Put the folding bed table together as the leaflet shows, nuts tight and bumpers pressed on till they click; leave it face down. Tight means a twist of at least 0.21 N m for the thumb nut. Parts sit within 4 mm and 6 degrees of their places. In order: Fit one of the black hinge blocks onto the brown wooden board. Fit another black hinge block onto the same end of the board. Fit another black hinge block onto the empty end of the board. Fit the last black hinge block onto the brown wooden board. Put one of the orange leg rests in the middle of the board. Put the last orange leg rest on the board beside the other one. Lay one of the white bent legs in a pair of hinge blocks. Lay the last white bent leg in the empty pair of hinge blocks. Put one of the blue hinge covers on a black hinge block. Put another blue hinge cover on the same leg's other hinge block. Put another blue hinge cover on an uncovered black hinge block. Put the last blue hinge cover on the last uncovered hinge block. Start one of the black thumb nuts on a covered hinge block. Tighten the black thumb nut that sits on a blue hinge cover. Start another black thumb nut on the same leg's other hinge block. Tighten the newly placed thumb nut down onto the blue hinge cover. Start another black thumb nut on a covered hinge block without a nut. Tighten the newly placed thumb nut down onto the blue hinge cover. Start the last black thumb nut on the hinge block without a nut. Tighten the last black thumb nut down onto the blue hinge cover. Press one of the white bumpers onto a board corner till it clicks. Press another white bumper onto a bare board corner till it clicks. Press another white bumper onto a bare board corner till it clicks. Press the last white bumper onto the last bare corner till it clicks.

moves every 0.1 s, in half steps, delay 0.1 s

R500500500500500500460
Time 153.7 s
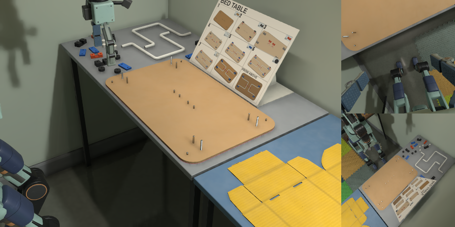C534 R450639543500600500540501409138e390515510

R498506512500500500460
R492514532500498500460
R488522554500498500460
R486528571500496500460
R482534587500496500460
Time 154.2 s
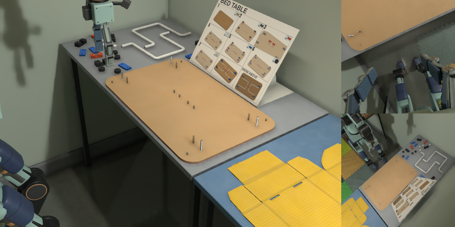C534 R449643551499600500542500409099e392516513

R480540600500496500460
R476542607501496498464
R477542610501494498500
R477540610503494499500
R477540610503496499500
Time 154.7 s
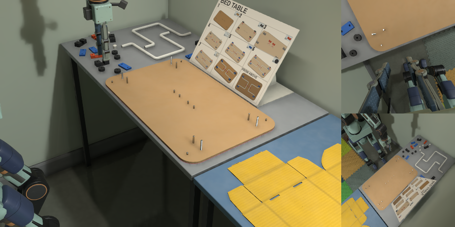C534 R442655583499600499546500411042e400527533

R475538609503496499500
R476538607503494499500
R478540608501494498500
R478540608501496498500
R479540606503496499500
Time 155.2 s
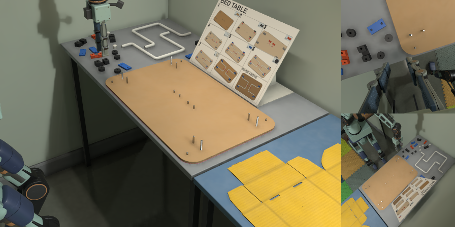C534 R436665610500600499550499413042e402539549

R480542600503494499500
R482542587
R485542573503496499500
R492540550
R496538525
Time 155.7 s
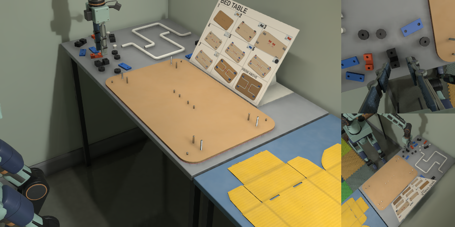C534 R430678635500600499553499415042e401561567

R500526509
hold
hold
hold
R500504500
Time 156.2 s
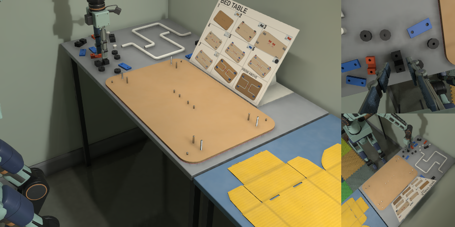C534 R430681636500600500553500415042e401564568

R496522498
R495542497500498500500
R495544497
R498536499
R500518500
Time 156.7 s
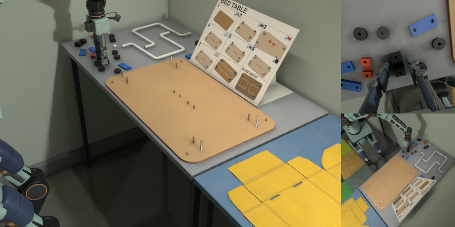C534 R429689635500600500554500416042e401567569

hold
hold
R500500500
hold
R500500500500500500473
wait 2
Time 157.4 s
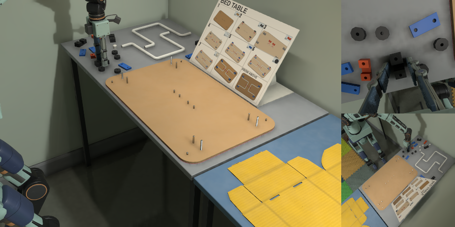C534 R429690635500600500554500416041e402569570

hold
hold
hold
hold
hold
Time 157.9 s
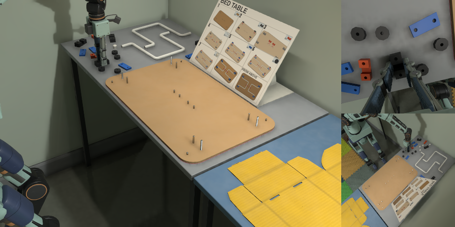C534 R429690635500600500554500416025e402569570

R500488500
R500466500500498500500
R503448495500484500500
R509442487499462502500
R522450471497446501500
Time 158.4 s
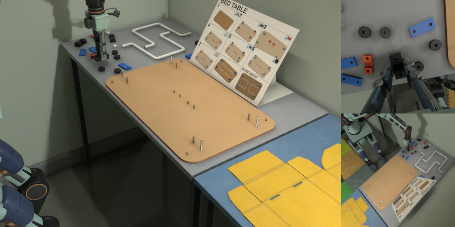C534 R430682635500600501562500421025e401564568

R537462454497434501500
R543476443499430502500
R547486439499430502500
R549494435500428500500
R548500437500428500500
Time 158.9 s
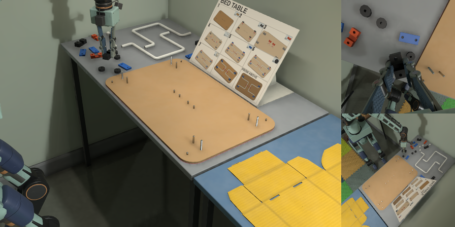C534 R441674621500600500597500474025e410554556

R548500437498430499500
R548500437497432501500
R544500442497436501500
R538502448500444500500
R529504461500456500500
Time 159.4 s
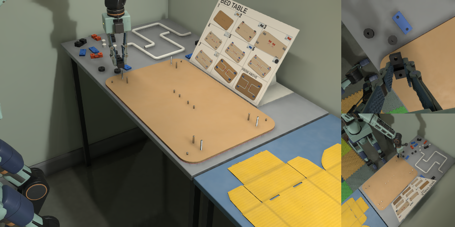C534 R453675604500600500593500537025e422551543

R521506473500470500500
R513508484498484499500
hold
hold
R500500500500500500500
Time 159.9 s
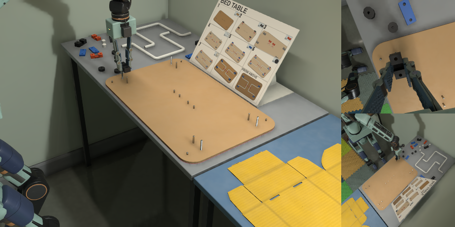C534 R457676599500600500584500554025e426551538

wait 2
R500502500
R500506496500498500500
R499508493
R499508493
R499508497
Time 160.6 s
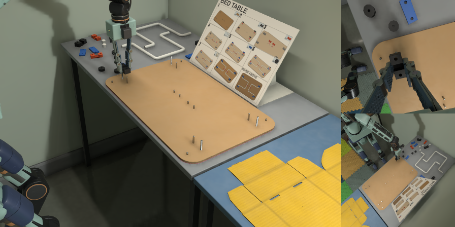C534 R457677597500600500583500555025e426552537

R500508500
R500510500
R500512500
R500512500
R500510500
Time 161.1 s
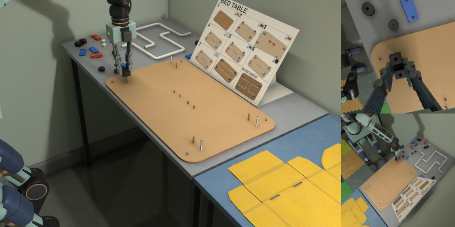C534 R457680597500600500583500555025e427553538

R500510500
R500510500
R499512502
R499512502
R500512500
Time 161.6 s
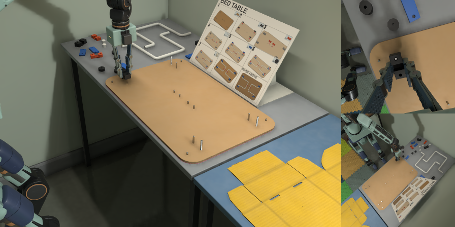C534 R457683597500600500583500555025e427555539

R500510500
R500510500
R500510500
R500512500
R500512500
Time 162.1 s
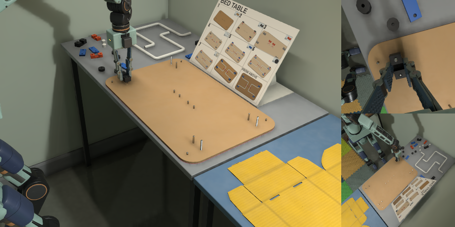C534 R457686598500600500583500555025e428556540

R500512500
R500510500
hold
hold
R500504500500500500514
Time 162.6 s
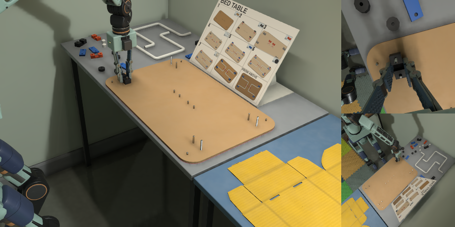C534 R457688597500600500583500555025e429558540

hold
hold
hold
R500492500
R500472500
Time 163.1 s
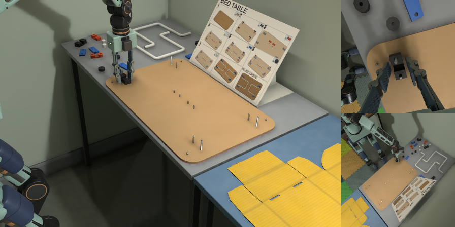C534 R457688597500600500583500555039e429558540

R496452503
R477440510500508500500
R450442523500516500500
R419464539500522500500
R396486550499528502500
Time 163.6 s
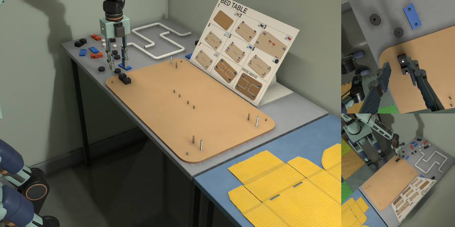C534 R447675602500600500589500546039e420548541

R384498555499532502500
R385500553500530500500
R385500553500530500500
R390500551500530500500
R403500544500526500500
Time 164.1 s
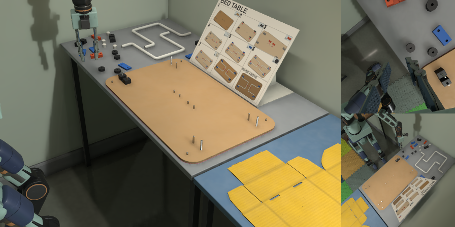C534 R418674615500600500598500521039e407545551

R420500537502520501500
R438500529502514501500
R460500517499508502500
R479500510499504502500
hold
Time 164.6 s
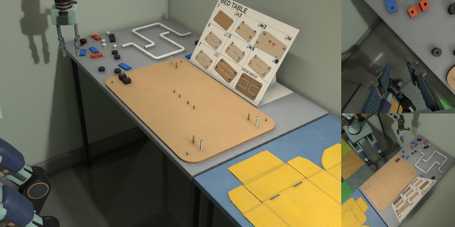C534 R401674623500600500600500507039e395545559

hold
hold
B503501501
B510504503
B520509505
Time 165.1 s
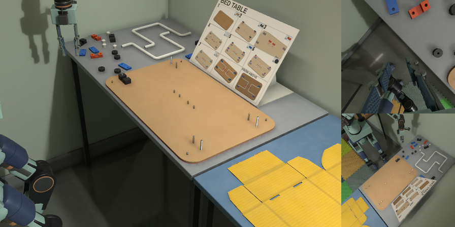C534 R401674624500600500600500507039e396545560

B530513508
B538517510
B545520512
B551523514
B556526516
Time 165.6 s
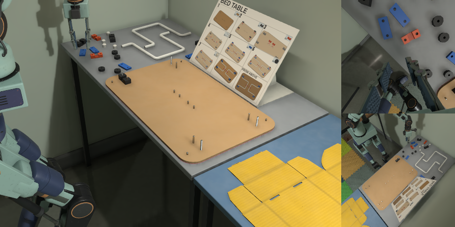C534 R410674641500600500599500510039e405545575

B559527517
B561527517
R500500500 B560527516
B558526516
B554525515
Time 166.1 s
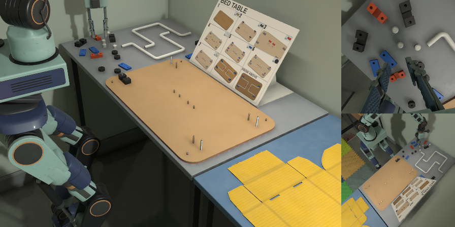C534 R424674672500600500599500517039e423545605

B549522514
B542519512
B535515510
B526511507
B517508504
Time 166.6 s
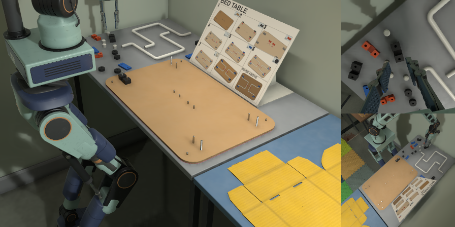C534 R433674695500600499598500521039e436545629

hold
hold
hold
hold
hold
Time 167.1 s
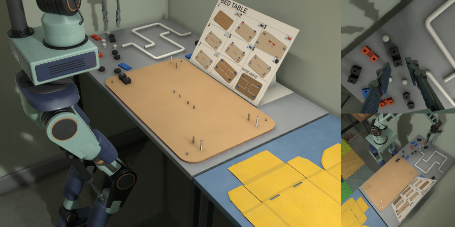C534 R434674697500600500598500522039e438545633

hold
R499512504
R497524510
R497530508
R500526503
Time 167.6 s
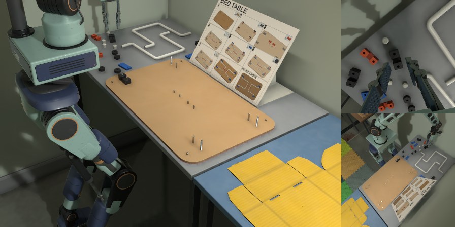C534 R433679699500600499598500522039e438548635

R500516500
hold
hold
hold
R496522495500496500500
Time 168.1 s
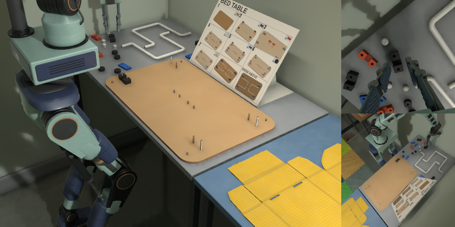C534 R433681699500600500598500522039e438549636

R491542491
R492546494500498500500
R497536498
R500520500
R502506501
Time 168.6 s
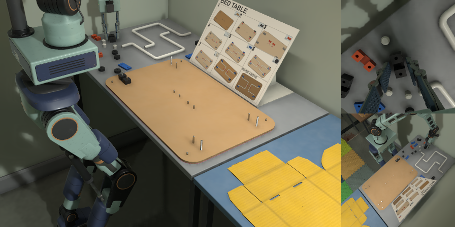C534 R432690697500600499597500524039e437555640

R500500500
hold
R500500500500500500475
hold
hold
hold
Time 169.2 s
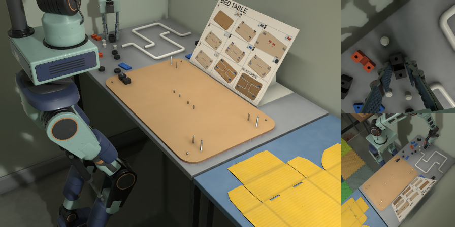C534 R432690697500600500597500524026e437555640

hold
hold
hold
hold
R500496500
R500476500
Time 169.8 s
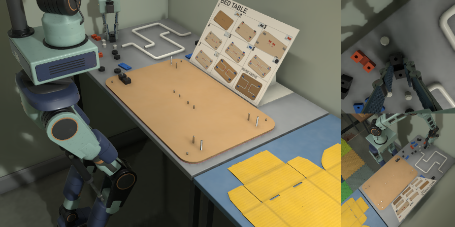C534 R432690697500600500597500524025e437555640

R502454497
R516438485500496500500
R534434468500492500500
R559450446500490500500
R580474427497488500500
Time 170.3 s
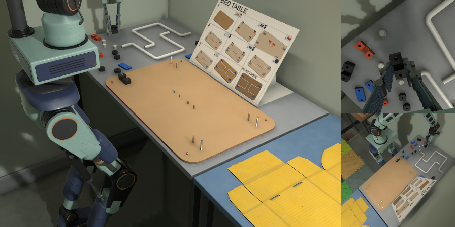C534 R437676692500600501596499527025e439545632

R589490419497488500500
R591496416499488502500
R591500416500488500500
R593502417498488499500
R591500416497488500500
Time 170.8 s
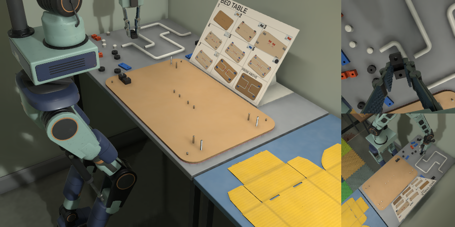C534 R462674670500600501592500538025e453536617

R591498416498490499500
R592500414498490499500
R588500416498488499500
R590500417498488499500
R587500422500490500500
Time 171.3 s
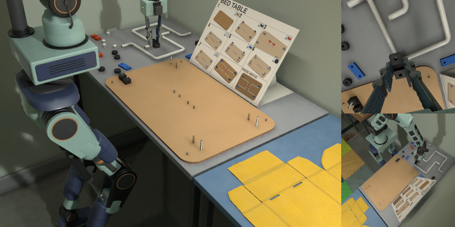C534 R487674647500600500587500548025e465533601

R575502431500490500500
R561502443498492499500
R545506459498496499500
R527508473498498499500
R513506485498498499500
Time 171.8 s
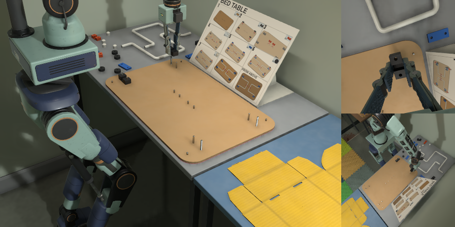C534 R504675631499600500584500554025e474535588

hold
hold
hold
R500502500
R500506497
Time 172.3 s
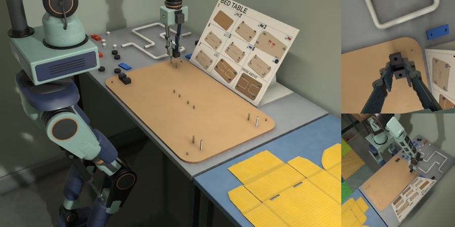C534 R505676630500600500584500555025e475535588

R501510496
R502510494
R501508496
R500508497
R498508499
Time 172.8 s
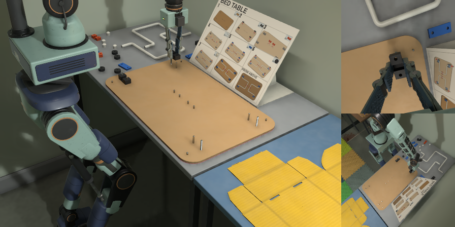C534 R506678629500600500584500555025e476536588

R500510500
R500512500
R500512500
R500510500
R500510500
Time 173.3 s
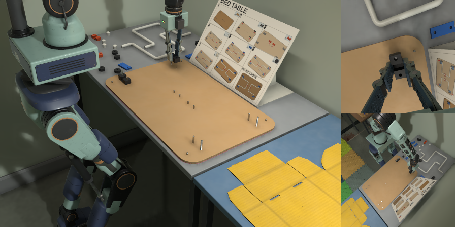C534 R505681629500600500584500555025e477538589

R500512500
R500512500
R500510500
R500510500
R502510501
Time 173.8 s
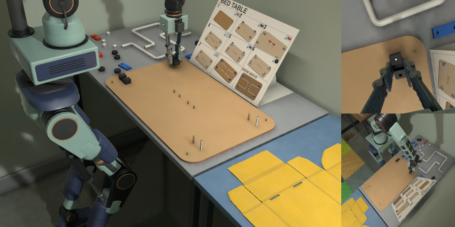C534 R505684629500600499583500555025e479540591

R502512501
R500512500
R500512500
R500510500
R500510500
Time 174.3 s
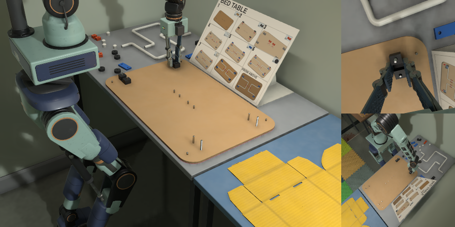C534 R506687629500600500584500555025e480542592

R500508500
hold
hold
R500500500
hold
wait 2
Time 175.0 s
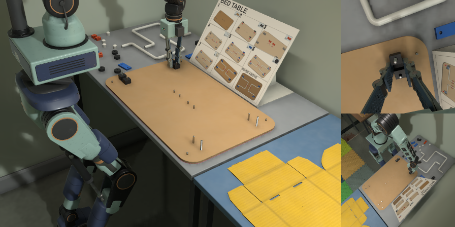C534 R506688629500600500584500555025e480543592

R500500500500500500517
hold
hold
hold
R500498500
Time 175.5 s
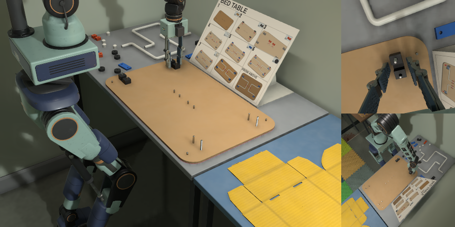C534 R506688629500600500584500555042e480543592

R500480500
R500460503
R506444512
R516442529
R534458562
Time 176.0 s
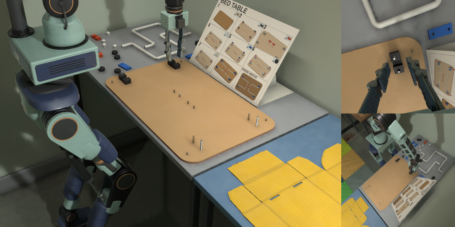C534 R507677632500600500584500555042e476537589

R546480590
R549496605500498500500
R548500607
R549500605
R553502600
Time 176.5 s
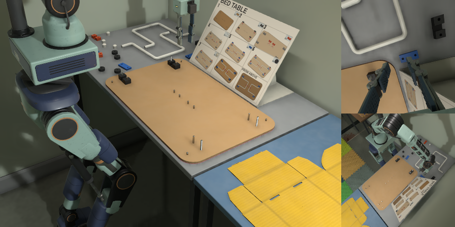C534 R519674657500600499583501556042e481547599

R559502595
R562504588501498498500
R563510570
R555520550
R536528529
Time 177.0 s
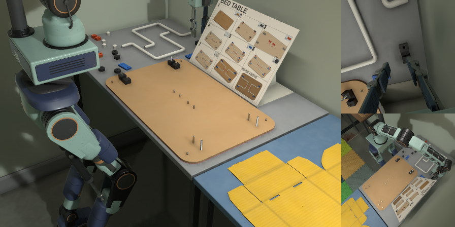C534 R534676680499600499582502557042e486571614

R518530513
R509520504
R504506501
hold
hold
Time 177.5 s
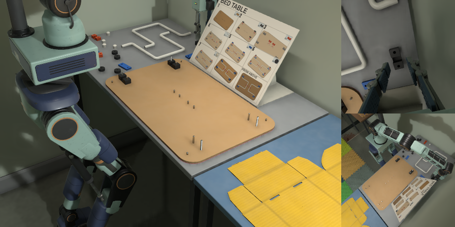C534 R538681683500600500582500557042e486582619

R495522504
R491542506
R494546505
R498536503
R499520502
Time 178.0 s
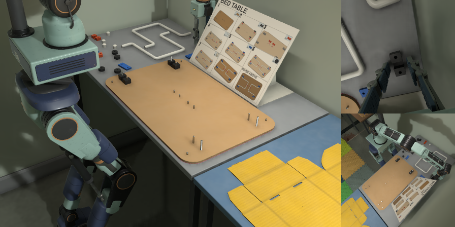C534 R537689684500600500582500557042e486586620

hold
hold
R500500500500500500472
hold
hold
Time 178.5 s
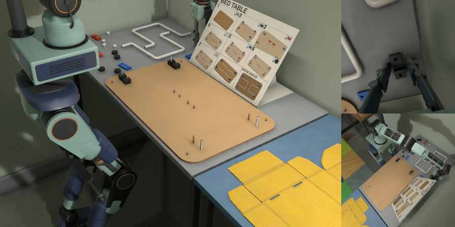C534 R537690684500600500582500557036e486587620

hold
hold
hold
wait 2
R500496500
R500476500
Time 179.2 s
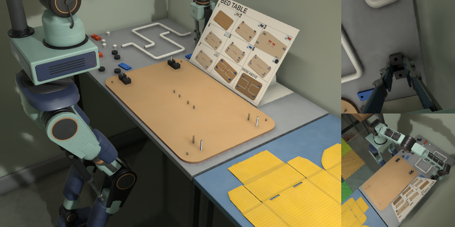C534 R537690684500600500582500557025e486587620

R497452498
R481436486
R461432472
R440450446
R428474423
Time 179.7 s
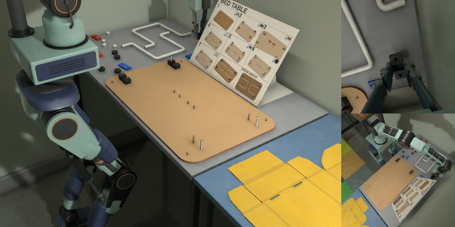C534 R532678681501600500582499557025e485571616

R436492401
R452498389
R475500378
R496500376
R516502376
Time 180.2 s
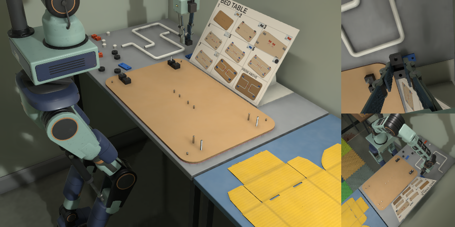C534 R518674653501600500583499556025e480546598

R528502377
R538502377499502502500
R546500380
R550500383
R552500384
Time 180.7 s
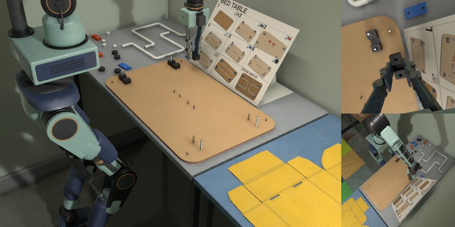C534 R528674616500600501583500556025e483540575

R554500386
R555500387
R558500389
R560500388
R558500386498502499500
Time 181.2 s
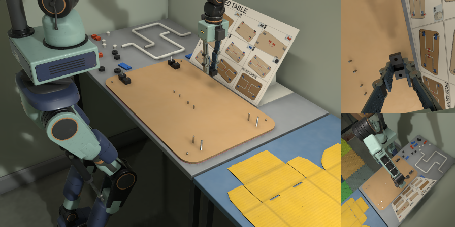C534 R542674589500600501583500556025e486543560

R558500386
R557500388
R555500387
R555500387
R552500392
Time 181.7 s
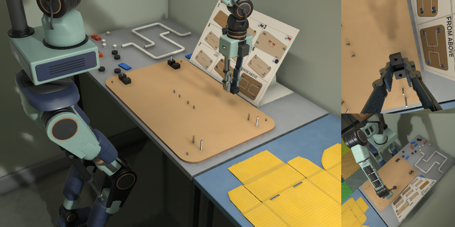C534 R558674557500600500583500555025e490551544

R543502403
R536502417
R525506442
R515510462
R507508480
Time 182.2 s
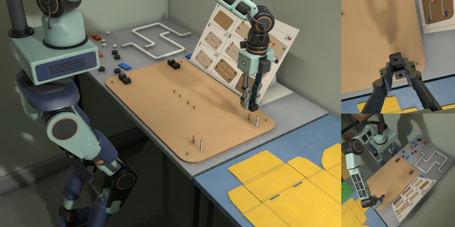C534 R569675533500600501583500555025e492562533

hold
hold
hold
hold
R504500501
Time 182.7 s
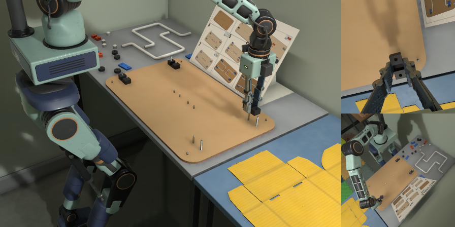C534 R570676531500600500583500555025e493564532

R508502499
R511506498
R508508499
R506506499
R506506499
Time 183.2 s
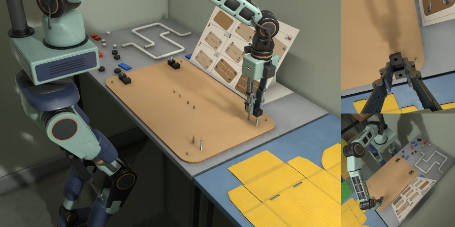C534 R572677531500600500583500555025e494566533

R503508500
R500510500
R500510500
R500510500
R500510500
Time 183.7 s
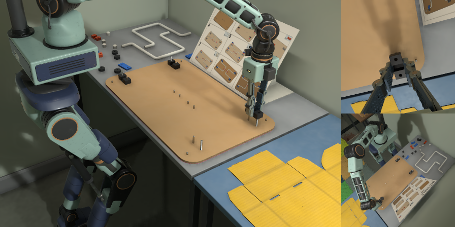C534 R573679530500600500583500555025e495568533

R500510500
R500512500
R500512500
R500510500
R500510500
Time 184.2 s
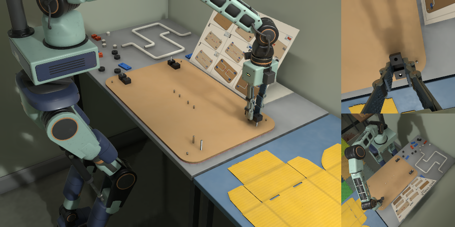C534 R573683530500600500583500555025e496570533

R500512500
R500512500
R500510500
R500510500
R500512500
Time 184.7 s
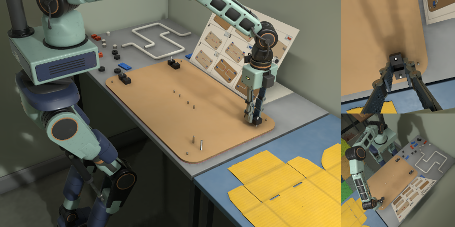C534 R573686530500600500583500555025e496572533

R500512500
R500510500
R500506500
hold
hold
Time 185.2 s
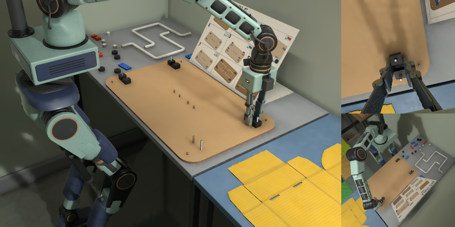C534 R573688530500600500583500555025e497573533

R500500500500500500540
R500500500500500500540
R500500500500500500540
R500500500500500500538
hold
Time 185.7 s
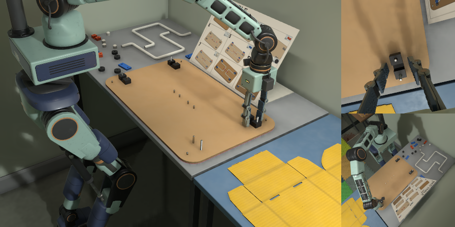C534 R573688530500600500583500555056e497573533

hold
hold
R499480502
R499456502
R485440514
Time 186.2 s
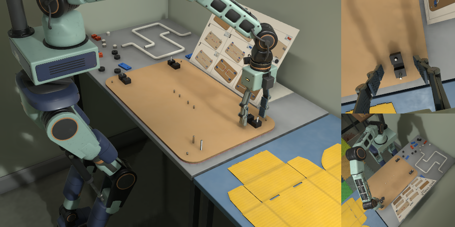C534 R573685531500600500583500555075e496572533

R465440531500498500500e473432503
R440458555499494502500e465424507
R417482576500492503500e464424519
R406496588502492501500
R404498588502492501500
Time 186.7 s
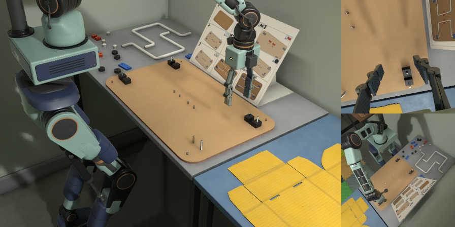C534 R557674544500600500581500559074e488554535

R404498588502490501500
R406500588500490503500
R405502587500492503500
R404502588500492503500
R405500587502492501500
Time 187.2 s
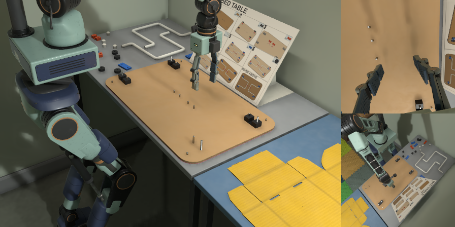C534 R530674568501600500576500565074e479537547

R404500588502490501500
R405500587500490503500
R406500588500492503500
R402500590502492501500
R402500587502492501500
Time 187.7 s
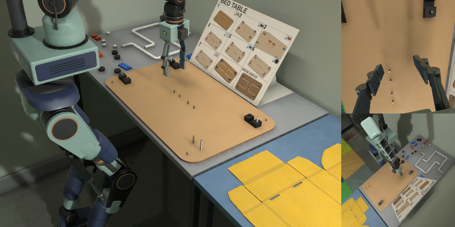C534 R504674592501600500570500571075e471528563

R404500588500492503500
R404500588500490503500
R404502588502490501500
R404500588502492501500
R404500588500492503500
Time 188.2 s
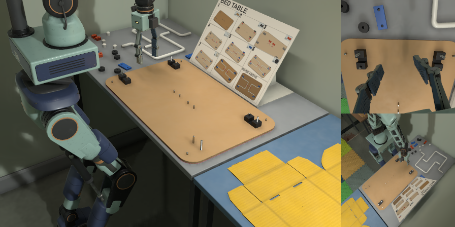C534 R477674616501600500564500577075e462524583

R402500590500492503500
R402502587502492501500
R402502587502490501500
R403500585502490501500
R405500587502492501500
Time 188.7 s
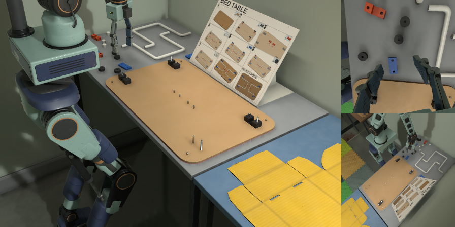C534 R450674640501600499557500582075e450524602

R402500587502492501500
R402500587502492501500
R401500589502490501500
R402500587502490501500
R406500585502492501500
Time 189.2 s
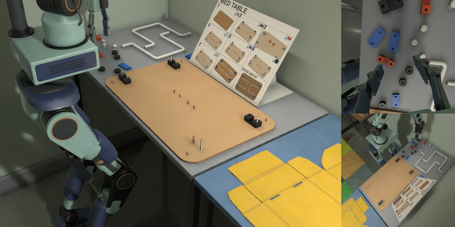C534 R423674663501600499550500586075e438530617

R407500583502492501500
R417506573502492501500
R430514563502494501500
R455526541
R479534522502498501500
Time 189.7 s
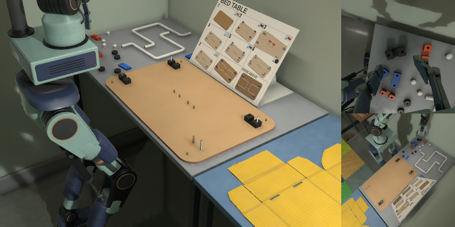C534 R400676683500600499544501590075e428540631

R494524508
R498508503
hold
hold
R499512492
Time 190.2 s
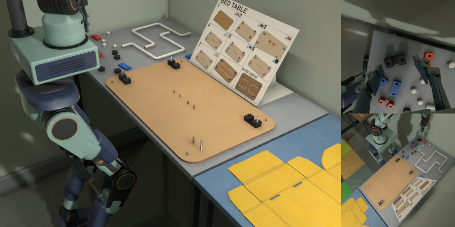C534 R398681685500600500544500590075e426544635

R493524485500502500500
R494534488
R498536496
R500532500
R500522500
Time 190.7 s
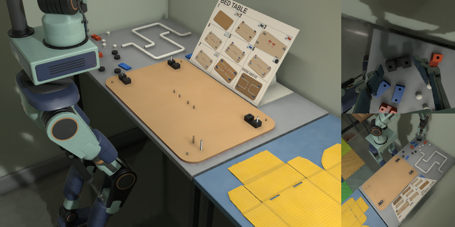C534 R397689683500600500545500589075e424548638

R500512500
hold
hold
hold
R501500498500500500472
hold
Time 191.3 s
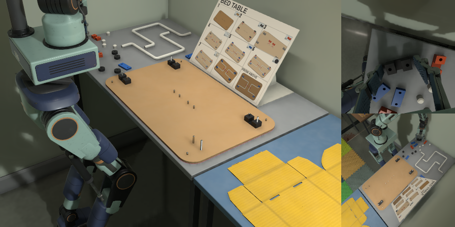C534 R397690683500600500545500589074e423549639

hold
hold
hold
hold
hold
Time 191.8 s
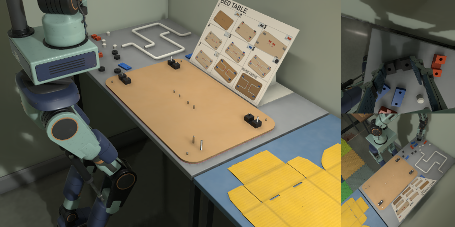C534 R398690683500600500545500589057e424549639

hold
R500486500
R500464500
R510442493500508500500
R528432478500518500500
R554440460500524500500
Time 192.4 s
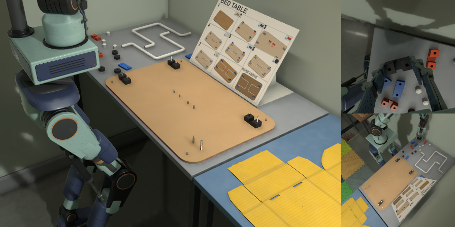C534 R400679681500600501551499586057e426540632

R579464439499528502500
R594484425497532500500
R599496419498534499500
R596500416498534499500
R594500415498532499500
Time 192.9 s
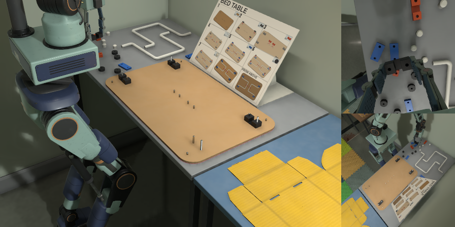C534 R425674661500600501574500567057e435529617

R595500413498532499500
R592500411500532500500
R589500412498532499500
R589500409497532500500
R587500405497532500500
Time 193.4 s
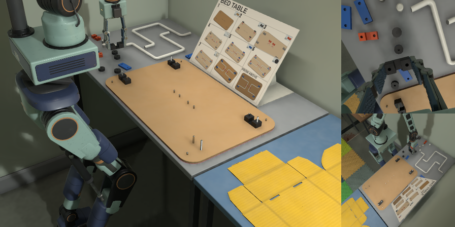C534 R448674639500600501590500544057e443524606

R583500402498532499500
R581500403498532499500
R580500400498532499500
R579500399498532499500
R573500397498532499500
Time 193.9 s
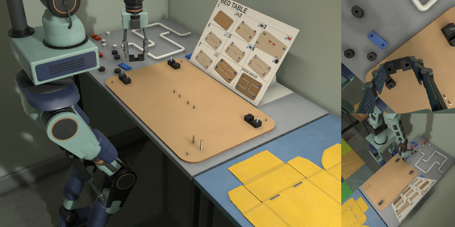C534 R470674612499600501599501515057e454522589

R572498394498534499500
R572498391498534499500
R567500391498532499500
R564500391498532499500
R561500389498532499500
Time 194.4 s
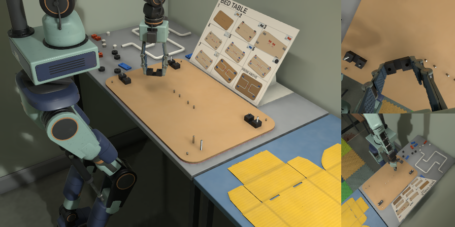C534 R490674583499600501599501483057e462522570

R558500386498532499500
R556500385498532499500
R554498386498532499500
R552500384498532499500
R549500385498532499500
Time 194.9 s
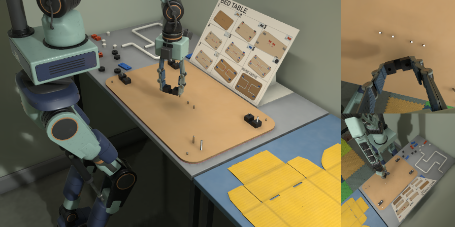C534 R505674552500600501589501454057e466525551

R549500382497534500500
R546500380497534500500
R543500380498532499500
R539500382498532499500
R535500394498528499500
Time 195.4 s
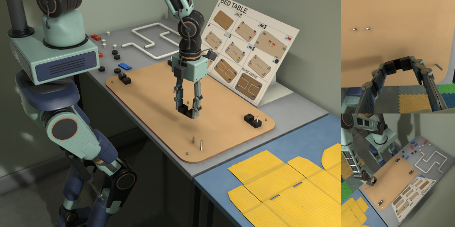C534 R518674519499600501570501428057e470532536

R530500408498524499500
R521504426498520499500
R514508451498514499500
R508508471
R504504488498502499500
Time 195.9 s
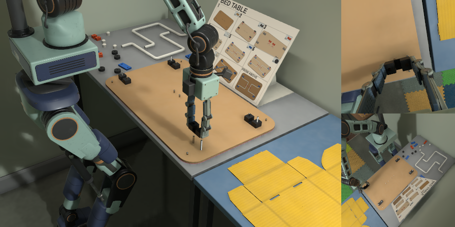C534 R525675499499600501555501417057e472540526

hold
hold
hold
R500502500
R500508500
R500512500
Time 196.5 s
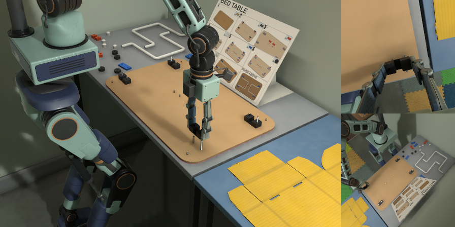C534 R525676499500600500555500416057e473541525

R500510500
R500506500
R500508500
R500510500
R500510500
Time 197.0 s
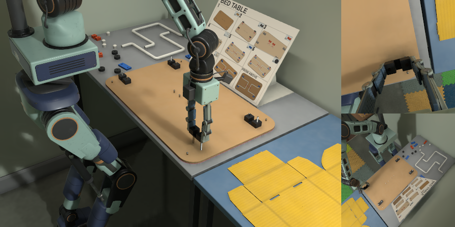C534 R525679499500600500555500416057e474542525

R500512500
R500512500
R500512500
R500512500
R500512500
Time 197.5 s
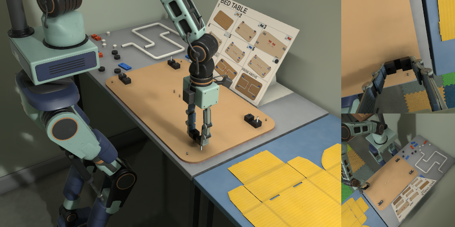C534 R525682498500600500555500416057e476545524

R500512500
R500510500
R500510500
R500510500
R500512500
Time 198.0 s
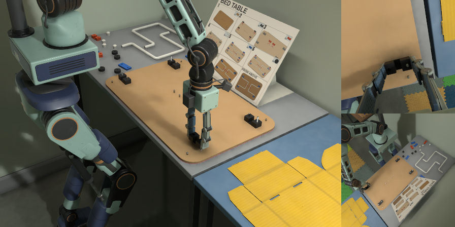C534 R525685498500600500555500416057e477546523

R502512501
R500512500
R500510500
R500508500
hold
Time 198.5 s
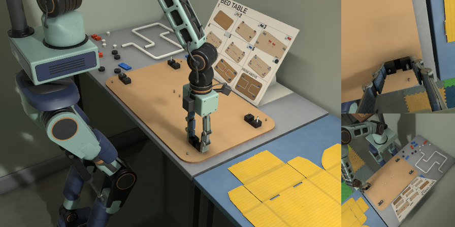C534 R525688498500600500555500416057e478548522

hold
R500502500500500500511
hold
hold
hold
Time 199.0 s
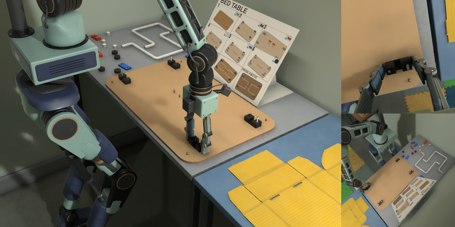C534 R525688498500600500555500416068e478549522

R500494500
R500472500
R498450506
R492440524500494500500
R483444550500488500500
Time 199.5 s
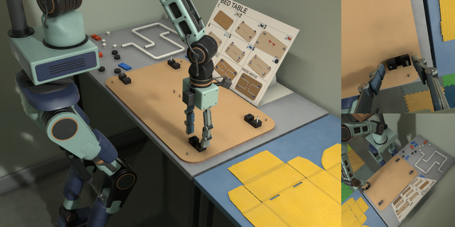C534 R524679501500600500557500417068e474542525

R470464582500482500500
R461484608500476500500
R457496620500472503500
R456500619500472503500
R452502616502472501500
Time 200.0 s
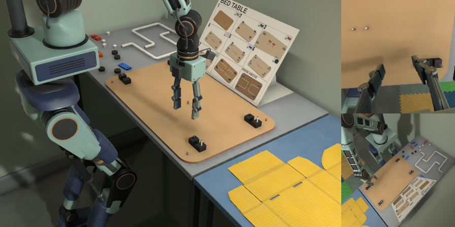C534 R515674526500600499572500430068e469532537

R450500617502472501500
R449500621502474501500
R448500618502472501500
R447500617502472501500
R445500616502472501500
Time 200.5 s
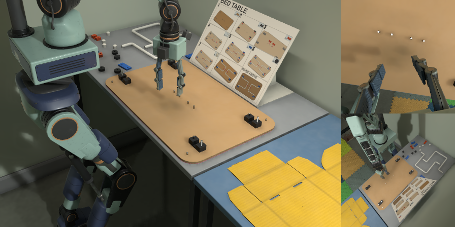C534 R501674558500600500587499452068e465525553

R445500616502472501500
R444500615502474501500
R442502614502474501500
R441500615502472501500
R439500614502472501500
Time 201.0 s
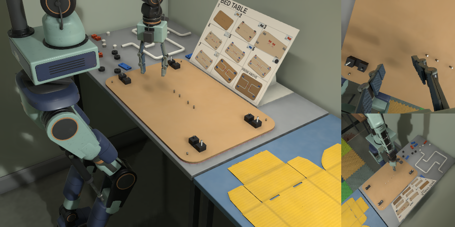C534 R485674589500600499597499476068e461521573

R436502612502472501500
R436502612502472501500
R436500612502472501500
R436500609502474501500
R434500611502474501500
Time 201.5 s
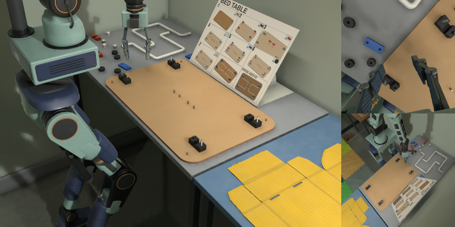C534 R468674619501600499600499502068e452522592

R432500611502472501500
R432500611502472501500
R431500608502472501500
R431500605502472501500
R429500607502472501500
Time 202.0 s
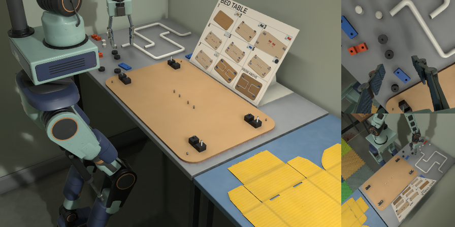C534 R447674652500600499595500531068e443527611

R431500605502474501500
R428500606502474501500
R429500604503472500500
R427500603503472500500
R432504597502474501500
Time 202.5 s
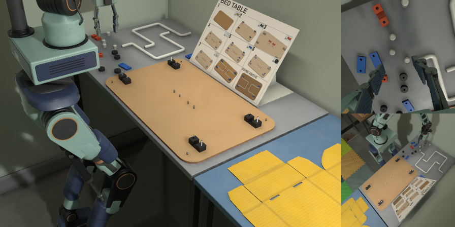C534 R429674678500600499585500553068e438534623

R442510584502478501500
R453518567503482500500
R471528540503490500500
R486530519502496501500
R495520506502498501500
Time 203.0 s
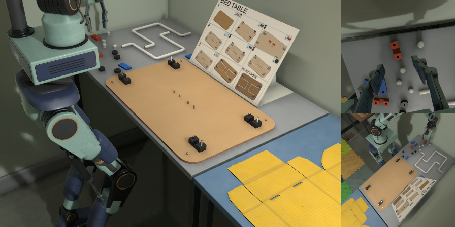C534 R416679696500600499576500565068e432546635

hold
hold
hold
R497510508500500500470
R492522514
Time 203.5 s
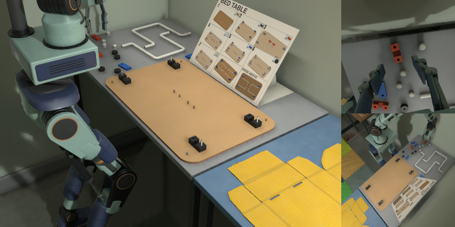C534 R415681697500600500575500566066e432549637

R492534511
R495538504
R500532500
R500522500
R499512502
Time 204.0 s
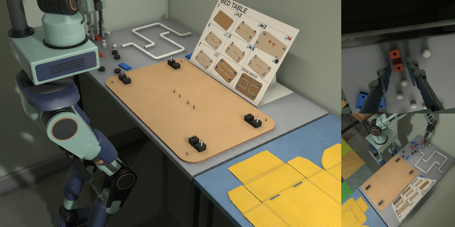C534 R414689698500600500575500566038e431554641

hold
R500500500
hold
R500500500500500500472
hold
hold
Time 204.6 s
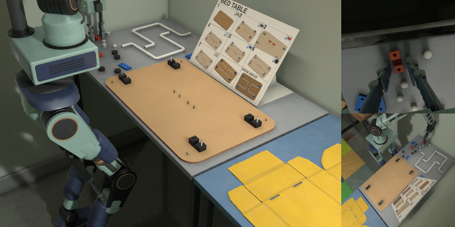C534 R414690698500600500575500566035e431555642

hold
hold
hold
hold
hold
R500496500
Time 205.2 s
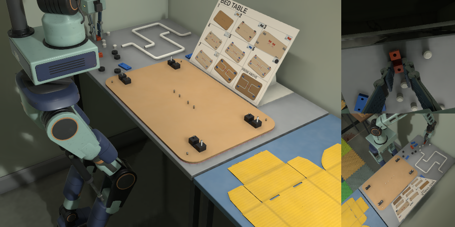C534 R414690698500600500575500566021e431556642

R500474500
R502452497
R515436479
R532434456500502500500
R553450430
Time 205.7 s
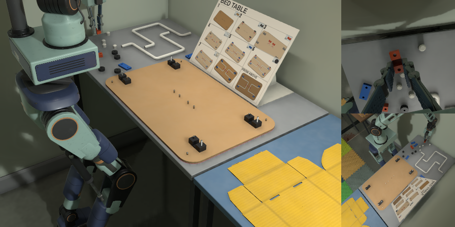C534 R416679695500600500575500566021e432549637

R569474409497502500500
R577492401497504500500
R579498399
R578500396498504499500
R578500396
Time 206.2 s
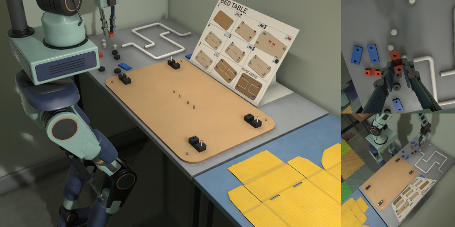C534 R436674670500600501577500564021e441534621

R577500398497504500500
R577502398
R578502396
R580500397498504499500
R578500396
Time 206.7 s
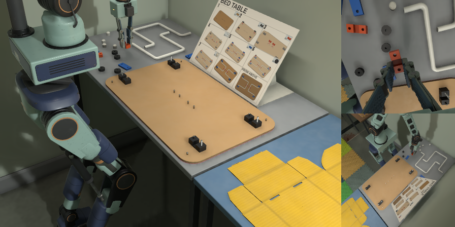C534 R460674639500600500579500561021e453525601

R578500396498504499500
R578500396
R578500396498504499500
R577500398
R578498396498504499500
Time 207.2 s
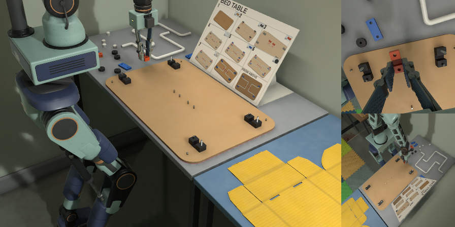C534 R481674611500600501581500558021e462524581

R578498396
R578500396498504499500
R577502398
R572504401497504500500
R564512413
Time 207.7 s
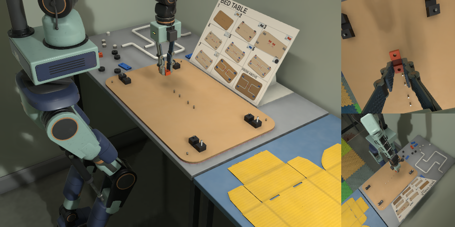C534 R500674586500600501583500556021e468525564

R550524435498502499500
R531534461
R512538484
R502524497
hold
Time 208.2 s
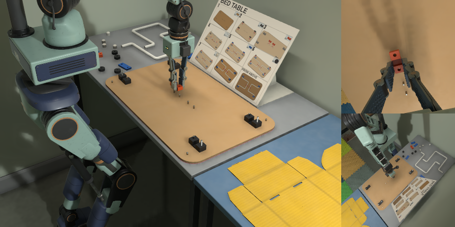C534 R509682573499600500584501555021e476533555

hold
hold
hold
R500502500
R501504496
R501504491
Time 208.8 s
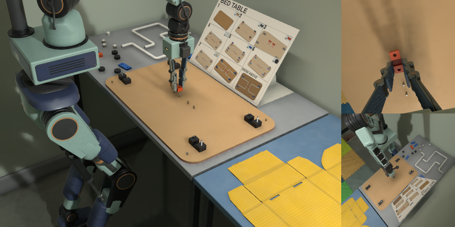C534 R509683573500600500584500555021e477533556

R503506490
R503508492
R502508497
R501506498
R500508500
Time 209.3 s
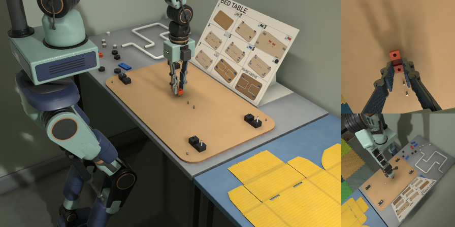C534 R510685571500600500584500555021e478535555

R500510500
R500510500
R500512500
R500512500
R500510500
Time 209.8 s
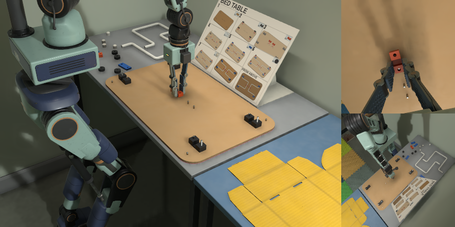C534 R510687571500600500584500555021e480537556

R499506502
hold
hold
R500502500500500500540
R500502500500500500540
R500502500500500500540
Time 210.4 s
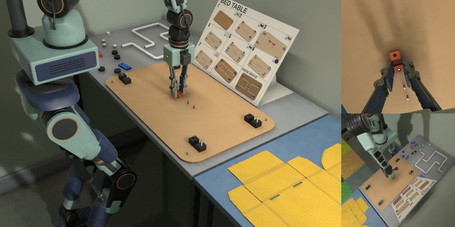C534 R510688571500600500584500555022e481537556

R500502500500500500537
R500500500
hold
R500494500
R499472502500502500500
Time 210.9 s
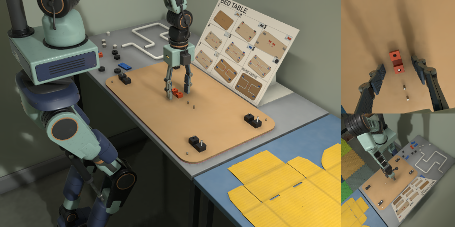C534 R510688571500600500584500555066e481537556

R492450507
R471440526500504500500
R449444550500506500500
R429464574500506500500
R414486591499506502500
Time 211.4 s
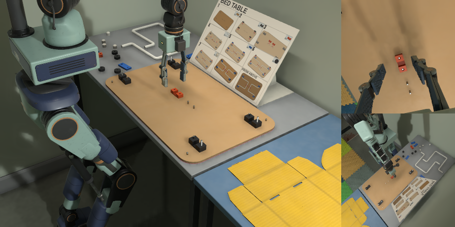C534 R504676577501600500585499552066e470527558

R411498596500508503500
R411500596502508501500
R409500597502506501500
R409500597502506501500
R409502597502508501500
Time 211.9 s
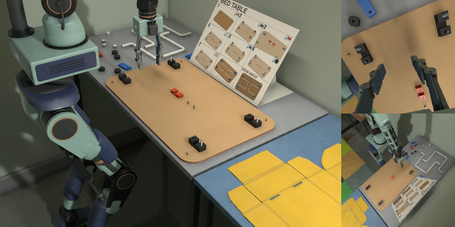C534 R480674602501600500589500546066e460522579

R408502596502508501500
R405502594500508503500
R403500593500506503500
R402500590502506501500
R402500587502508501500
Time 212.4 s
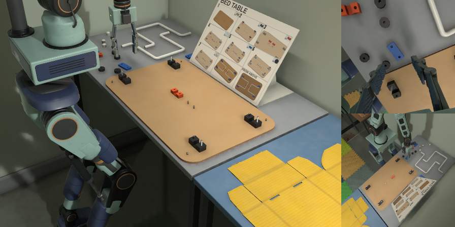C534 R451674630501600499592500539066e442522603

R398502582502508501500
R399504577503506502500e441512546
R410508563503506502500
R427516546
R454528529500502503500
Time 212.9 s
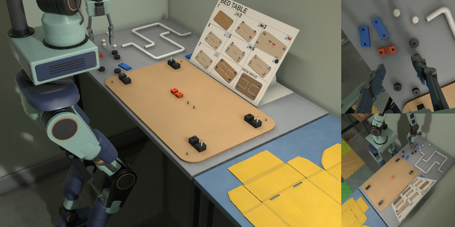C534 R427675649501600500594499533066e429525613

R478532514500502503500
R492520507502502501500
R499506502
hold
hold
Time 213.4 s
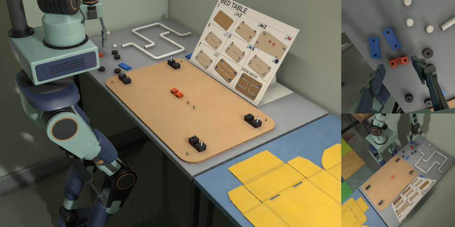C534 R421680653500600500595500531066e425529620

R501522496
R503544492
R505546494
R502536497
R498520499
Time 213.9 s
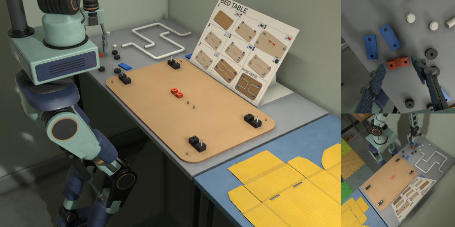C534 R421689652500600500595500531066e425535627

hold
hold
hold
R500500500500500500474
hold
hold
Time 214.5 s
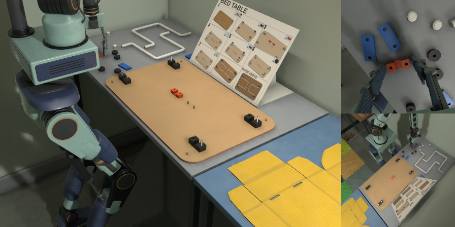C534 R421690652500600500595500531065e425536628

hold
hold
hold
hold
hold
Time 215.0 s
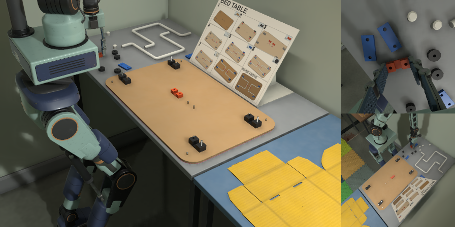C534 R421690652500600500595500531051e425536628

R500496500
R503476500
R504452498500504500500
R519436487500512500500
R542434473500520500500
R571452450499526502500
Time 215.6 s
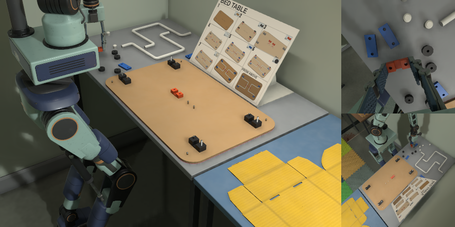C534 R424679650500600501597500525051e428526615

R593476434497530500500
R601492425498532499500
R602498421500532500500
R599500419500532500500
R598500416498532499500
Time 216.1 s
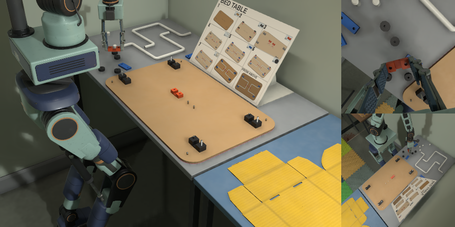C534 R447674633499600501600501500051e439522604

R595500413497532498500
R594500412498532499500
R593500409498532499500
R592500408498532499500
R589500409498532499500
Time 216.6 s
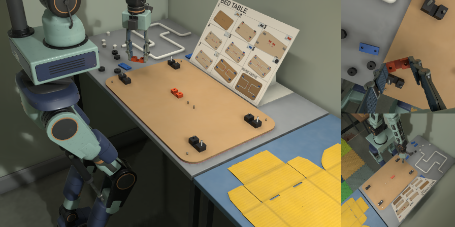C534 R473674610499600501595501469051e454521588

R590500407498532499500
R587500408498532499500
R584500408498532499500
R585500406498532499500
R587500405498532499500
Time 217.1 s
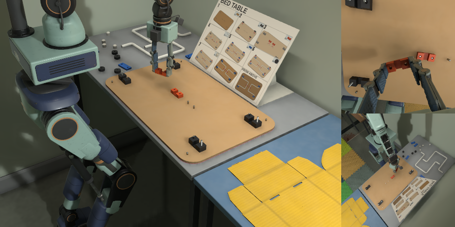C534 R497674585499600501581501442051e465524572

R586502406498530499500
R579504412498530499500
R568514423498528499500
R554524440498522499500
R533534465498514496500
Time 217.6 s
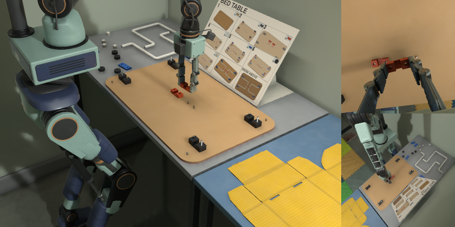C534 R521676559499600501560501420051e477533559

R514536488500510497500
R503522500
R500506500
R497500500
hold
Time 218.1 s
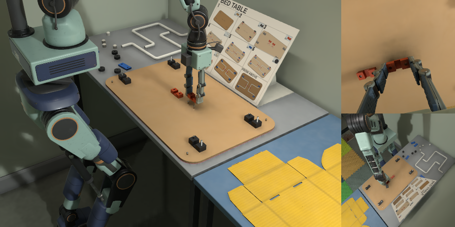C534 R524682556500600500555500416051e480536558

hold
hold
R498500499
R495504496
R494504495
R492506494
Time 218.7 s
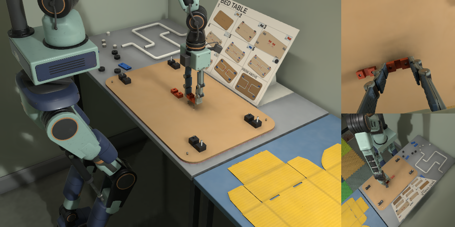C534 R523683556500600500555500416051e480536558

R492506494
R494508495
R497508498
R500508500
R500508500
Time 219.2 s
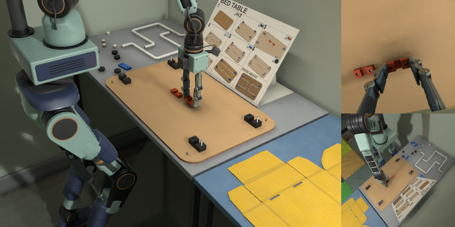C534 R522685554500600500555500416051e481537557

R500510500
R500510500
R500512500
R500510500
R500508500
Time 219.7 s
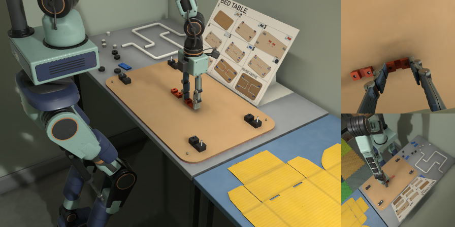C534 R522687554500600500555500416051e483539557

R500506500
hold
hold
R500500500
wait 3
R500500500500500500511
hold
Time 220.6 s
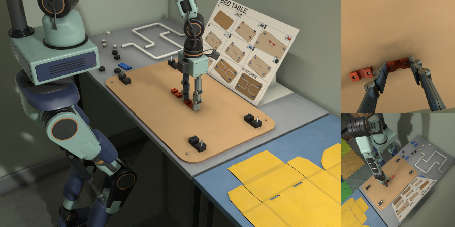C534 R522688554500600500555500416051e483539557

hold
hold
R500492500
R500470503500504500500
R495450514500510500500
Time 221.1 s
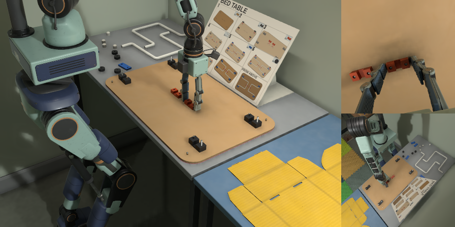C534 R522687554500600500554500416062e481537557

R486440539500518500500
R476448567500524500500
R467468597500528500500
R459488614499532502500
R459496621499532502500
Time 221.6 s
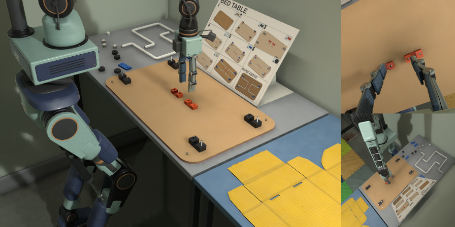C534 R516675568501600500538500408062e472529567

R459498621500532500500
R457500620502532501500
R457502620502532501500
R456502621502534501500
R457500620500534500500
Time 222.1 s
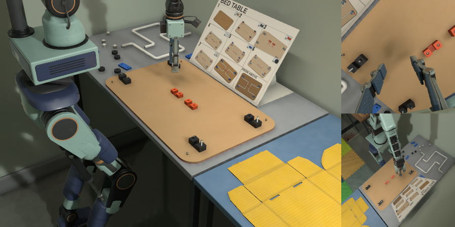C534 R505674602500600500508500400062e464527590

R457500620501532498500
R456500621503532500500
R456500621502532501500
R457500620502532501500
R457500620501532498500
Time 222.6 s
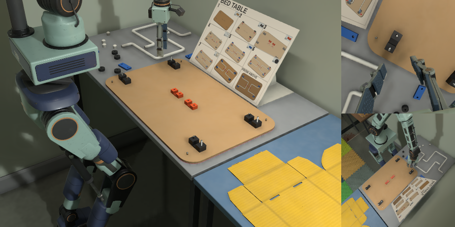C534 R491674638500600499474499403062e450532614

R457500620501532498500
R457500620502532501500
R458500618502532501500
R457500620503534500500
R456500619501532498500
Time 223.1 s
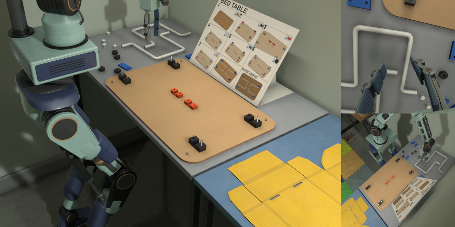C534 R481674668499600499448499415062e439539627

R457500617501532498500
R461502608503530500500
R466506594503526500500
R475514576503520500500
R484522545503514500500
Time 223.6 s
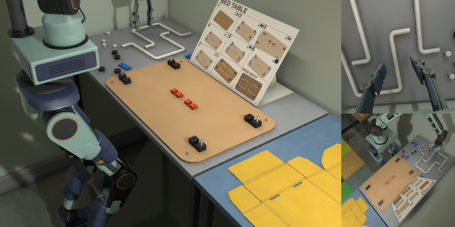C534 R469675698500600499425499433062e429553641

R492524524502508501500
R499514509
R502504501501502498500
hold
hold
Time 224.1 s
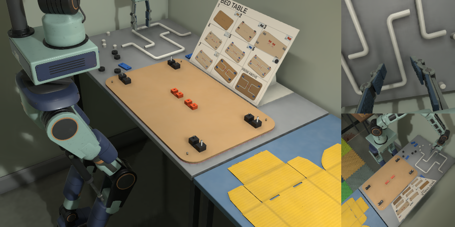C534 R467679705500600500421500439062e428560644

R501516496500500500468
R500534493
R500544493
R502544497
R501538498
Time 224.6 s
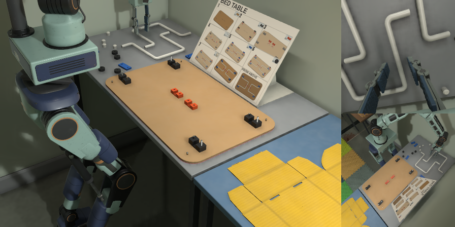C534 R467685704500600500420500439040e428562645

R500526500502500501500
R498514499
hold
hold
R499500502500500500470
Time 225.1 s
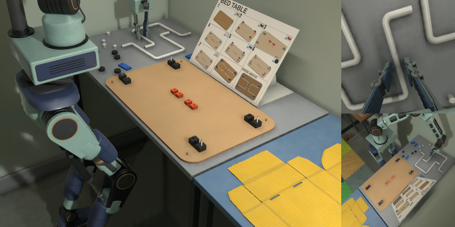C534 R467691703500600500420500440030e430566647

hold
hold
hold
hold
hold
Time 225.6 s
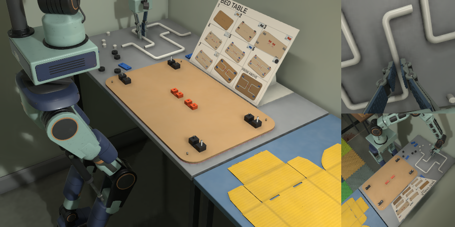C534 R467691703500600500420500440013e430566647

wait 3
R500496500
R500492500
R502488501
R502484501
R500478500
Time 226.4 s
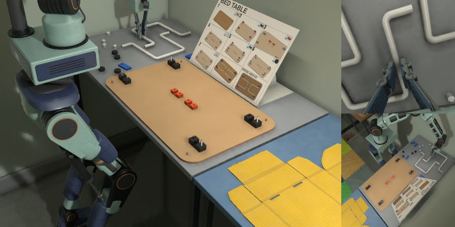C534 R467690703499600500420499440013e430565647

R500474500
R500474500
R500474500
R500476500
R500478500
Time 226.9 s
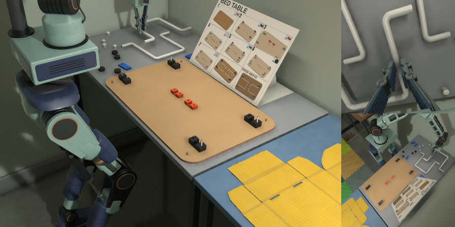C534 R467683703499600500420500440013e429561645

R500482500501500498500
R500488500
R500494500
hold
hold
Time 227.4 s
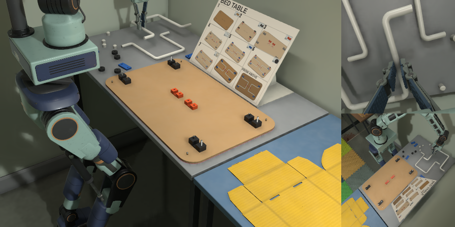C534 R467679703500600500420500439013e428559644

R501488498
R501478498
R498468496
R494462491
R490458483
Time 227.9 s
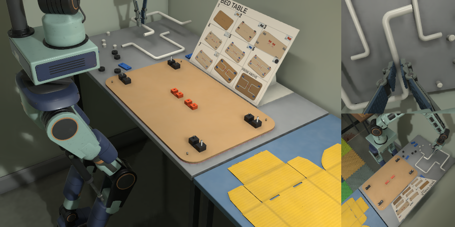C534 R467674703500600500420500440013e428556642

R486458472
R477464454
R469472433
R466482414
R467492402
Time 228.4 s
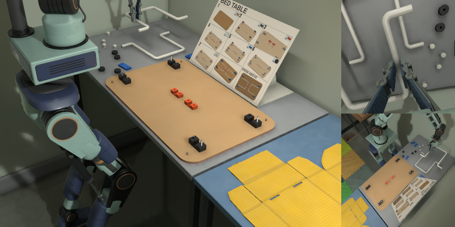C534 R460665687500600501420501440013e422539631

R474498397
R482500393
R492498393
R499498393
R506500393
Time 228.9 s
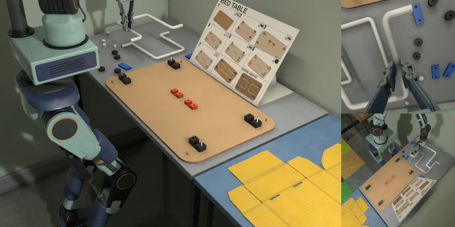C534 R456665661500600501420501439013e420528619

R515500395
R525500394
R531500396
R536500400
R542498402
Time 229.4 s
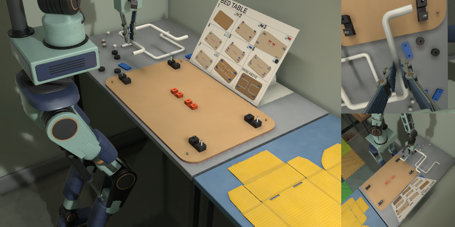C534 R463665629500600501420501439013e428519602

R547498401
R552500404
R555500404
R557500408
R559500409
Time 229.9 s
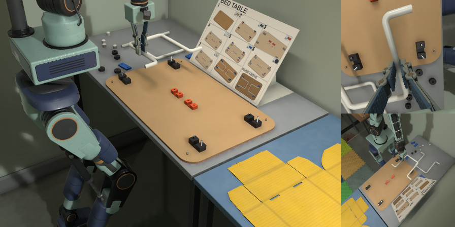C534 R477665603499600501420500439013e439517592

R560500408
R562500409498502496500
R562500409498504496500
R560500410500504497500
R559500409
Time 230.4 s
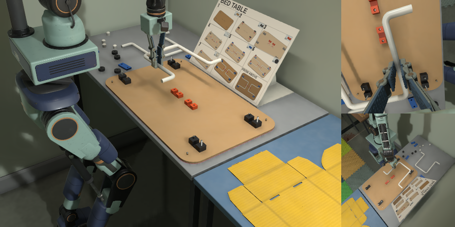C534 R492665580500600501419501441013e448518585

R558500406500504497500
R557498405501504496500
R552498404501504496500
R548498404e540518469
R545500401500502497500e539520467
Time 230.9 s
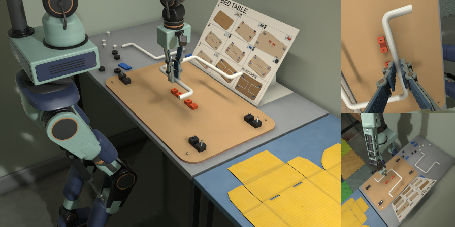C534 R508665555502600502418503443013e461522575

R540502401500504497500e536520457
R532508405501504496500
R524516413
R514526436500502497500
R508534461
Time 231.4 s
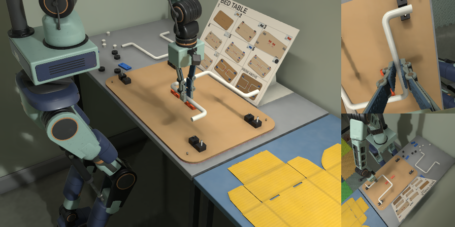C534 R517669528503600503417505445013e473530561

R504536481
R500534493
R500526500
R500518500
R500508500
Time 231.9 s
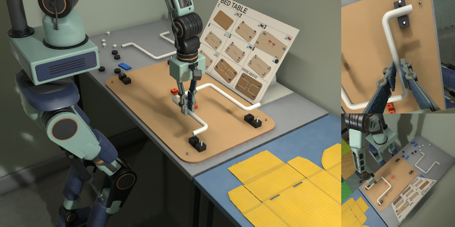C534 R518677525504600503416504445013e479535557

hold
hold
R502504501497500500500
R503510502496502502500
R505518504496502502500
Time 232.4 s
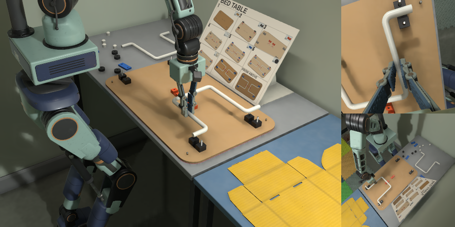C534 R518678525503600501416503445013e479535557

R502524501496500502500
R500526500
R500522500
R500516500
R502512501
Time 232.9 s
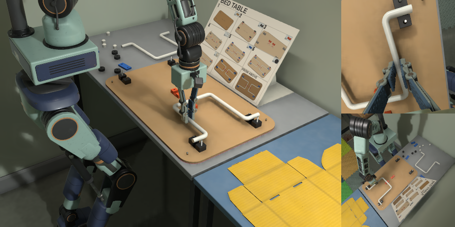C534 R518684526501600499416500446013e484540559

R500506500
R498502499502500501500
hold
hold
hold
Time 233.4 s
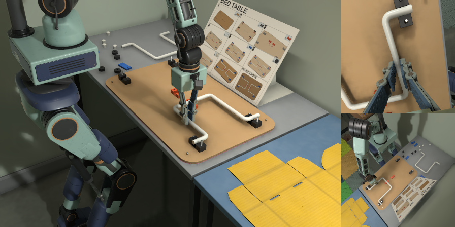C534 R518686525502600499416501446013e484541557

R499500502499500502510
R499500502500500500504
R501502496502500501500
R511504478
R523506462502500504500
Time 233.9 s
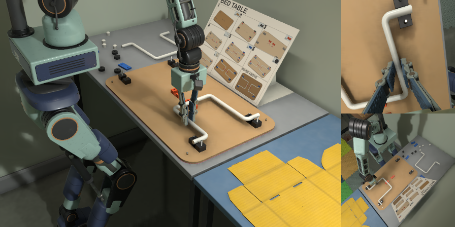C534 R519686525501600500416501446017e485541557

R530504452
R529504450
R519504467
R507502483
R500500490
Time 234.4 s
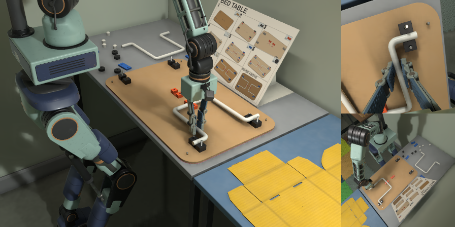C534 R525687514500600501416500446017e489547552

R496500492
R494502491
R494500491
R498500493
hold
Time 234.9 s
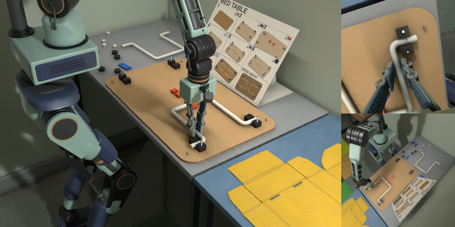C534 R524687512500600500416500446017e488547550

R503500502
R504500505
R505500506
R505500506
R504500505
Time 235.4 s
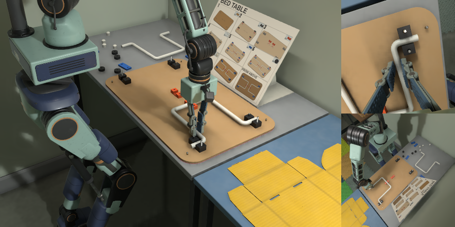C534 R525687513500600500416500446017e489547551

hold
R500492500
R497484500
R492472507
R488464516
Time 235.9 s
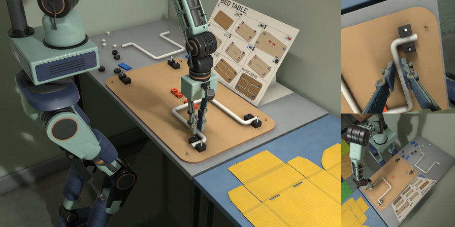C534 R525685513500600500416500446017e488546552

R482460529
R476464540
R477476538
R482488529
R489496515
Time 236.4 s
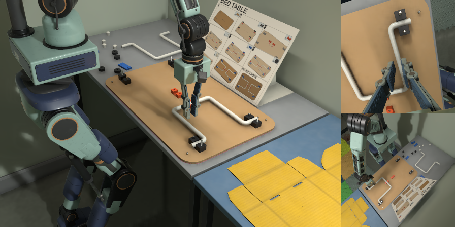C534 R519676522500600500416500446017e481537558

hold
R500500500
hold
R499498504500498500513
R499496522500486500500
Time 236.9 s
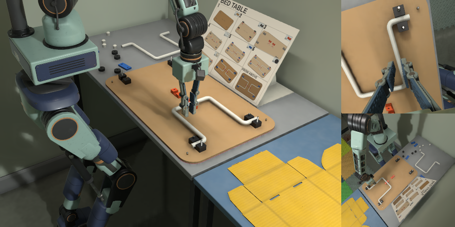C534 R518676523500600500416500446017e480536559

R497492545500474500500
R495492571500460500500
R493496591500450500500
R493498609500442500500
R492500620500434500500
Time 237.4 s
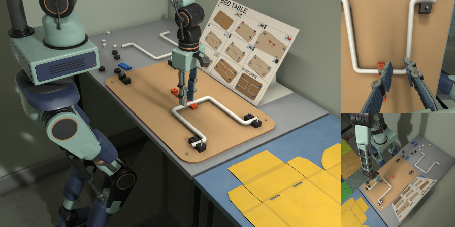C534 R517674541500600500439500420030e476532565

R490500626500430500500
R490500626502430501500
R491500625502432501500
R491500627500432500500
R491500625500432500500
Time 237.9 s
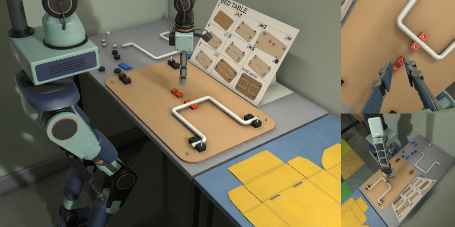C534 R514674575500600500502500400030e470529577

R491500625502432501500
R489500623502432501500
R489500623500432500500
R489500628500430500500
R491500625502432501500
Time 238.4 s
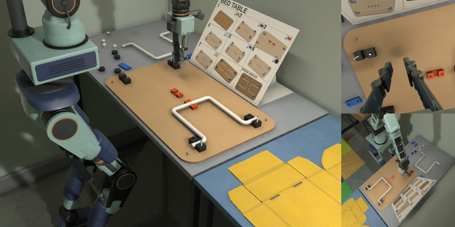C534 R511674609500600499563499422030e467530591

R491500625502432501500
R491500625503432500500
R488500625503432500500
R488500625501432498500
R491500625501432498500e502536551
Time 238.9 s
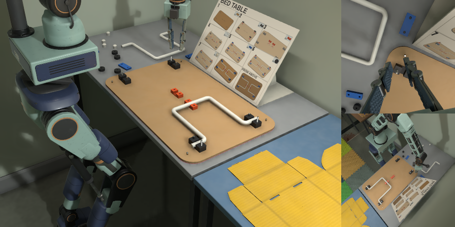C534 R508674644500600500597500478030e468536603

R491500625500430500500
R489500623500432500500
R491502617503436500500
R493506601503444500500
R494510582501454498500
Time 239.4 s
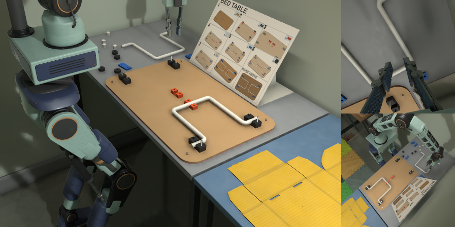C534 R505674677500600499591501540030e470549617

R495518558501466498500
R498524530503478500500
R500518510
R500506503
hold
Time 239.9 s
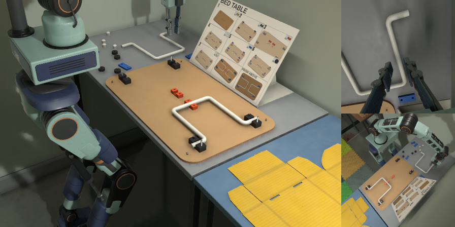C534 R504679688500600500580500560030e472559623

R500500500500500500500
hold
hold
R499516502
R498534503
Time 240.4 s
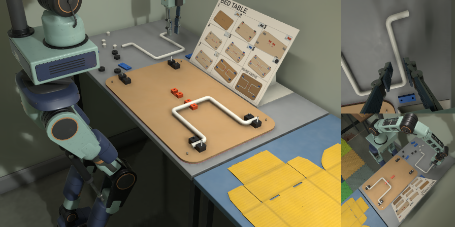C534 R504679688500600500580500560030e472559623

R498546503
R500544503
R500536500
R500526500
R500512500
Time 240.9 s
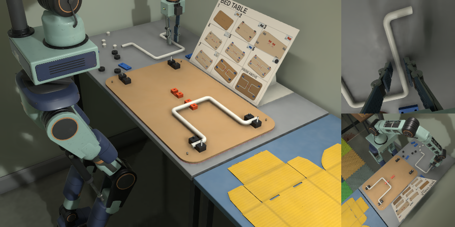C534 R504690688500600500580500560030e473567626

hold
hold
R500500500500500500470
hold
hold
hold
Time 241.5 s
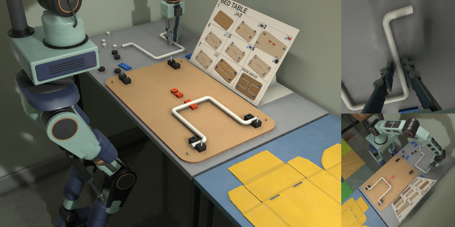C534 R504691688500600500580500560018e473567626

hold
hold
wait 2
R500498500
R500496500
R500490500
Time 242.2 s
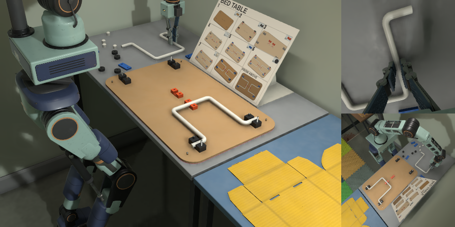C534 R504691688500600500580500560013e473567626

R500486500
R500482500
R500476500
R500474500
R500474500
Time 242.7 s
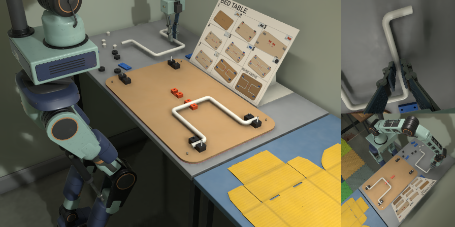C534 R504686689500600500580500560013e472564626

R500474500
R498476499
R500480500
R500484500
R500490500
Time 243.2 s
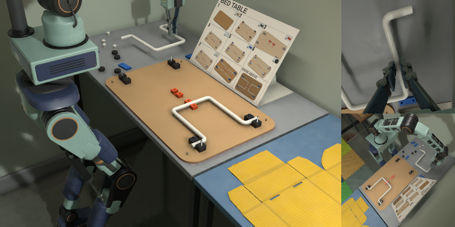C534 R504680689500600500580500560013e472560624

hold
hold
R500490500
R500478497
R499468494
R500462490
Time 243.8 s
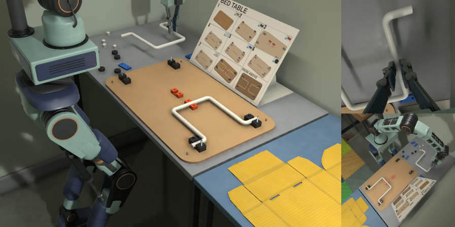C534 R504676688500600500580500560013e471557622

R501460481
R502460470499502502500
R505464449
R506468430499502502500
R506480413499502502500
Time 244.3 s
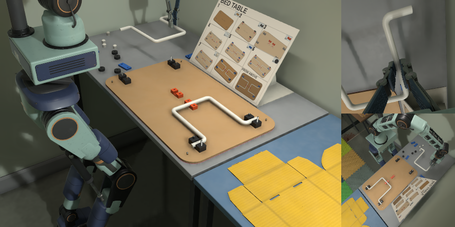C534 R505667681500600500580500560013e470549616

R509492400
R512498392497502500500
R512498392496504502500
R512498392
R512500392499502502500
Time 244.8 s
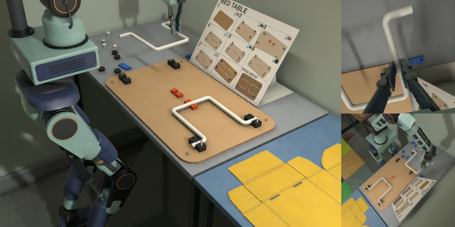C534 R508664651500600500582500558013e469534597

R512500392499502502500
R512498392
R512498395497502500500
R512500395497504500500
R510508401
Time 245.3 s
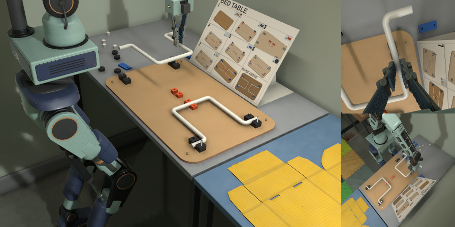C534 R511664621501600500583499556013e468528582

R510518411499502502500
R507528433
R504536461499502502500
R503536482
R499534494
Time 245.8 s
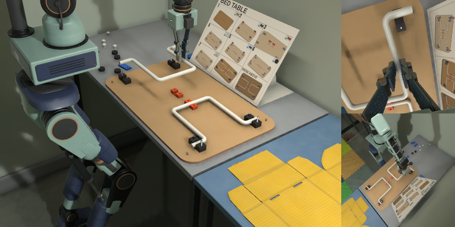C534 R513671604500600500584500555013e471529575

R498526499
R500518500
R500508500
hold
hold
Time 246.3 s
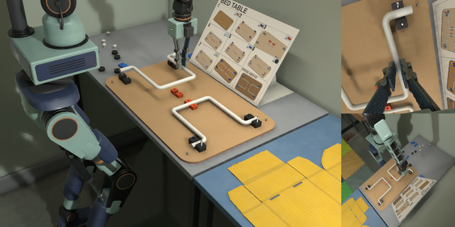C534 R513677603500600500584500555013e475532577

R496506499
R492514497502502501500
R494522495
R496524495
R498524499
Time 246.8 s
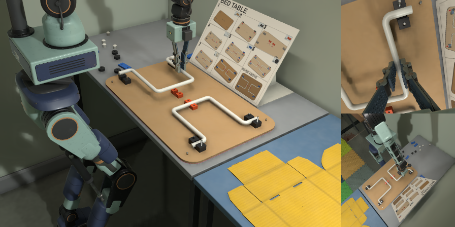C534 R512681602500600501584500554013e477534577

R500520500
R500516500
R499512502
hold
R500502500
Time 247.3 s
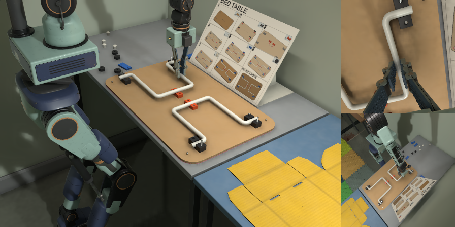C534 R512686602499600501584500554013e480537579

hold
hold
R500500500501500498510
R500500500501500498504
R499500502
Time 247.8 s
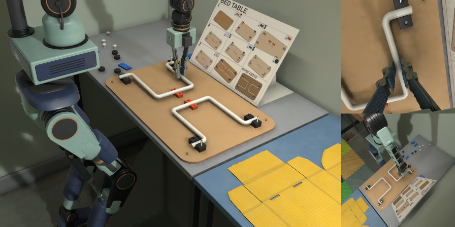C534 R512686602499600501584500554022e480537578

R489502519498498499500
R479506536497498498500
R472506549
R471504550
R481502533
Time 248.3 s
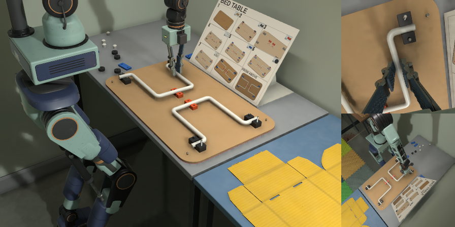C534 R507687610501600500584500555017e478537585

R494502515
R501502508
R503502510
R505500511
R506500509
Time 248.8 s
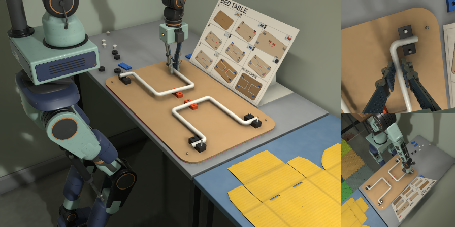C534 R506687615501600500584500555017e477538590

hold
hold
R497500500
R495500496
R495500494
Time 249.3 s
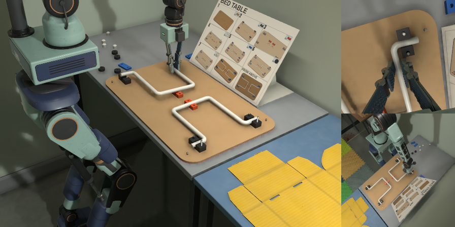C534 R506687616501600500584500555017e477538590

R496500492
R496500495
hold
R500492500
R501482498
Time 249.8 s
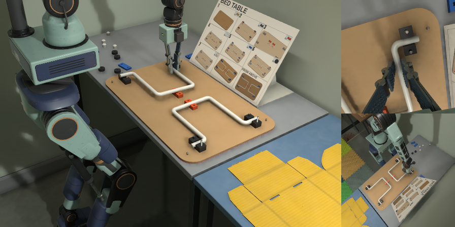C534 R505687614501600500584499555017e477538590

R506472492
R512464484
R520462470
R525466459
R523476462
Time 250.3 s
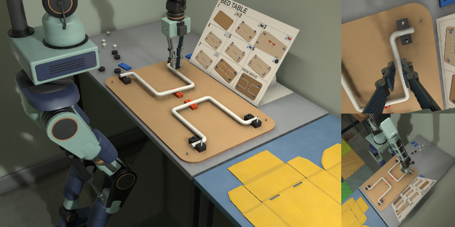C534 R508678609501600500584499555017e474533584

R518486471
R512494484
hold
hold
hold
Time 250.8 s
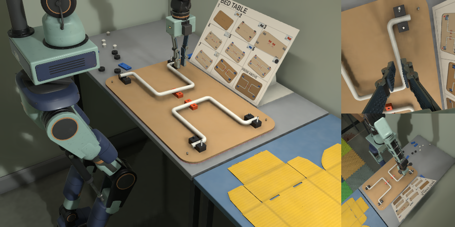C534 R512676604501600500584499555017e474531578

R502516497500502500511
R506532495500502503500
R506540495
R504540495500502500500
R501534498
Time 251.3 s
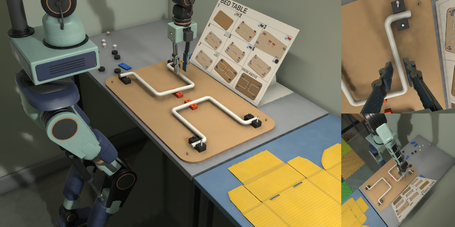C534 R513682603499600500584501554028e478535578

R500524500
R500512500
hold
hold
R500500500500500500472
hold
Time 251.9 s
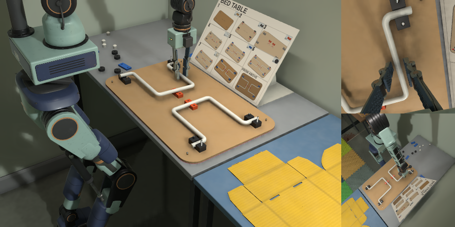C534 R513687603500600500585500553028e481539580

hold
hold
hold
hold
hold
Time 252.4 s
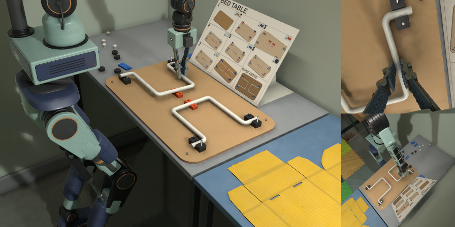C534 R513687603500600500585500553013e481539580

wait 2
R500496500
R500494500e493494502
R498488499e492492501
R500484500e491490499
R500482500
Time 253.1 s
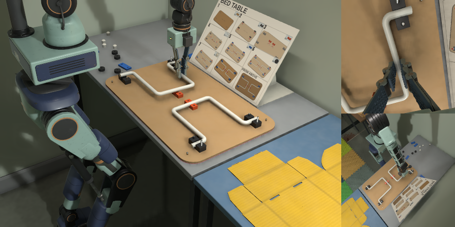C534 R513685603500600500585500553013e479537580

R500482500
R500484500
R500488500
hold
hold
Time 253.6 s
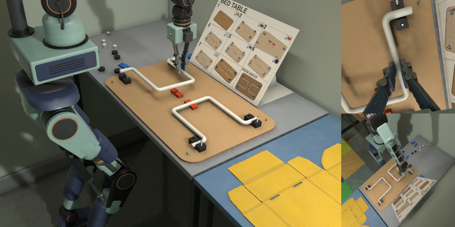C534 R513682603500600500585500553013e478535579

hold
R498502496501498498500
R495506494504498495500
R493510492505500494500
R496512495504500495500
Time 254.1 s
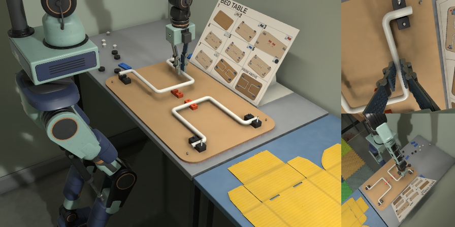C534 R512683602504600503584495554013e477534579

R498514499
R500514500
R500510500500500500500
hold
hold
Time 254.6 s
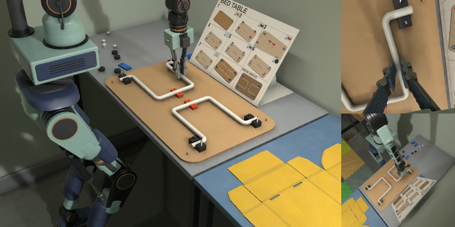C534 R512686602505600504584494554013e479536579

hold
R500500500500500500510
R500500500500500500504
R495500511496500502500
R483502530492498507500
R474506546494498508500
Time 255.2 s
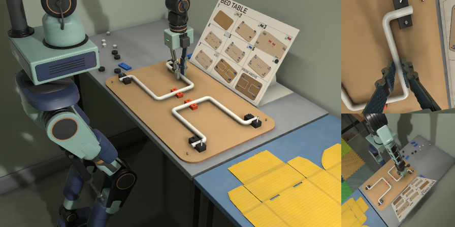C534 R511686603504600504584495554017e479536580

R469506549496500505500
R475504541
R487502525
R499502512
R504500508
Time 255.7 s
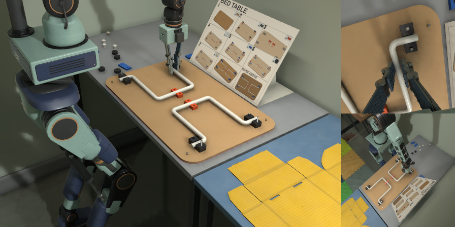C534 R505687613500600500584500555017e477537589

R506500509
R503500510
R501500508
hold
R500500500
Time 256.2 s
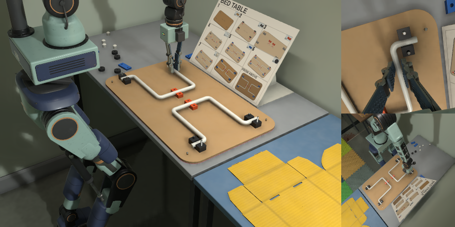C534 R506687616500600500584500555017e477538590

R497500498
R496500495
R496500492
R496500492
hold
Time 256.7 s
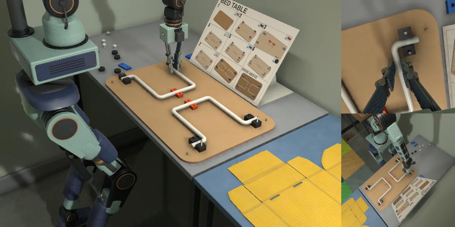C534 R505687615500600500584499555017e477538590

R500496500
R502490501
R504478495
R508466489
R515462476
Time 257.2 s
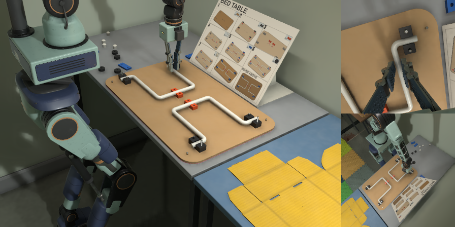C534 R506684614500600500584499555017e475535587

R523462465
R525470459
R522482466
R515492479
R507498490
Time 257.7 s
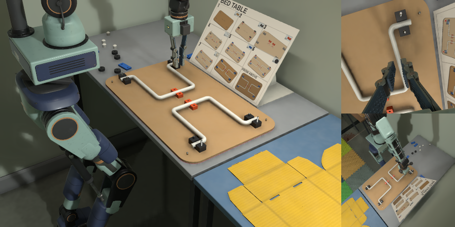C534 R511676605500600501584499555017e473531579

hold
hold
R484496515500498500523
R468492531
R453492547498496499500
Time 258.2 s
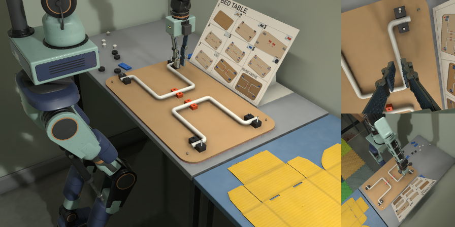C534 R509675606500600501583500555020e472530580

R441496561500494500500
R430498573500494500500
R421500578500494500500
R416500582500494500500
R414500584502494501500
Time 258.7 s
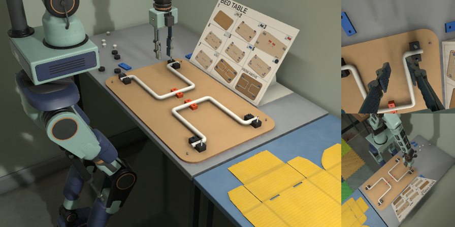C534 R493674622501600500581499559040e465528590

R414500584500492503500
R414500584499492502500
R416500582500494500500e454506556
R417500583502494501500e455508551
R418500582502492501500
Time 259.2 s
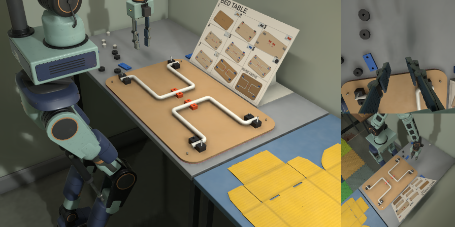C534 R470674645501600499577500564040e453528605

R421500578502492501500
R431500568502494501500
R443500555
R457500543502498501500
R470500530
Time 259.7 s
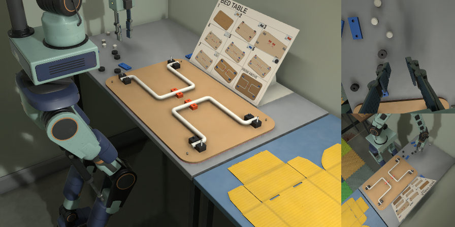C534 R449674666500600500573500568040e442532618

R484500515500498500500
hold
hold
hold
hold
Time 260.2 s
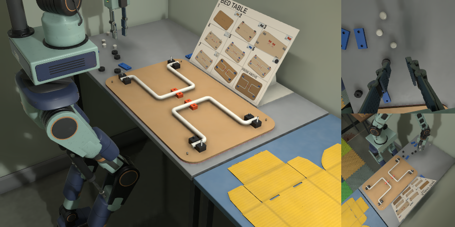C534 R446674668501600500572500569040e441532619

B499496500
B496490500
B493484500
B491478500
R500500500 B489473500
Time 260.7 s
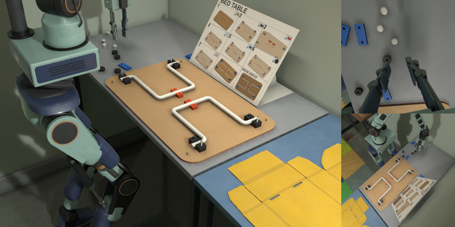C534 R447674663500600500572500569040e442532612

B488469500
B487467500
B487467500
B487467500
B488469501
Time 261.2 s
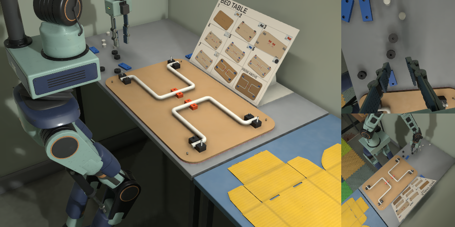C534 R450674647500600500572500569040e445532597

B489473501
B491479500
B494485500
B496490500
hold
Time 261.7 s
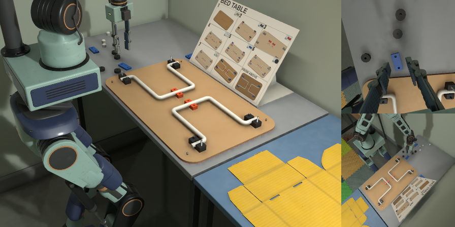C534 R453674632500600500572500569040e448532582

hold
hold
hold
hold
R501514498
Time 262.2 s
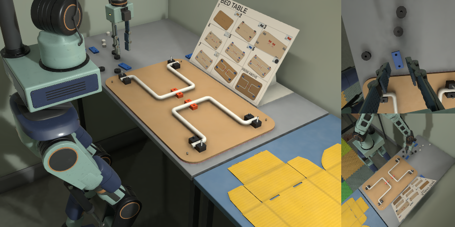C534 R453674631500600500572500569040e448532582

R501526498
R501530498
R500524500
R500514500
hold
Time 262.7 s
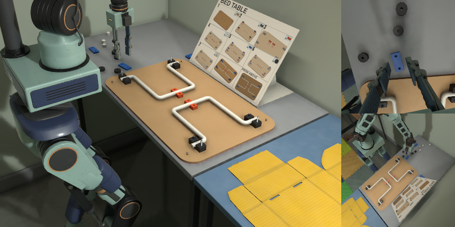C534 R453680631500600500572500569040e449535585

hold
R503510492
R506524485
R505534486
R502536494
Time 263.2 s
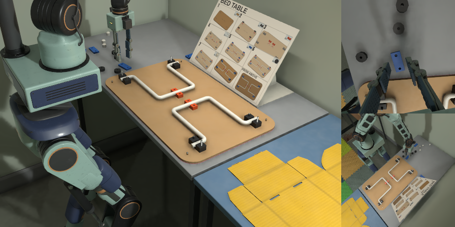C534 R454684629500600500572500569040e450538587

R500530500
R500522500
R500512500
hold
hold
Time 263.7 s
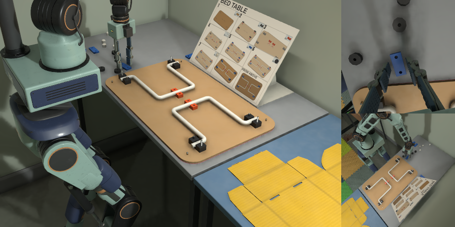C534 R454690629500600500572500569040e451541591

hold
R500500500500500500474
hold
hold
hold
hold
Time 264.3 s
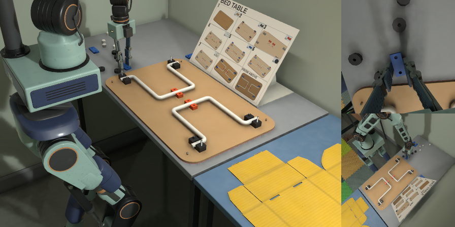C534 R454690629500600500572500569026e450541590

hold
hold
hold
R500488500
R500466500
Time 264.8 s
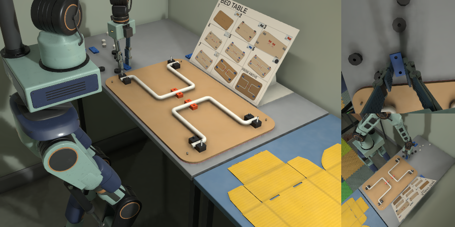C534 R454690629500600500572500569025e450541590

R501444488500504500500
R502432474500510500500
R505440446500514500500
R509464417499516502500
R509484403499516502500
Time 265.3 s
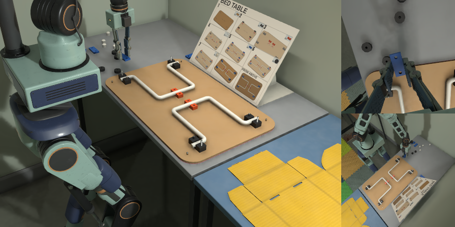C534 R455675620501600501578499563025e448530579

R509496410499514502500
R506502430497510500500
R504508454497506500500
R502508474498504499500
R501504488
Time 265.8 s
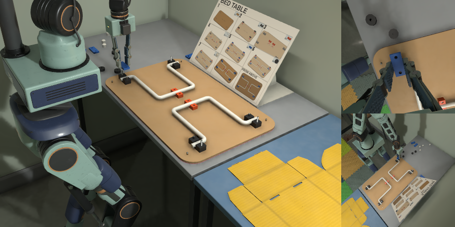C534 R457675600500600500584500555025e449524569

hold
hold
hold
R501502498
R502504494
R501504491
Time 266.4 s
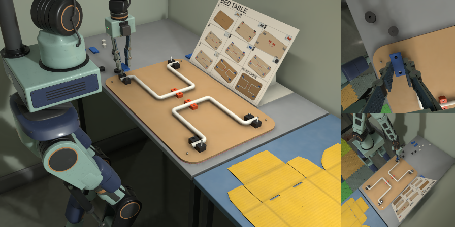C534 R457676600501600500584500554025e448524569

R503504490500498500500
R503506490
R503508492
R503508492
R502506494
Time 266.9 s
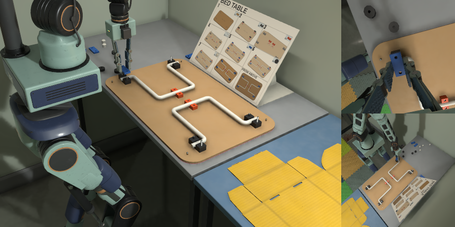C534 R458677597501600500583500555025e449524569

R500506497
R500508500
R500510500
R500512500
R500512500
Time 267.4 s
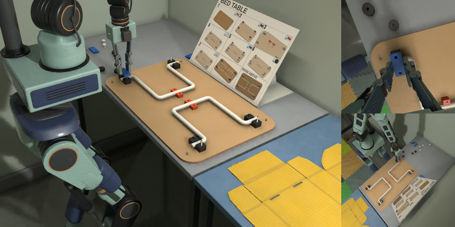C534 R458680597501600500583500555025e450526571

R499512502
R499510502
R500510500
R500512500
R500510500
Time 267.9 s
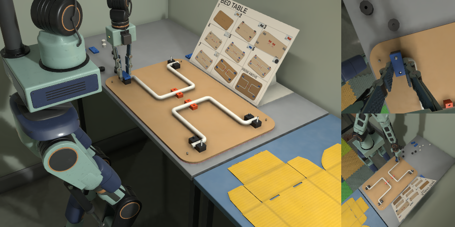C534 R458683597501600500583500555025e451528575

hold
R502504501
hold
hold
R500500500
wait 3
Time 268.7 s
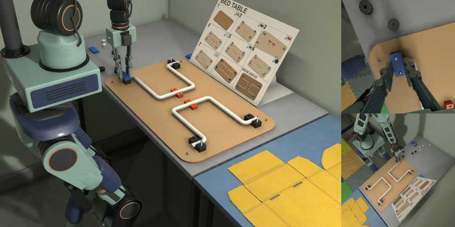C534 R458683597501600500583500555025e451528575

R500500500500500500514
hold
hold
hold
R500496500
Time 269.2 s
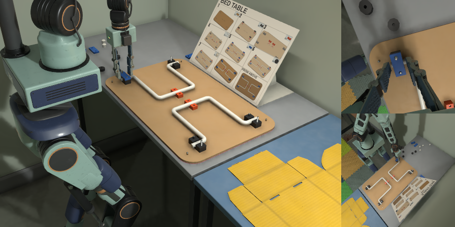C534 R458683597501600500583500555039e451528575

R500480500
R496462505500502500500
R478460526500508500500
R457468553500512500500
R440482572499516502500
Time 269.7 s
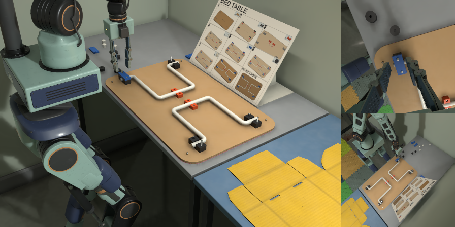C534 R455676600501600500586499552039e448524570

R427492586499518502500
R424498591500518500500
R423500592502520501500
R421502591502520501500
R423502592502520501500
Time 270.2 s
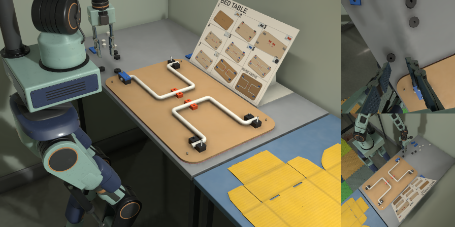C534 R432674627500600499594500534039e432529582

R423500592502520501500
R424500591502520501500
R426500587503518500500
R429502584503518500500
R439510574502516501500
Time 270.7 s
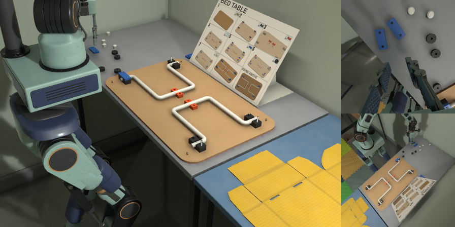C534 R413674649501600499598499518039e422537592

R452518559502512501500
R470528538502508501500
R485530517502506501500
R496520505
hold
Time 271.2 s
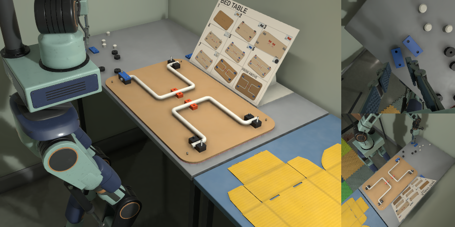C534 R404680660500600499600500509039e415547600

hold
R500500500
R500504500
R499522502
R500542503
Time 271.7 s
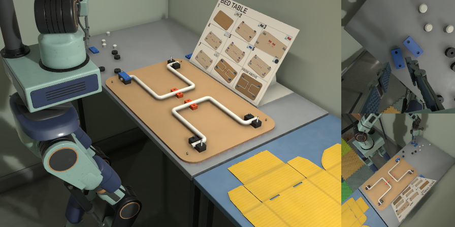C534 R404681660500600500600500509039e415548600

R500546503
R500536503
R500518500
hold
hold
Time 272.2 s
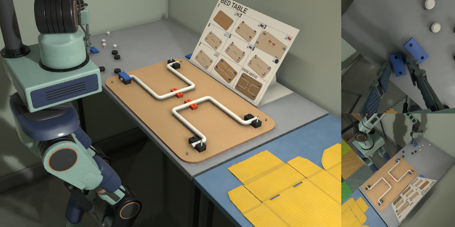C534 R404690661500600500600500509039e415554604

R500500500
R500500500500500500475
hold
hold
hold
hold
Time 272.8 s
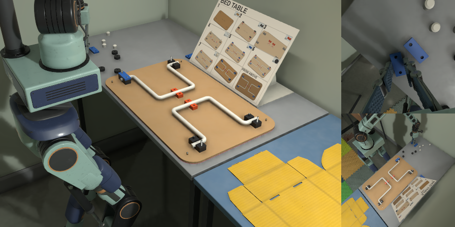C534 R404690661500600500600500509026e415554604

hold
hold
hold
R500496500
R500476500
R503452500
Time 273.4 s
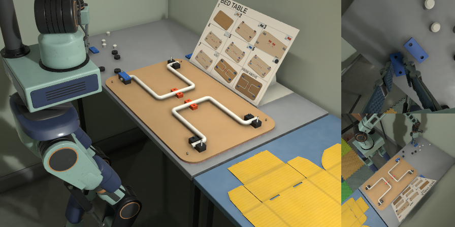C534 R404689660500600500600500509025e415552603

R525434493500494500500
R552432486500488500500
R586452474500486500500
R611476467498484499500
R623492464497484500500
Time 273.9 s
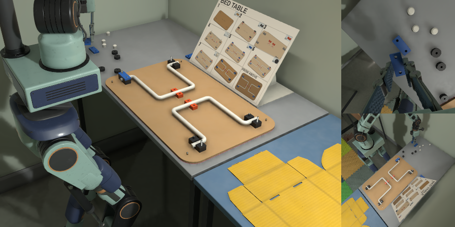C534 R415675657500600501599500516025e422542597

R626498463497484500500e566486481
R626500463500484500500
R623502461501484498500
R626500460500484497500
R623500464498484499500
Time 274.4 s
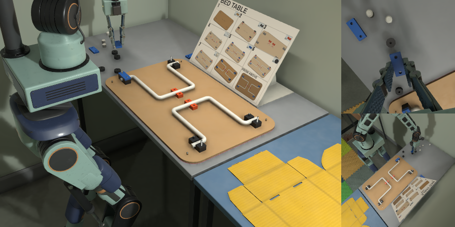C534 R449674647500600501595500531025e442538590

R625500465498484499500
R624500462498484499500
R623498461498484499500
R616500466501484498500
R604502469501486498500
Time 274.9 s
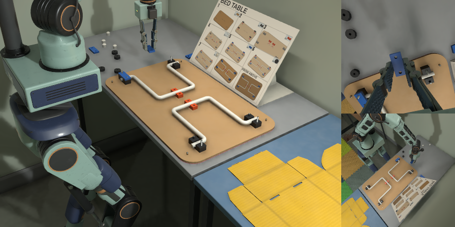C534 R483674637500600500589500546025e461539583

R589502473500488500500
R561506480498492499500
R539508487500496497500
R519506494
hold
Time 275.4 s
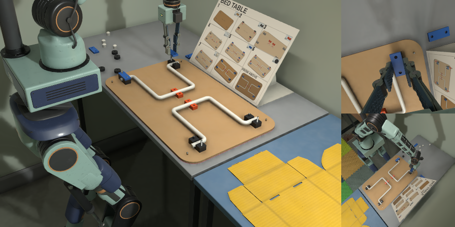C534 R504675631500600500584500554025e473543578

R500500500500500500500
hold
hold
R501502496500498500500
R500506493
R501508491
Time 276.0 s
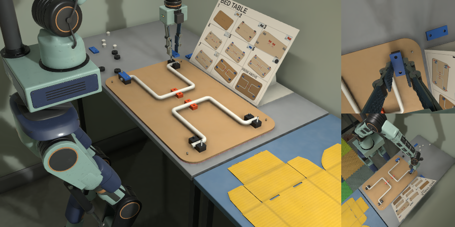C534 R505676631501600500584499555025e473543577

R501508491
R502508494
R500508497
R500508500
R500508500
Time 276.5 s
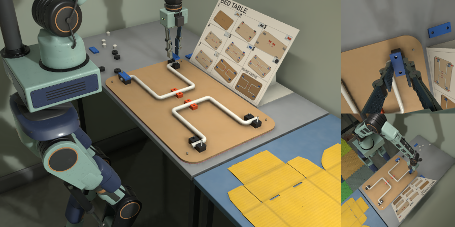C534 R505678629501600500583499555025e474544577

R500510500
R500510500
R500510500
R500512500
R499512502
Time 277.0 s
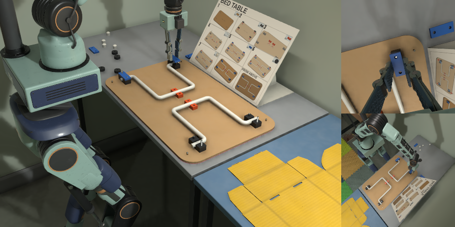C534 R505680629501600500583499555025e475545578

R499512502
R500510500
R500508500
hold
hold
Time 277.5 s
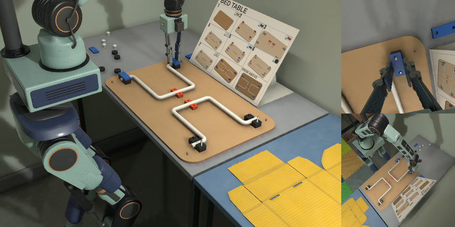C534 R505683629501600500583499555025e476547579

R500502500500500500540
R500502500500500500540
R500502500500500500540
R500500500500500500537
hold
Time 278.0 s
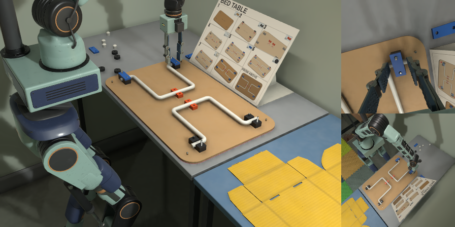C534 R505684629500600500583499555051e476547579

hold
hold
hold
R500486500
R500462500
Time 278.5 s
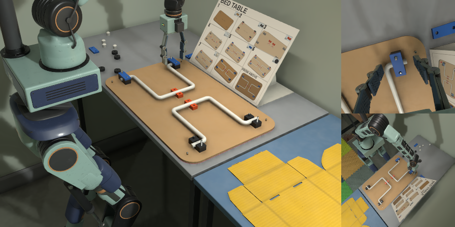C534 R505683629500600500583500555074e476547579

R509454521500498500500
R522462558
R541478587499496502500
R565492594
R577504584500496500500
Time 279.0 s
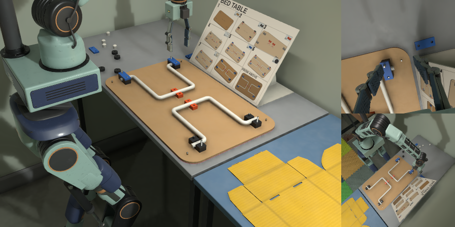C534 R514674645500600500582501557074e477554583

R575514567
R556522546501498498500
R534532525
R516530512
hold
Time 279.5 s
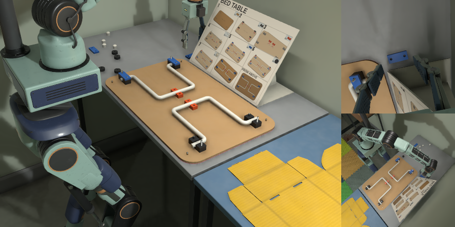C534 R527680657499600499581501559075e483574590

hold
hold
R501500498
hold
hold
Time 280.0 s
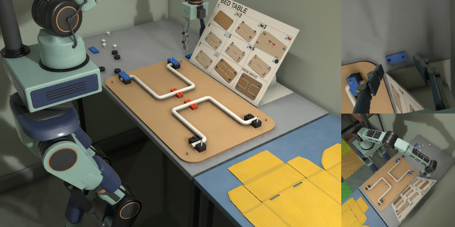C534 R527680656500600500581500559075e483574590

hold
R494524501
R489546502
R492548501
R497536500
R500520500
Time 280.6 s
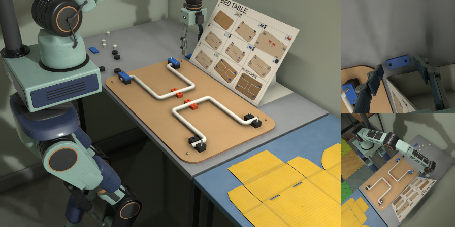C534 R526688657500600500581500559074e483578592

hold
hold
hold
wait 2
R499500502
hold
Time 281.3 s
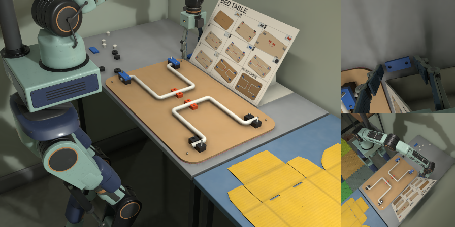C534 R526690657500600500581500559074e483579592

hold
hold
R500500500500500500472
hold
hold
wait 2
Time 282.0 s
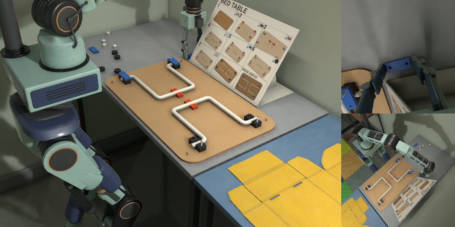C534 R525690657500600500581500559057e483579592

hold
hold
hold
R500486500
R500462500
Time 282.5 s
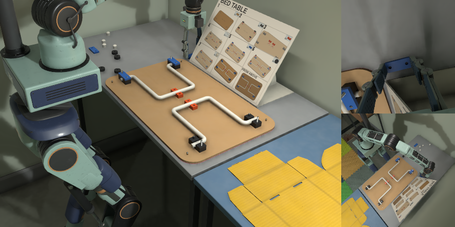C534 R525690657500600500581500559057e483579592

R488442493
R467430481
R450440453
R442462420
R462486393
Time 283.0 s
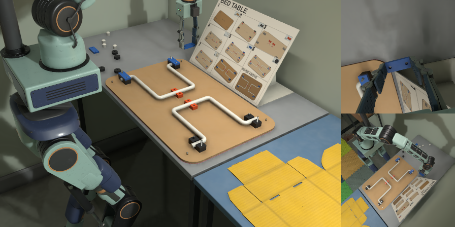C534 R519676652501600501581499559057e479561587

R496496380
R528500374498504503500
R547500378499512502500
R558500384499528502500e518478449
R564500388499544502500
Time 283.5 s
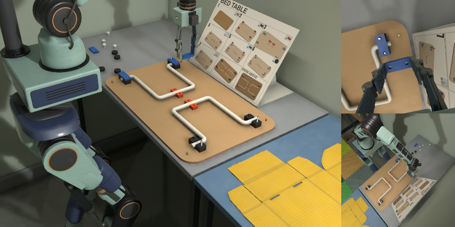C534 R520674620501600501583499555057e480544569

R569502389499554502500
R570500390500556500500
R575500391498558499500
R573500393498558499500
R572500394498558499500
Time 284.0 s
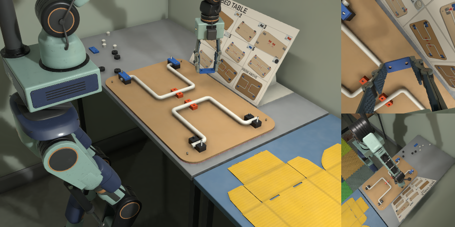C534 R539674590500600500600500509057e486542557

R573500393498558499500
R573500393500556500500
R572500391500556500500
R567500388500558497500
R563500390500556497500
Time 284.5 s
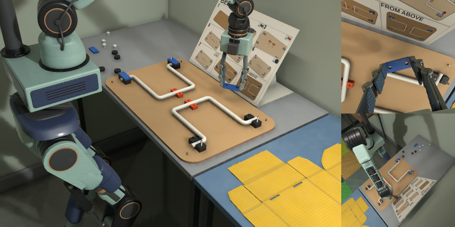C534 R559674560499600500589501455057e495547546

R556500397498552499500
R544502409498546499500
R530504428500534497500
R519508450501524498500
R511508471500514500500
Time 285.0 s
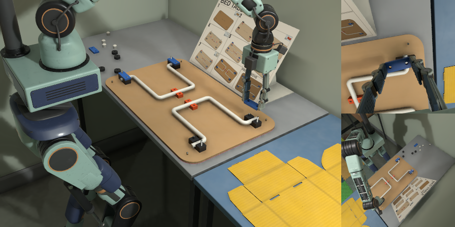C534 R573674534500600500560500420057e501554536

R503504490
R500500497
hold
hold
R499502502
R497506500
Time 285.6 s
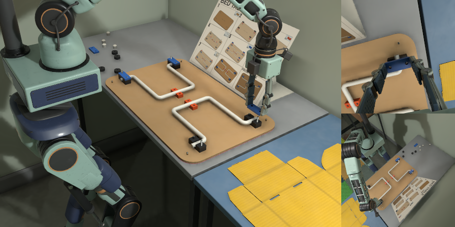C534 R574676530500600500555500417057e502556534

R494508498500502500500
R494510498
R496508499
R497508500
R500508500
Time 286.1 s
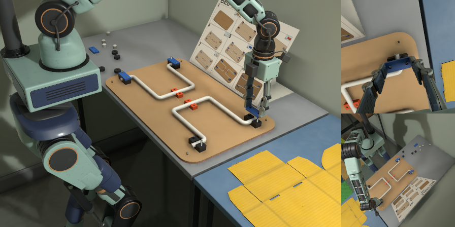C534 R573678530500600500554500416057e502556534

R500510500
R500510500
R500510500
R500512500
R500512500
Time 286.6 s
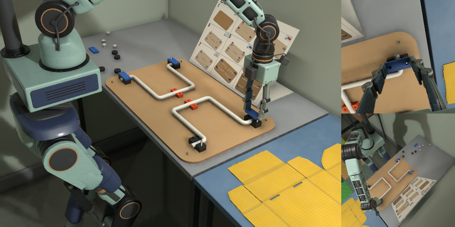C534 R573680530500600500554500416057e503557534

R500512500
R500510500
R500510500
hold
hold
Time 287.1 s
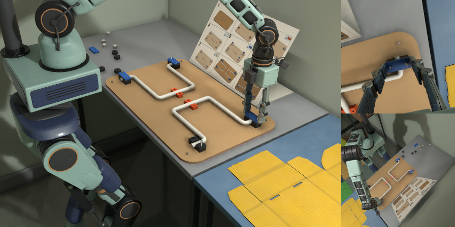C534 R573683530500600500554500416057e504559534

hold
R500502500500500500511
hold
hold
hold
hold
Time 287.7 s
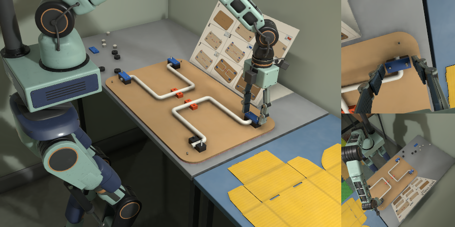C534 R573684530500600500554500416068e504559534

R499484502
R499460502500498500500
R480452517500492500500
R451464543500484500500
R425478569500478500500e454440539
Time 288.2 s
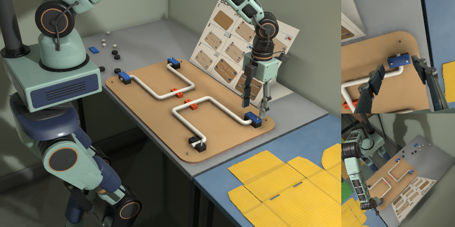C534 R569676533500600500558500419068e499551536

R412490580500474500500
R406498585499474502500
R402500587499472502500
R402500587500472503500
R402500587500472503500
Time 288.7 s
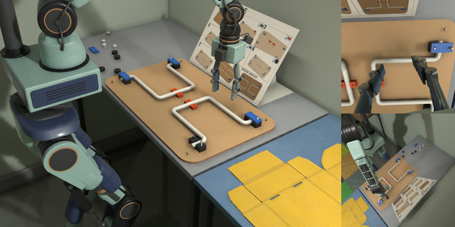C534 R544674555501600500576499436068e486537547

R403500585500472500500
R403500588502474501500
R401500588500472503500
R402500587499472502500
R402500587499472502500
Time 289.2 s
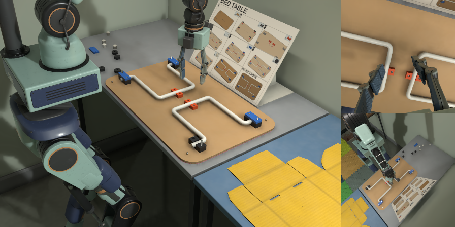C534 R520674576501600500589499455068e475531556

R402500587502474501500
R405500586502474501500
R402500587500472503500
R401500588500472503500
R402500587500472500500
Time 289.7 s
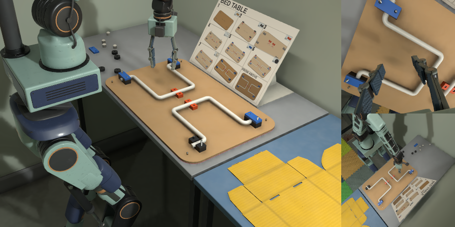C534 R493674600500600500598500480068e462529567

R403500585500472500500
R403500585502472501500
R403500585502474501500
R402500587502472501500e448514544
R403500585500472500500e451518543
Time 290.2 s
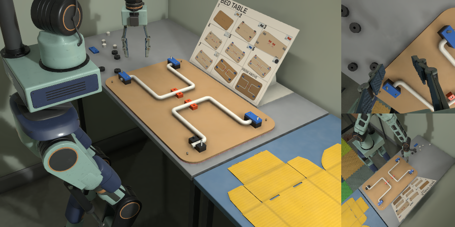C534 R465674623500600500600500507068e449530579

R403500585500472500500e456522540
R403500585502474501500e457526538
R403500585502474501500
R402500587502472501500
R404502584502472501500
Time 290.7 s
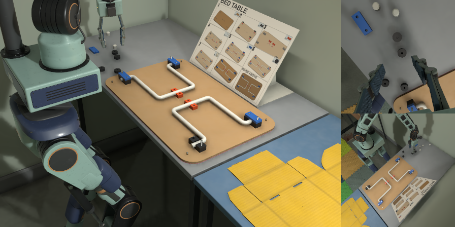C534 R436674649500600500594500535068e433539593

R413506575502476501500
R424512566502480501500
R449522547502484501500
R471532526503488500500
R490528510
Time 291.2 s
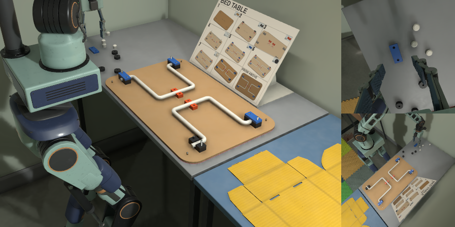C534 R417677666500600499585500552068e427549601

R498512503502498501500
hold
hold
R500504500500500500474
R500522500
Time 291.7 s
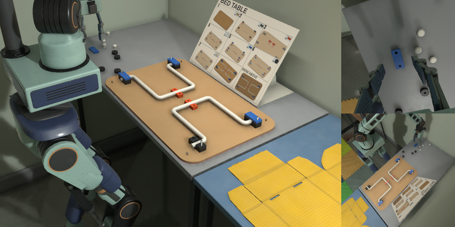C534 R415680667500600500584500555068e426552603

R500542500
R500546500
R500536500
R501520498
hold
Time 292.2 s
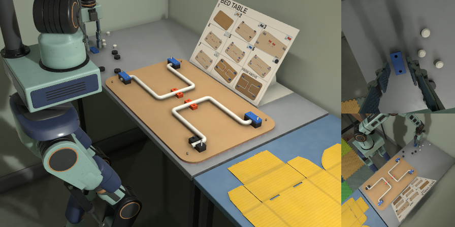C534 R415689667500600500584500555042e426557607

hold
hold
R500500500500500500472
hold
hold
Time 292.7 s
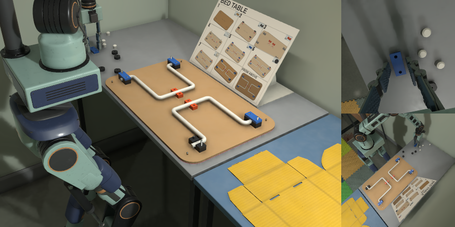C534 R415690667500600500584500555035e426557607

hold
hold
hold
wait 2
R500496500
R500476500
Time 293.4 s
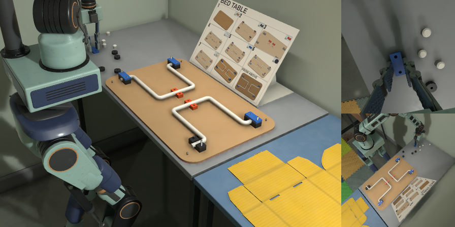C534 R415690667500600500584500555025e426557607

R502454497
R513436482
R528434461
R547452433
R562474409
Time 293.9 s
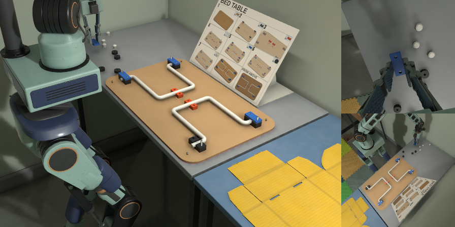C534 R420676661500600501584499555025e430543597

R570490398
R573498397
R573500397
R571500396
R571500396
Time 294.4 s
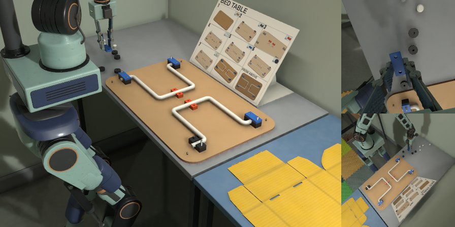C534 R437674636500600501584500555025e438532585

R570500398
R571500396
R571500396
R570500398
R571500396
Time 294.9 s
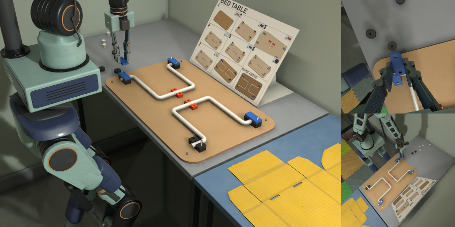C534 R457674607500600501584500555025e449525570

R569500395
R569500395
R571500393
R569500395
R568500394
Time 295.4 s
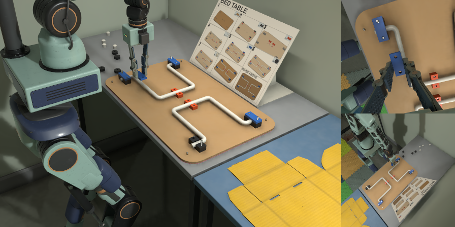C534 R476674578500600501584500555025e461522553

R567500391
R566500392e524502436
R566500392
R565498391
R566498390
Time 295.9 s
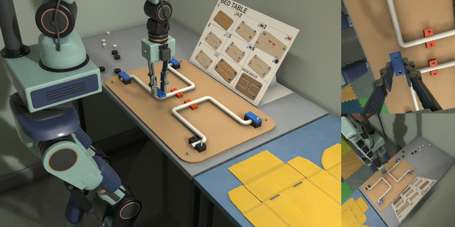C534 R496674546500600501584500555025e470522528

R563500390
R563500390
R560500390
R556500392
R550500405
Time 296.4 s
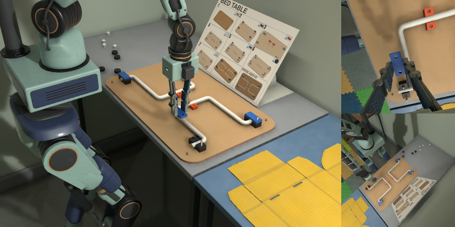C534 R512674519500600501584500555025e473526511

R541500423
R528506444
R518510466
R509506484
R501502496497500500500
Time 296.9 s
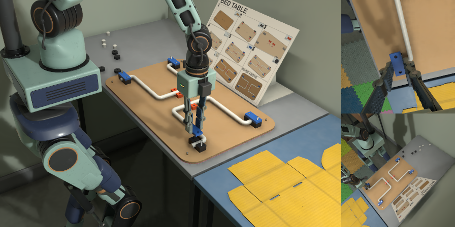C534 R522676500500600501584500555025e476531499

R500500500
hold
hold
R504502498
R506502495
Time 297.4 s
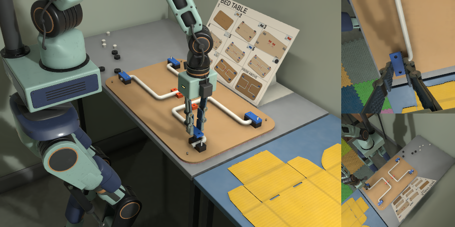C534 R522676500500600500584500555025e476531500

R509504491
R508504493
R506506495
R506508495
R505508496
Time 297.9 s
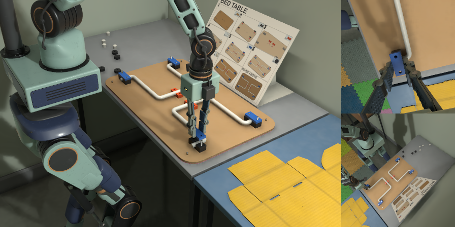C534 R524677498500600500584500555025e477533498

R503506500
R500508500
R500510500
R500512500
R499512502
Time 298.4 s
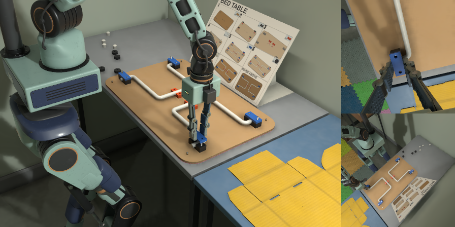C534 R525679498500600500584500555025e479535498

R500510500
R500510500
R500512500
R500512500
R500510500
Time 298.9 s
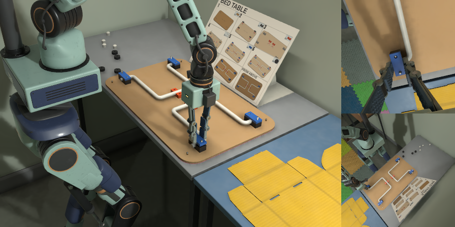C534 R525682498500600500584500555025e481536498

hold
hold
R500502500500500500518
hold
hold
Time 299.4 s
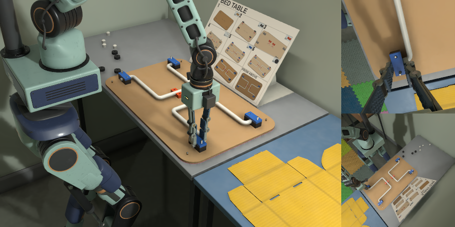C534 R525683498500600500584500555031e482537497

hold
R500492500
R500470500
R492454514
R477460542500498500500
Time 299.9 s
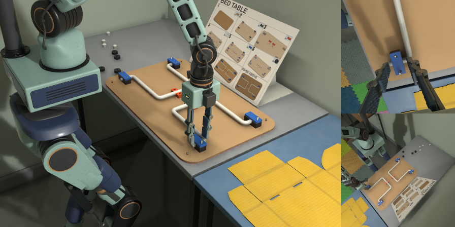C534 R525681498500600500584500555043e480535497

R463474574
R452486596500496500500
R444494608500496500500
R443500609500496500500
R444502610502496501500
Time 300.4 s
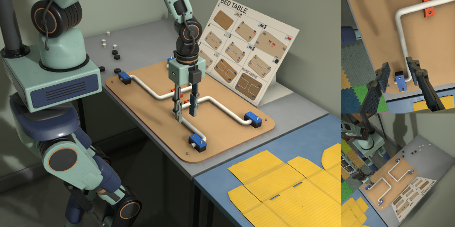C534 R514674519500600500582500557043e474526511

R441500611502496501500
R440500612502496501500
R442500614502496501500
R444502610502496501500
R440502612502496501500
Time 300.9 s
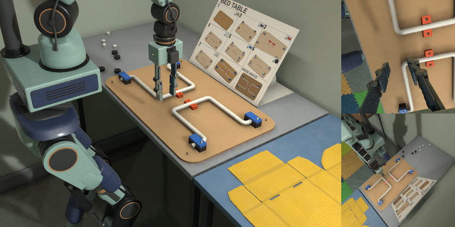C534 R498674549501600499580500560043e470522532

R441500611502496501500e475498576
R440500612502496501500
R441500611502496501500
R441500611502496501500
R441500611502496501500
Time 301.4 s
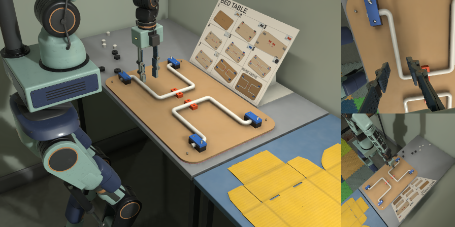C534 R480674582501600499578500563043e461523557

R441502611502496501500
R443500609502496501500
R440500610502496501500
R440500612502496501500
R443500609503496500500
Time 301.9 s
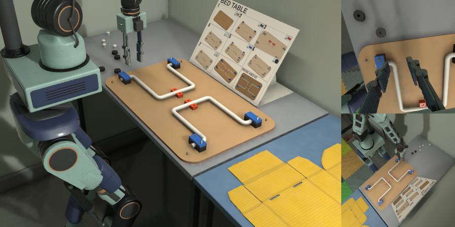C534 R463674612500600499575501566043e453528573

R443500609503496500500
R442500606502496501500
R447504600502496501500
R455512586
R466520564503498500500
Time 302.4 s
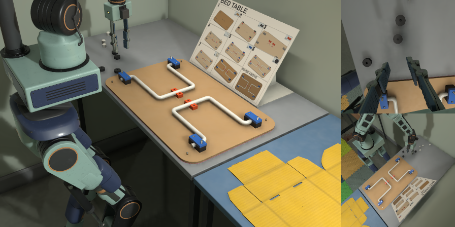C534 R449674639500600499573501568043e448535585

R480528537
R493530517502498501500
hold
R500504500
hold
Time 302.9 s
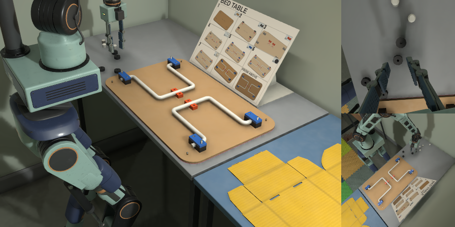C534 R444680648500600499572501569043e446542593

hold
R501522498500502500500
R500544497
R498548499500502500500
R500536500
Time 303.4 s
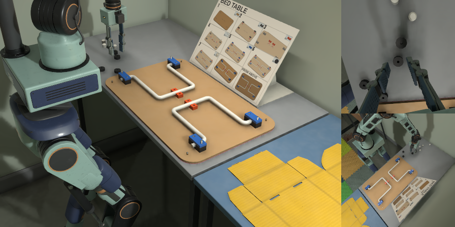C534 R444685648500600500573501569043e446545595

R500518500
R500506500
R500500500
hold
R500500500500500500472
hold
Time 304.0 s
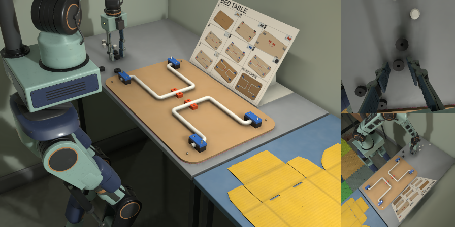C534 R444690648500600500573500568043e446548598

hold
hold
hold
hold
hold
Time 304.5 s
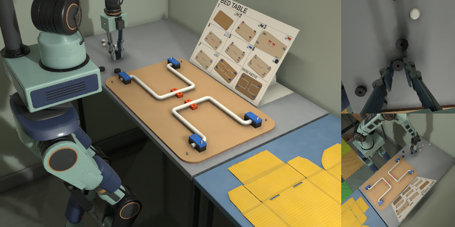C534 R444690648500600500573500568025e446548598

hold
R500496500
R500476500
R504454498500498500500
R522438494500486500500
R545434489500474500500e523460458
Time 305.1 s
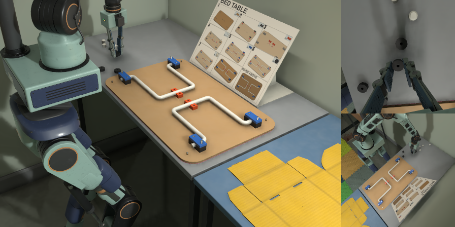C534 R444685648500600500573500569025e446545595

R580452482500468500500
R606474473498464499500
R620490471497460500500
R621498470499462502500
R618502470500462500500
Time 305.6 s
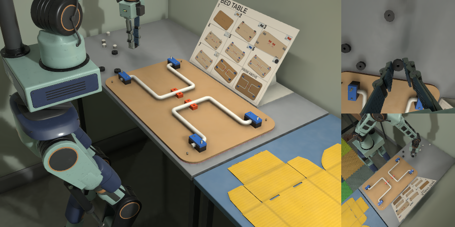C534 R470674642500600500545500589025e464540582

R616500473501462498500
R599502476501468498500
R585502478500474497500
R558506485500482497500
R539508491500488500500
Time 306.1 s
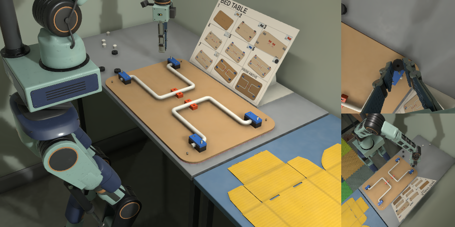C534 R496674635500600500518500598025e477544575

R518508496500494500500
R506502499
hold
hold
hold
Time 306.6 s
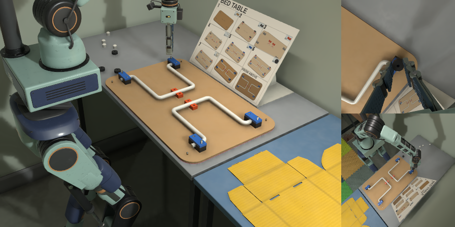C534 R501675634500600500512500599025e480546573

R502502497
R506506495
R508508493
R506508495
R504508495
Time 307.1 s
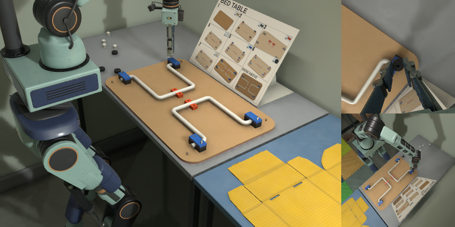C534 R502677633500600500512500599025e480546573

R501508498
R500508500
R500508500
R500510500
R500510500
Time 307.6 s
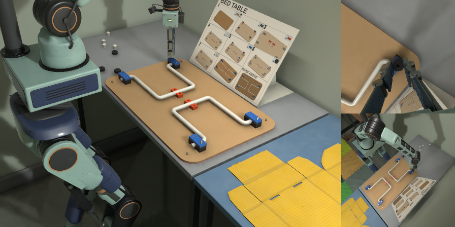C534 R503679633500600500512500599025e481548574

R500510500
hold
hold
R500502500500528500500
R498502499500562500500
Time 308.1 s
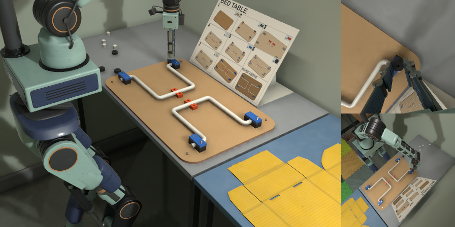C534 R503680633500600500515500599025e482549574

R498502499500590500500
R498504499500604500500
R498504499500612500500
R498504499500614500500
R496504499500612500500
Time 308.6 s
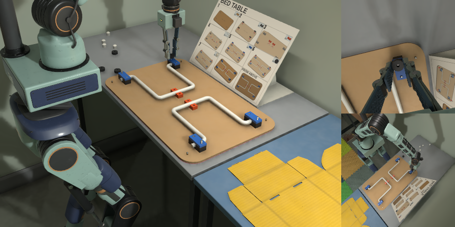C534 R503680633500600500588500548025e475547579

R496504499500614500500
R496504499500616500500
R496504499501614498500
R496504499501614498500
R496504499500612500500e459504529
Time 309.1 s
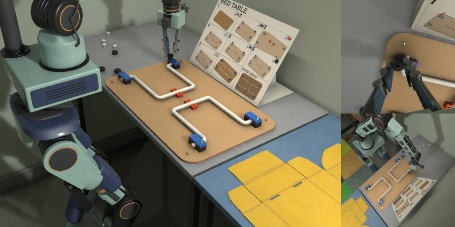C534 R503680633500600500584500445025e466546586

R494504501500614500500
R494504501500612500500
R494504501500614500500
R494504501500614500500
R494504501500614500500
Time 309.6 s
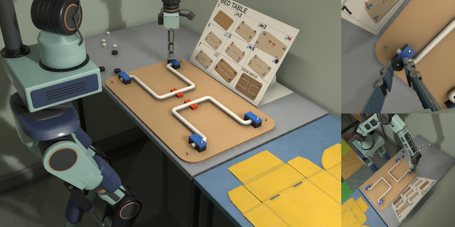C534 R503680633500600500491500400025e456548593

R494504501500614500500
R494504501500612500500
R494504501500614500500
R494504501500614500500
R494504501500608500500
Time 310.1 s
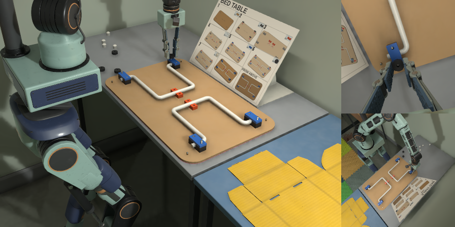C534 R503681633500600500404500473025e446553601

R494504501500590500500
R494504501500568500500
R494504501500538500500
hold
hold
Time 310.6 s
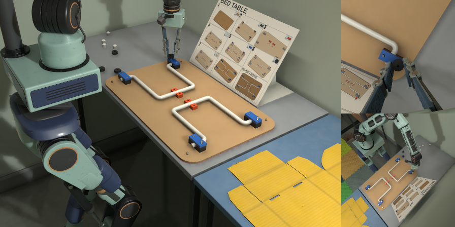C534 R503681633500600500403500525025e442556604

R500500500500500500500
hold
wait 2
R497502500500484500511
R497502500500464500500
R497502500500434500500
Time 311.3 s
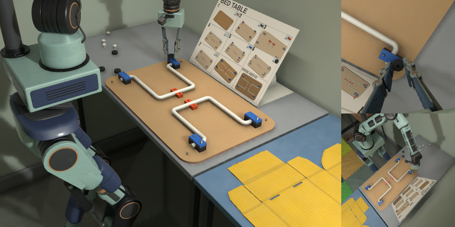C534 R503681633500600500401500517029e442555604

R500500500500406500500
R501500498500394500500
R501500498500392500500
R500500500500392500500
R500500500500390500500
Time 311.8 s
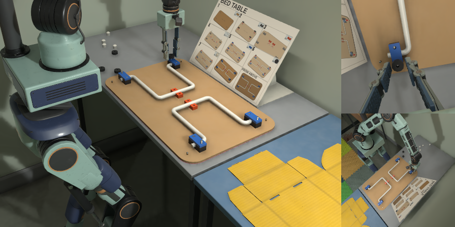C534 R503681633501600500427500432036e449551599

R500500500499390502500
R502500501499392502500
R500498503500392500500
R500498500500392500500
R498500499499392502500
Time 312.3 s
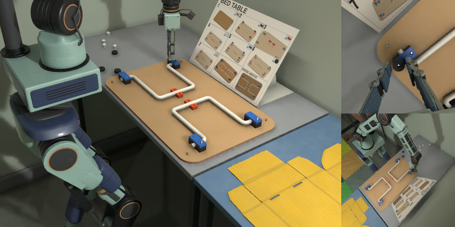C534 R503681633501600500522500403036e458547592

R500502500499392502500
R502500501500392500500
R500498500500392500500e527498480
R500500500500392500500
R500500500500392500500
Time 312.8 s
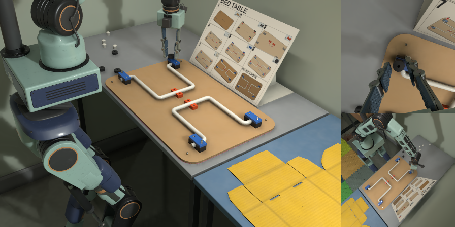C534 R503681633500600500595500470036e467546586

R501500498499392502500
R500500500499392502500
R500500500500392500500
R500500500500390500500
R500502500500392500500
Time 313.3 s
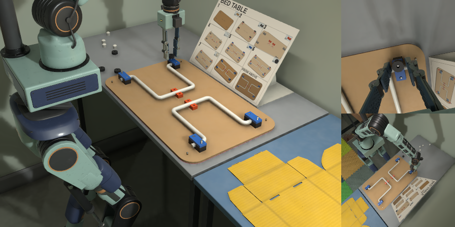C534 R502681633500600500574500568036e476547579

R500502500500392500500
R498500499498392499500
R500500500500394500500
R500500500500394500500
R501500498500394500500
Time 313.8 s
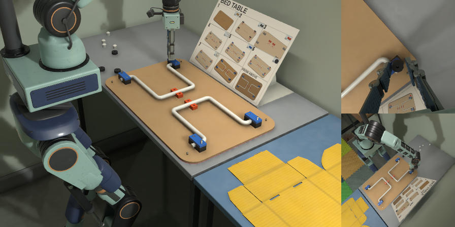C534 R502681633500600500480500598036e484550572

R500500500500410500500
R500502500500436500500
R502500501500466500500
R500500500500488500500
hold
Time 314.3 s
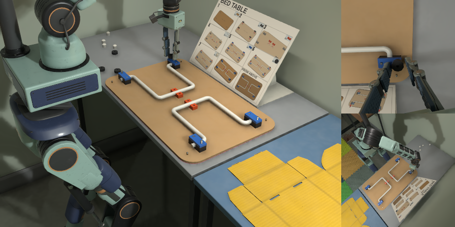C534 R502681633500600500426500568036e490553568

hold
R500500500500518500478
R498500499500538500500
R498500499500570500500
R498500499500600500500
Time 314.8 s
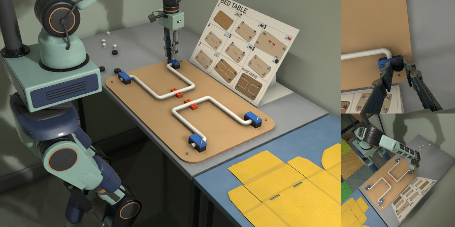C534 R503681633500600500450500586026e488552569

R498498499500614500500
R498498499500618500500e463482530
R497498500500616500500
R497498500500614500500
R497498500500616500500
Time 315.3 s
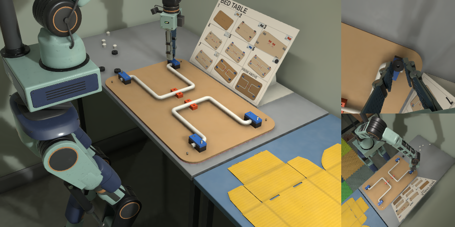C534 R503681633500600500545500590026e480548575

R497498500500616500500
R497498500502616501500
R497498500502618501500
R497498500500618500500
R497498500498618499500
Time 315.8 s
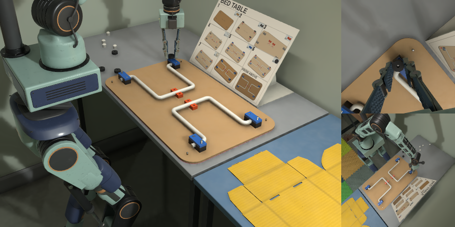C534 R503681633500600500600500498026e472546582

R497498500500614500500
R497498500500616500500e459502529
R497498500500616500500
R497498500500618500500
R498498499500616500500
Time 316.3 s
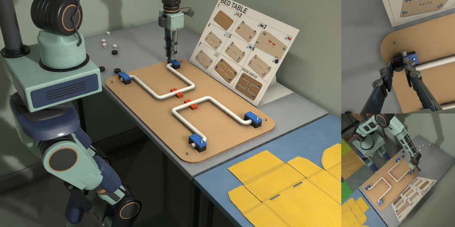C534 R503681633500600500543500410025e462547590

R498498499500616500500
R497498498500618500500
R497498498500618500500
R497498498500616500500
R497498498500616500500
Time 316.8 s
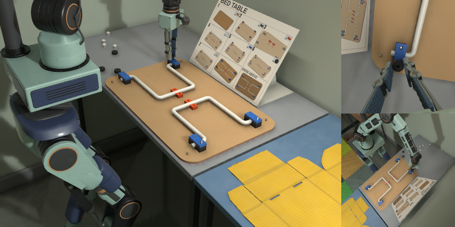C534 R503681633500600500438500422025e453549596

R497498498500616500500
R497498498498618499500
R497498498498616499500
R497498498500612500500
R497498498500592500500e469522519
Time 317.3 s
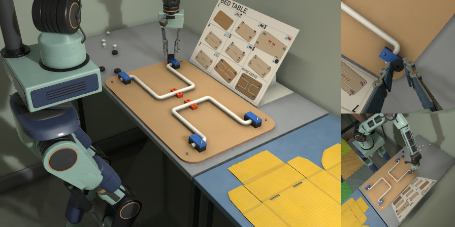C534 R503681633500600500402500521025e444554603

R497498498500570500500
R497498498498538499500
R497498498497512500500
hold
hold
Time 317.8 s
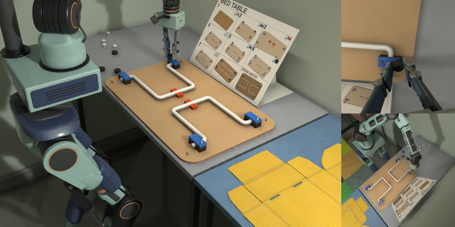C534 R503681633500600500420500561025e439558606

R497498498500484500511
R497498498500462500500
R498498499499428502500
R501498498499398502500
R503500500500384500500
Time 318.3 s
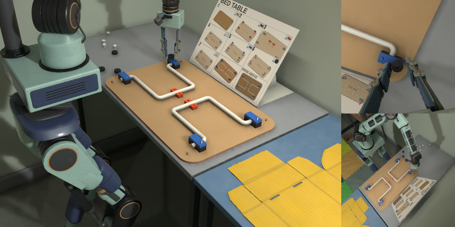C534 R503681633500600500401500514036e443555603

R500500500500384500500
R500500500499384502500
R500500500499384502500
R501500498500384500500
R500500500500384500500
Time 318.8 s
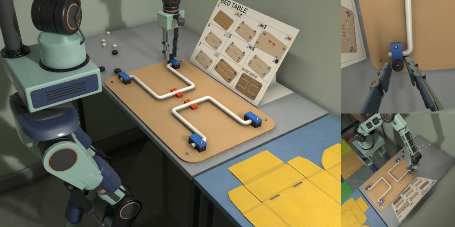C534 R503681633500600500435500424036e450551598

R500500500500384500500
R500500500500386500500
R500498500499384502500e530492480
R500498500499386502500
R500500500500384500500
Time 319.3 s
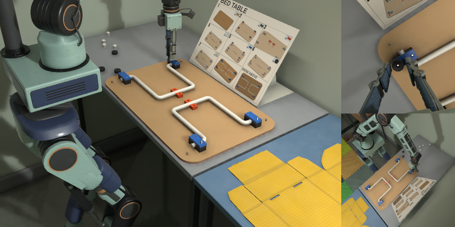C534 R503681633500600500549500413036e461547590

R501500498500384500500
R500500500500384500500
R500500500500384500500
R500500500499386502500
R500500500499384502500
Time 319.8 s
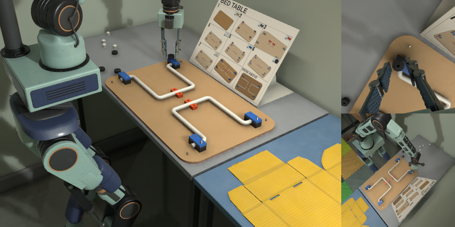C534 R502681633500600500600500495036e469546584

R500500500500386500500
R500500500500386500500
R500500500500384500500
R500502500500382500500
R500500500500386500500
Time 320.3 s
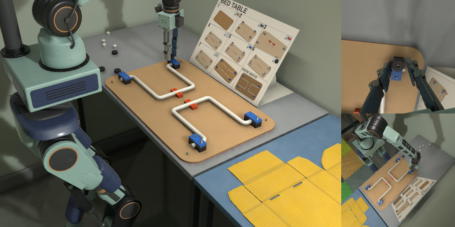C534 R502681633500600500549500587036e478548577

R500500500500386500500
R500500500500384500500
R500500500498388499500
R500500500500408500500
R500502500500430500500
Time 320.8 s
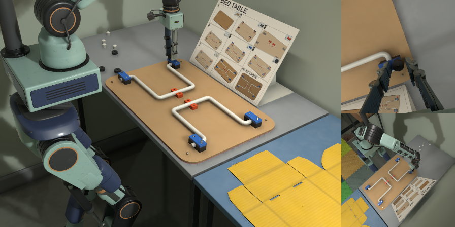C534 R502681633500600500447500584036e487552570

R500500500500462500500
hold
hold
hold
R501500498500516500478
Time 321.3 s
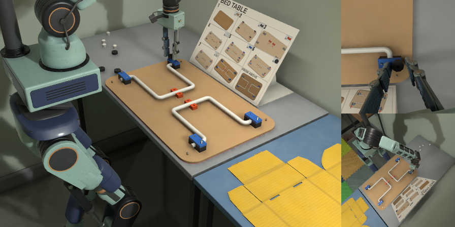C534 R502681633500600500428500569036e490553568

R501500498500536500500
R500500500500568500500
R500500500500600500500e468482526
R501500498500614500500
R501500498501614498500
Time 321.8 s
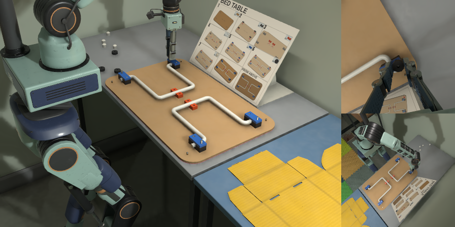C534 R502681633500600500481500598027e486551571

R501500498501616498500
R501500498500614500500
R501500498500616500500
R500500497500614500500
R500500497500616500500
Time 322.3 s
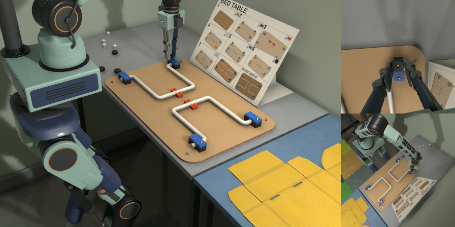C534 R502681633500600500579500561027e477547578

R500500497498616499500
R500500497498616499500
R500500497500616500500
R500500497500616500500
R498500496500616500500
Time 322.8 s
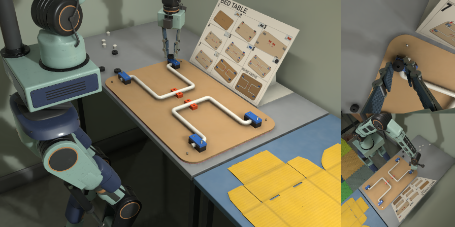C534 R503681633500600501590500457027e468546585

R498500496500616500500
R498500496499614502500e460508530
R497500498499616502500
R497500498500616500500
R497500498500616500500
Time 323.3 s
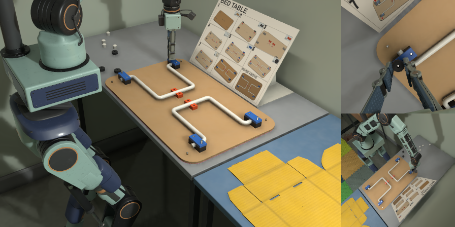C534 R503681633500600500503500400027e458548592

R497500498500616500500
R497500498500616500500
R497500498500614500500
R498500499500614500500
R497500500500616500500
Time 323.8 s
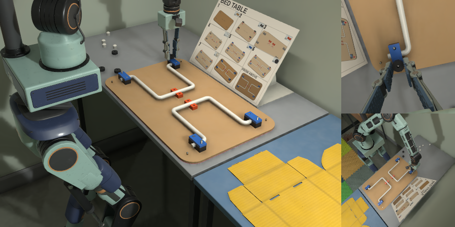C534 R503681633500600501407500462027e447552600

R497500500498616499500
R498500499498610499500
R498500499500594500500
R498500499500570500500
R498500499500538500500
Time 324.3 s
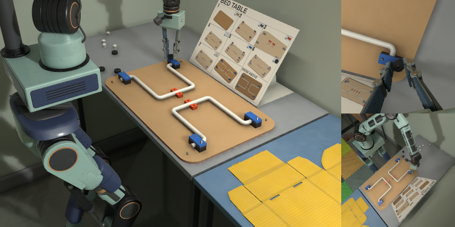C534 R503681633500600500412500547027e441556604

hold
hold
R500500500498484499510
R500500500498464499500
R500500500500430500500e514490491
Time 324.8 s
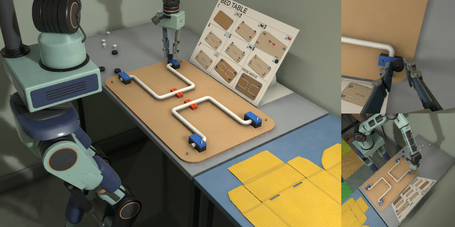C534 R503681633500600500413500549031e440557605

R502500501500400500500
R500500500500388500500
R500498500500386500500
R501498498499384502500
R502500501499384502500
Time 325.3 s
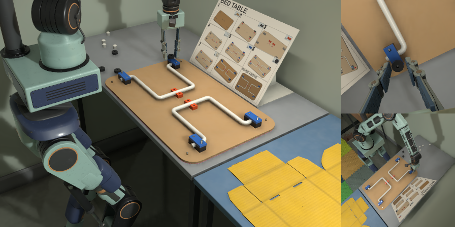C534 R503681633500600500410500456037e446552600

R502500501500384500500
R500500500500386500500
R498500499500386500500
R500500500500386500500
R500498500499386502500
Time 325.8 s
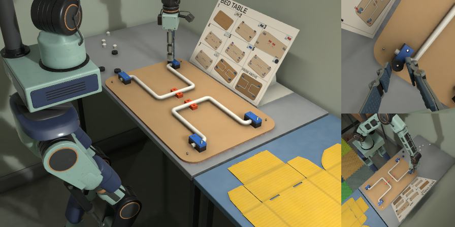C534 R503681633500600500500500400037e456548594

R500500500499386502500
R500500500500384500500
R500500500500384500500e528496478
R500500500500386500500
R500500500499386502500
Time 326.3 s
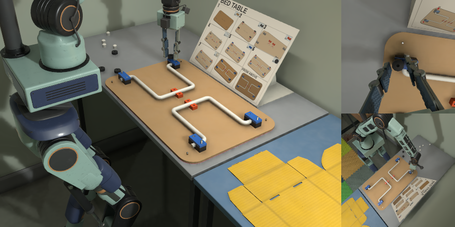C534 R503681633500600500589500454037e465546587

R501500498500384500500
R502500501500384500500
R500500500500384500500
R500500500500386500500
R500500500498386499500
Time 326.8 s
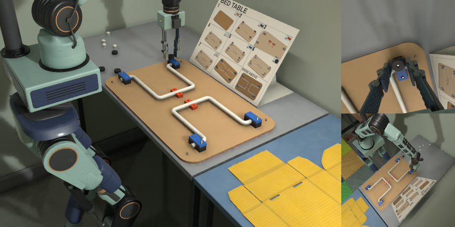C534 R503681633500600500573500568037e476547578

R500500500498386499500
R500500500499386502500
R500500500499384502500
R500500500500386500500
R498502499500390500500
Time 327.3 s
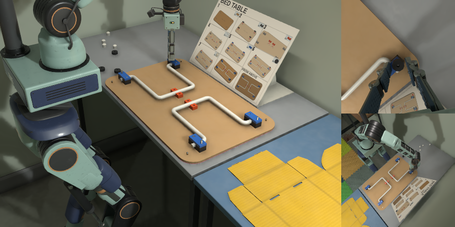C534 R503681633500600500483500599037e484550573

R500500500500406500500
R501500498500432500500
R500500500500464500500
R500500500500488500500
hold
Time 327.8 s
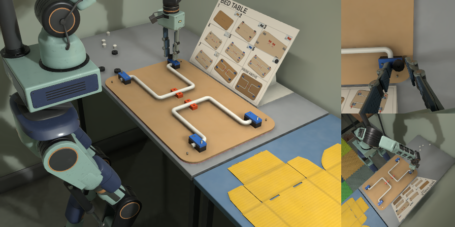C534 R502681633500600500427500568037e489553568

R500500500
R500500500500504500477
R498500499500516500500
R499500502500534500500
R500500500500570500500
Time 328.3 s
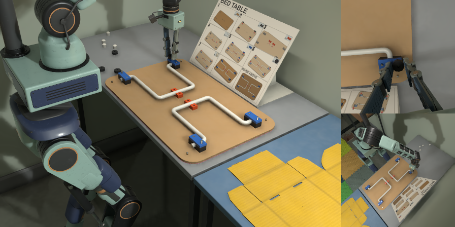C534 R502681633500600500436500577027e488553569

R498500499502602501500
R498500499502612501500
R498500499500616500500
R498500499500616500500e462484532
R498500499500614500500
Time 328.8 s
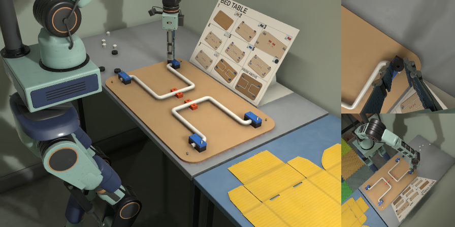C534 R502681633500600500524500597027e482549574

R498500499500616500500
R498500499500618500500
R498500499500616500500
R498500499500616500500
R498500499500616500500
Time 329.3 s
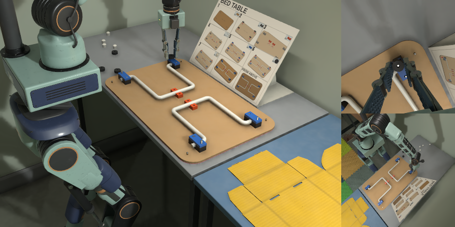C534 R503681633500600500598500521027e473547581

R498500499500616500500
R498500499500616500500
R497500498500616500500
R497500498500616500500
R497500498500616500500
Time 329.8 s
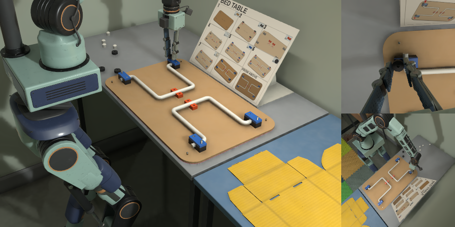C534 R503681633500600500562500422027e464546588

R497500498500614500500
R497500498500616500500
R496500499500616500500e459514529
R496500499500616500500
R496500499500616500500
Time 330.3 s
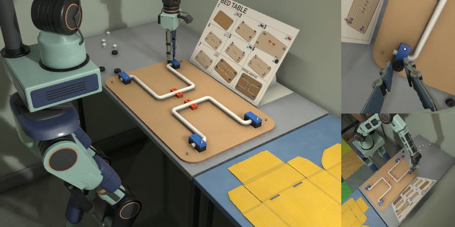C534 R503681633500600500458500409027e454549595

R496500499500616500500
R497500500500616500500
R497500500501614498500
R497500500501616498500
R497500500500614500500
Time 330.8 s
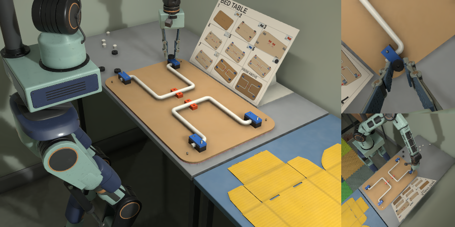C534 R503681633500600500400500497027e445554602

R497500500500594500500
R497500500500568500500
R497500500500538500500
hold
hold
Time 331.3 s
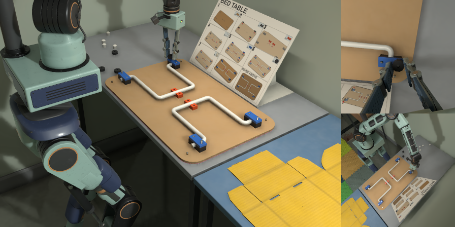C534 R503681633500600500419500559027e440557605

R498500499498484499510
R498500499498462499500e502496497
R498500499500428500500
R501500498500398500500
R503500500500386500500
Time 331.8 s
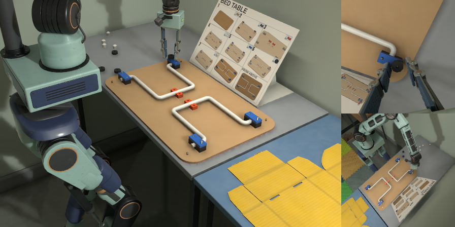C534 R503681633500600500401500512037e443555603

R500500500500384500500
R500500500500384500500
R500500500500384500500
R500500500500384500500e529486481
R500498500499384502500
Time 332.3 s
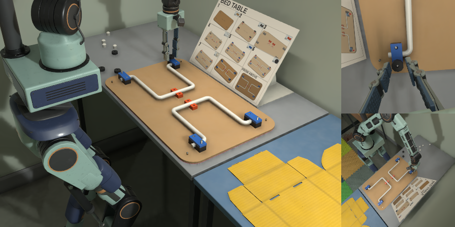C534 R503681633500600500444500417037e452550597

R500500500500384500500
R503500500500384500500
R501498498500386500500
R500498500500386500500
R500500500498384499500
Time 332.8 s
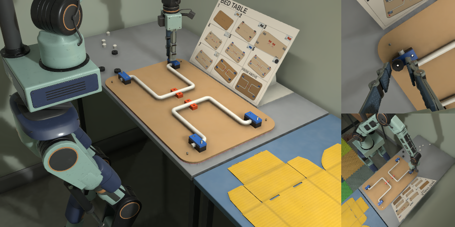C534 R503681633500600500540500408037e459547592

R500500500498386499500
R499500502499384502500
R500500500499386502500
R500500500500386500500
R500500500500388500500
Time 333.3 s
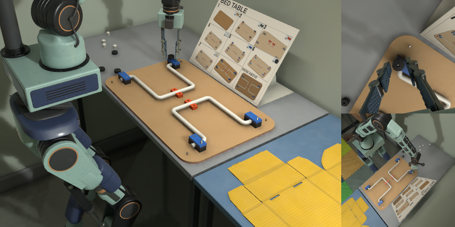C534 R502681633500600500600500495037e469546585

R500500500500408500500
R500500500500430500500
R500500500500462500500
hold
hold
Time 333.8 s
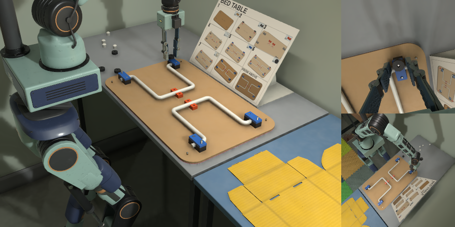C534 R502681633500600500582499557037e475547579

R500500500500516500477
R500500500500538500500
R500500500500570500500
R500500500500602500500
R500500500500616500500
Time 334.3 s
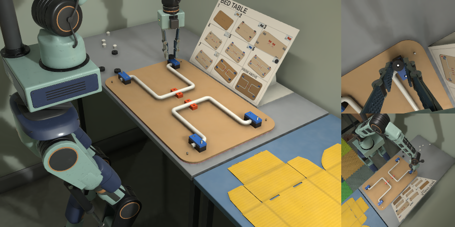C534 R503681633500600500598500520027e473547581

R500500500502616501500
R500500500502616501500
R500500500500616500500e460504530
R500500500500616500500
R500500500500614500500
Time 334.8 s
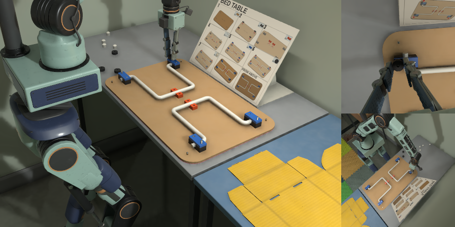C534 R503681633500600500561500421026e463547589

R500500500500594500500
R500500500501574498500
R500500500501566498500
R500500500500562500500
R500500500500562500500
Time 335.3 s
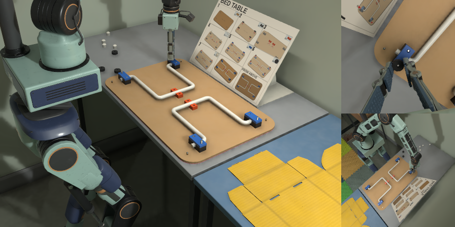C534 R503681633500600500480500402026e455549595

R500500500501564498500
R500500500501564498500
R500500500501560498500
R500500500501546498500
R500500500501532498500
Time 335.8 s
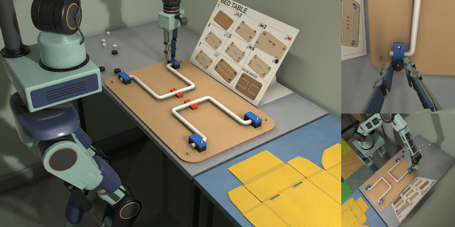C534 R503681633500600500434500425026e451550598

R500500500500498500500
hold
hold
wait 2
R500500500500498500517
hold
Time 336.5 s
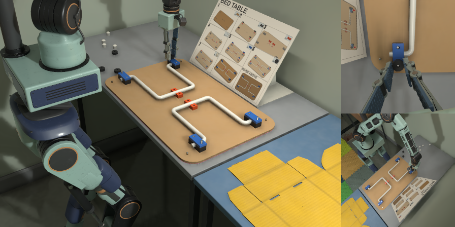C534 R503681633500600500433500426026e451551598

hold
hold
R500498500
R497484500
R490466503500496500500
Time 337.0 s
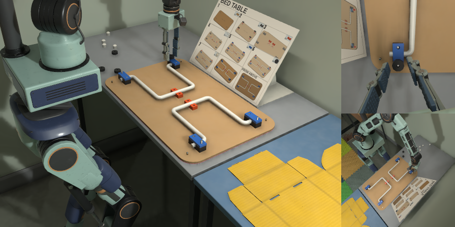C534 R503681633500600500433500426043e451550598

R468464514500490500500
R441476526500484500500
R417488536500480500500
R403494541500478500500
R394498544500474500500
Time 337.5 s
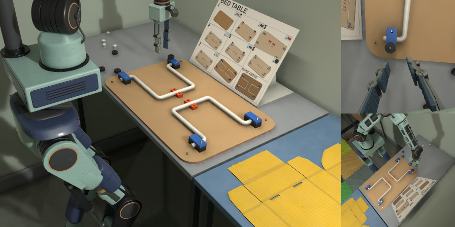C534 R491674638500600500442500419043e443544596

R394500544500474500500
R395500545499474502500
R395500545499474502500
R398502542500476500500
R402502540500478500500
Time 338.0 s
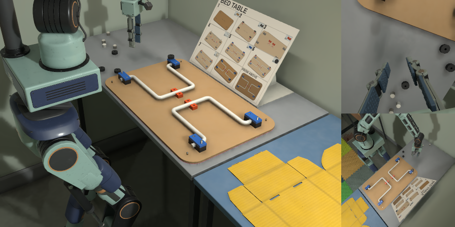C534 R459674651500600500466500406043e425543598

R411508537500478500500
R430516531500482500500
R456526520502488501500
R479530509502492501500
R492522501
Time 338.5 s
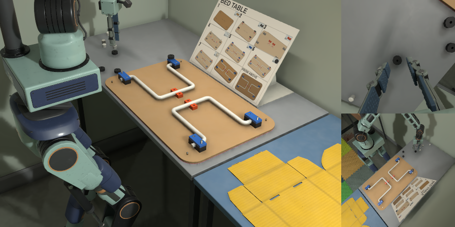C534 R441677659500600500481500402043e418547600

hold
hold
R503522502
R504546505500502500500
R503548502
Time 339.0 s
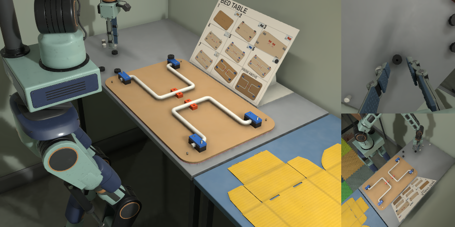C534 R440682659500600500482500402043e418549602

R502536501
R500520500
hold
hold
hold
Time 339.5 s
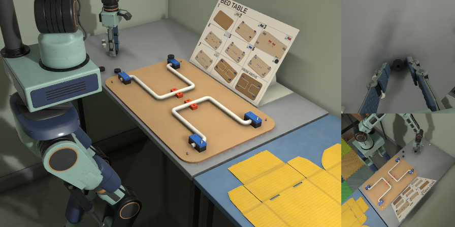C534 R440690659500600500481500402043e419555605

R500500500500500500472
hold
hold
hold
hold
hold
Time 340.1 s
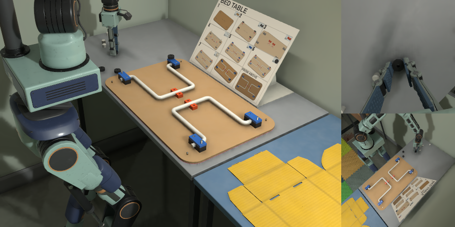C534 R440690659500600500481500402027e419555605

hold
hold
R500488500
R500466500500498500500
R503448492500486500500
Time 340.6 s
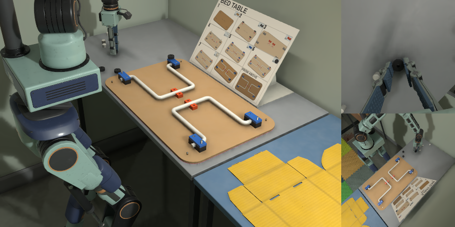C534 R440688659500600500482500402027e419554605

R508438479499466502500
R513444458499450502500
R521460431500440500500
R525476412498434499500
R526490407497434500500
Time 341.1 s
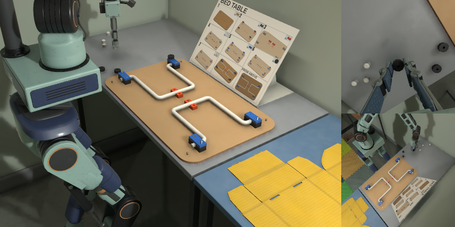C534 R444675647500600501523501403028e423540595

R527498406497432500500
R528500404497432500500
R527500406497434500500
R527500408499434502500
R525500414500440500500
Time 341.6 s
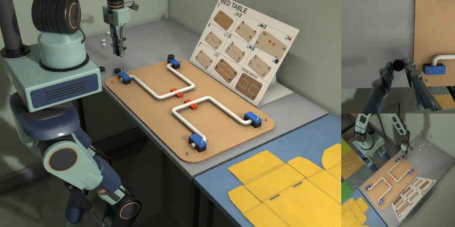C534 R451674621500600500577500436027e435529582

R521500427498450499500
R517504443498460499500
R513508462497474500500
R507508478497486500500
hold
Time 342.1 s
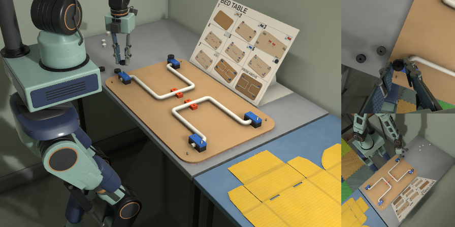C534 R456675605500600500596500470027e444525573

R500502497500498500500
hold
hold
R498500499
R499502494
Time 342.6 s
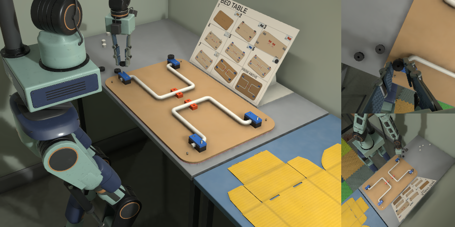C534 R456675605500600500596500471027e444525573

R499504492
R497504490
R497504490
R498504489
R498504489
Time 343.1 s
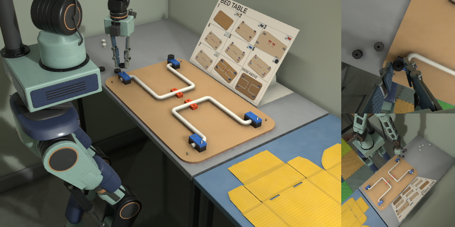C534 R455676602500600500596500471027e445525573

R499506492
R499506494
R500508497
R498508499
R500510500
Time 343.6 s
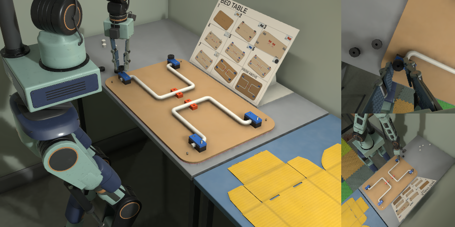C534 R455678600500600500596500471027e445525574

R500510500
R500510500
R500508500
R500504500
hold
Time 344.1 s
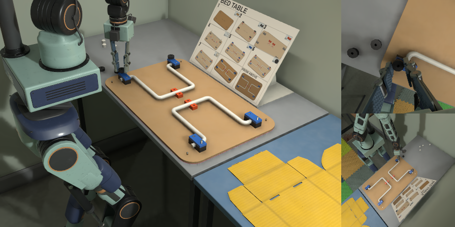C534 R455680600500600500596500471027e446527576

hold
R500504500500530500500
R500504500500562500500
R500504500500584500500
R500504500500600500500
R500504500500608500500
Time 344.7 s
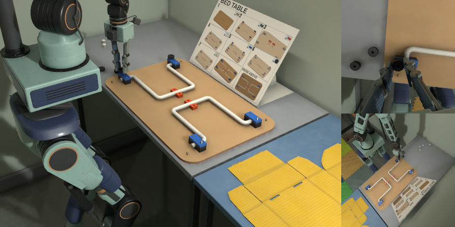C534 R455680600499600500577500436026e444527577

R500504500500610500500
R500504500500612500500
R500504500500610500500
R500504500500610500500
R500504500500610500500e460510520
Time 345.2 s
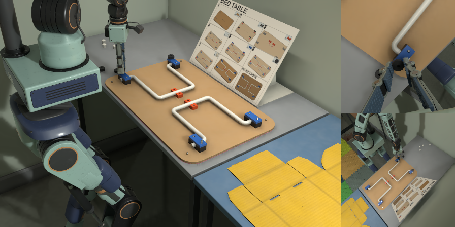C534 R455680600500600500485500401026e436527580

R502504501500610500500
R502504501498612499500
R502504501498612499500
R502504501500608500500
R502504501500590500500
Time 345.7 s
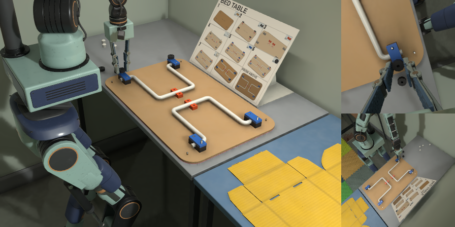C534 R455680600500600500407500463026e425530584

R502504501500566500500
R502504501500536500500
hold
hold
R500500500
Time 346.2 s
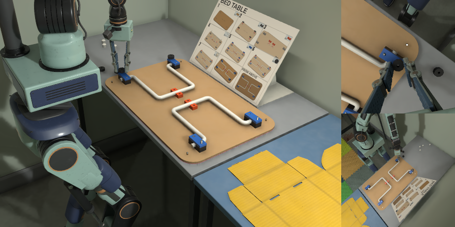C534 R455680600500600500401500513026e420531586

hold
hold
hold
R500502500500486500510
R502504501500466500500
R500504500500434500500
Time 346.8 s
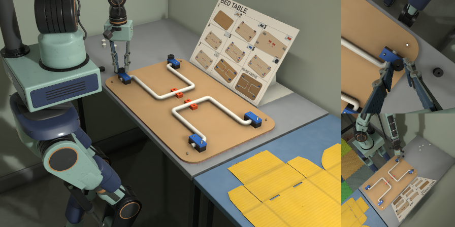C534 R455680600500600500400500509028e420531586

R500500500500406500500
R500498500500392500500
R499500502500390500500
R499500502500392500500
R500500500500392500500
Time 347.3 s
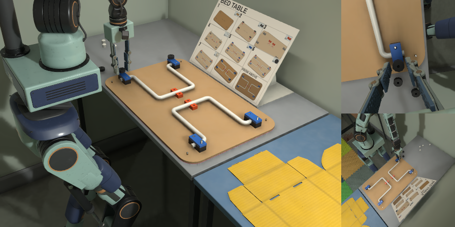C534 R455681601500600500428500431037e429529583

R498500499499390502500
R500500500499390502500
R500500500500392500500
R500500500500392500500
R500500500500392500500
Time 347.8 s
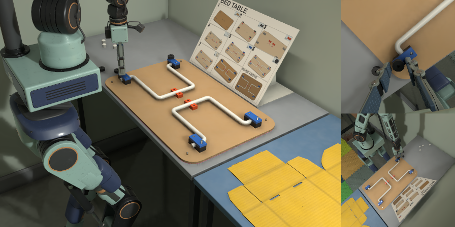C534 R455681601500600500525500403037e438527580

R500500500500390500500
R498500499500390500500
R500500500500392500500
R500500500500390500500
R500500500500392500500
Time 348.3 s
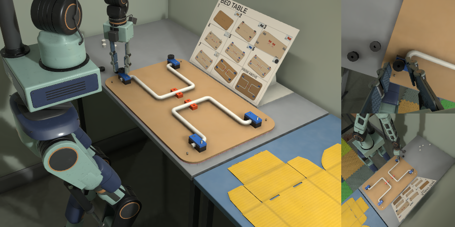C534 R455681601500600500599500484037e447527576

R498500499500392500500
R500500500500390500500
R500500500500390500500
R500500500500392500500
R500500500500392500500
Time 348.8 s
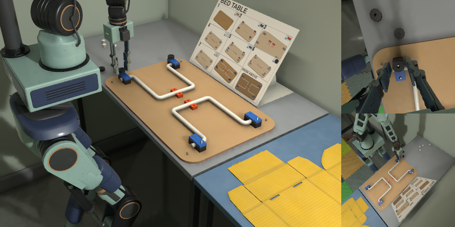C534 R455681601500600500562500578037e455528572

R500500500500396500500
R500500500500412500500
R500500500500434500500
R500500500500466500500
R500500500500490500500e495498504
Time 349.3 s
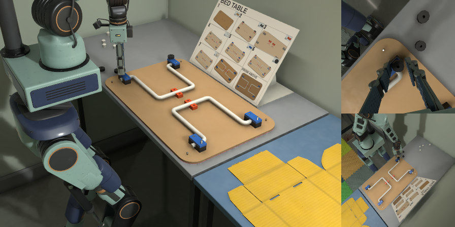C534 R455681600499600500489500599037e461529569

Re491498506
hold
hold
R500500500500514500478
R500500500500534500500
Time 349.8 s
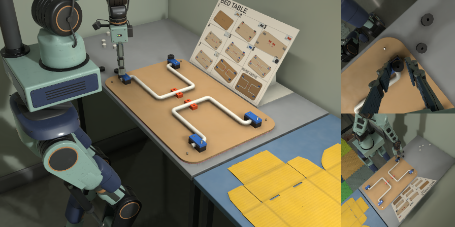C534 R455681600499600500485500599037e460529570

R501502498500566500500
R501502498500592500500
R500500500500604500500
R500500500500608500500
R500500500500608500500
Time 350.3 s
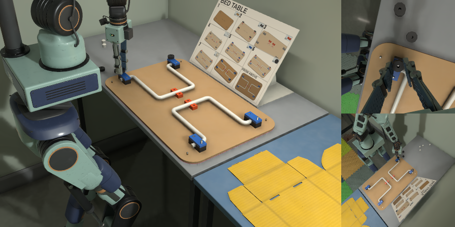C534 R455681600499600500550500587026e455528572

R501500498500606500500
R501500498500606500500
R500500497499606502500
R500500497499606502500
R500500497499606502500
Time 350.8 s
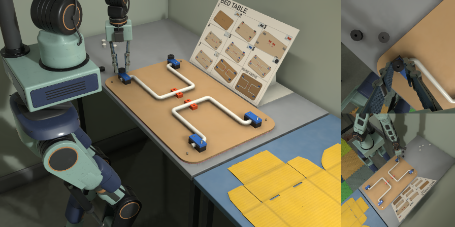C534 R455681601500600500600500492026e446527576

R498500499500608500500
R498500499500606500500
R498500499499604502500
R498500499499608502500
R498500499500606500500
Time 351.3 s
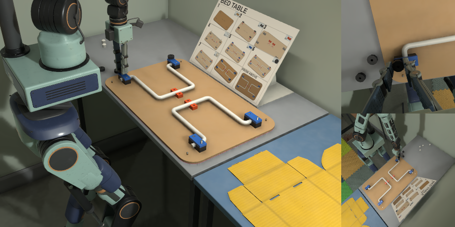C534 R455681601500600500554500416026e441527579

R498500499500606500500
R498500499500606500500
R498500499500608500500
R500500500500606500500
R500500500500602500500
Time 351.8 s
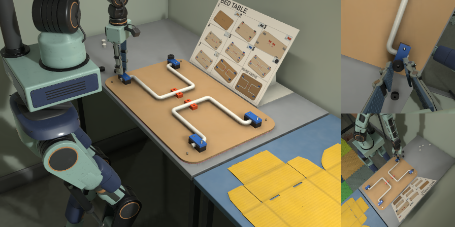C534 R455681600500600500455500411026e433528582

R500500500500586500500
R500500500500562500500
R500500500499534502500
R500500500499512502500
hold
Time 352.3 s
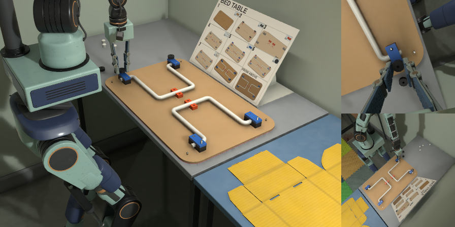C534 R455681600500600500409500460026e426530584

hold
R500500500500484500511
R500500500500464500500
R500500500500434500500
R500500500500406500500
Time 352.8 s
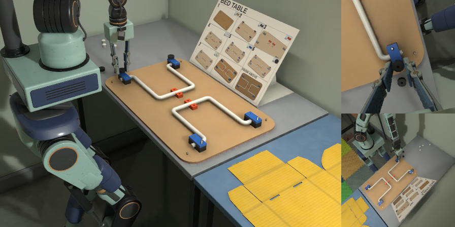C534 R455681600500600500414500449033e427529584

R500500500500392500500
R500500500499390502500
R500500500499390502500
R500500500500392500500
R500500500500390500500
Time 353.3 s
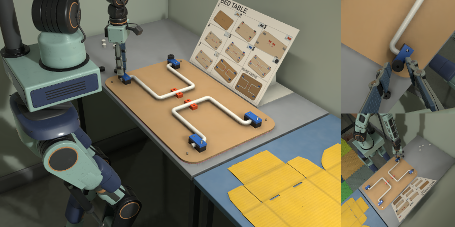C534 R455681600500600499496499400037e436528581

R500500500500390500500
R500500500500390500500
R500500500500390500500
R500500500499392502500
R500500500499392502500
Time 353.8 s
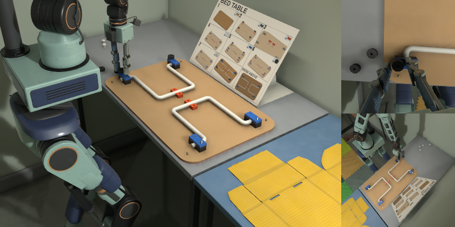C534 R455681600500600500585500448037e444527577

R500500500500390500500
R500500500500392500500
R498500499500390500500
R500500500500390500500
R500500500500392500500
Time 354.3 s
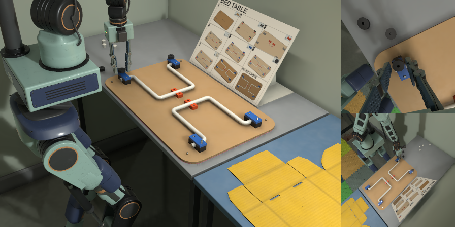C534 R455681600500600500587500548037e451527574

R499500502500390500500
R500500500500392500500e525504486
R500500500500390500500
R500500500500390500500
R500500500500388500500
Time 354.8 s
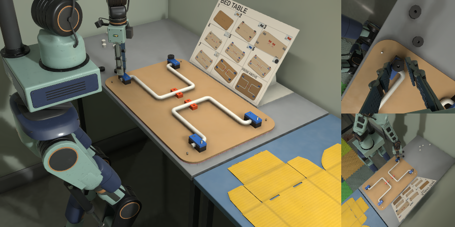C534 R455681600500600500502500600037e459528570

R500500500500390500500
R500500500500396500500
R500500500500412500500
R500500500500434500500
R500500500500464500500
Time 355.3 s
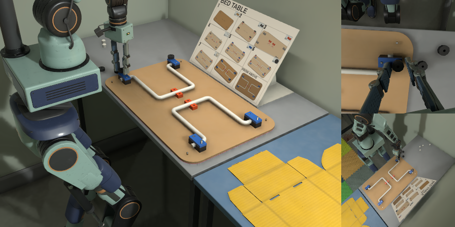C534 R455681600500600500417500556037e468531566

hold
hold
R500500500500516500477
R500500500500536500500
R498500499502568501500
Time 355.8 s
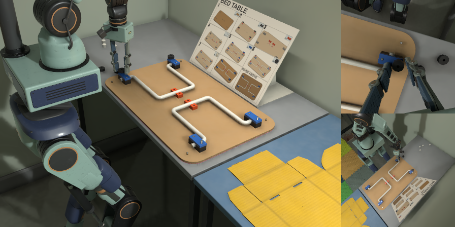C534 R455681600500600500411500546037e470532565

R498500499502596501500
R498500499500608500500
R498500499499610502500
R498500499499610502500
R498500499500610500500
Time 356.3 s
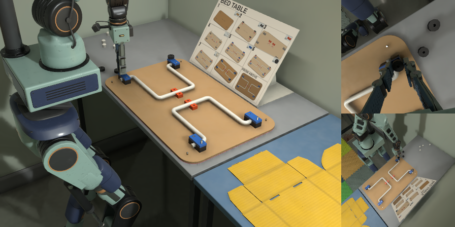C534 R455681600499600500488500599027e460529570

R498500499500610500500
R498500499500610500500
R498500499500612500500
R498500499499612502500
R498500499499610502500
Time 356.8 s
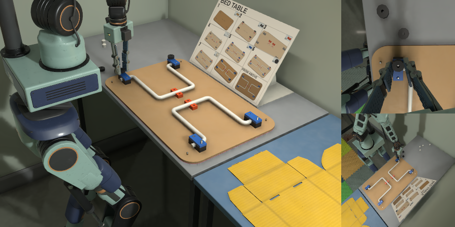C534 R455681600500600500574500567027e453527573

R500500497500610500500
R500500497500610500500
R500500497499610502500
R500500497499610502500
R500500497499612502500
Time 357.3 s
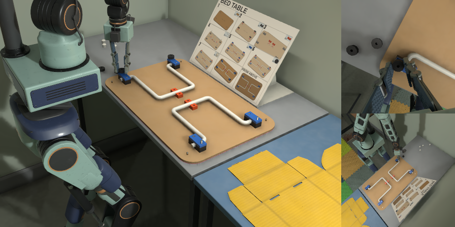C534 R455681600500600500595500468027e446527576

R500500497500610500500
R500500497500612500500e469502515
R500500497500610500500
R500500497500610500500
R500500497502612501500
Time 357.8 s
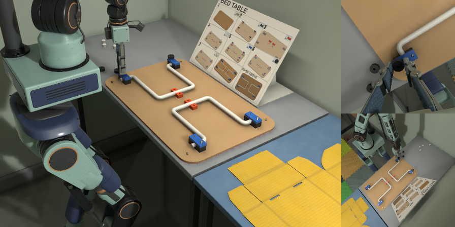C534 R455681600500600500518500402027e438528580

R500500497500612500500
R500500497500610500500
R501500498500610500500
R501500498500608500500
R501500498500612500500
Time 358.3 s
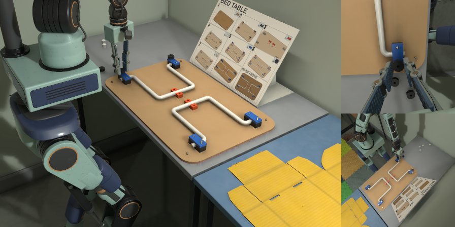C534 R455681600500600500423500436027e430529583

R501500498498610499500
R501500498498608499500
R501500498500590500500
R501500498500566500500
R501500498500536500500
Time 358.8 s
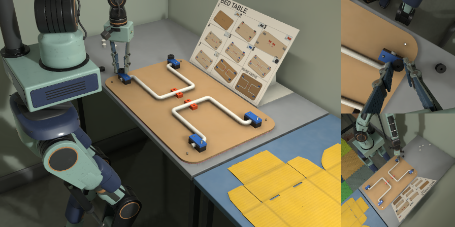C534 R455681600500600500407500536027e419533588

hold
hold
R501500498500484500510
R500500500499464502500e504498498
R500500500499430502500
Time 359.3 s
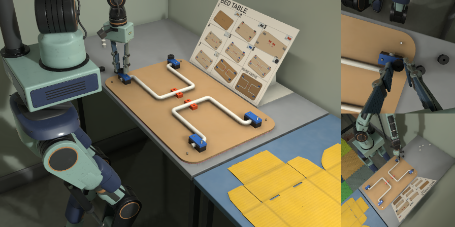C534 R455681600500600500408500538030e419533588

R499500502500402500500
R500498500500390500500
R500500500500388500500
R499500502500388500500
R500500500500388500500
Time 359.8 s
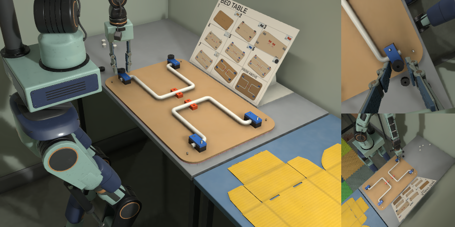C534 R455681600500600500410500457037e426530585

R500498500502388501500
R500500500502390501500
R500500500500388500500
R498500499500388500500
R500500500500388500500
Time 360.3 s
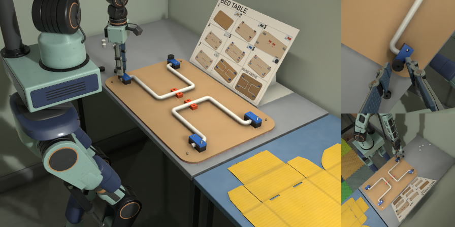C534 R455681600500600500495500400037e436528580

R500500500500388500500
R500500500500388500500
R498500499500388500500
R500500500498390499500
R500500500498392499500
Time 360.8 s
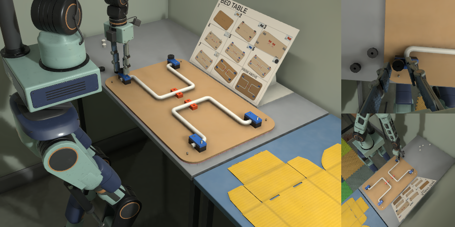C534 R455681600500600500586500449037e444527577

R500500500500392500500
R501500498500390500500
R500500500500390500500
R498500499500390500500
R500500500500390500500
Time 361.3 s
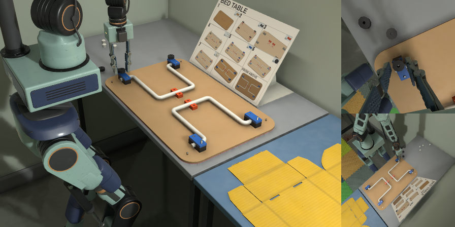C534 R455681600500600500587500550037e451527574

R500500500500388500500
R500500500500388500500e527504490
R500500500500390500500
R500500500500388500500
R500500500500388500500
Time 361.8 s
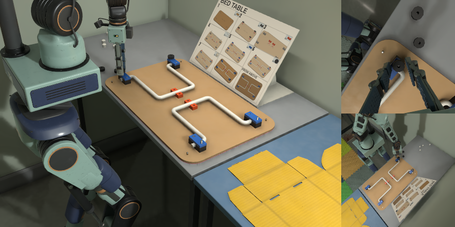C534 R455681600500600500498500600037e459528571

R500500500500390500500
R502500501500392500500
R500500500500410500500
R500500500501434498500
R499500502500464500500
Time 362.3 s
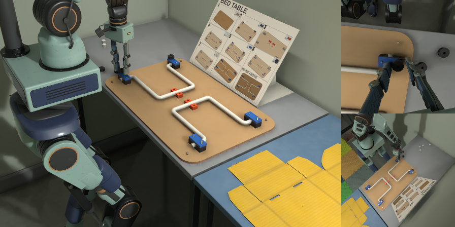C534 R455681600500600499415500552037e469531566

hold
hold
hold
R501500498500514500477
R501500498500534500500
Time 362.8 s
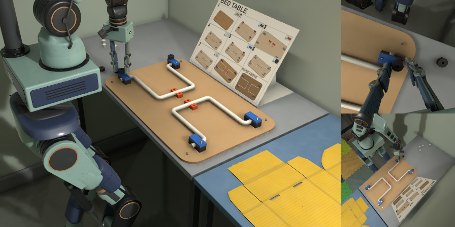C534 R455681600500600499407500538037e471532565

R498500499500568500500
R498500499500598500500
R498500499500610500500
R498502499500612500500
R500500497500612500500
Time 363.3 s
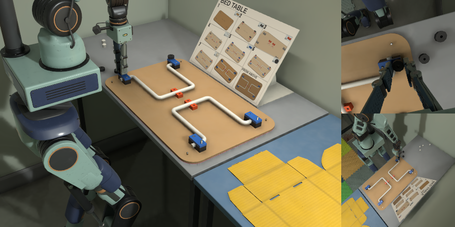C534 R455681600500600500453500588027e464530568

R500500497500612500500
R500500497500614500500
R500500497500610500500
R500500497500610500500
R500500497500612500500
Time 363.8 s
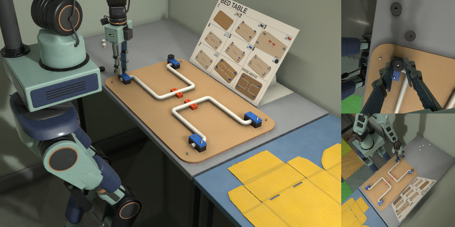C534 R455681600500600500555500583027e455528572

R500500497500612500500
R500500497500612500500
R500500497499612502500
R500500497499612502500
R500500497499612502500
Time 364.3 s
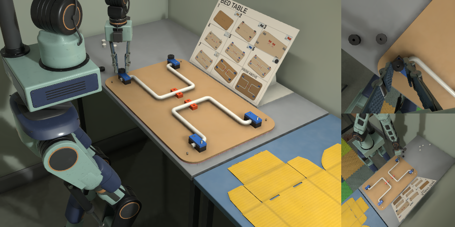C534 R455681600500600500600500491027e448527576

R500500497499612502500
R500500497499612502500
R500500497499612502500
R500500497500612500500e466504512
R500500497500612500500
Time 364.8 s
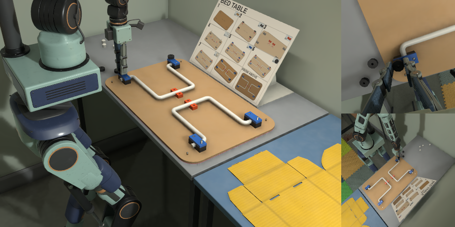C534 R455681600500600500539500408027e441527579

R500500497500612500500
R500500497500612500500
R500500497500612500500
R500500497500610500500
R500500497500610500500
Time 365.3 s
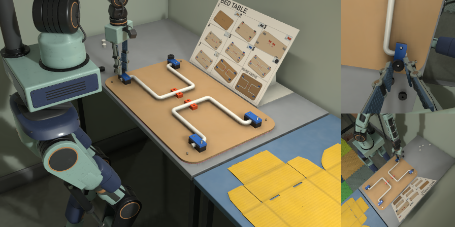C534 R455681600500600500430500428027e430529583

R500500497500612500500
R500500497497614500500
R501500498497608500500
R501500498500588500500
R501500498500564500500
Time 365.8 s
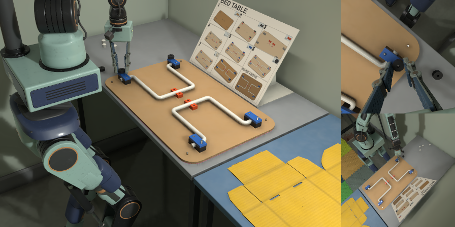C534 R455681600500600500401500516027e421532587

R501500498500538500500
hold
hold
R500500500500484500510
R500500500500464500500
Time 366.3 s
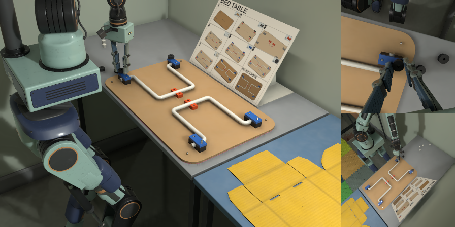C534 R455681600500600500411500546027e418533588

R500500500500430500500
R498500499500402500500
R500500500500390500500
R499500502500386500500
R500500500500388500500
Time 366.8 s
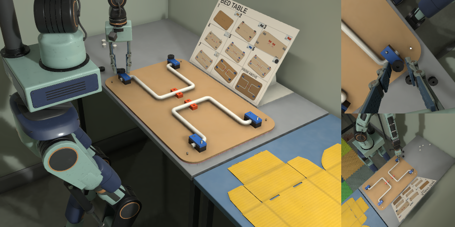C534 R455681600500600500403500478037e425530585

R500500500500388500500
R500498500500388500500
R500500500500388500500
R500500500500388500500
R500500500500390500500
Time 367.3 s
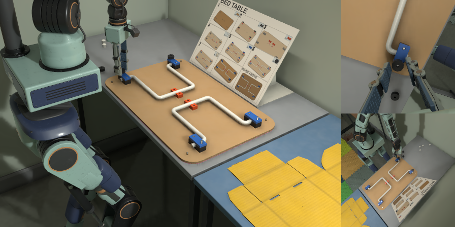C534 R455681600500600500474500403037e435528581

R500500500500388500500
R498500499500388500500
R500500500500388500500
R500500500500390500500
R500500500500390500500
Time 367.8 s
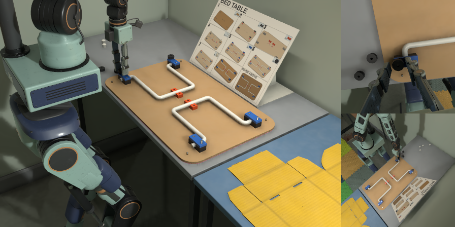C534 R455681600500600500573500431037e443527578

R500500500498388499500
R500500500498390499500
R500500500500390500500
R501500498500388500500e524502490
R501500498500388500500
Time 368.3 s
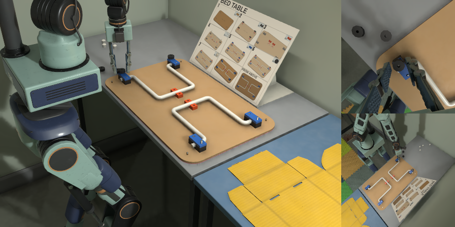C534 R455681600500600500595500530037e450527575

R498500499500390500500
R500500500500390500500
R500500500500388500500
R500500500500390500500
R500500500500388500500
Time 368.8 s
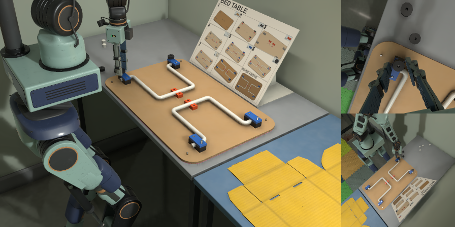C534 R455681600500600500519500598037e458528571

R500500500500390500500
R499500502500388500500e531510485
R500500500500392500500
R500500500500412500500
R500500500500434500500
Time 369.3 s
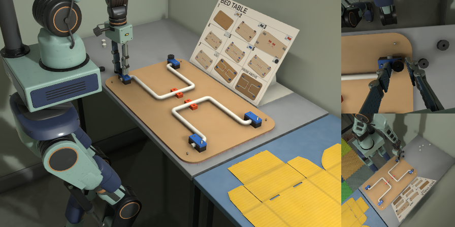C534 R455681600500600500418500558037e469531566

R500500500500464500500
hold
hold
R500500500500516500477
R500500500500536500500
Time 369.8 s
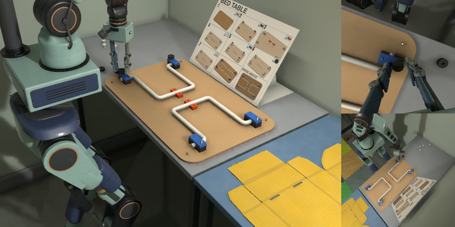C534 R455681600500600500407500537037e470532565

R500500500500568500500
R500500500500600500500
R500500500500614500500
R500500500500614500500
R501500498500614500500
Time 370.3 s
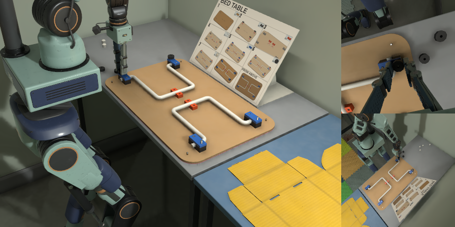C534 R455681600500600500455500589027e464530568

R501500498500616500500
R501500498500614500500
R501500498500614500500
R501500498500614500500
R500500497500614500500
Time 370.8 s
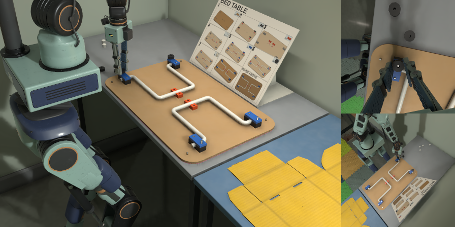C534 R455681600499600500558500581027e455528573

R500500497498614499500
R500500497498614499500
R500500497500612500500
R500500497499614502500
R500500497499614502500
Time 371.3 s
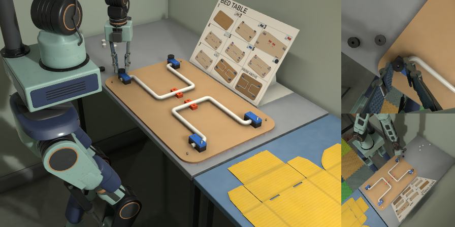C534 R455681601500600500599500485027e447527576

R500500497499614502500
R498500496499614502500
R498500496500612500500
R497500498500614500500
R498500499499612502500
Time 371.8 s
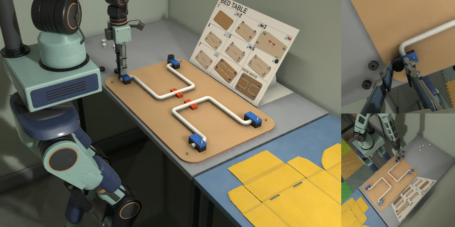C534 R455681600500600500522500402027e438528580

R498500499499612502500
R498500499500610500500
R498500499500594500500e462506514
R497500500500572500500
R497500500500562500500
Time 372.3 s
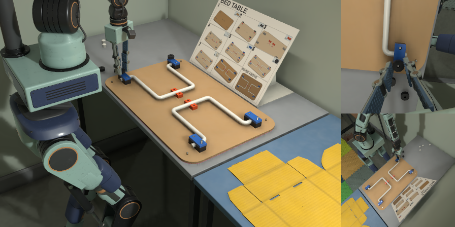C534 R455681600500600500436500423027e431529583

R499500502500560500500
R499500502500560500500
R499500502500562500500
R499500502500562500500
R499500502500562500500
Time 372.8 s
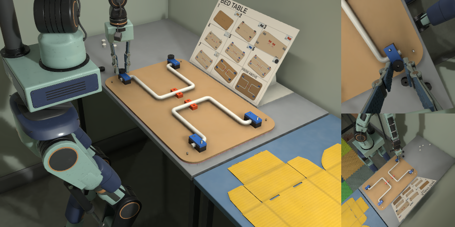C534 R455681600500600500404500473027e425531585

R499500502500562500500
R499500502500560500500
R500500500500546500500
R501500498500530500500
R500500497500522500500
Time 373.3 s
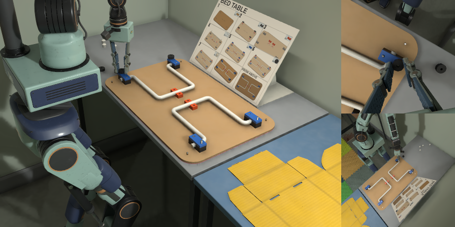C534 R455681601500600500404500527026e419532587

R500500497500520500500
R498500499498522499500
R500500500498522499500
R500500500500514500500
R500500500500496500500
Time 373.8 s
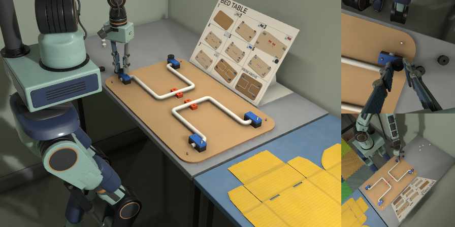C534 R455681601500600500411500545025e417533588

hold
hold
hold
hold
R500500500500498500518
hold
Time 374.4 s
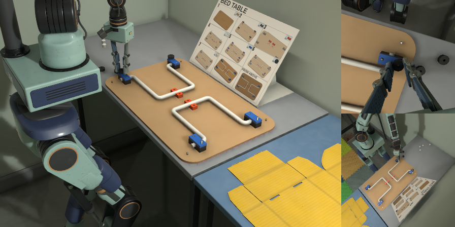C534 R455681601500600500410500544025e417533588

hold
hold
R500496500500498500500
R497480500500492500500
R494466505500484500500
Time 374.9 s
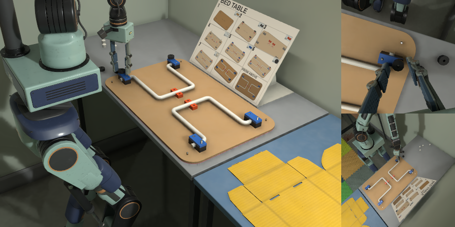C534 R455681601500600500410500543043e417533588

R481468516500466500500
R467480528500448500500
R456490537498436499500
R453496540498430499500
R451498541500428500500
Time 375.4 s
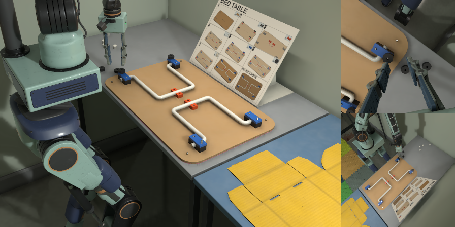C534 R449674606500600500400500506043e412529582

R452500542502428501500
R451504541502430501500
R454508539500434500500
R461512533500440500500
R470518525500450500500
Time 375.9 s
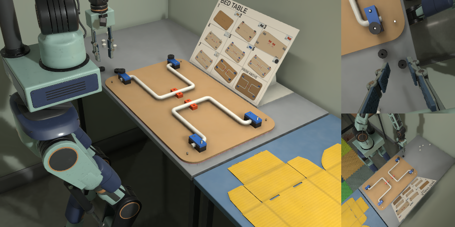C534 R434675618501600500422500437043e408530583

R482524514502464501500
R492524507502478501500
R499514502502490501500
R500504500
R500500500500500500500
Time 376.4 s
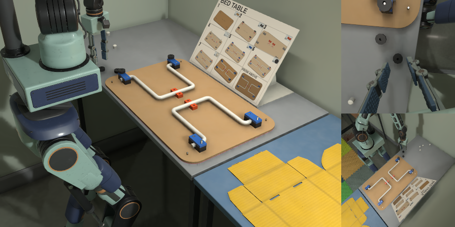C534 R431680621500600500440501420043e410533586

hold
hold
R501502498500494500500
R502506497500486500500
R502508497500480500500
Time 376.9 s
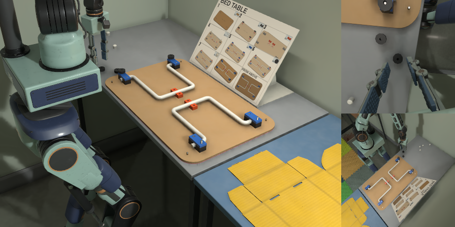C534 R431681621501600500442501419043e410533586

R503506500500476500500
R503506500500474500500
R500510500499474502500
R501524498499480502500
R500534500500488500500
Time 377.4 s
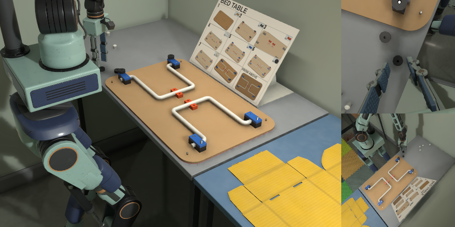C534 R431683620500600500462500408043e414533588

R500534500500494500500
R500526500
R500514500
R500504500
hold
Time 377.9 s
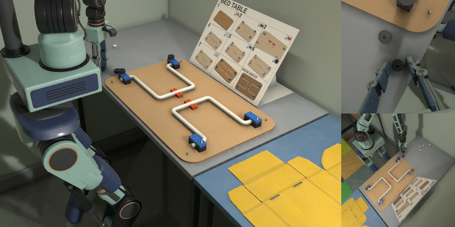C534 R432690620500600500467500406043e417538593

hold
R500500500500500500472
hold
hold
hold
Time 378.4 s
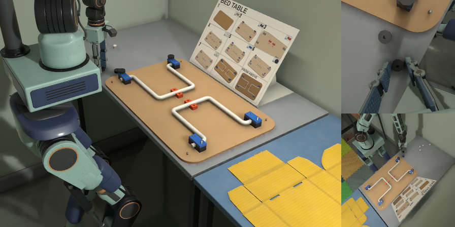C534 R432690620500600500467500406031e417538593

hold
hold
hold
hold
R500496500
R500476500500498500500
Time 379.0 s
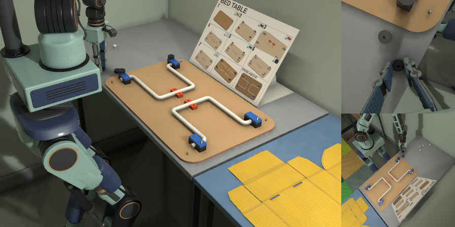C534 R432690620500600500467500406026e417538593

R504452498500494500500
R521436485500482500500
R540434470500468500500
R565452446498458499500
R586474427498450499500
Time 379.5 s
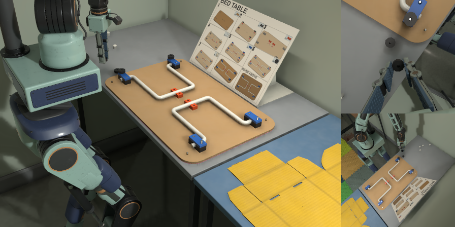C534 R438676616500600501485501401026e418529583

R595492418498448499500
R594498412498448499500
R592500408498448499500
R590500407498450499500
R587502405498450499500
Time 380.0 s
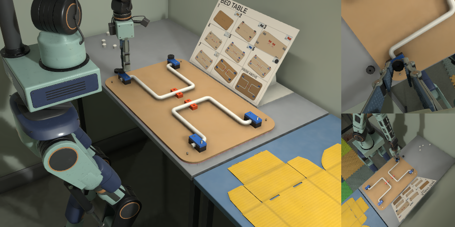C534 R463674592500600501533501406026e440522570

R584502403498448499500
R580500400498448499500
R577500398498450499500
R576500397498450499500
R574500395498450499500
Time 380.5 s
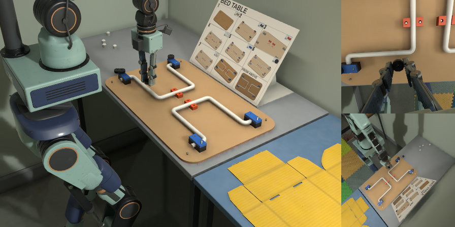C534 R487674563500600501577501436026e463521547

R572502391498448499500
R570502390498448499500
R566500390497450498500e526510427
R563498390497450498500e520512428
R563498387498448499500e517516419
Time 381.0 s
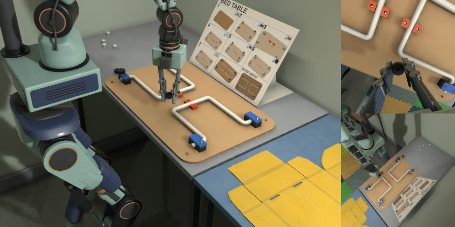C534 R504674536500600501597500476024e471523529

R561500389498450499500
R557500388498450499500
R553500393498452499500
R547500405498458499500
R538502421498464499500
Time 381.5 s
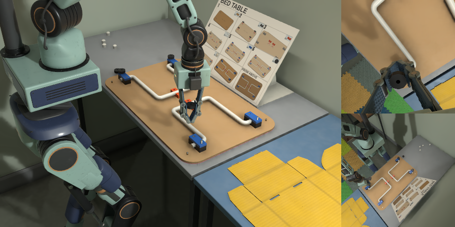C534 R520674506500600501597500522016e475528505

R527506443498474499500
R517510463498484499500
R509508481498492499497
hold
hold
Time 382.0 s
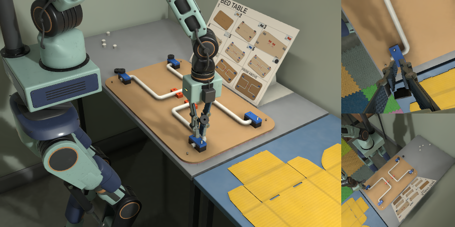C534 R525676495500600501592500540012e476533495

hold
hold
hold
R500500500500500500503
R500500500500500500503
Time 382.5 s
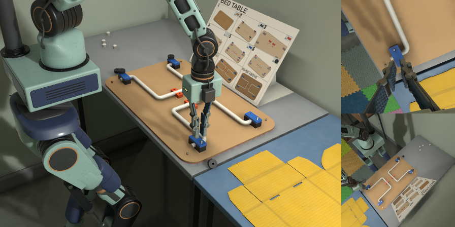C534 R525676495500600500592500540013e476533495

R500500500500500500503
R501500498500500500527
R507500483508500503500
R517500463517500507500
R526502440528498513500
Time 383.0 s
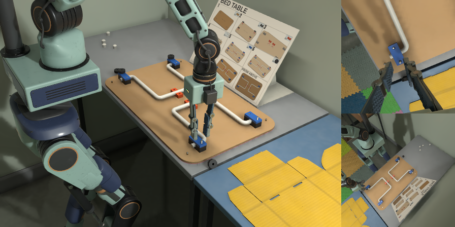C534 R527676491497600506592500540041e476536488

R533502428535498516500
R535506424538500516500
R534514430537500514500
R525524449527498510500
R513530472517498507500
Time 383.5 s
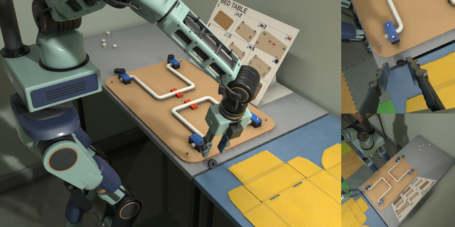C534 R536678474484592535591500541043e478558468

R505522489508500503500
hold
R500502500
hold
hold
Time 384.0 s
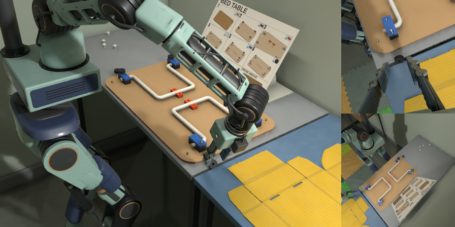C534 R537681472482590540591499542043e480568464

R500516507
R499534519
R496540522
R495534516
R497520508500500500500
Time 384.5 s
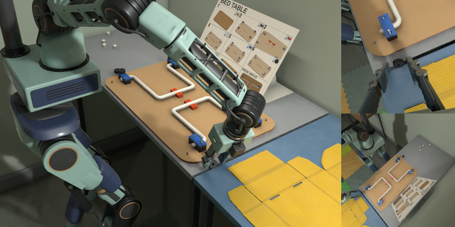C534 R536688475482590540591500541043e482570464

R499508504
hold
hold
R500500500500500500473
hold
hold
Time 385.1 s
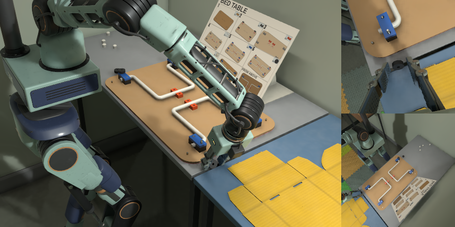C534 R536690476482590540591500541043e482572464

hold
hold
hold
hold
hold
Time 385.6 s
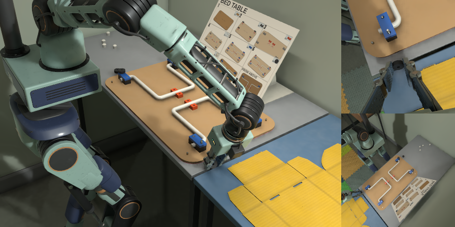C534 R536690476482590540591500541025e482572464

R500498500
R500482500
R500462500
R501444508488500496500
R505434524474500488500
R510440554461500482500
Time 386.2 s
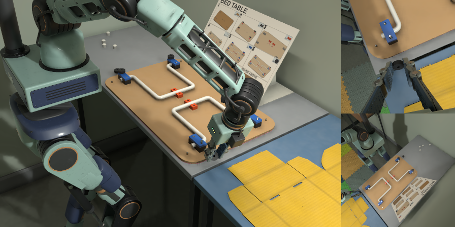C534 R537679479486594531591500541025e479558469

R515456585454500481500
R517478602450500481500
R521492607449500478500e526432650
R518502607451500479500e529462647
R517510602454500479500e534488646
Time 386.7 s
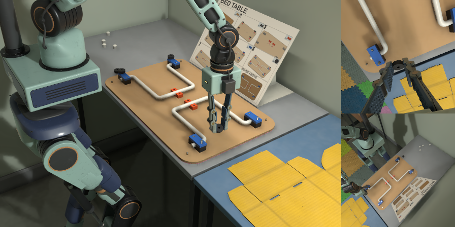C534 R540673502504599490591500541025e482536498

R516526583458500479500e540512646
R513540557465500484500
R508546530474500488500
R505538511484500491500
R502524501492500494500
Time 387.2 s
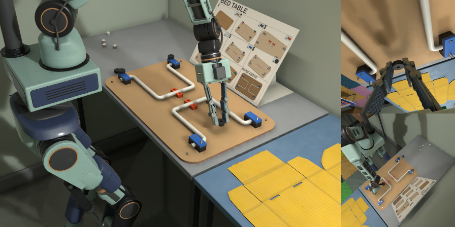C534 R543683518519589459591500541025e493542537

hold
hold
hold
R500502500
R500508500
R498512499
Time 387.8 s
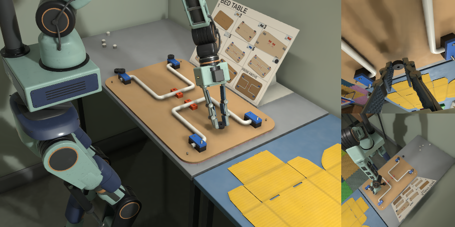C534 R543684518520588457591500541025e494543538

R500512500
R500510500
R500508500
R500508500
R500506500
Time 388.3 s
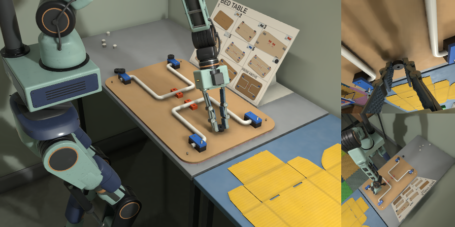C534 R543687518519588457591500541025e495545539

R498506499
R498504499
R500504500
R500500500
hold
hold
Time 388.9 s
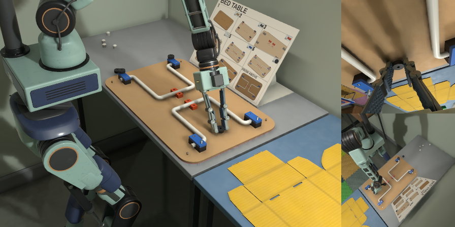C534 R543688518519588457591500541025e495546540

hold
hold
hold
R500500500500500500517
hold
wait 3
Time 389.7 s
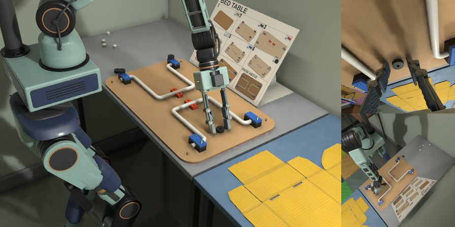C534 R543688518519588457591500541043e495546540

hold
R500500500503500502500
R500500497509500504500
R501498496517500507500
R501498496526500512500
R502498494531500515500
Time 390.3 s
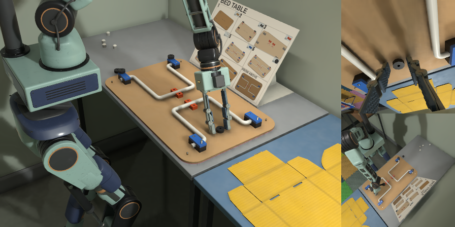C534 R543688518516592464591500541043e495544533

R502500494534500515500
R502502494534500515500
R504504495531500512500
R502504497525502510500
R501504498517500507500
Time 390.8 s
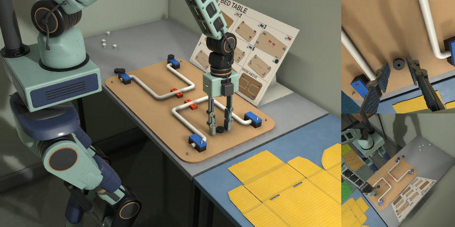C534 R543688517503600492591500541043e493547504

R500502500510500503500
hold
hold
R500500500500506500500
R500500500500514500500
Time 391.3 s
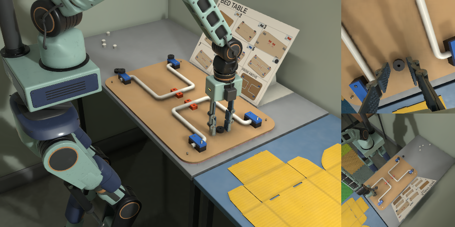C534 R543688517500600500591500541043e492550496

R502498501500520500500
R500498503500522500500
R500500503500518500500
R500500503500514500500
hold
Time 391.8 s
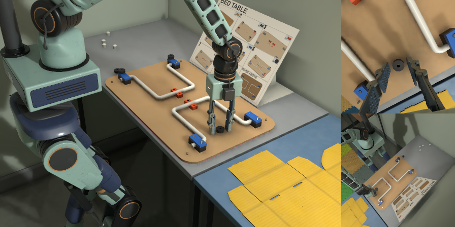C534 R544688517500600500597500525043e493549498

hold
hold
R500500500500500500472
hold
hold
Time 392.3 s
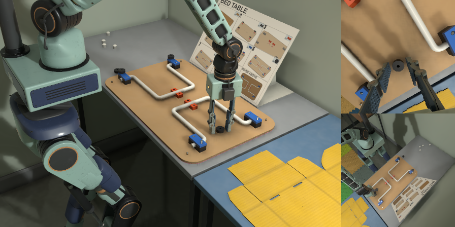C534 R544688517500600500598500522036e493549498

hold
hold
hold
hold
hold
R500488500
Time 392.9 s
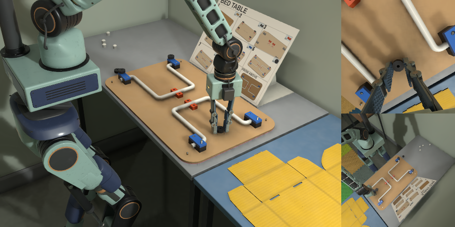C534 R544688517500600500598500522027e493549498

R500468500
R491450491499498502500
R479440475499492502500
R463448456500486500500
R444470434502484501500
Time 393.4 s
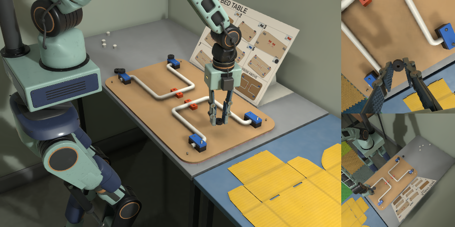C534 R541677513501600499596500526027e487542497

R439490428502484501500
R444498434500486503500
R457504451499490502500
R470510466499494502500
R483510480500496500500
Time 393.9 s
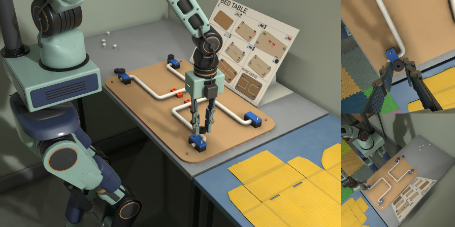C534 R526675497500600500593500538027e474535487

hold
hold
R500500500499500502500
R500500500
hold
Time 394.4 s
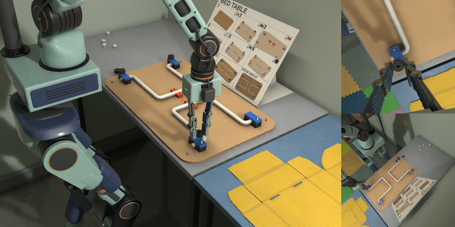C534 R525676495500600500592500539027e473536486

R503500500e499504492
R505504496
R508506493
R509506494
R506506495
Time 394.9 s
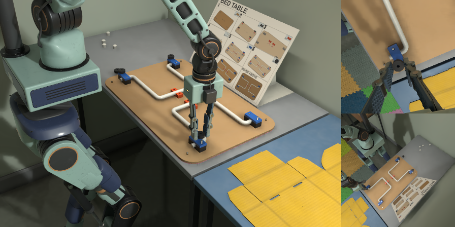C534 R526677495500600500592500539027e474537485

R502508497
R501508498
R503508500
R502508501
R500510500
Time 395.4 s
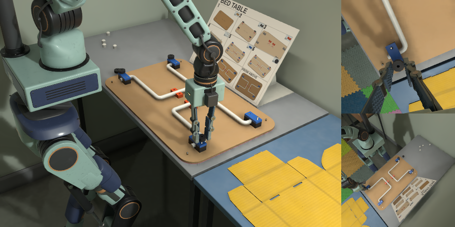C534 R527679494500600500592500539027e475539484

R500510500
R500508500
hold
hold
R500502500500530500500
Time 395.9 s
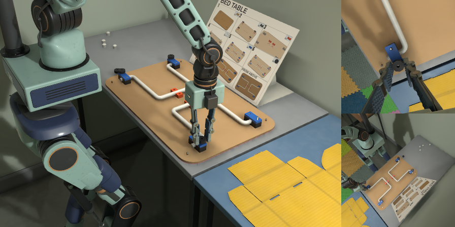C534 R527680494500600500592500539026e476540484

R500502500500562500500
R500504500500586500500
R497504500500604500500
R497504500500610500500
R497504500500612500500
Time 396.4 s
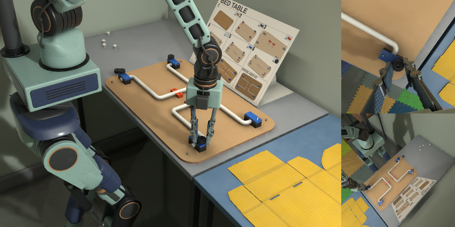C534 R527680494500600500595500469026e479538490

R497504500500614500500
R499504502500614500500
R499504502500612500500
R499504502500612500500
R499504502500614500500
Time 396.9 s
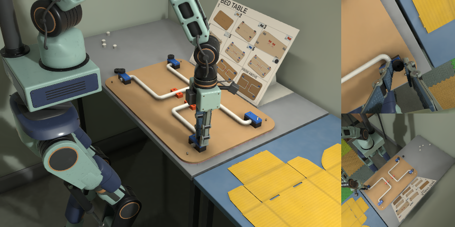C534 R527680494500600500508500400026e483535504

R499504502500612500500
R499504502500612500500
R499504502500612500500
R499504502500612500500
R499504502500612500500
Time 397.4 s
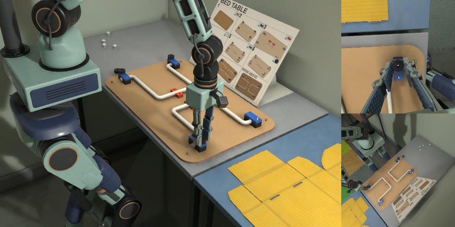C534 R527681494500600500423500436026e486536512

R499504502500614500500
R500504503500612500500e511506535
R500504503498612499500
R500504503498614499500
R500504503498614499500
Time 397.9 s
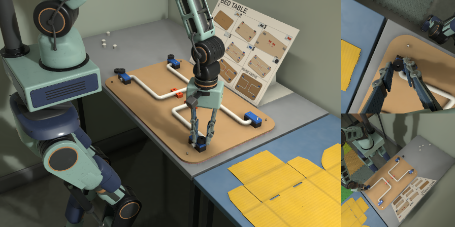C534 R527681494499600500407499537026e490538523

R500502503498610499500
R500502503498590499500
R500502503498566499500
R500502503498538499500
hold
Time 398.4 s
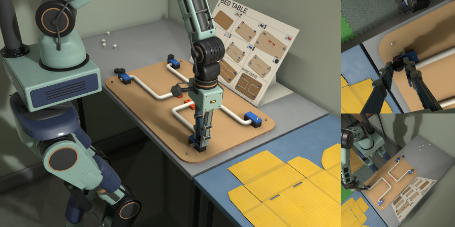C534 R527681494500600500465500594026e492541533

hold
R502502501500486500510
R500502500500466500500
R500502500498432499500
R500500500498404499500
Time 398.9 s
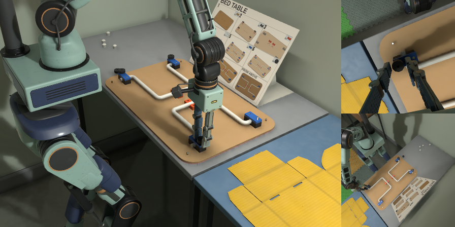C534 R527681494500600500441500581037e492540530

R500500500500390500500
R500500500502388501500
R501500498500388500500
R500500500500390500500
R500500500500390500500
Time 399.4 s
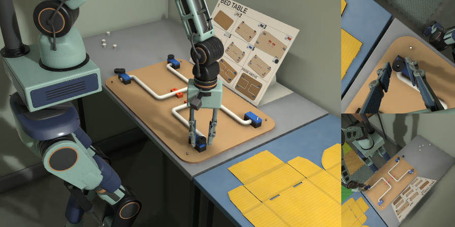C534 R527681494500600500400500499037e489537522

R500498500500390500500e486494455
R500500500502390501500
R500500500500390500500
R500500500500388500500
R500500500499390502500
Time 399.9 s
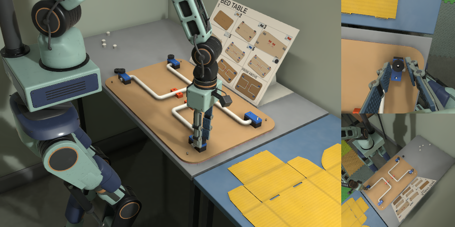C534 R527681494500600500452500412037e486536510

R500500500499390502500
R499500502502390501500
R498500499502390501500
R501500498500390500500
R502500501500388500500
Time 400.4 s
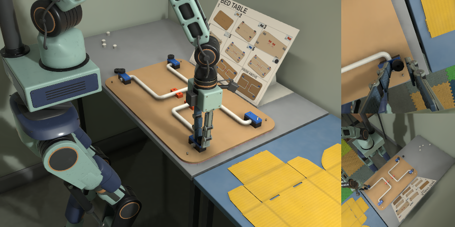C534 R527681494500600500553500415037e482536500

R499502502500390500500
R498502499500390500500
R500500500500390500500e483512453
R500500500500390500500
R500500500500390500500
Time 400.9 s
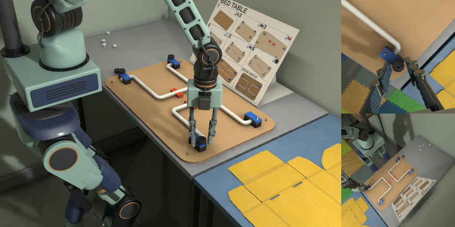C534 R527681494500600500599500516037e477539486

R500500500500390500500
R500500500500390500500
R500500500499388502500
R500500500499394502500
R500500500500412500500
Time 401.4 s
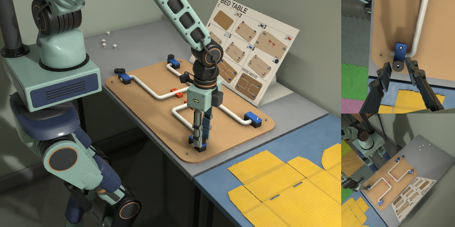C534 R527681494500600500544501590037e474543478

R500502500500436500500
R500500500500464500500
hold
R499500502
hold
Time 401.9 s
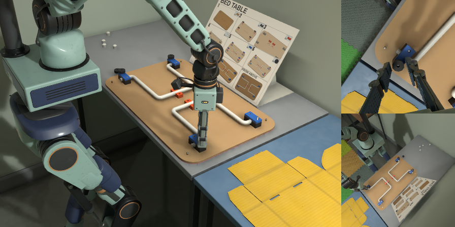C534 R527681494500600500505500600037e472545473

R500500500500500500500
hold
R500500500500508500478
R500500500500522500500
R500500500500548500500e503494510
R500500500501582498500
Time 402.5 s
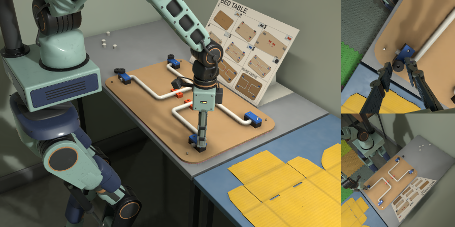C534 R527681494500600500512500599028e473545474

R500500500501604498500
R500500500500610500500
R500500500500612500500
R500500500500610500500
R500500500500610500500
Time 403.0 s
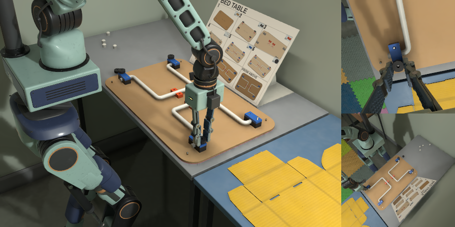C534 R527681494500600500587500549025e476540483

R500500500501610498500
R500500500501610498500
R500500500501612498500
R500500500500610500500
R500500500500610500500
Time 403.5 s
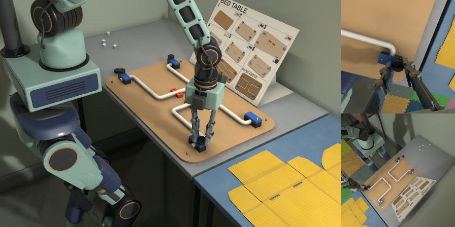C534 R527681494500600500585500448025e480537494

R498500499498610499500
R497500500498610499500
R499500502500610500500
R499500502500612500500
R499500502498612499500
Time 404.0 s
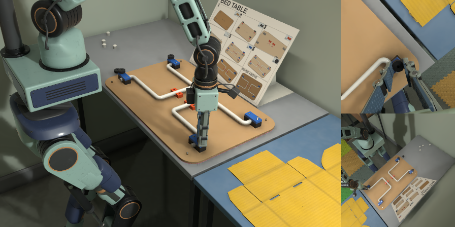C534 R527681494500600500486500401025e485536507

R499500502500610500500
R497500500500610500500
R499500502500610500500
R499500502500610500500e510504534
R499500502500610500500
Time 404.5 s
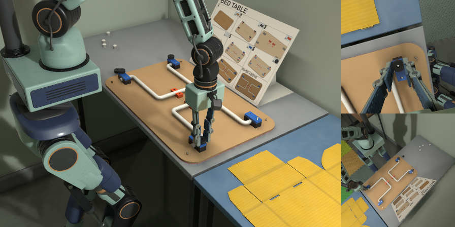C534 R527681494500600500411500454025e487536515

R499500502500608500500
R499498502500610500500
R500498500500610500500
R500498500500610500500
R500498500500610500500
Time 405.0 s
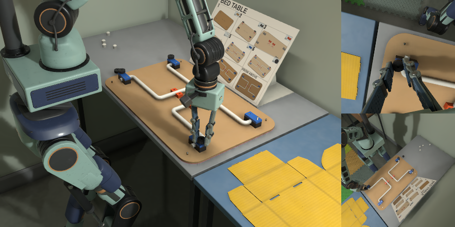C534 R527681494500600500423500564025e491540528

R500498500498610499500
R500498500498610499500
R500498500500610500500
R500498500499600502500e510516534
R500498500499580502500
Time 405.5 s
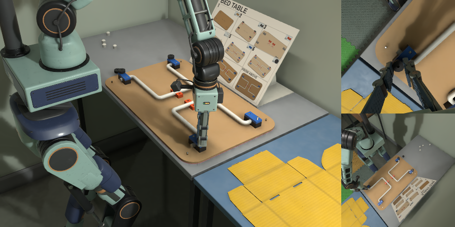C534 R527681493500600501507499600025e494544537

R500498500500552500500
R500498500498520499500
hold
R500498500500500500500
hold
hold
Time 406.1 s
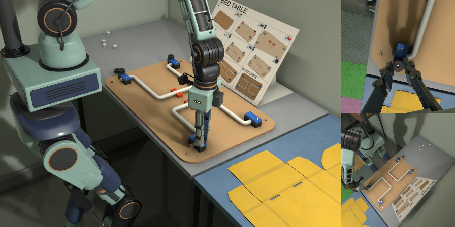C534 R528681493500600500546500589025e495545541

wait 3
R500496500
hold
hold
R498496499500484500511
R498496499500464500500
R498496499500430500500
R499498502500400500500
R500502500500388500500
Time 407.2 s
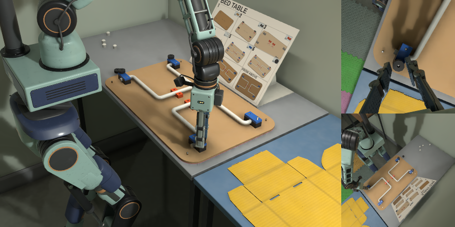C534 R527681493500600500519500598036e494543538

R500500500500386500500
R500498500500384500500
R500500500500384500500
R500500500500384500500
R499500502500384500500
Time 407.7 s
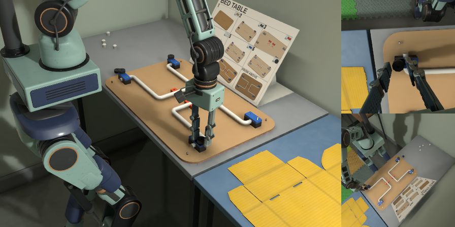C534 R527681493500600500421500562036e491539527

R500500500500386500500
R500500500500386500500
R500500500502386501500
R499500502500386503500
R500500500500386500500
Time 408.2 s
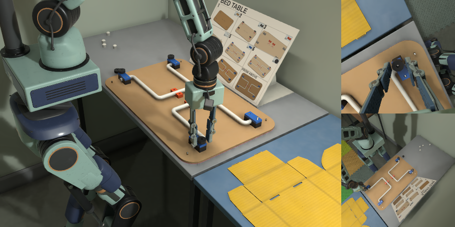C534 R527681494500600500415500448036e487536514

R500500500500386500500
R500500500500384500500
R500500500500386500500
R500500500500386500500
R500500500500386500500e484504454
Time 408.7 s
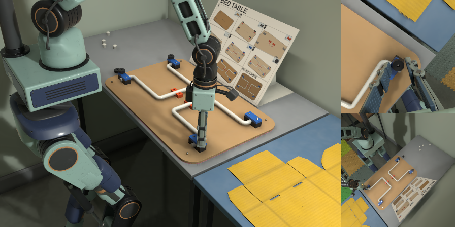C534 R527681494500600500498500400036e484536505

R500500500499384502500
R500500500499386502500
R500500500502386501500
R498500499502388501500
R500500500500386500500
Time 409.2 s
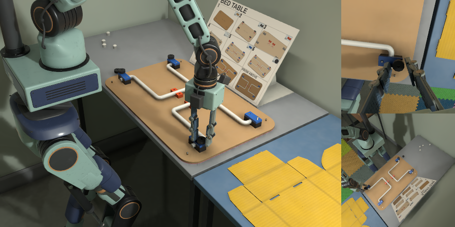C534 R527681494500600500588500453036e480537494

R502500501500384500500
R500500500500384500500
R498500499500384500500
R500500500500386500500
R500502500500390500500e484522454
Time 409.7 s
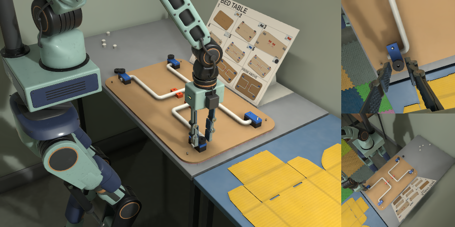C534 R527681494500600500582500558036e476540482

R500500500500408500500
R500500500500430500500
R500500500500462500500
R500500500
hold
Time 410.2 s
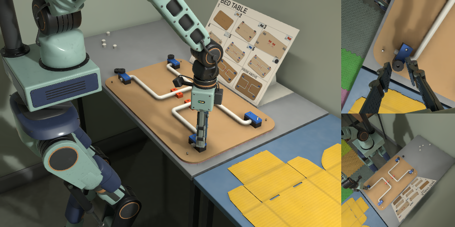C534 R527681494500600500520500598036e473545474

hold
hold
hold
R500502500
hold
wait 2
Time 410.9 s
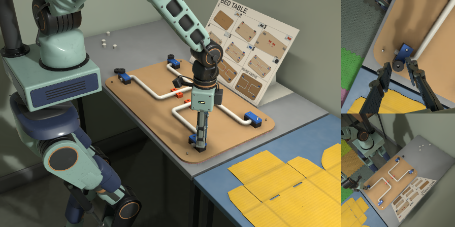C534 R527681494500600500520500598036e473545474

R500500500500514500478
R500500500500536500500
R500500500500570500500
R500500500500598500500
R500498500500610500500
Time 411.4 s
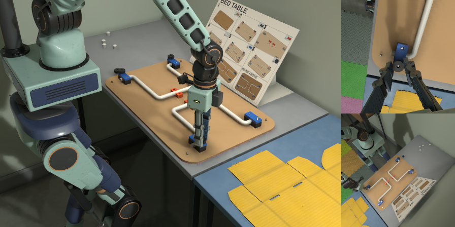C534 R527681494500600500556500583025e474543477

R500498500500614500500
R500498500500614500500
R498498499500614500500
R498498499500614500500
R498498499498614499500
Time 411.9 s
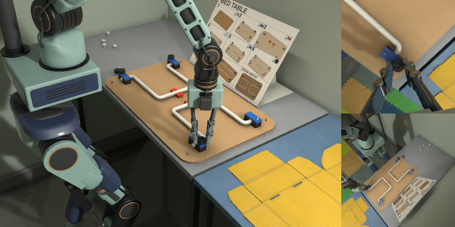C534 R527681494499600500599501490025e479539489

R498498499498616499500
R498498499498616499500
R497498500498612499500
R497498500498614499500
R496498499498614499500e508496536
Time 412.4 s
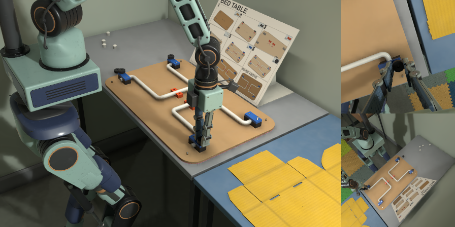C534 R528681494500600500536500407025e483536500

R496498499498614499500
R497498500498614499500
R497498500500614500500
R497498500500614500500
R497498500500614500500
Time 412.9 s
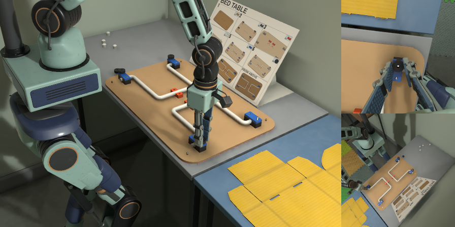C534 R528681494500600500426500432025e486536512

R496498502500614500500
R496498502500614500500
R497498500500614500500
R499498502500614500500
R499498502500612500500
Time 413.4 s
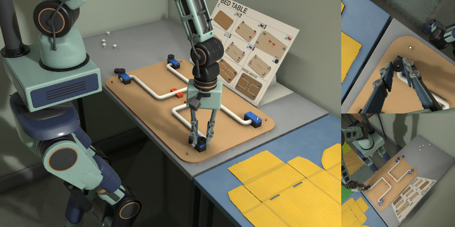C534 R527681493500600500403500524025e489537521

R499498502500614500500
R499498502500614500500
R499498502500614500500
R499498502500614500500e511516540
R500498500500612500500
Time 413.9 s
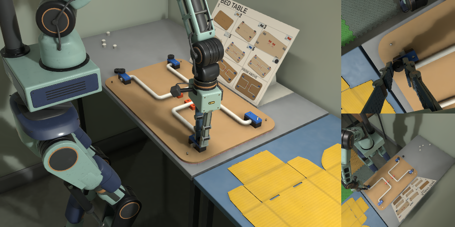C534 R527681493500600500476500597025e493541533

R500498500500592500500
R500498500500568500500
R500498500500538500500
hold
hold
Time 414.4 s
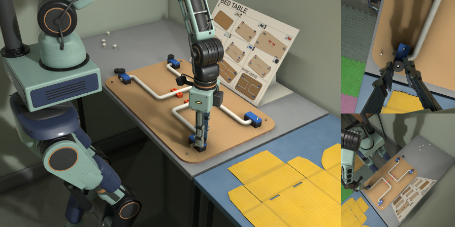C534 R527681494500600500540500592025e495545541

hold
hold
R498496499
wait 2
R500496500500486500511
R500496500500464500500
R500496500500430500500
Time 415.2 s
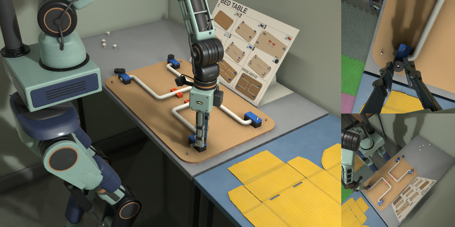C534 R527681494500600500532500595027e495545540

R500496500499402502500
R500500500499390502500
R500500500500384500500
R497500500502384501500
R500500500502386501500
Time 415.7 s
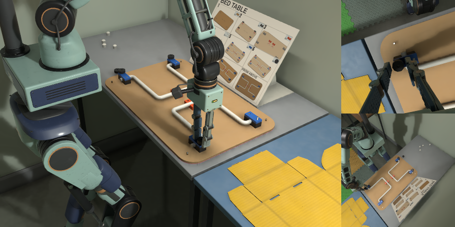C534 R527681493500600500440500580036e492540532

R500500500500386500500
R500500500500386500500
R500500500500386500500
R500500500502386501500e485490449
R500500500502388501500
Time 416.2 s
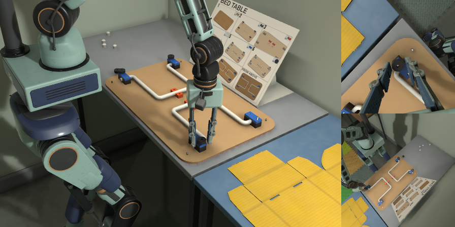C534 R527681494500600499401500483036e489537520

R500500500500388500500
R500500500500386500500
R500500500502386501500
R500500500502386501500
R500500500500386500500
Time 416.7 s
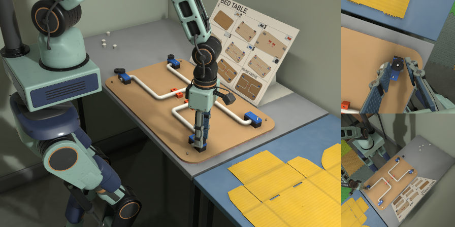C534 R527681494500600500470500405036e485536508

R500500500500388500500
R500500500500388500500
R500500500500388500500
R500500500500386500500
R500500500500386500500
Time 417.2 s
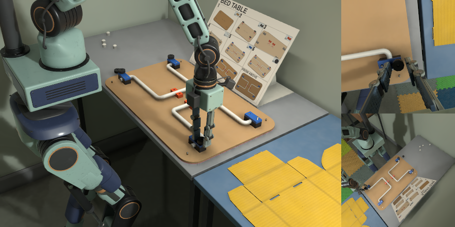C534 R527681494500600500571500429036e481536498

R500500500499386502500
R499500502499386502500
R500500500500386500500
R500500500500388500500e481518451
R500500500500386500500
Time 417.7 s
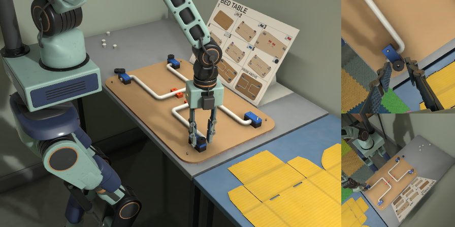C534 R527681494500600500595500530036e478539487

R500500500500386500500
R500500500500390500500
R500502500499408502500
R500502500500432500500
R500500500502462501500
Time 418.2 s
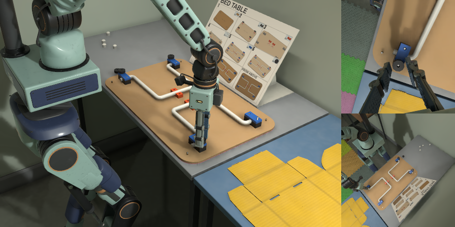C534 R527681494500600500523500597036e473545475

hold
R500500500500500500500
hold
R500500500500504500478
R500500500500516500500
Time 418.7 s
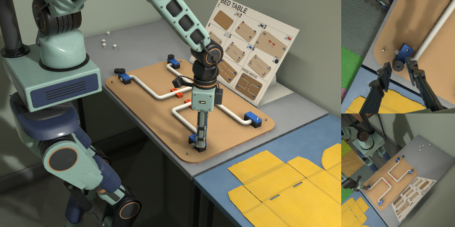C534 R527681494500600500518500598036e473545474

R502500501500534500500
R500500503500568500500
R500500503500600500500
R499500502500614500500
R500500500500616500500
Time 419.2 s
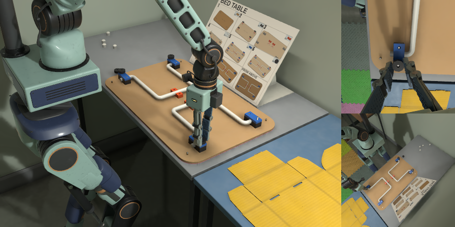C534 R527681494500600500571500570025e475542479

R500500500500616500500
R500500500500616500500
R500500500498616499500
R500500500498616499500
R499500502500614500500
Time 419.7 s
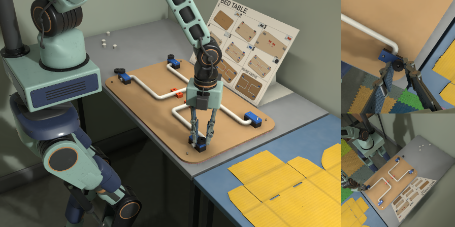C534 R527681494500600500590500457025e480537494

R499500502500614500500e512492534
R497500500500614500500
R497500500500614500500
R497500500500616500500
R497500500500614500500
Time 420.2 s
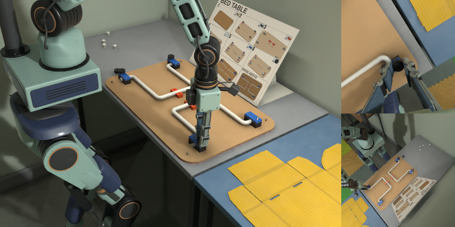C534 R528681494500600500513500401025e483536501

R499500502500614500500
R498500503500616500500
R498500503500616500500
R498500503500616500500
R498500503500614500500
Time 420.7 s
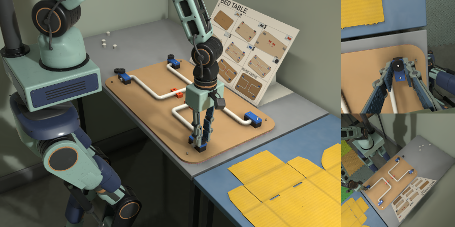C534 R528681494500600500417500444025e487536513

R498500503500614500500
R498500503500616500500
R498500503500616500500
R500500503500614500500
R500500503500614500500e509512539
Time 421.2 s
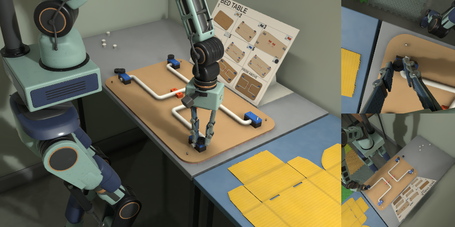C534 R527681493500600500413500549025e490538524

R500500503500616500500
R500500503500616500500
R500500503500616500500
R500498503500612500500
R502498501500592500500
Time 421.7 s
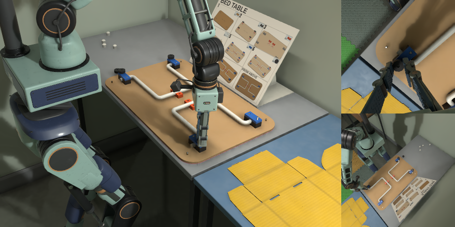C534 R527681494500600500505500600025e493543536

R502498501500568500500
R500498500500538500500
hold
hold
R500498500500486500511
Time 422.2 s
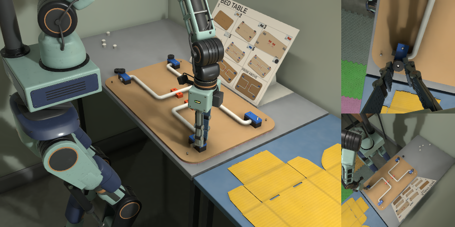C534 R527681494500600500546500589025e495546541

R500498500500468500500
R498500499500438500500
R498502499500410500500
R500500500500398500500
R499500502500396500500
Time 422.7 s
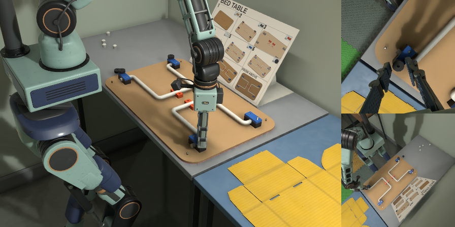C534 R527681494500600500482500598036e493542535

R499500502500396500500
R500500500500396500500
R500498500500398500500
R500500500500396500500
R500500500500396500500
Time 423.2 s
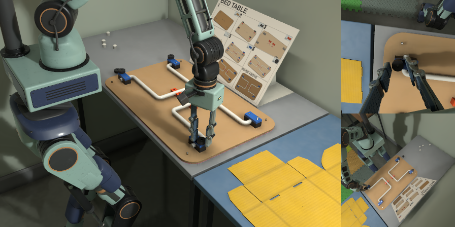C534 R527681494500600500408500539036e490538525

R500500500502398501500
R500500500502398501500e487492456
R500500500500398500500
R500500500500396500500
R500500500500402500500
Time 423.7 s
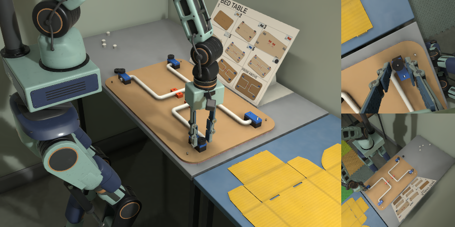C534 R527681494500600500412500453036e487536516

R500500500500418500500
R500500500500438500500
R500500500500466500500
hold
hold
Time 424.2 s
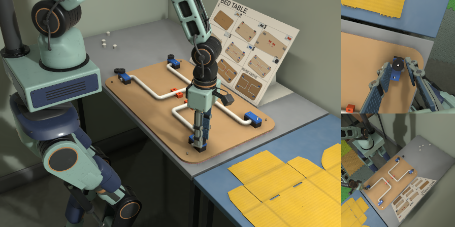C534 R527681494500600500453500412036e485536510

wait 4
R500502500
hold
hold
hold
R500498500500514500478
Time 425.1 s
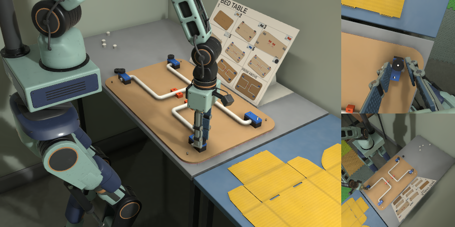C534 R527681494500600500452500412036e485536510

R501498498500534500500
R501500498500568500500
R500500500500592500500
R500500500500586500500
R500500500500570500500
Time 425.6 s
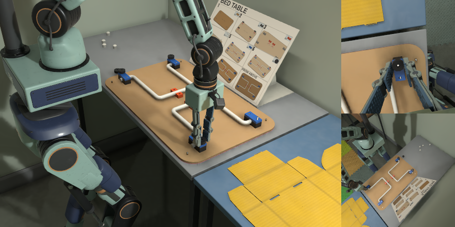C534 R527681494500600500417500444026e487536514

R500500500500562500500
R500500500500560500500
R500500500500560500500
R500500500500560500500e507504518
R500500500500560500500
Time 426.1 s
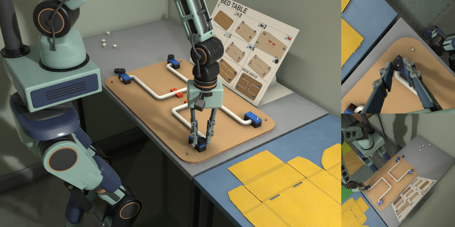C534 R527681494500600500400500508026e489537521

R500500500500562500500
R500500500499560502500
R500500500499560502500
R500500500500562500500
R500500500500560500500
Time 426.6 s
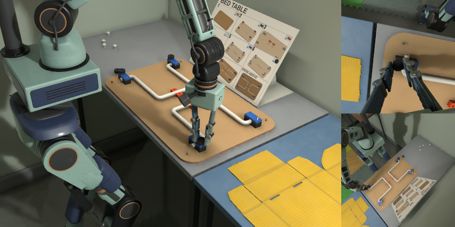C534 R528681494500600500421500561026e491539528

R500500500500546500500
R500500500500478500500
hold
hold
hold
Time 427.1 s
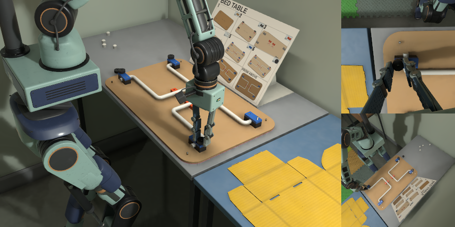C534 R528681494500600500426500567025e491539528

hold
R500500500500498500514
hold
hold
hold
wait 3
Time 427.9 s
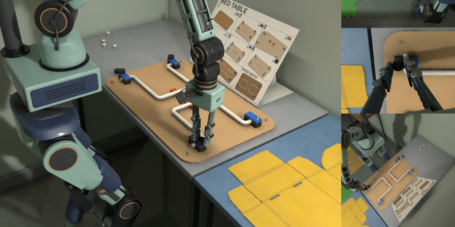C534 R528681494500600500426500567033e491539528

hold
R498488503500498500500
R494468508500494500500
R483462527500488500500
R466474557500478500500
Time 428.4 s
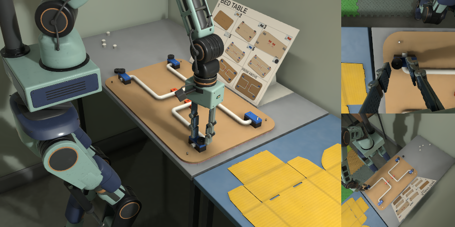C534 R527678495500600500424500565039e489537529

R453488585500470500500
R444496600499464502500
R439498607499462502500
R437500610502462501500
R438500608502462501500
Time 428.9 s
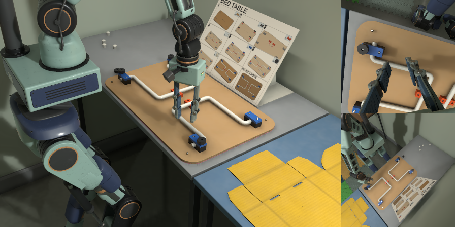C534 R512674520501600499407501537039e474526541

R438500608502462501500
R435500609502460501500
R435500606502460501500
R435500606502462501500
R433500609502462501500
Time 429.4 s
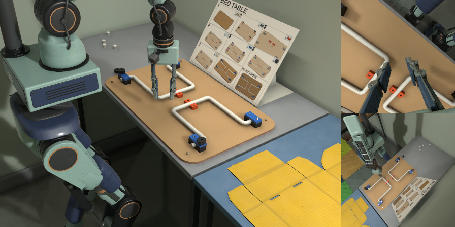C534 R496674547501600500400501504039e465522550

R434500608500462500500
R432500606502462501500
R432500606502462501500
R431498605502460501500
R428498606502460501500
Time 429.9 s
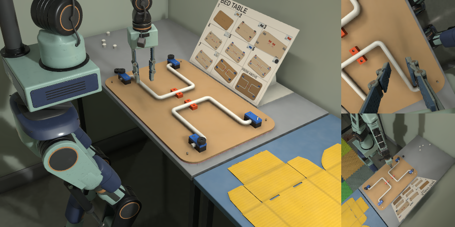C534 R477674576501600500405501468039e450522565

R428500606502460501500
R427500603502462501500
R427500600502462501500
R431504591502464501500e466516532
R442512576502470501500e478520531
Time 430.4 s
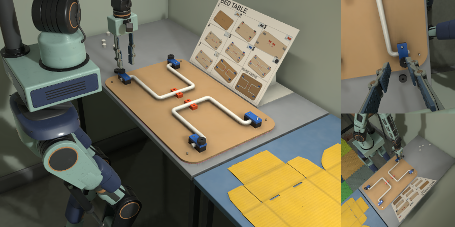C534 R457674604501600500424500435039e434524576

R458522554502478501500
R476530530502484501500
R491526513502492501500
R499514504
hold
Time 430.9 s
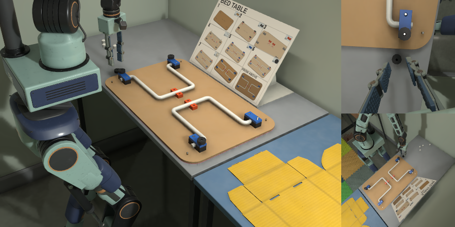C534 R447680617500600499438500422039e430530585

hold
hold
R503522500500500500497
R506544499
R504546501
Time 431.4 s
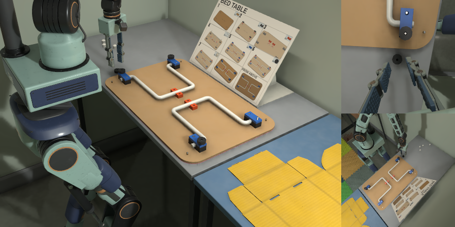C534 R448682617500600500438500422038e431532586

R502536501
R498520499
R500506500
hold
hold
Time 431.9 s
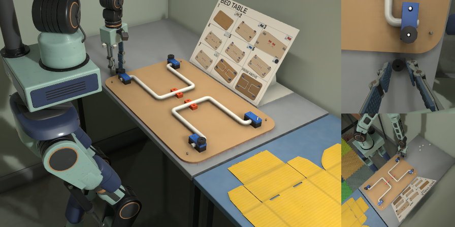C534 R448690617500600500438500422036e435537592

R500500500500500500478
hold
hold
hold
hold
hold
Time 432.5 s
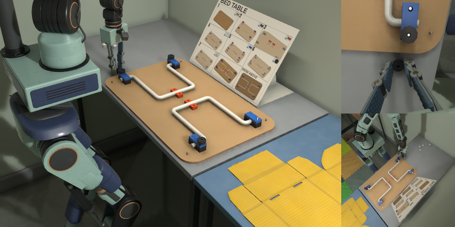C534 R448690617500600500438500422027e435537592

hold
hold
R500496500
R500476500500498500500
R502454497500494500500
R518438486500478500500
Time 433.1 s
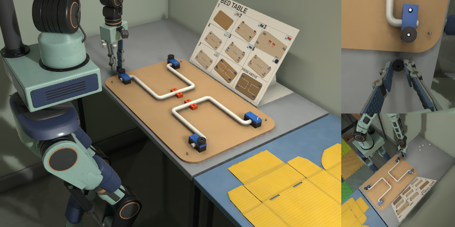C534 R448687617500600500439500421027e434536590

R538434471500458500500
R567452452499444502500
R589474436497436500500
R599490429498434499500
R600496427498434499500
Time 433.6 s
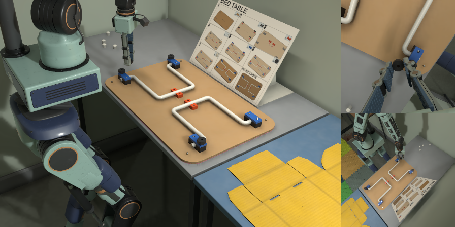C534 R468674603500600501488501401027e447525572

R599500426498434499500
R600502427498434499500
R601500426500434500500
R601500426498432499500
R600500427498434499500
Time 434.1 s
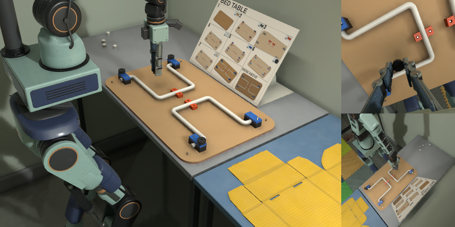C534 R495674583500600500550500413027e467526555

R599500426498434499500
R601500426500432500500
R600500424500432500500
R600500424500434497500
R600500424500434497500e546530420
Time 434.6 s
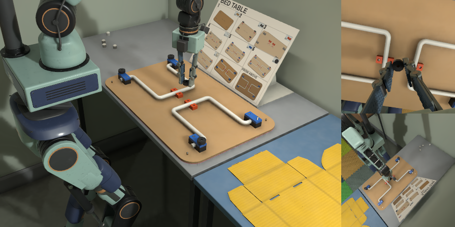C534 R520674565499600500589501455027e480530539

R599500426498434499500
R599500426498434499500
R600500427500432497500
R598500428501434498500
R598500428500434500500
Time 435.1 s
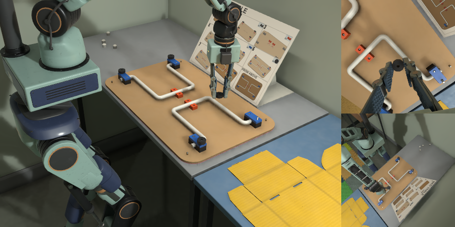C534 R547674545500600500599500516027e492540518

R594502430498436499500
R582502439500444497500
R567502450500454497500
R548506465500468497500
R531510478498480499500
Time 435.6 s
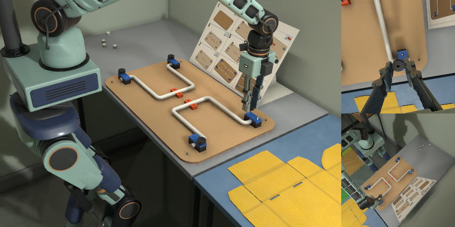C534 R570674529499600501577500564027e500556504

R514508491498490499500
R504502498
hold
hold
hold
R503502500
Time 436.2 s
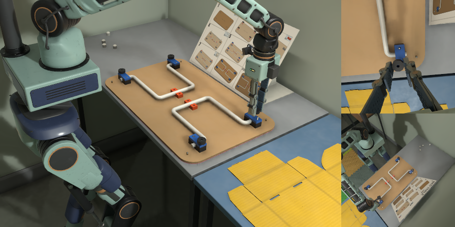C534 R573676527500600500573500568027e501560503

R508504499
R510508497
R508508499
R507508498
R506508499
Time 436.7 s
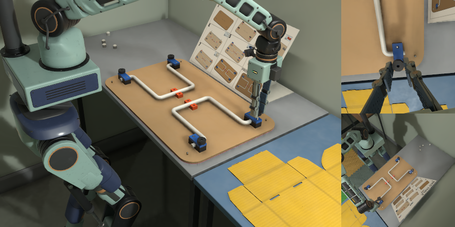C534 R575677526500600500573500568027e503562503

R503508500
R500508500
R499510502
R499510502
R500510500
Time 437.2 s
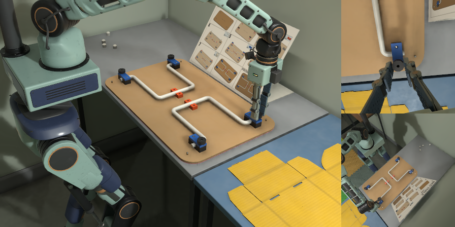C534 R575680526500600500573500568027e503564503

R500506500
R500502500
hold
hold
R500502500500528500500
R500502500500560500500
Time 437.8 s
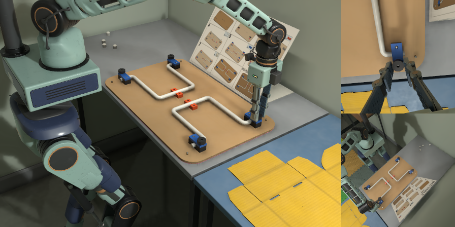C534 R575680526500600500575500566026e504565503

R500502500501584498500
R500502500501600498500
R500502500500608500500
R499502502500608500500e500490527
R499502502500608500500
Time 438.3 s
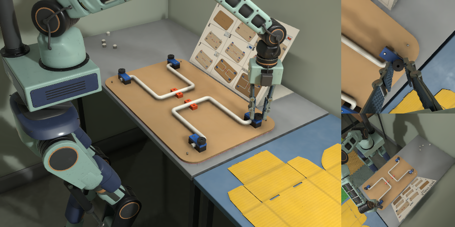C534 R575680526500600500599500483026e504562510

R499502502500608500500
R499502502500610500500
R499502502500608500500
R499502502500608500500
R499502502500608500500
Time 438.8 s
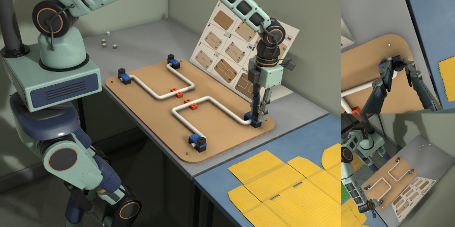C534 R575681526500600500536500407026e504559518

R499502502500610500500
R499502502500608500500
R499502502501608498500
R498502503501608498500
R499502502500608500500e500502527
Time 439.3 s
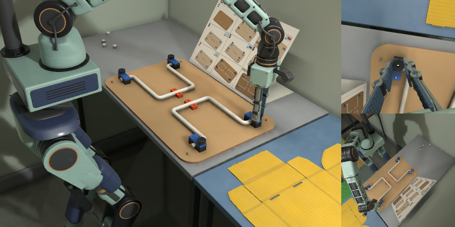C534 R575681526500600500437500422026e504559528

R499502502500610500500
R499502502501610498500
R500502503500608500500
R500502503500610500500
R500502503500608500500
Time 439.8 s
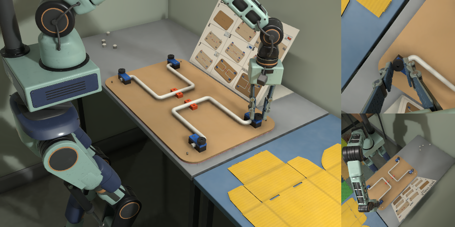C534 R575681526500600500401500515026e505560536

R500502503500608500500
R500502503498606499500
R500502503500588500500
R500502503500564500500
R500502503500536500500
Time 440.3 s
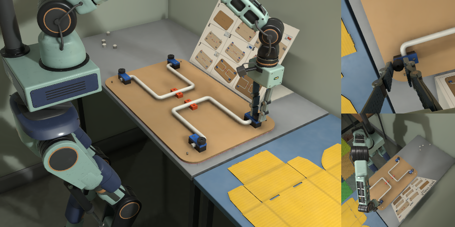C534 R575681526500600500457500590026e505563545

R500502503500512500500
hold
hold
R499502502500482500510
R500502500500462500500
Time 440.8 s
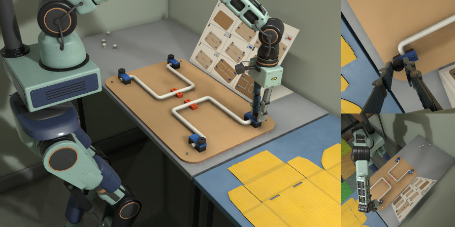C534 R575681526500600500462500592026e505564545

R500502500500428500500
R501498498500398500500
R501498498500386500500
R501498498500384500500
R500500500500384500500
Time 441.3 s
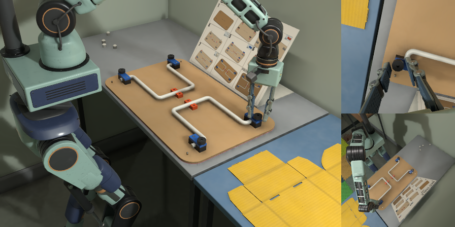C534 R575681526500600500406500534037e505561540

R500500500500384500500
R500500500500384500500e499492457
R500500500500386500500
R500500500500386500500
R500500500499384502500
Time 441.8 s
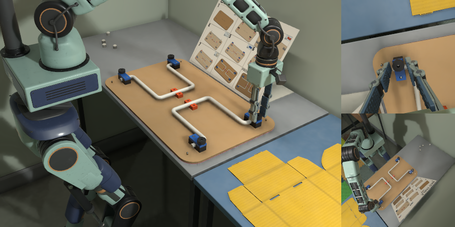C534 R575681526501600500428500430037e504559530

R500500500499384502500
R500500500502386501500
R500500500502384501500
R500500500500384500500
R500502500500384500500
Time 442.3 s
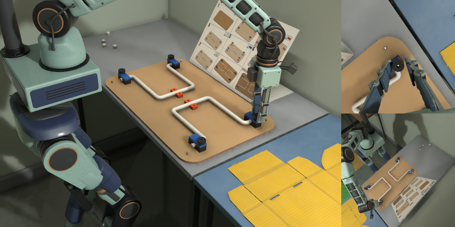C534 R575681526500600500531500405037e504559520

R498502499499384502500
R500500500500382500500
R502498501500384500500
R500500500500386500500e498512462
R500502500500384500500
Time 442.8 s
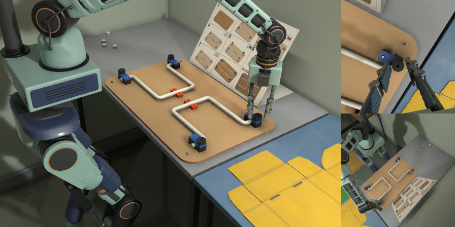C534 R575681526500600500599500486037e504561511

R498502499500386500500
R499500502500384500500
R500500500500382500500
R500500500500388500500
R500500500500408500500
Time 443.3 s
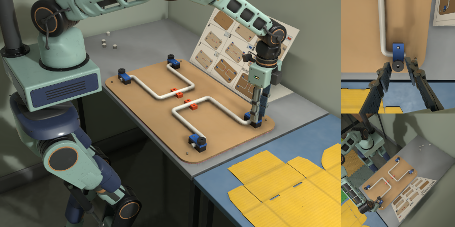C534 R575681526500600500548500588037e504566501

R500502500500432500500
R500500500498462499500
hold
R500500500500498500500
hold
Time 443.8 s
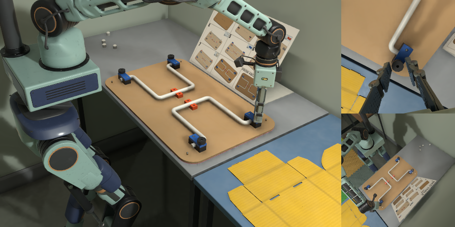C534 R575681526500600500517500598037e503567499

hold
R499500502500516500478e500502497
R499500502500536500500
R500500500500566500500
R502498501500594500500
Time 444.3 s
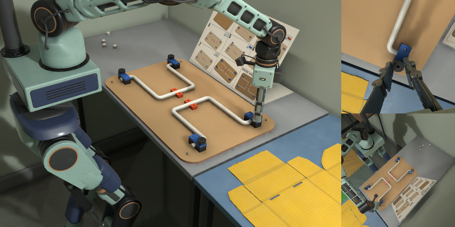C534 R575681526500600500544500590026e504567500

R500498500500608500500
R500498500501610498500
R500498500501612498500
R500498500500610500500
R500498500500610500500
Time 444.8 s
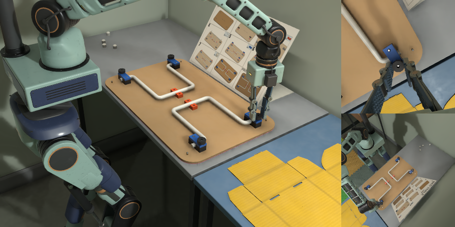C534 R575681526500600501598500518026e504563506

R500498500500610500500
R500498500500612500500
R500498500500612500500
R498498499500610500500
R497498500500610500500e500492527
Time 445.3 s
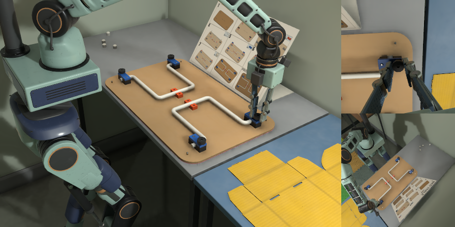C534 R575681526500600501564500423026e504560515

R497498500500610500500
R497498500500610500500
R497498500500610500500
R497498500500610500500
R497498500500610500500
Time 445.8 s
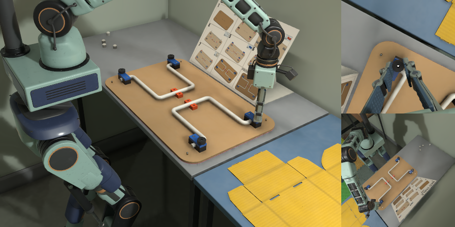C534 R575681526500600500464500407026e505559524

R499498502500608500500
R499498502500610500500
R499498502501610498500
R499498502501610498500
R499498502500608500500
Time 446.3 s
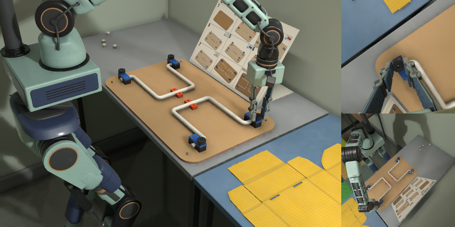C534 R575681525500600501401500486026e505560533

R499498502500608500500
R499498502498610499500
R499498502498610499500
R499498502500606500500
R499498502500588500500
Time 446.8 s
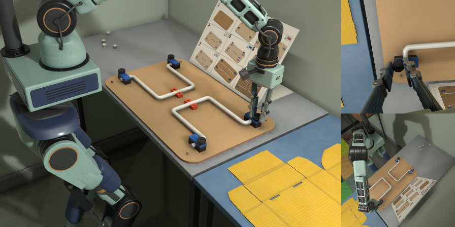C534 R575681525500600501446500584026e505563544

R499498502500564500500
R500498500500536500500
hold
R500498500500502500500
hold
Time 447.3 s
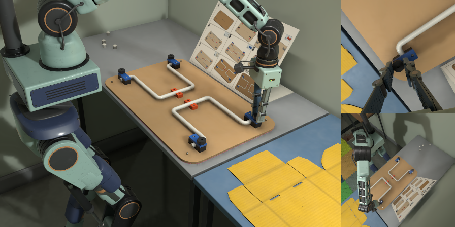C534 R575681525500600500475500597026e505564547

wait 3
R500496500
hold
hold
R500496500500486500511
R500496500500466500500e498490486
R500494500500434500500
R498500499500404500500
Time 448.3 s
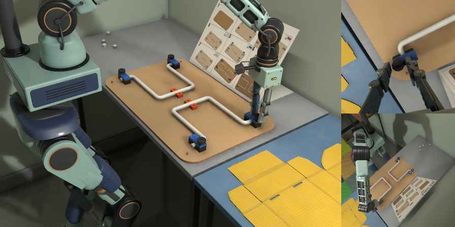C534 R575680526500600500457500590037e504563545

R500502500500392500500
R500500500500390500500
R499500502500390500500
R500500500499390502500
R500500500499390502500
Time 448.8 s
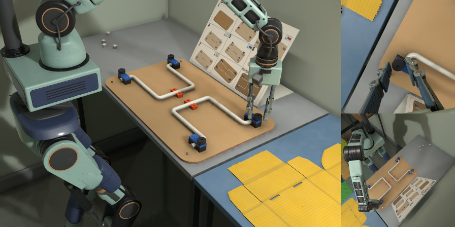C534 R575681526500600500400500510037e504560538

R500500500500392500500
R500500500500392500500
R500500500500392500500
R500500500500390500500e499498457
R498500499499392502500
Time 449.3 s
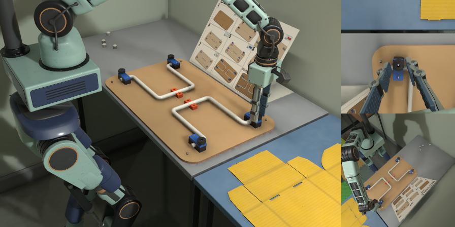C534 R575681526501600500441500419037e504559529

R500500500499390502500
R500500500502390501500
R500500500502392501500
R500500500500392500500
R499500502500392500500
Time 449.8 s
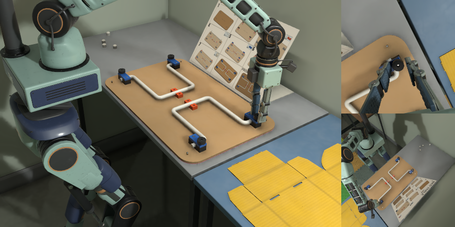C534 R575681526500600500551500414037e504560517

R498502499499390502500
R501502498499390502500
R502500501500392500500
R500498500500390500500
R498500499500392500500
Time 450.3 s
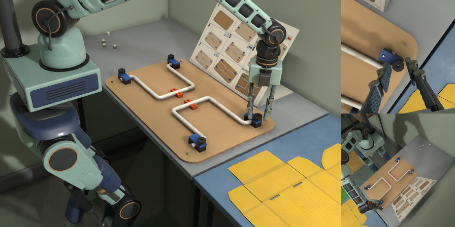C534 R575681526500600500600500491037e504562511

R500502500500392500500e497514463
R500500500500390500500
R500500500500392500500
R499500502500394500500
R500500500500412500500
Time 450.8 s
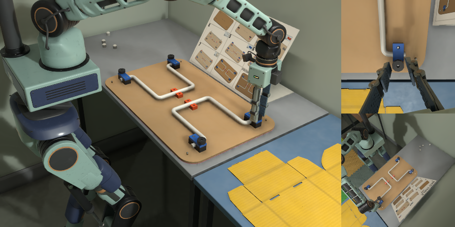C534 R575681526500600500558500581037e504565502

R500502500500436500500
R500502500500466500500
hold
R500500500500498500500
hold
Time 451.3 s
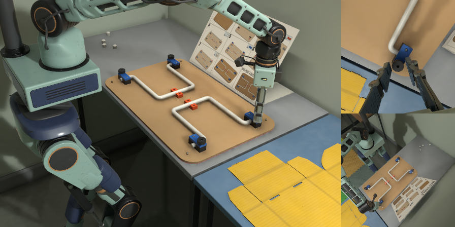C534 R575681526500600500521500598037e503567499

hold
hold
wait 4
R500500500500516500477
R500500500500534500500
R500500500500564500500
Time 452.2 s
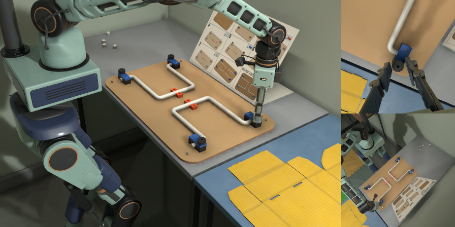C534 R575681526500600500533500594026e503567500

R502500501500594500500
R500500500500608500500e501488523
R500500500500610500500
R500500500500608500500
R500500500501608498500
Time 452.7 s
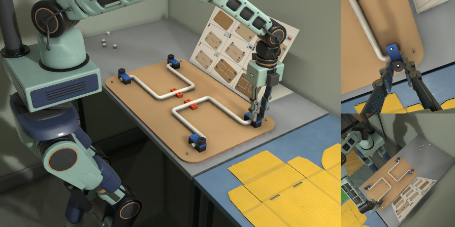C534 R575681526500600500594500535025e504564505

R500500500501610498500
R500500500500610500500
R500500500500610500500
R500500500500610500500
R500500500500610500500
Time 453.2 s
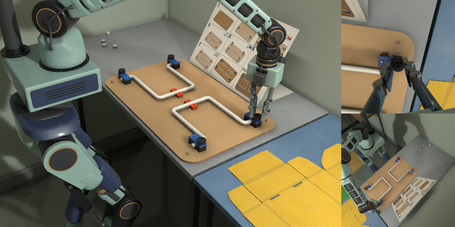C534 R575681526500600500577501436025e504561514

R500500500500608500500
R499498502500610500500
R499498502498608499500
R499498502500608500500
R499498502500610500500e500496527
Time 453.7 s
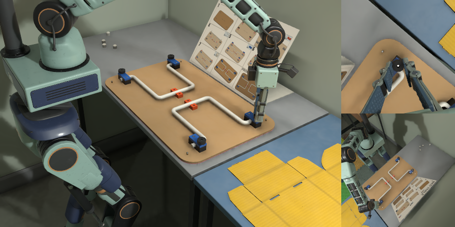C534 R575681526500600500485500401025e504559523

R499498502500610500500
R499498502500608500500
R499498502500608500500
R499498502500610500500
R499498502500608500500
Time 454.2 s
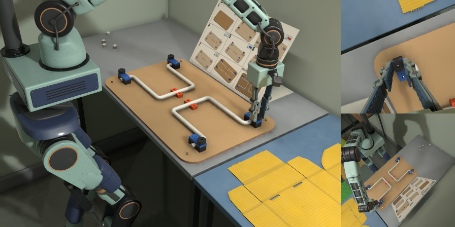C534 R575681526500600500407500464025e505560531

R499498502498610499500
R499498502498608499500
R499498502500608500500
R499498502500610500500
R499498502498606499500
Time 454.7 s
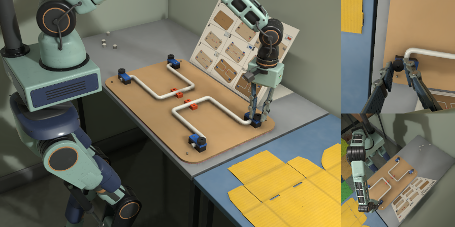C534 R575681525500600500422500562025e505562540

R499498502498588499500
R500498500500566500500
R500498500500534500500
R500498500498512499500
hold
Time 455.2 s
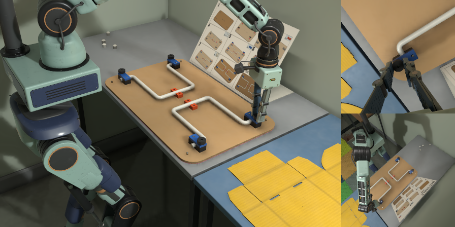C534 R575681525500600501472499596025e505564546

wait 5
R500496500
hold
hold
R500496500498486499511
R500496500498466499500
R500496500498434499500
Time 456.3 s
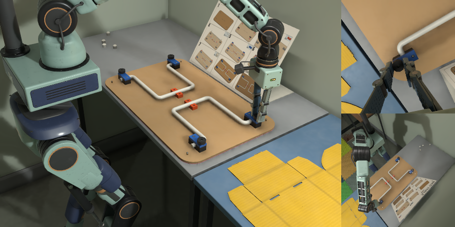C534 R575681526500600500461500592031e505563545

R498500499500404500500
R498502499500394500500
R500500500500392500500
R499500502499392502500e500492463
R500500500499390502500
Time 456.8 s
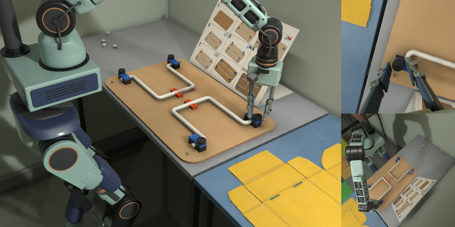C534 R575681526500600500404500528036e504561539

R501500498500392500500
R500500500500390500500
R500500500500392500500
R500500500502390501500
R500500500499390502500
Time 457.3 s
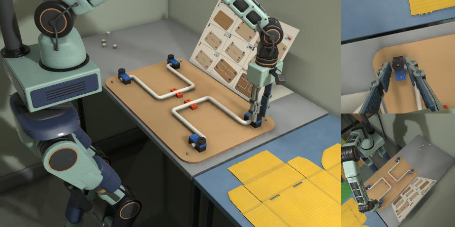C534 R575681526500600500428500431036e504559530

R500500500500392500500
R499500502500392500500
R498500499500392500500
R500500500499392502500
R500500500499392502500
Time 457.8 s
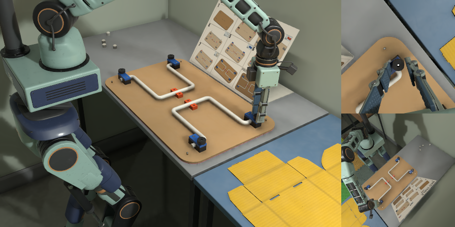C534 R575681526500600500533500406036e504559519

R500500500500392500500
R500502500500390500500
R500502500499392502500
R500500500499392502500e500512463
R500500500500390500500
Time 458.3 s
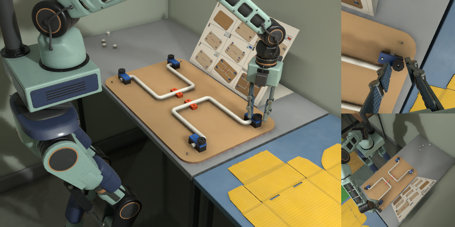C534 R575681526500600500596500471036e504561513

R500500500500392500500
R499500502500390500500
R500500500500390500500
R500502500499392502500
R500502500499394502500
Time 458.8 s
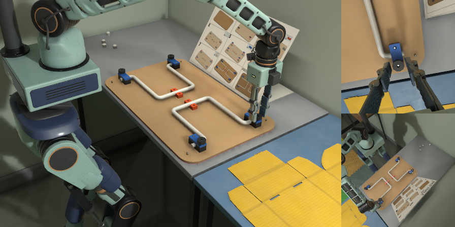C534 R575681526500600500573500568036e504564504

R500500500500410500500
R500500500500434500500
R500500500500466500500
R500500500500490500500
hold
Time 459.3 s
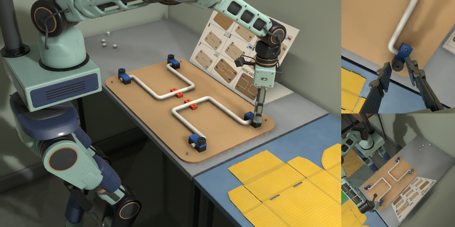C534 R575681526500600500520500598036e503567499

hold
hold
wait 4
R500502500500514500478
R500502500500534500500
R502500501500566500500e501498508
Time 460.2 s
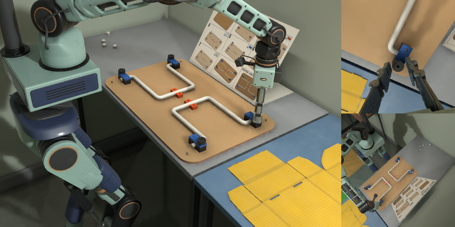C534 R575681526500600500528500596034e504567500

R502498501501594498500
R500498500501606498500
R500498500501610498500
R500498500501610498500
R500498500501610498500
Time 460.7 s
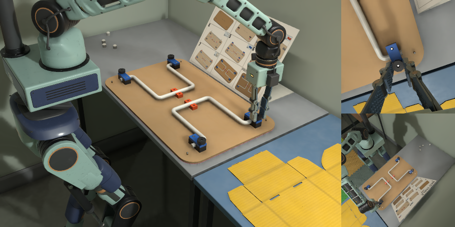C534 R575681526500600500593500536025e504564505

R500498500501608498500
R500498500501610498500
R500498500501610498500
R500498500501610498500
R500498500500608500500
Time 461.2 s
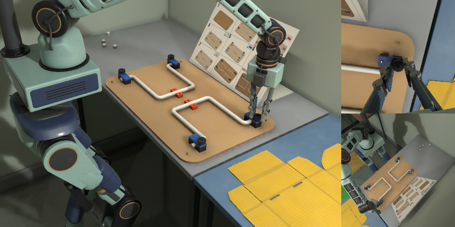C534 R575681526500600500578500438025e504561513

R500498500500610500500
R500498500500610500500
R500498500500610500500
R500498500500608500500
R500498500500608500500
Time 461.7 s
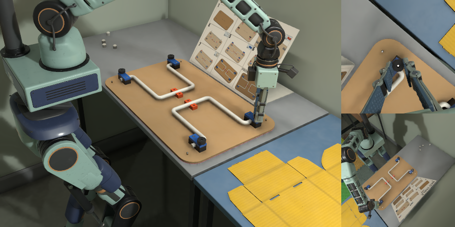C534 R575681526500600500485500401025e505560522

R500498500500610500500
R500498500500610500500
R500498500500608500500e498500526
R500498500498610499500
R500498500498610499500
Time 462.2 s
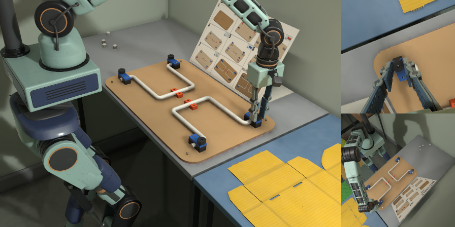C534 R575681526500600500407500463025e505560531

R500498500500610500500
R500498500500610500500
R500498500498608499500
R500498500498608499500
R500498500498606499500
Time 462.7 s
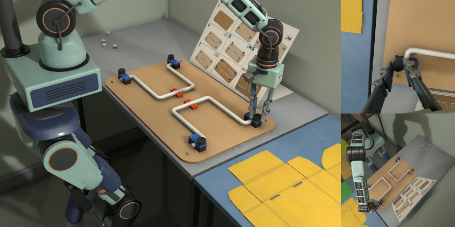C534 R575681526500600501422499562025e505562540

R500498500498588499500
R500498500498564499500
R500498500498536499500
hold
hold
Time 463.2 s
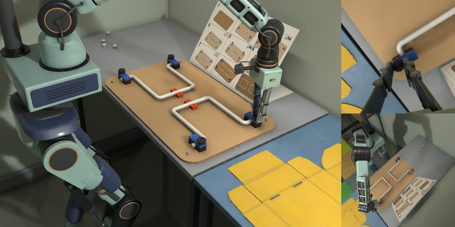C534 R575681525500600501472499596025e505564546

hold
hold
R500496500
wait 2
R500496500498484499511
R500496500498464499500
R498498499499432502500
R498502499499402502500
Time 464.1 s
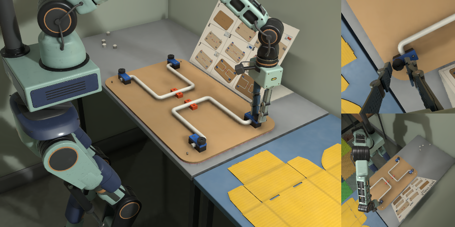C534 R575681526501600500460500591036e504563545

R500500500500390500500
R500500500500386500500
R500500500500386500500
R500500500500386500500
R500500500500386500500e499492460
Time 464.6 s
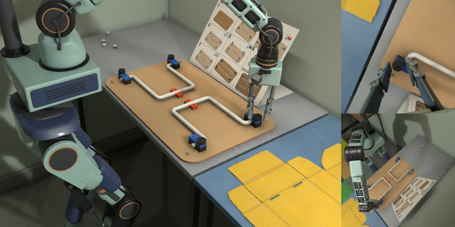C534 R575681526500600500400500503036e505560535

R500500500500386500500
R500500500499388502500
R499500502499388502500
R500500500500386500500
R498500499502386501500
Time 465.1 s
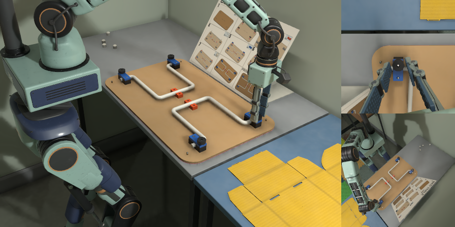C534 R575681526500600500442500419036e504559528

R500500500499388502500
R500500500500388500500
R500500500500388500500
R498500499499386502500
R499502502499386502500e499510460
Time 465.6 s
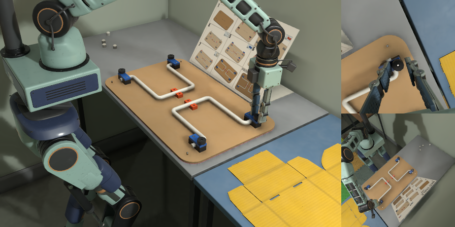C534 R575681526500600500554500416036e504560517

R502502501500386500500
R501500498500386500500
R500500500500388500500
R499500502499388502500
R500500500499392502500
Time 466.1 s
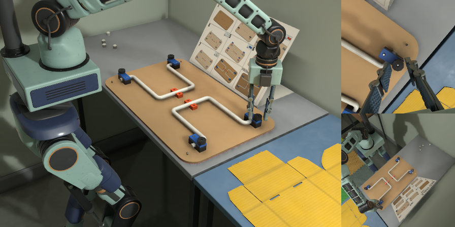C534 R575681526500600500600500499036e504562508

R500500500500410500500
R500500500500432500500
R500500500500464500500
R500500500500488500500
hold
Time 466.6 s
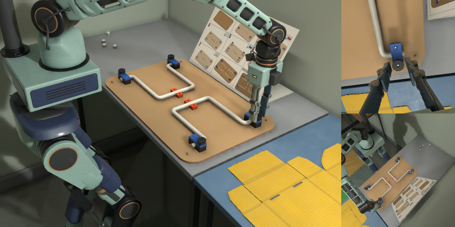C534 R575681526500600500575500566036e504565503

hold
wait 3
R500502500
hold
hold
hold
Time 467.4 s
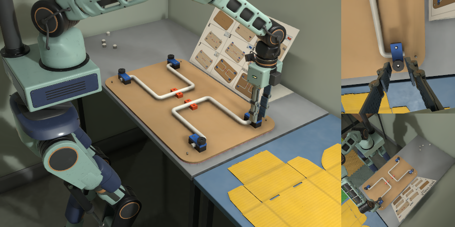C534 R575681526500600500575500567036e504565503

R500500500500514500478
R500500500500536500500
R502500501500568500500
R500500500501598498500
R500500500501610498500
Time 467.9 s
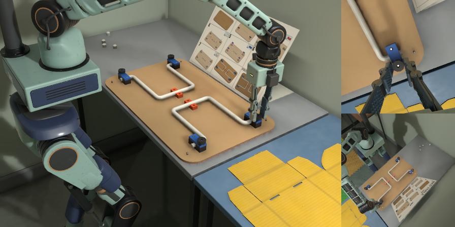C534 R575681526500600500594500534027e504564506

R500498500500612500500e501490526
R500498500500614500500
R500498500500616500500
R500498500500614500500
R500498500500614500500
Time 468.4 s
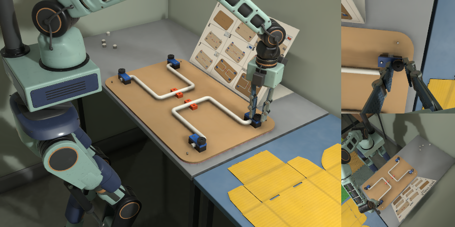C534 R575681526500600500573500432027e504561513

R500498500500612500500
R500498500500608500500
R500498500500590500500
R499498502500572500500
R499498502501562498500
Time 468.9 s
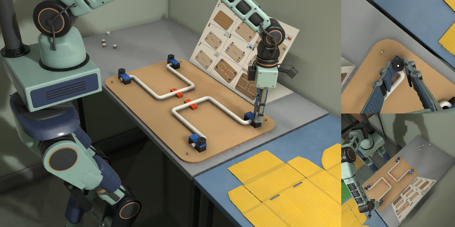C534 R575681526500600500486500401027e505560523

R499498502501562498500
R499498502500562500500
R499498502500562500500
R499498502500560500500
R499498502500560500500
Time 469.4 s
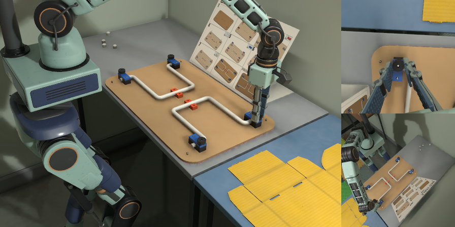C534 R575681526500600500433500426027e505559528

R499498502501560498500
R499498502501562498500
R499498502501562498500
R499498502501562498500
R499498502500562500500
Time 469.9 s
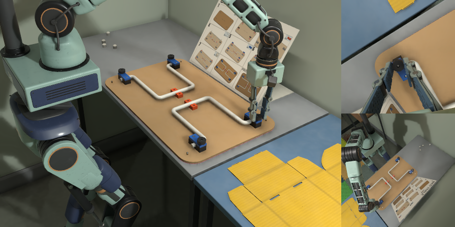C534 R575681526500600500403500475027e505560533

R500498500500560500500
R500498497500546500500
R500498497500530500500
R500498497500524500500
R500498497500522500500
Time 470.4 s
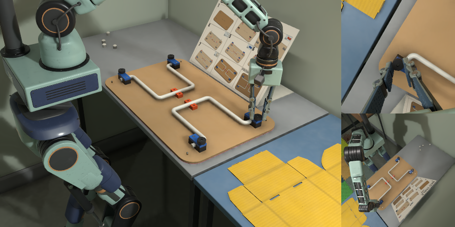C534 R575681526500600500401500517025e505561537

R500500500500500500500
hold
hold
hold
hold
R500500500500498500512
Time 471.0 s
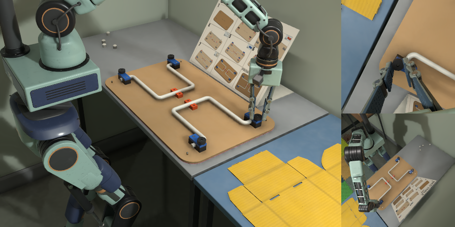C534 R575681526500600501402500520025e505561538

hold
hold
hold
hold
R498486503500498500500
R492466507
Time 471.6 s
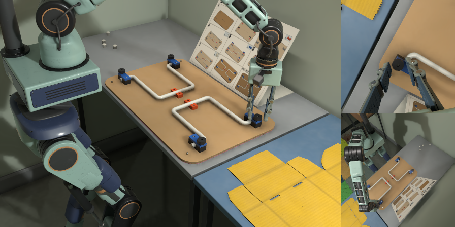C534 R575681526500600501402500519037e505561538

R476462527500494500500
R452474552500490500500
R434486573500488500500
R423494585499486502500
R417498590499484502500
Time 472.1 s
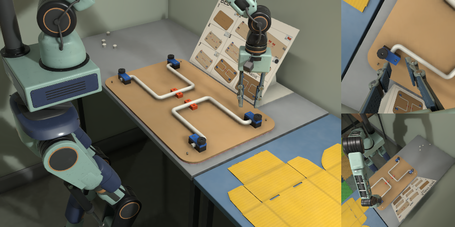C534 R566674536501600501401501512037e497550543

R417500593500484500500
R417498593502484501500
R414498593500484503500
R414500593500484503500
R417500593499482502500
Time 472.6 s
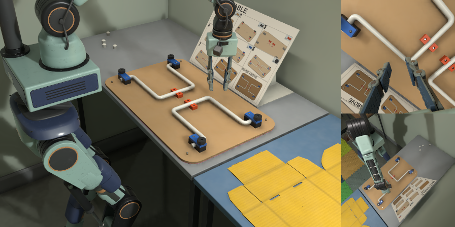C534 R542674562500600501400500497037e484538556

R416500595500482500500
R414500593502484501500
R416500592502484501500
R416500595499484502500e456490537
R416498595499484502500e454494536
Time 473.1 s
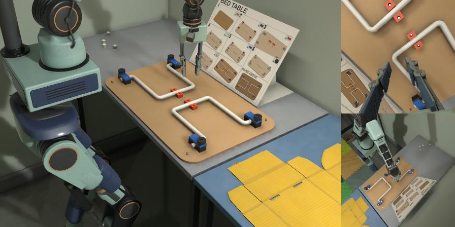C534 R519674587501600501402501481037e470533568

R417498593502484501500
R414500593502484501500
R416500592500484500500
R414500593500484500500
R416500592502484501500
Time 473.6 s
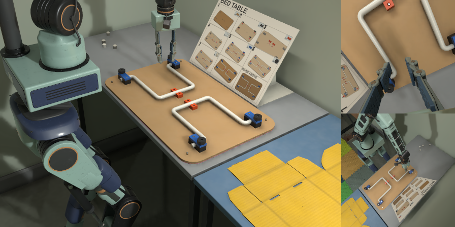C534 R493674615501600500407500464037e453533581

R414500593502484501500
R416500592502484501500
R416500592500484500500
R417498593500484500500
R416500595502484501500
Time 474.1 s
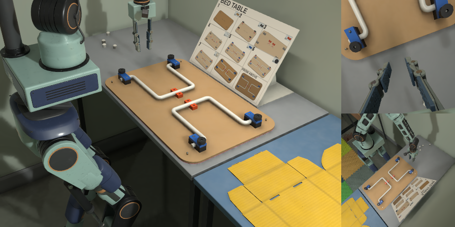C534 R470673641500600500413500451037e439538592

R416500592502482501500
R417500590502484501500
R417500590502484501500
R425506582503486500500e471540533
R438514568501488498500e478542531
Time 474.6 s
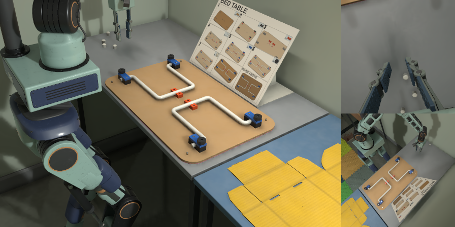C534 R449673663500600500421500439037e430546600

R457522548502490501500
R477532525502494501500
R493526510
R498512503
hold
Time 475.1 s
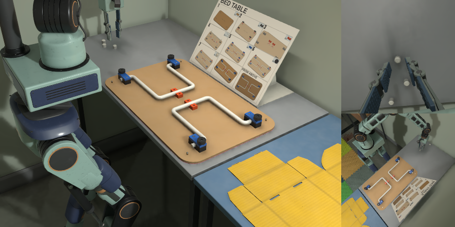C534 R438679675500600500426500433037e427556606

hold
R501514498500500500497
R503530500
R502540501
R499540502
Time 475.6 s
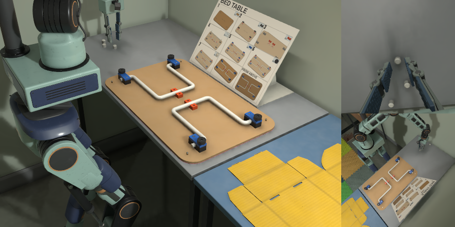C534 R438683675500600500426500433034e427558607

R499532502
R500522500
hold
R500504500
R500500500
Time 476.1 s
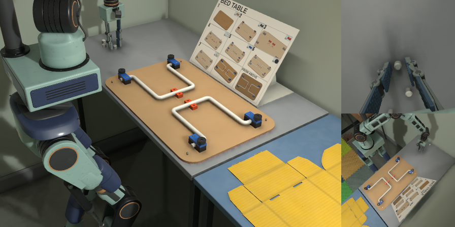C534 R438690675500600500426500433034e427563610

hold
R500500500500500500474
R500500500
hold
hold
hold
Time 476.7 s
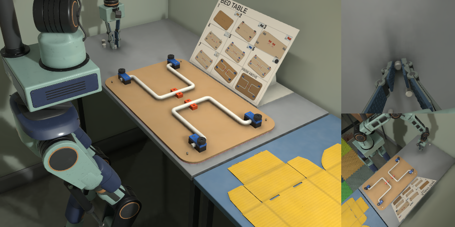C534 R438690675500600500426500433017e427563610

hold
hold
hold
R500496500
R500474500500498500500
R504450498500494500500
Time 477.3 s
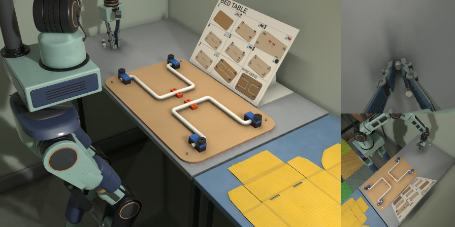C534 R438690675500600500426500433015e427563609

R524434490500484500500
R551432478498472499500
R583452461497464500500
R605476451499460502500
R619492446499458502500
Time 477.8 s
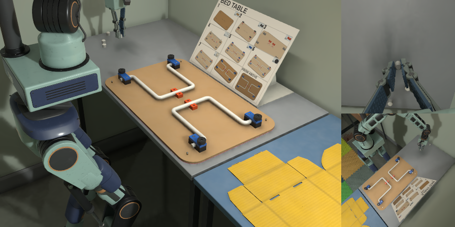C534 R449675670501600500440501420015e433551603

R621498447498458499500
R619500446498458499500
R619500446498458499500
R621500447500458500500
R618502447500458500500
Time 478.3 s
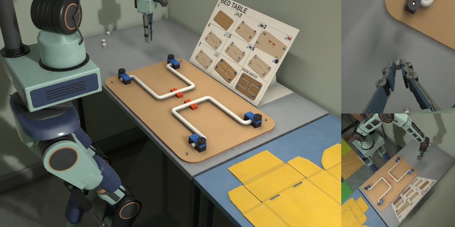C534 R485674654500600500480500402015e458547592

R619502446500458500500
R612504448500460500500
R593516457498464499500
R567530470498470499500
R536540484500478497500
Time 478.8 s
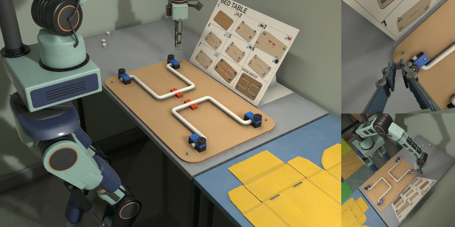C534 R512676642499600500514500401015e474551585

R511542495501486498500
R499526502
hold
R498500499
hold
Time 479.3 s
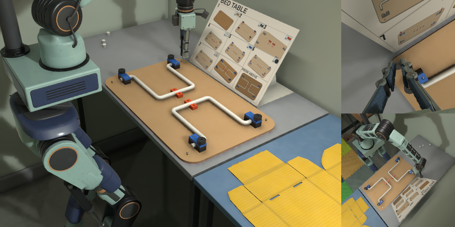C534 R516683640500600500526500403015e478556585

hold
R496500499
R492502497
R491504496
R491504496
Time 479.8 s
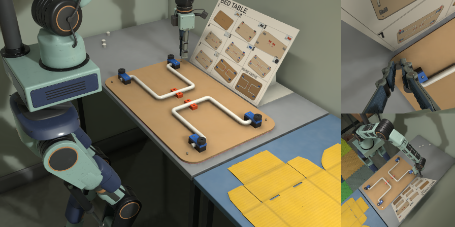C534 R515684639500600500526500403016e477556585

R491504496
R491506496
R492508497
R497508498
R500508500
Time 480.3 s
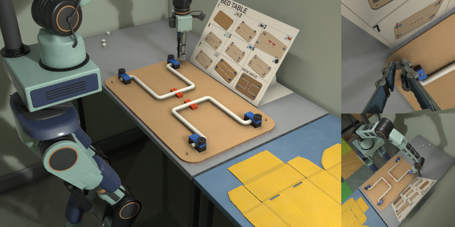C534 R513685638500600500526500403017e477555585

R500510500
R500510500
R498510499
R498512499
hold
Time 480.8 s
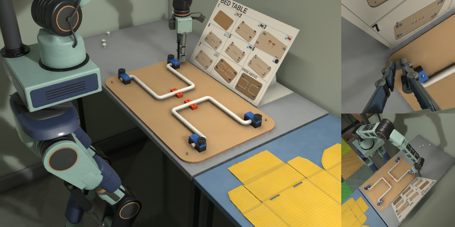C534 R513687639501600501526500403017e477557586

hold
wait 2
R498504499
R498508499
R498510499
R498512499
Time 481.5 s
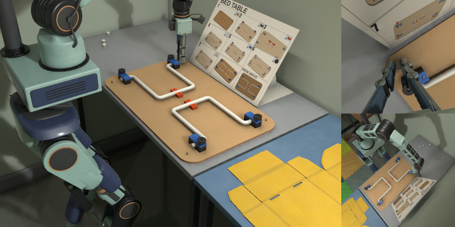C534 R513688639501600501526500403017e477557586

R498516499
R498518499
R498522499
R500522497
R502502501
R500502500
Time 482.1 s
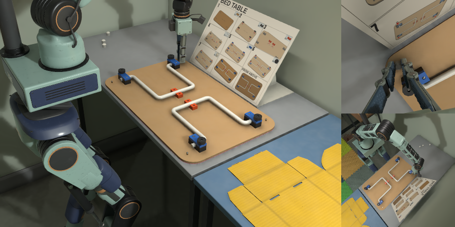C534 R513688639500600501526500403017e478558586

hold
hold
hold
hold
R498502499500500500517
hold
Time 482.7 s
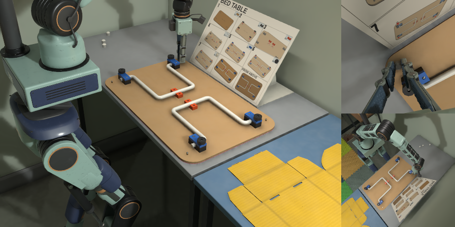C534 R513688639500600500526500403017e478558586

hold
R500500500
hold
R500484500
R500462500
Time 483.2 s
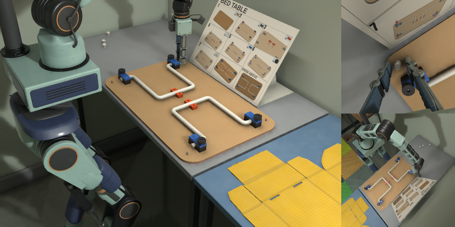C534 R513688638500600500526500403034e477557586

R491444509500492500500
R473438523500480497500
R449450547501466496500
R422474567502454494500
R408492579503448492500
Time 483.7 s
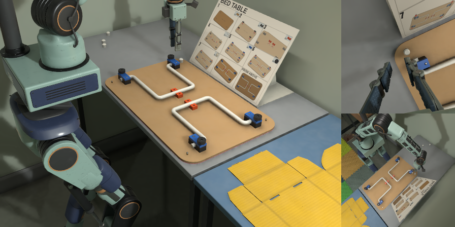C534 R502675648503600502549500413034e469549586

R404498584505448494500
R407498583506448495500
R405500582506448495500
R405500582506446495500
R403500582508446496500
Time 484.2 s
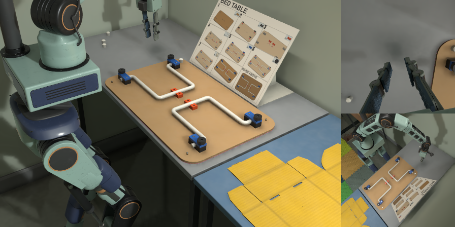C534 R476674670506599510585500448034e458551595

R405500582507448498500
R405500582507448498500
R404500584508446499500
R407500580510448500500
R405500582510448500500
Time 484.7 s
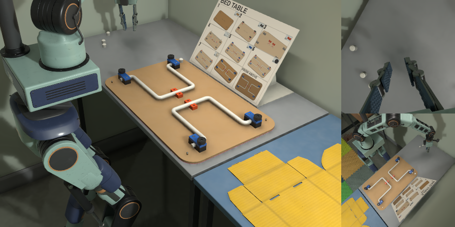C534 R452674691502598517600500491034e452558603

R407502580510448500500
R415508572509452501500
R431516561508460503500
R453524540506470502500
R475532521504480501500
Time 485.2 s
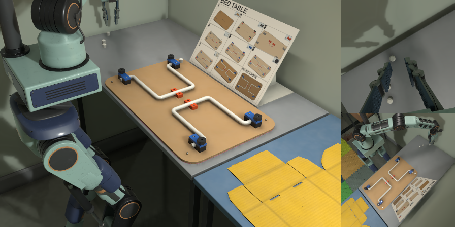C534 R428677710491597523593500537034e443578613

R490526510504490501500
R498512503
R500502500502500501500
hold
hold
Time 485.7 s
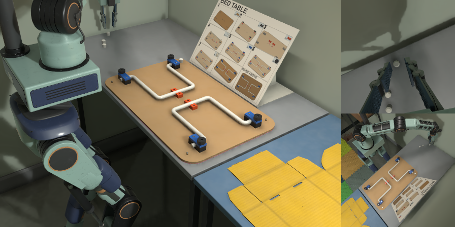C534 R427681711489597524591500541034e443581613

R497514498
R491534496
R489546495
R495540496
R500526500
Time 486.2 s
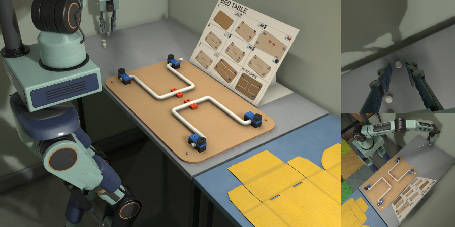C534 R425688711489597524591500541034e443584614

hold
R500502500
hold
R500500500500500500474
hold
hold
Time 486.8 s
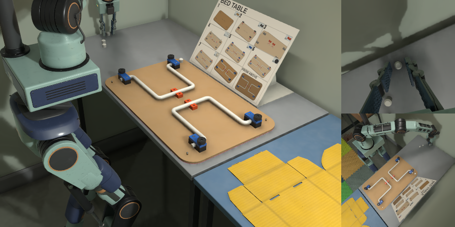C534 R425690711489597524591500541032e442586614

hold
hold
hold
hold
hold
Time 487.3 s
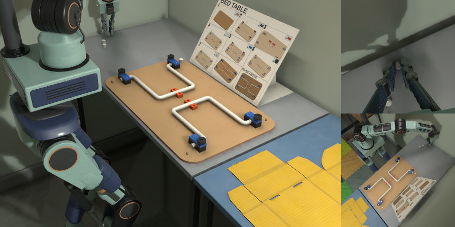C534 R425690711489597524591500541015e442586614

hold
R500486500
R500464500
R502442487500492500500e523454485
R506432468497480500500
R510442438499470502500
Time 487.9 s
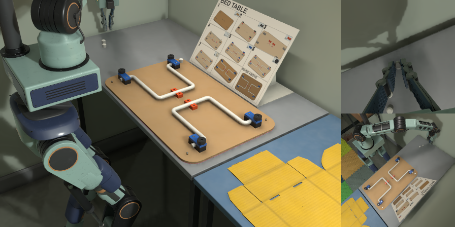C534 R426681709489596524589499545015e444581613

R514464406499464502500
R518482387499462502500
R518492380497460500500
R518500380497460500500
R518502380497460500500
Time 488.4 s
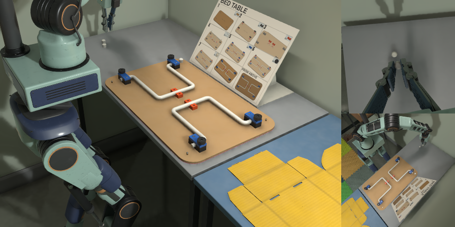C534 R430674681482596519569499572015e461559599

R518502380497462500500
R520502378497462500500
R520502378497460500500
R518500380496460502500
R520500378497460500500
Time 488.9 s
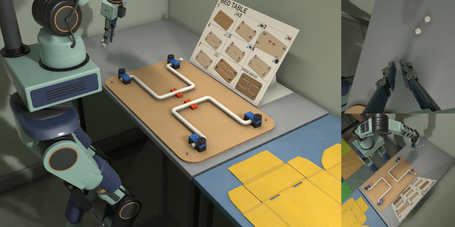C534 R436674648476597511538499592015e474548581

R520502381497462500500e542484432
R520502378497460500500e541488431
R521502379497460500500e533486428
R520502381497462500500e526486430
R517502386497464500500
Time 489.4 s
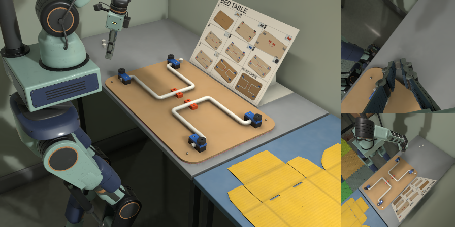C534 R442674614474597501502499600015e484542562

R516512403497466500500
R513528425499470502500
R506538458499478502500
R502540484498486499500
R502530497
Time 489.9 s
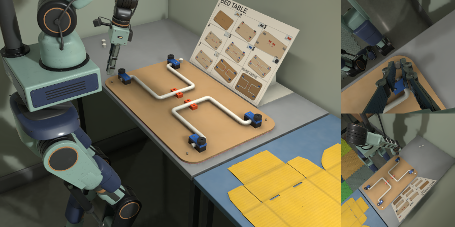C534 R445680594474596494476499597015e490543551

R502512501500498497500
hold
hold
hold
R502502497
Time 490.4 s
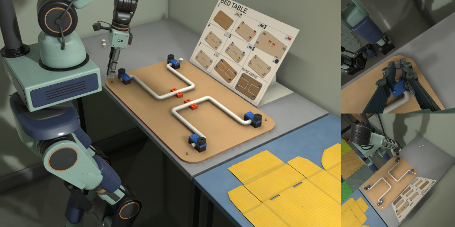C534 R445683594475597493474500597015e490544555

R504504495
R506506495
R506508495
R504510495
R502510497
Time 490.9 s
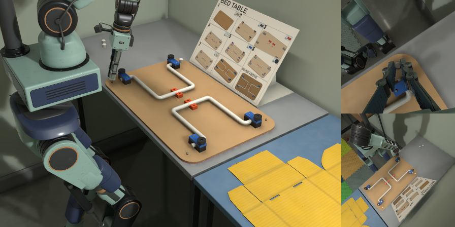C534 R446684593475597493474500597015e491545554

R501508498
R500508500
R500510500
R500500500
hold
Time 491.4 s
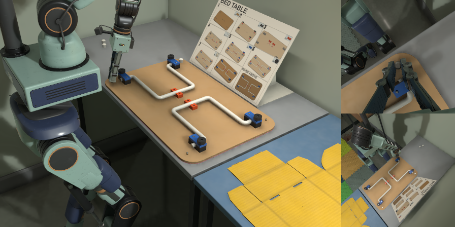C534 R447686593475597493474500597015e491546555

hold
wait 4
R500498500
R500496500
hold
hold
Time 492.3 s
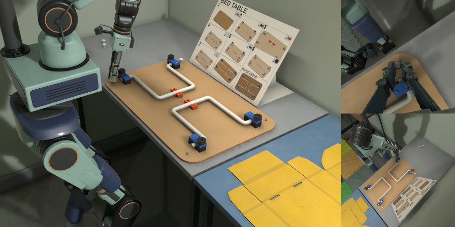C534 R447686593475597493474500597015e491546555

R499502502
R499504502
R500506500
R500508500
R500510500
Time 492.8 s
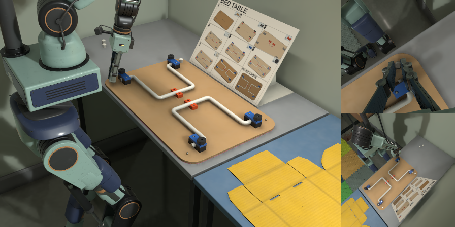C534 R446686593475597493474500597015e491546556

R501510498
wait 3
R500502500
R500506500
R500508500
R500510500
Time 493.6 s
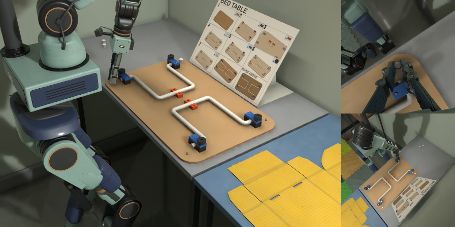C534 R446688593475597493474500597016e491547557

R500514500
R501516498
R501518498
R500500500
hold
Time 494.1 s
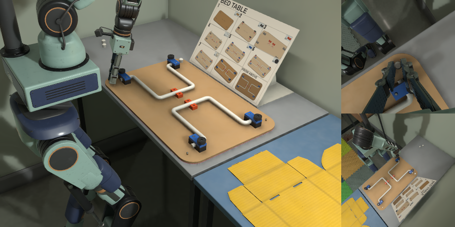C534 R446688593475597493474500597017e492547557

hold
hold
hold
hold
R501500498500500500517
hold
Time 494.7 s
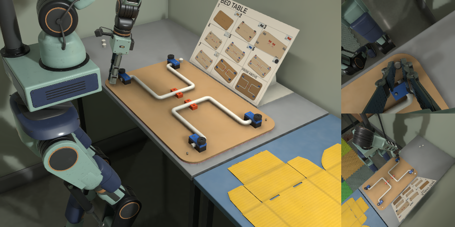C534 R446688593475597493474500597017e491547557

hold
hold
hold
hold
R500490500
R500466500
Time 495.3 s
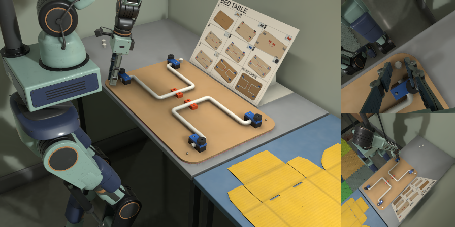C534 R447688593475597493474500597033e491547557

R497448510500506500500
R492440534501518498500
R484450565501532496500
R475472598500546493500
R469490621500554490500
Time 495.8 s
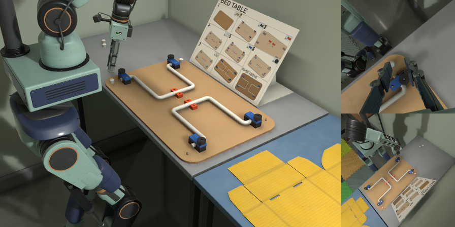C534 R445675600477597497487500599034e486539553

R468498628498558489500
R470498626498558489500
R469498624500556490500
R471500625497556490500
R471500625497558490500
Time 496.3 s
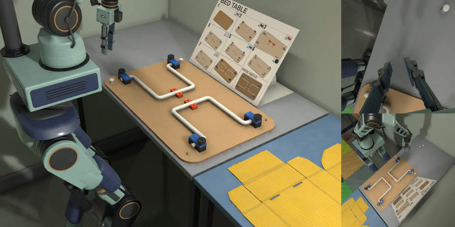C534 R436674637488599505545501590034e464540582

R471500625497558490500
R472500620494556491500
R474506610495552494500
R478514595496544495500
R484522570496534495500
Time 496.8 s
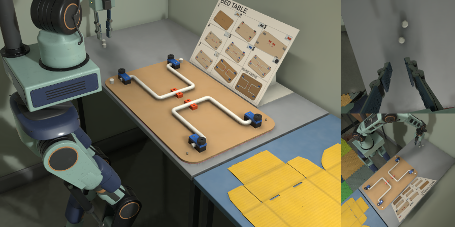C534 R428675667497600502581501559034e450551599

R492532541498524496500
R500530517501514498500
R502514504
hold
hold
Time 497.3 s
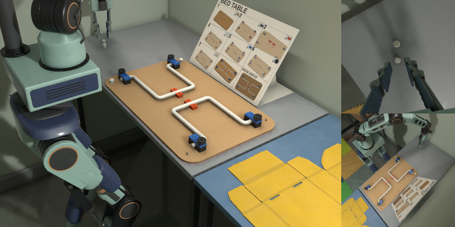C534 R426681678500600500591500541034e443562607

R500502500500500500500
hold
R500500500
R500510500
R500532500
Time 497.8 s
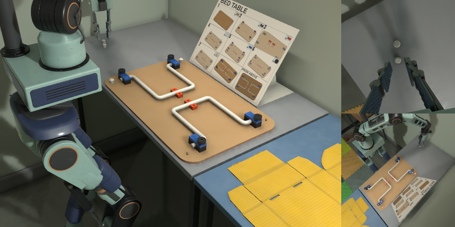C534 R426681678500600500591500541034e443562607

R497546500
R497544500
R500528500
R503514500
hold
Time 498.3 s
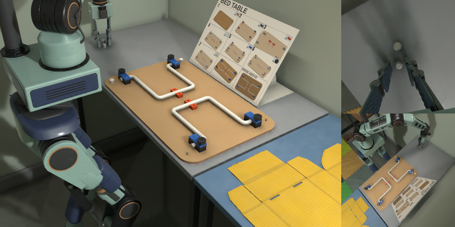C534 R425690678500600500591500541034e442568610

hold
hold
R500500500500500500474
hold
hold
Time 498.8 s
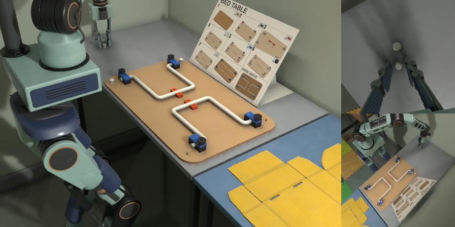C534 R425690678500600500591500541027e443568610

hold
hold
hold
hold
hold
R500488500
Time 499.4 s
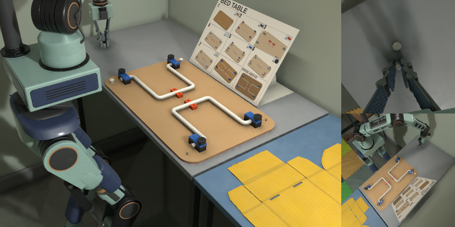C534 R425690678500600500591500541015e443568610

R500466500
R504444491e511460481
R517432470e522440467
R533436445e530426452
R549460417e536428444
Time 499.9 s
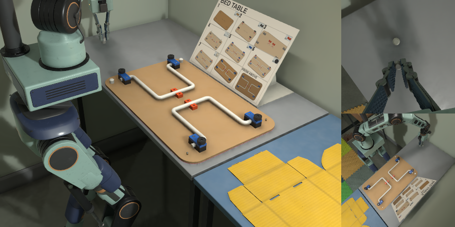C534 R427680675500600501591500541015e445559605

R561484396e539432439
R564496388e538440438
R564498388e535448439
R563500387e532454439
R561500389e529458440
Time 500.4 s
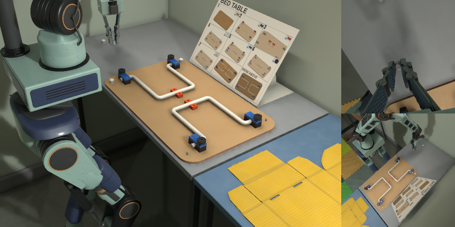C534 R443674648500600501591500541015e455540588

R563502387e525462439
R561502386498506499500e522466439
R560500388498516499500e518468439
R559500389497522500500e514472441
R558500386497526500500e514474441
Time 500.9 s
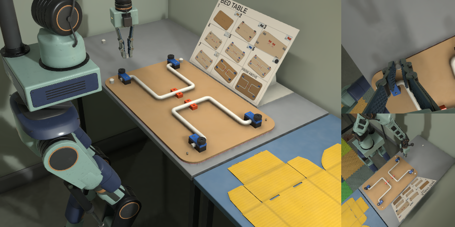C534 R460674617500600501593499536015e461529570

R557500385497528500500e514476441
R558500384497528500500
R557500385500528500500
R558500384498528499500
R555500384498526499500
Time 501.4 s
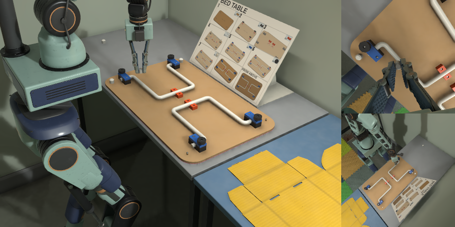C534 R477674582500600501600500508015e466522549

R556500382498526499500
R553500383497528500500
R552500382497528500500
R553500380498528499500
R552500382498528499500
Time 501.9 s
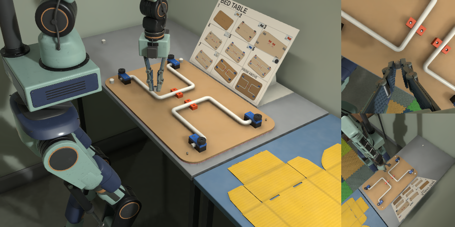C534 R491674553499600501599501484015e470522533

R550500381498526499500
R550500381498526499500
R548500379497528500500
R547500381497528500500
R545500381498526499500
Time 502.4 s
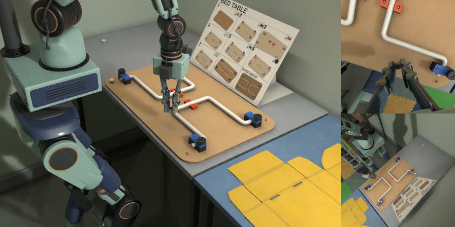C534 R505674521500600501591501459015e471524511

R545500381498528499500
R538508394498524499500
R530524418498518499500
R520536445498512499500
R509540477
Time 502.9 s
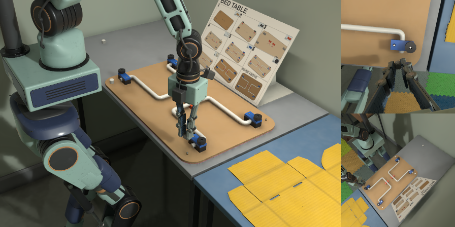C534 R516677492500600501580501439015e473531494

R502534497
R500518503
hold
hold
hold
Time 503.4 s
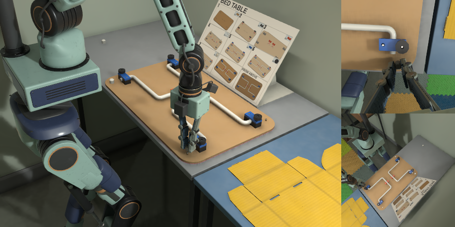C534 R517684489500600500578500438015e478535492

hold
R498506499
R497510498
R497510498
R498508499
R500508500
R500510500
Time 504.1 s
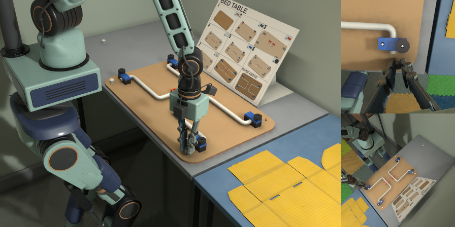C534 R517686488500600500578500438015e479537492

R500510500
R500510500
R499510502
hold
hold
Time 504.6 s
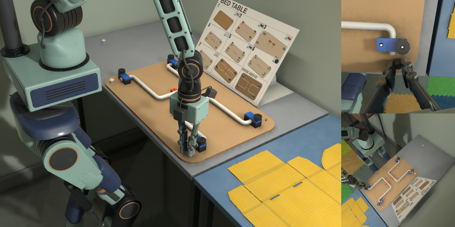C534 R517688488500600500578500438015e480538492

hold
R500504500
R500506500
R500510500
R500512500
R500516500
R499518502
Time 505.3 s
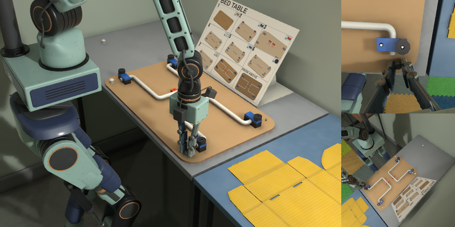C534 R517688488500600500578500438016e481538492

R500500500
hold
hold
hold
hold
hold
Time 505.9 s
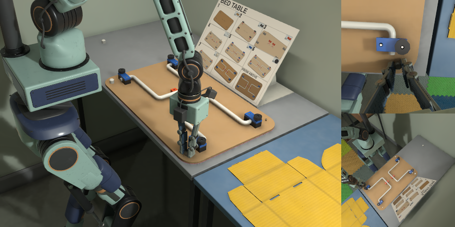C534 R517688488500600500578500438016e480538492

R500500500500500500518
R499500502
hold
hold
hold
R500484500
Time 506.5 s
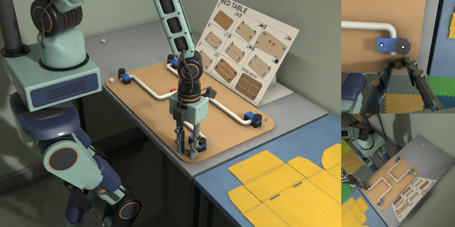C534 R516688488500600500578500438035e480538492

R500460500
R495444514
R490438535
R480454567
R468476601
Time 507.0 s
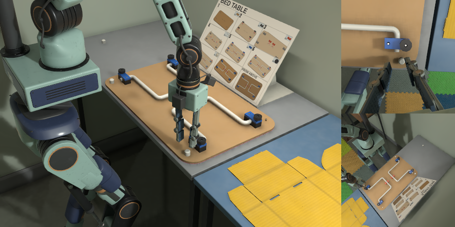C534 R515677492500600500578500438035e473530495

R461494618
R458500618
R457500617
R457500617
R454502617
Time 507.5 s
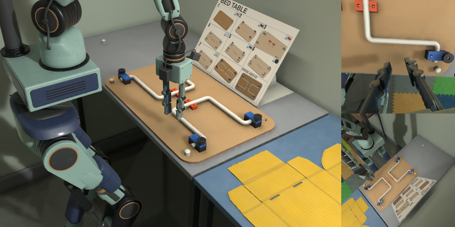C534 R505674522500600500578499438035e471523516

R452502616
R449500617
R447500617
R448500615502498501500
R447502613502496501500
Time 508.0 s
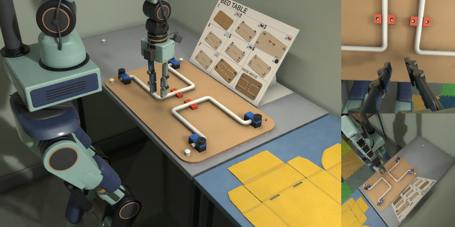C534 R490674556500600499578499438035e466521543

R445502616
R445500616503496500500
R446500614503496500500
R444502610503496502500
R442502614503496502500
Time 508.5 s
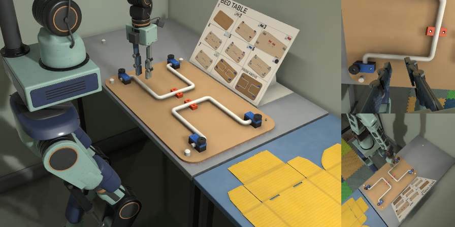C534 R476674584501600499580499440035e458522559

R442500614502496501500
R444500610500496500500
R443500612502496501500
R443500609502496501500
R443500609502496501500
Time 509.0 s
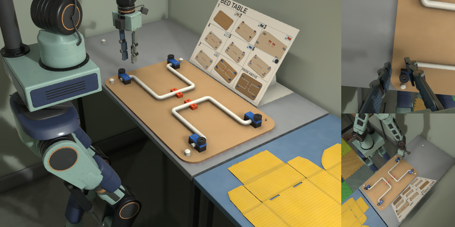C534 R460674615500600499582499443035e449527576

R444500610503496500500
R443500612503496500500
R443500612502496501500
R444500610502496501500
R444500610
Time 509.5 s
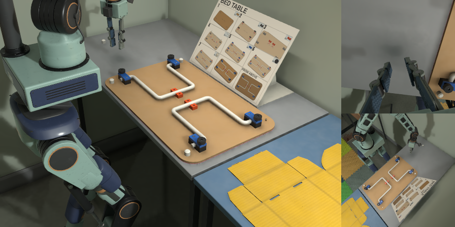C534 R444674646500600499584500446035e441537590

R444500610503496500500
R446500611
R449502607503496500500
R456508594
R463516582503498500500
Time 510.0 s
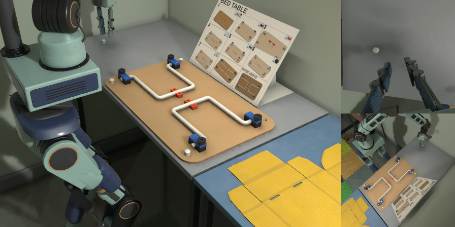C534 R429675676500600499586499449035e433554605

R474524556
R489532529
R496524512
R499510504
hold
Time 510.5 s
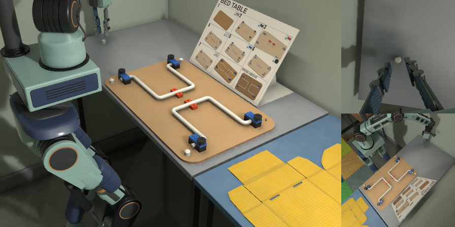C534 R423681689500600500586500450035e428569612

hold
R503522500
R503544500
R501548498
R500534500
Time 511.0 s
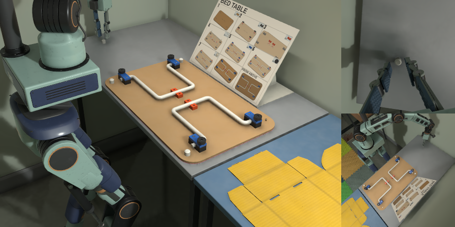C534 R423686689500600500586500450035e428572613

R500520500
hold
hold
hold
R500500500500500500473
hold
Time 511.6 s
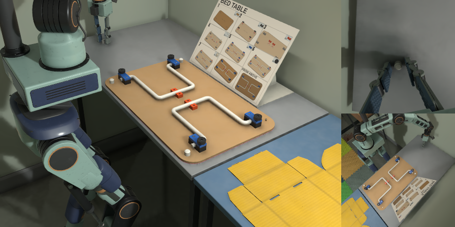C534 R423690689500600500586500450035e428575614

hold
hold
hold
hold
hold
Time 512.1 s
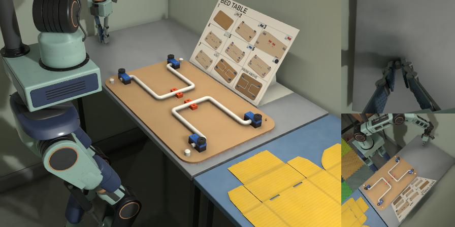C534 R423690689500600500586500450015e428575614

hold
R500486500
R500464500
R510442490
R526430474e526434474
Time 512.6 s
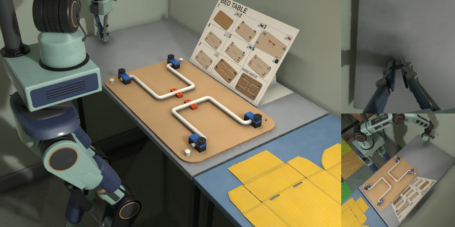C534 R423687689500600501587500450015e428572613

R550438452499502502500e540424465
R574462430
R589484416497502500500
R591494413
R592498411497502500500
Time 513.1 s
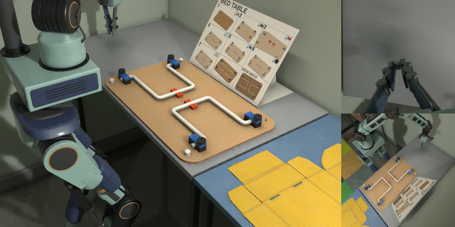C534 R439674674500600501586501449015e439552603

R592500411
R592502411498504499500
R592500411
R592500411
R595500411499502502500
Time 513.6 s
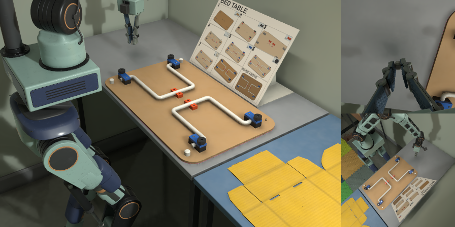C534 R464674650500600501585500447015e452541590

R594500412499504502500
R593500410
R592500411498502499500
R591500413498502499500
R591500413498502499500
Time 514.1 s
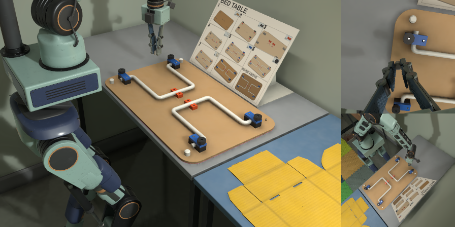C534 R490674625500600500583501445015e466536576

R593500410498504499500
R592500411
R593500410498502499500
R592500411500502500500
R592500411500504500500
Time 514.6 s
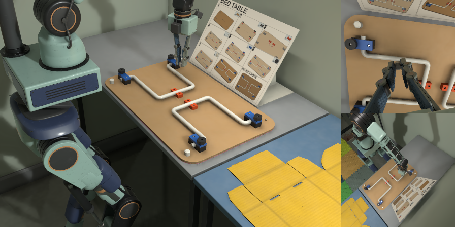C534 R515674601500600500582500443015e478536562

R589502412
R591500413498502499500
R593500410498502499500
R593500410500502497500
R592500411500504497500
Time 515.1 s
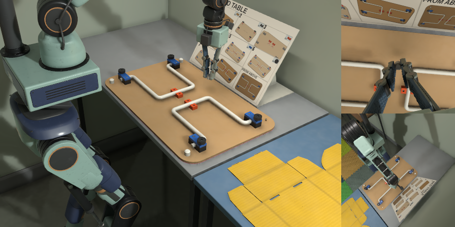C534 R541674577499600500581500441015e489540547

R591500413
R593500410500502500500
R590500410500502500500
R589502412498504499500
R590502414
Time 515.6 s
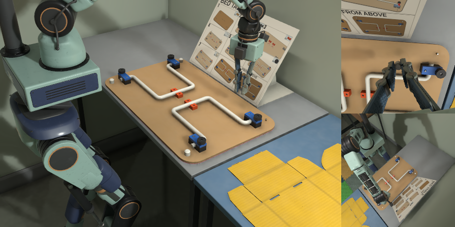C534 R567674552499600500579501439015e500551533

R577510425500502497500
R559526439500502497500
R537538463
R517542487
R504534498
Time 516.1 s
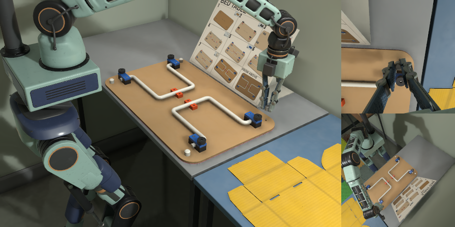C534 R585679535499600500578501438015e509568525

hold
R500502500
hold
hold
R497502500
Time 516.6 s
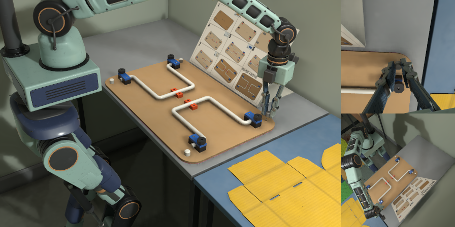C534 R586684534500600500578500438016e510571525

R496506499
R496508499
R494510498
R496510499
R498508499
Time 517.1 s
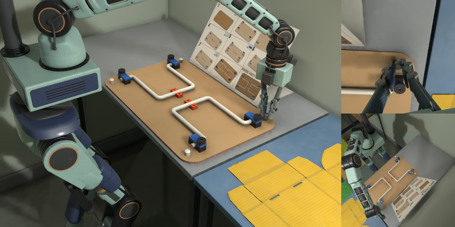C534 R584686534500600500578500438016e509571525

R500508500
R500510500
R500510500
R500508500
R500504500
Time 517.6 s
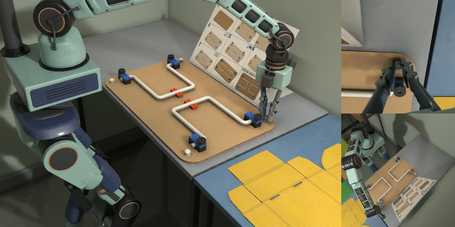C534 R585688534500600500578500438016e510572525

R500502500
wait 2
R500504500
R500506500
R500510500
R500512500
R500514500
R500518500
R500520500
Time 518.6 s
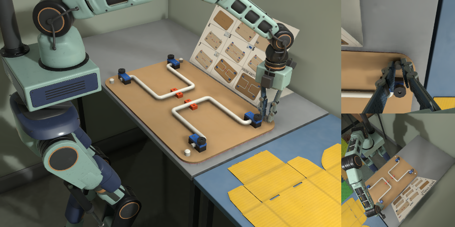C534 R585688534500600500578500438016e510573525

R499522502
R499524502
R499528502
R502504501
hold
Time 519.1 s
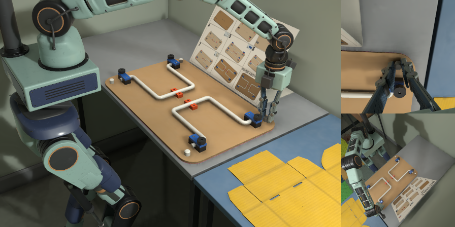C534 R585688534501600500578499438016e510573525

hold
hold
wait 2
R500500500
hold
hold
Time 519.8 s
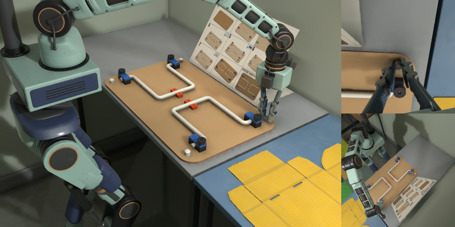C534 R585688534500600500578500438016e510573525

hold
R500500500500500500523
hold
hold
hold
hold
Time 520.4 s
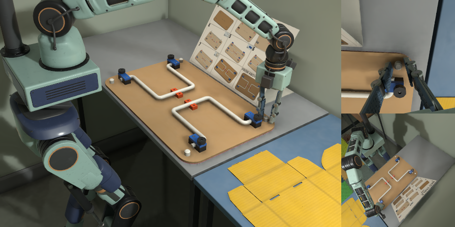C534 R585688534500600500578500438037e510573525

hold
hold
R500482500
R499458502
R495432504
R492414504
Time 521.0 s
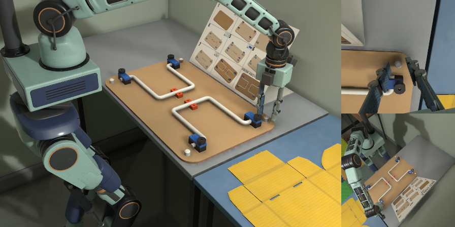C534 R584684534500600500578499438040e509570525

R482406507
R473406510
R463408517
R451414523
R441422526
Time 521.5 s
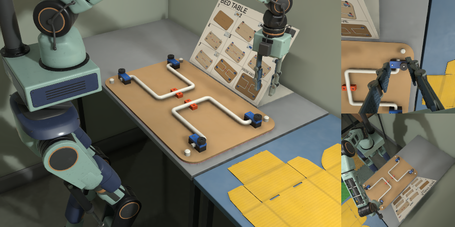C534 R578659536501600500578499438040e500550526

R436428530
R431436534
R425440535
R425448532
R428454531
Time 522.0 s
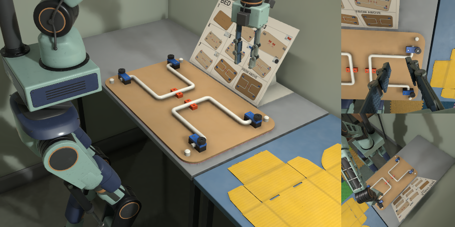C534 R558638545501600500578499438040e479528529

R439464530
R453474523
R473488513
hold
hold
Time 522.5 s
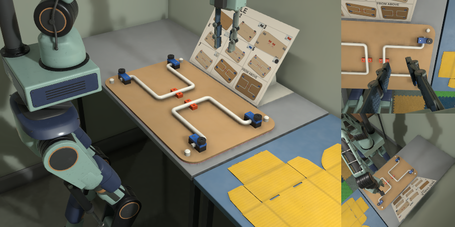C534 R545631551501600499578499438040e470521530

R502500501502500501500
R500500500
hold
hold
hold
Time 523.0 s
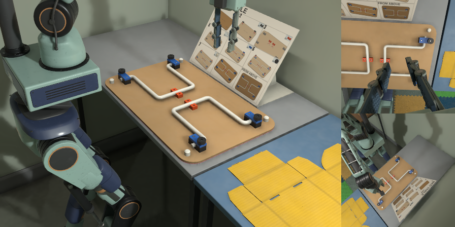C534 R545631551500600500578500438040e470521530

hold
hold
hold
hold
hold
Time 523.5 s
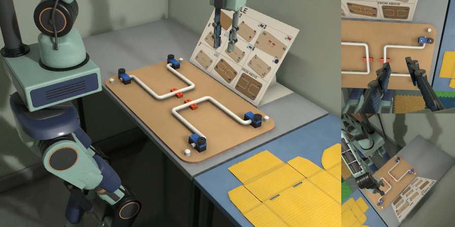C534 R545631551500600500578500438040e470521530

hold
hold
hold
hold
hold
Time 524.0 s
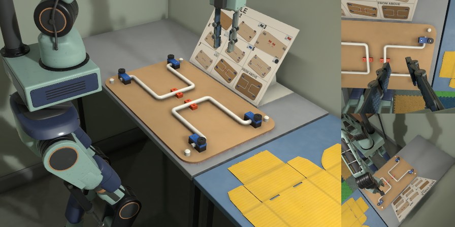C534 R545631551500600500578500438040e470521530

done
